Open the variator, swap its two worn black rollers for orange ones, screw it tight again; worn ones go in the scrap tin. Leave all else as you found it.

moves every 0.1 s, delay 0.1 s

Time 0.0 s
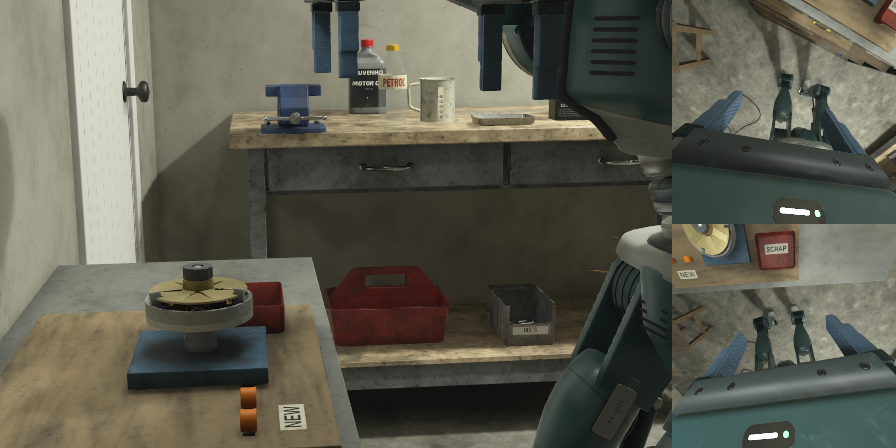C512 R499519551501600501475499597110e506476624 L541521489499600500475500597110e590459432

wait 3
B501501500
B502504500
B505510500
B509516500
B512521500
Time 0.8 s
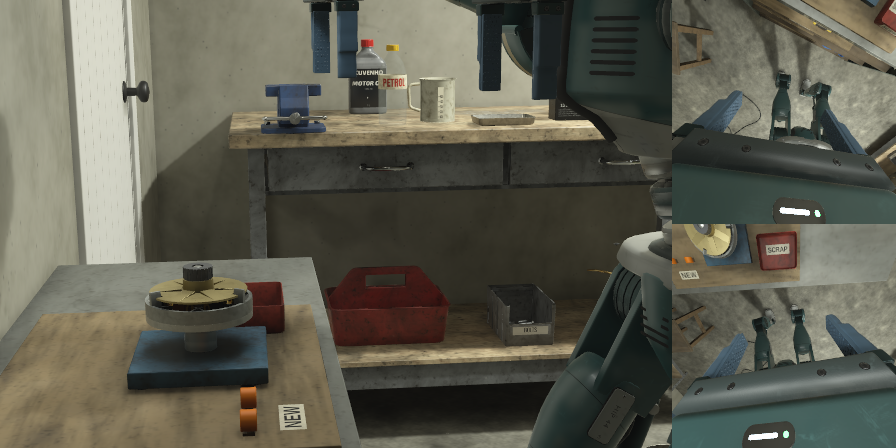C512 R499519549501600501475500597110e506476623 L540521487499600500475500597110e589459430

B515525500
B517529500
B519533500
B519535500
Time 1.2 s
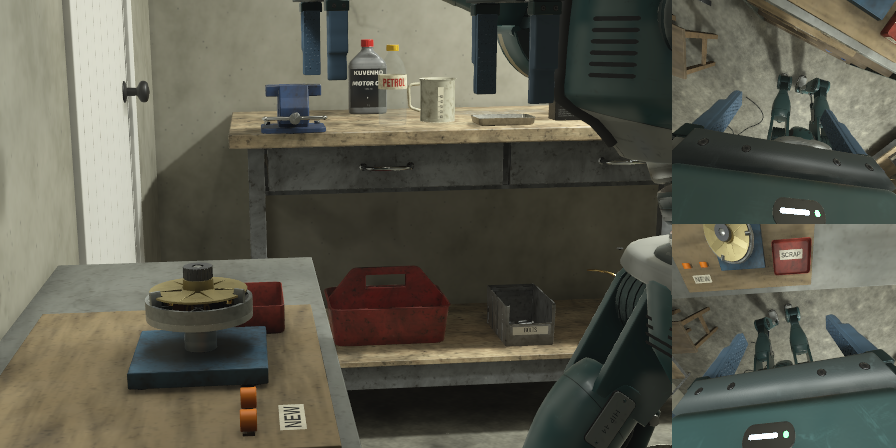C512 R496519538501600501475500597110e503476611 L537521476499600500475500597110e586459419

B521537500
B521537501
B521538501
B521537500
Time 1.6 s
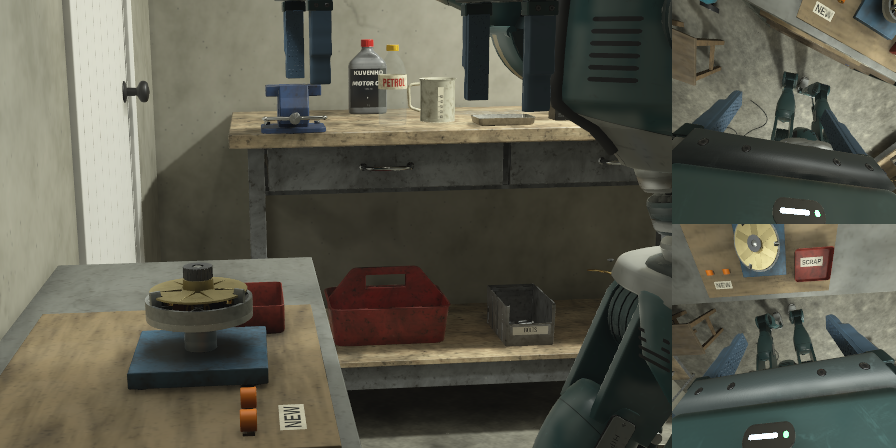C512 R491519521501600501475499597110e498476594 L533521459499600500475500597110e582459402

B520536500
B519533500
B517530500
B515526500
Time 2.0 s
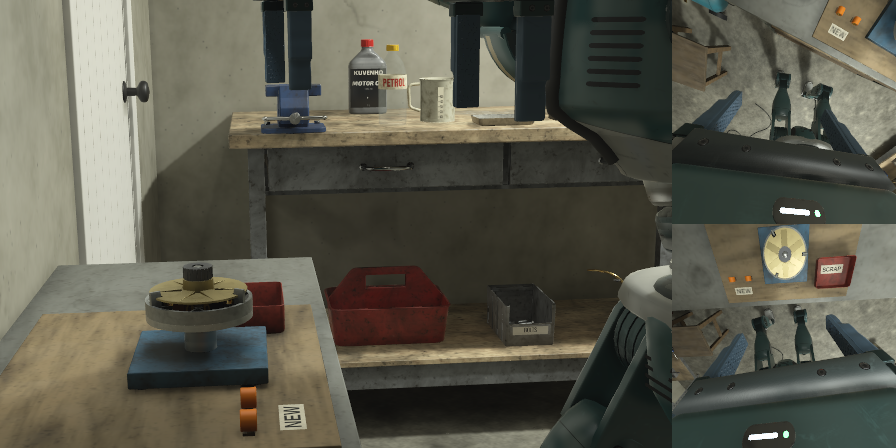C512 R487519504501600501475499597110e494476578 L528522442499600500475500597110e578459386

B512521500
B509516500
B506511500
hold
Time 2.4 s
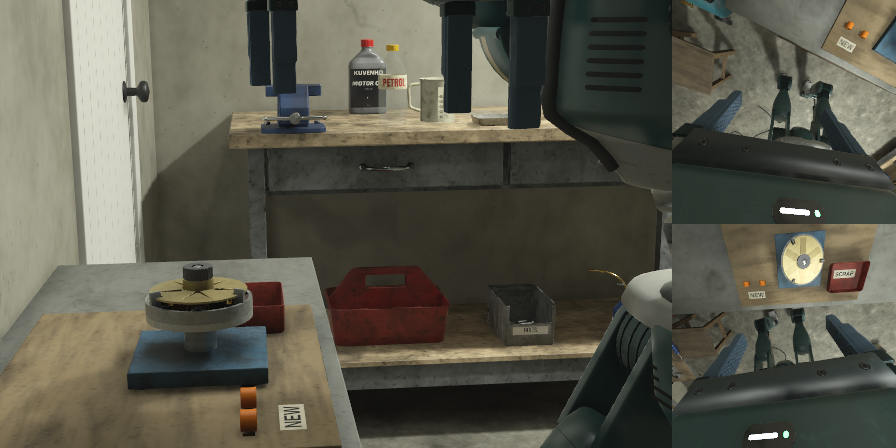C512 R484519493501600501475499597110e491476567 L525522432499600500475500597110e575459375

hold
hold
hold
hold
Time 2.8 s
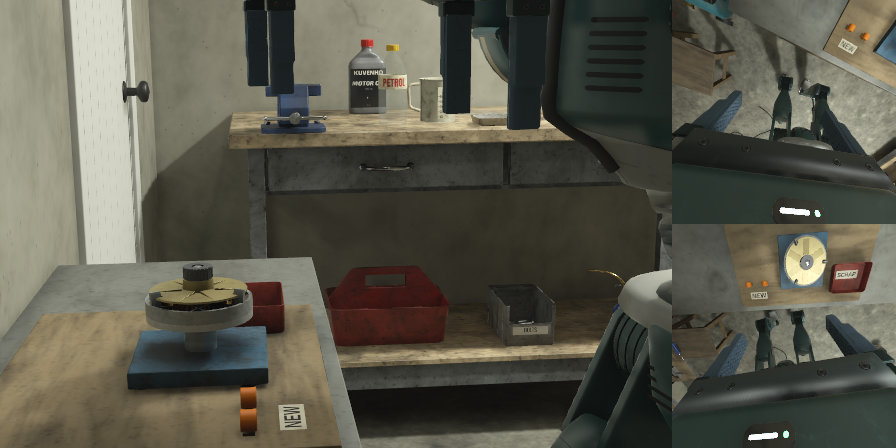C512 R484519493501600501475499597110e491476566 L525521431499600500475500597110e574459374

hold
hold
R494503504500515500460
R487507507500530500460
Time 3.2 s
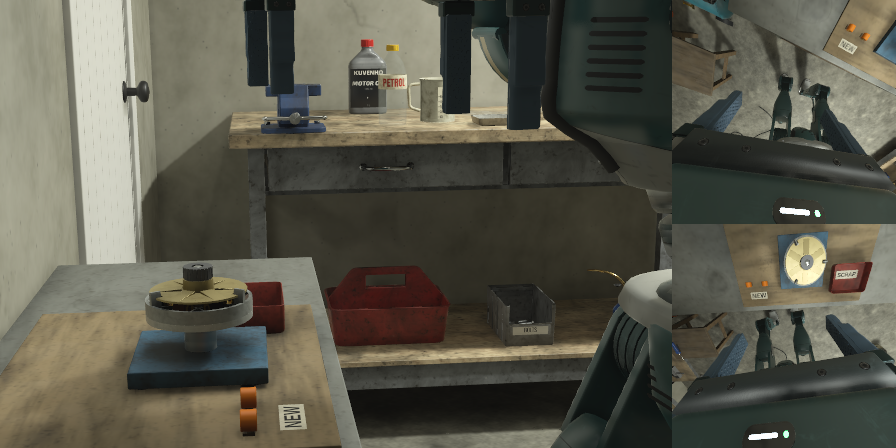C512 R484519492501600501475499597110e491476566 L525521431499600500475500597110e574459374

R485509509500539500460
R487508508500541500463
R488508508499543500500e504496507
R488507507499543500500
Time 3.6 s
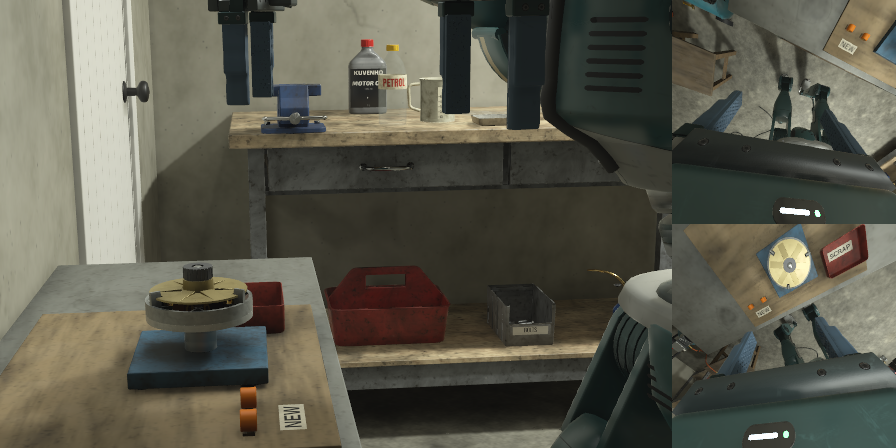C512 R478522495501600501525499597079e491477569 L525521431499600500475500597110e574459374

R489507506500544500500
R490508506500544500500
R491508506500544500500
R491508505499544500500
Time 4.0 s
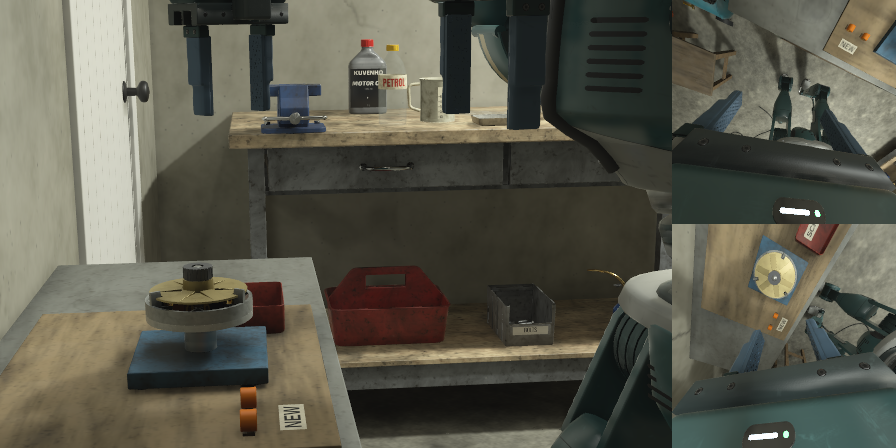C512 R474526498501600500577499563060e492476571 L525521430499600500475500597110e574459374

R491508505500544500500e503496503
R492509505500544500500e503495502
R492509505500544500500e502496502
R492509504499543500500e501498502
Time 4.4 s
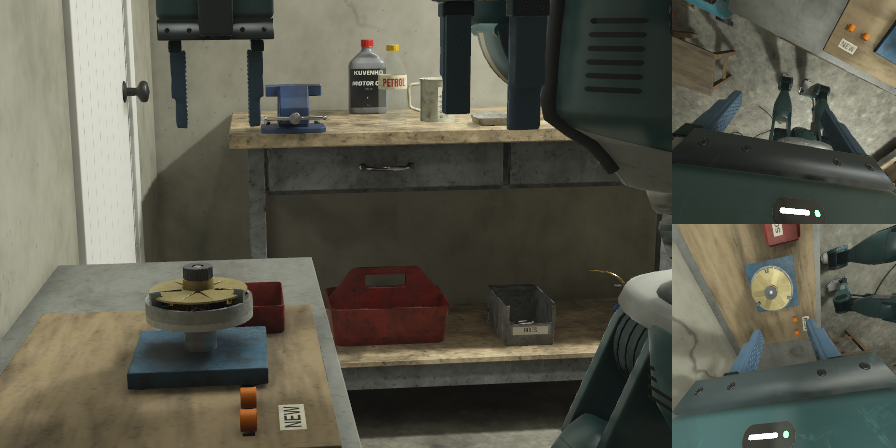C512 R470529500500600500600500505060e493475572 L525522430499600500475500597110e574459374

R492510505500544500500
R493510505500544500500
R493511504500544500500
R492512504500544500500
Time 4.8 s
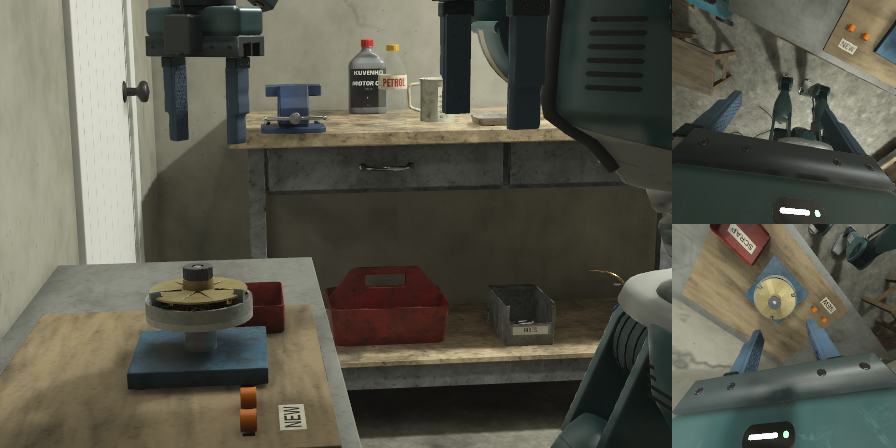C512 R467533502500600500584500445060e493474573 L525521430499600500475500597110e574459374

R492514505500543500500e501498499
R493515505499542500500
R494515504499537500500
R495513503500529500500
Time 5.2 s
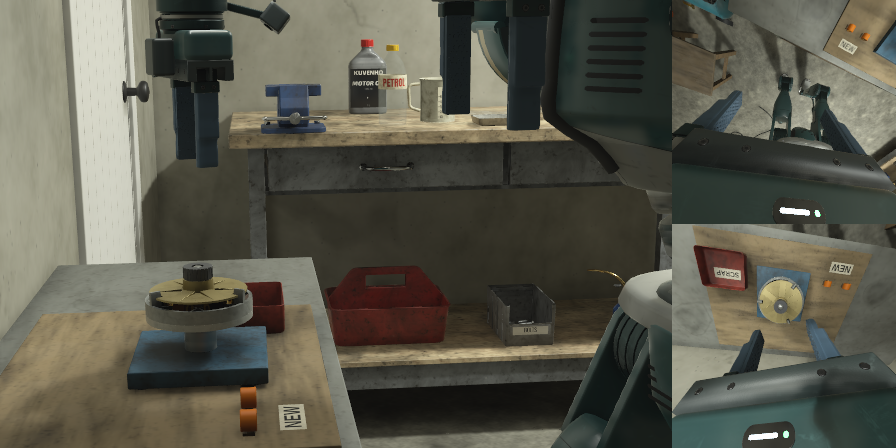C512 R464539504500600500535500406060e494474573 L525522430499600500475500597110e574459374

R497508502500516500500
R499503501500506500500
hold
hold
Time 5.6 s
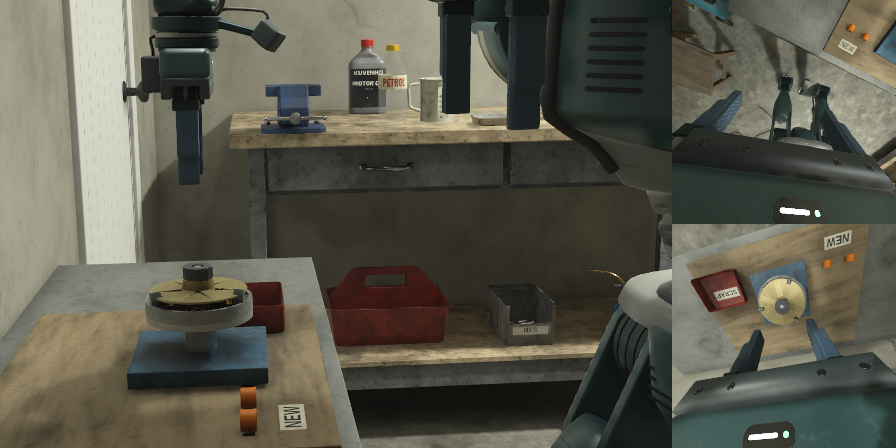C512 R462543505500600500508500400060e493475573 L525521430499600500475500597110e574459374

R501511500500499500484
R501523500
R502537501
R502545501
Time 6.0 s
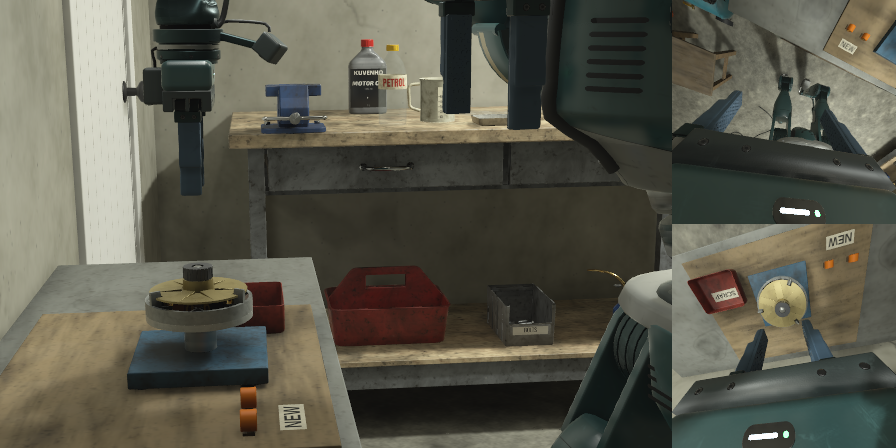C512 R463547505500600500509500400045e492477573 L525521430499600500475500597110e574459374

R502543502e493515495
R501534501
R500523500500500500500
R500516500
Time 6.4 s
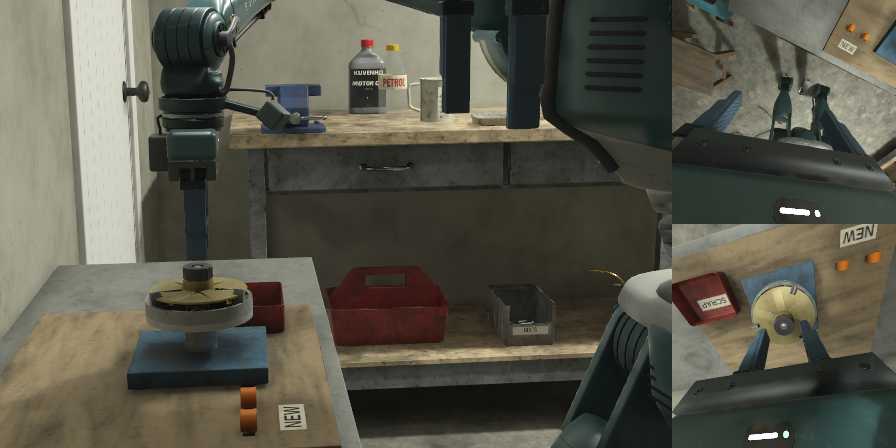C512 R463564505500600500509500400044e490483571 L525521431499600500475500597110e574459374

R500507500
hold
hold
R500500500500500500460
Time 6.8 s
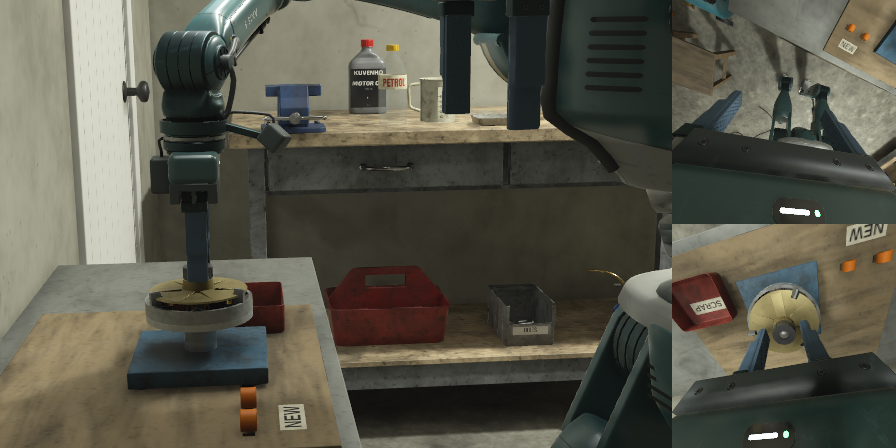C512 R463568505500600500509500400044e489485571 L525522430499600500475500597110e574459374

R500500500500500500460
R500500500500500500461
hold
hold
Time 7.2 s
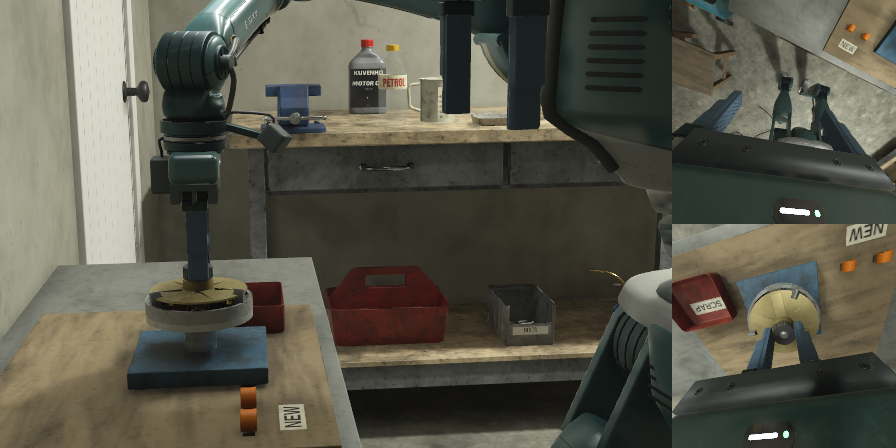C512 R463568505500600500509500400029e489485571 L525521430499600500475500597110e574459374

hold
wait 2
R500500500500477500500
R500500500501454500500
R500500500501444500500
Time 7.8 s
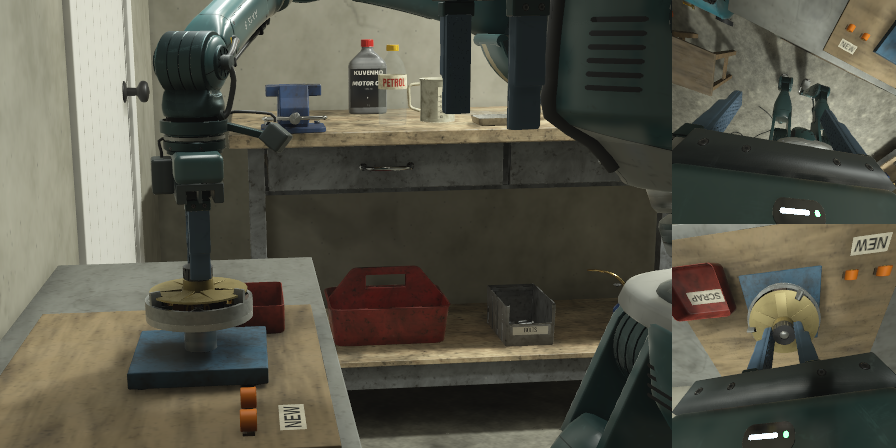C512 R463568505500600500530500404028e489486571 L525521430499600500475500597110e574459374

R500500500501444501500e500503501
R500500499501443501500
R500500499501443501500
R500500499500442500500
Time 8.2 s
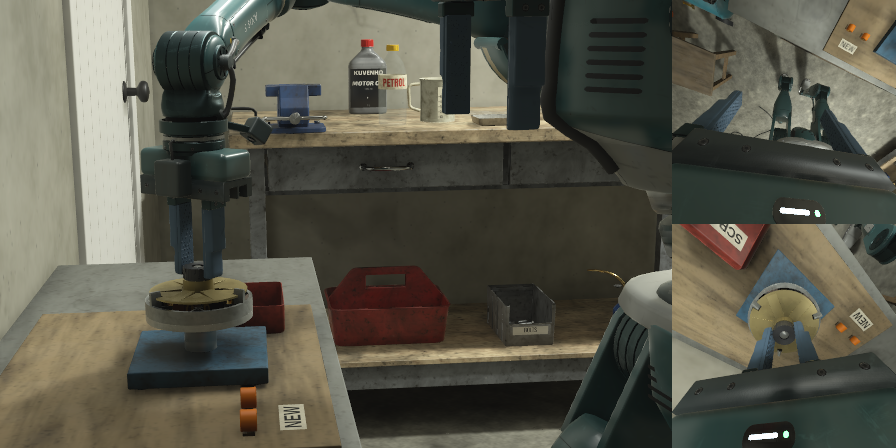C512 R463568506500600500589500455028e489488572 L525522431499600500475500597110e574459374

R500500499500442500500e499502499
R501500498500442501500
R501500498500443501500
R501500498500443500500
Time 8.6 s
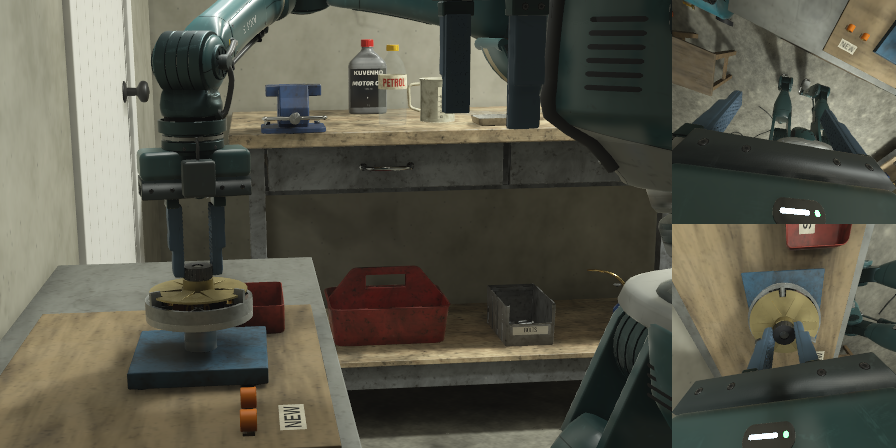C512 R463568506500600500593500536028e489489572 L525521431499600500475500597110e574459374

R501500498500443500500
R502500498500443500500e500502501
R502500499500442501500
R502500499500442501500
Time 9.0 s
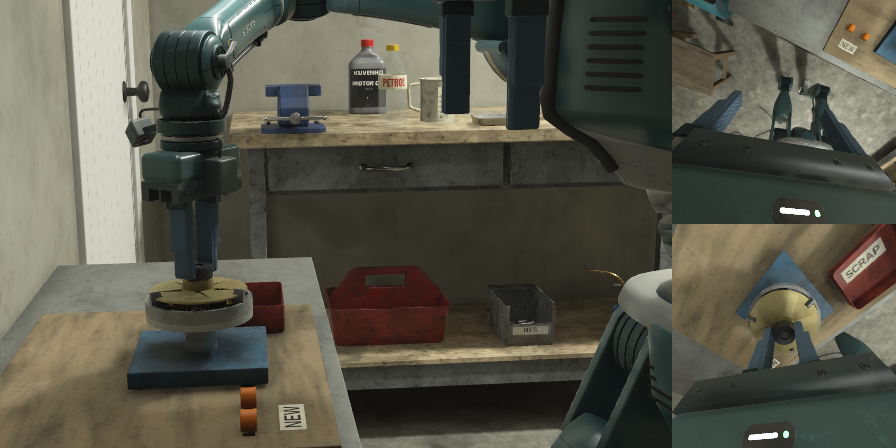C512 R462568505500600500538500593028e489491573 L525522431499600500475500597110e574459374

R502500499501443500500
R502500499501443500500e500500500
R502500500501442500500
R502500500501442500500
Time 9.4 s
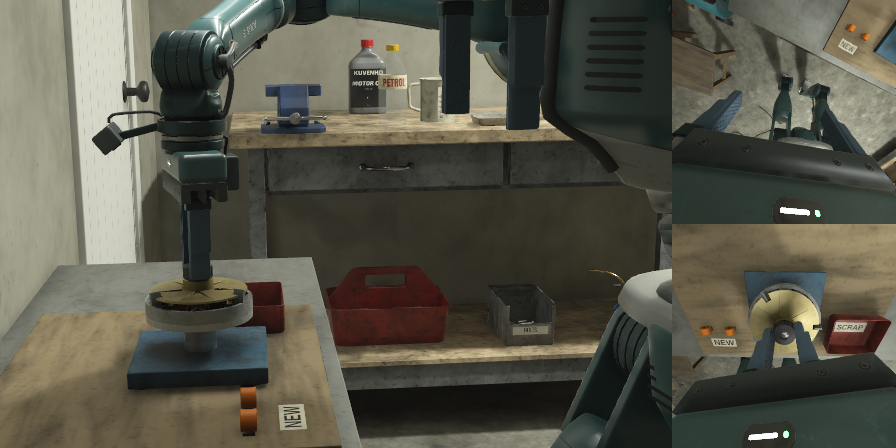C512 R462568505500600500458500591028e489493573 L525522431499600500475500597110e574459374

R502500500501447500500
R501500500501466500500
R501500501501487500500
hold
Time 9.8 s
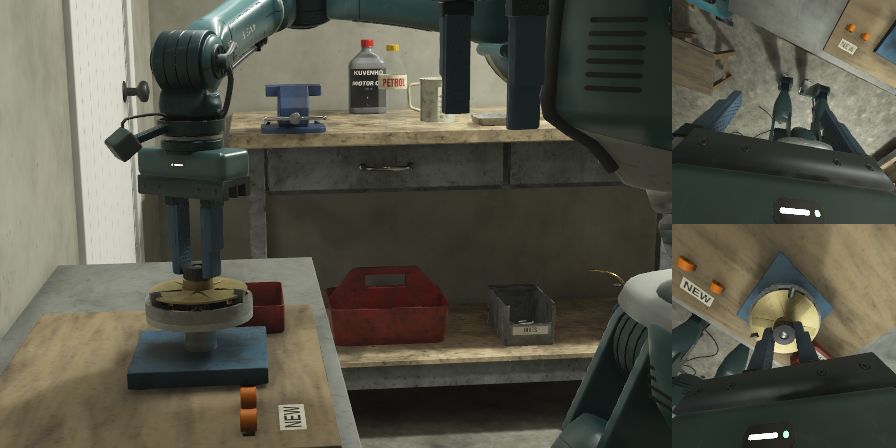C512 R463568505500600499413501550028e488494574 L525521430499600500475500597110e574459374

hold
R501500501501500501510
hold
hold
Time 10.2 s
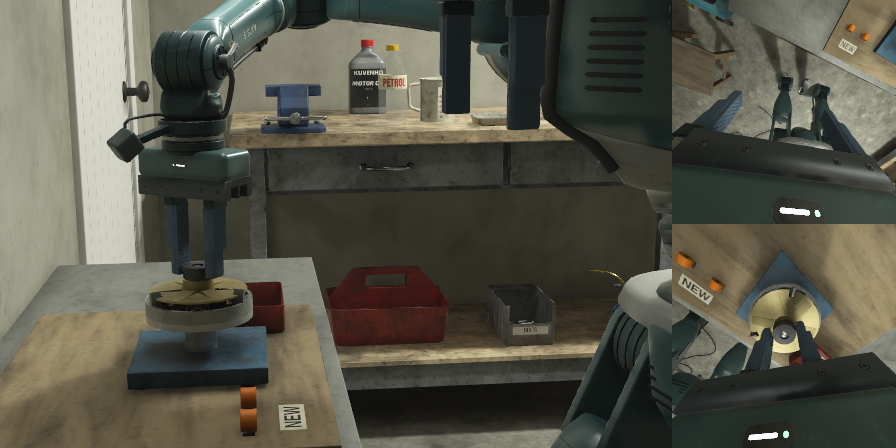C512 R463568505500600500413500549037e488494574 L525521430499600500475500597110e574459374

hold
R500500500500504500500
R500500500500524500500e500495498
R500500500500545499500
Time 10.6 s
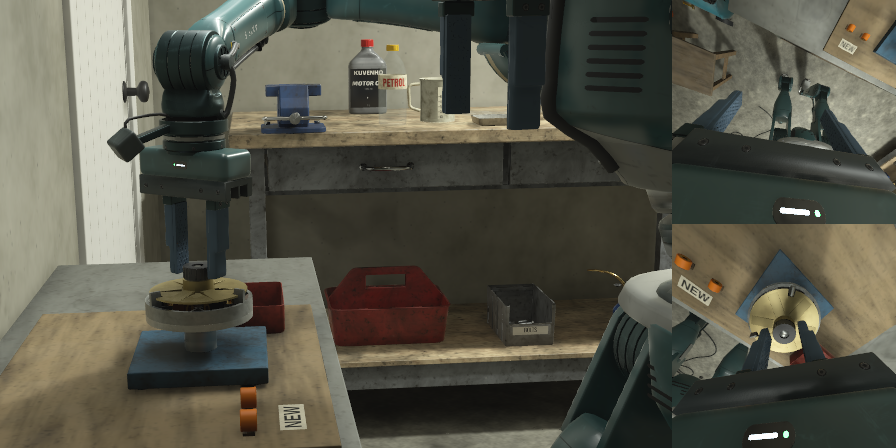C512 R463568505500600500416500554038e489494574 L525521430499600500475500597110e574459374

R500500499499556499500
R500501500499557500500
R500500500500558500500e500496498
R500500500500559500500
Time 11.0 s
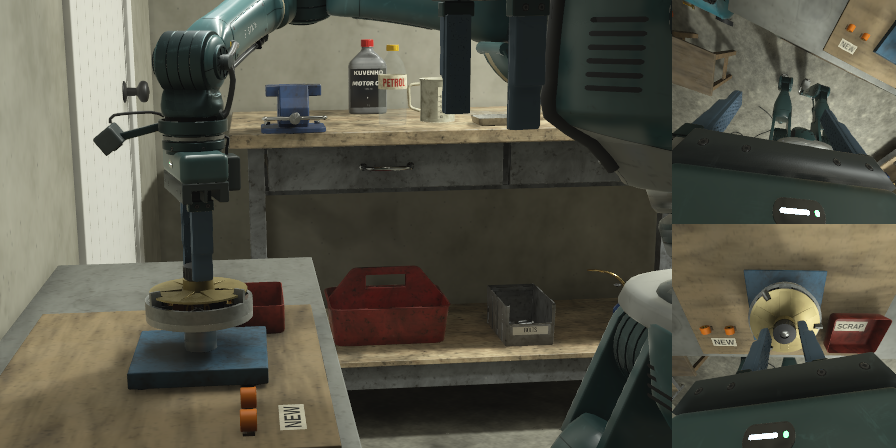C512 R463568505500600500479500598038e488493573 L525522431499600500475500597110e574459374

R500499500500558500500
R500500500499558500500
R500500500499558500500e500495498
R500500500499557500500
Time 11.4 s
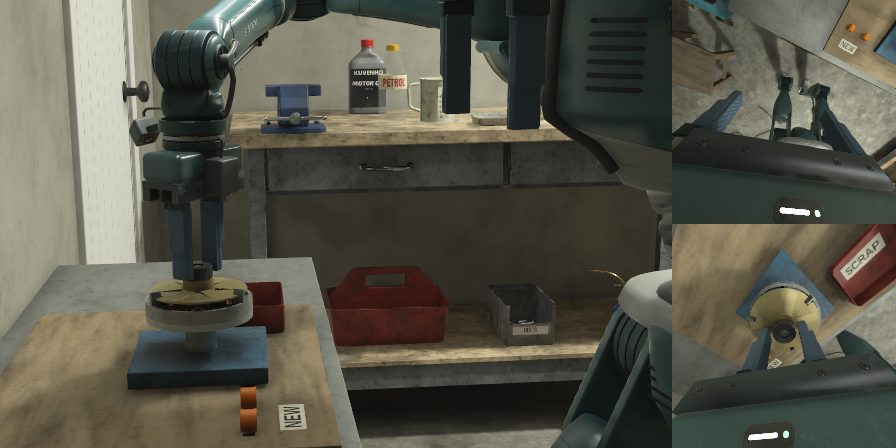C512 R463568505500600500558500581038e488491573 L525521431499600500475500597110e574459374

R500500500499558499500
R500500501499559499500e500497498
R499500501500558500500
R500499500500558500500
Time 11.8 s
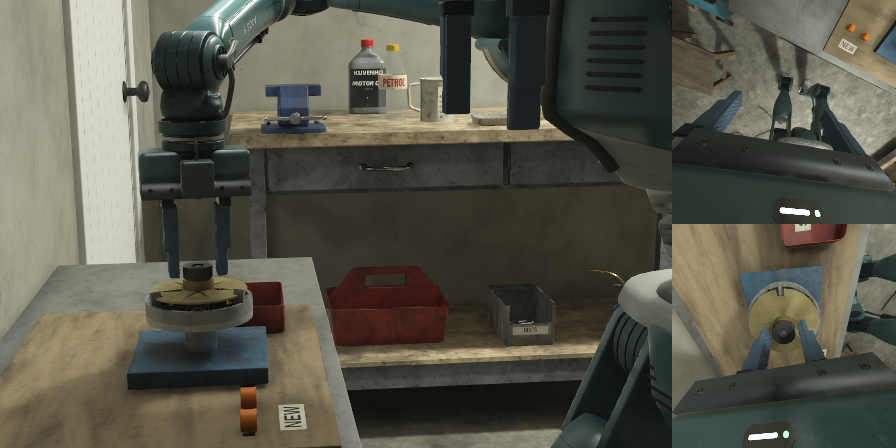C512 R463568505500600500599500511038e489490572 L525522431499600500475500597110e574459374

R500500500500559500500e500494497
R500500500500559500500
R500500499499558500500
R500500499499558500500
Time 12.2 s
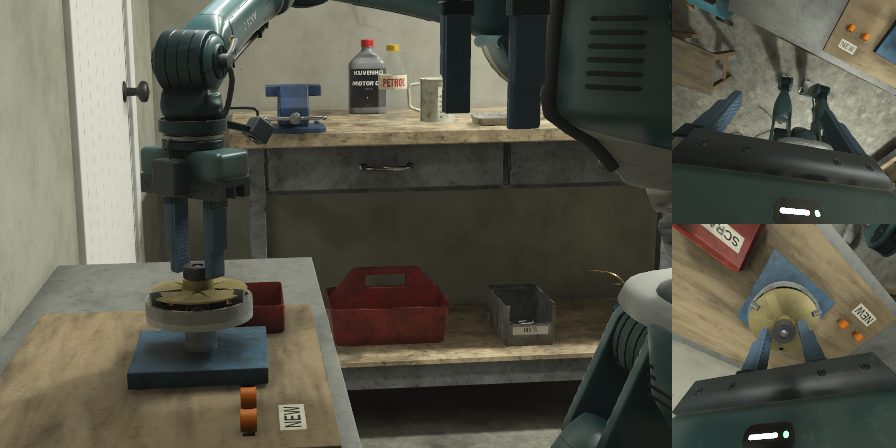C512 R463568505500600500574500433038e489487571 L525521431499600500475500597110e574459374

R500500500500557500500e501493497
R500500500500557500500
R500500500499559500500
R500500500499558500500e501493498
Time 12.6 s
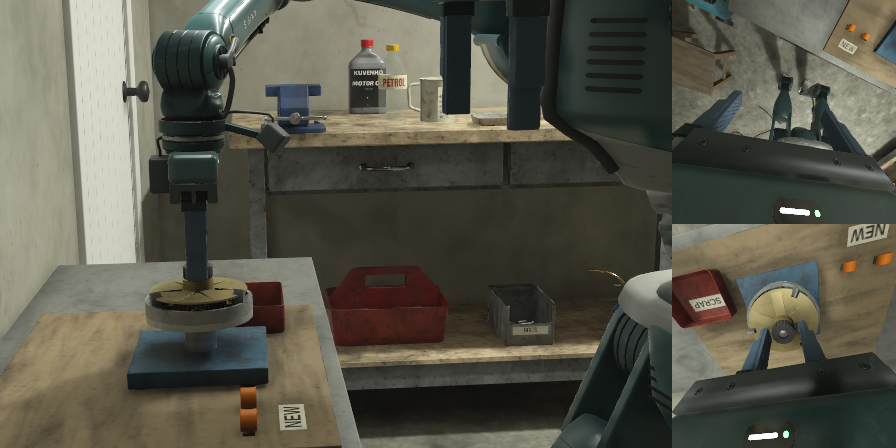C512 R463568505500600500501500400038e489485570 L525522430499600500475500597110e574459374

R500500501500558499500
R500500500500557499500
R500500500499558500500
R500500500499559500500e501492495
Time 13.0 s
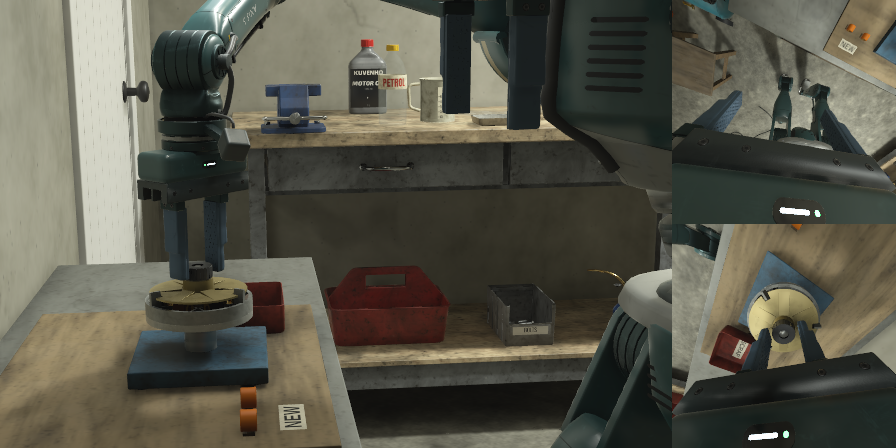C512 R463568505500600500427500432038e489483569 L525521430499600500475500597110e574459374

R500499500500559500500
R499499500500554500462
R500500500500535500500
R500500500500513500500
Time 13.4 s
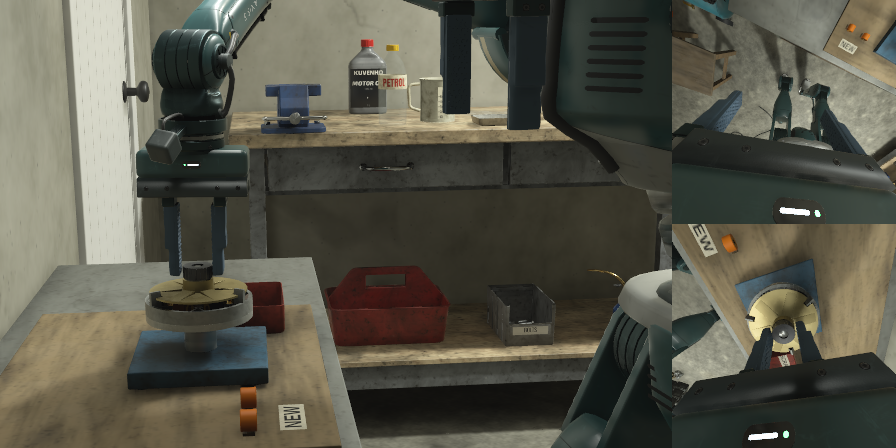C512 R463568505500600500400500504030e490480567 L525522430499600500475500597110e574459374

R500500500500502500500
R500500500500496500500
R500500500500477500500
R500500500500456500500
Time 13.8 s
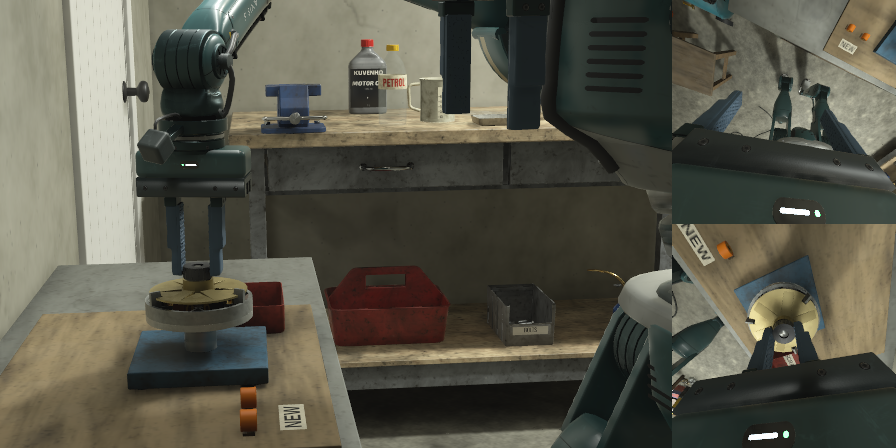C512 R463568505500600500400500504028e490479567 L525521430499600500475500597110e574459374

R500499500500444500500
R500499500500441500500e499505502
R500499500501442500500
R500499500501442500500
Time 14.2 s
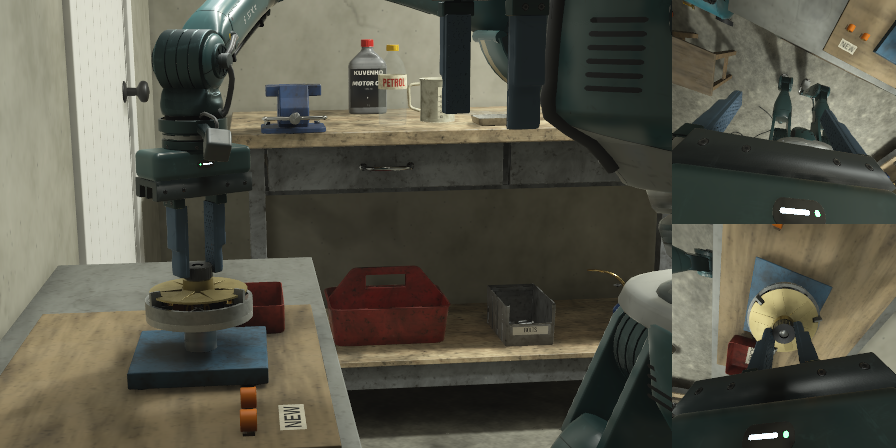C512 R463568505500600500427500432028e489482569 L525521431499600500475500597110e574459374

R500499500500441500500
R500499500500441500500
R500499500500441500500
R500499500501442501500e500503502
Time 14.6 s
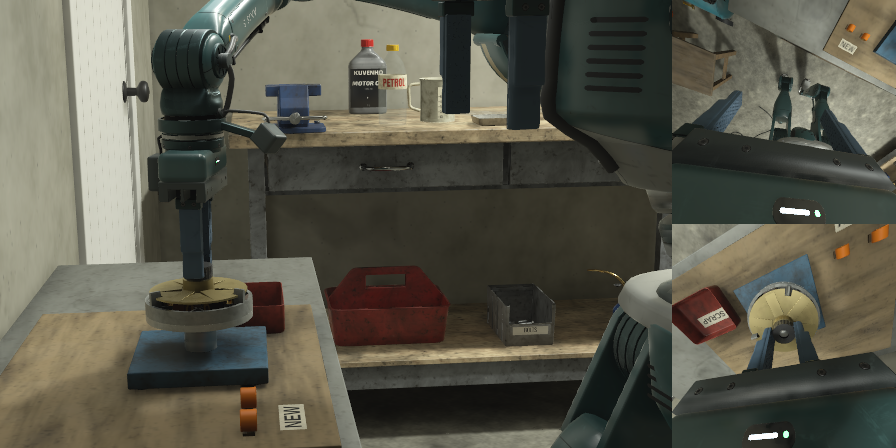C512 R463568505500600500501500400028e489485570 L525521431499600500475500597110e574459374

R500499500501441501500
R500499499501442501500
R500499499501441500500e499504500
R500499499501441500500
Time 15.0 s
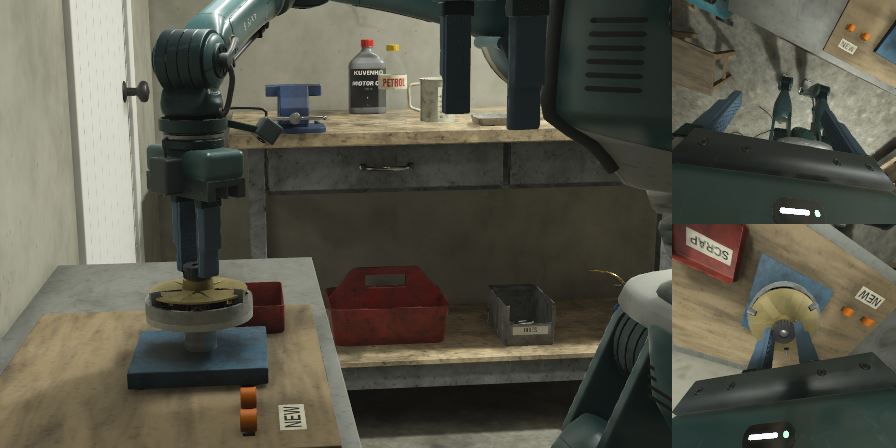C512 R463568505500600500575500434028e489488572 L525521431499600500475500597110e574459374

R500499499501442501500
R500499499500442501500e500502501
R500499499500442501500
R500499499500442501500
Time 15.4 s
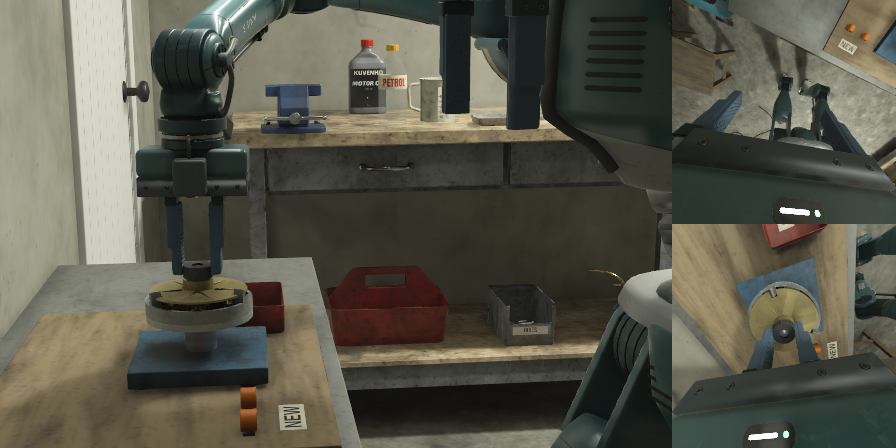C512 R463568505500600500599500512028e489489572 L525521431499600500475500597110e574459374

R500499499500441501500
R500499499500442501500
R500498499500442501500e500502501
R500498499500442501500
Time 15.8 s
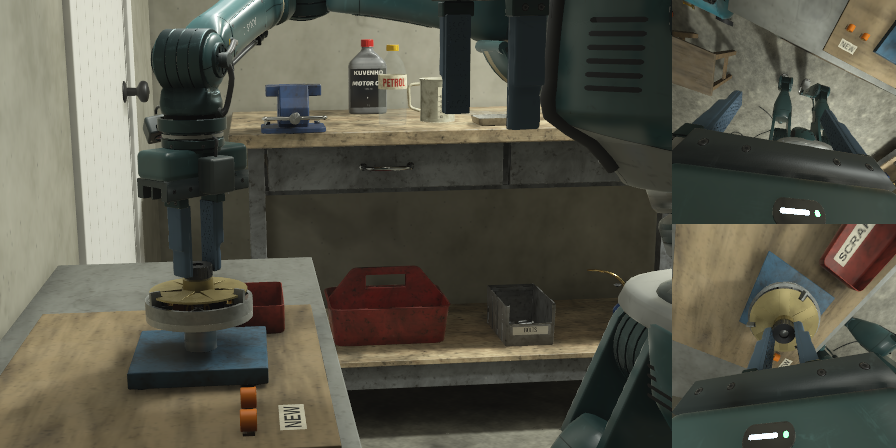C512 R463568505500600500558500582028e489491573 L525521431499600500475500597110e574459374

R500498499500442501500
R500498499500441500500e500501500
R500498499500442500500
R500498499500442501500
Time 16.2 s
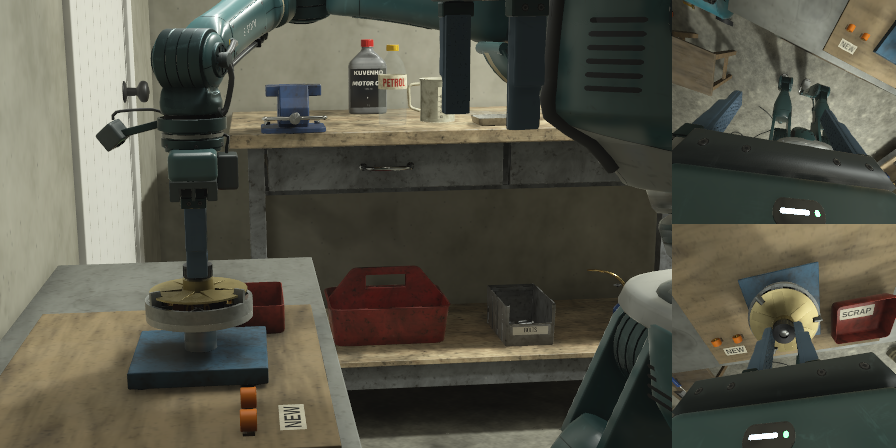C512 R463567505500600500478500598028e489492573 L525522431499600500475500597110e574459374

R500498499501441501500
R500498499501445501500e500500500
R500498499500465501500
hold
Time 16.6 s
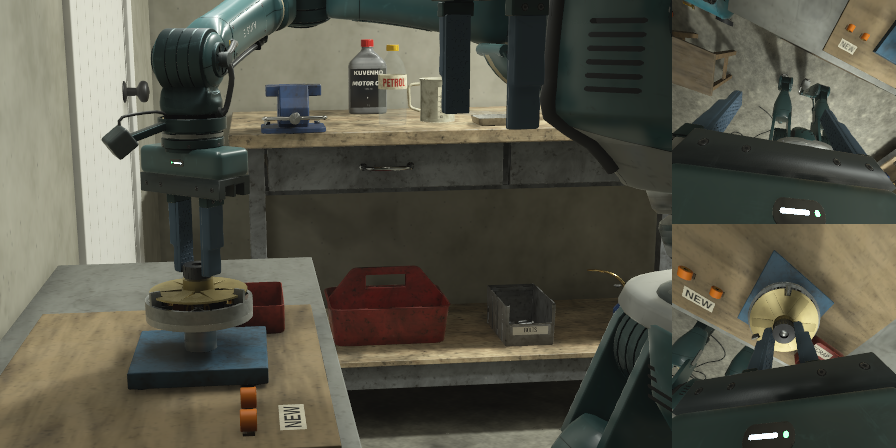C512 R463567505500600500415500553028e488494574 L525521431499600500475500597110e574459374

hold
R500498499500500500500
hold
hold
R500500500
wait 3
R500500500500500500510
hold
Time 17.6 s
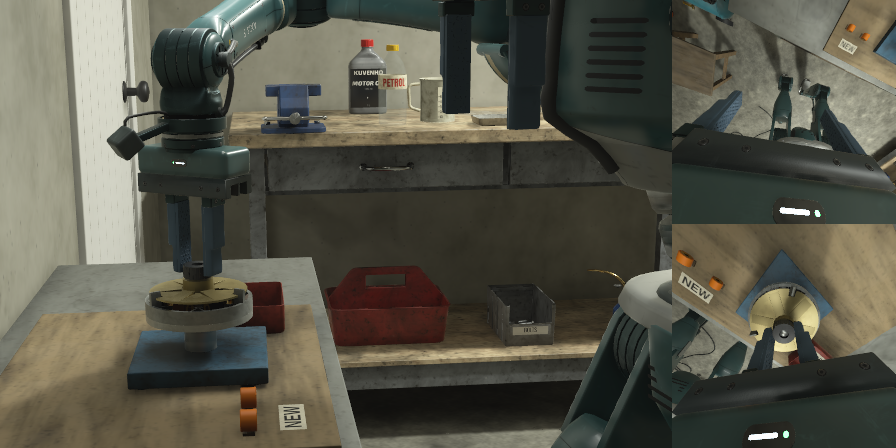C512 R463567505500600500413500549028e489494574 L525521431499600500475500597110e574459374

hold
hold
R500500500500502500500
R500499500500519500500
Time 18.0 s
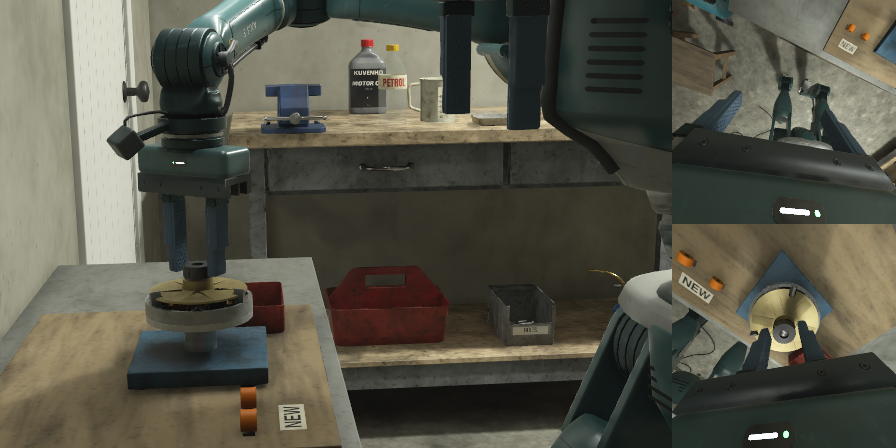C512 R463567505500600500413500549038e489494574 L525522430499600500475500597110e574459374

R500499500500541500500
R500499500500554500500
R500500500500558500500e500495498
R500500500500558500500
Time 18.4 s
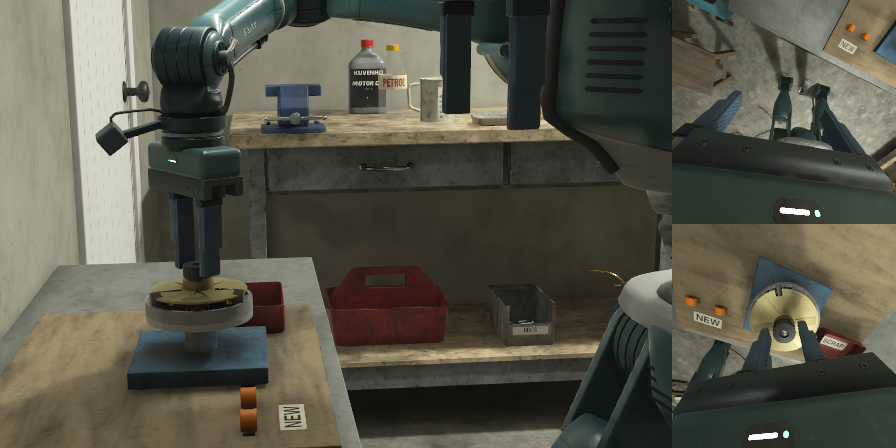C512 R463567505500600500445500584038e489493574 L525521430499600500475500597110e574459374

R500500500499558500500
R500500500499558500500
R500500500499559500500e500496498
R500500500500558499500
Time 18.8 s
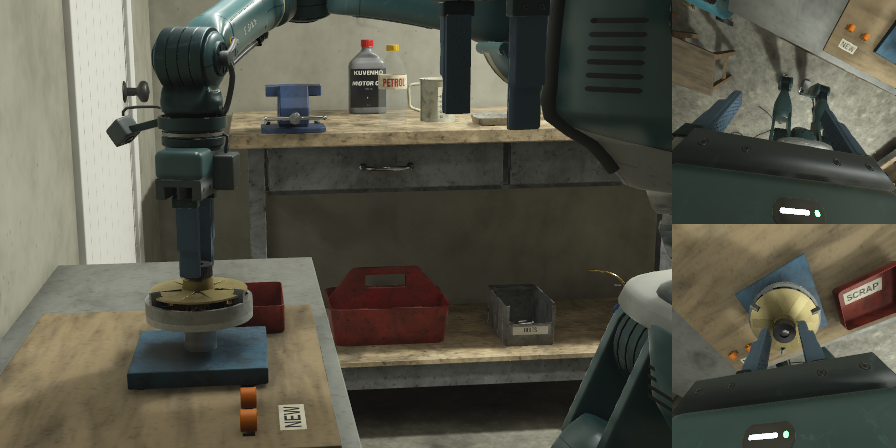C512 R463567505500600500526500597038e489492573 L525521430499600500475500597110e574459374

R501500500499559499500
R500501500499559500500e500496498
R500501501500559500500
R500500500500558500500
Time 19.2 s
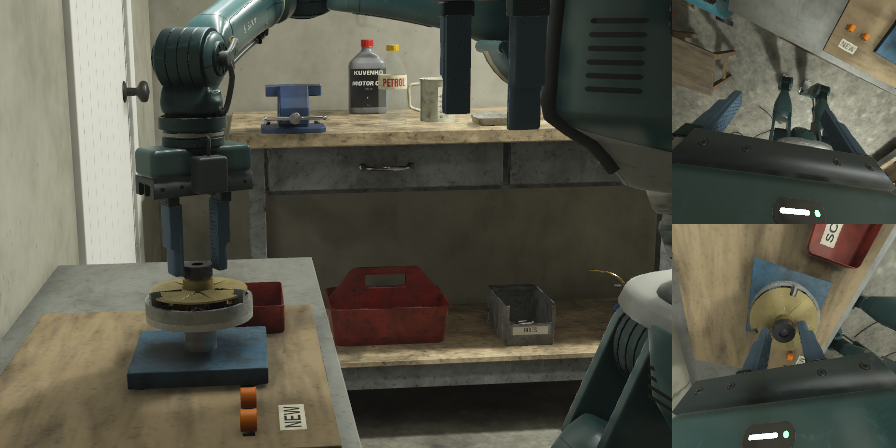C512 R463567505500600500589500546038e489490573 L525521431499600500475500597110e574459374

R500500500500558500500e501494499
R500500500499558500500
R500500500499559500500
R500500500500559500500e500495497
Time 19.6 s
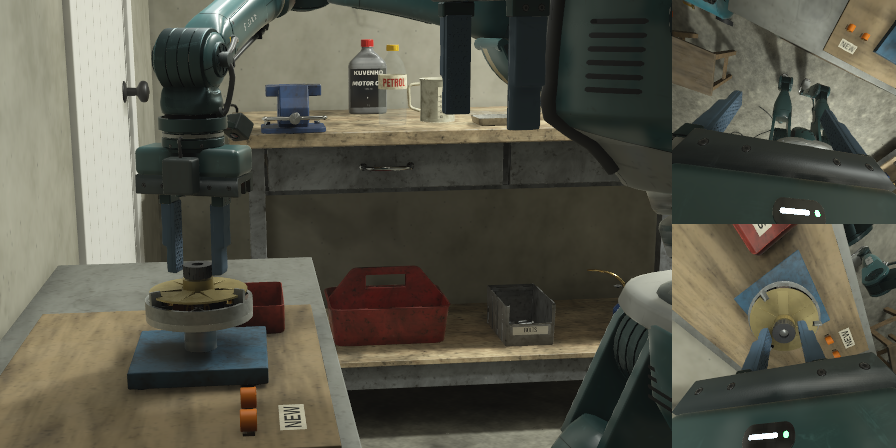C512 R463567505500600500594500465038e489488572 L525522430499600500475500597110e574459374

R500500500500558500500
R500500500499558500500
R500500500499559499500e501493498
R500500500499559499500
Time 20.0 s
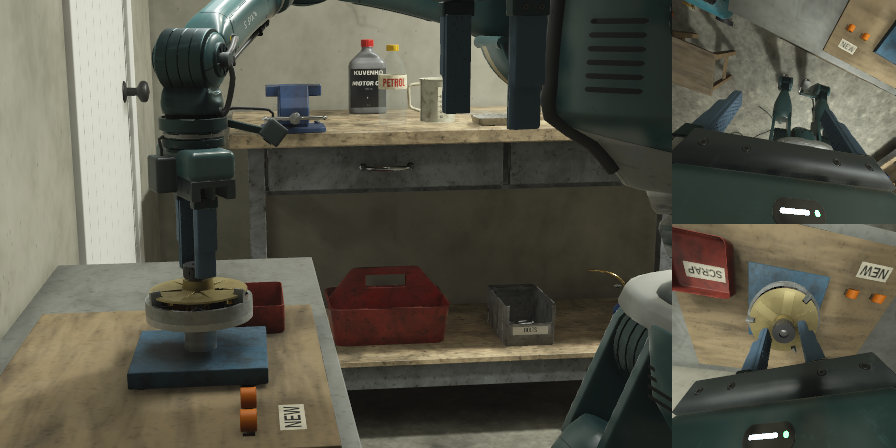C512 R463567505500600500536500407038e489487571 L525521430499600500475500597110e574459374

R500500500500558500500
R500500500500558500500
R500500500500559500500
R500500500500559500500e501492496
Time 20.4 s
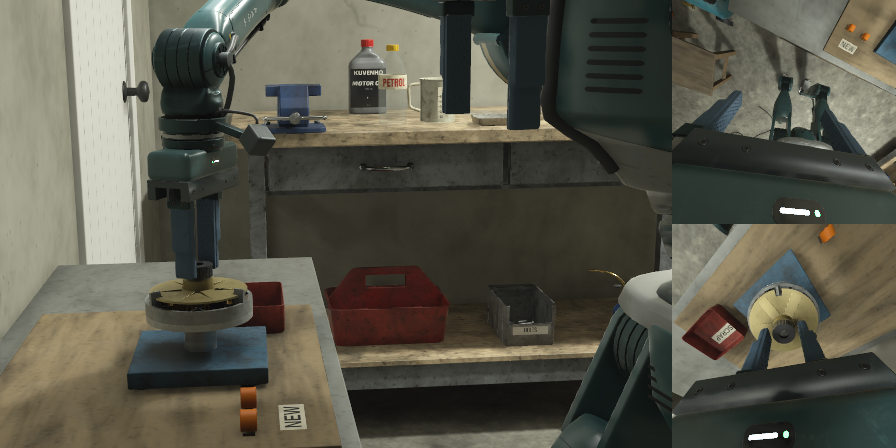C512 R463567505500600500455500411038e489484570 L525522430499600500475500597110e574459374

R500500500499558500500
R500500500499557500500
R500500501499556499462e501492495
R500501500500539499500
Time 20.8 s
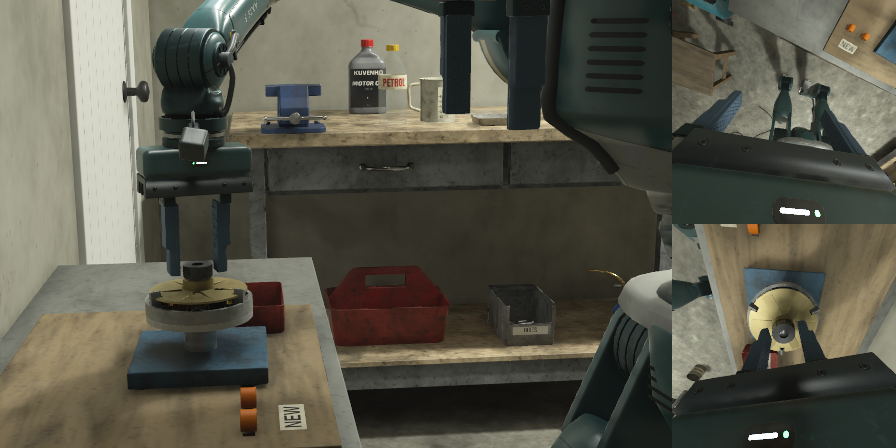C512 R463567505500600500404500474038e490481569 L525522430499600500475500597110e574459374

R500500500500517500500
hold
R500500500500499500500
R500500500500481500500
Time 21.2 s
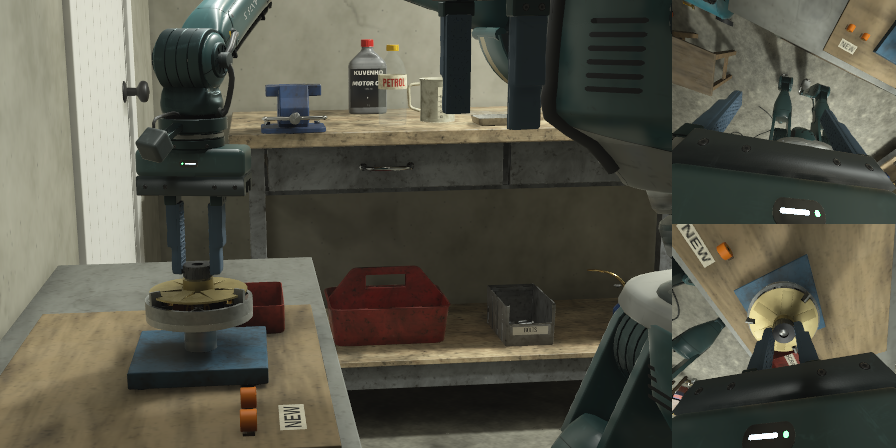C512 R463568505500600500400500509029e490479568 L525521430499600500475500597110e574459374

R500499499500459500500
R500499499500445500500
R500499499500442501500
R500499500500442501500
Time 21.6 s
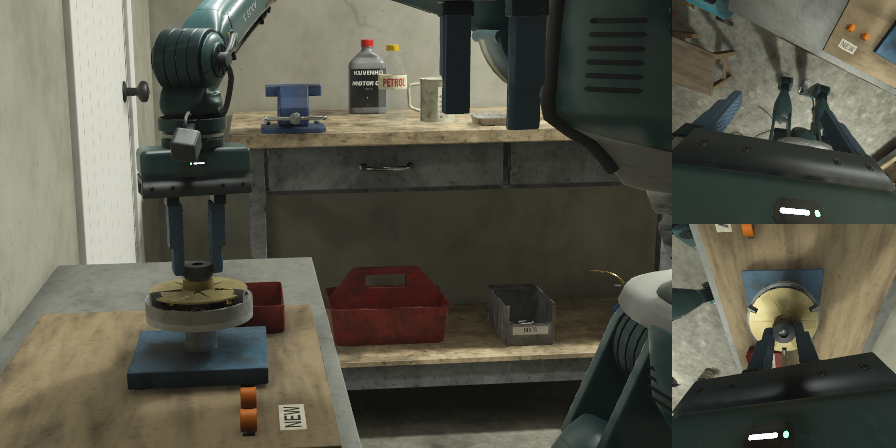C512 R463568505500600500408500461028e490482569 L525522431499600500475500597110e574459374

R500499500500441501500e500504503
R500499500500442501500
R500499500501442501500
R501499500501441501500
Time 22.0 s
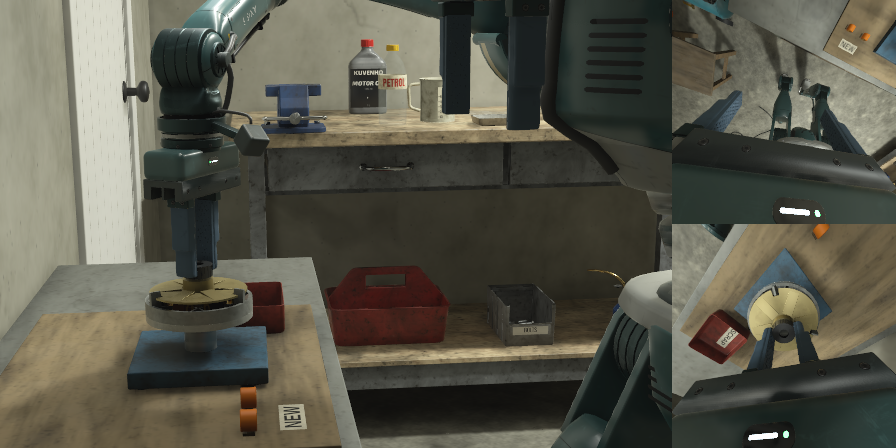C512 R463567505500600500466500406028e489484570 L525522430499600500475500597110e574459374

R501499500500441500500
R501499500501442500500e500503502
R501499500501443500500
R501499500501441500500
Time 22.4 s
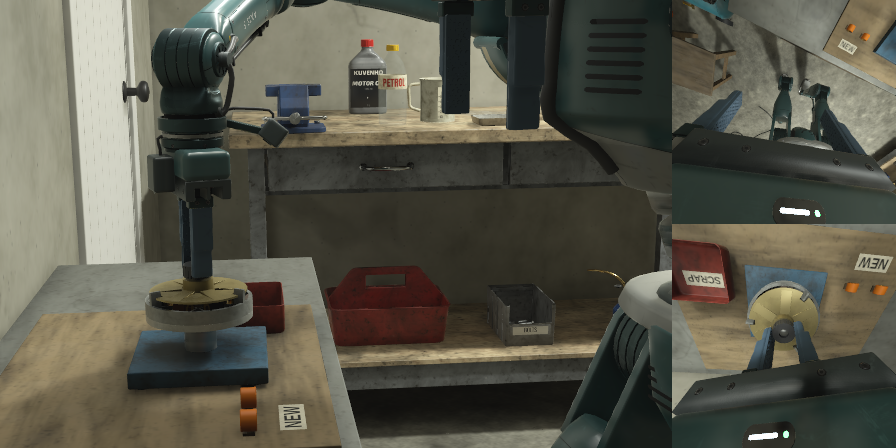C512 R463567505500600500548500412028e489487571 L525522430499600500475500597110e574459374

R501499500501441500500
R500499501501441500500e500502502
R500499501501442501500
R500499501501441501500
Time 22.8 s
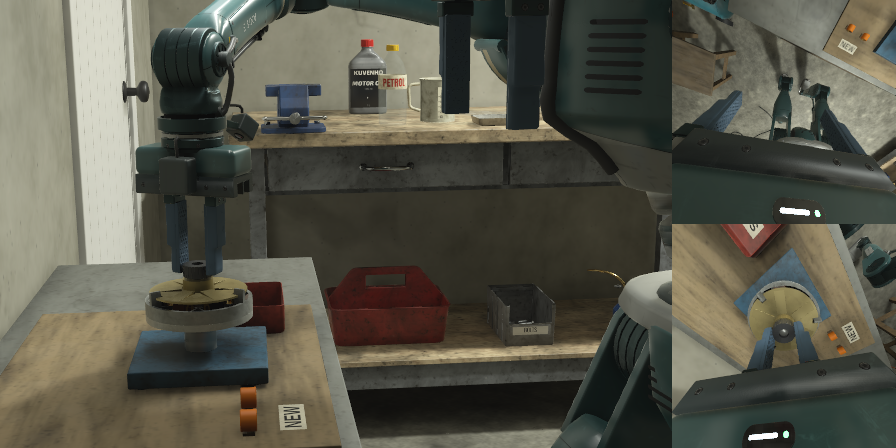C512 R463567505500600500597500476028e489489572 L525521431499600500475500597110e574459374

R500498501501442501500
R500498501501442501500e500502501
R500498500501441501500
R500498500500442501500
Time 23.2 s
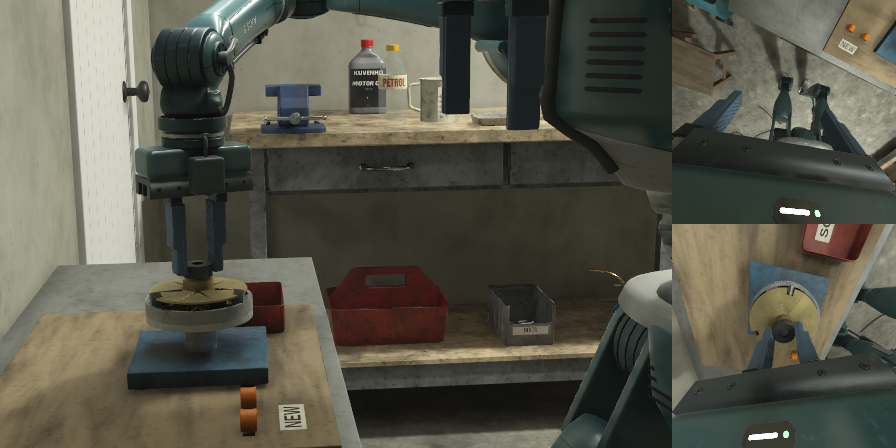C512 R463567505500600500582500557028e489491573 L525522430499600500475500597110e574459374

R499498500500442500500e500502501
R499498500500442501500
R499498500500442501500
R499498500501441501500e500501500
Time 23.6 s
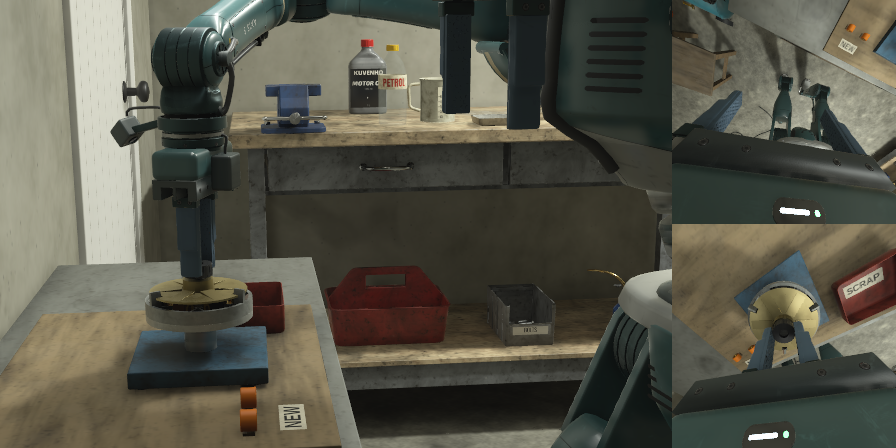C512 R463567505500600500514500599028e489492573 L525521431499600500475500597110e574459374

R499498500500442501500
R499498500500442501500
R499498499501443501500
R500498499500460501500e500498499
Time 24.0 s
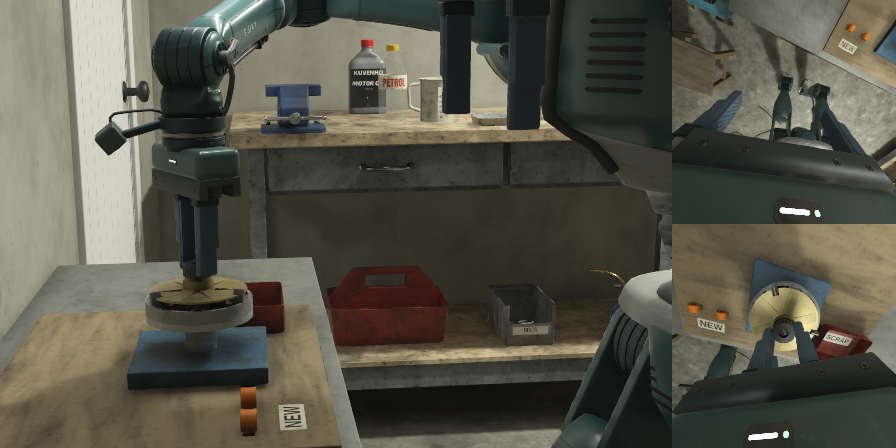C512 R463567505500600500436500576028e489494574 L525522430499600500475500597110e574459374

R500498499500483501500
hold
hold
R500500500500500500500
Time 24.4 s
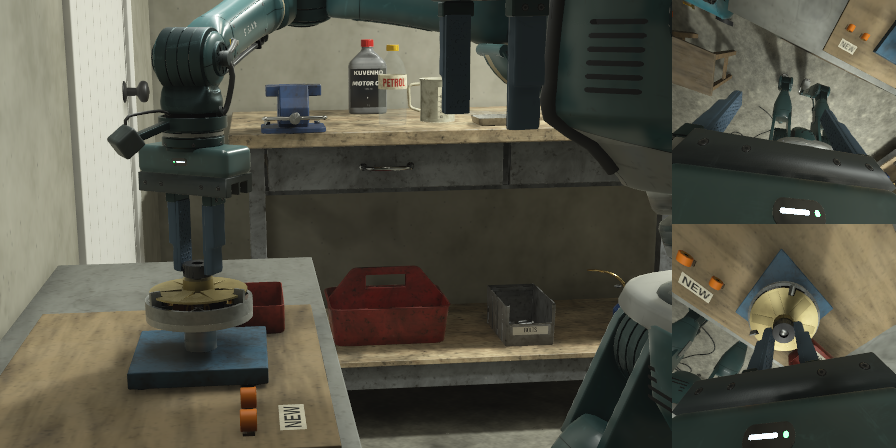C512 R463567505500600500413500549028e489493574 L525521431499600500475500597110e574459374

hold
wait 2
R500500500500500500510
hold
hold
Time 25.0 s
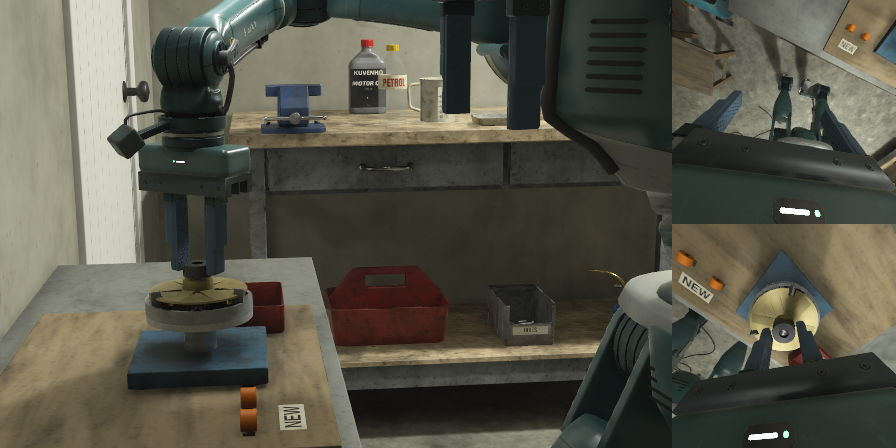C512 R463567505500600500413500549038e489493574 L525521430499600500475500597110e574459374

R500500500500515500500
R500499500500537500500
R500499499500552500500
R500499499500557500500e500495498
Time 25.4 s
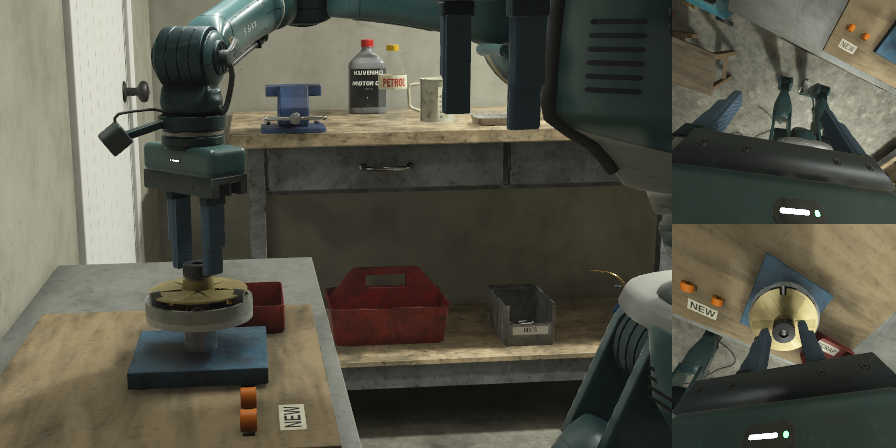C512 R463567505500600500434500575038e489493574 L525522431499600500475500597110e574459374

R500500500500558500500
R500500500499558500500
R500500500499558500500e501496501
R500500501499558500500
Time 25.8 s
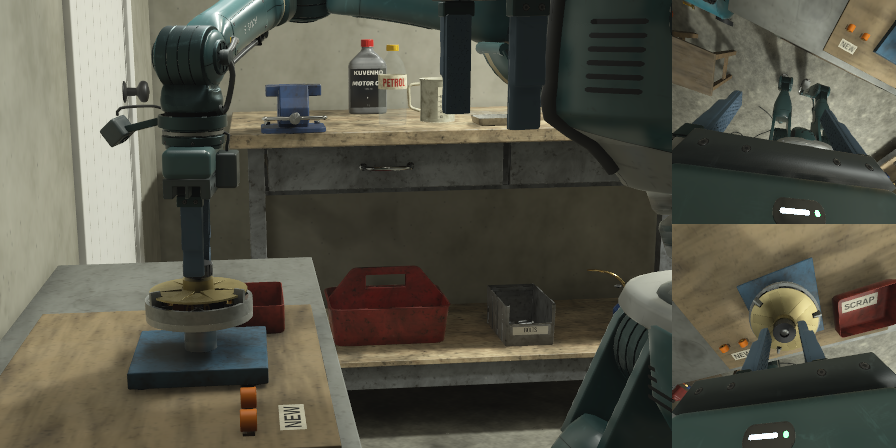C512 R463567505500600500511500599038e489492573 L525522430499600500475500597110e574459374

R500500500500558499500
R500501500500558499500e500496498
R500501500499558500500
R500500500499558500500
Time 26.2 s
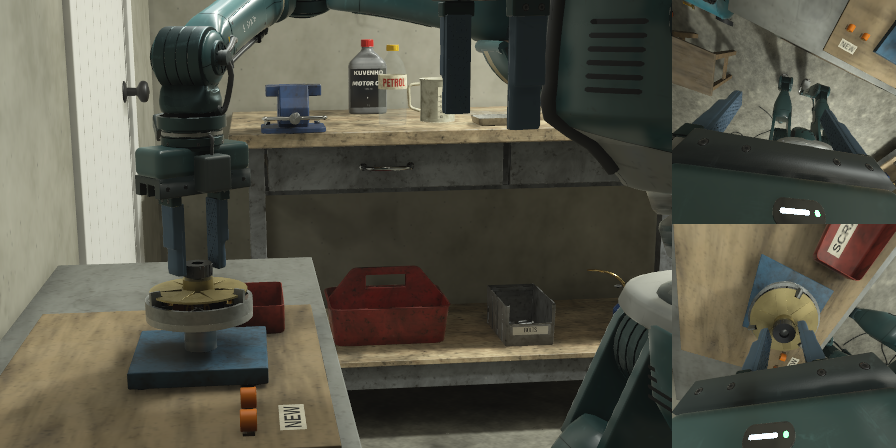C512 R463567505500600500581499558038e489491572 L525522430499600500475500597110e574459374

R500500501500558500500e501493499
R500500500500558500500
R500500499500558500500
R500500500499558500500
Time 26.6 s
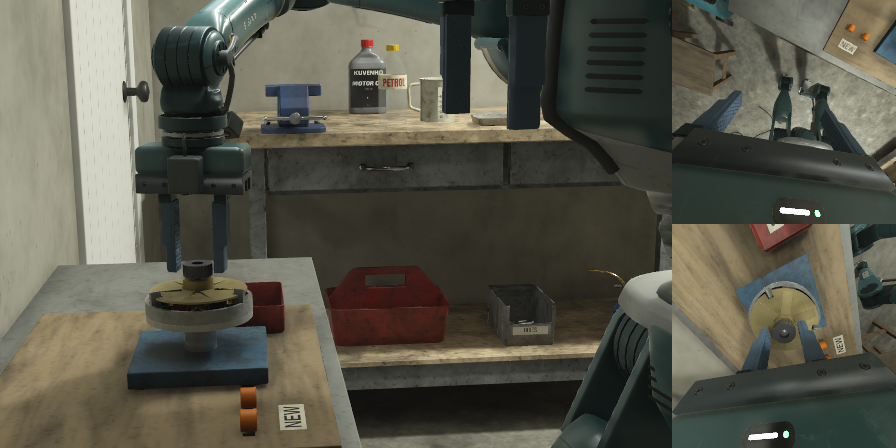C512 R463567505500600500598500479038e489488572 L525521430499600500475500597110e574459374

R500500501499559500500e501494499
R500500500499559500500
R500500499500557499500
R500500500500558499500
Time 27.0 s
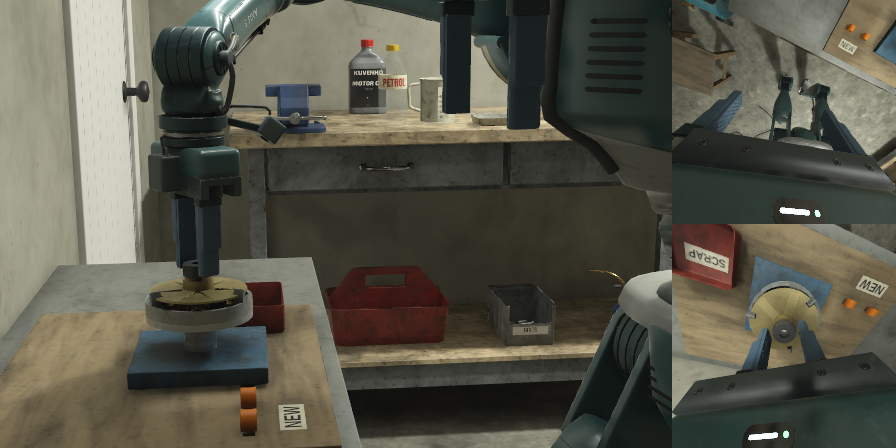C512 R463567505500600500549500413038e489486571 L525521431499600500475500597110e574459374

R500500501500558500500e501493497
R500500500500558500500
R500500500499559500500
R500500500499558500500
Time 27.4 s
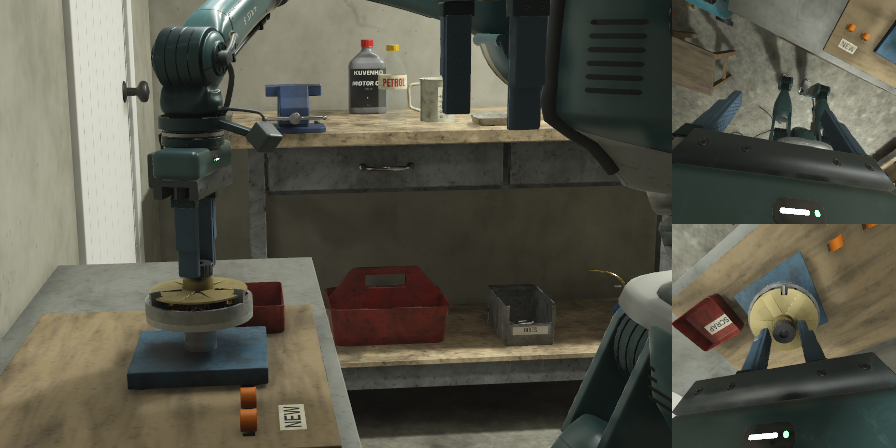C512 R463567505500600500469500405038e489484570 L525522431499600500475500597110e574460374

R500500501500559500500e501491495
R500500500500559499500
R500500499500558500500
R500501500500557500462
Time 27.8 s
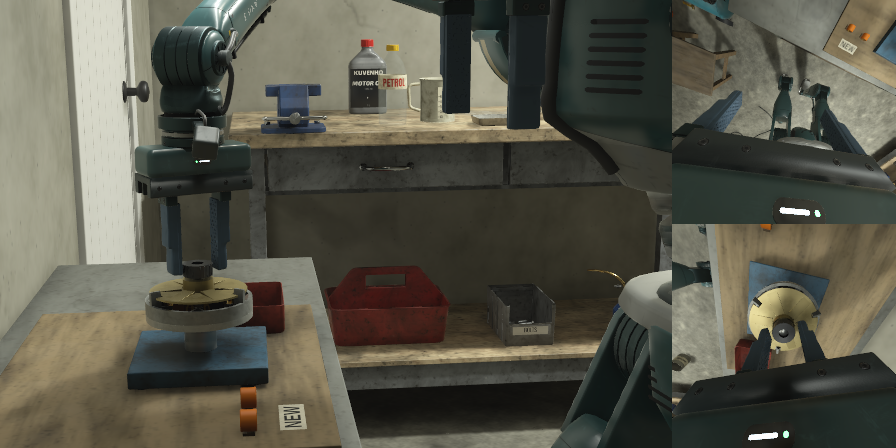C512 R463567505500600500408500460038e490481569 L525521430499600500475500597110e574459374

R500500500499543500500
R500500500499521500500
hold
hold
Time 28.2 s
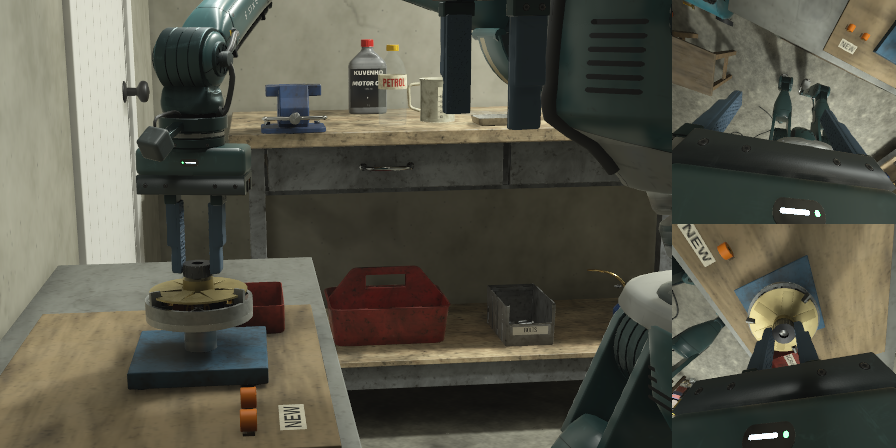C512 R463567505500600500400500508029e490480568 L525521430499600500475500597110e574459374

R500500500500485500500
R500499500501463500500e500501501
R500499500501447500500
R500499500501442500500
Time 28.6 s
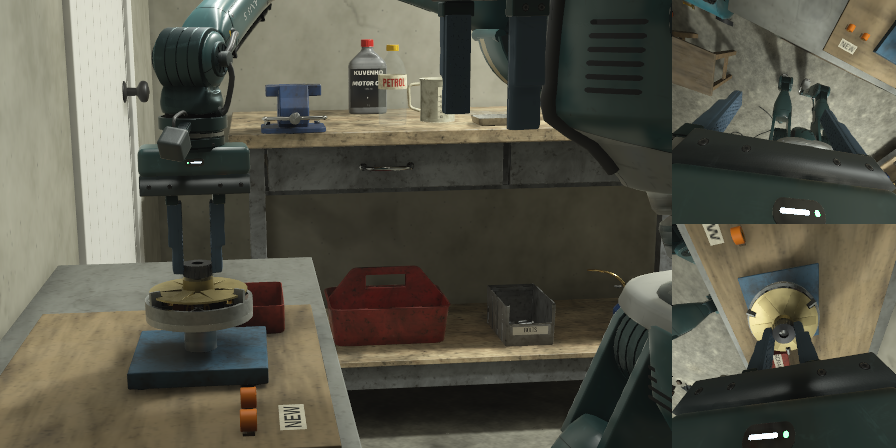C512 R463567505500600500403500475028e490480568 L525522431499600500475500597110e574459374

R500499500500442500500
R500499500500442500500
R500499500500442501500
R500499500500442501500e500503502
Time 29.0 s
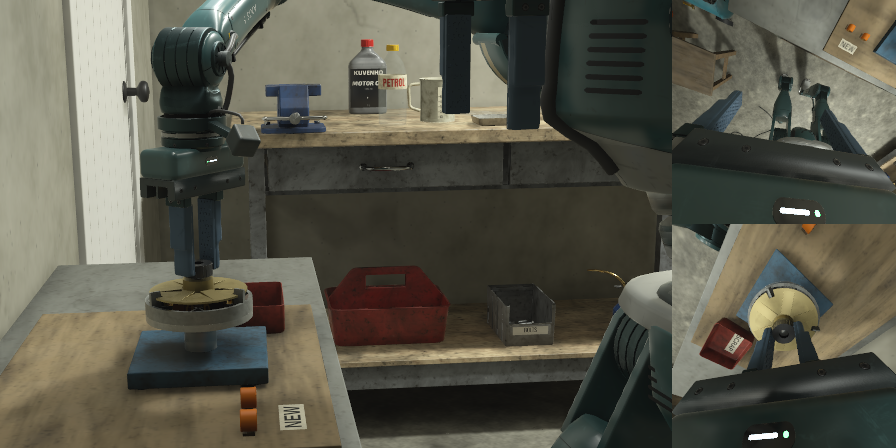C512 R463567505500600500453500411028e489484570 L525521430499600500475500597110e575459374

R500499500501441500500
R500499500501441500500
R500499500500442501500
R500499500500442501500
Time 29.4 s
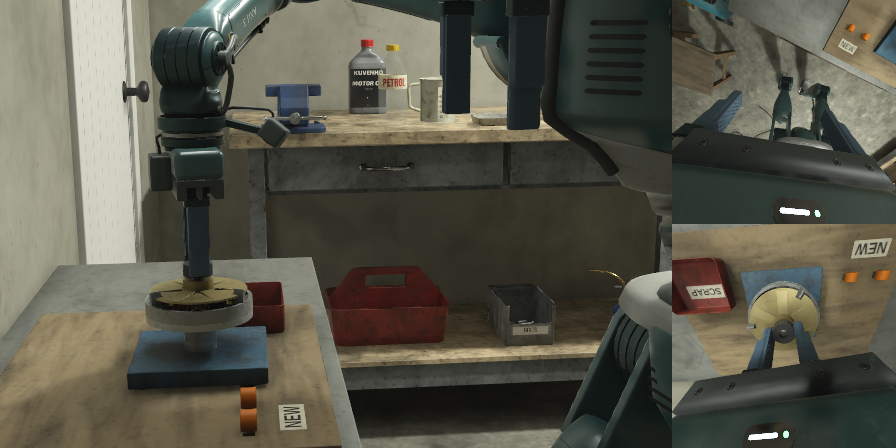C512 R463567505500600500535500406028e489486571 L525521431499600500475500597110e575460374

R500499500501441501500e500502502
R500499500501441500500
R500498500501442500500
R500498500501442501500
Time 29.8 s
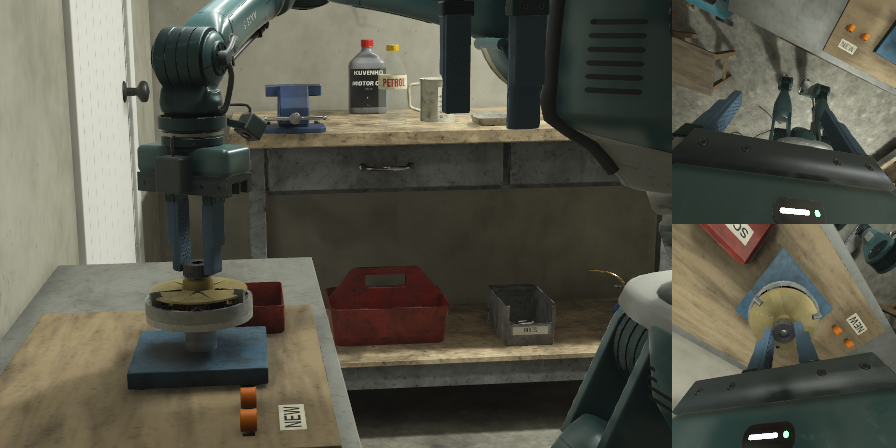C512 R463567505500600500593500463028e489488572 L525521430499600500475500597110e575459374

R500498500500441501500e500502501
R500498500500442501500
R500498500501441501500
R500498500501441501500
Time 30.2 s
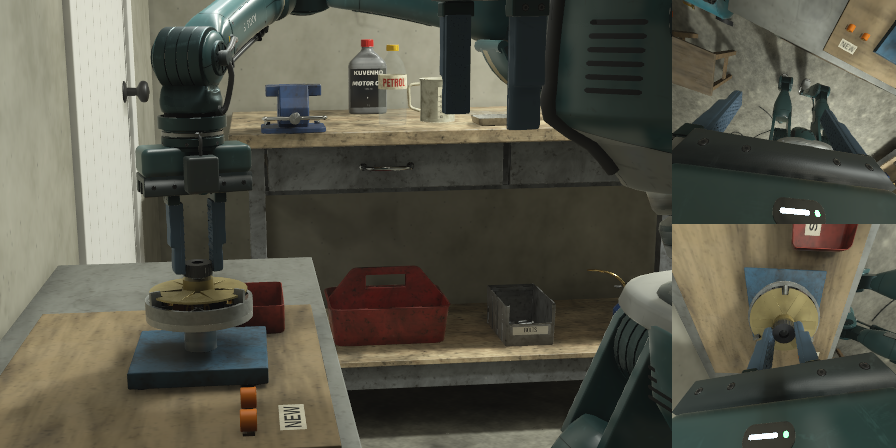C512 R463567505500600500590500544028e489490572 L525522430499600500475500597110e575460374

R500498500500442501500e500502501
R500498500500442500500
R500498500500441500500
R500498500500442501500
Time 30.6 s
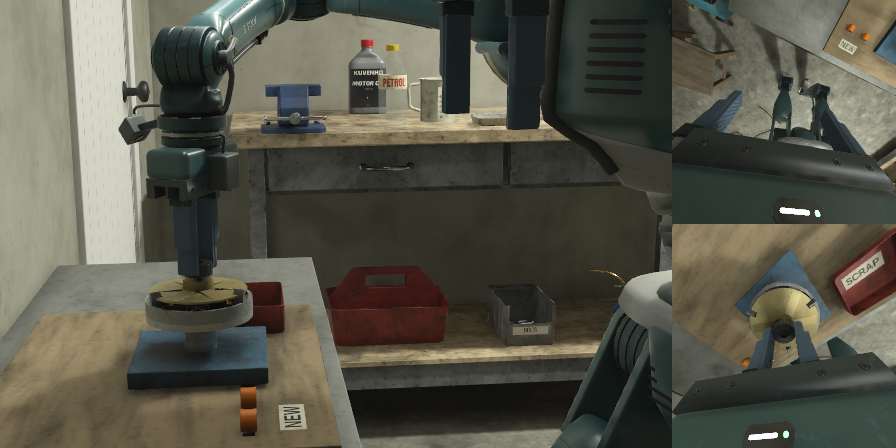C512 R463567505500600500527500596028e489491573 L525521430499600500475500597110e575459374

R500498500500441501500e500500500
R500498500500442500500
R500498500501442500500
R500498500500442501500
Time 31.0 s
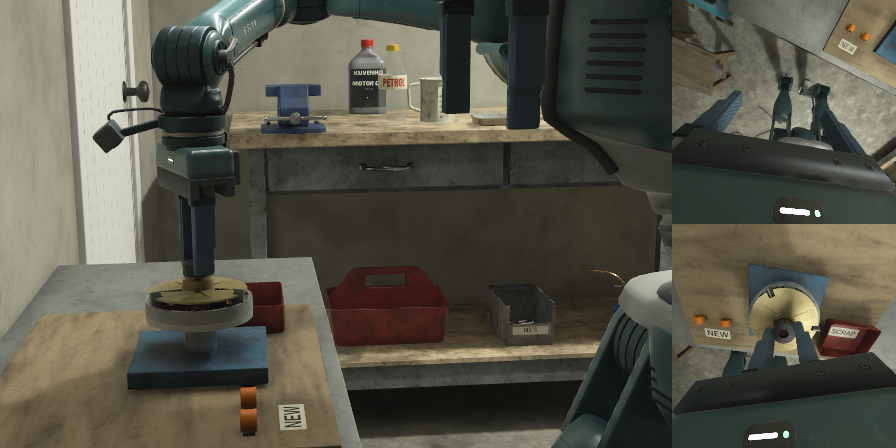C512 R463567505500600500446500584028e489493574 L525521430499600500475500597110e575459374

R500498500500457501500
R500498500500478501500
hold
hold
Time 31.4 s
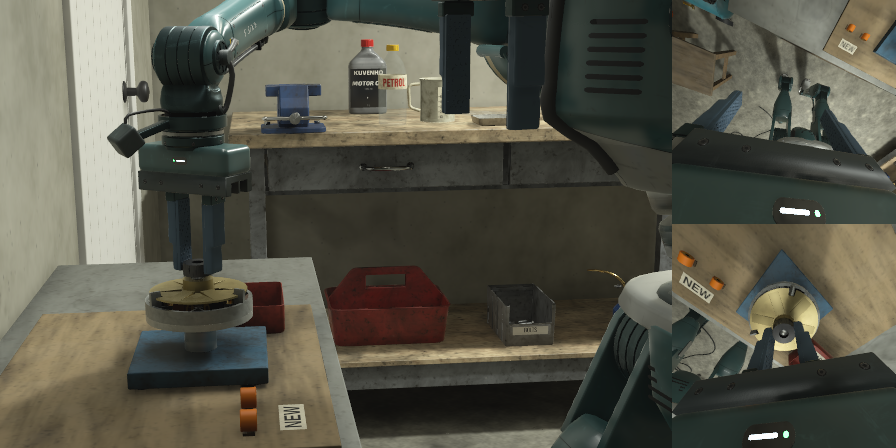C512 R463567505500600500412500548028e489494574 L525522431499600500475500597110e574459374

R500498500501500500510
hold
hold
hold
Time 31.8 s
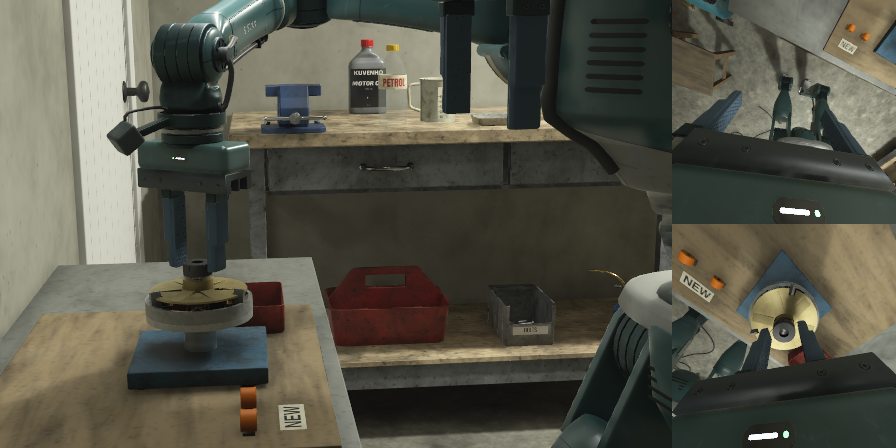C512 R463566505500600500412500548038e489494574 L525521430499600500475500597110e574459374

hold
R500500500500515500500e500495498
R500500500499537500500
R500500500499552500500
R501501500500558500500
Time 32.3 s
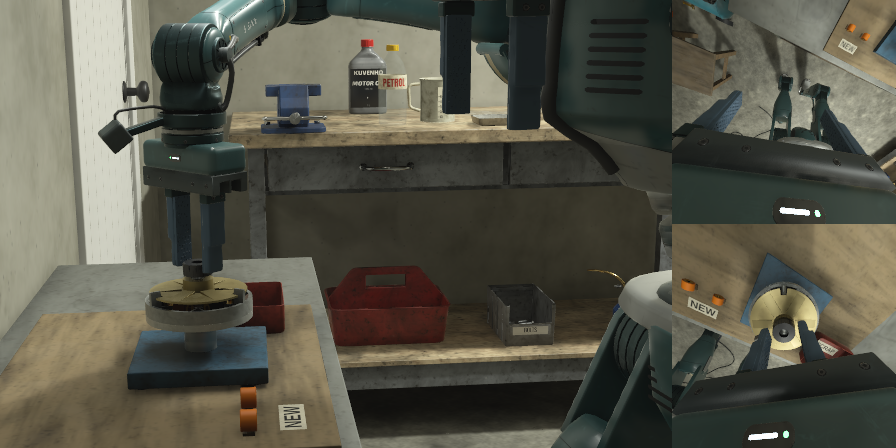C512 R463566505500600500434500575038e489493574 L525522430499600500475500597110e574459374

R500501500500558500500
R500500500499557500500e500495498
R500500500499557500500
R500500500499557500500
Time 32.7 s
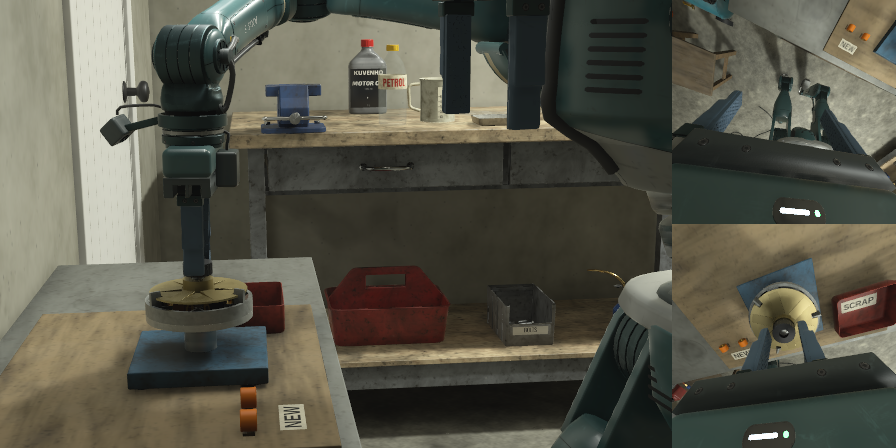C512 R463566505500600500510500599038e489492573 L525521430499600500475500597110e574459374

R500501500500558499500
R500500500500559499500e500495497
R500500500499558500500
R500500500499557500500
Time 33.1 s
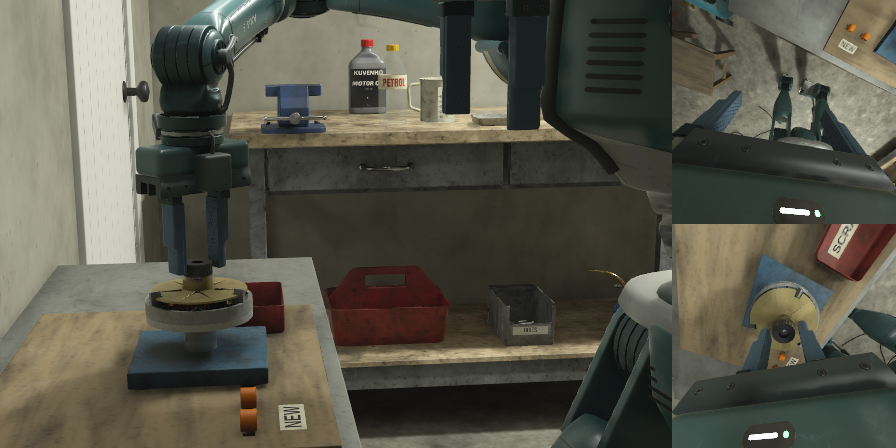C512 R463567505500600501581499559038e489491573 L525522431499600500475500597110e574459374

R500500500499558500500
R500501500500558500500e500494497
R500500500500558500500
R500500500500558500500
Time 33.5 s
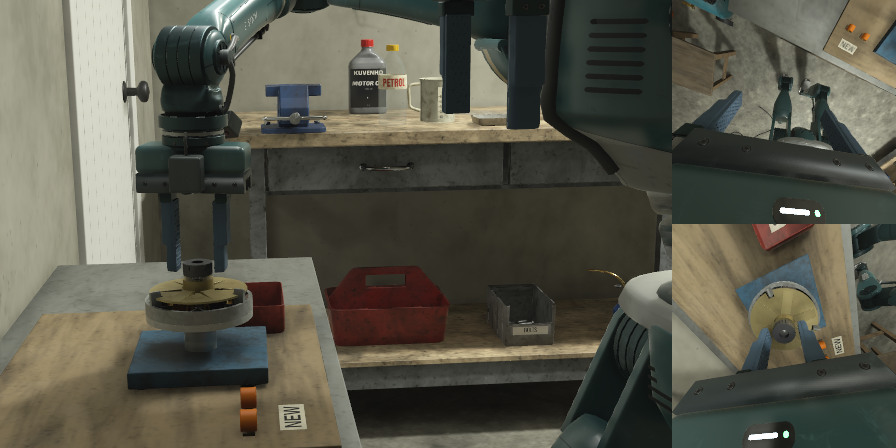C512 R463567505500600500598500480038e489489572 L525521431499600500475500597110e574459374

R500500500499558500500e501495499
R500500500499558500500
R500500500499558499500
R500500500500557499500e500494496
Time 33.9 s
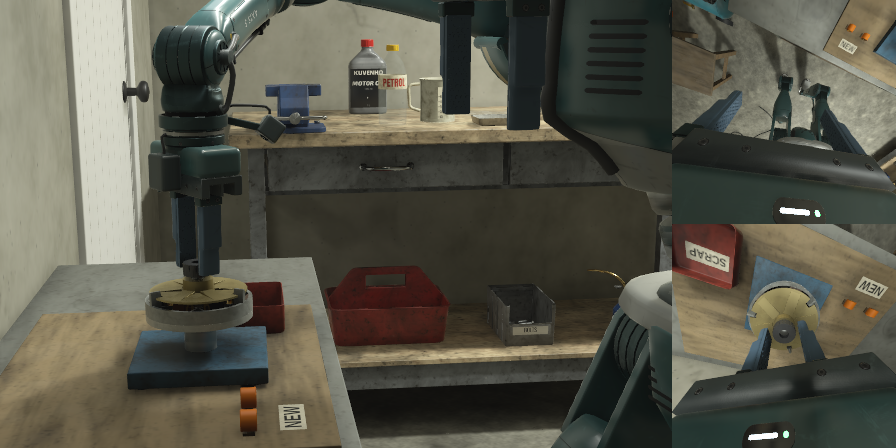C512 R463567505500600500551500414038e489487572 L525522431499600500475500597110e574460374

R500500500500557500500
R500500500500558500462
R500501500500544500500
R500500500500522500500
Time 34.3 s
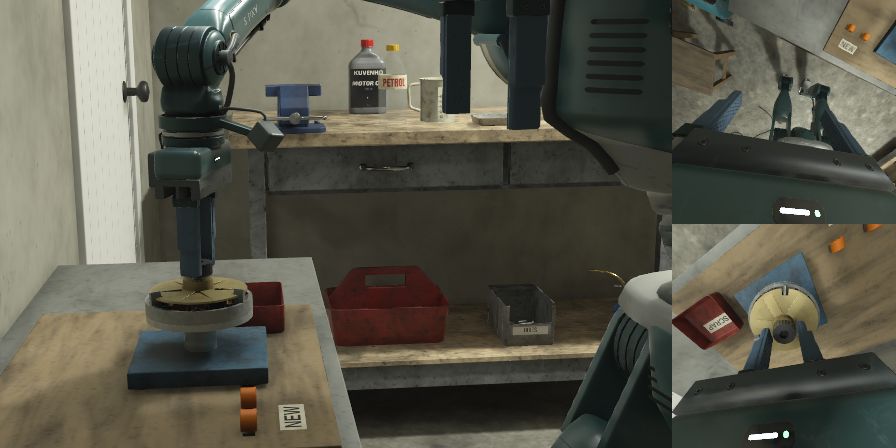C512 R463567505500600500472500404031e489485570 L525521430499600500475500597110e574459374

hold
hold
R500500500500484500500
R500499500500461500500e500501501
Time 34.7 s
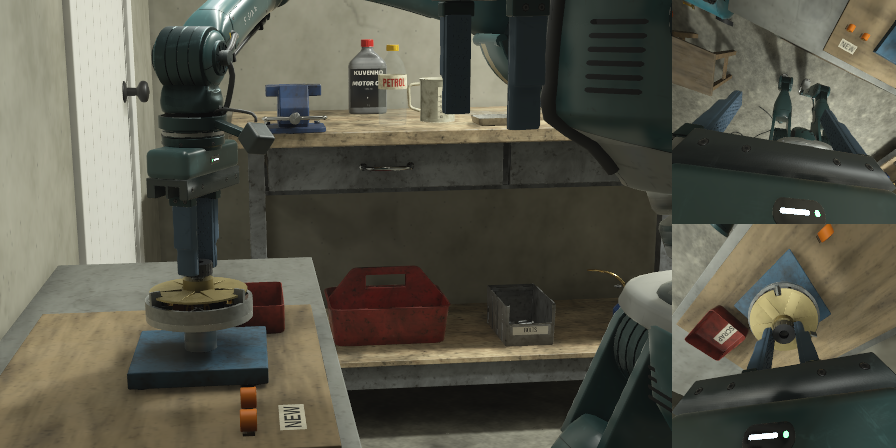C512 R463567505500600500465500407029e489484570 L525522430499600500475500597110e574459374

R500499500500445500500
R500499500500440500500
R500499500500439500500
R500499500501439501500e500504502
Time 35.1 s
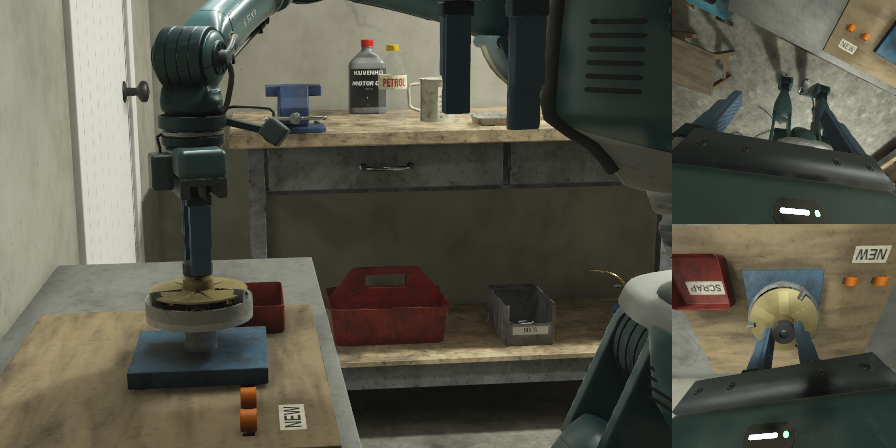C512 R463567505500600500539500408029e489486571 L525521431499600500475500597110e574459374

R500499500501439501500
R500499500501440501500
R500499500500440501500e500502502
R500498500500439501500
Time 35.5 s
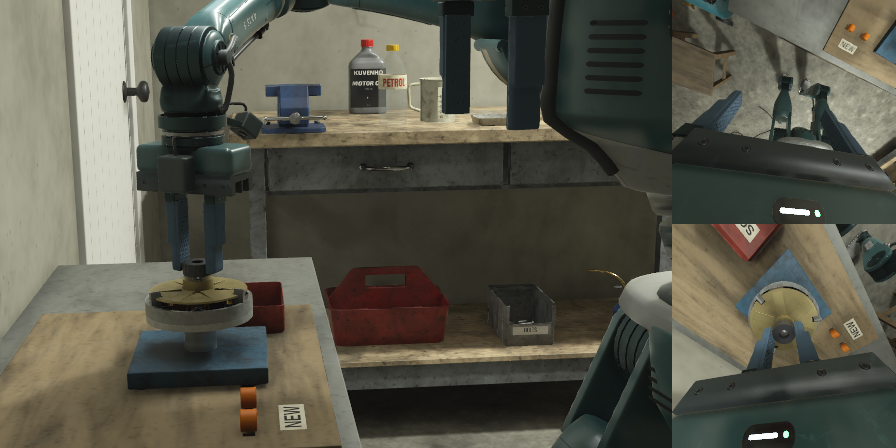C512 R463567505500600500596500471029e489489572 L525521431499600500475500597110e575460374

R500498500501439501500
R500498500501440501500
R500498500500440501500
R500498500500440500500e500502501
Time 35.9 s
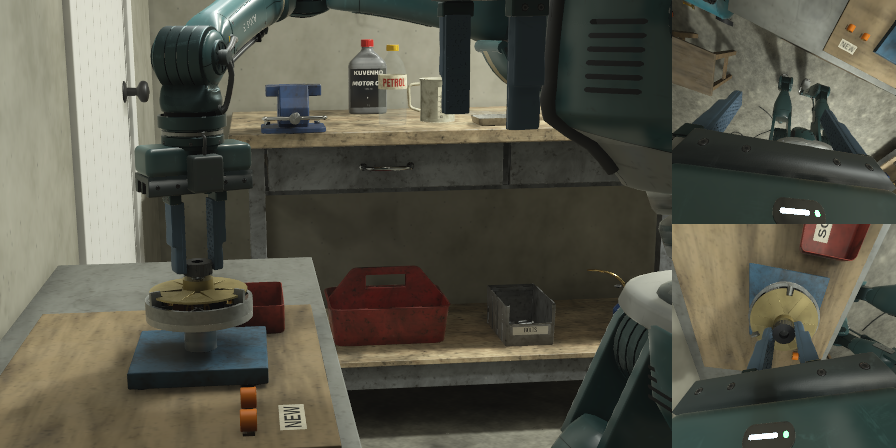C512 R463567505500600500584500554029e489490573 L525522430499600500475500597110e574459374

R500498500500438501500
R500498500500440501500
R500498500500439500500
R501498500500439500500e500500500
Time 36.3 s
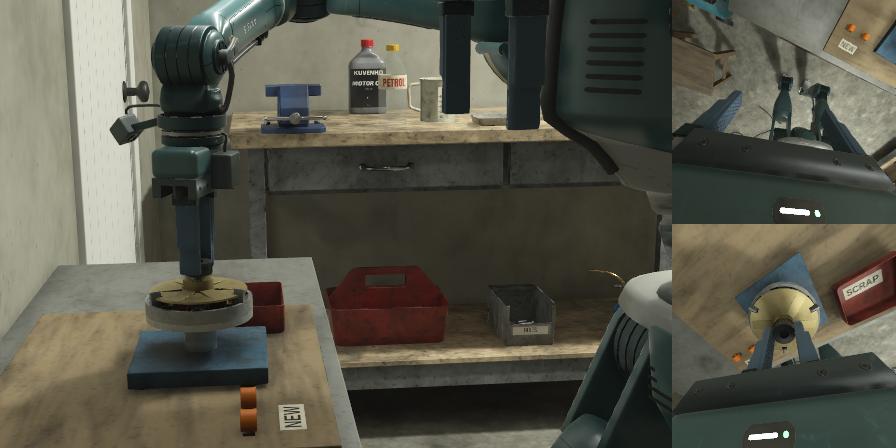C512 R463567505500600500512500599029e489492573 L525522430499600500475500597110e574459374

R501498500501439501500
R501498500501440501500
R500499500500454500500
R500500500500478500500
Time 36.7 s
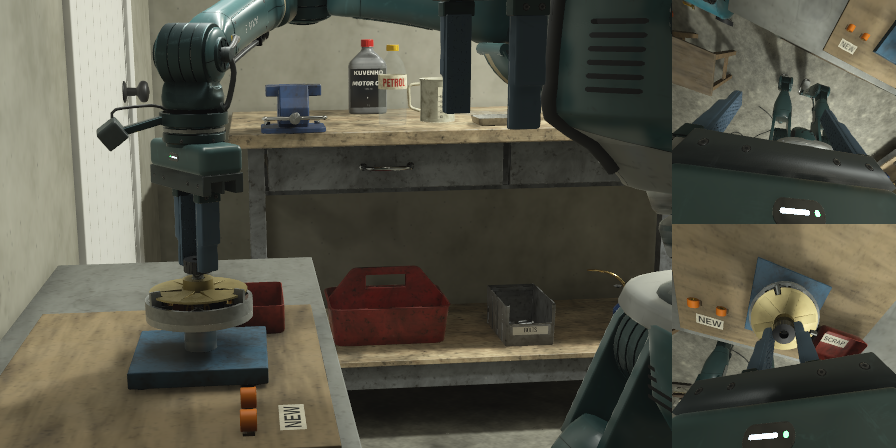C512 R463566505500600500433500574029e489493574 L525521430499600500475500597110e574459374

hold
hold
R500499500
R500492500
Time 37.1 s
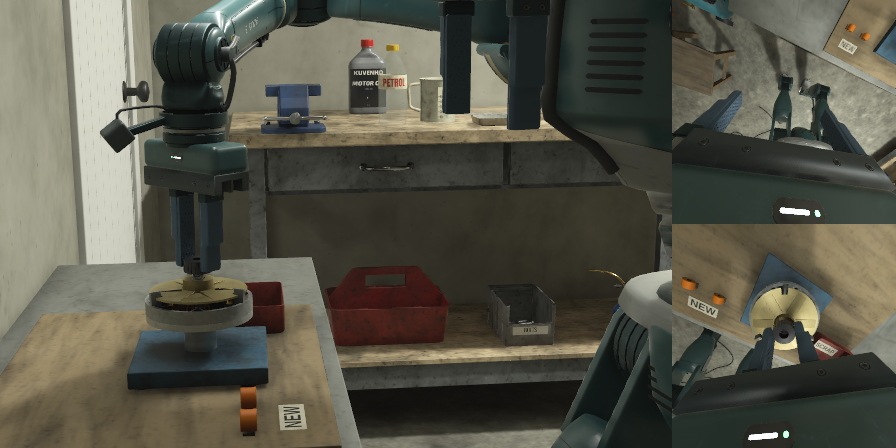C512 R463566505500600500425500567029e489493574 L525522430499600500475500597110e574459374

R498484502500501500500
R493481512500505500500
R485483525500510500500
R477490539500518499500e511496522
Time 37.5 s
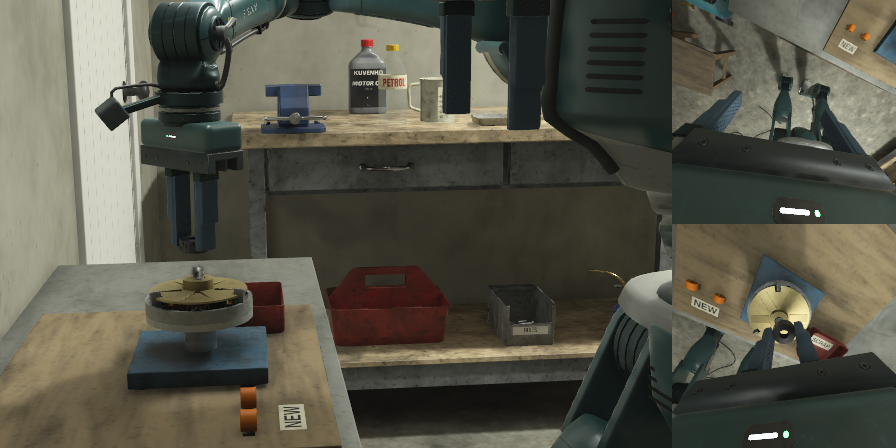C512 R461560508500600500429500570029e490491576 L525522430499600500475500597110e574459374

R472497547500524500500e512500524
R473506548500526500500e511504522
R476517543500527500500
R482534531500529500500
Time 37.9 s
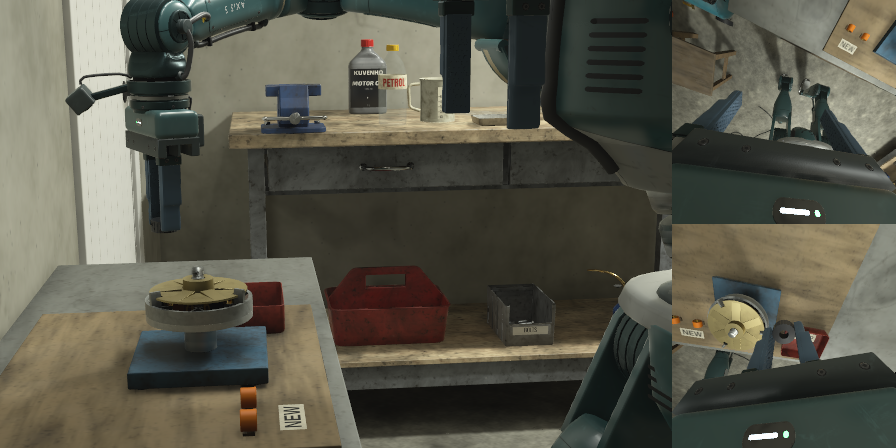C512 R450560527500600500456500590029e494491585 L525521431499600500475500597110e574459374

R489548519500529500500
R495554509501525500500
R498550502500519501500
R500541500500513501500
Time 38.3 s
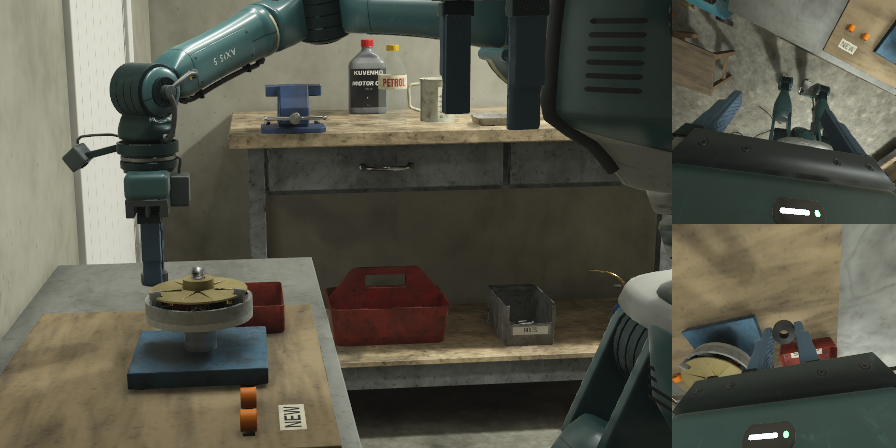C512 R446580534501600501493500600029e494499587 L525521431499600500475500597110e574459374

R500530500500507501500e496510494
R500518500500503500500
R501512500
hold
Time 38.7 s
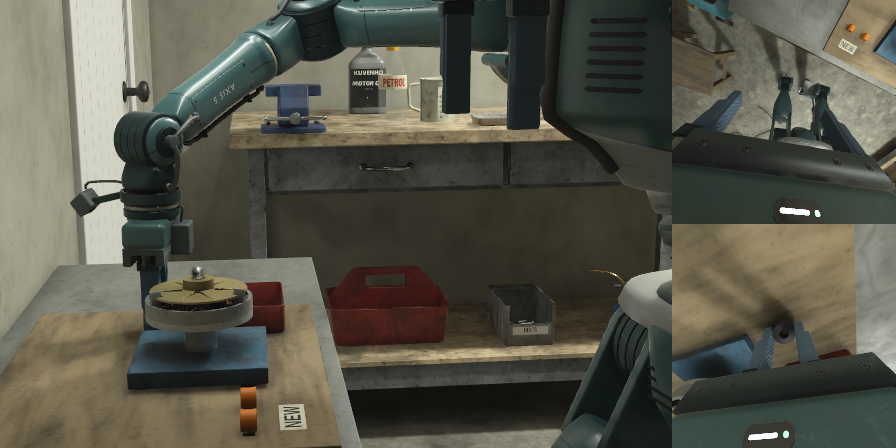C512 R446591534500600500503500600029e493504584 L525521430499600500475500597110e574459374

hold
hold
R500500500500500500515
hold
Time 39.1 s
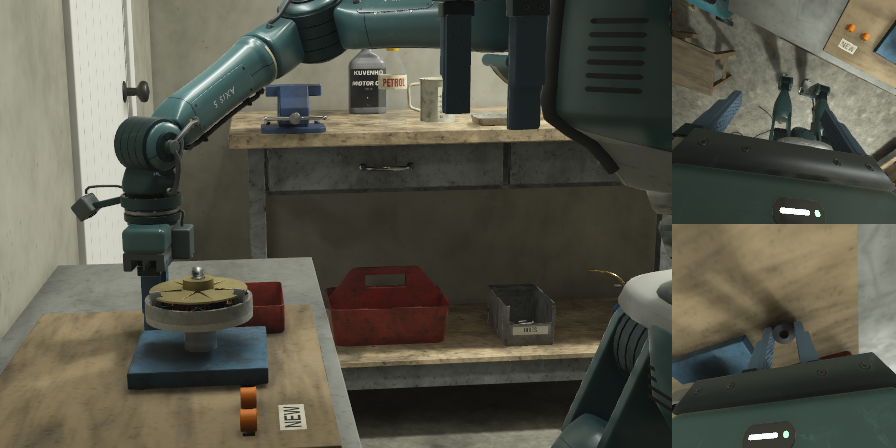C512 R446592534500600500503500600030e492505584 L525522430499600500475500597110e574459374

hold
hold
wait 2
R500494499
R500483499
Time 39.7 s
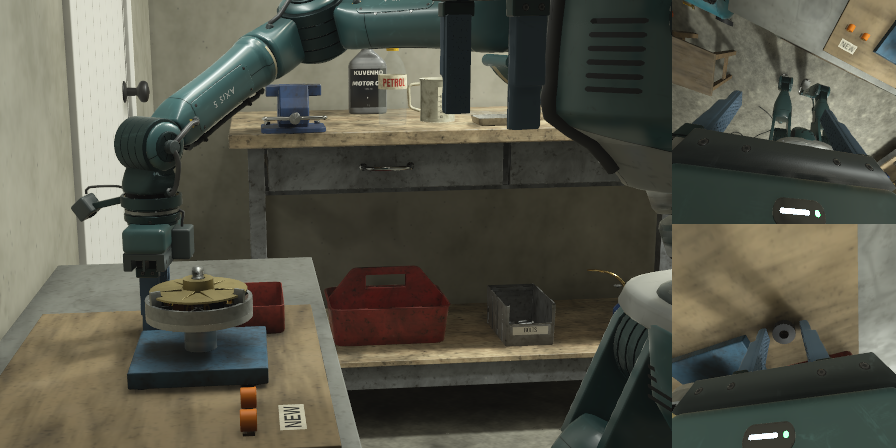C512 R446592534500600500503500600044e492505584 L525521431499600500475500597110e574459374

R499467500
R500450500
R503442495
R508443486e504475502
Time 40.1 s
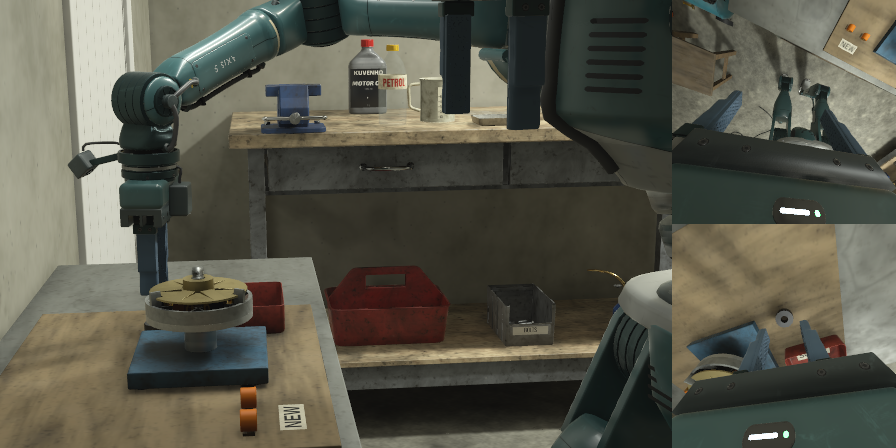C512 R446576534500600500503500600044e494500586 L525521431499600500475500597110e574459374

R516456472e499478493
R526474455e493484483
R531489447e489489476
R530498448
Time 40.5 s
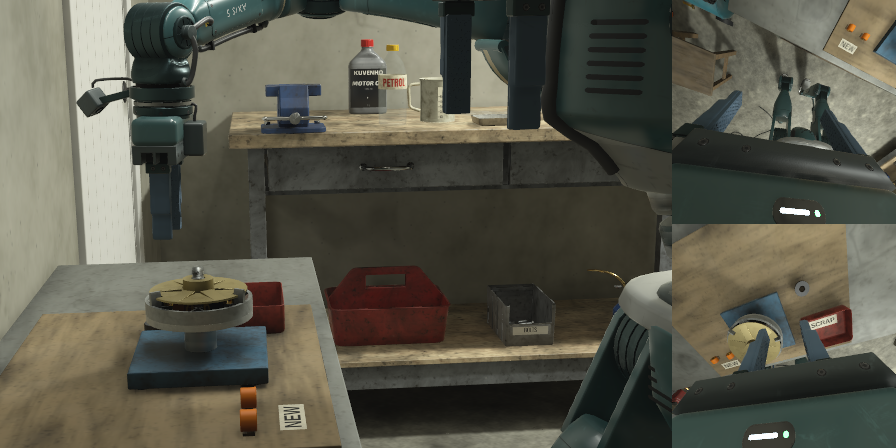C512 R454560520500600501503499600044e494491584 L525521431499600500475500597110e574460374

R523509460499500500500
R515522475
R507527489
R502522496
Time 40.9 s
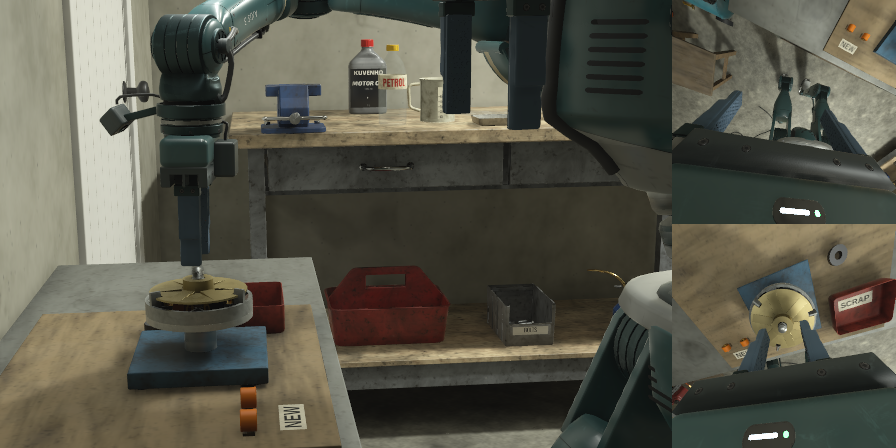C512 R463566506500600500503500600044e489491574 L525521430499600500475500597110e574459374

R500514499500500500460
R500506500500500500460
R500501500500500500460
R500500500
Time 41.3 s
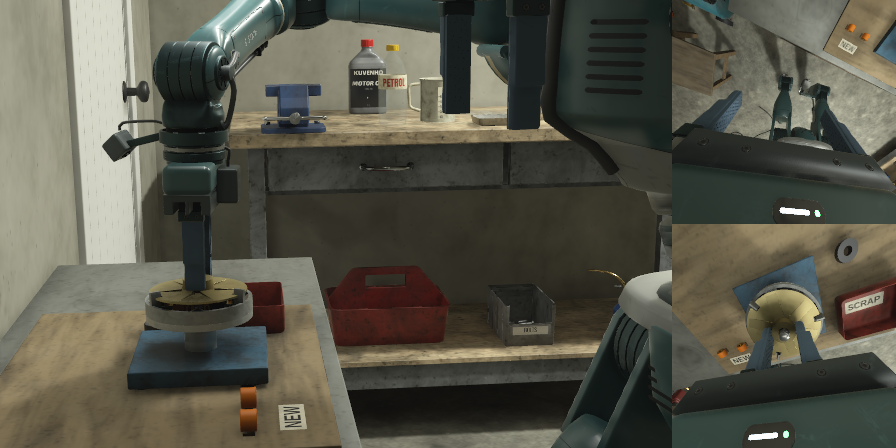C512 R463571505500600501503499600031e488494573 L525521431499600500475500597110e575459374

hold
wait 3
R500491500
R500481499
R499470497
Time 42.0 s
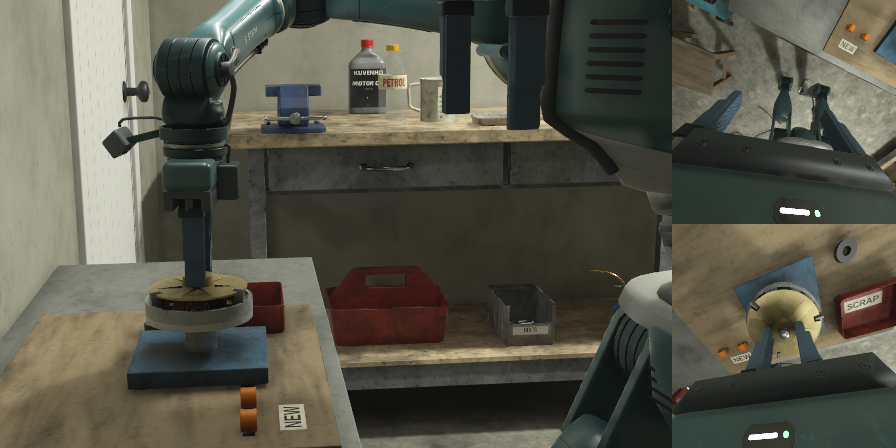C512 R463569505500600500503500600031e488494573 L525522430499600500475500597110e575460374

R498468491e501483494
R494475474
R491486455
R489495443
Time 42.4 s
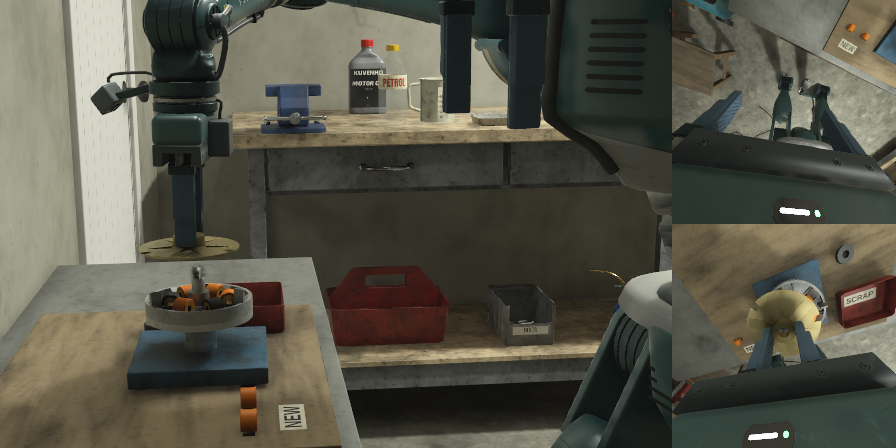C512 R461557498500600500503500600031e488488569 L525521431499600500475500597110e574459374

R488500439
R489510446
R491522457
R494534475
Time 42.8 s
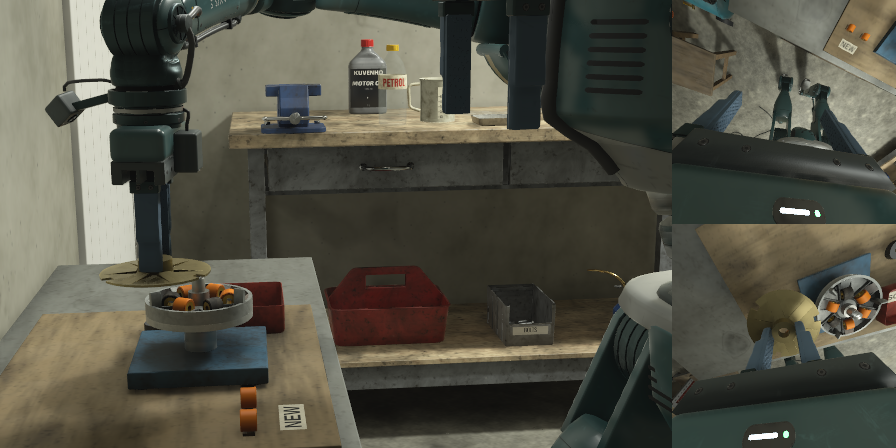C512 R457560474501600501503499600031e484491546 L525521430499600500475500597110e574459374

R497540489
R498535498e499516492
R499523500
R500511500
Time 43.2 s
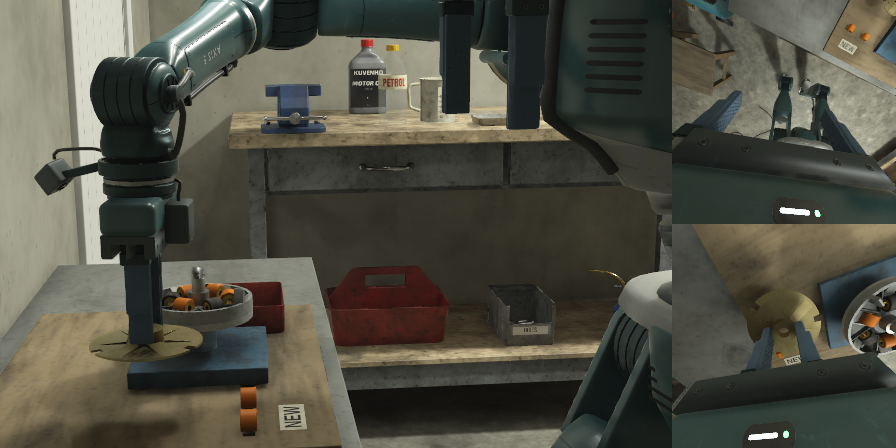C512 R456574470500600500503500600031e484499537 L525521431499600500475500597110e575459374

hold
hold
hold
R500511501
R500524501
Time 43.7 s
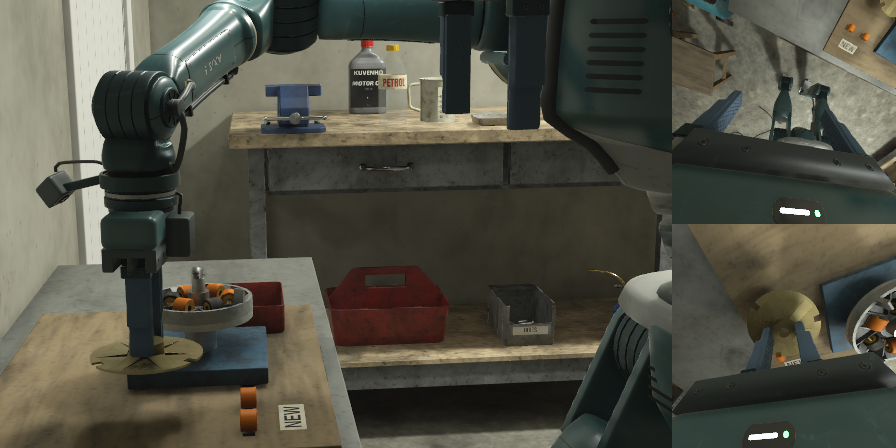C512 R456576470500600500503500600031e484500536 L525522430499600500475500597110e574459374

R500531501
R499529500
R499523500
R500514500
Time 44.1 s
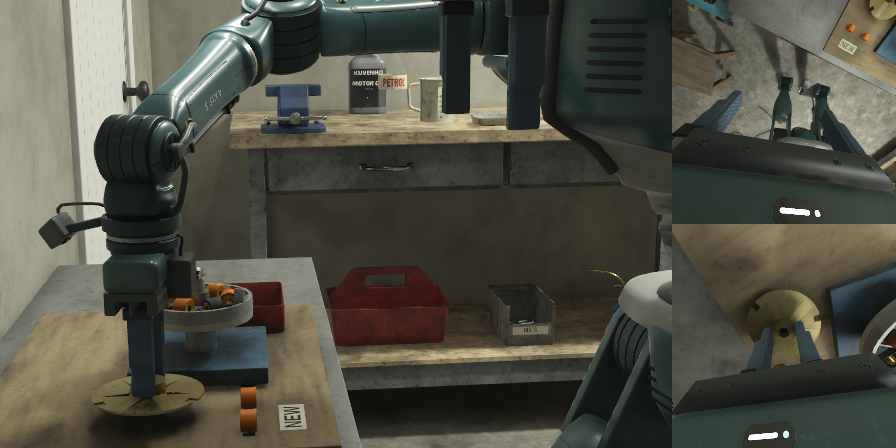C512 R456587470500600500503500600031e484507535 L525521430499600500475500597110e574459374

R500506500
hold
hold
hold
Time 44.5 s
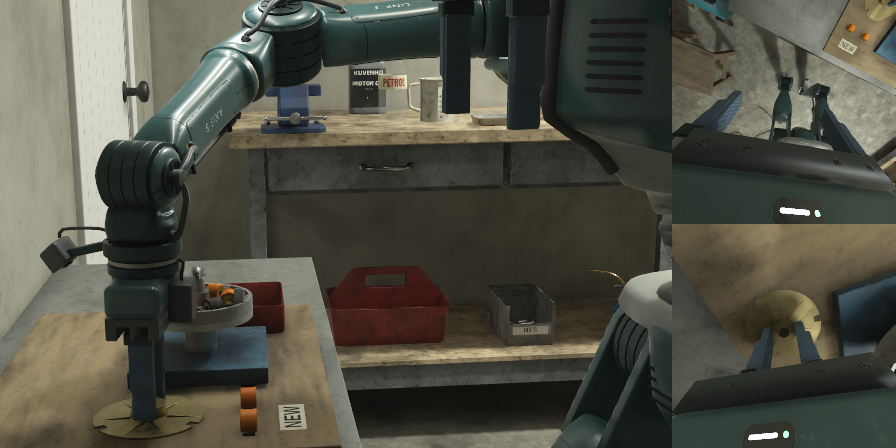C512 R456591470500600500503500600031e484509534 L525521430499600500475500597110e574459374

R500499500500500500513
hold
hold
hold
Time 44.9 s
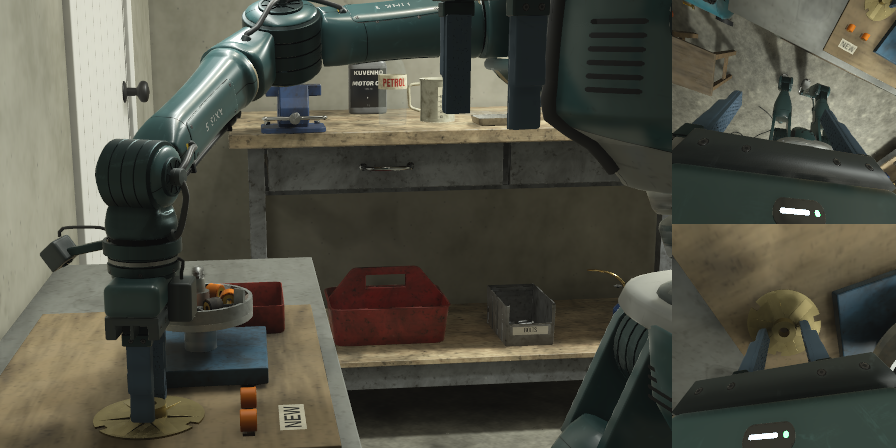C512 R456591470500600500503500600044e484509534 L525521430499600500475500597110e574459374

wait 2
R500495500
R500486500
R500470500500499500500
R501455500
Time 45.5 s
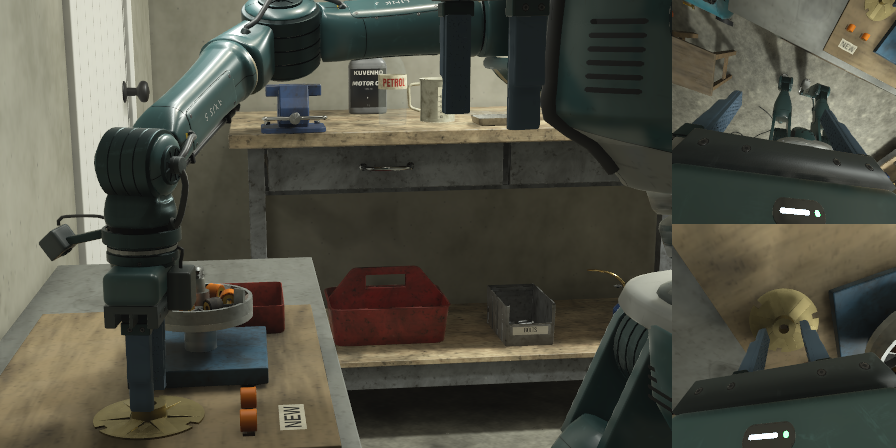C512 R456587470500600500503500600044e484508535 L525522430499600500475500597110e574459374

R500445504500498500500
R500443511500497500500
R499455527500496500476
R498471547500496500500e503477547
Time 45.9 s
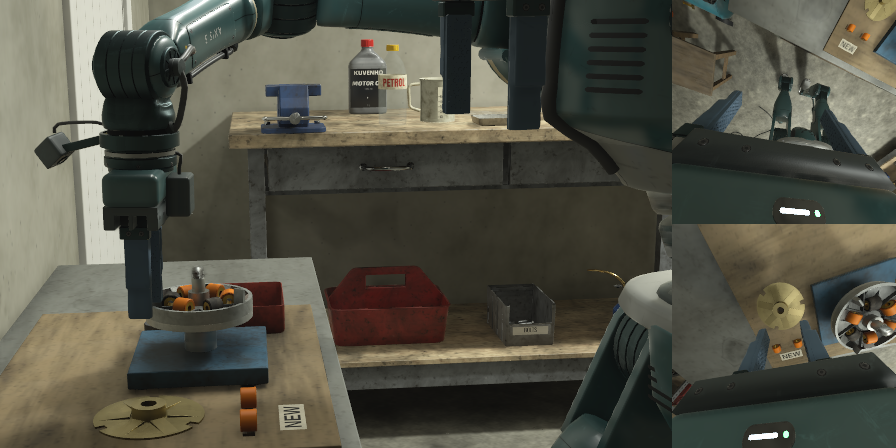C512 R456565473500600500499500600044e484496540 L525522430499600500475500597110e574459374

R497485560500496499500
R498495563500497499500
R499504554500497499500
R499513539
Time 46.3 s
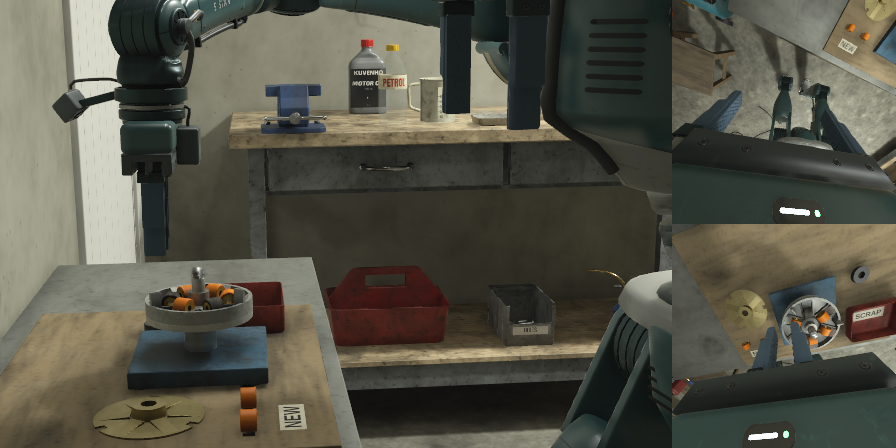C512 R455559497500600499494501600020e486490561 L525521431499600500475500597110e574459374

R499518523501499500500
R499520510501499500500
R500515502
R500508500
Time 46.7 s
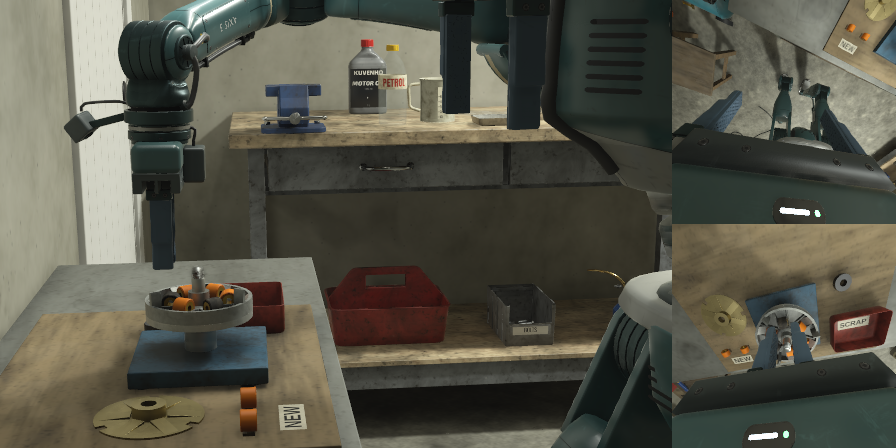C512 R454566505500600500492500600020e488493571 L525521430499600500475500597110e575459374

hold
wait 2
R500501500
R500503499
R500505499
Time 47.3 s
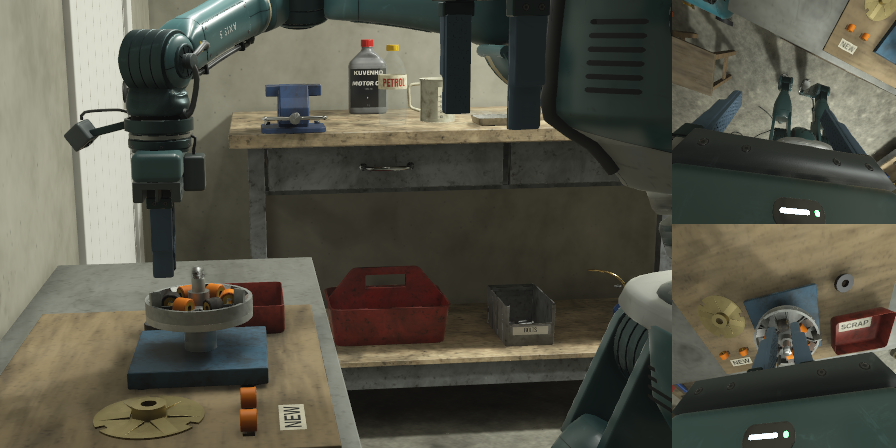C512 R454568505500600500492500600020e487494571 L525521430499600500475500597110e574459374

R500506500
R500506500
R501506500
R501505500
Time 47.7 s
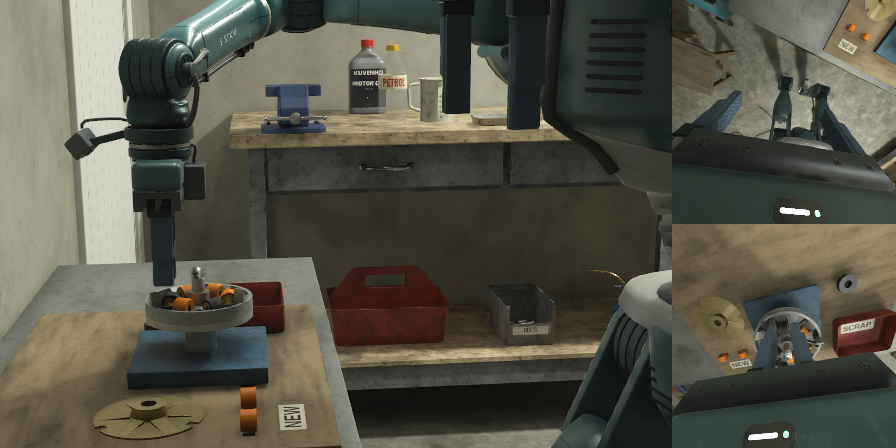C512 R454570505500600500492500600020e487495570 L525521431499600500475500597110e574459374

R500505499
R500504499
R500505500
R500505500
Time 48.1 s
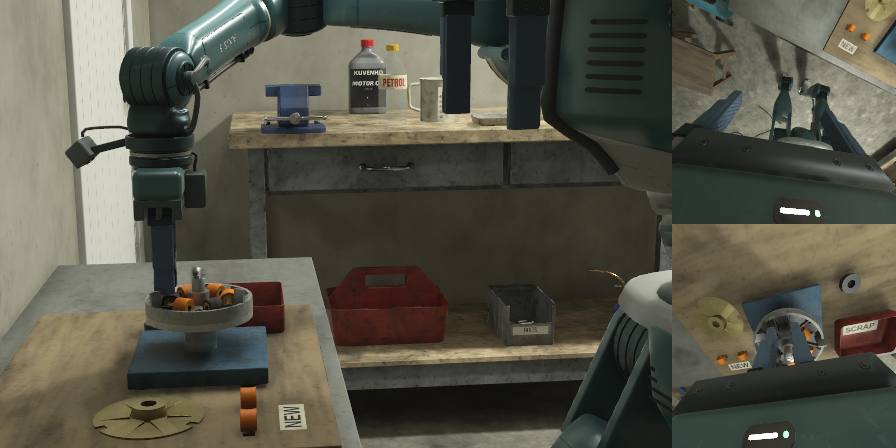C512 R454572505500600500492500600020e487496570 L525521430499600500475500597110e574459374

R500505500
R500504500
hold
hold
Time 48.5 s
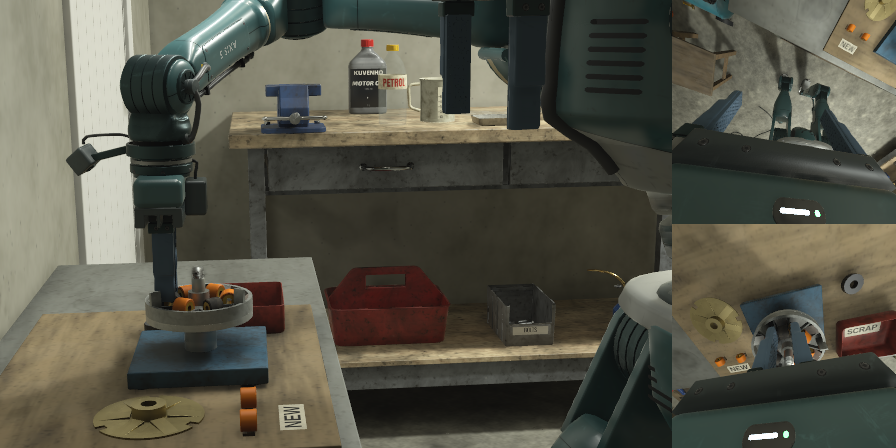C512 R454574505500600500492500600020e487497569 L525521430499600500475500597110e574459374

R500500500500500500480
hold
hold
hold
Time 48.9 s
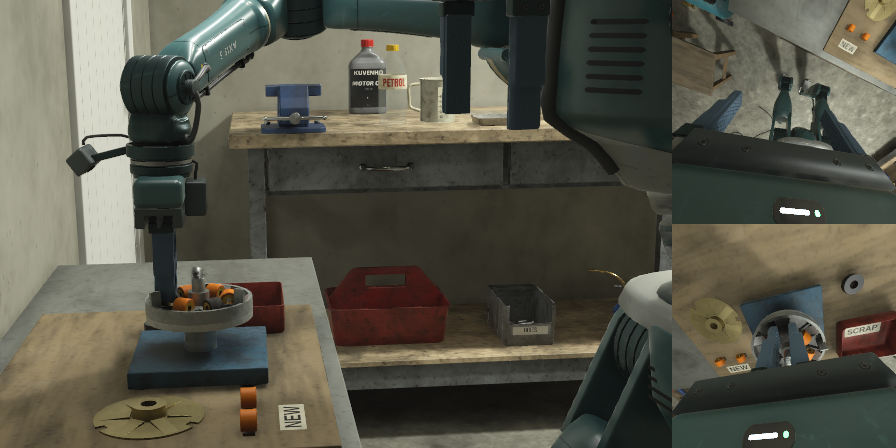C512 R454574505500600500492500600014e487497569 L525521430499600500475500597110e574459374

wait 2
R500492500
R500481500500501500500
R500468500500502500500e503483503
R501462502500503500500e505480506
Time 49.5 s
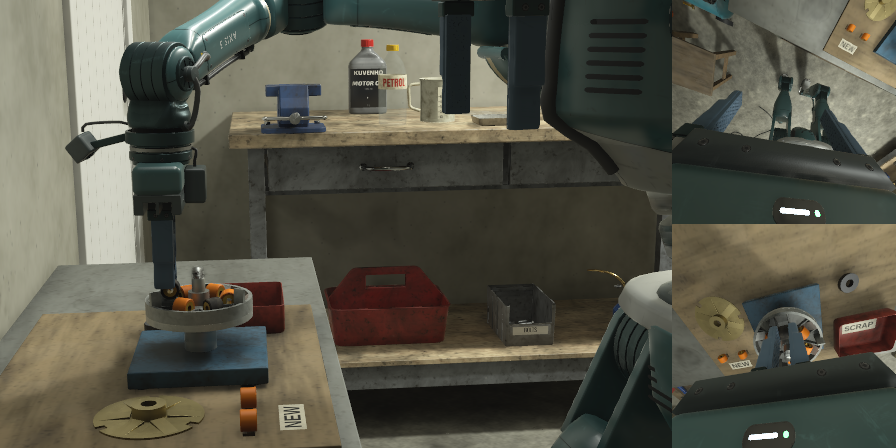C512 R454569505500600500493500600014e487496570 L525521431499600500475500597110e574459374

R506468515500506500500e509484517
R512478531500509500500e515489532
R518490548500512499500e522495545
R523497558500514499500
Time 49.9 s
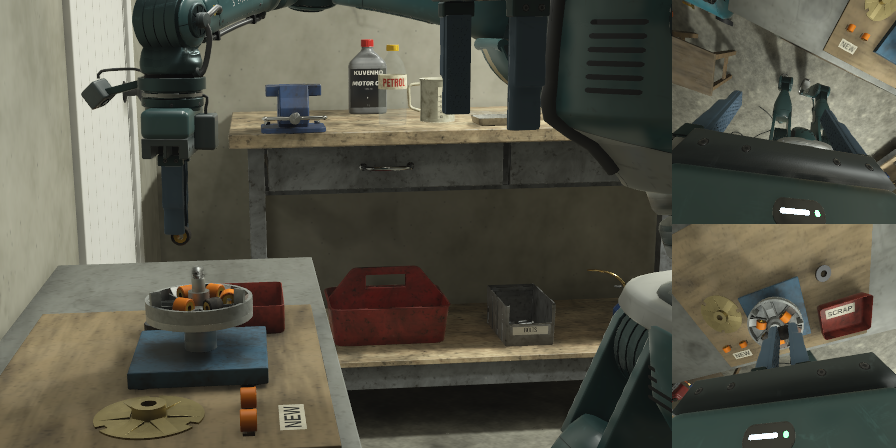C512 R458557514499600500503500600014e491489577 L525521430499600500475500597110e574459374

R525500562500516499500
R525502562500517499500
R522512556500517499500
R518524547500515500500
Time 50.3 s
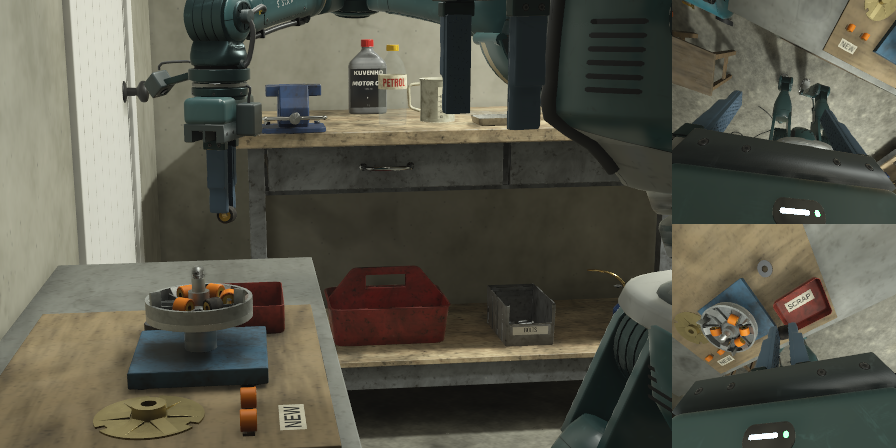C512 R467557539500600499526501597014e505491600 L525521431499600500475500597110e574459374

R512536529501512500500
R506543514501509500500
R502536504500506499500e496506497
R500525502
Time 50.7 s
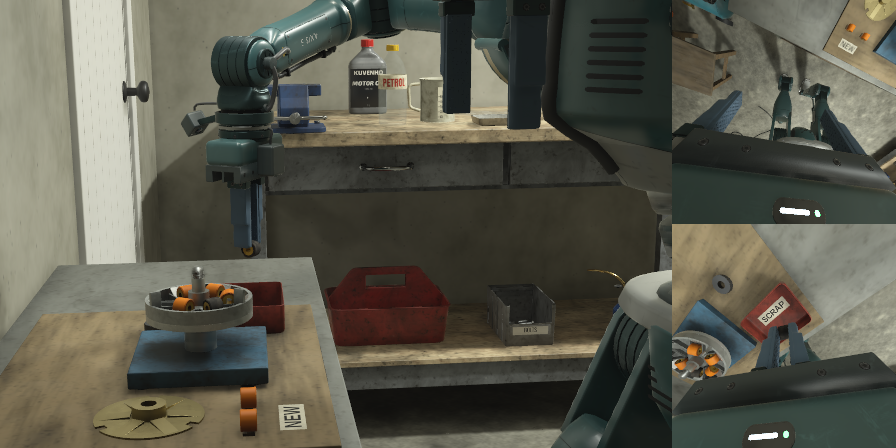C512 R472573550500600500541500591014e515498609 L525521430499600500475500597110e575459374

R499511500500501501500
R500504500
R500500500500500500500
R500500500
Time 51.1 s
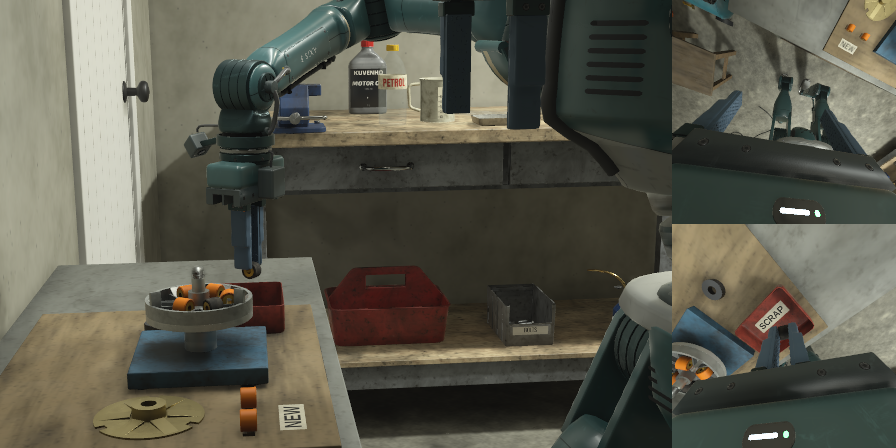C512 R472577550500600500543500590014e514499608 L525521431499600500475500597110e575460374

hold
R500501500
R499509500
R498519500
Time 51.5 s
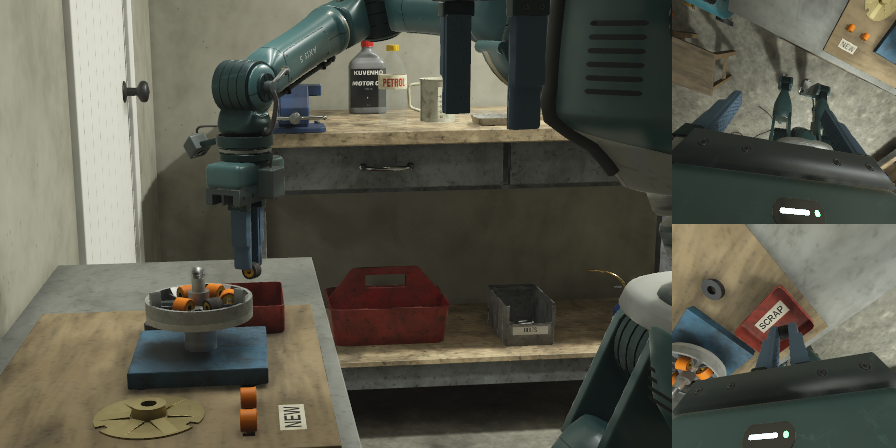C512 R472577550500600500543500590014e514499608 L525521430499600500475500597110e575460374

R498523500
R498522500
R498516500
R499511500
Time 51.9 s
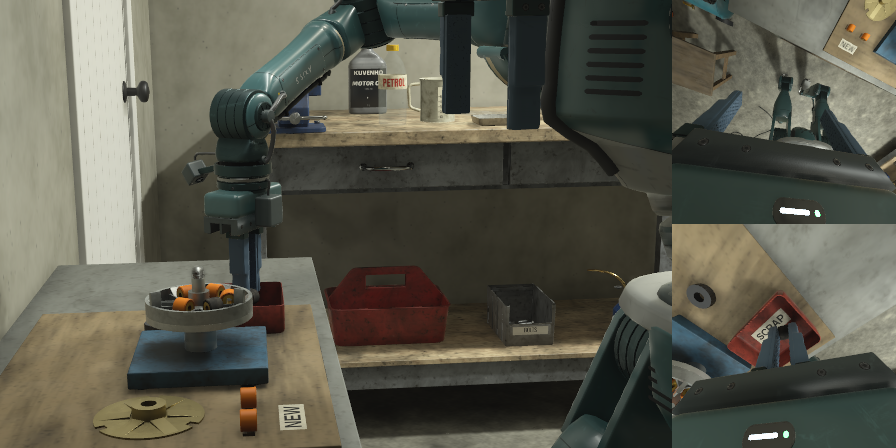C512 R471587550500600500543500590014e511501606 L525521431499600500475500597110e575460374

R500506501
hold
hold
R500501500500500500510
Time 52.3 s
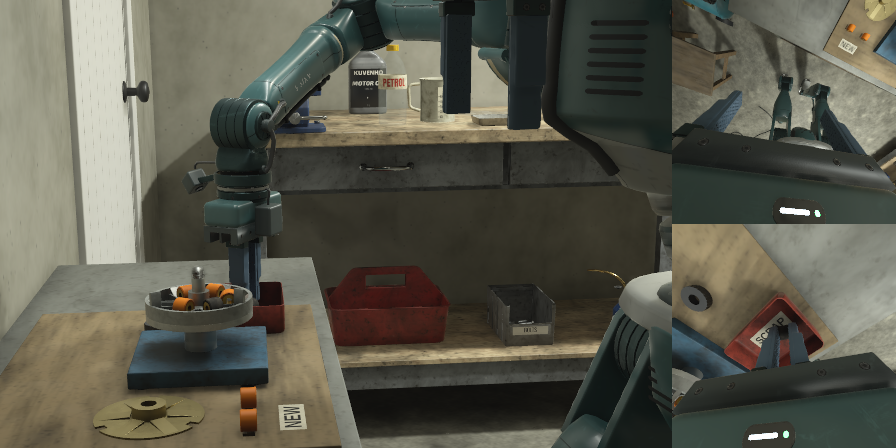C512 R471589550500600500543500590014e510502606 L525521430499600500475500597110e575460374

R500501500500500500507
hold
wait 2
R500499500
R500494500
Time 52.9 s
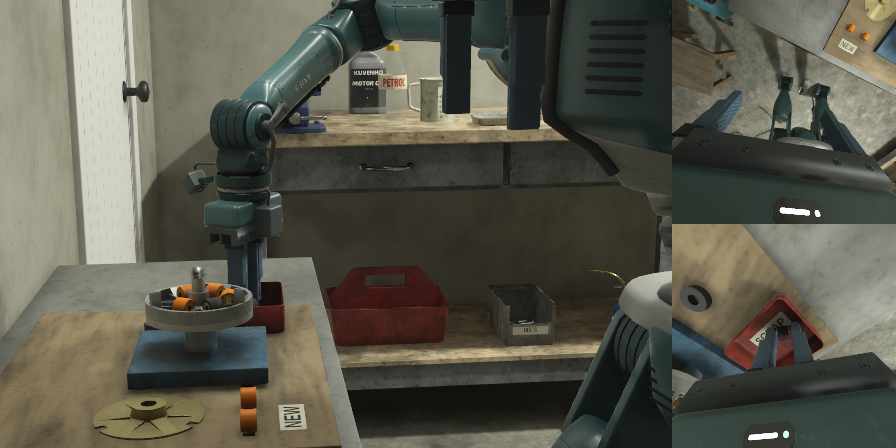C512 R471589550500600500543500590021e510502606 L525521430499600500475500597110e575460374

R500485500
R500470500500502500500
R500455500500505500500
R499447493500509500500e504484501
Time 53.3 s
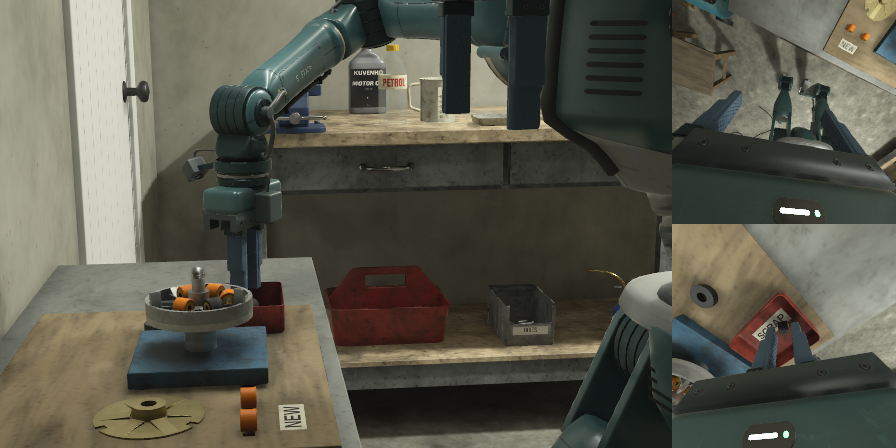C512 R471582550500600500544500590021e512501607 L525521431499600500475500597110e575460374

R499449481500511500500
R497460465500513499500
R496476448500515499500
R495490437500517499500
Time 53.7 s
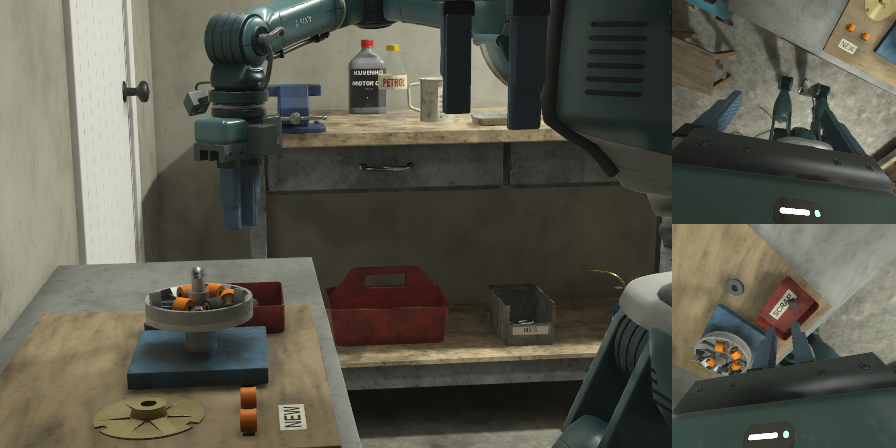C512 R470562543500600500557501582021e511494605 L525521431499600500475500597110e575460374

R495497432500517500500e460486448
R495500434500516500500e465489446
R496500437500514500500e471493446
R497505446499511500500e478498452
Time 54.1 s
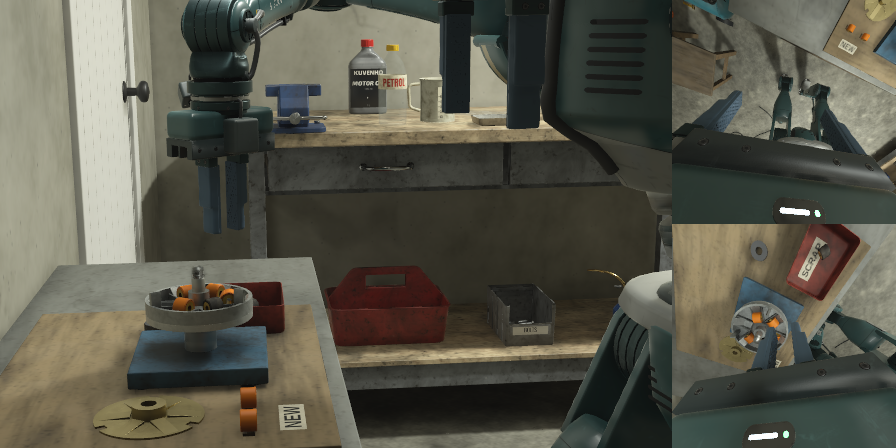C512 R468559516500600500574500567021e495488585 L525521430499600500475500597110e574459374

R497512460499508501500
R498518478500505501500
R498519491
R499515498
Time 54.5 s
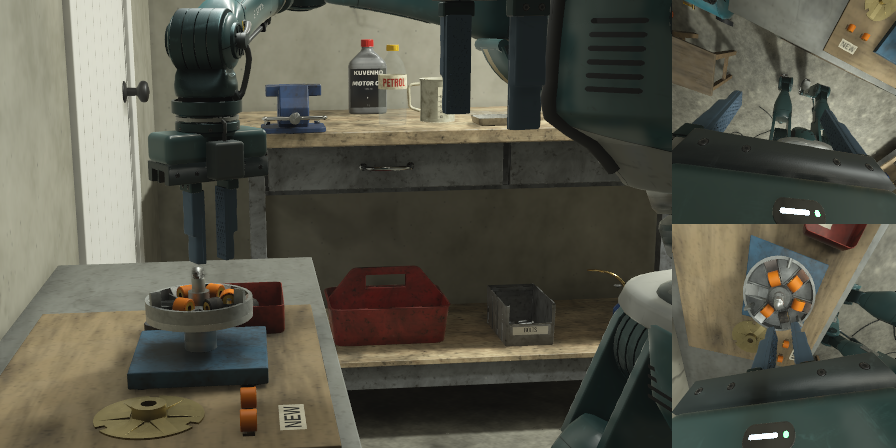C512 R467564498500600501582500557021e487489568 L525522430499600500475500597110e574459374

R500508500499500500500
hold
hold
hold
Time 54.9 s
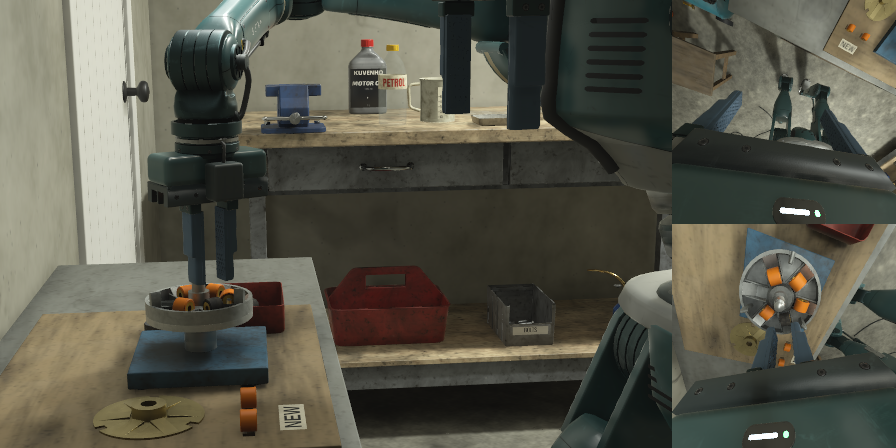C512 R467568498500600500583500556021e487491567 L525521431499600500475500597110e574459374

R499500501
R499502501
R500504501
R500506501
R500506501
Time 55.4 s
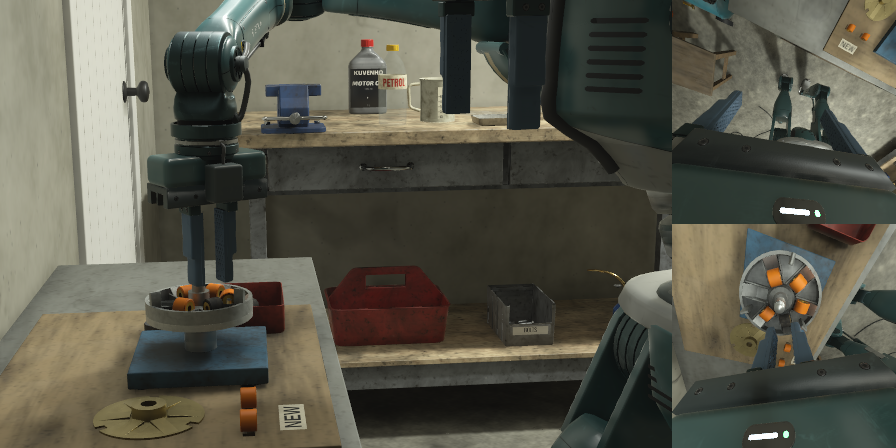C512 R467568498500600500583500556021e487492567 L525521431499600500475500597110e574459374

R500506500
R501506500
R501505500
R501504501
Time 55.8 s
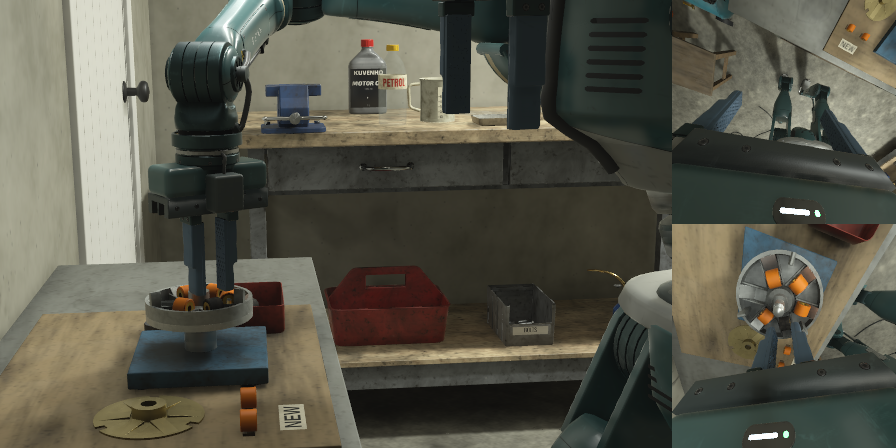C512 R467571498500600500583500556021e487493567 L525521430499600500475500597110e574459374

R500504501
R500505500
R500506500
R500505500
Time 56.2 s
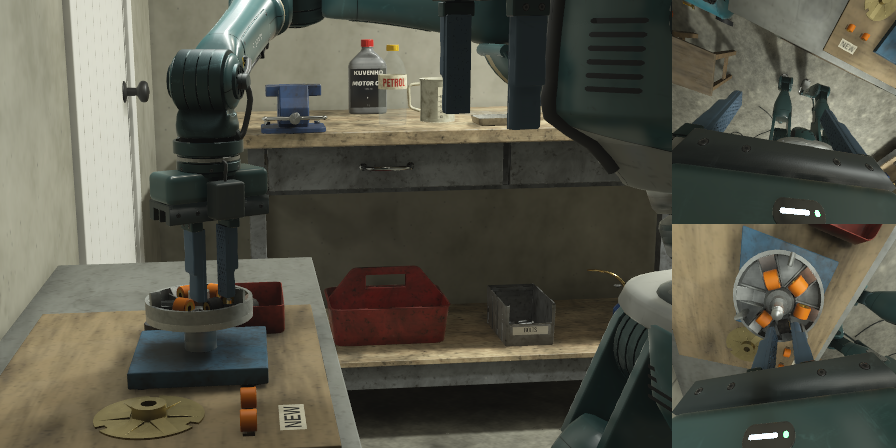C512 R467573498500600500583500556021e486494567 L525521431499600500475500597110e574459374

hold
hold
R500500500500500500479
hold
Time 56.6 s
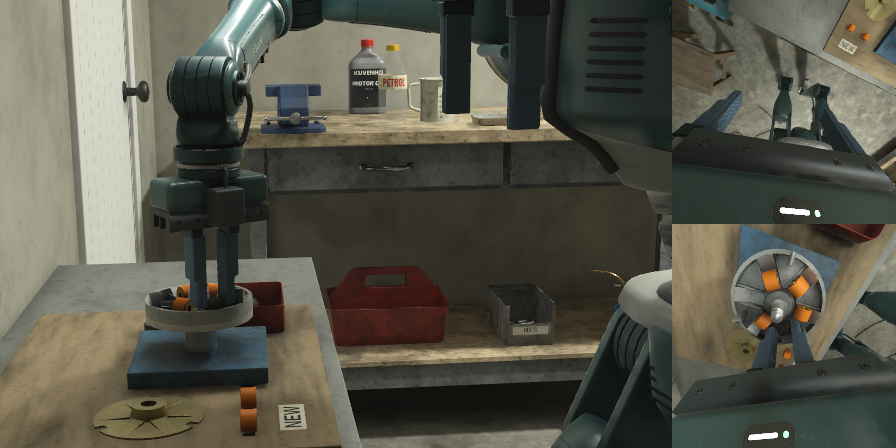C512 R467574498500600500583500556021e486494567 L525521431499600500475500597110e574459374

hold
hold
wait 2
R500492500
R500482500
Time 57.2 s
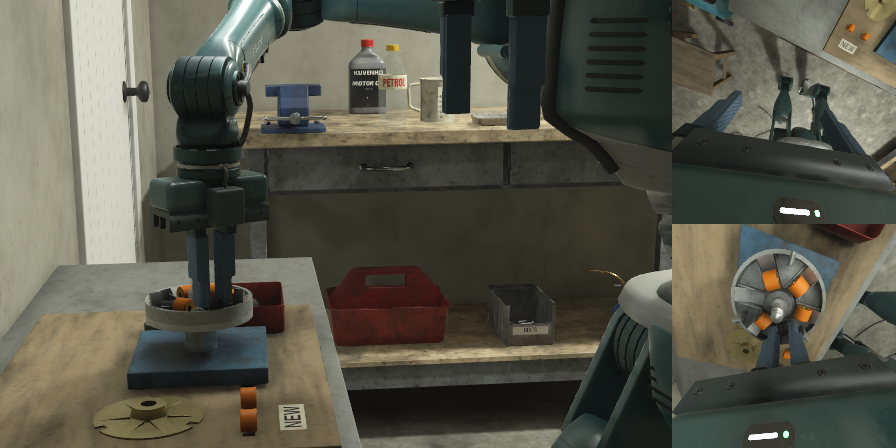C512 R467574498500600500583500556014e486494567 L525521430499600500475500597110e574459374

R500471500500501500500
R501466502
R502467510500503500500
R503475523500504500500
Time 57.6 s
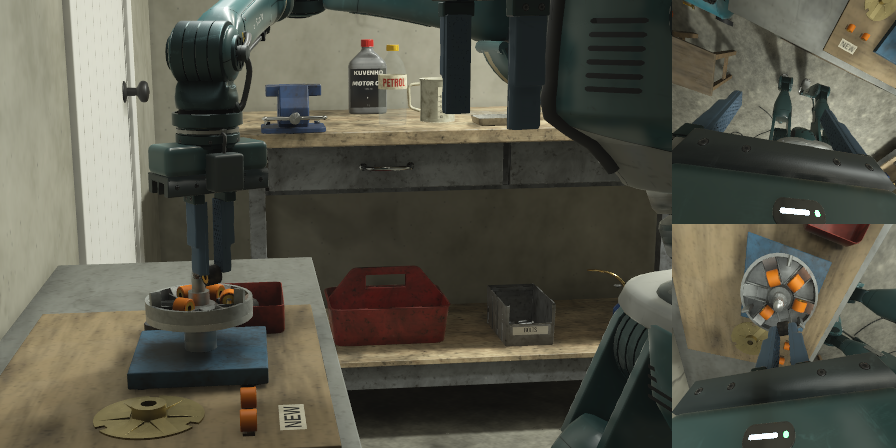C512 R467564499500600500583500556014e488490569 L525521430499600500475500597110e574459374

R505486541500506500500e517492536
R507495554500507499500
R509500561500509499500
R508503560500509500500
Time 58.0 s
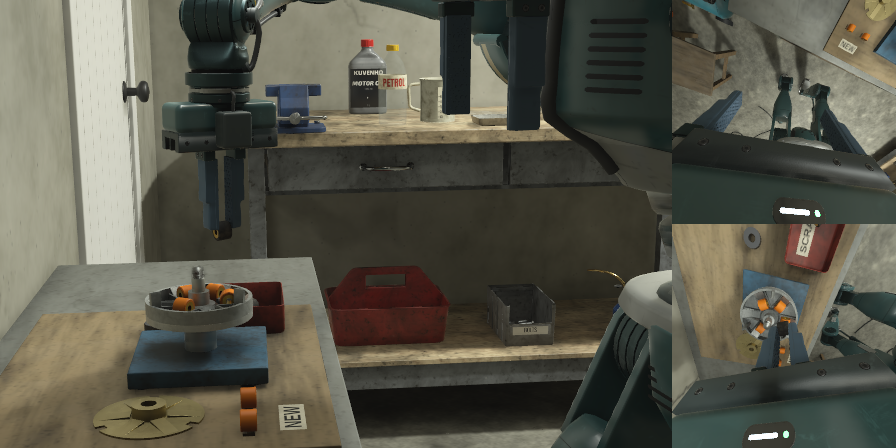C512 R469557514500600500587500549014e495487584 L525522430499600500475500597110e574459374

R507515551501508500500
R505528540501507500500
R503538524501506499500e509513512
R502540511500505500500
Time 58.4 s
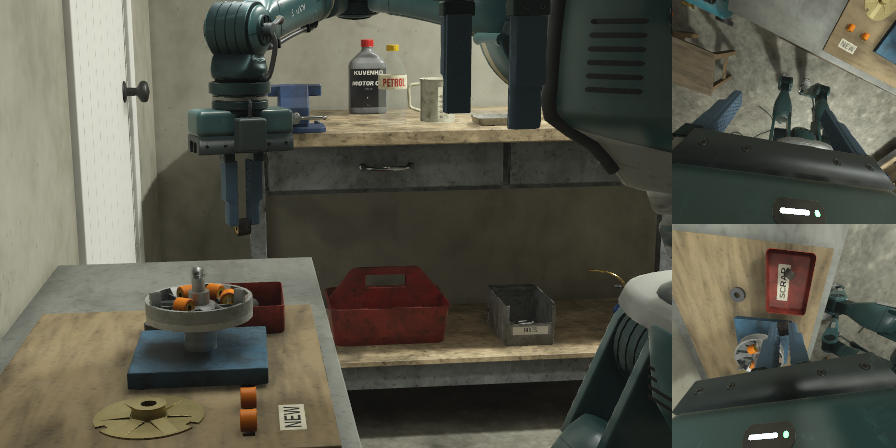C512 R472562536500600500592500538014e506493601 L525521431499600500475500597110e575459374

R500533503500503500500
R500522501
R500510500
hold
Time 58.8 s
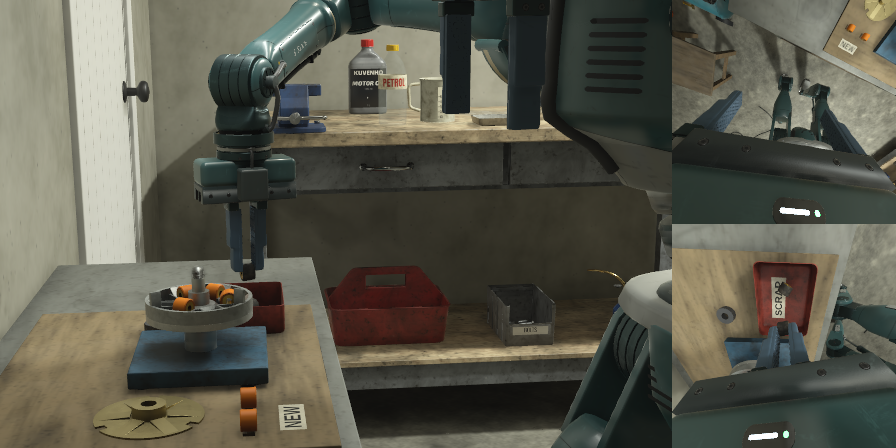C512 R472576539500600500594500534014e506497601 L525521430499600500475500597110e574459374

hold
hold
R500501500
R500503499
R500505499
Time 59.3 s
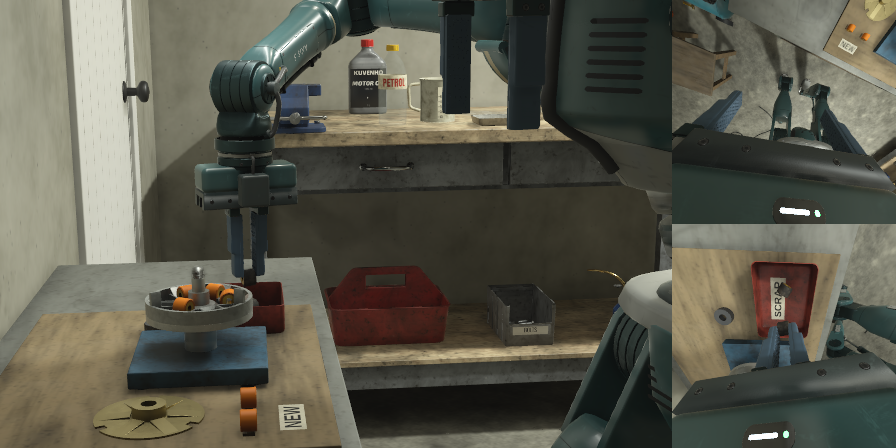C512 R473577539500600500594500534014e506497601 L525521430499600500475500597110e574459374

R500506500
R500506500
R500506500
R500505500
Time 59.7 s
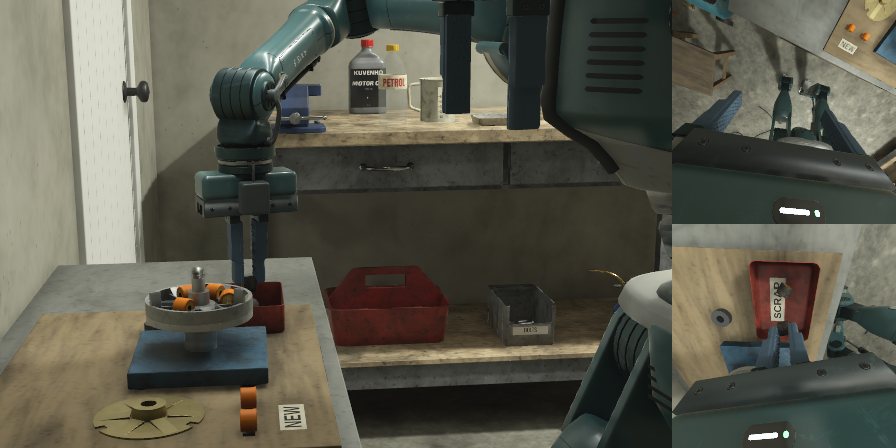C512 R473579538500600500594500534014e505498601 L525521431499600500475500597110e574459374

R500505500
R500506500
R500506500
R500506500
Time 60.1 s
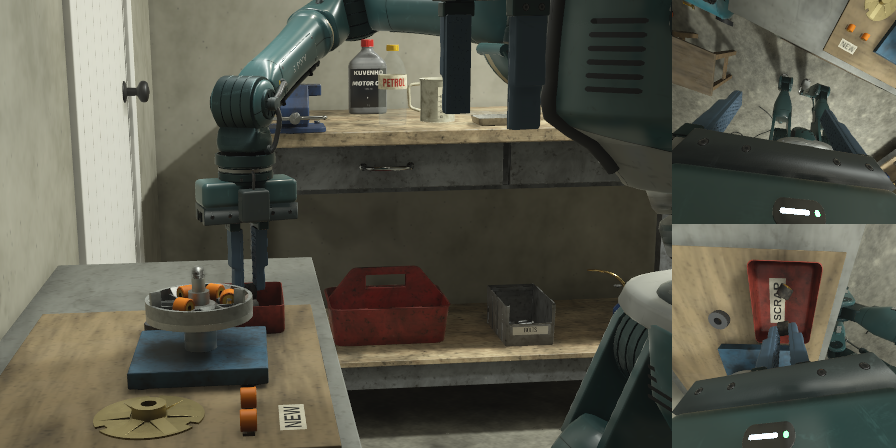C512 R473582538500600500594500534014e505499600 L525521431499600500475500597110e574459374

R500505500
R500505500
R500505500
R500506500
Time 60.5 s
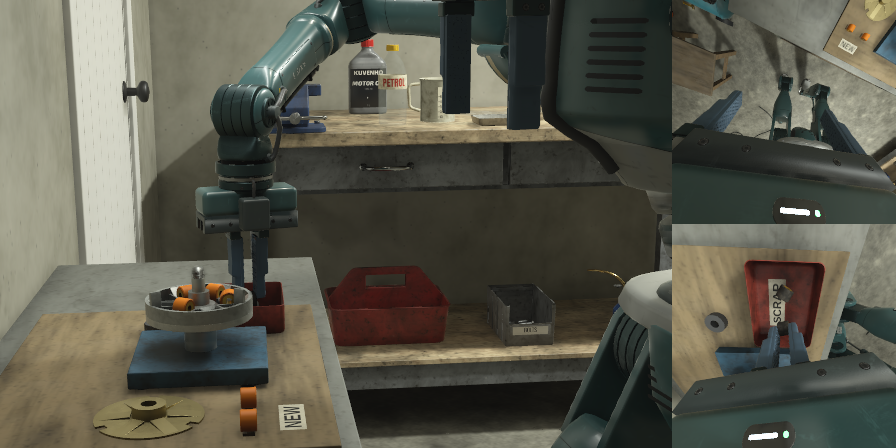C512 R473584538500600500594500534014e504499600 L525521431499600500475500597110e574459374

R500506500
R500506500
R500505500
R500505500
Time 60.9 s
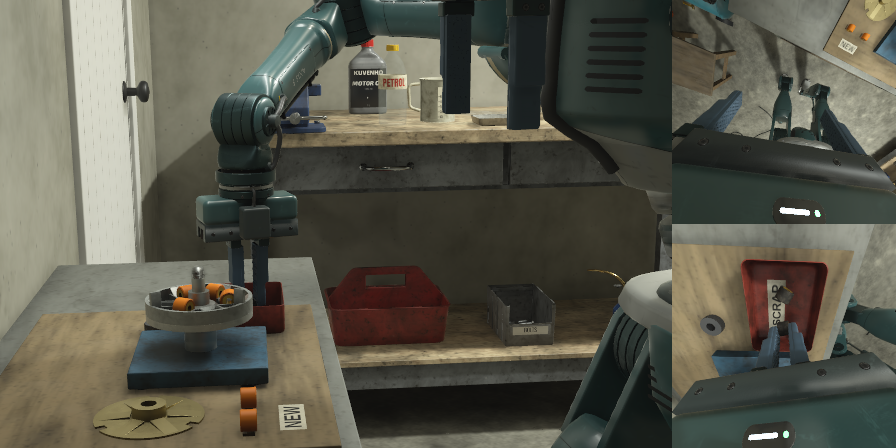C512 R473586538500600500594500534014e504500600 L525521430499600500475500597110e574459374

R500505500
R500505500
hold
hold
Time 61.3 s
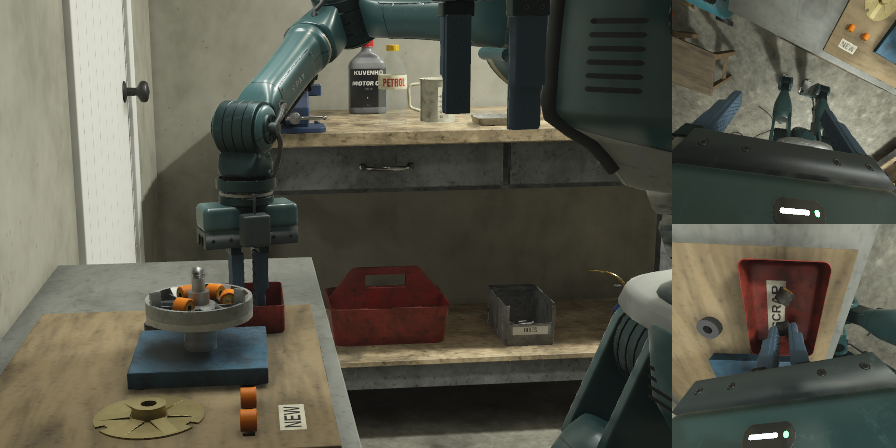C512 R473589538500600500594500534014e503501599 L525521430499600500475500597110e574459374

R500500500
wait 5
R500500500500500500510
R500500500500500500508
hold
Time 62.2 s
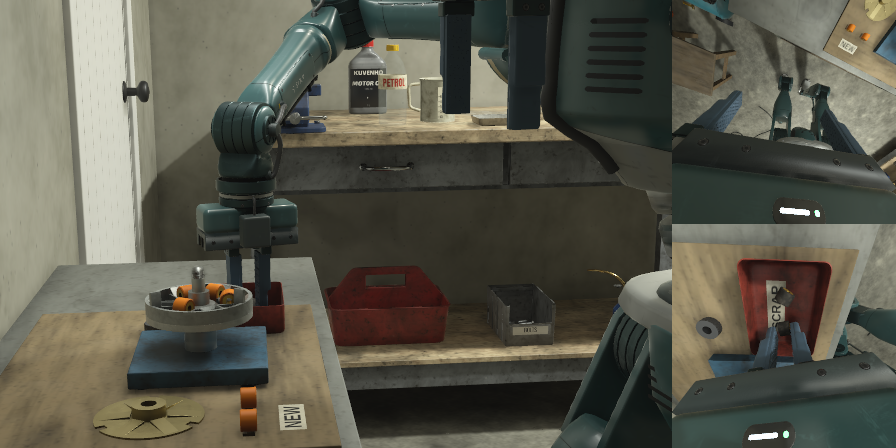C512 R473589538500600500594500534023e503501599 L525521430499600500475500597110e574459374

hold
hold
hold
R500496500
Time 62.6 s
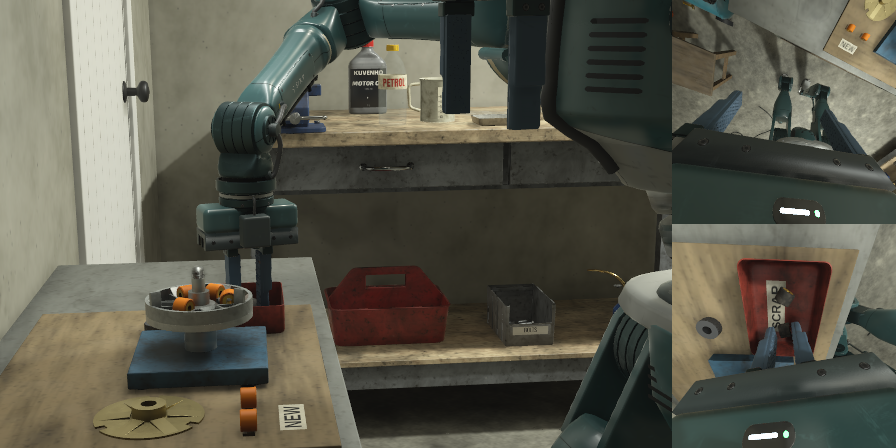C512 R473589538500600500594500534022e503501599 L525521430499600500475500597110e574459374

R500487500
R500474499500501500500
R500459498500502500500
R501452491500503500500
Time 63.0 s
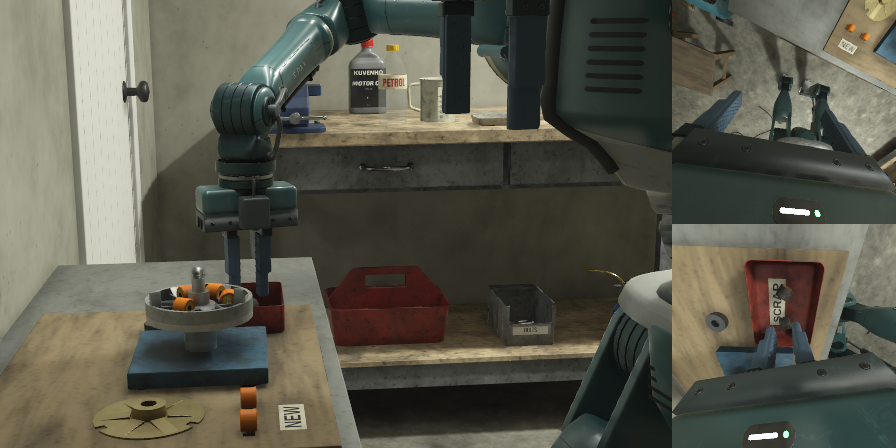C512 R473581538500600500595500533022e505500600 L525521431499600500475500597110e574459374

R502456474500504500500
R503469456500505500510e477481470
R504483442500506500500
R505494436500506500500
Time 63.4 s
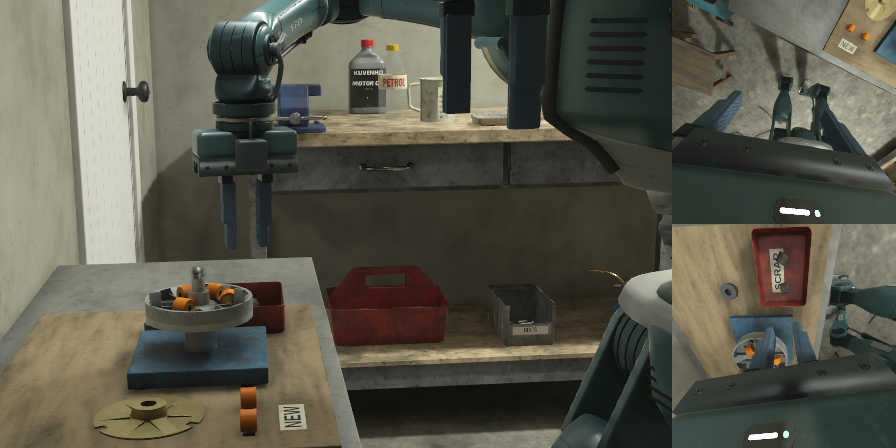C512 R474565525499600500596501527030e502493596 L525521431499600500475500597110e574459374

R506500434500506499500
R505500433500507500500
R506500433500507500500e479497437
R506503436500506500500e485498439
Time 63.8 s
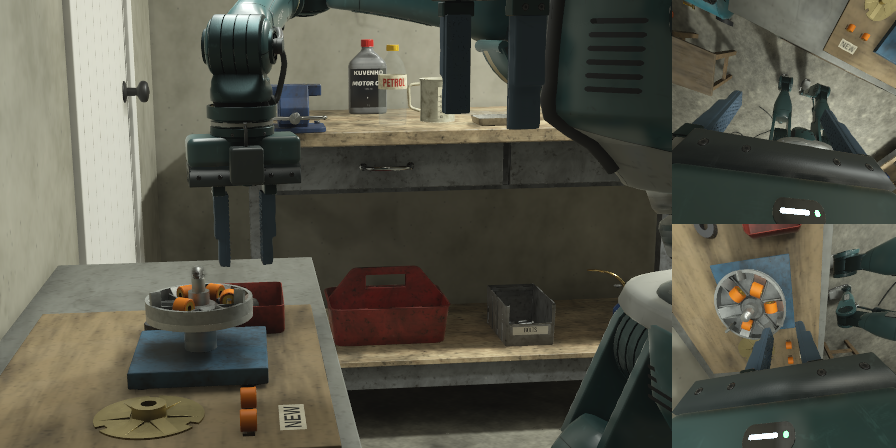C512 R476564497500600501598500517032e489490573 L525521431499600500475500597110e574459374

R504510445499505500500e490505445
R503521456499505501500
R501534474499504501500
R501540488500503500500
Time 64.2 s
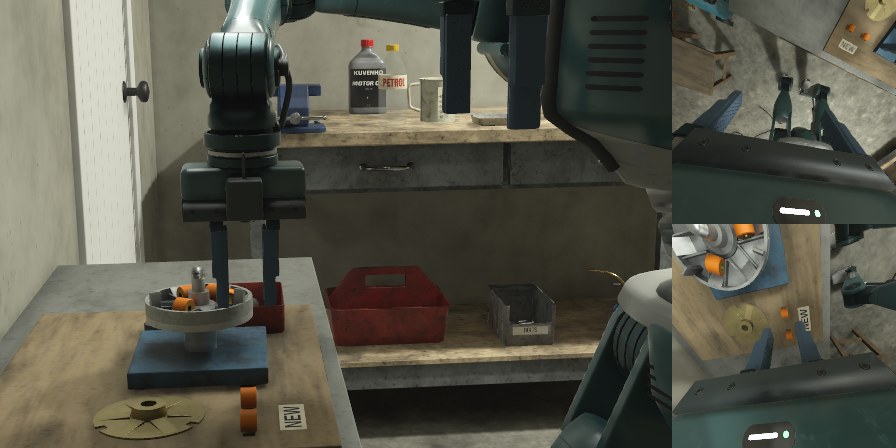C512 R478570476500600501600500510032e484492549 L525521430499600500475500597110e574459374

R500533497500502500500
R499519500
R500509501
hold
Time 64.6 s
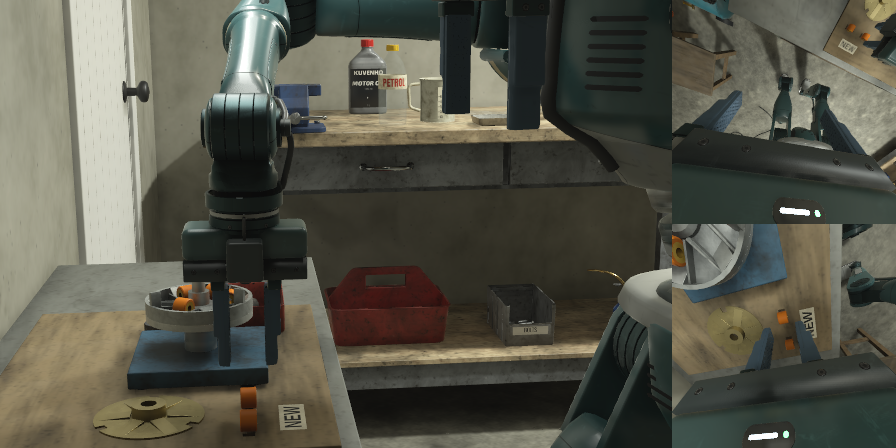C512 R478582474500600501600500507032e483499544 L525521431499600500475500597110e574459374

hold
hold
R499509501
R499518502
R500520502
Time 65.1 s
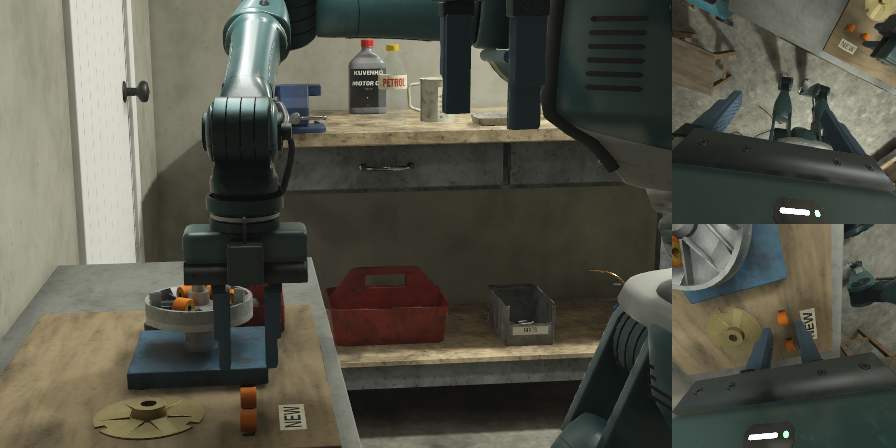C512 R478583474500600500600500507032e483500544 L525521430499600500475500597110e574459374

R500515501
R500508500
hold
hold
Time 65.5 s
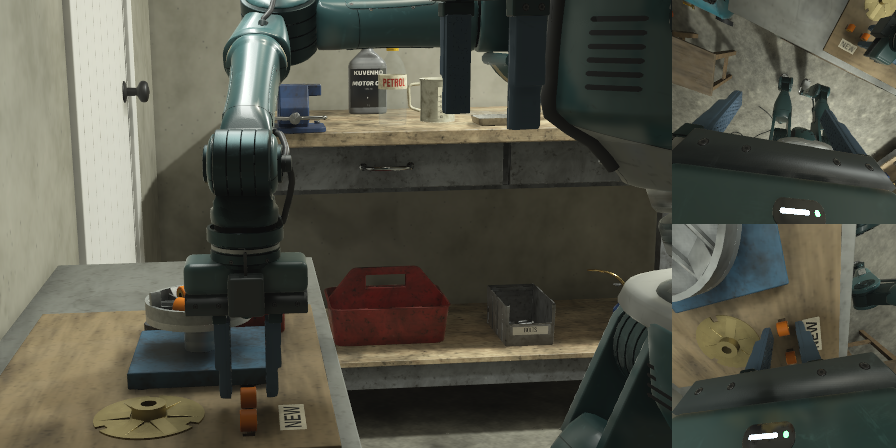C512 R478590475500600501600500507032e483504543 L525521430499600500475500597110e574459374

R500500500499500500468
hold
hold
hold
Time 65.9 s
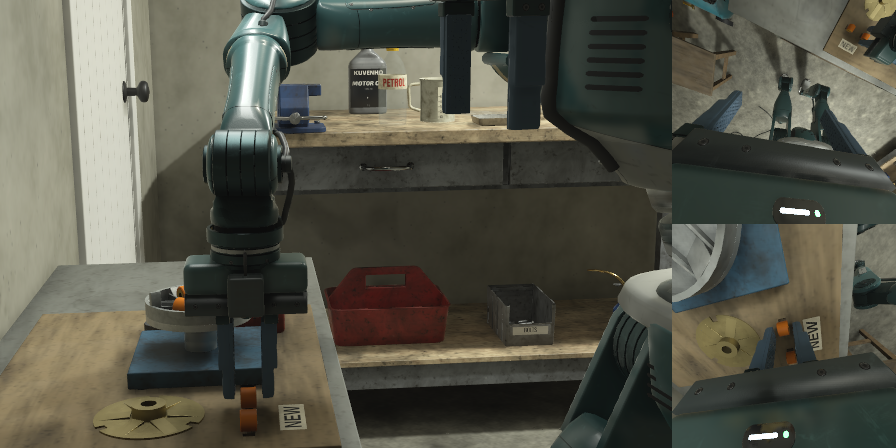C512 R478590475500600500600500507021e483504544 L525521431499600500475500597110e574459374

hold
hold
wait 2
R500489500
R500477500500502500500
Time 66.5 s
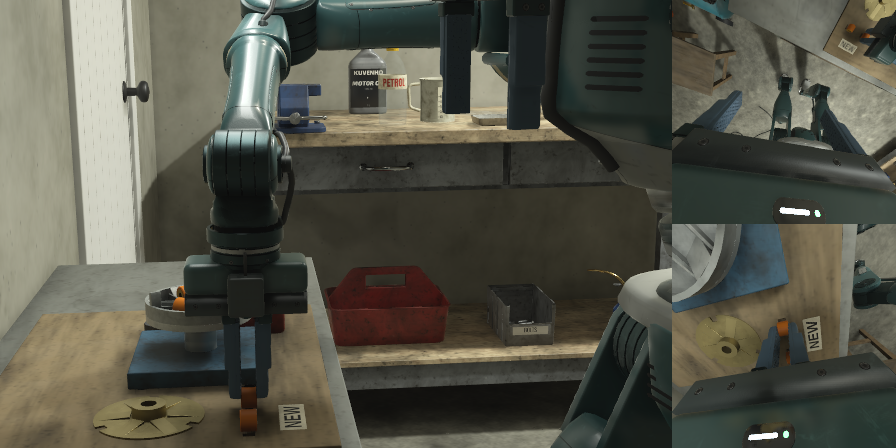C512 R478590475500600500600500507014e483504544 L525521430499600500475500597110e574459374

R500460500500512500500
R500450501500525500500e502470506
R496446505500536500500e504466510
R491451511500541499500e505471515
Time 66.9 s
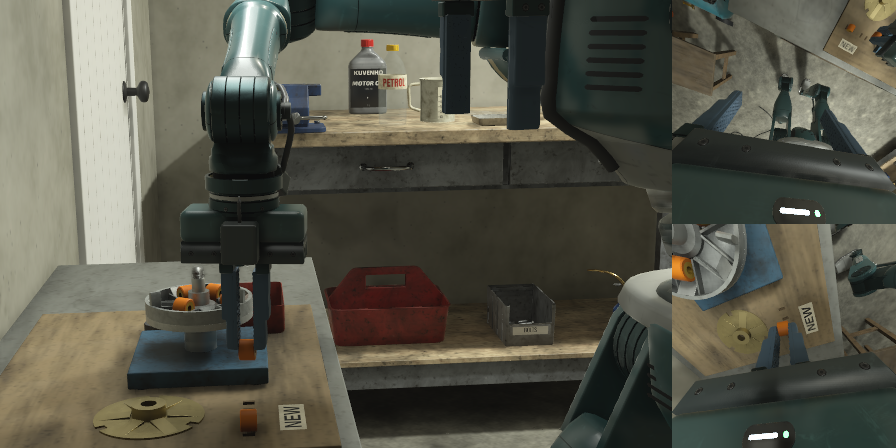C512 R478575475499600499599501490014e483496547 L525522431499600500475500597110e574459374

R483465522500543499500e505480522
R475478531500545499500e505487527
R471491537500544500500e505493529
R469496539500544500500
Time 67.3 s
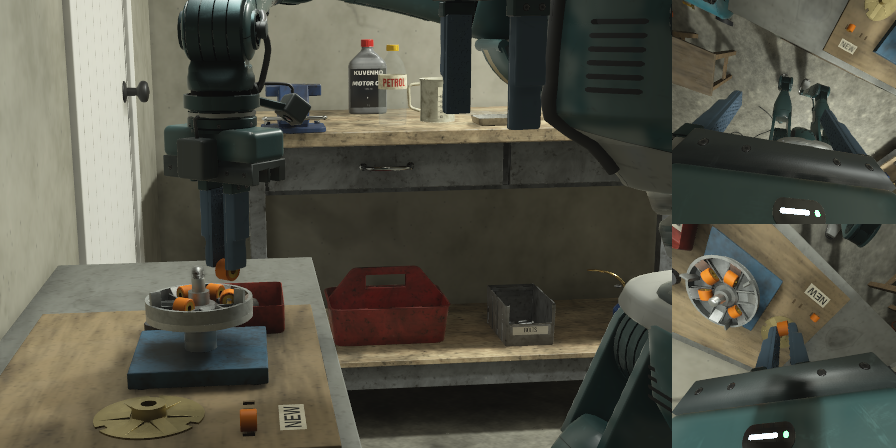C512 R472559483500600500575500434014e486486555 L525521430499600500475500597110e574459374

R468499540500541500500
R469502538500536500500
R476509530500528500500
R484517521500520500500
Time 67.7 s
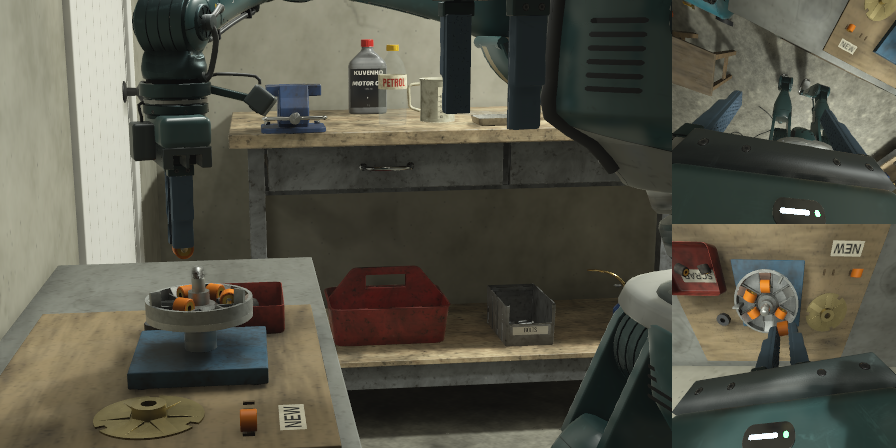C512 R459558499500600500526500403014e488486567 L525521431499600500475500597110e574459374

R492520510500510500500
R497517503
R500510500
hold
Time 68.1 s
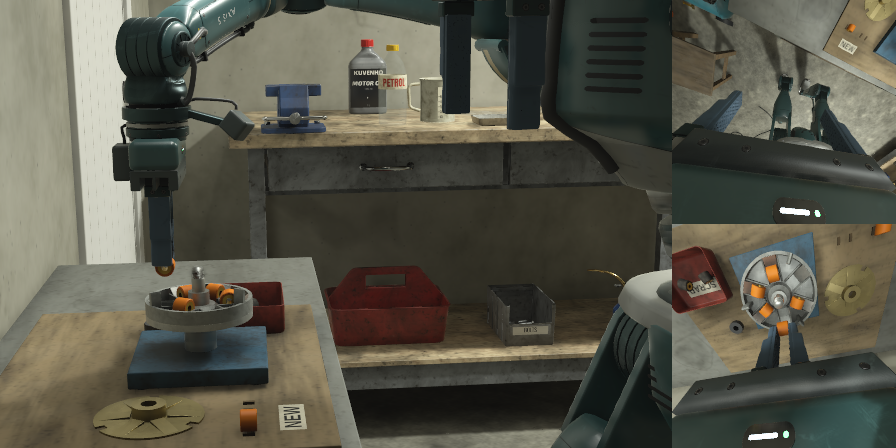C512 R454566505500600500507500400014e488490569 L525521431499600500475500597110e574459374

hold
hold
R501502499
R502504498
R502506499501501500500
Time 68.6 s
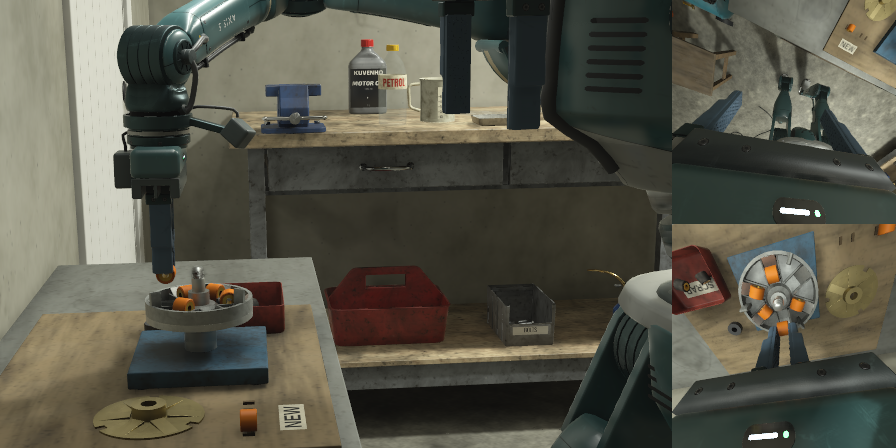C512 R454567505500600500508500400014e488490569 L525521431499600500475500597110e574459374

R501506500
R500506500500500500500
R500505500
R500505500
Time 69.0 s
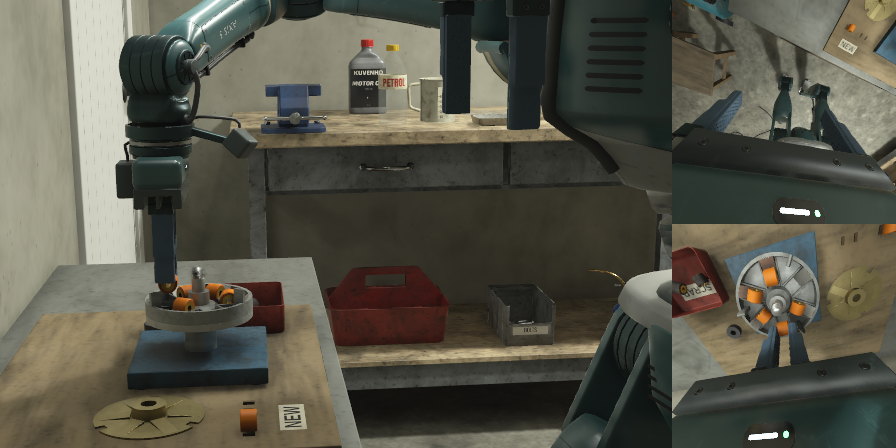C512 R455569504500600500507500400014e487491568 L525521430499600500475500597110e574459374

R500505500
R500505500
R500506500
R500506500
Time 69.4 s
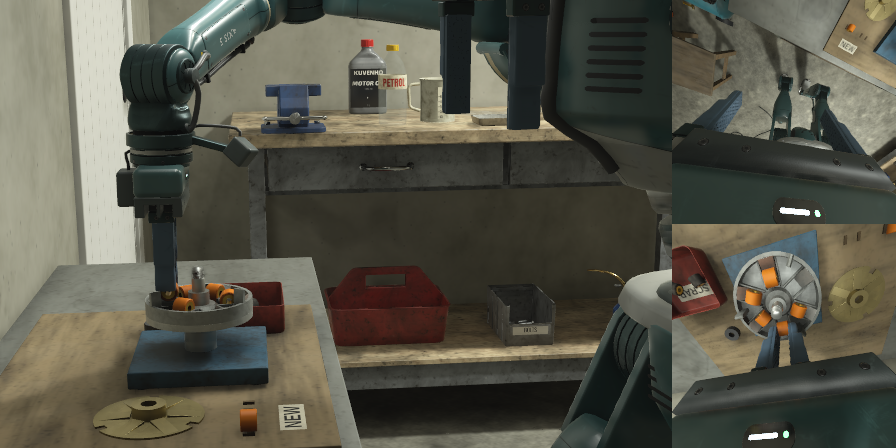C512 R455572504500600500507500400014e487492568 L525521430499600500475500597110e574459374

R500505500
R500505500
R500505500
R500504500
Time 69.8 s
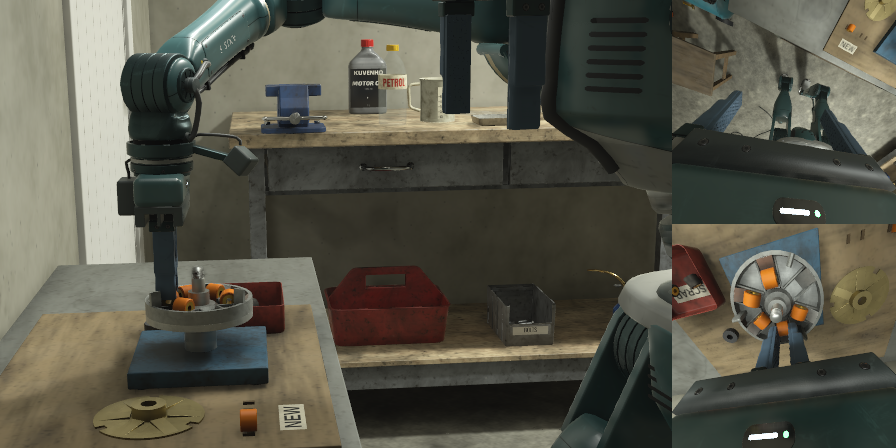C512 R455574504500600500507500400014e487493568 L525521430499600500475500597110e574459374

hold
hold
R499501500500500500510
R499501500500500500504
hold
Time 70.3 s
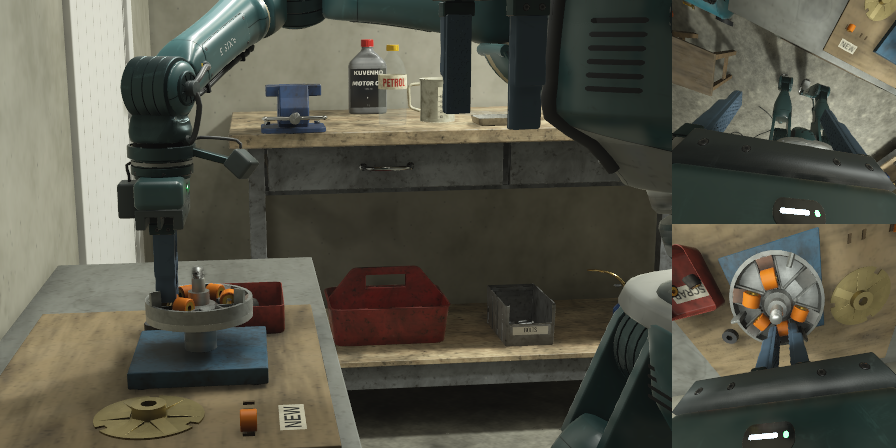C512 R455574504500600500507500400016e487494568 L525521431499600500475500597110e574459374

hold
hold
R500499500
R500495500
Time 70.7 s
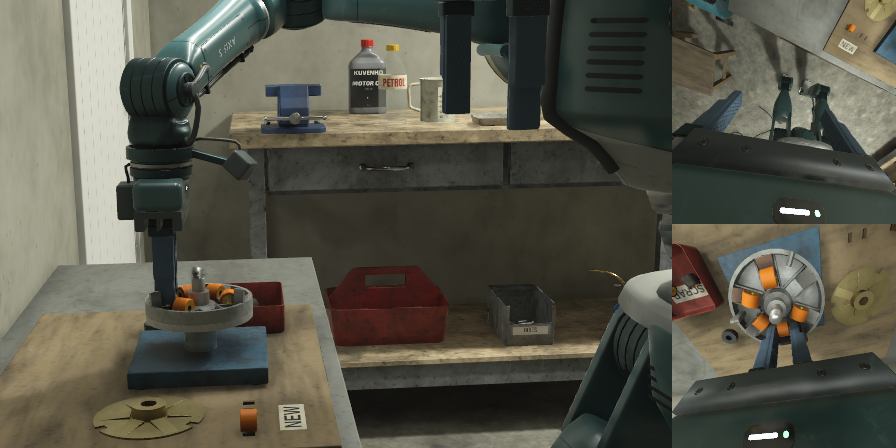C512 R455575504500600500507500400018e487494568 L525522430499600500475500597110e574459374

R500486500
R501477498500498500500e503486502
R503470495500493500500e503483500
R509472484500484500500
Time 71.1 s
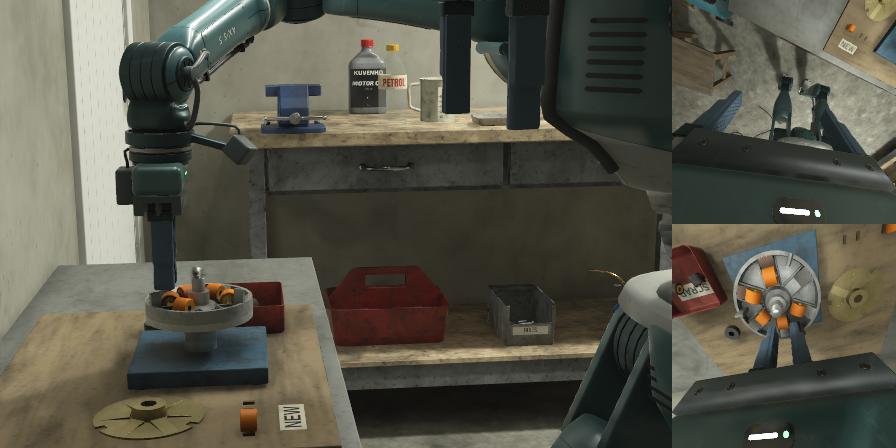C512 R455569504500600500508500400018e487491568 L525522431499600500475500597110e574459374

R519481466500474500500
R527493452501465500514
R531498445501457500500
R532501444501453500500
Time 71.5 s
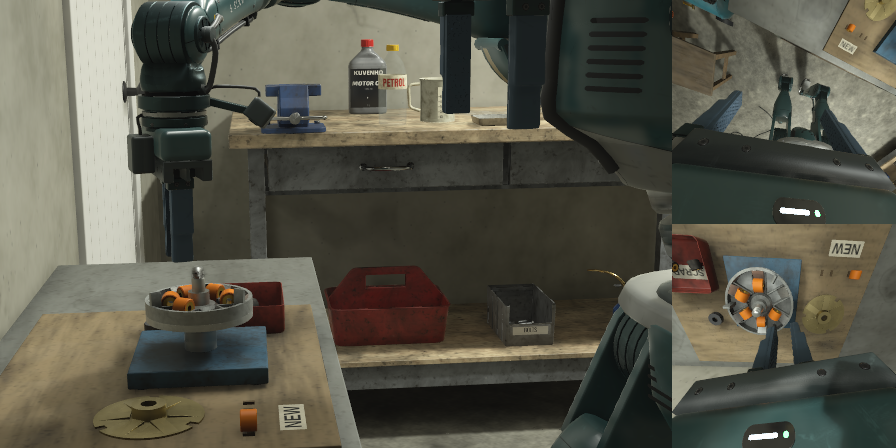C512 R462561492500600500541500409024e486487561 L525521431499600500475500597110e574459374

R531501446500453500500
R528506450500455500500e500504456
R524517456500458500500e501511459
R518530467500462500500
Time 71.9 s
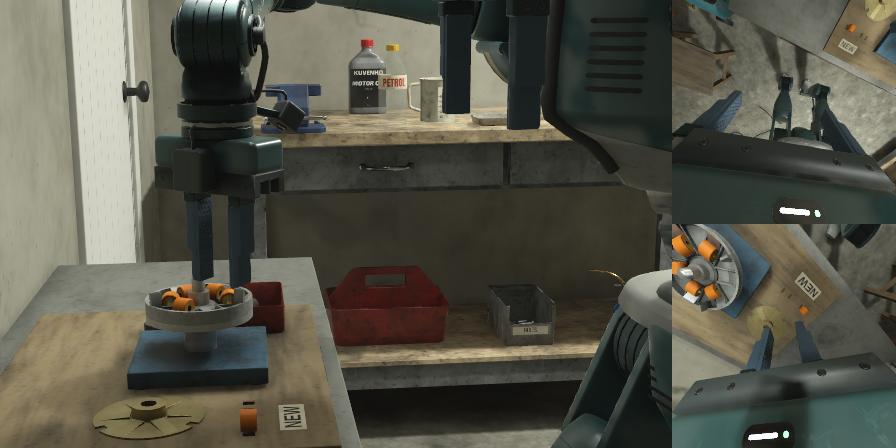C512 R474562470500600501589500455032e485489542 L525522431499600500475500597110e574459374

R509541482500468500500
R503543494500476500500
R501533500499484500500
R500519501499492500500
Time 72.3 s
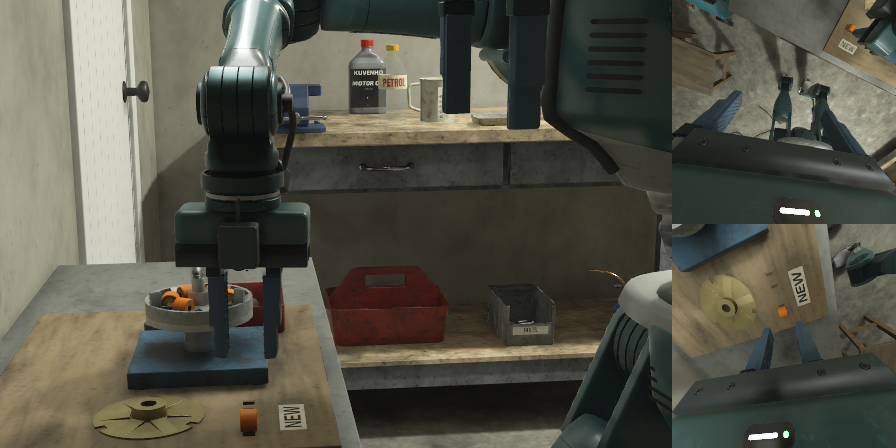C512 R479577460500600501600500500032e485499531 L525521431499600500475500597110e574459374

hold
R500502500
R500500499500500500500
R500500500
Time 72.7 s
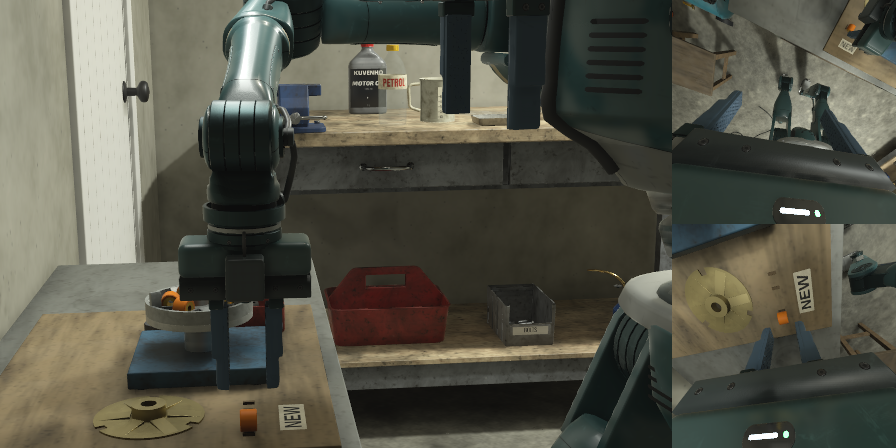C512 R480582461500600500600500507032e485502531 L525521430499600500475500597110e574459374

hold
R500504501
R500513501
R500519501500501500500
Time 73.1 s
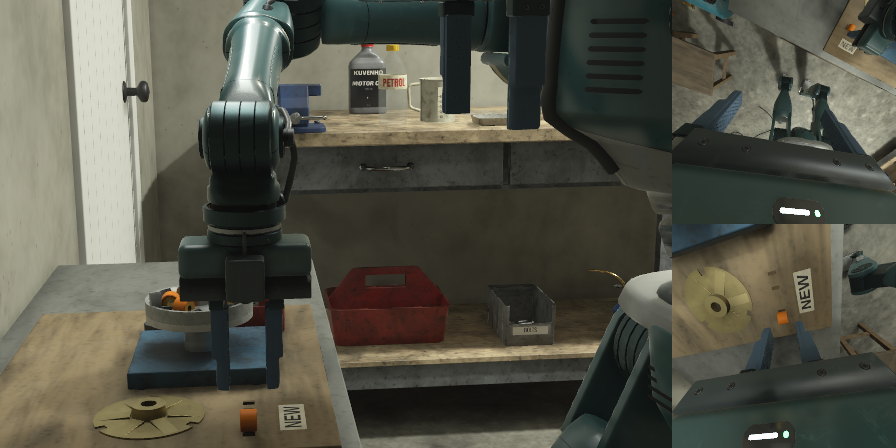C512 R480582461500600500600500507032e485502531 L525521431499600500475500597110e574459374

R500518501
R499512501
hold
hold
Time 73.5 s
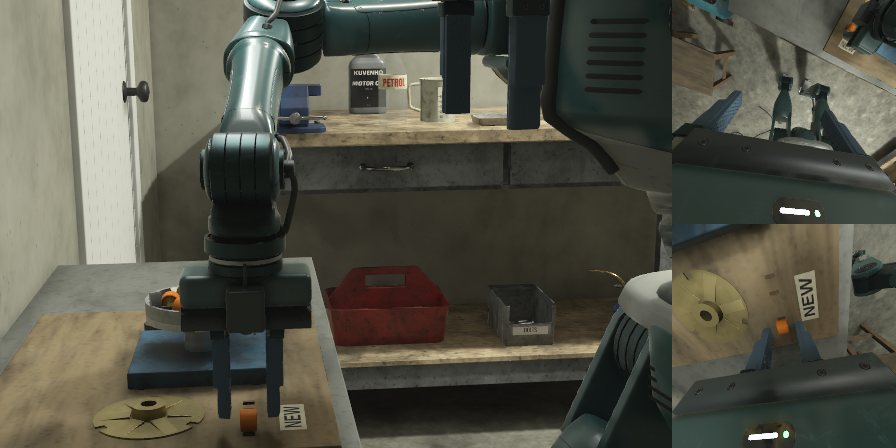C512 R479589461500600500600500506032e485506531 L525521430499600500475500597110e574459374

R500500500500500501468
hold
hold
hold
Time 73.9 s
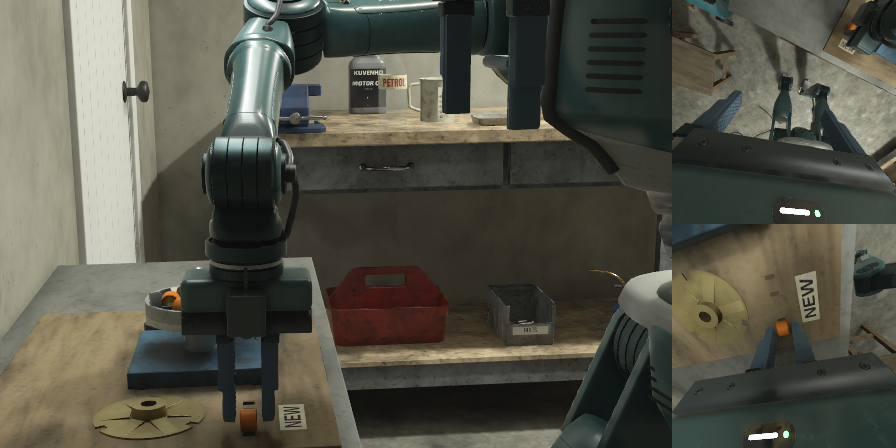C512 R479590461499600500600501506019e485506531 L525521430499600500475500597110e574459374

hold
hold
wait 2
R500488500
R500474499500499500500
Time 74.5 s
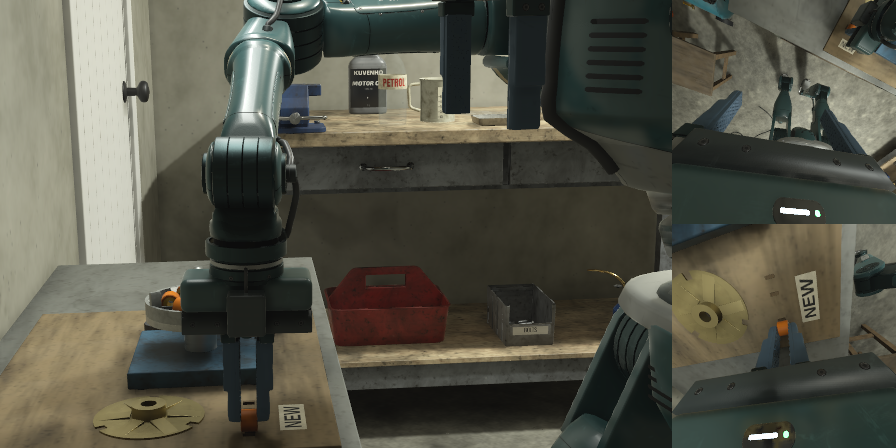C512 R479590461499600500600501506014e485506531 L525521430499600500475500597110e574459374

R500455499500494500500
R500444502500490499500
R497443512500486499500
R492451526501484500500
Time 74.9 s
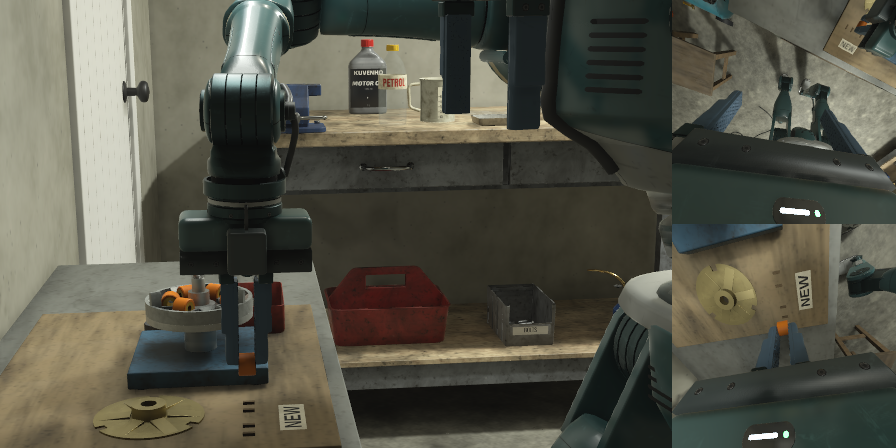C512 R479573461499600500599501514014e484497534 L525521430499600500475500597110e574459374

R487468544501481500500e500481544
R483485556500481500500e502489554
R481496561500482499500
R482500558501484500500
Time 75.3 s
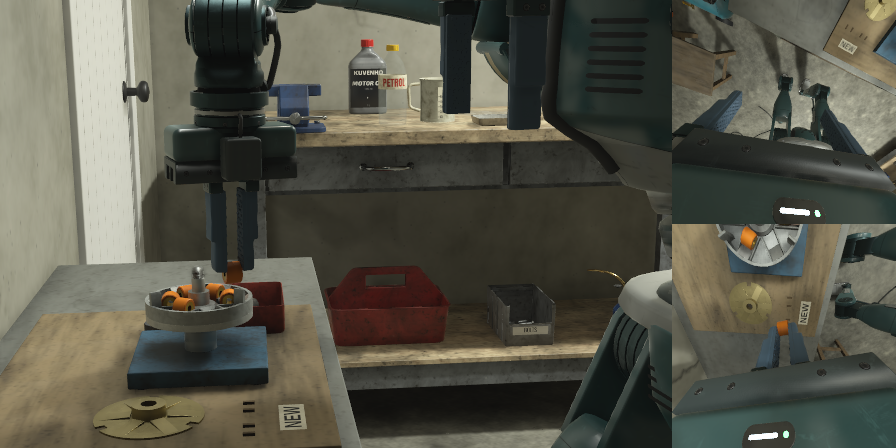C512 R474559478499600500592501539014e485489551 L525522430499600500475500597110e574459374

R486508546501488500500
R490515531501492500500
R495519515501496500500
R498518505500498500500
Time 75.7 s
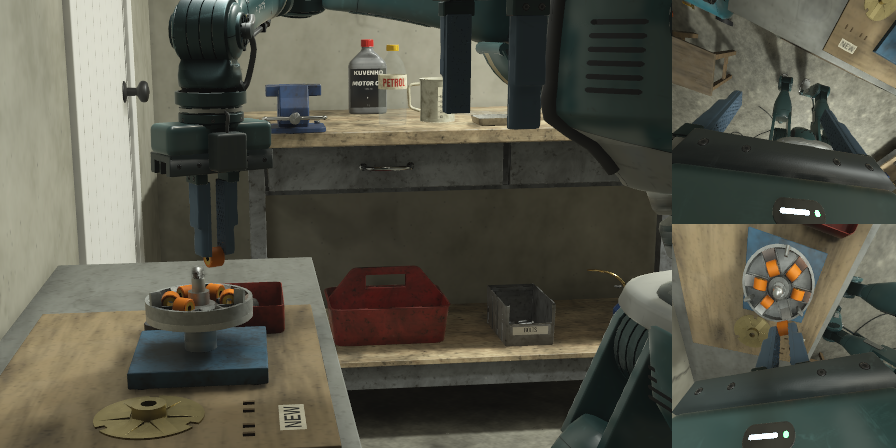C512 R468561497500600500584500555014e487491569 L525521431499600500475500597110e575460374

R500512500
hold
hold
R500500500
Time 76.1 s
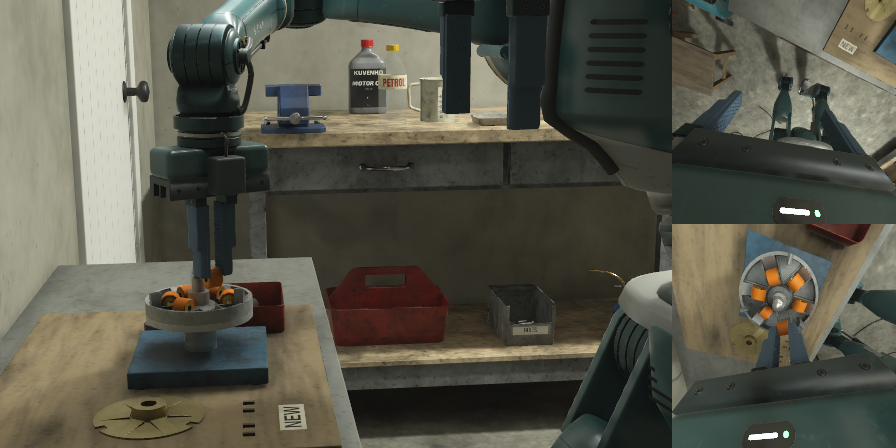C512 R468566498500600500583500556014e487494569 L525521430499600500475500597110e575459374

hold
R500502501
R500504501
R500506500
R500506500
R500506500
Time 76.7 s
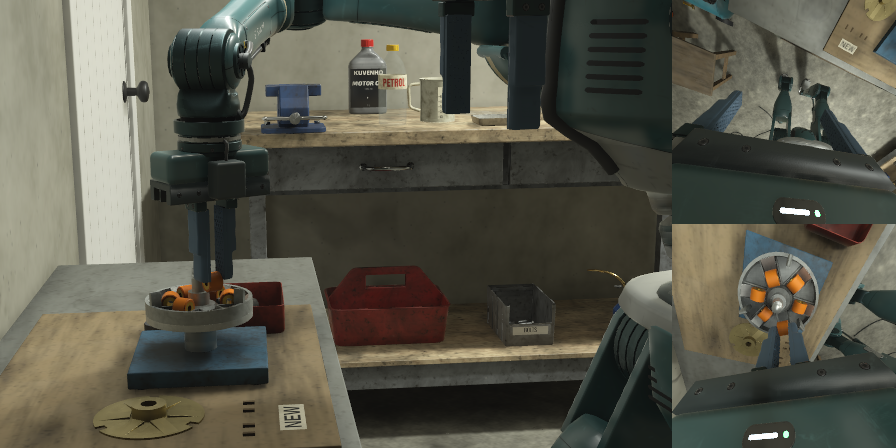C512 R468568499500600500583500556014e487495569 L525521431499600500475500597110e575459374

R500505500
R500505500
R500505500
R500506500
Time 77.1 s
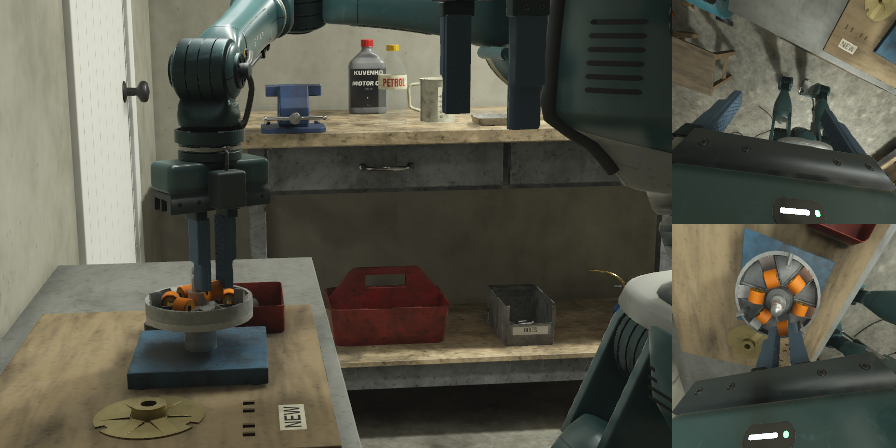C512 R468570499500600500583500556014e487496569 L525521431499600500475500597110e575459374

R500506500
R500506500
R500505500
R500505500
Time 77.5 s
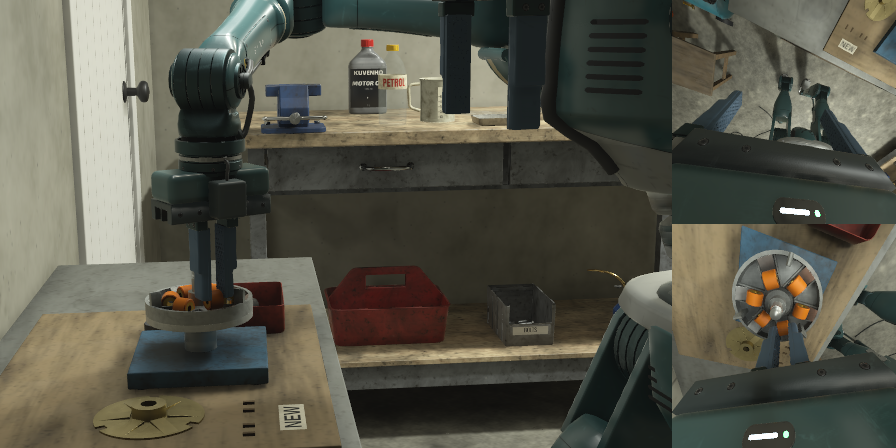C512 R468573499500600500583500556014e487497569 L525521430499600500475500597110e575459374

R500505500
R500504500
hold
hold
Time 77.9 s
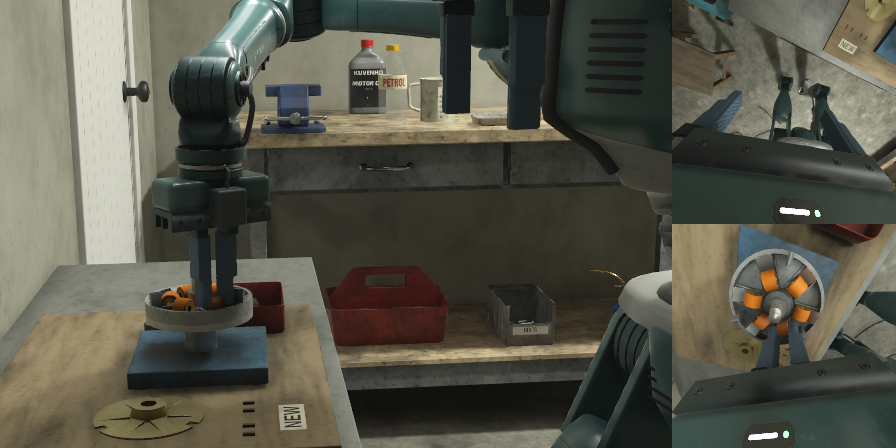C512 R468574499500600500583500556014e486498569 L525521431499600500475500597110e575459374

R500500500
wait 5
R500500500500500500510
R500500500500500500504
hold
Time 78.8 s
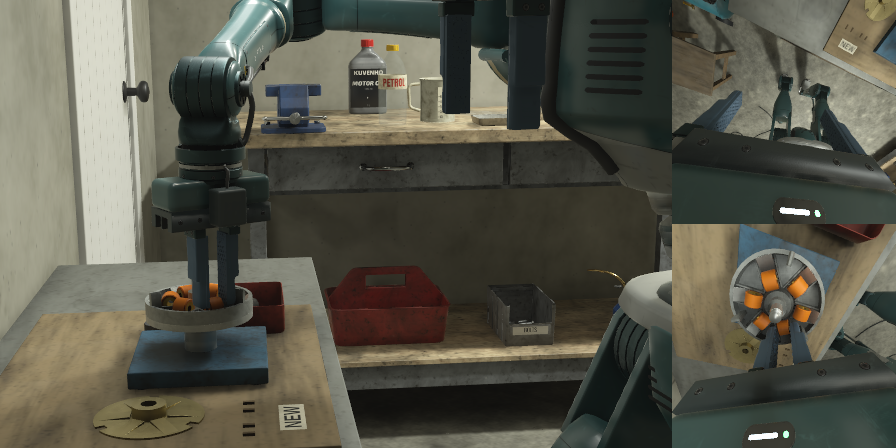C512 R467574498499600500583501556019e486498569 L525522430499600500475500597110e575459374

hold
hold
hold
R500496500
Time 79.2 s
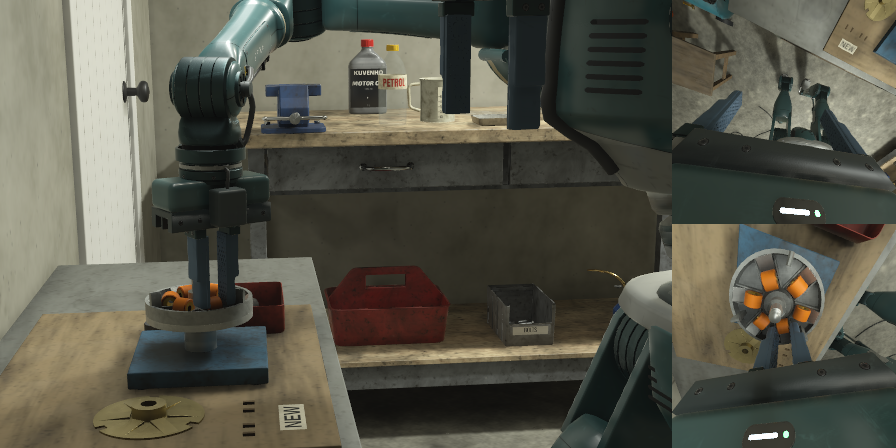C512 R468574498500600500583500556018e486498569 L525521430499600500475500597110e575459374

R500488500
R500478499500498500500
R498470496501495500500
R494470486501490500500
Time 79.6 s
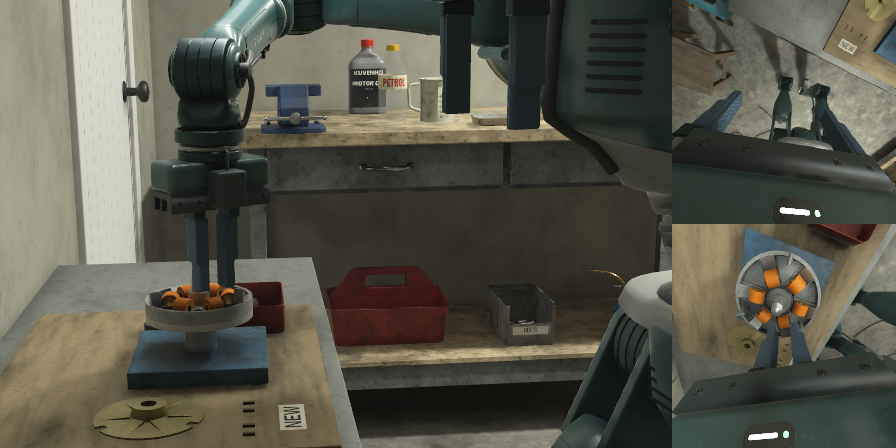C512 R468568498500600500582500558018e487496569 L525521431499600500475500597110e575459374

R487479470500483500500
R481489456500476500530
R479498448501471500500
R480509450501469500500
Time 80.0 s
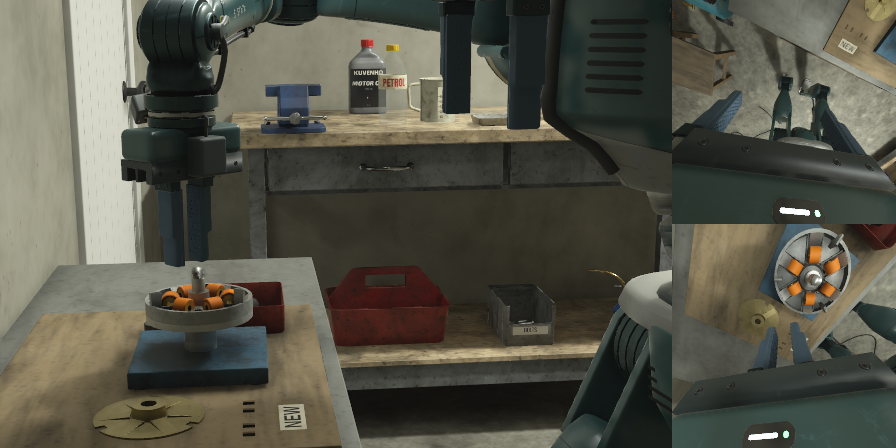C512 R462560485500600500563500578024e485493559 L525521431499600500475500597110e574459374

R484526461500470500500
R489538476500474501500
R494544489500480501500
R498538497500486501500
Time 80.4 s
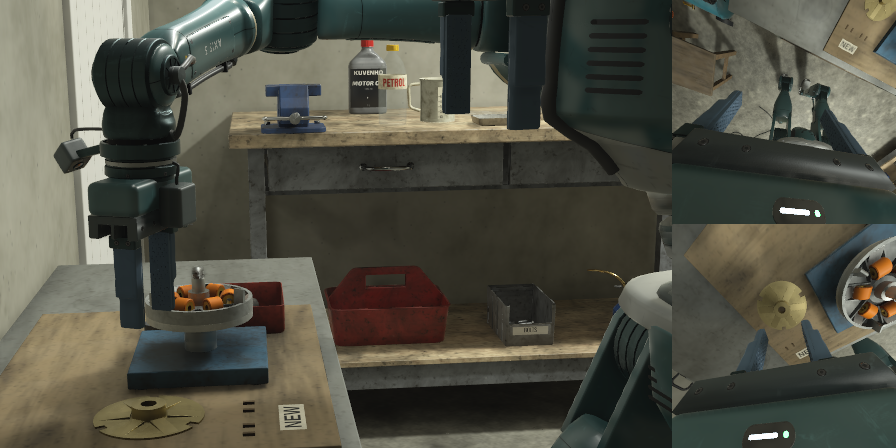C512 R456571470500600501527499596048e483501539 L525521430499600500475500597110e574459374

R499528500
R500517500499498500500
hold
R500502500500500500500
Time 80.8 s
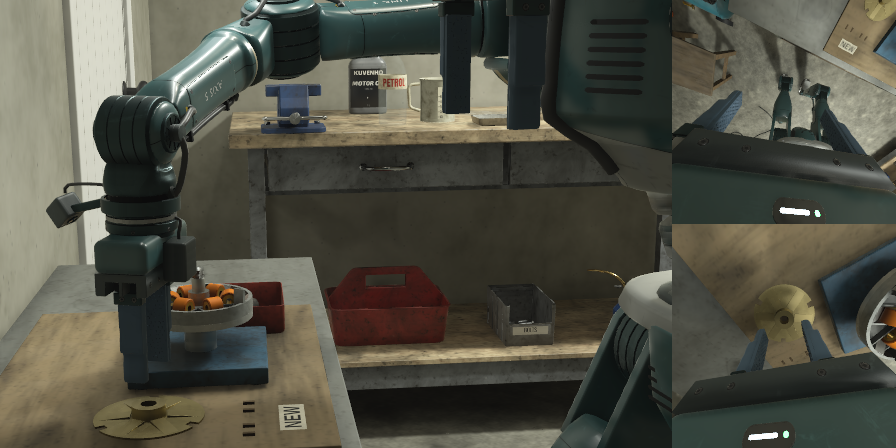C512 R456582470500600500518500598048e484507537 L525521430499600500475500597110e575459374

hold
hold
R499511501
R499522502
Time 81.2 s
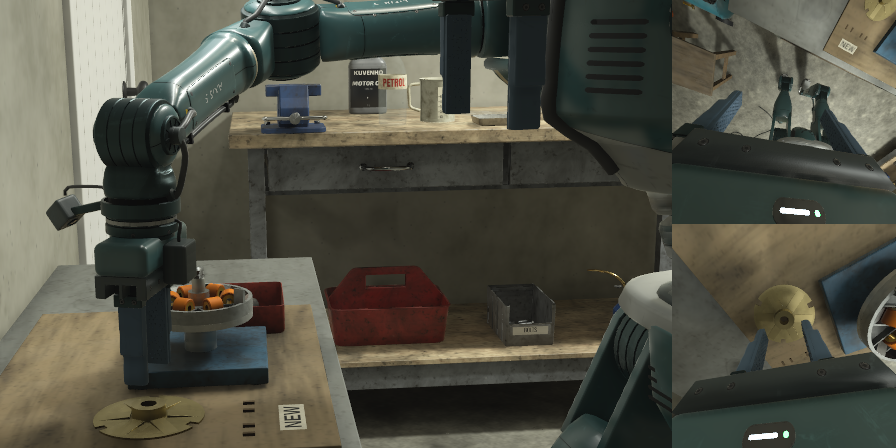C512 R456582470500600500518500598048e484508537 L525521430499600500475500597110e575459374

R499525501
R500519500
R500510500
hold
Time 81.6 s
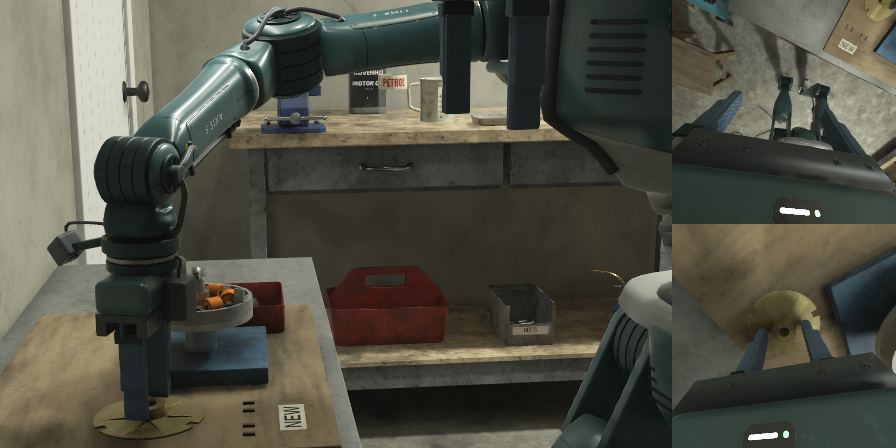C512 R456591470500600500518499598048e484513535 L525521430499600500475500597110e575459374

hold
R500500500500500500460
R500500500500500500460
R500500500500500500460
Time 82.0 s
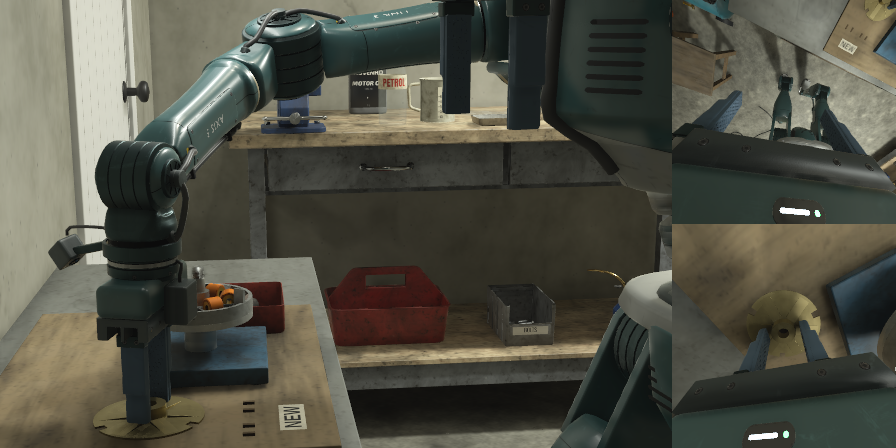C512 R456592470500600500518499598038e484513535 L525521430499600500475500597110e575459374

R500500500500500500466
hold
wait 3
R500488500
R500475500e498483504
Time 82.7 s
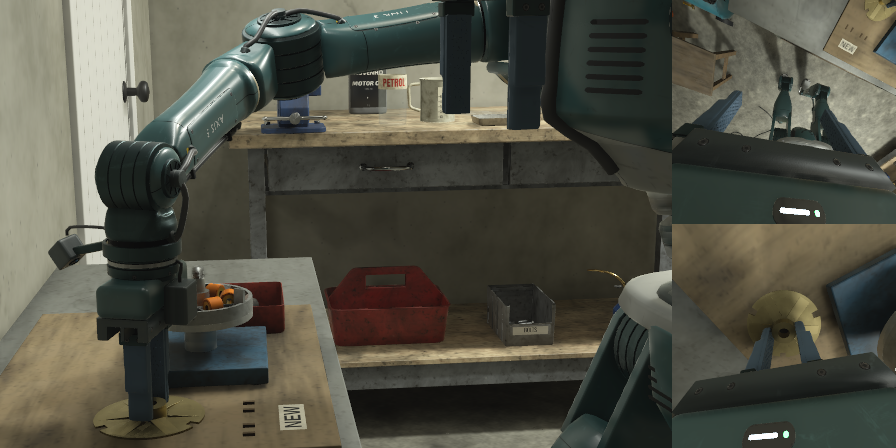C512 R456591470500600501518499598031e484513535 L525521430499600500475500597110e575459374

R499456500e498472508
R500445500
R501441502
R503446508500500500500
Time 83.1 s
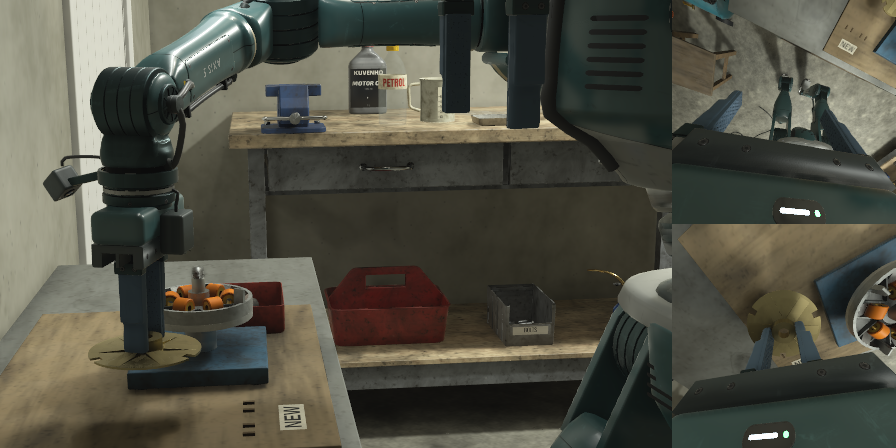C512 R456572470500600500518500598031e484503538 L525521431499600500475500597110e574459374

R505459525
R509476543
R512489557
R513497561
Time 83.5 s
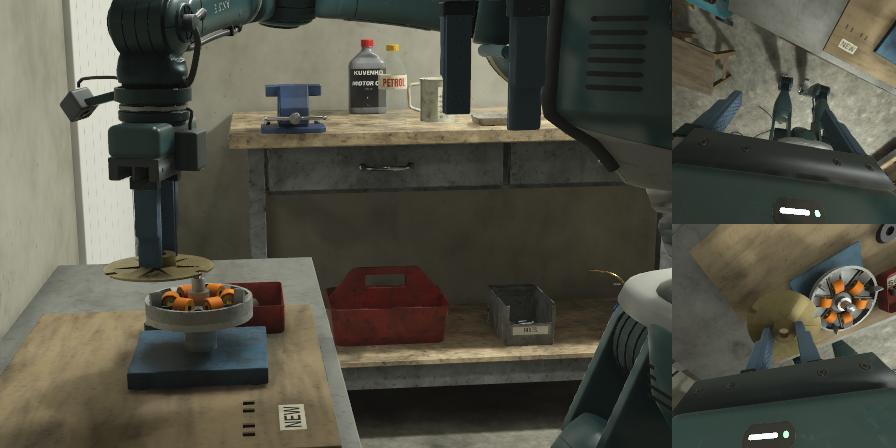C512 R458558483499600500518500598031e484494550 L525522430499600500475500597110e574459374

R512502554500500499500
R510506543
R506511527e508502523
R502515512
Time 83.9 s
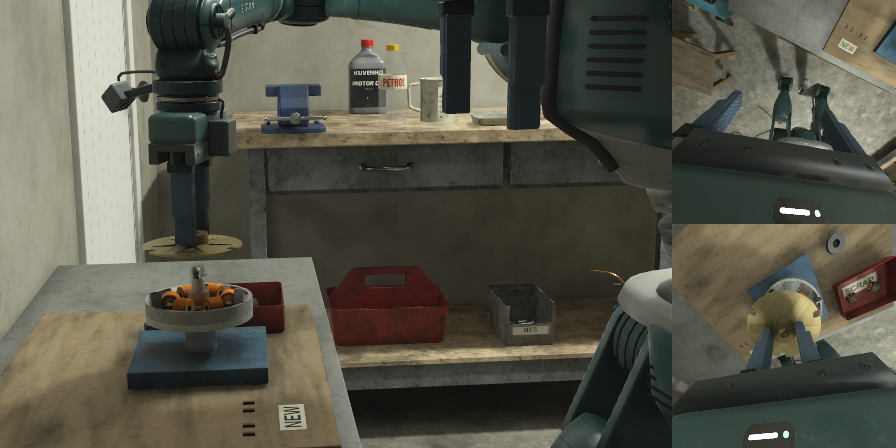C512 R463559504500600500518500598031e488493572 L525521431499600500475500597110e574459374

R500510503
R500503500
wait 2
R500501500
R501503500500499500500
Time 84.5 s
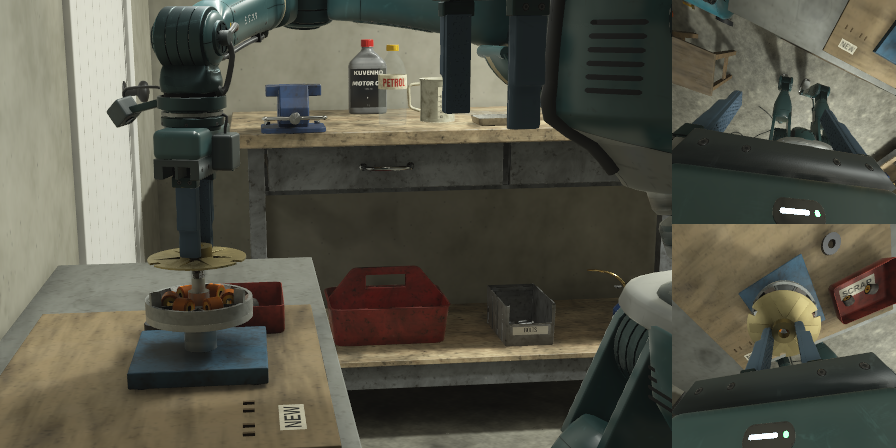C512 R463562505500600500518500598031e489494575 L525521431499600500475500597110e575460374

R501505501
R501505501
R500505500
R500505500
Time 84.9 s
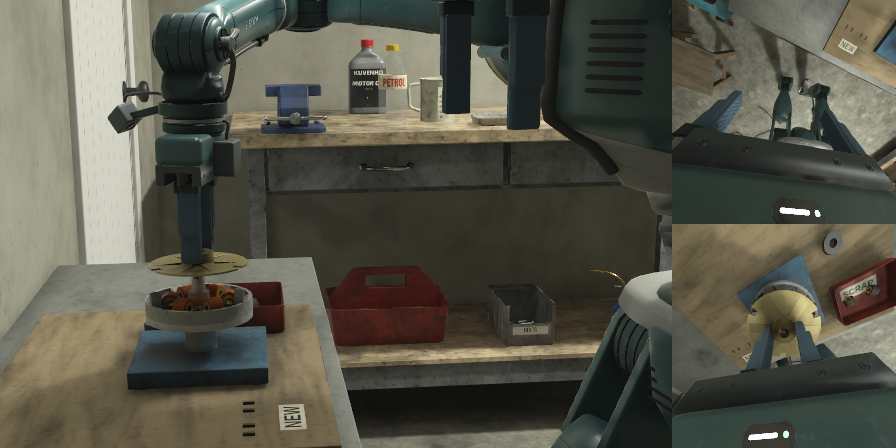C512 R463564505500600500517500599031e489495575 L525521431499600500475500597110e575460374

R500505500
R500505500
R500505500
R500504500
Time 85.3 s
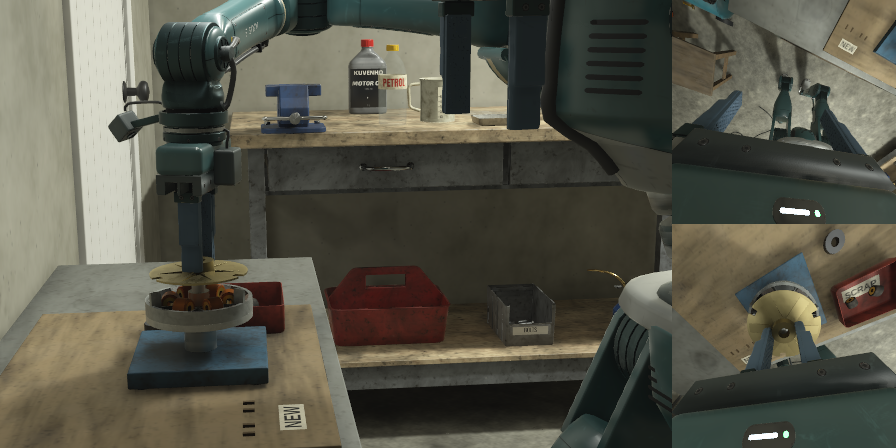C512 R463566505500600500517500599031e489496575 L525521431499600500475500597110e575460374

R500504500
R500505500
R500505500
R500505500
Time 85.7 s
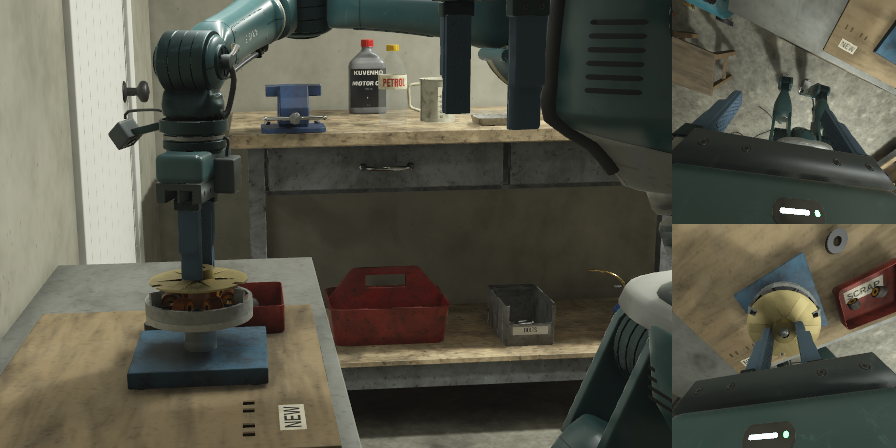C512 R463568505500600500517500598031e488497575 L525521431499600500475500597110e575460374

R500505500
R500505500
R500504500
hold
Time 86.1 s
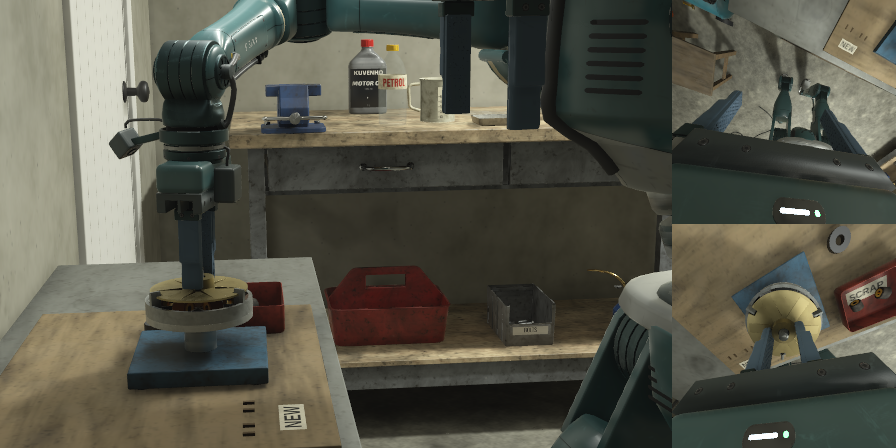C512 R463571505500600500517500599031e488499574 L525521431499600500475500597110e575460374

hold
hold
R500500500
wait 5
R500500500500500500511
hold
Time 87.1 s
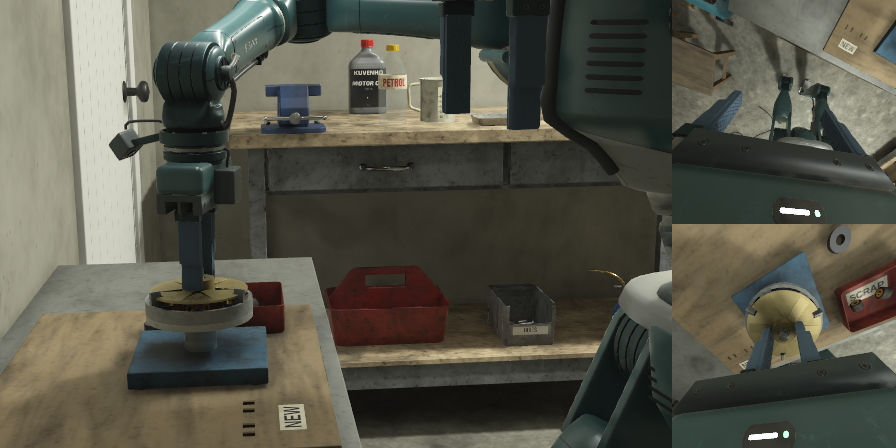C512 R463571505500600500517500598031e488499574 L525521430499600500475500597110e575460374

hold
hold
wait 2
R500495500
R500486500
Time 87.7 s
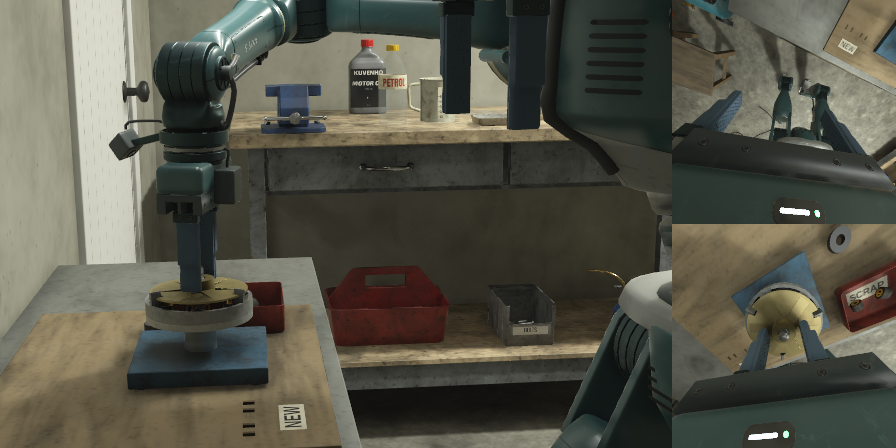C512 R463571505500600500517500598042e488499574 L525521430499600500475500597110e575460374

R498476504
R494471511500499500500
R486476524500497500500
R476486540500496500500
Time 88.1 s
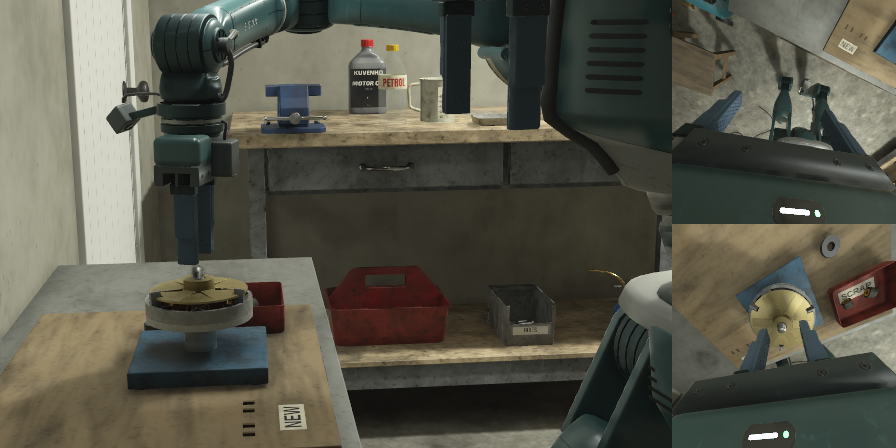C512 R462562507500600500517500599042e489495577 L525521430499600500475500597110e575460374

R471496550500496499504
R471502550500495500500
R475515542500495500500
R482532530501495500500e504511508
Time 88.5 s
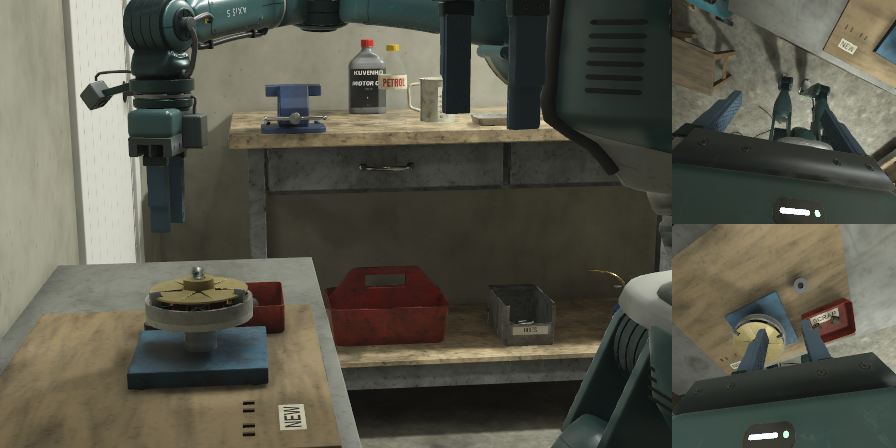C512 R451559526500600500511500599046e495496587 L525521431499600500475500597110e575460374

R490544518501496500500e500515502
R496546507500496501500e498515498
R499538502
R501527500500499500500
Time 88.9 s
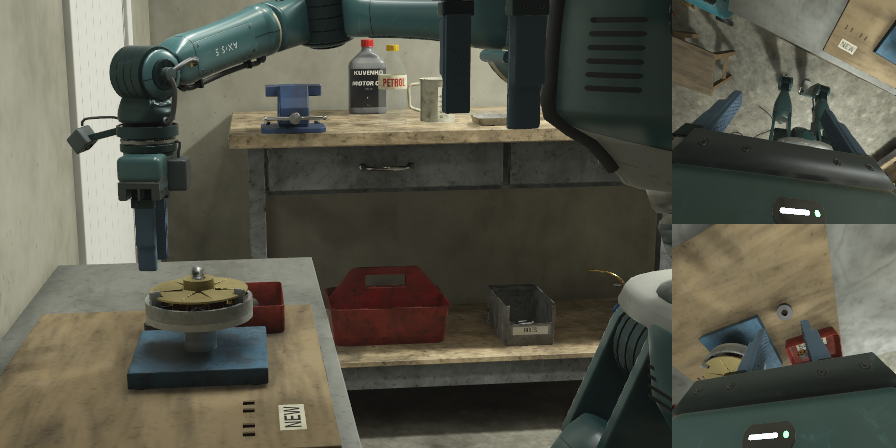C512 R446575534500600500504500600046e495502588 L525522430499600500475500597110e574459374

R500514499
R500506499
R500501500
hold
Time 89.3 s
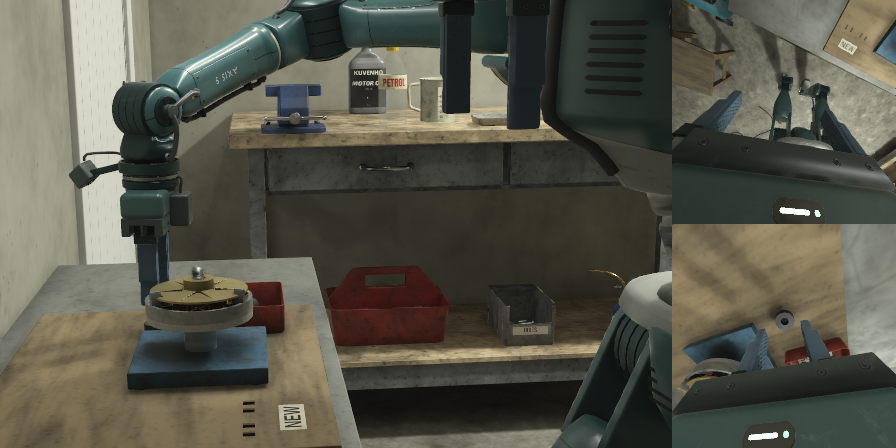C512 R446583534501600500503500600046e494505587 L525521431499600500475500597110e575460374

hold
R500512501
R500523501
R501526501
R500519500501500501500
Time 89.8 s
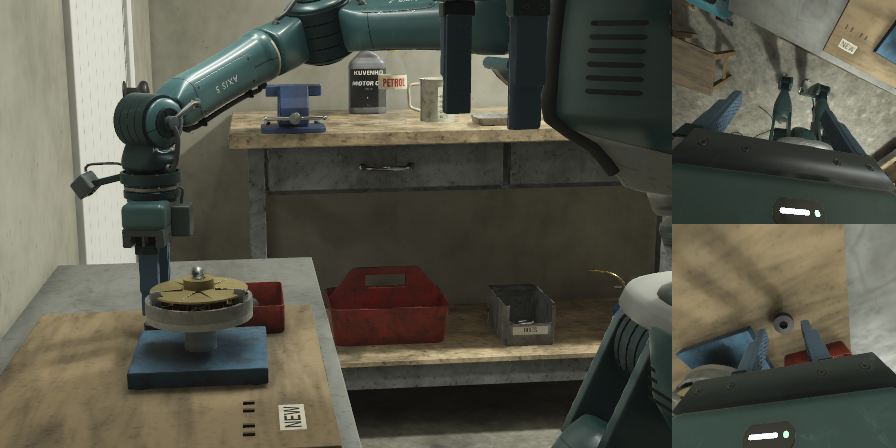C512 R446587534501600500503500600046e494507587 L525521430499600500475500597110e575460374

R500510500
R500503500
hold
R500500500500500500460
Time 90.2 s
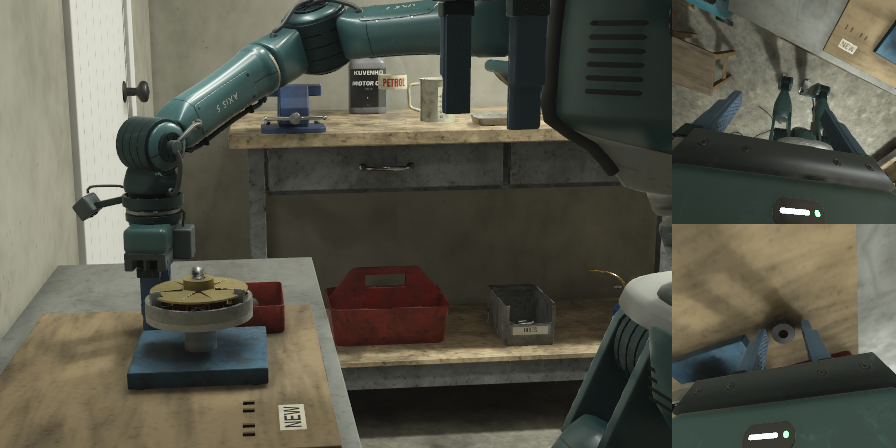C512 R446592535500600500503500600046e494509586 L525521430499600500475500597110e575460374

R500500500500500500460
R500500500500500500460
R500500500500500500467
hold
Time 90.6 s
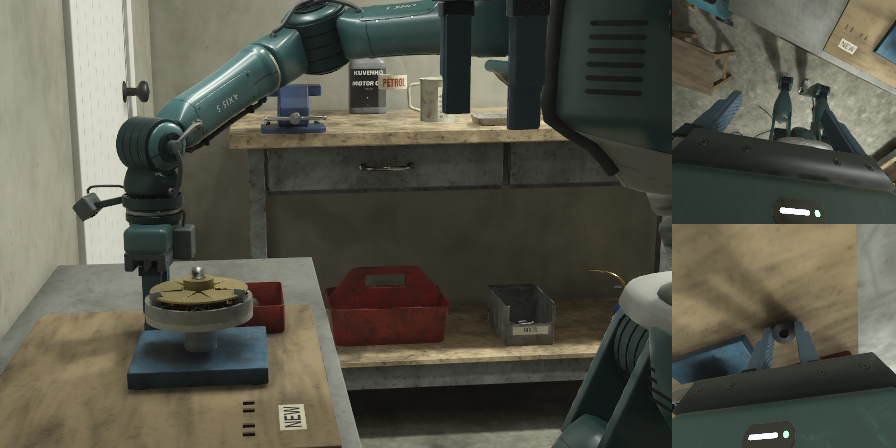C512 R446592535500600500503500600029e494509586 L525521430499600500475500597110e575460374

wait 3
R500489500500499500500
R500477500500498500500
R500460499500493500500
R500449499500487500500
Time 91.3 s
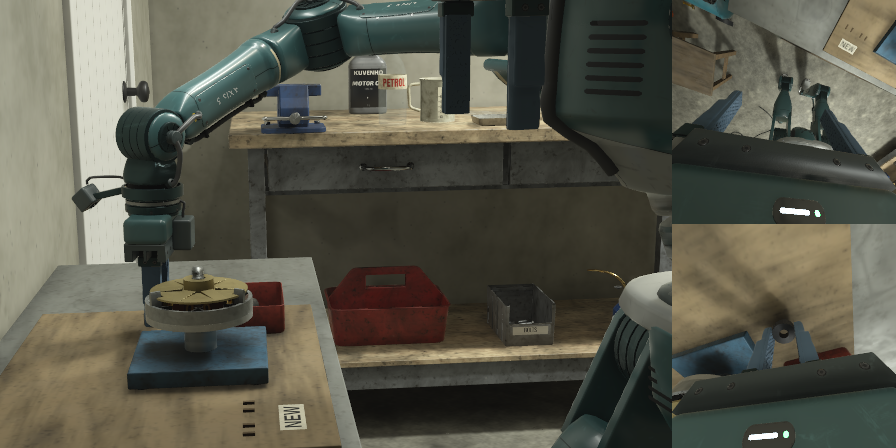C512 R446588535500600500502500600029e494507587 L525521431499600500475500597110e575460374

R502444496500482499500
R505446491500478499500
R513458476500476500500e497481493
R522472461500476500500e493484486
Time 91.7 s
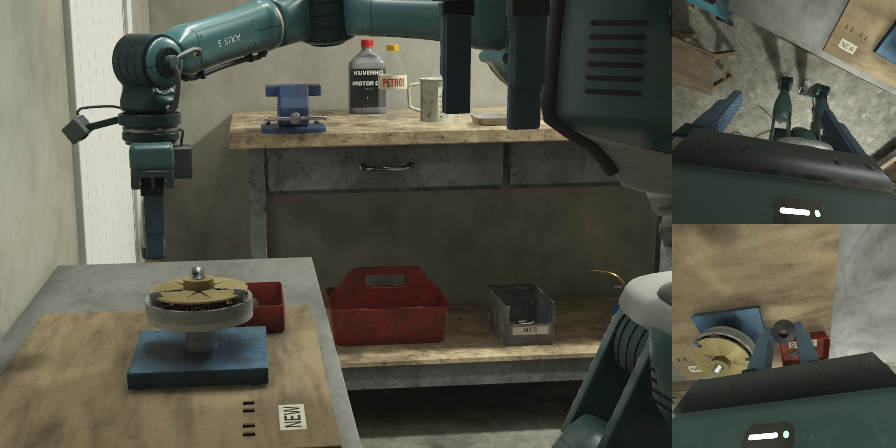C512 R447566533500600500478500598029e496499589 L525521431499600500475500597110e575460374

R528486452501477500500
R528495451500479500500
R525502456500483499500
R520506465500489499500
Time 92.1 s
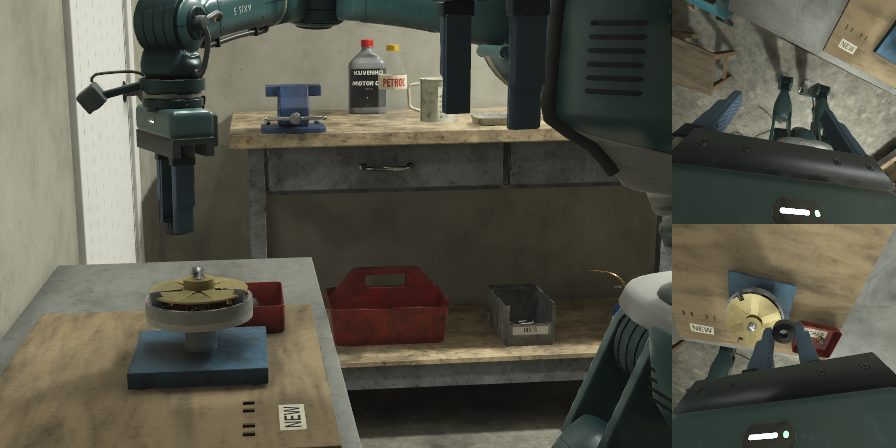C512 R457558515499600501447499585029e492495581 L525521430499600500475500597110e575460374

R512510479500494500500
R505513491
R501509499499499500500
R500504500
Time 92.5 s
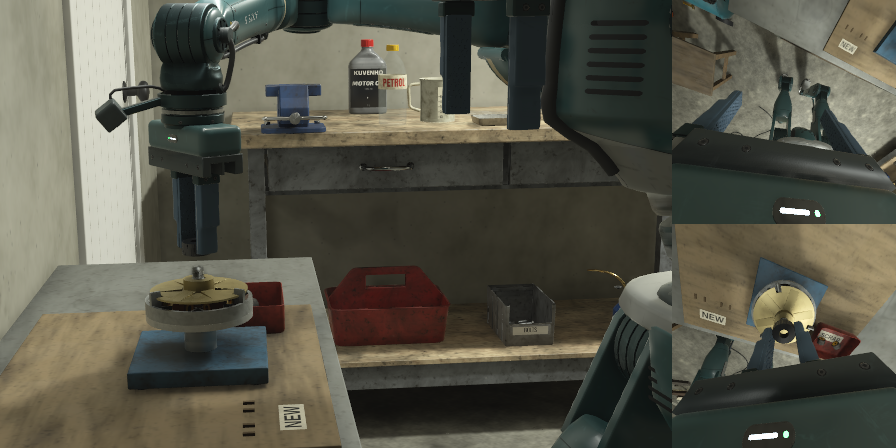C512 R463562505500600501438499579029e489496575 L525521430499600500475500597110e575460374

hold
hold
hold
R500502501
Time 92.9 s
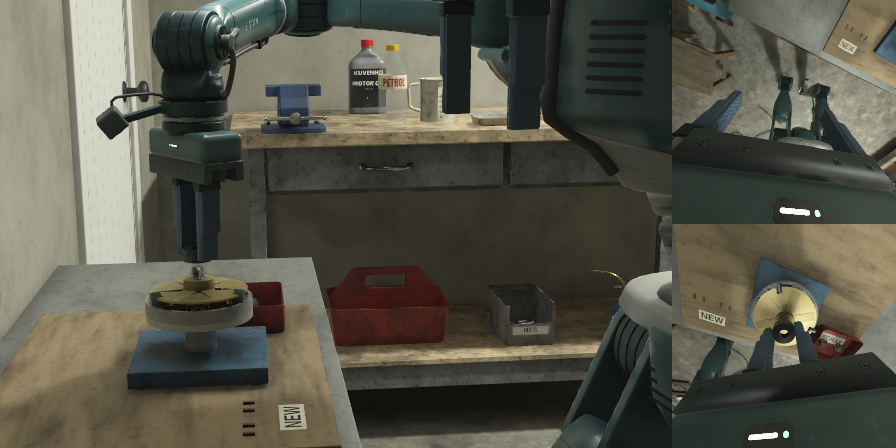C512 R463563505500600500438500578029e489497575 L525521430499600500475500597110e575460374

R500504501
R500505501
R500505500
R500505500
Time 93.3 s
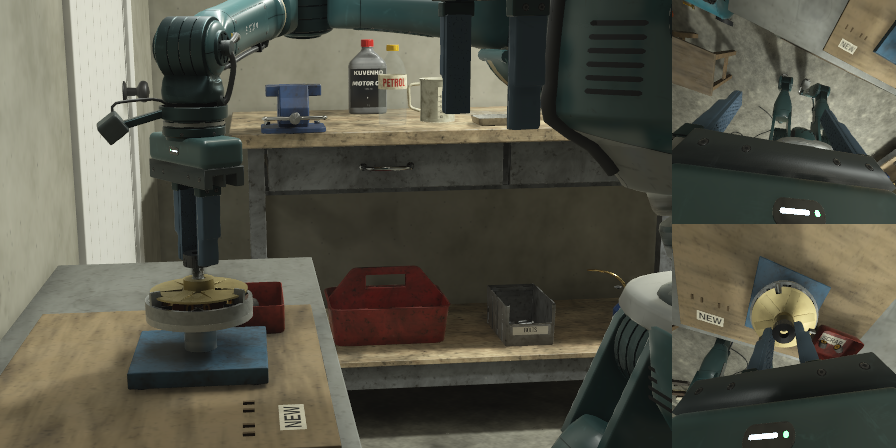C512 R463565506500600500438500578029e489497575 L525521431499600500475500597110e575460374

R500505500
R500504500
R500504500
R500503500
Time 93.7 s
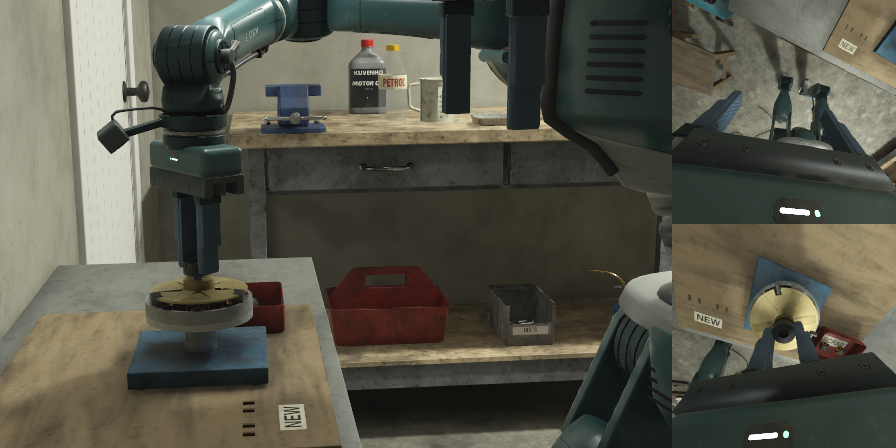C512 R463567506500600500438500578029e489498575 L525521430499600500475500597110e575460374

hold
hold
R501502500500522500500e500496499
R501502500500544499500
R500502500500554499500
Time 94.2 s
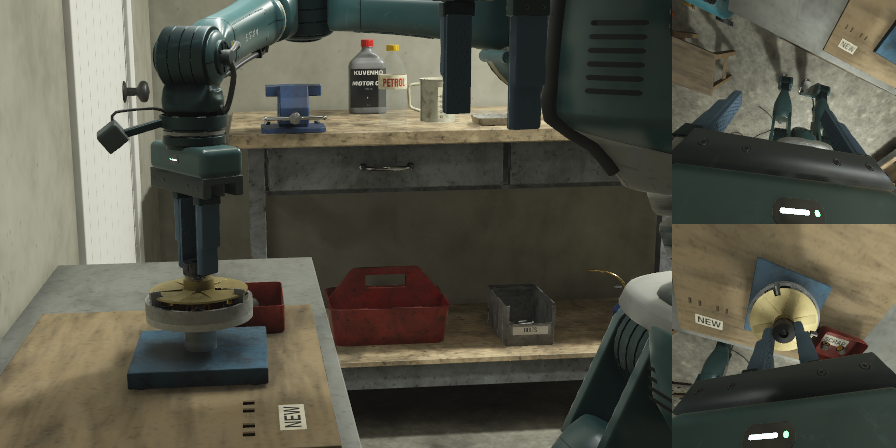C512 R463567505500600500446500584029e489498575 L525521431499600500475500597110e575460374

R500502500500553500500
R500502500499555500500
R500502500499555499500e500499500
R500502500499555499500
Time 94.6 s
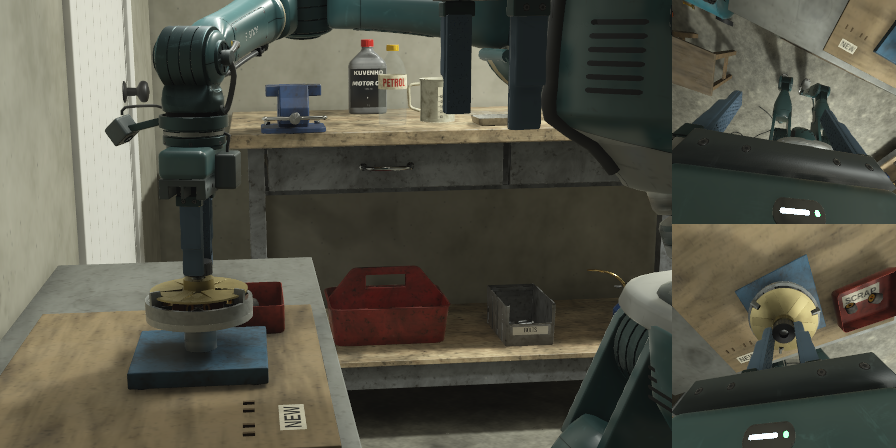C512 R463567505500600501520499598029e488498575 L525522430499600500475500597110e575459374

R500502500499555500500
R500502501499554500500
R500502501499554500500e501498502
R500502501499555500500
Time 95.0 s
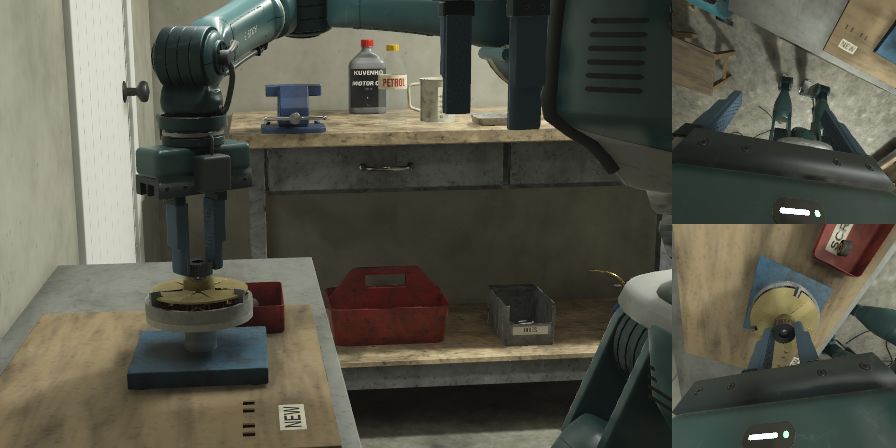C512 R463567505500600501583500556029e488497574 L525522430499600500475500597110e574459374

R500502501500555500500
R501501501500555500500e500497499
R501501501500555500500
R501501501499555500500
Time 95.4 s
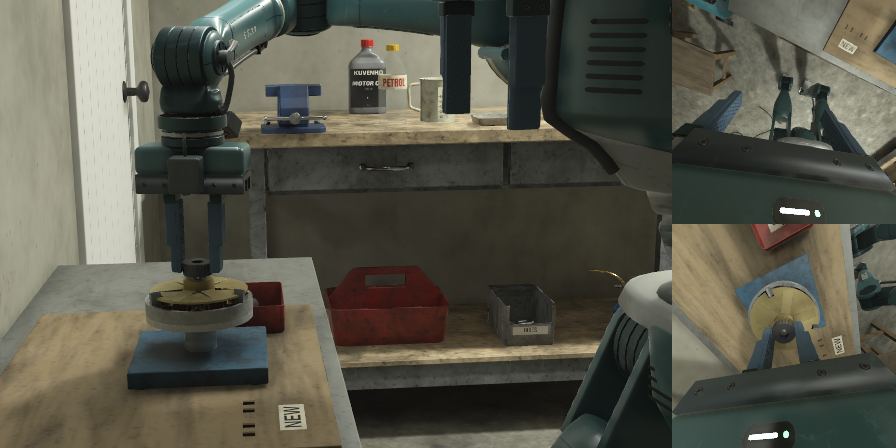C512 R463567505500600500598500481029e488496574 L525522430499600500475500597110e574459374

R501501501499554500500
R501501501500555499500e500497499
R501501501500555499500
R501501501500554499500
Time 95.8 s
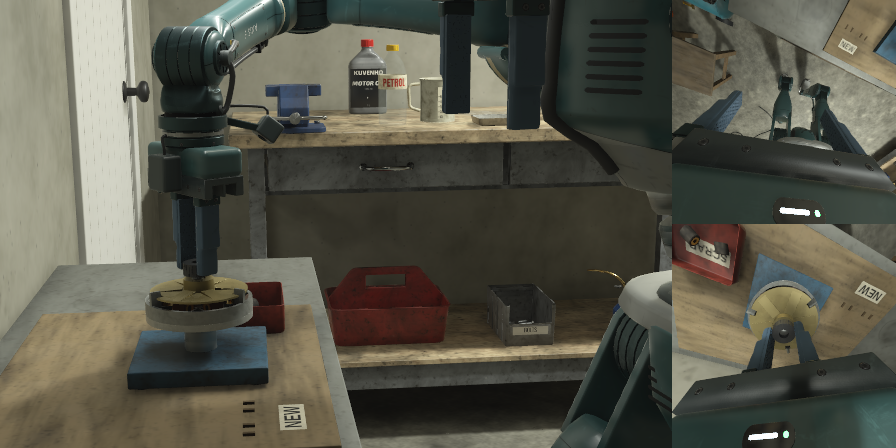C512 R463567505500600500556500417029e489495574 L525521430499600500475500597110e575459374

R501501500499555499500
R501501500499555499500e500498499
R501501500499554499500
R501501500499554499500
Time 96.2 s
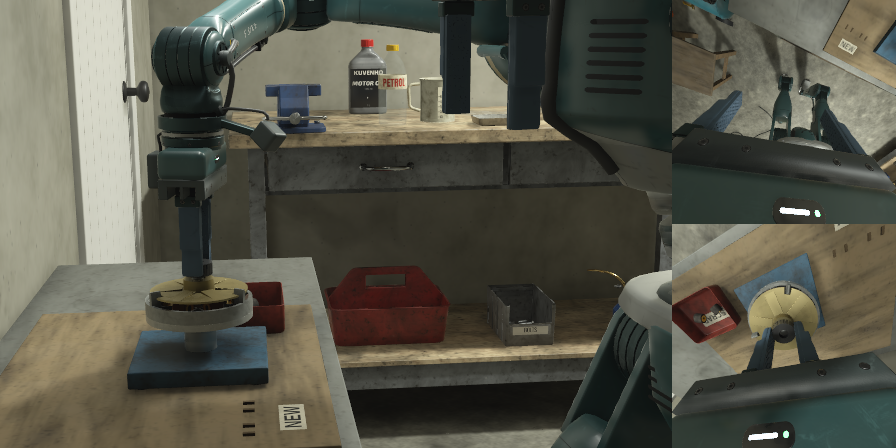C512 R463567505500600500481500402029e489494574 L525522431499600500475500597110e574459374

R501501500499554500500
R501501500499554500500e501495501
R501501500499554500500
R501500500499554500500
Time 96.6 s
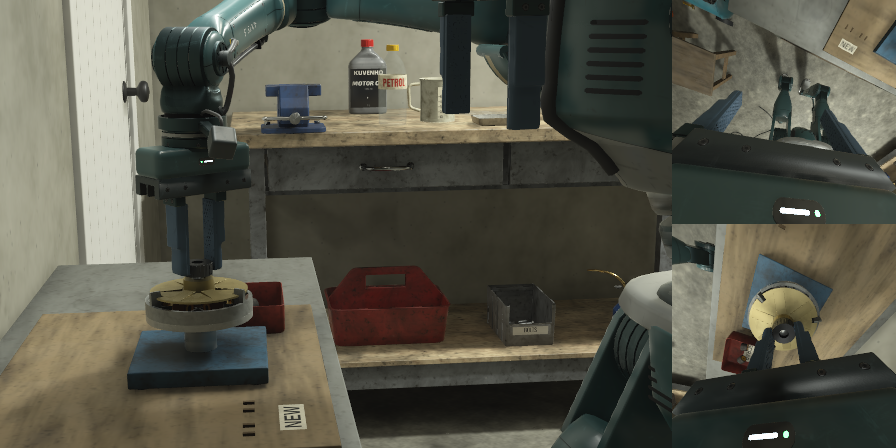C512 R463567505500600500418500443029e489493574 L525521431499600500475500597110e575459374

R500500500499551500500
R500500499499533500500
hold
hold
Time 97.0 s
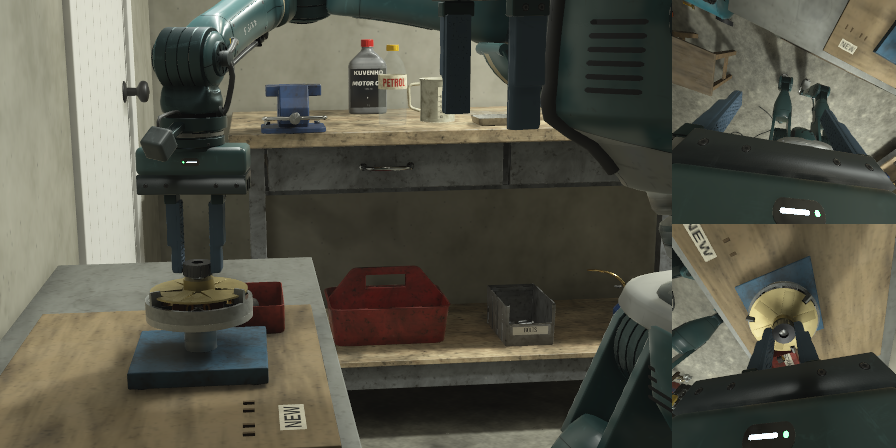C512 R463567505500600500400500506029e489492573 L525521431499600500475500597110e575459374

hold
R500500500500500500510
R500500500500500500509
hold
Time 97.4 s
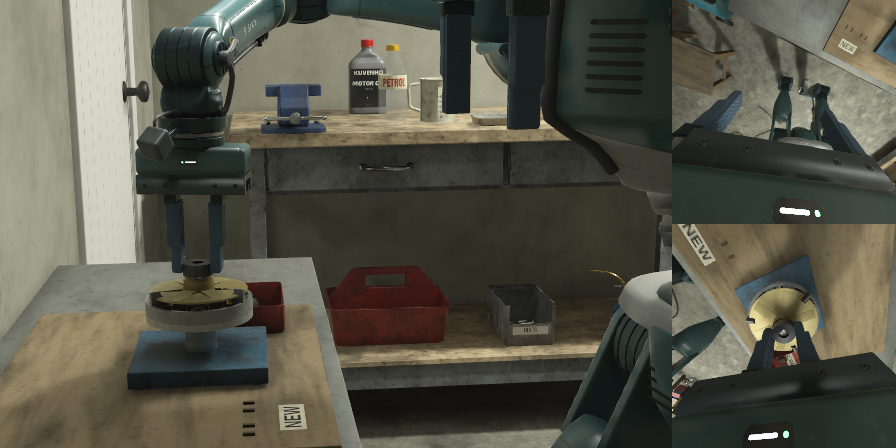C512 R463567505500600500400500507033e489492573 L525521431499600500475500597110e575459374

hold
R500500500500488500500
R500500500500465500500
R500500500500449500500e500500500
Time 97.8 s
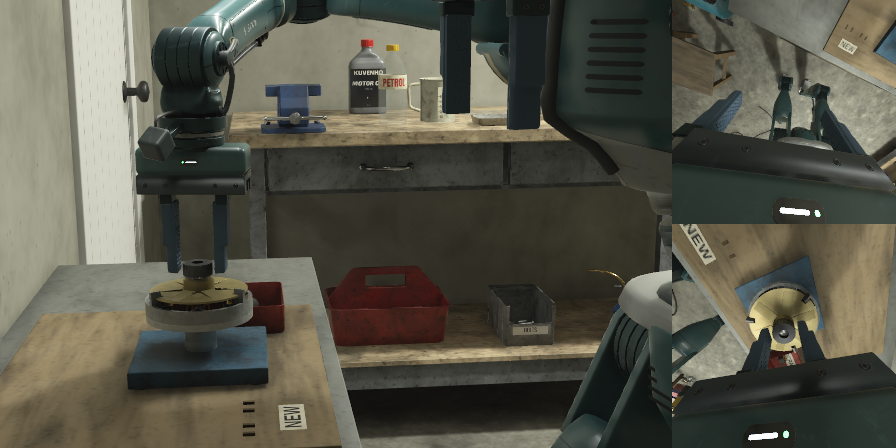C512 R463567505500600500400500501038e489492573 L525521431499600500475500597110e575459374

R500501500500443500500
R500500500500442501500
R500500500500442501500
R500500500500441500500
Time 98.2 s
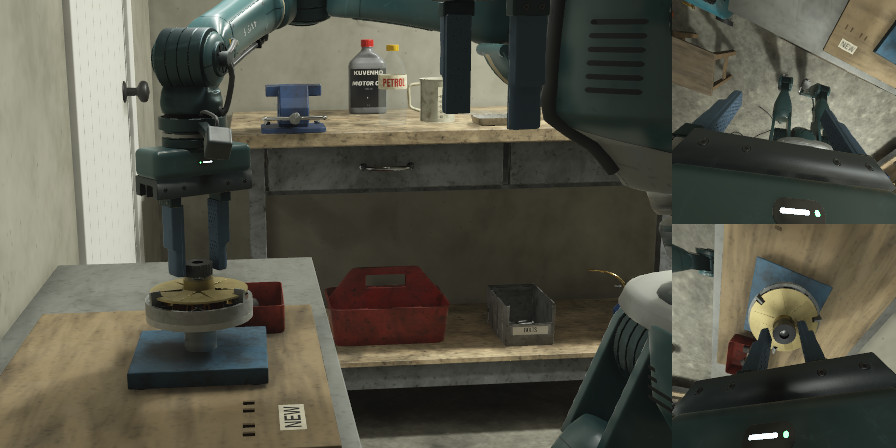C512 R463567505500600500427500432038e489493574 L525521430499600500475500597110e575459374

R500500500501441500500
R500500500501442500500e500500500
R500500500500442500500
R500500500500442500500
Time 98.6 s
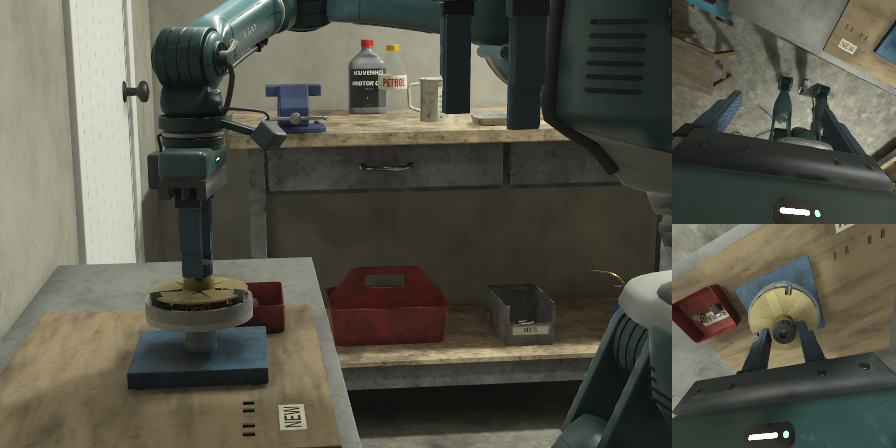C512 R463567505500600500502500400038e489495574 L525522431499600500475500597110e575459374

R500500500500443501500
R500500500500442501500e500500500
R500500500500442500500
R500500500500442500500
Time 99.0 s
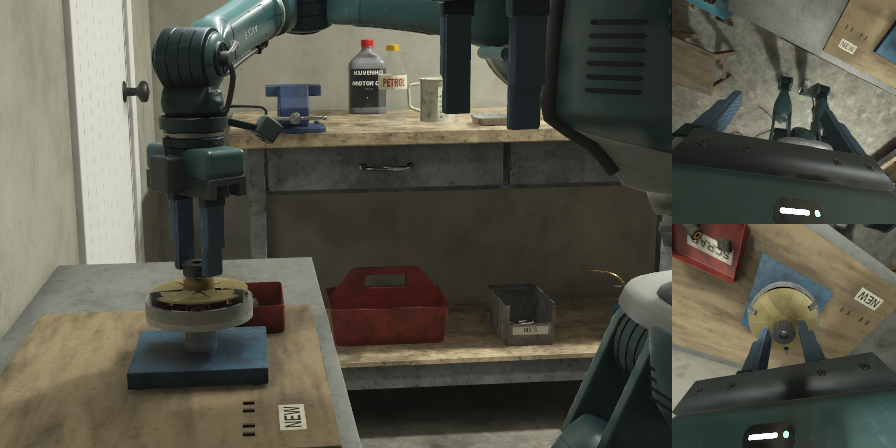C512 R463567505500600500576500435038e489496574 L525521431499600500475500597110e575459374

R500500500501442500500
R500500500501441501500
R500500500500442500500e500500500
R500500500500441500500
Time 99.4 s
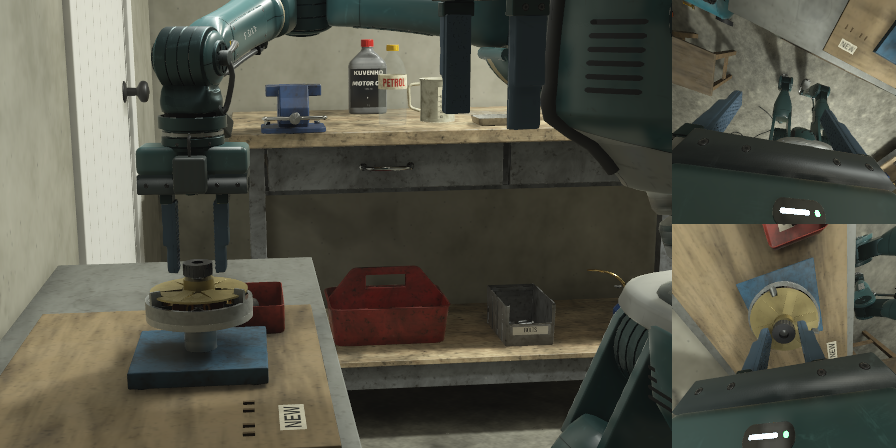C512 R463567505500600500599500512038e488497574 L525521431499600500475500597110e575459374

R500499500500442500500
R500500500501442500500
R500500500501442500500
R500500500500442500500e500500500
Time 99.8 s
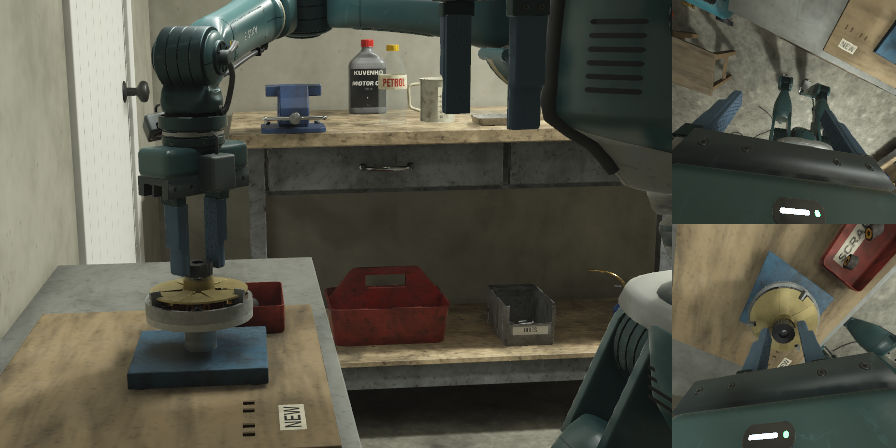C512 R463567506500600500557500582038e488497575 L525521431499600500475500597110e574459374

R500500500500442500500
R500500500500442501500
R500500500500442501500
R500500500501441500500
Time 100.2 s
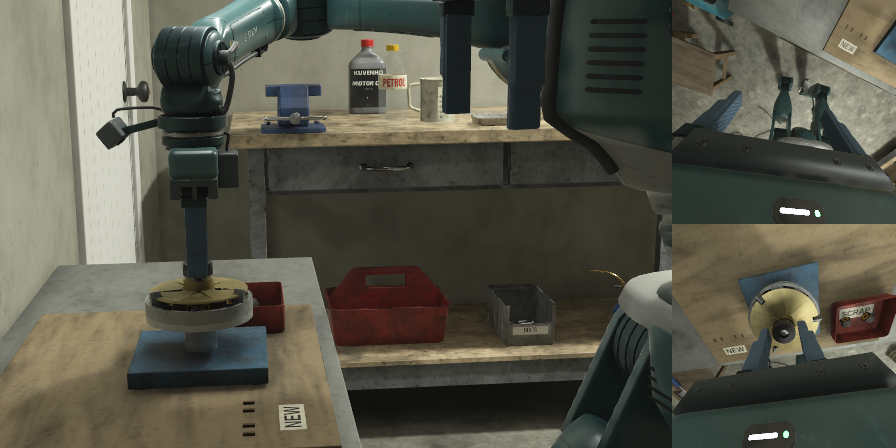C512 R463567505500600500478500598038e489498575 L525521431499600500475500597110e574459374

R500500500501442500500e500500500
R500500499500454500462
R500500500500476500500
hold
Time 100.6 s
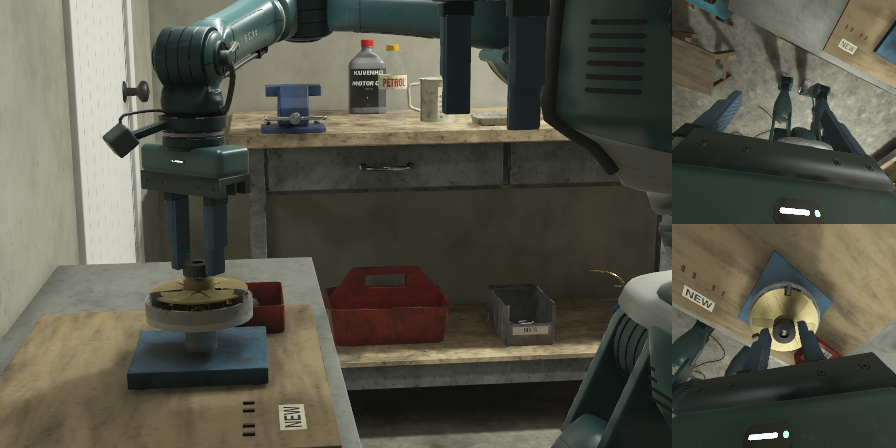C512 R463567505500600500416500554035e489499575 L525522430499600500475500597110e574459374

R500500500500499500500
hold
hold
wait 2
R500500500500522500500
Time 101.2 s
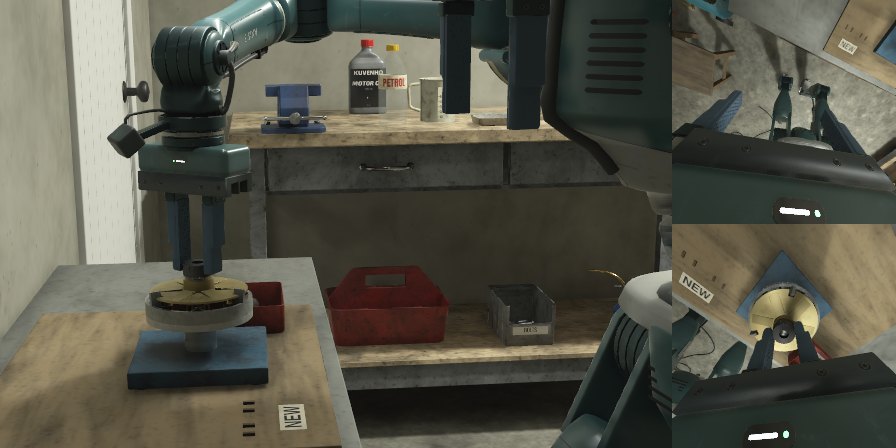C512 R463567505500600500412500548029e489499575 L525521430499600500475500597110e575459374

R500500500500544500500
R500500500500554500500e500496499
R500500500500554500500
R501500500500553500500
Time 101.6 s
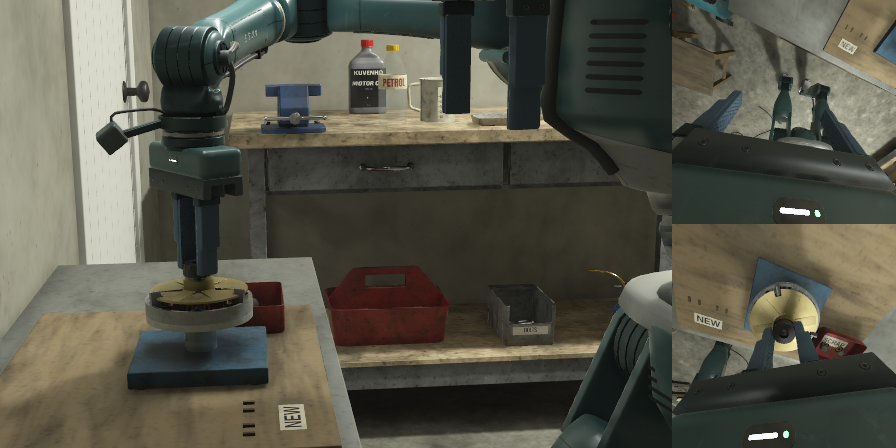C512 R463567505500600500446500584029e489498575 L525522431499600500475500597110e575460374

R501500500499555500500
R501500500499555499500e500496499
R501500500499554499500
R500500500499555500500
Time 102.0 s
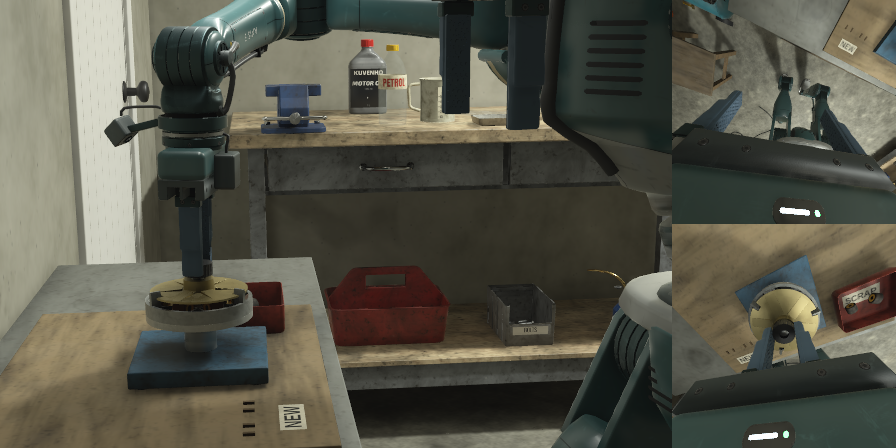C512 R463567505500600501520499598029e488497574 L525521431499600500475500597110e575460374

R500500500499555500500
R500500500499554500500
R500500500499554500500
R500500500499554500500
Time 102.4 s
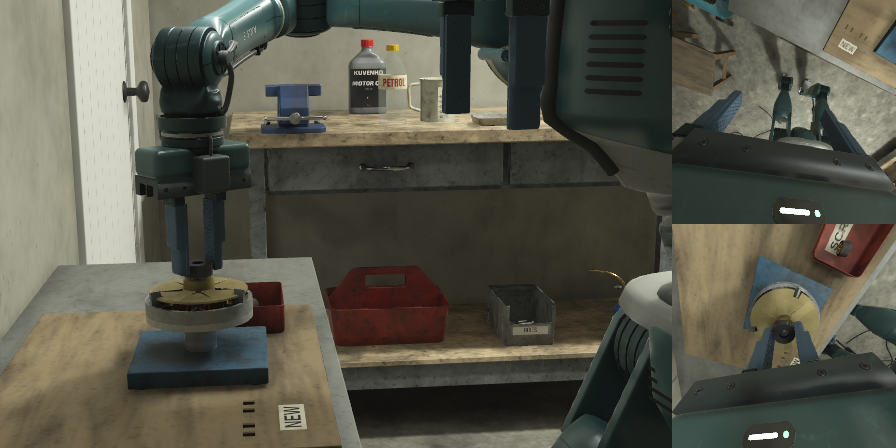C512 R463567505500600501583499555029e488497574 L525521430499600500475500597110e575460374

R500500500499555500500e501497502
R500500500499555500500
R500500500500554500500
R500500500500554500500
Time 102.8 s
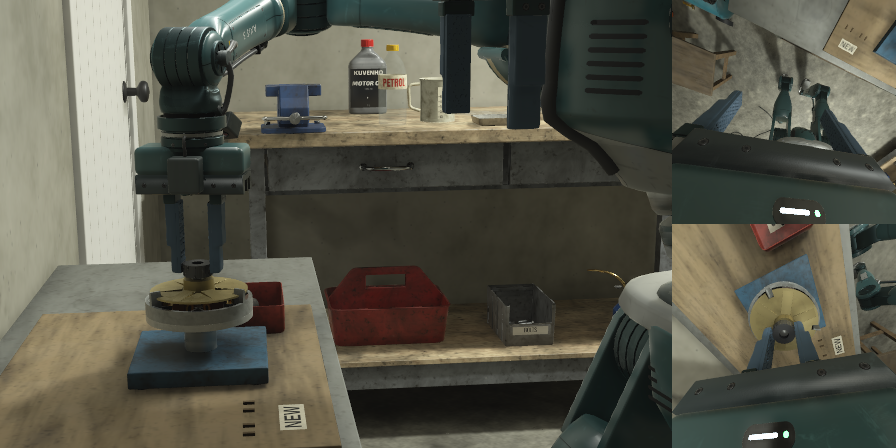C512 R463567505501600500598499480029e489496574 L525521430499600500475500597110e575459374

R500500500500554500500e500496499
R500500500500554500500
R500500500500554500500
R500500500499555500500
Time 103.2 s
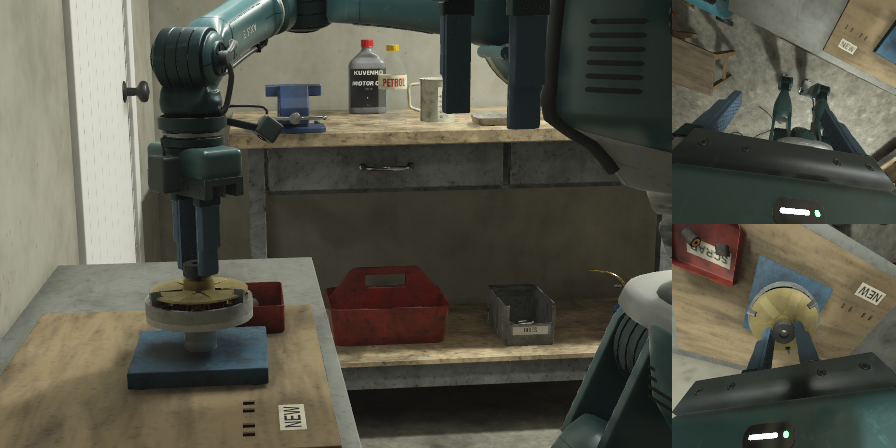C512 R463567505501600500556500417029e488495574 L525521430499600500475500597110e574459374

R500500500499554500500e501496501
R500500500499554500500
R500500500499554500500
R500500500499554500500
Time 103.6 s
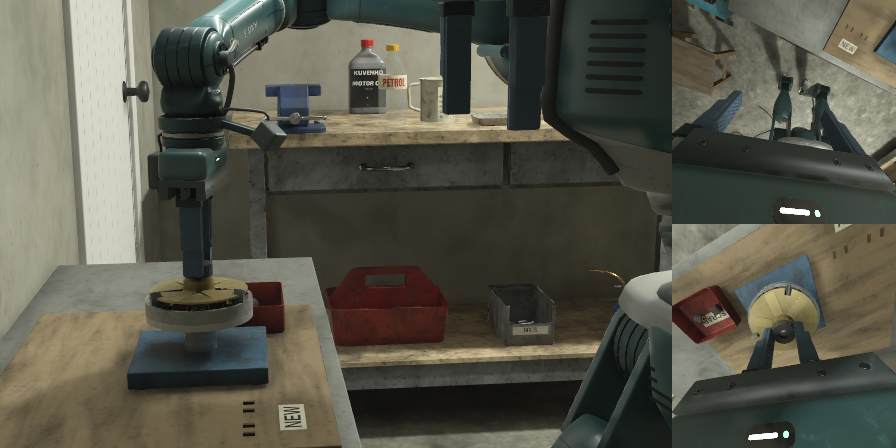C512 R463567505500600500481500402029e489494574 L525522430499600500475500597110e575460374

R500500500499554500500e500497499
R500500500499555500500
R500500500499554500500
R500500500499555500500
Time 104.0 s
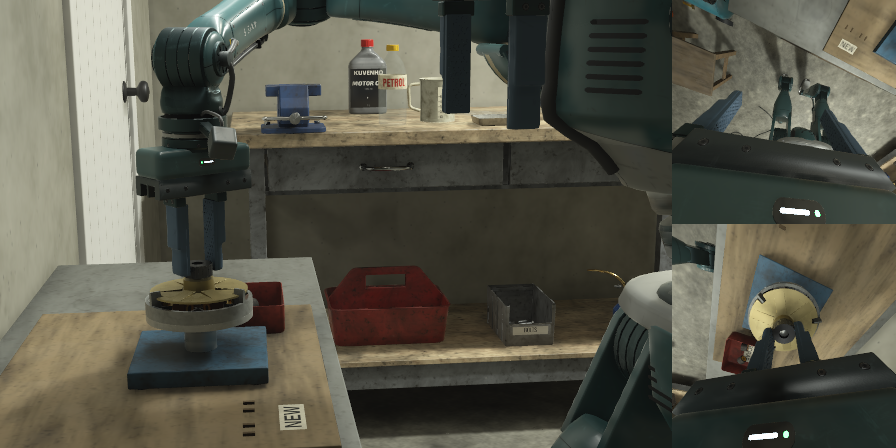C512 R463567505500600501418500443029e489493573 L525521430499600500475500597110e575459374

R500500500499551500500e501494500
R500500500499532500500
R500500500500513500500
hold
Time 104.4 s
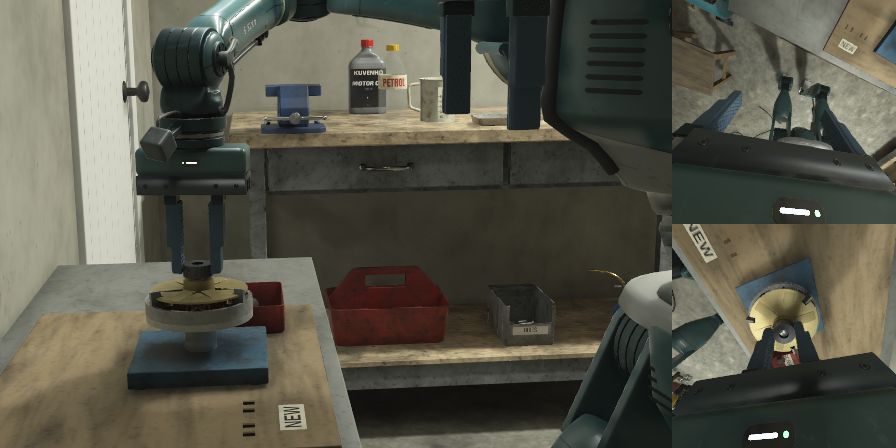C512 R463567505500600500400500506029e489492573 L525522430499600500475500597110e575460374

hold
R500500500500499500510
R500500500500499500509
hold
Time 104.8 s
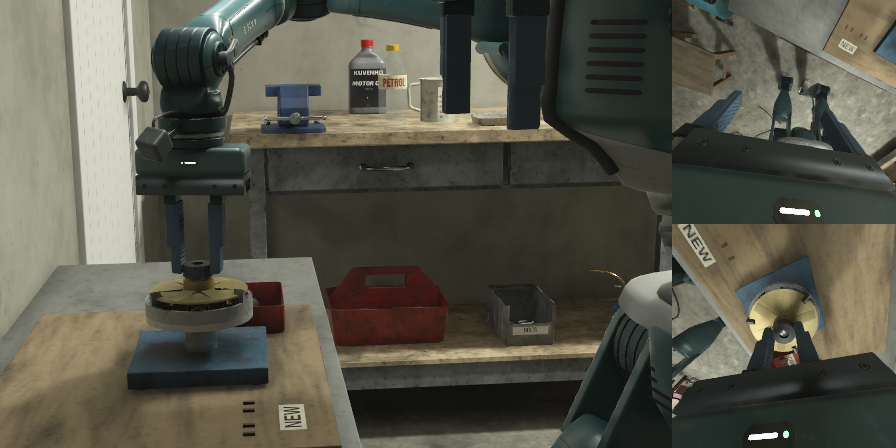C512 R463567505500600500400500508029e489492573 L525521431499600500475500597110e575460374

hold
R500500500500497500500
R500500500500477500500
R500500500500456501500
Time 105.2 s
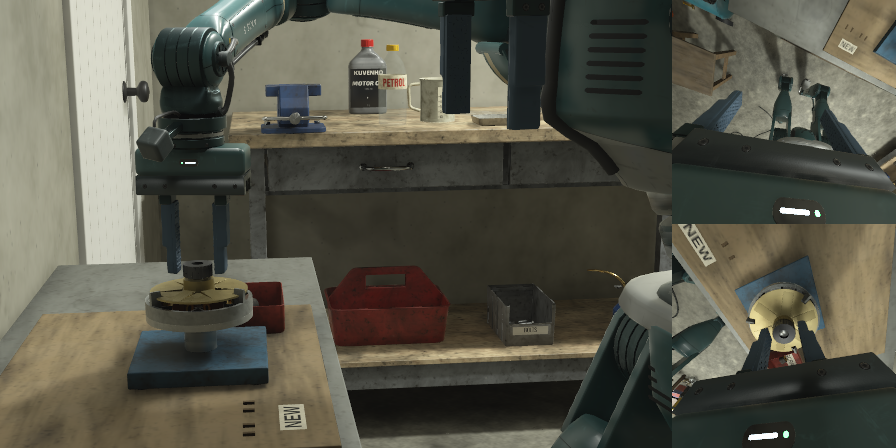C512 R463567505500600500400500506038e489492573 L525521430499600500475500597110e575459374

R500500500500444501500
R500500500500442500500
R500500500501442500500
R500500500501443501500e500500500
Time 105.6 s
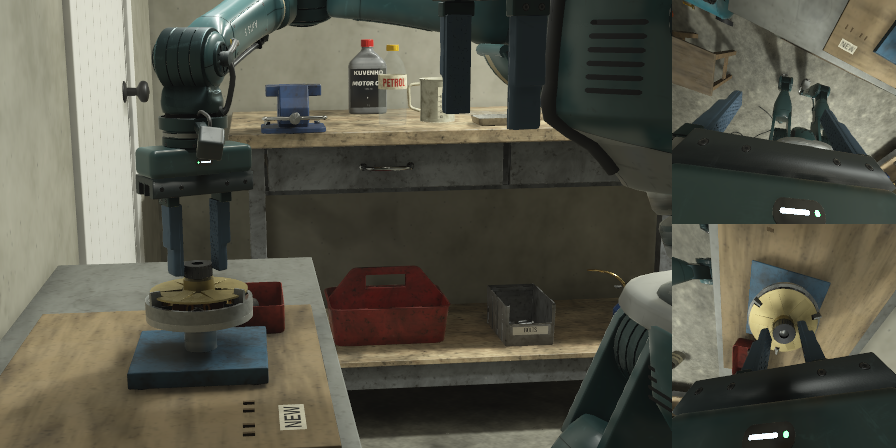C512 R463567505500600500421500439038e489494574 L525521431499600500475500597110e575460374

R500500500500442501500
R500500500500442500500
R500500501501442500500
R500500500501441500500
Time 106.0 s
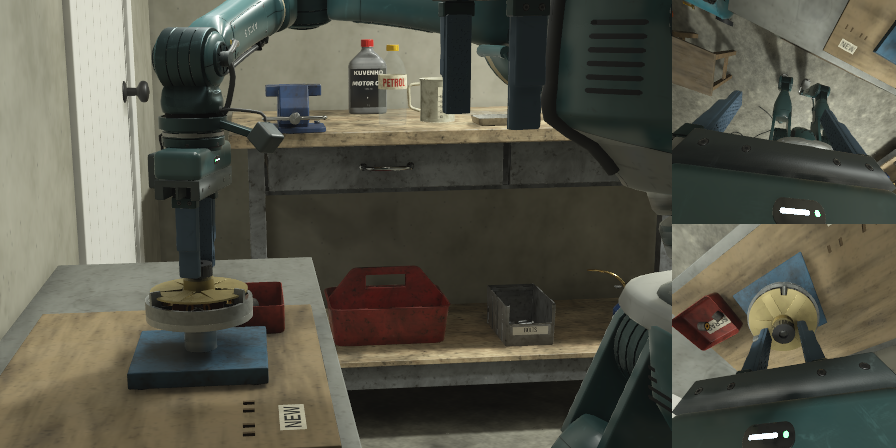C512 R463567505500600500491500400038e489495574 L525521430499600500475500597110e575460374

R500500500500441500500e500500500
R500500500500442500500
R500500500500443500500
R500500500500442500500
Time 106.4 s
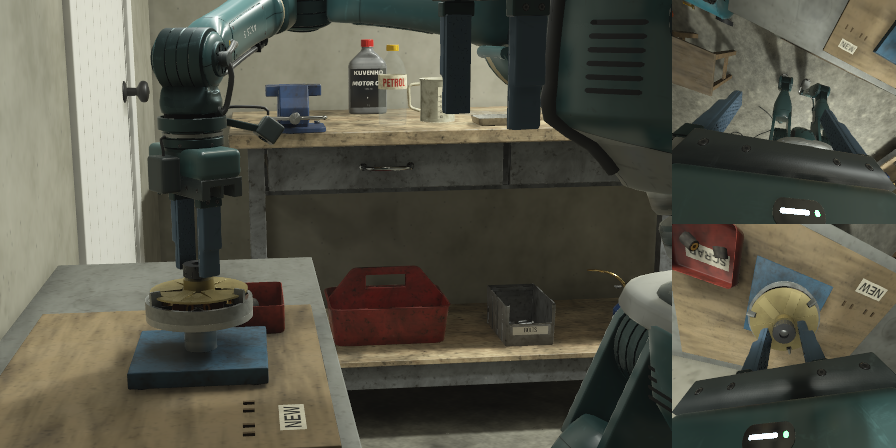C512 R463567505500600500569500427038e489495574 L525521430499600500475500597110e575460374

R500500500500442501500
R500500500500442501500
R500500500501442500500e500499500
R500500500501442500500
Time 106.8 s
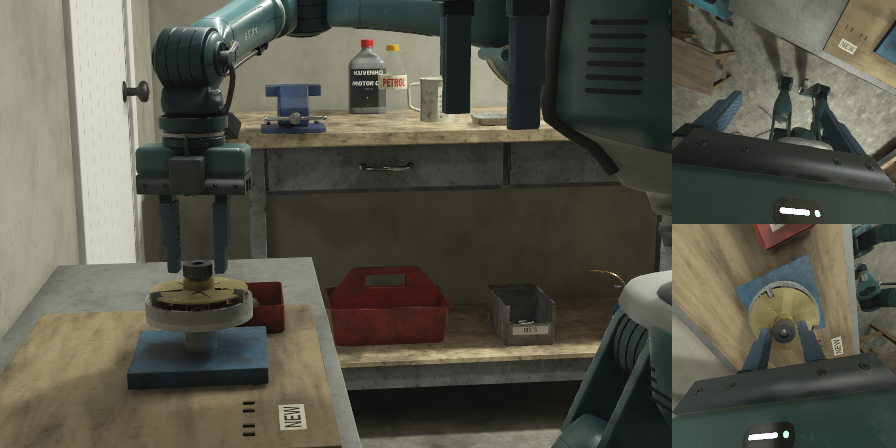C512 R463567505500600500600500503038e489497575 L525521431499600500475500597110e575460374

R500500500500442500500
R500500500500442500500
R500500500500441500500
R500500500500441500500e500500500
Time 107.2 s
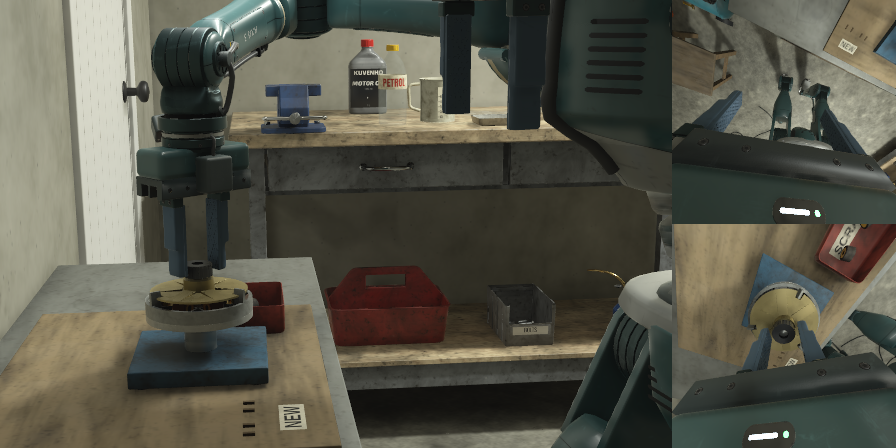C512 R463567505500600500566500575038e489498575 L525521431499600500475500597110e574459374

R500500500501443501500
R500500500501442501500
R500500499500441500500
R500500500500442500500e500500500
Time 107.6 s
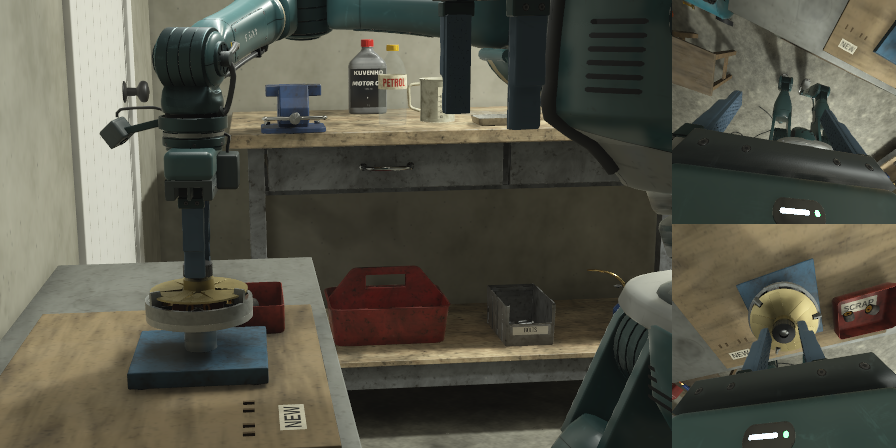C512 R463567505500600500488500599038e488498575 L525521430499600500475500597110e574459374

R500500500500442500500
R500500500501445500462
R500500500501465500500
R500500500500487500500
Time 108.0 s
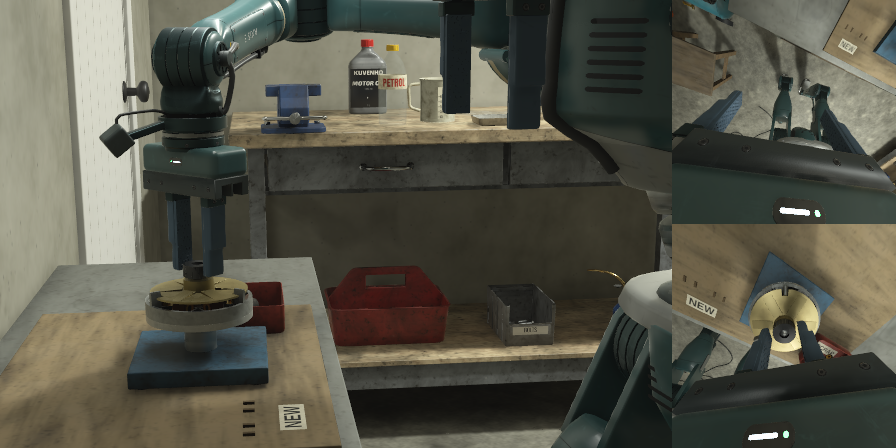C512 R463567505500600500419500558033e488499575 L525521430499600500475500597110e574459374

hold
hold
hold
R500500500500522500500
R500500500500543500500
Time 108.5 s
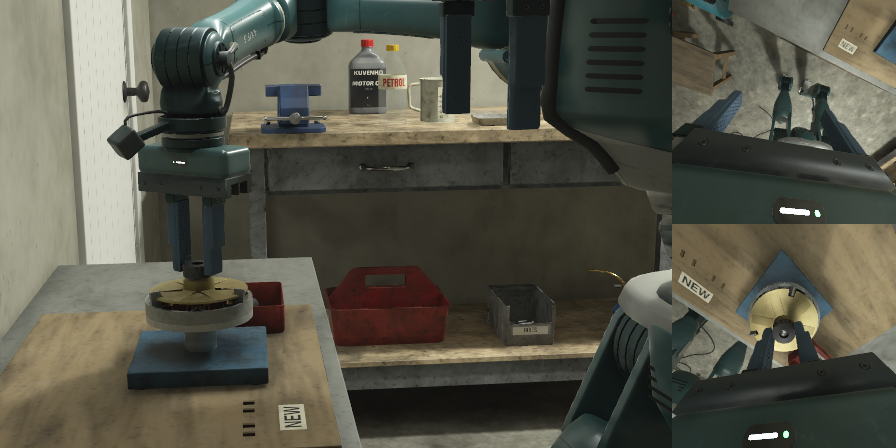C512 R463567505500600500413500548029e488499575 L525521430499600500475500597110e574459374

R500500500500553500500e500496499
R500500500499554500500
R500500500499555500500
R500500500499554500500
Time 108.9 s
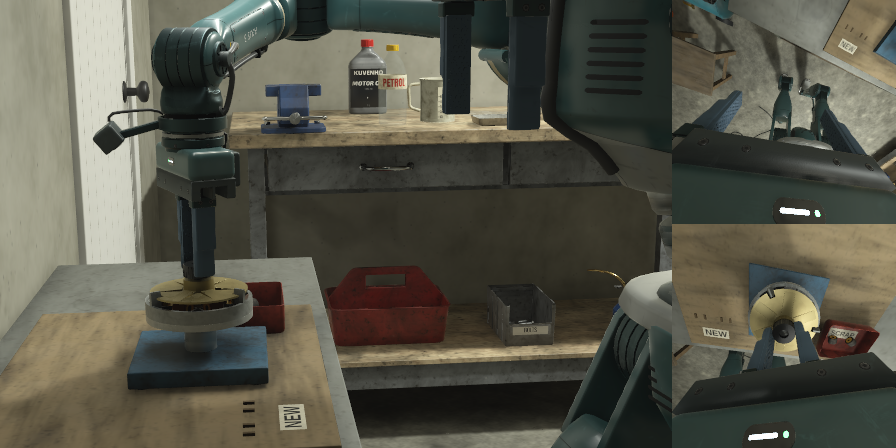C512 R463567505500600500463500593029e488498575 L525522430499600500475500597110e575460374

R500500500499555500500
R500500500499554500500e500496499
R500500500499554500500
R500500500499555500500
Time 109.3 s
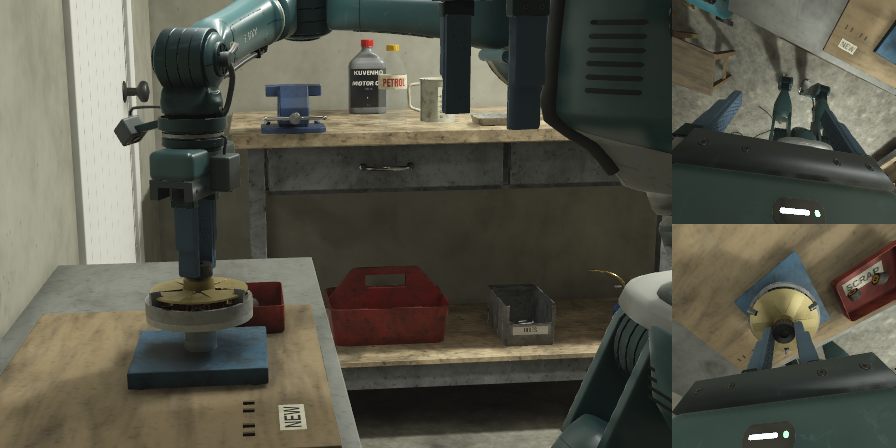C512 R463567505500600501539499592029e488497574 L525521430499600500475500597110e575460374

R500500500499555500500
R500500500499555500500
R500500500499555500500e501497502
R500500500499554500500
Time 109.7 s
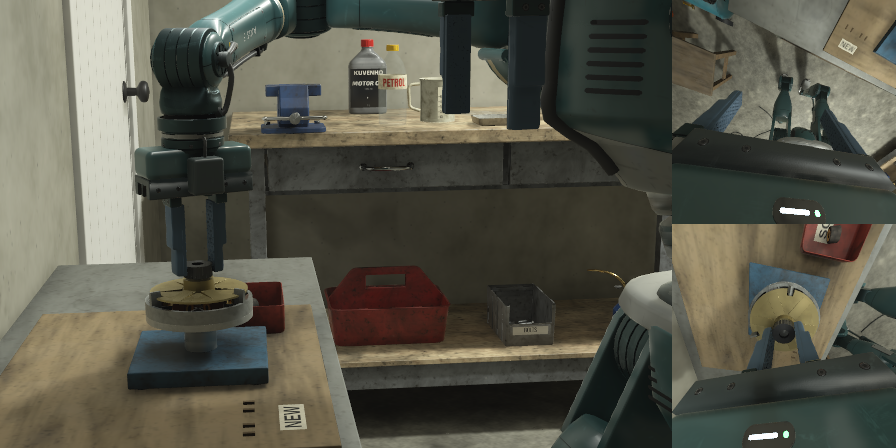C512 R463567505501600501593499538029e488497574 L525521430499600500475500597110e575460374

R500500500499554500500
R500500500500554500500
R500500500500554500500e500497499
R500500500500554500500
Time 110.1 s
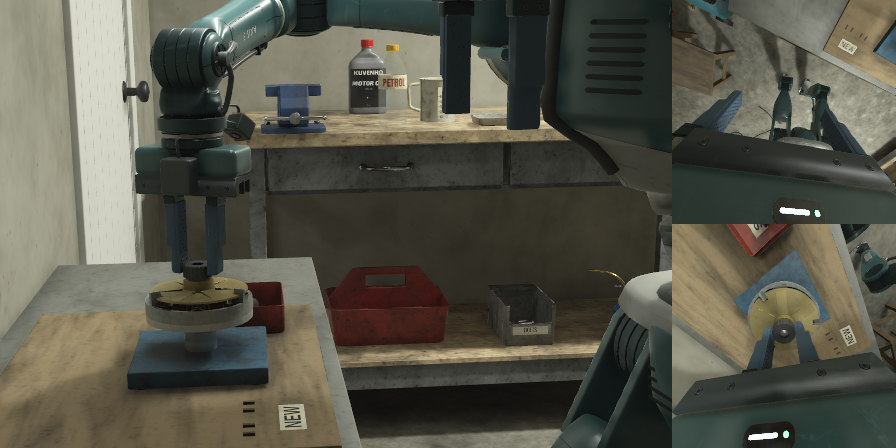C512 R463567505501600500592499462029e488496574 L525521431499600500475500597110e575459374

R500500500500555500500
R500500500499555500500
R500500500499555500500e500497499
R500500500499554500500
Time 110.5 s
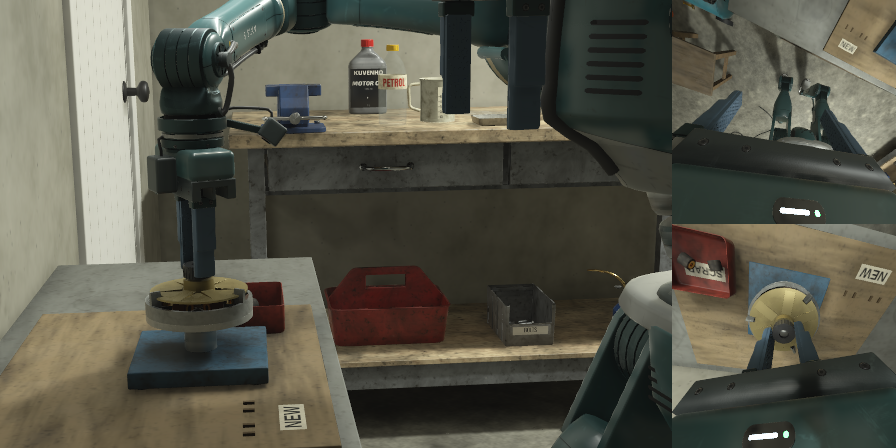C512 R463567505500600500539500408029e489496574 L525521430499600500475500597110e575460374

R500500500499554500500
R500500500499554500500
R500500500499555500500e500497499
R500500500499555500500
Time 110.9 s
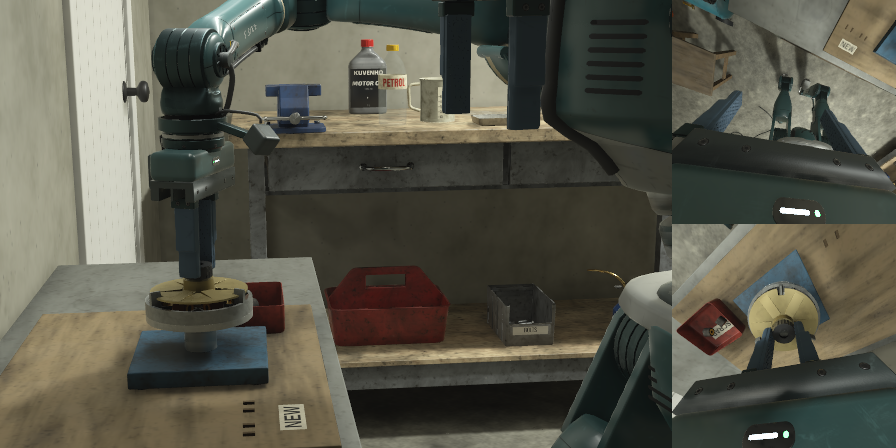C512 R463567505500600501463500407029e488495574 L525521430499600500475500597110e575460374

R500500500499555500500
R500500500499555500500e501496501
R500500500499554500500
R500500500499551500500
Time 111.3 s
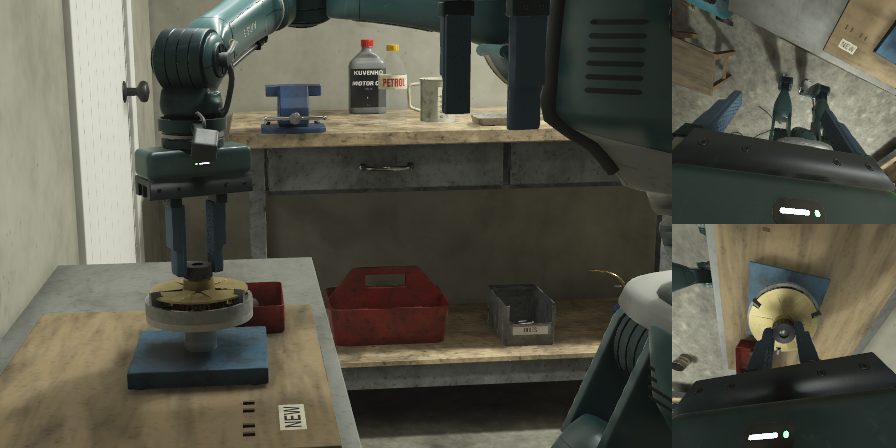C512 R463568505500600501408501461029e488493573 L525522430499600500475500597110e575459374

R500500500499533500500
hold
R500500500500502500500
hold
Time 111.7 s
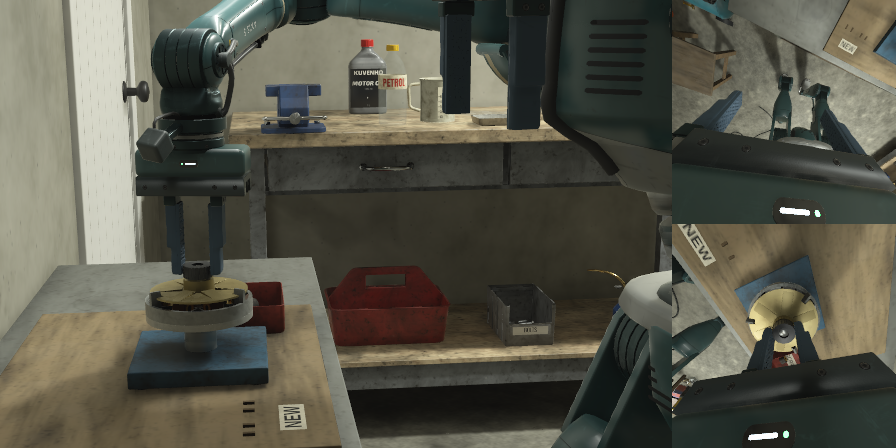C512 R463568505500600500400500508029e489493573 L525521431499600500475500597110e575460374

hold
R500500500500500500510
R500500500500500500509
hold
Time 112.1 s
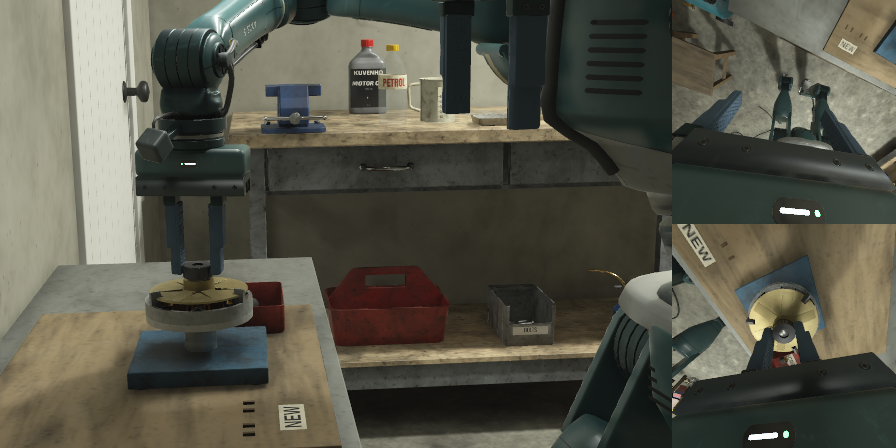C512 R463568505500600500400500508034e489493573 L525521431499600500475500597110e575460374

hold
R500500500500496500500
R500500500500477501500
R500500500500456501500
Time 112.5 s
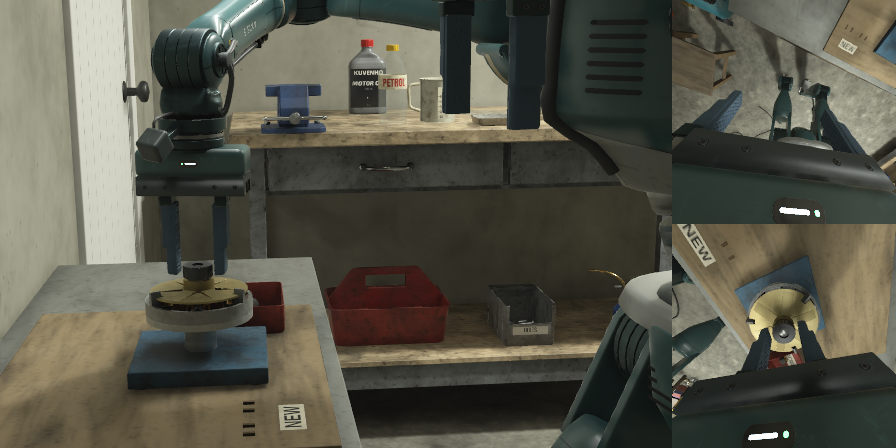C512 R463568505500600500400500506038e489493573 L525521430499600500475500597110e575460374

R500500500500444500500e500500500
R500500500501441500500
R500500500501442501500
R501500500500441500500
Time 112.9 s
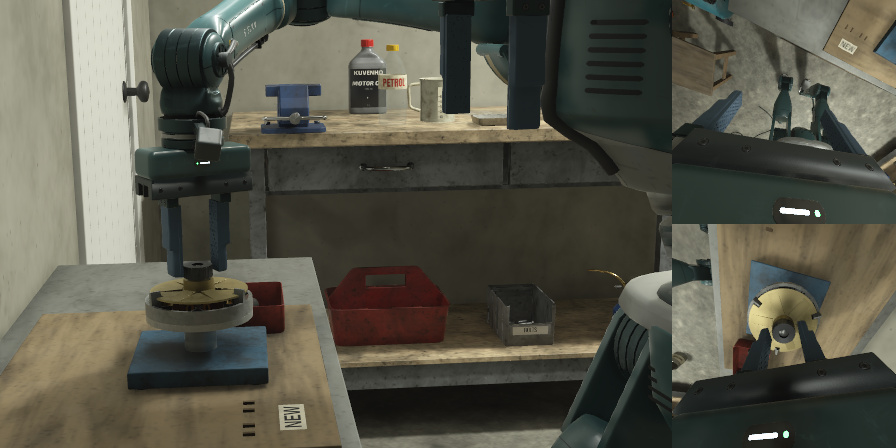C512 R463567505500600500420500439038e489493574 L525521431499600500475500597110e575460374

R500500500500441500500
R500500500500442500500
R500500500500442501500e500500500
R500500500500441501500
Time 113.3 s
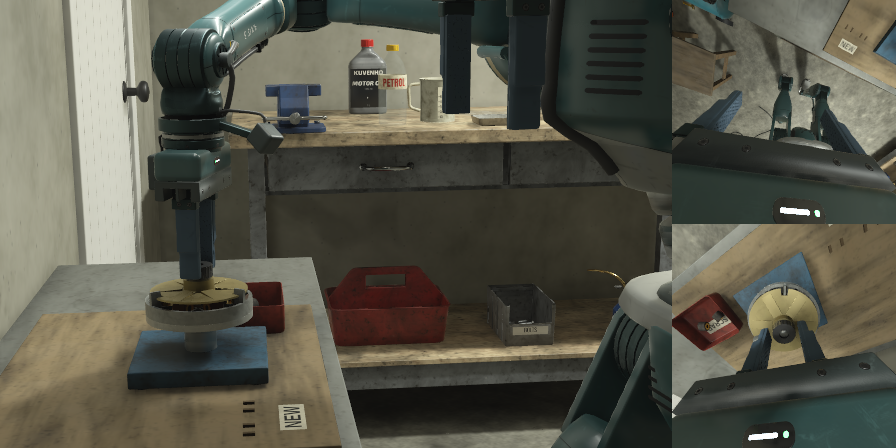C512 R463567505500600500492500400038e489495574 L525521431499600500475500597110e575460374

R500500500501442500500
R500500500501442500500
R500500500500442500500
R500500500500442500500e500500500
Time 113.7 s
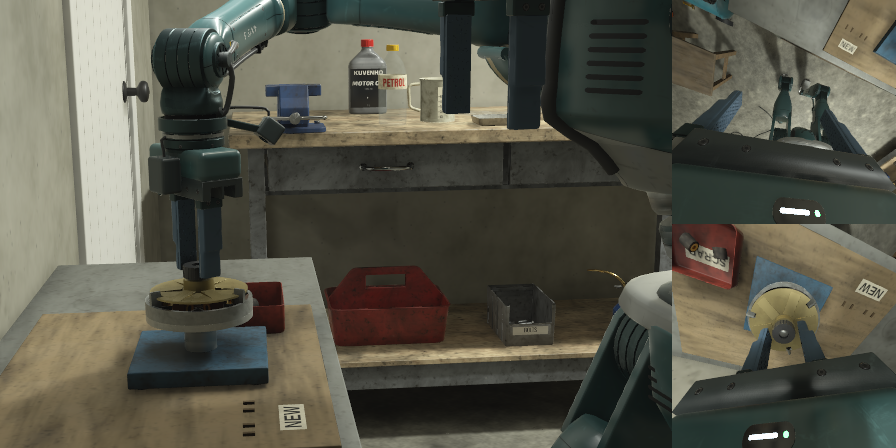C512 R463567505500600500569500427038e488496574 L525521430499600500475500597110e575459374

R500500500500442501500
R500500500500442501500
R500500500500441500500
R500500500501442500500
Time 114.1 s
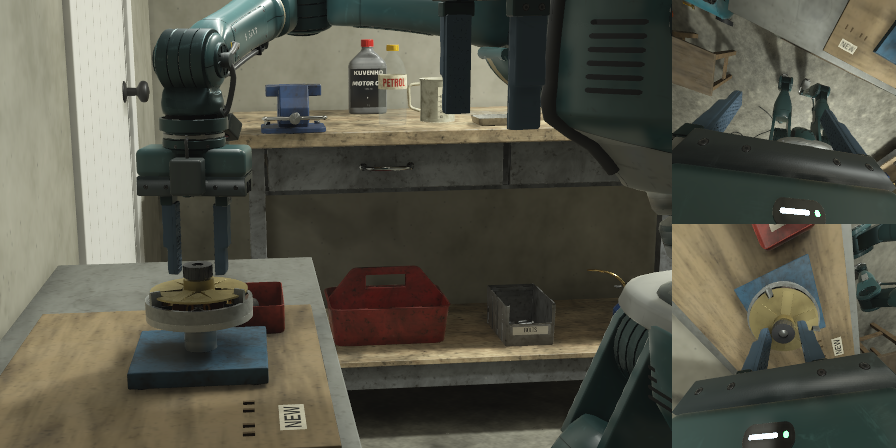C512 R463568505500600500600500502038e489497575 L525521430499600500475500597110e575459374

R500501500501443500500e500500500
R500500500500442500500
R500499500500442500500
R500500500500441500500
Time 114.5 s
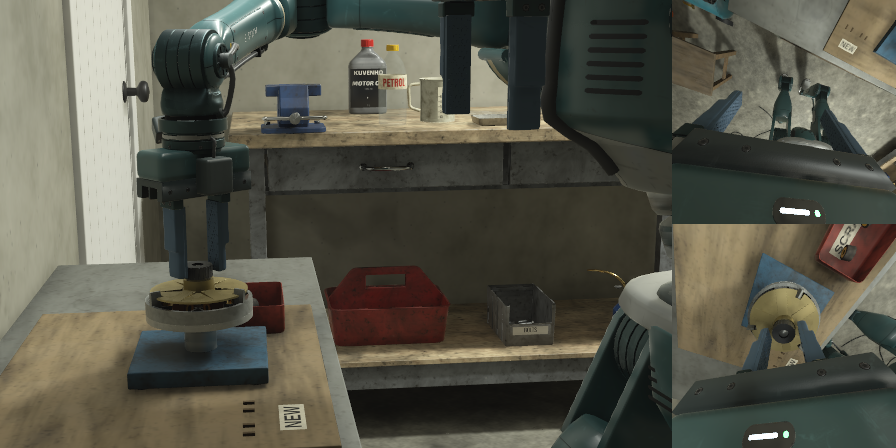C512 R463567505500600500566500575038e488497575 L525522430499600500475500597110e575460374

R500501500500442500500e500500500
R500500500501442501500
R500500500501442501500
R500500499500442500500
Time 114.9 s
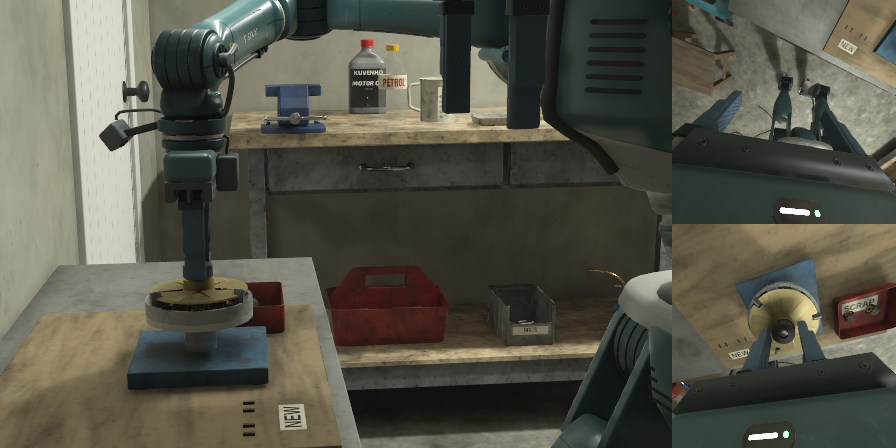C512 R463568506500600500488500599038e489498575 L525521430499600500475500597110e575459374

R499500500500442500500
R500500501500446500462
R500500500500465500500e500497499
hold
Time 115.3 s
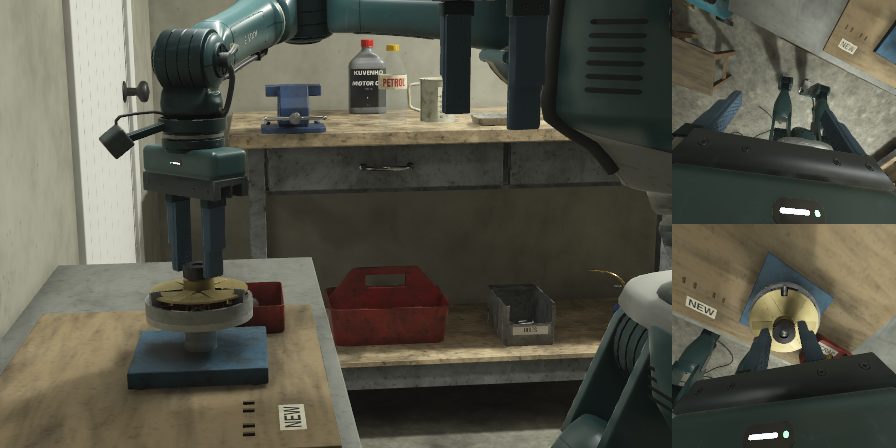C512 R463568505500600500420500559037e489499575 L525521431499600500475500597110e574459374

hold
R500500499500500501500
hold
hold
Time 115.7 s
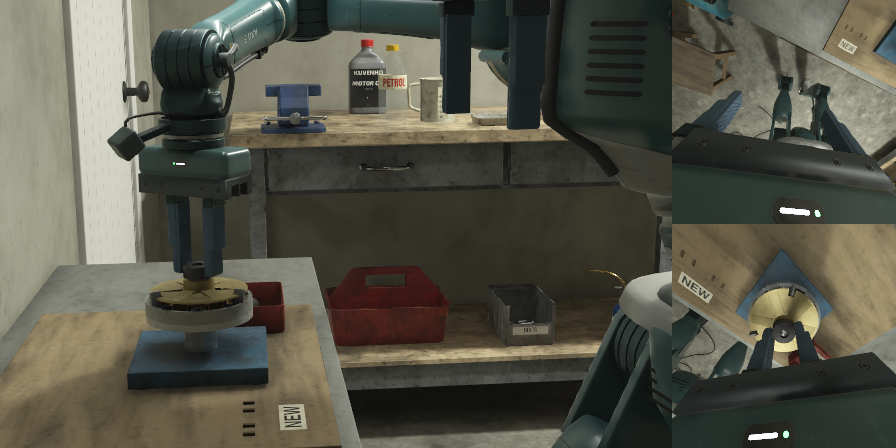C512 R463568506500600500413500549029e489498575 L525521431499600500475500597110e575460374

R500500499500522500500
R500500499500544500500
R500500499500553500500
R500500500500554500500
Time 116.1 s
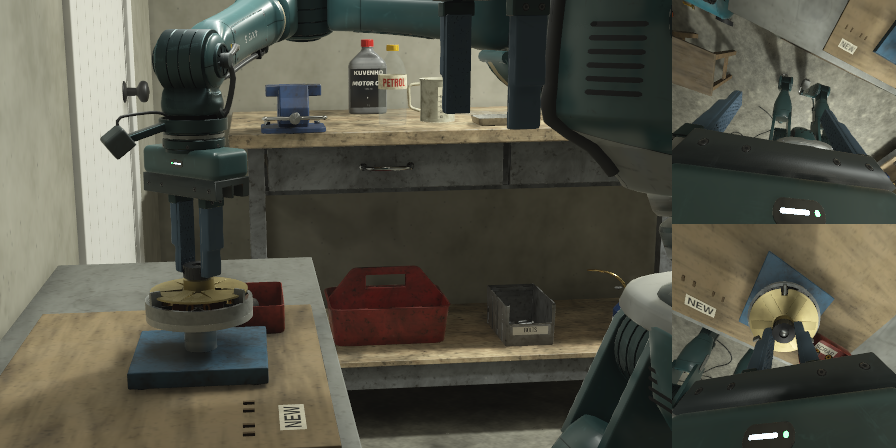C512 R463568506500600500431500572029e489498575 L525521431499600500475500597110e575460374

R500500500500554500500
R500500500499554500500e500498500
R500500500499554500500
R500500500499554500500
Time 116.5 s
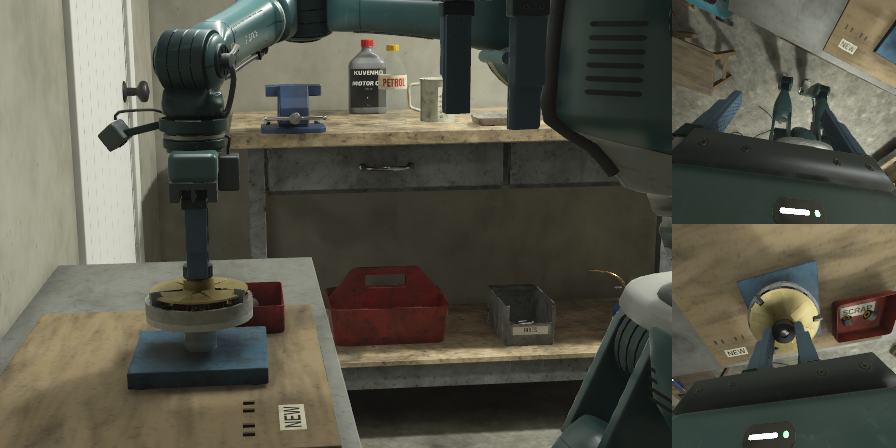C512 R463568505500600501501499600029e488498575 L525521430499600500475500597110e575460374

R500500500499554500500e500497499
R500500500499555500500
R500500500499555500500
R500500500499554500500
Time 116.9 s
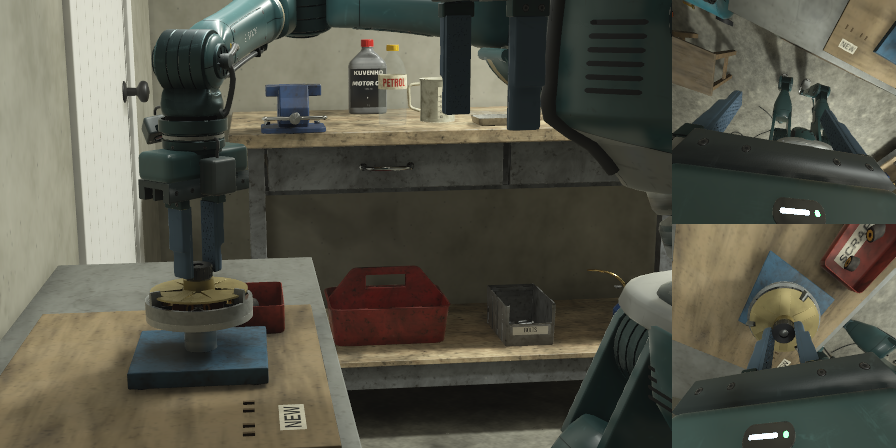C512 R463568505500600501571499570029e488497574 L525522430499600500475500597110e575460374

R500500501499554500500
R500500501499554500500e501497502
R500500501499554500500
R500500501500554500500
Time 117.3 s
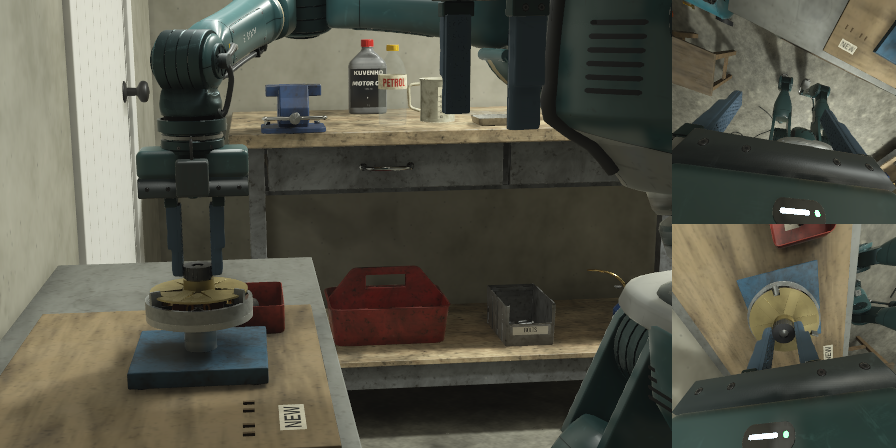C512 R463568505501600500600499499029e488497574 L525521430499600500475500597110e575459374

R500500501500554500500
R501500501500554500500e500497499
R501500501500554500500
R501500501499554500500
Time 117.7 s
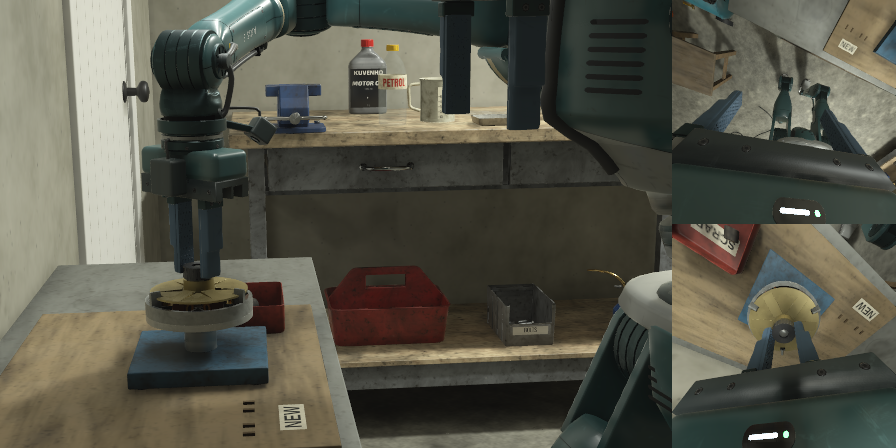C512 R463568505500600500571500429029e488496574 L525522430499600500475500597110e575459374

R501500500499554500500
R501500500499555499500e500496499
R501500500499554499500
R501500500499554499500
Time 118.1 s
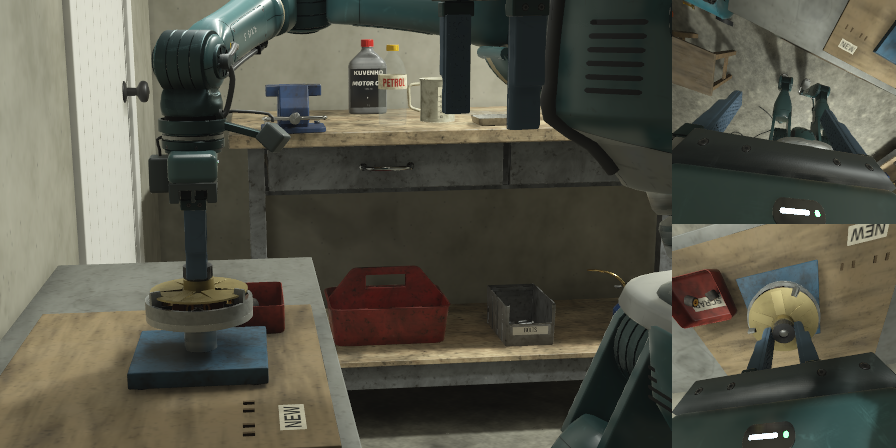C512 R463568505500600500501500400029e488495574 L525521431499600500475500597110e575459374

R501500500499554500500
R501500500499554500500
R501500500499554500500e501496501
R501500500499554500500
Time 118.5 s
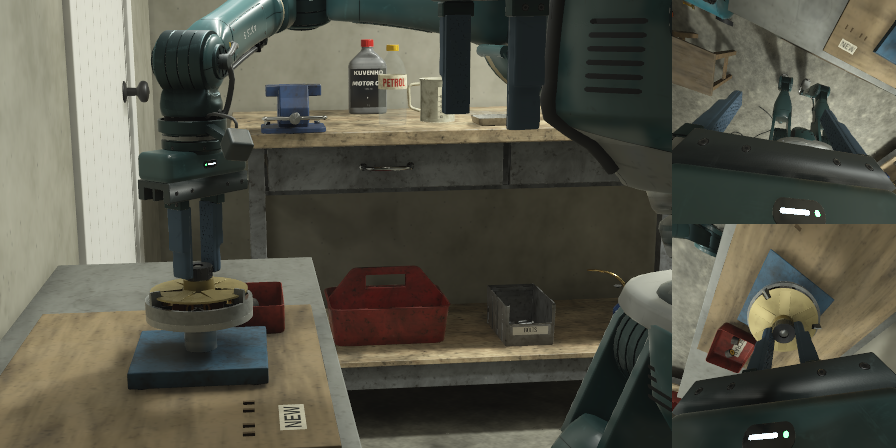C512 R463568505500600501430500428029e488494574 L525522430499600500475500597110e574459374

R501500500499554500500
R500500499499551500500
R500500499499533500500
R500500499499513500500
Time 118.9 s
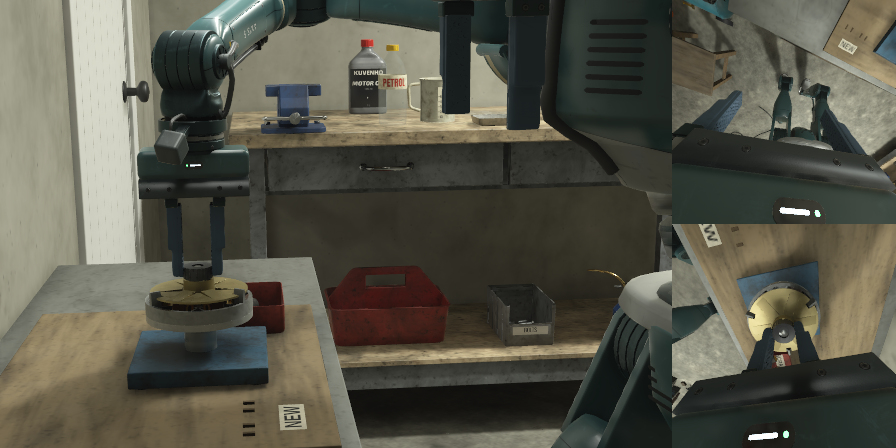C512 R463568506500600500400500497029e489493573 L525521431499600500475500597110e575459374

hold
hold
R500500500500500500510
R500500500500500500509
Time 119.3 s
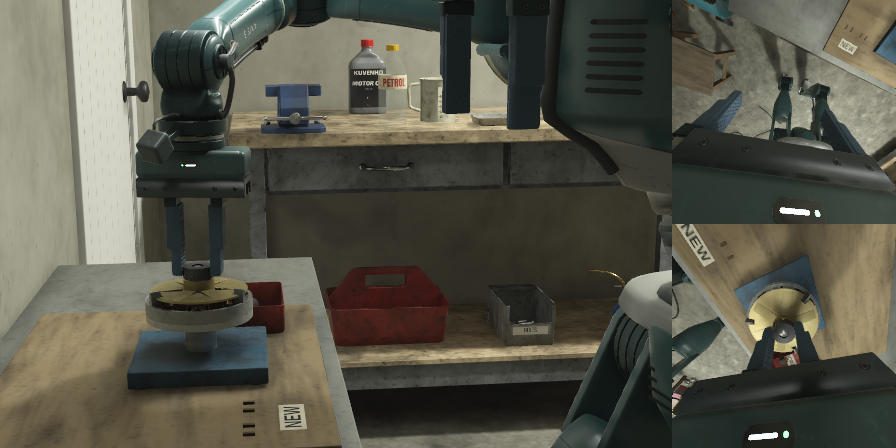C512 R463568506500600500400500508029e489493573 L525521431499600500475500597110e575459374

hold
R500500500
R500500500500496500500
R500500500500477500500e500498499
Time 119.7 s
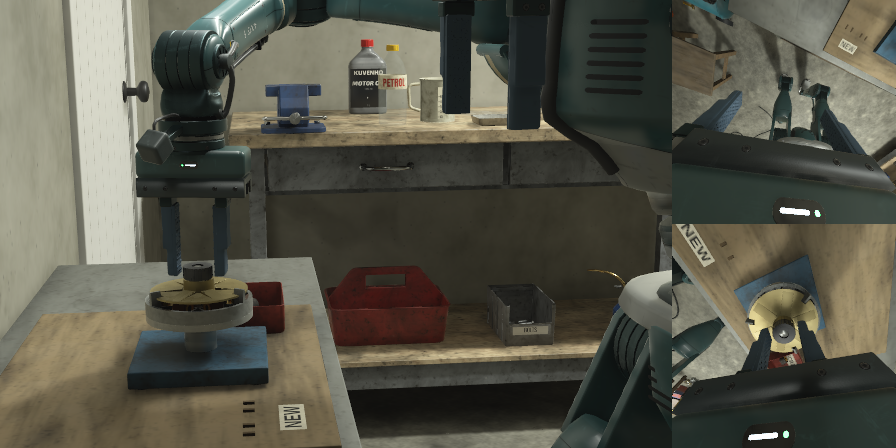C512 R463568505500600500400500508038e489493573 L525521430499600500475500597110e575459374

R500500500500456500500
R500500500500445500500
R500500500500442501500
R500500500500442501500
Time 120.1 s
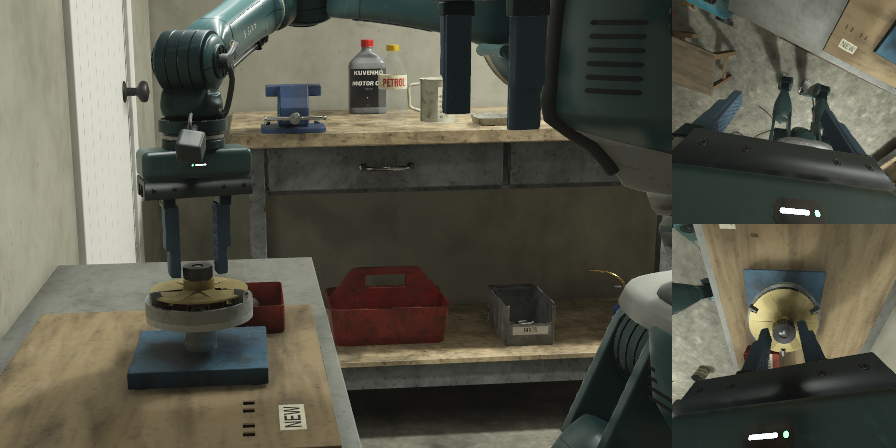C512 R463568505500600500410500457038e489494574 L525521430499600500475500597110e575460374

R500500500500441500500e500500500
R500500500501442500500
R500499500501442501500
R500500500500442501500
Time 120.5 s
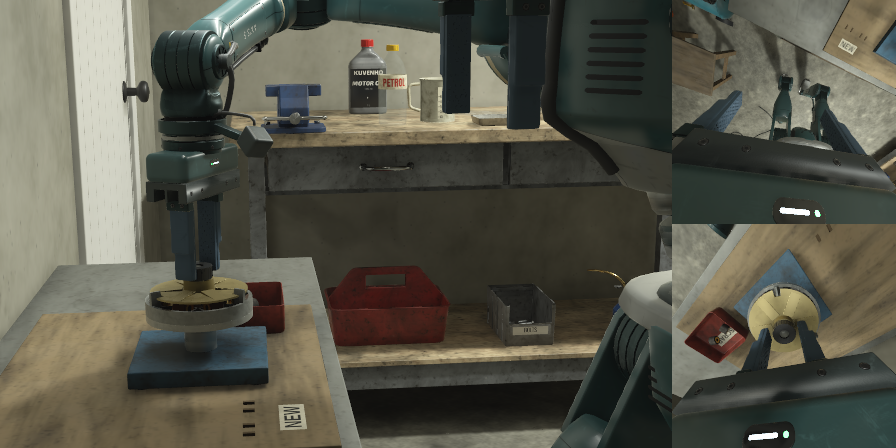C512 R463568505500600500471500404038e489494574 L525521431499600500475500597110e575459374

R500500500500443500500
R500500500500442500500
R500500500501442500500e500500500
R500500500501442500500
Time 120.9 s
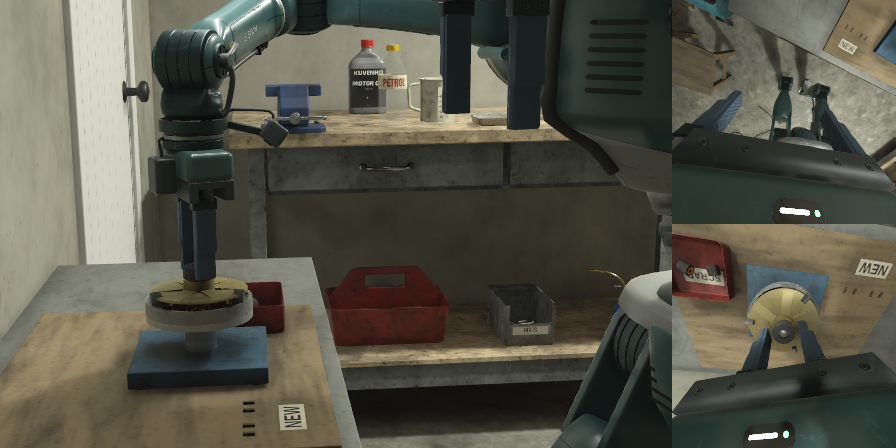C512 R463568505500600500552500414038e489496574 L525521431499600500475500597110e575459374

R500500500500442500500
R500500500500442500500
R500500500500443501500e500500500
R500500500500442501500
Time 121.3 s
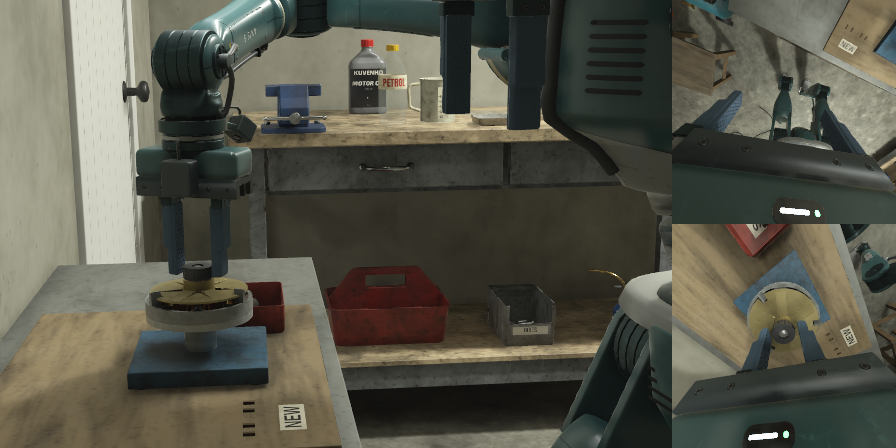C512 R463568505500600500598500480038e488497574 L525521431499600500475500597110e575460374

R500500500500442500500
R500500500501442500500
R500501500501445500462
R500500500500465500500
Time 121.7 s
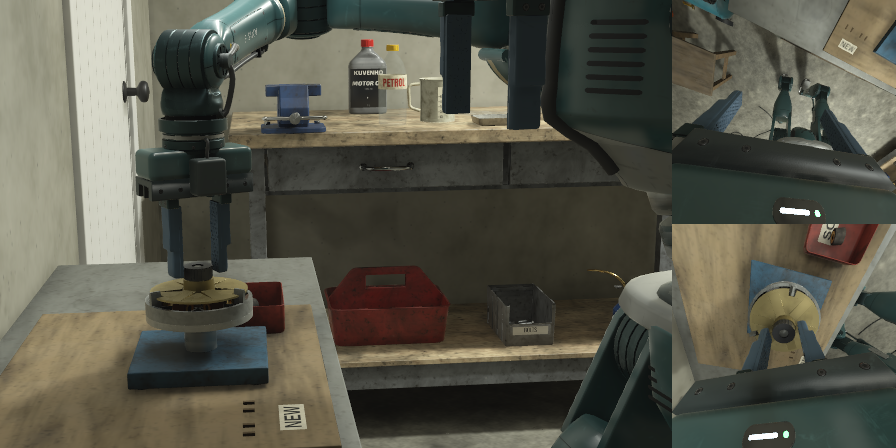C512 R463568505500600500580500560038e488498575 L525521431499600500475500597110e575460374

hold
R500500500500498500500
hold
hold
R500500500500520500500e500496499
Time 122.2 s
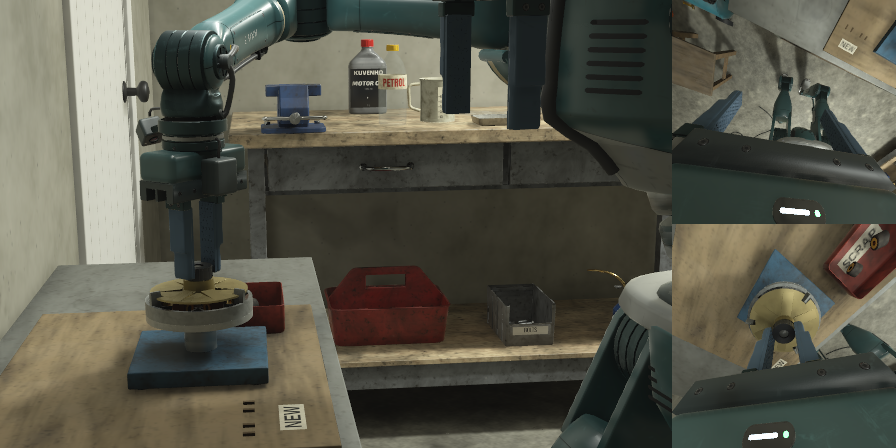C512 R463568505500600500558500581029e488498575 L525521431499600500475500597110e575460374

R500500500500540500500
R500500500500549500500
R500500500500548500500
R500500500499549500500
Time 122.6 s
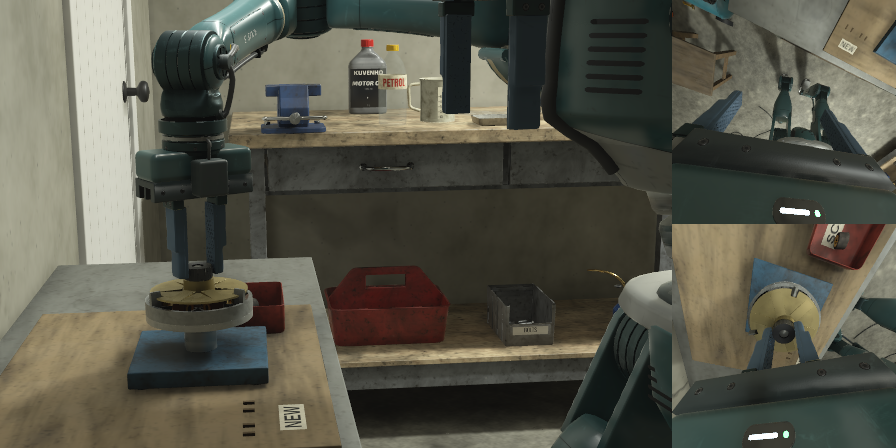C512 R463568505500600500587500548029e488497574 L525521430499600500475500597110e574459374

R500500500499550500500e500496499
R500500500499549500500
R500500500500549500500
R500500500500549500500
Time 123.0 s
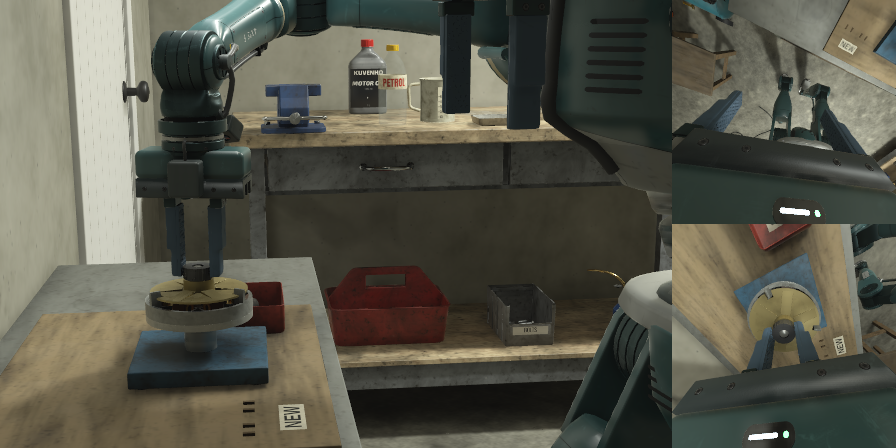C512 R463568505500600500598500480029e488496574 L525521430499600500475500597110e574459374

R500500500499549500500
R500500500499549500500e500497499
R501500500499549500500
R501500500499540499500
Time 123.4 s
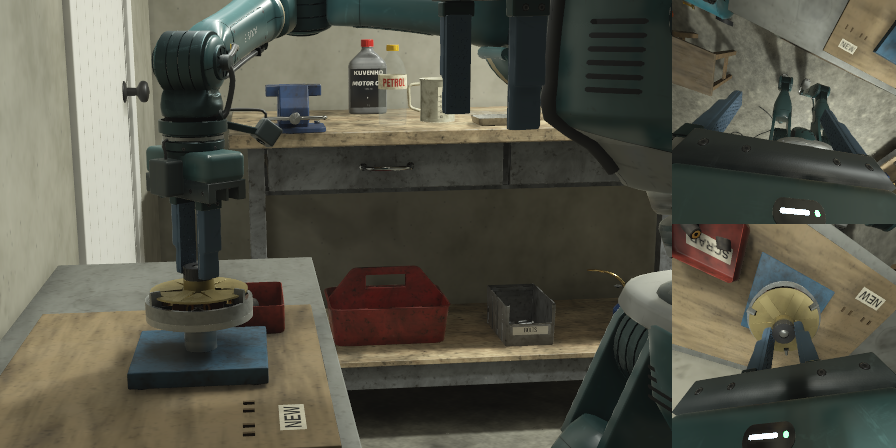C512 R463568505500600500561500421029e488496574 L525522430499600500475500597110e574459374

R501500500499532499500
R501500500499527499500
R501500500499526499500
R501500500499526500500
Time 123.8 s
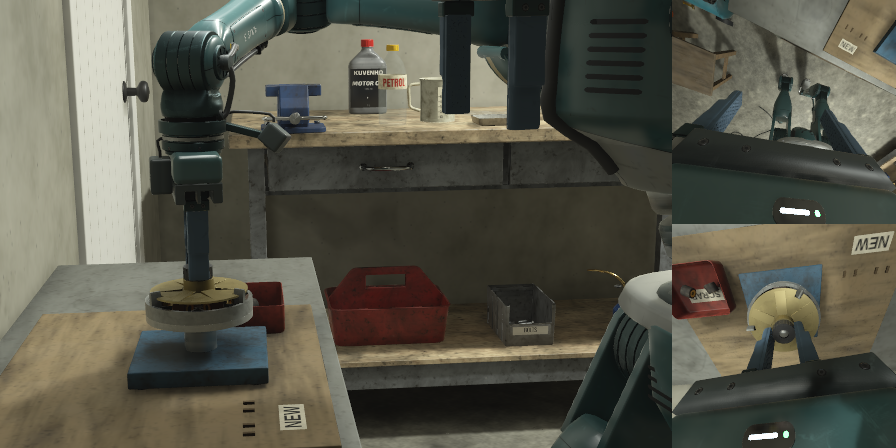C512 R463568505500600500516500401029e488496574 L525521430499600500475500597110e574459374

R500499500500525500500
R499499500500519500500
R499499500500513500500e500497499
R499500500500511500500
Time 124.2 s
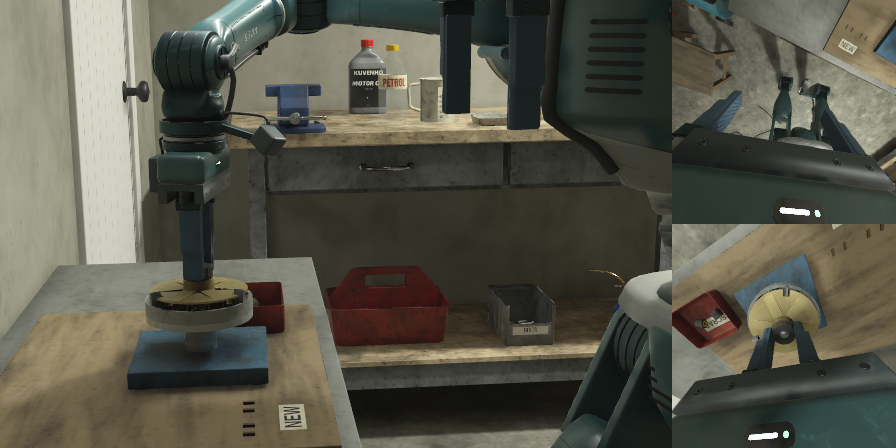C512 R463568505500600500484500401029e489496574 L525521430499600500475500597110e575459374

R500500500500499500500
R500500500500495500500
hold
hold
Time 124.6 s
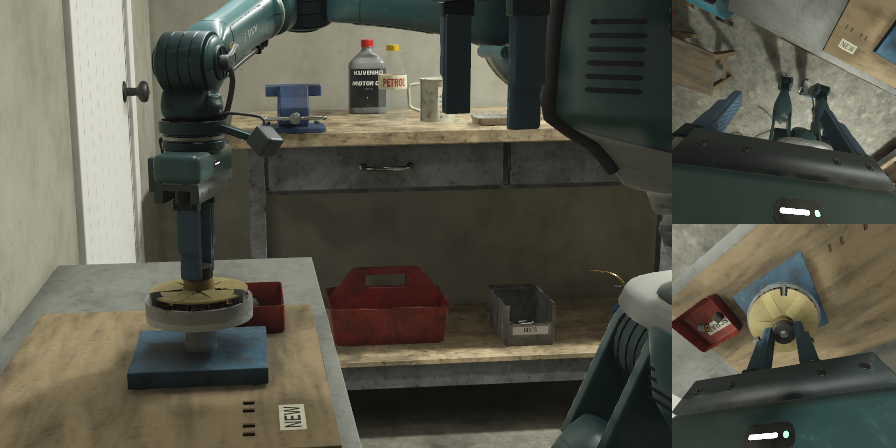C512 R463568505500600500480500402028e488495574 L525521430499600500475500597110e574459374

hold
R501500500500498500518
hold
R500500500500499500500
hold
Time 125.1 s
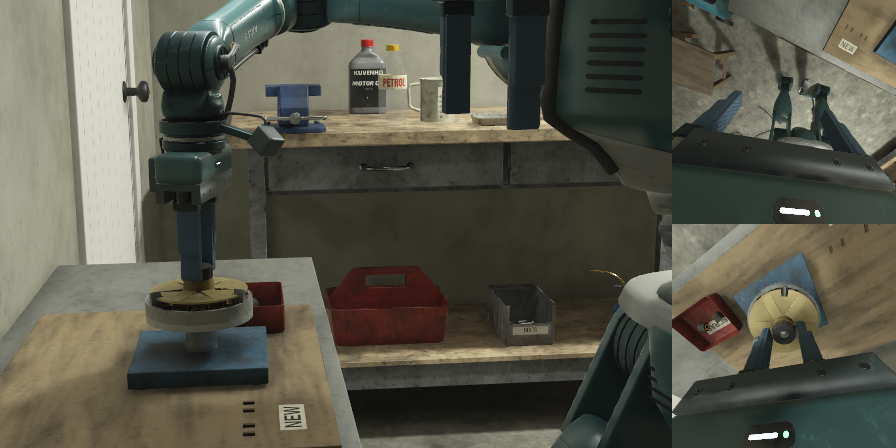C512 R463568505500600500482500402039e488495574 L525521430499600500475500597110e574459374

R500500500
hold
R500498500
R500491500
R501481500
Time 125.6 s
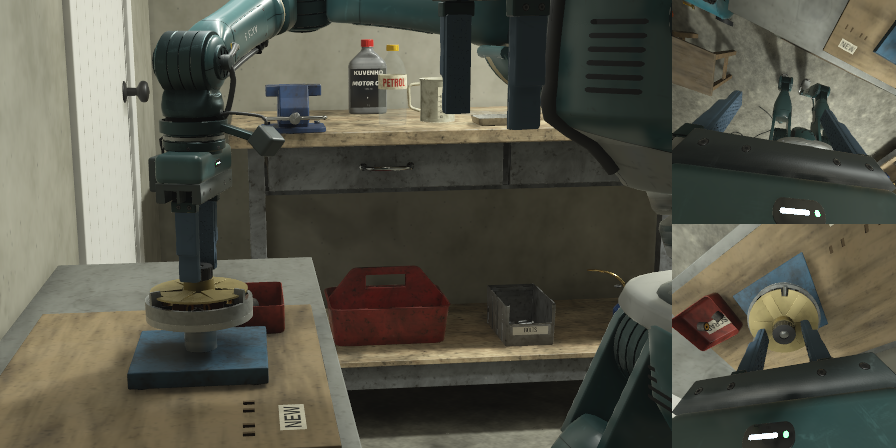C512 R463568505500600500482500402046e489495574 L525521430499600500475500597110e574459374

R505468500
R508460501500500500524
R511460501
R512466501
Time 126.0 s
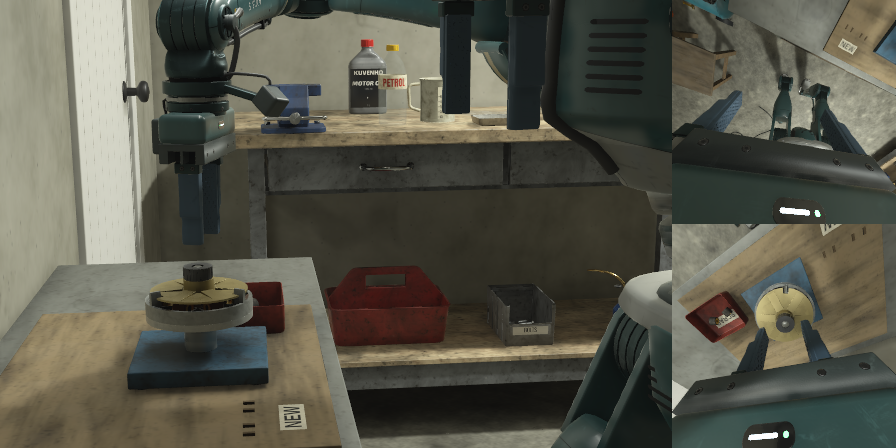C512 R465556506500600500482500402051e490490576 L525521430499600500475500597110e574459374

R510475500
R507485500
R504492500
hold
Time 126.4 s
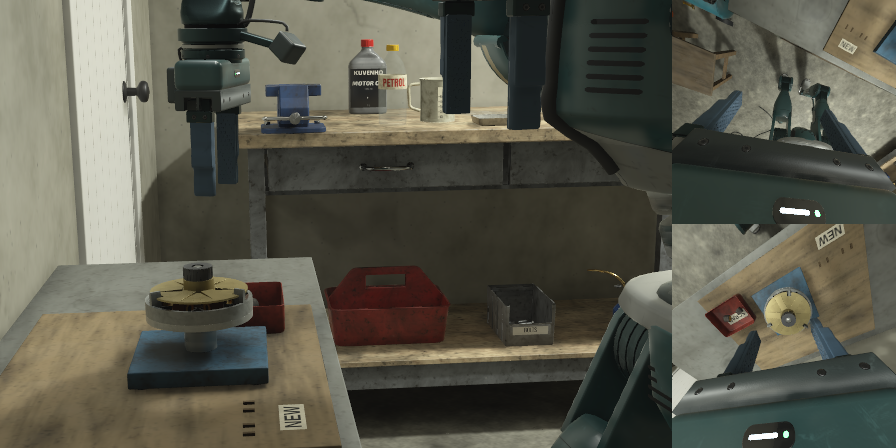C512 R469545506500600500482500402070e492486578 L525521430499600500475500597110e574459374

hold
hold
hold
hold
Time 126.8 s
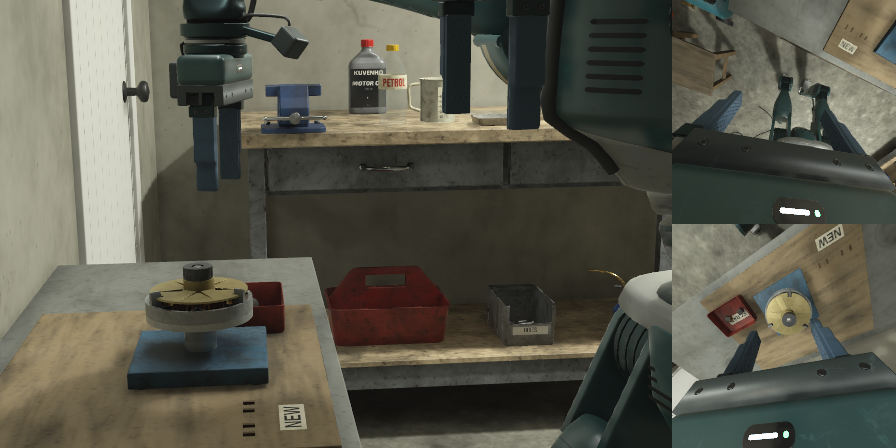C512 R469544506500600500482500402070e492485578 L525521430499600500475500597110e574459374

hold
hold
hold
hold
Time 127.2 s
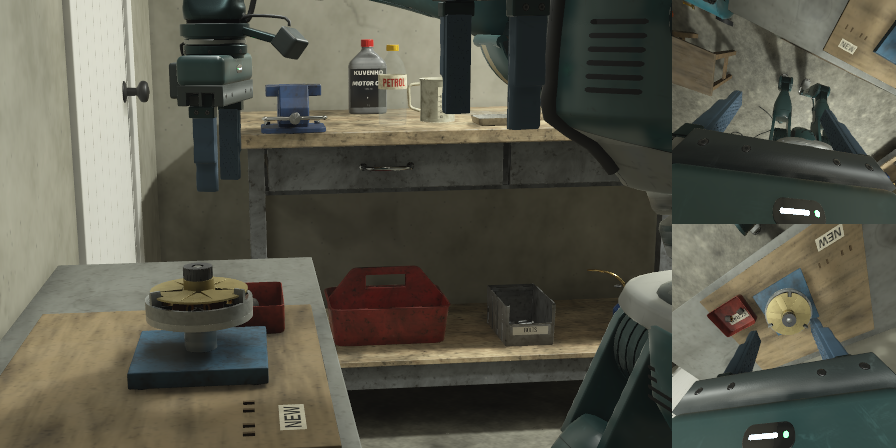C512 R469544506500600500482500402070e492485578 L525521430499600500475500597110e574459374

done
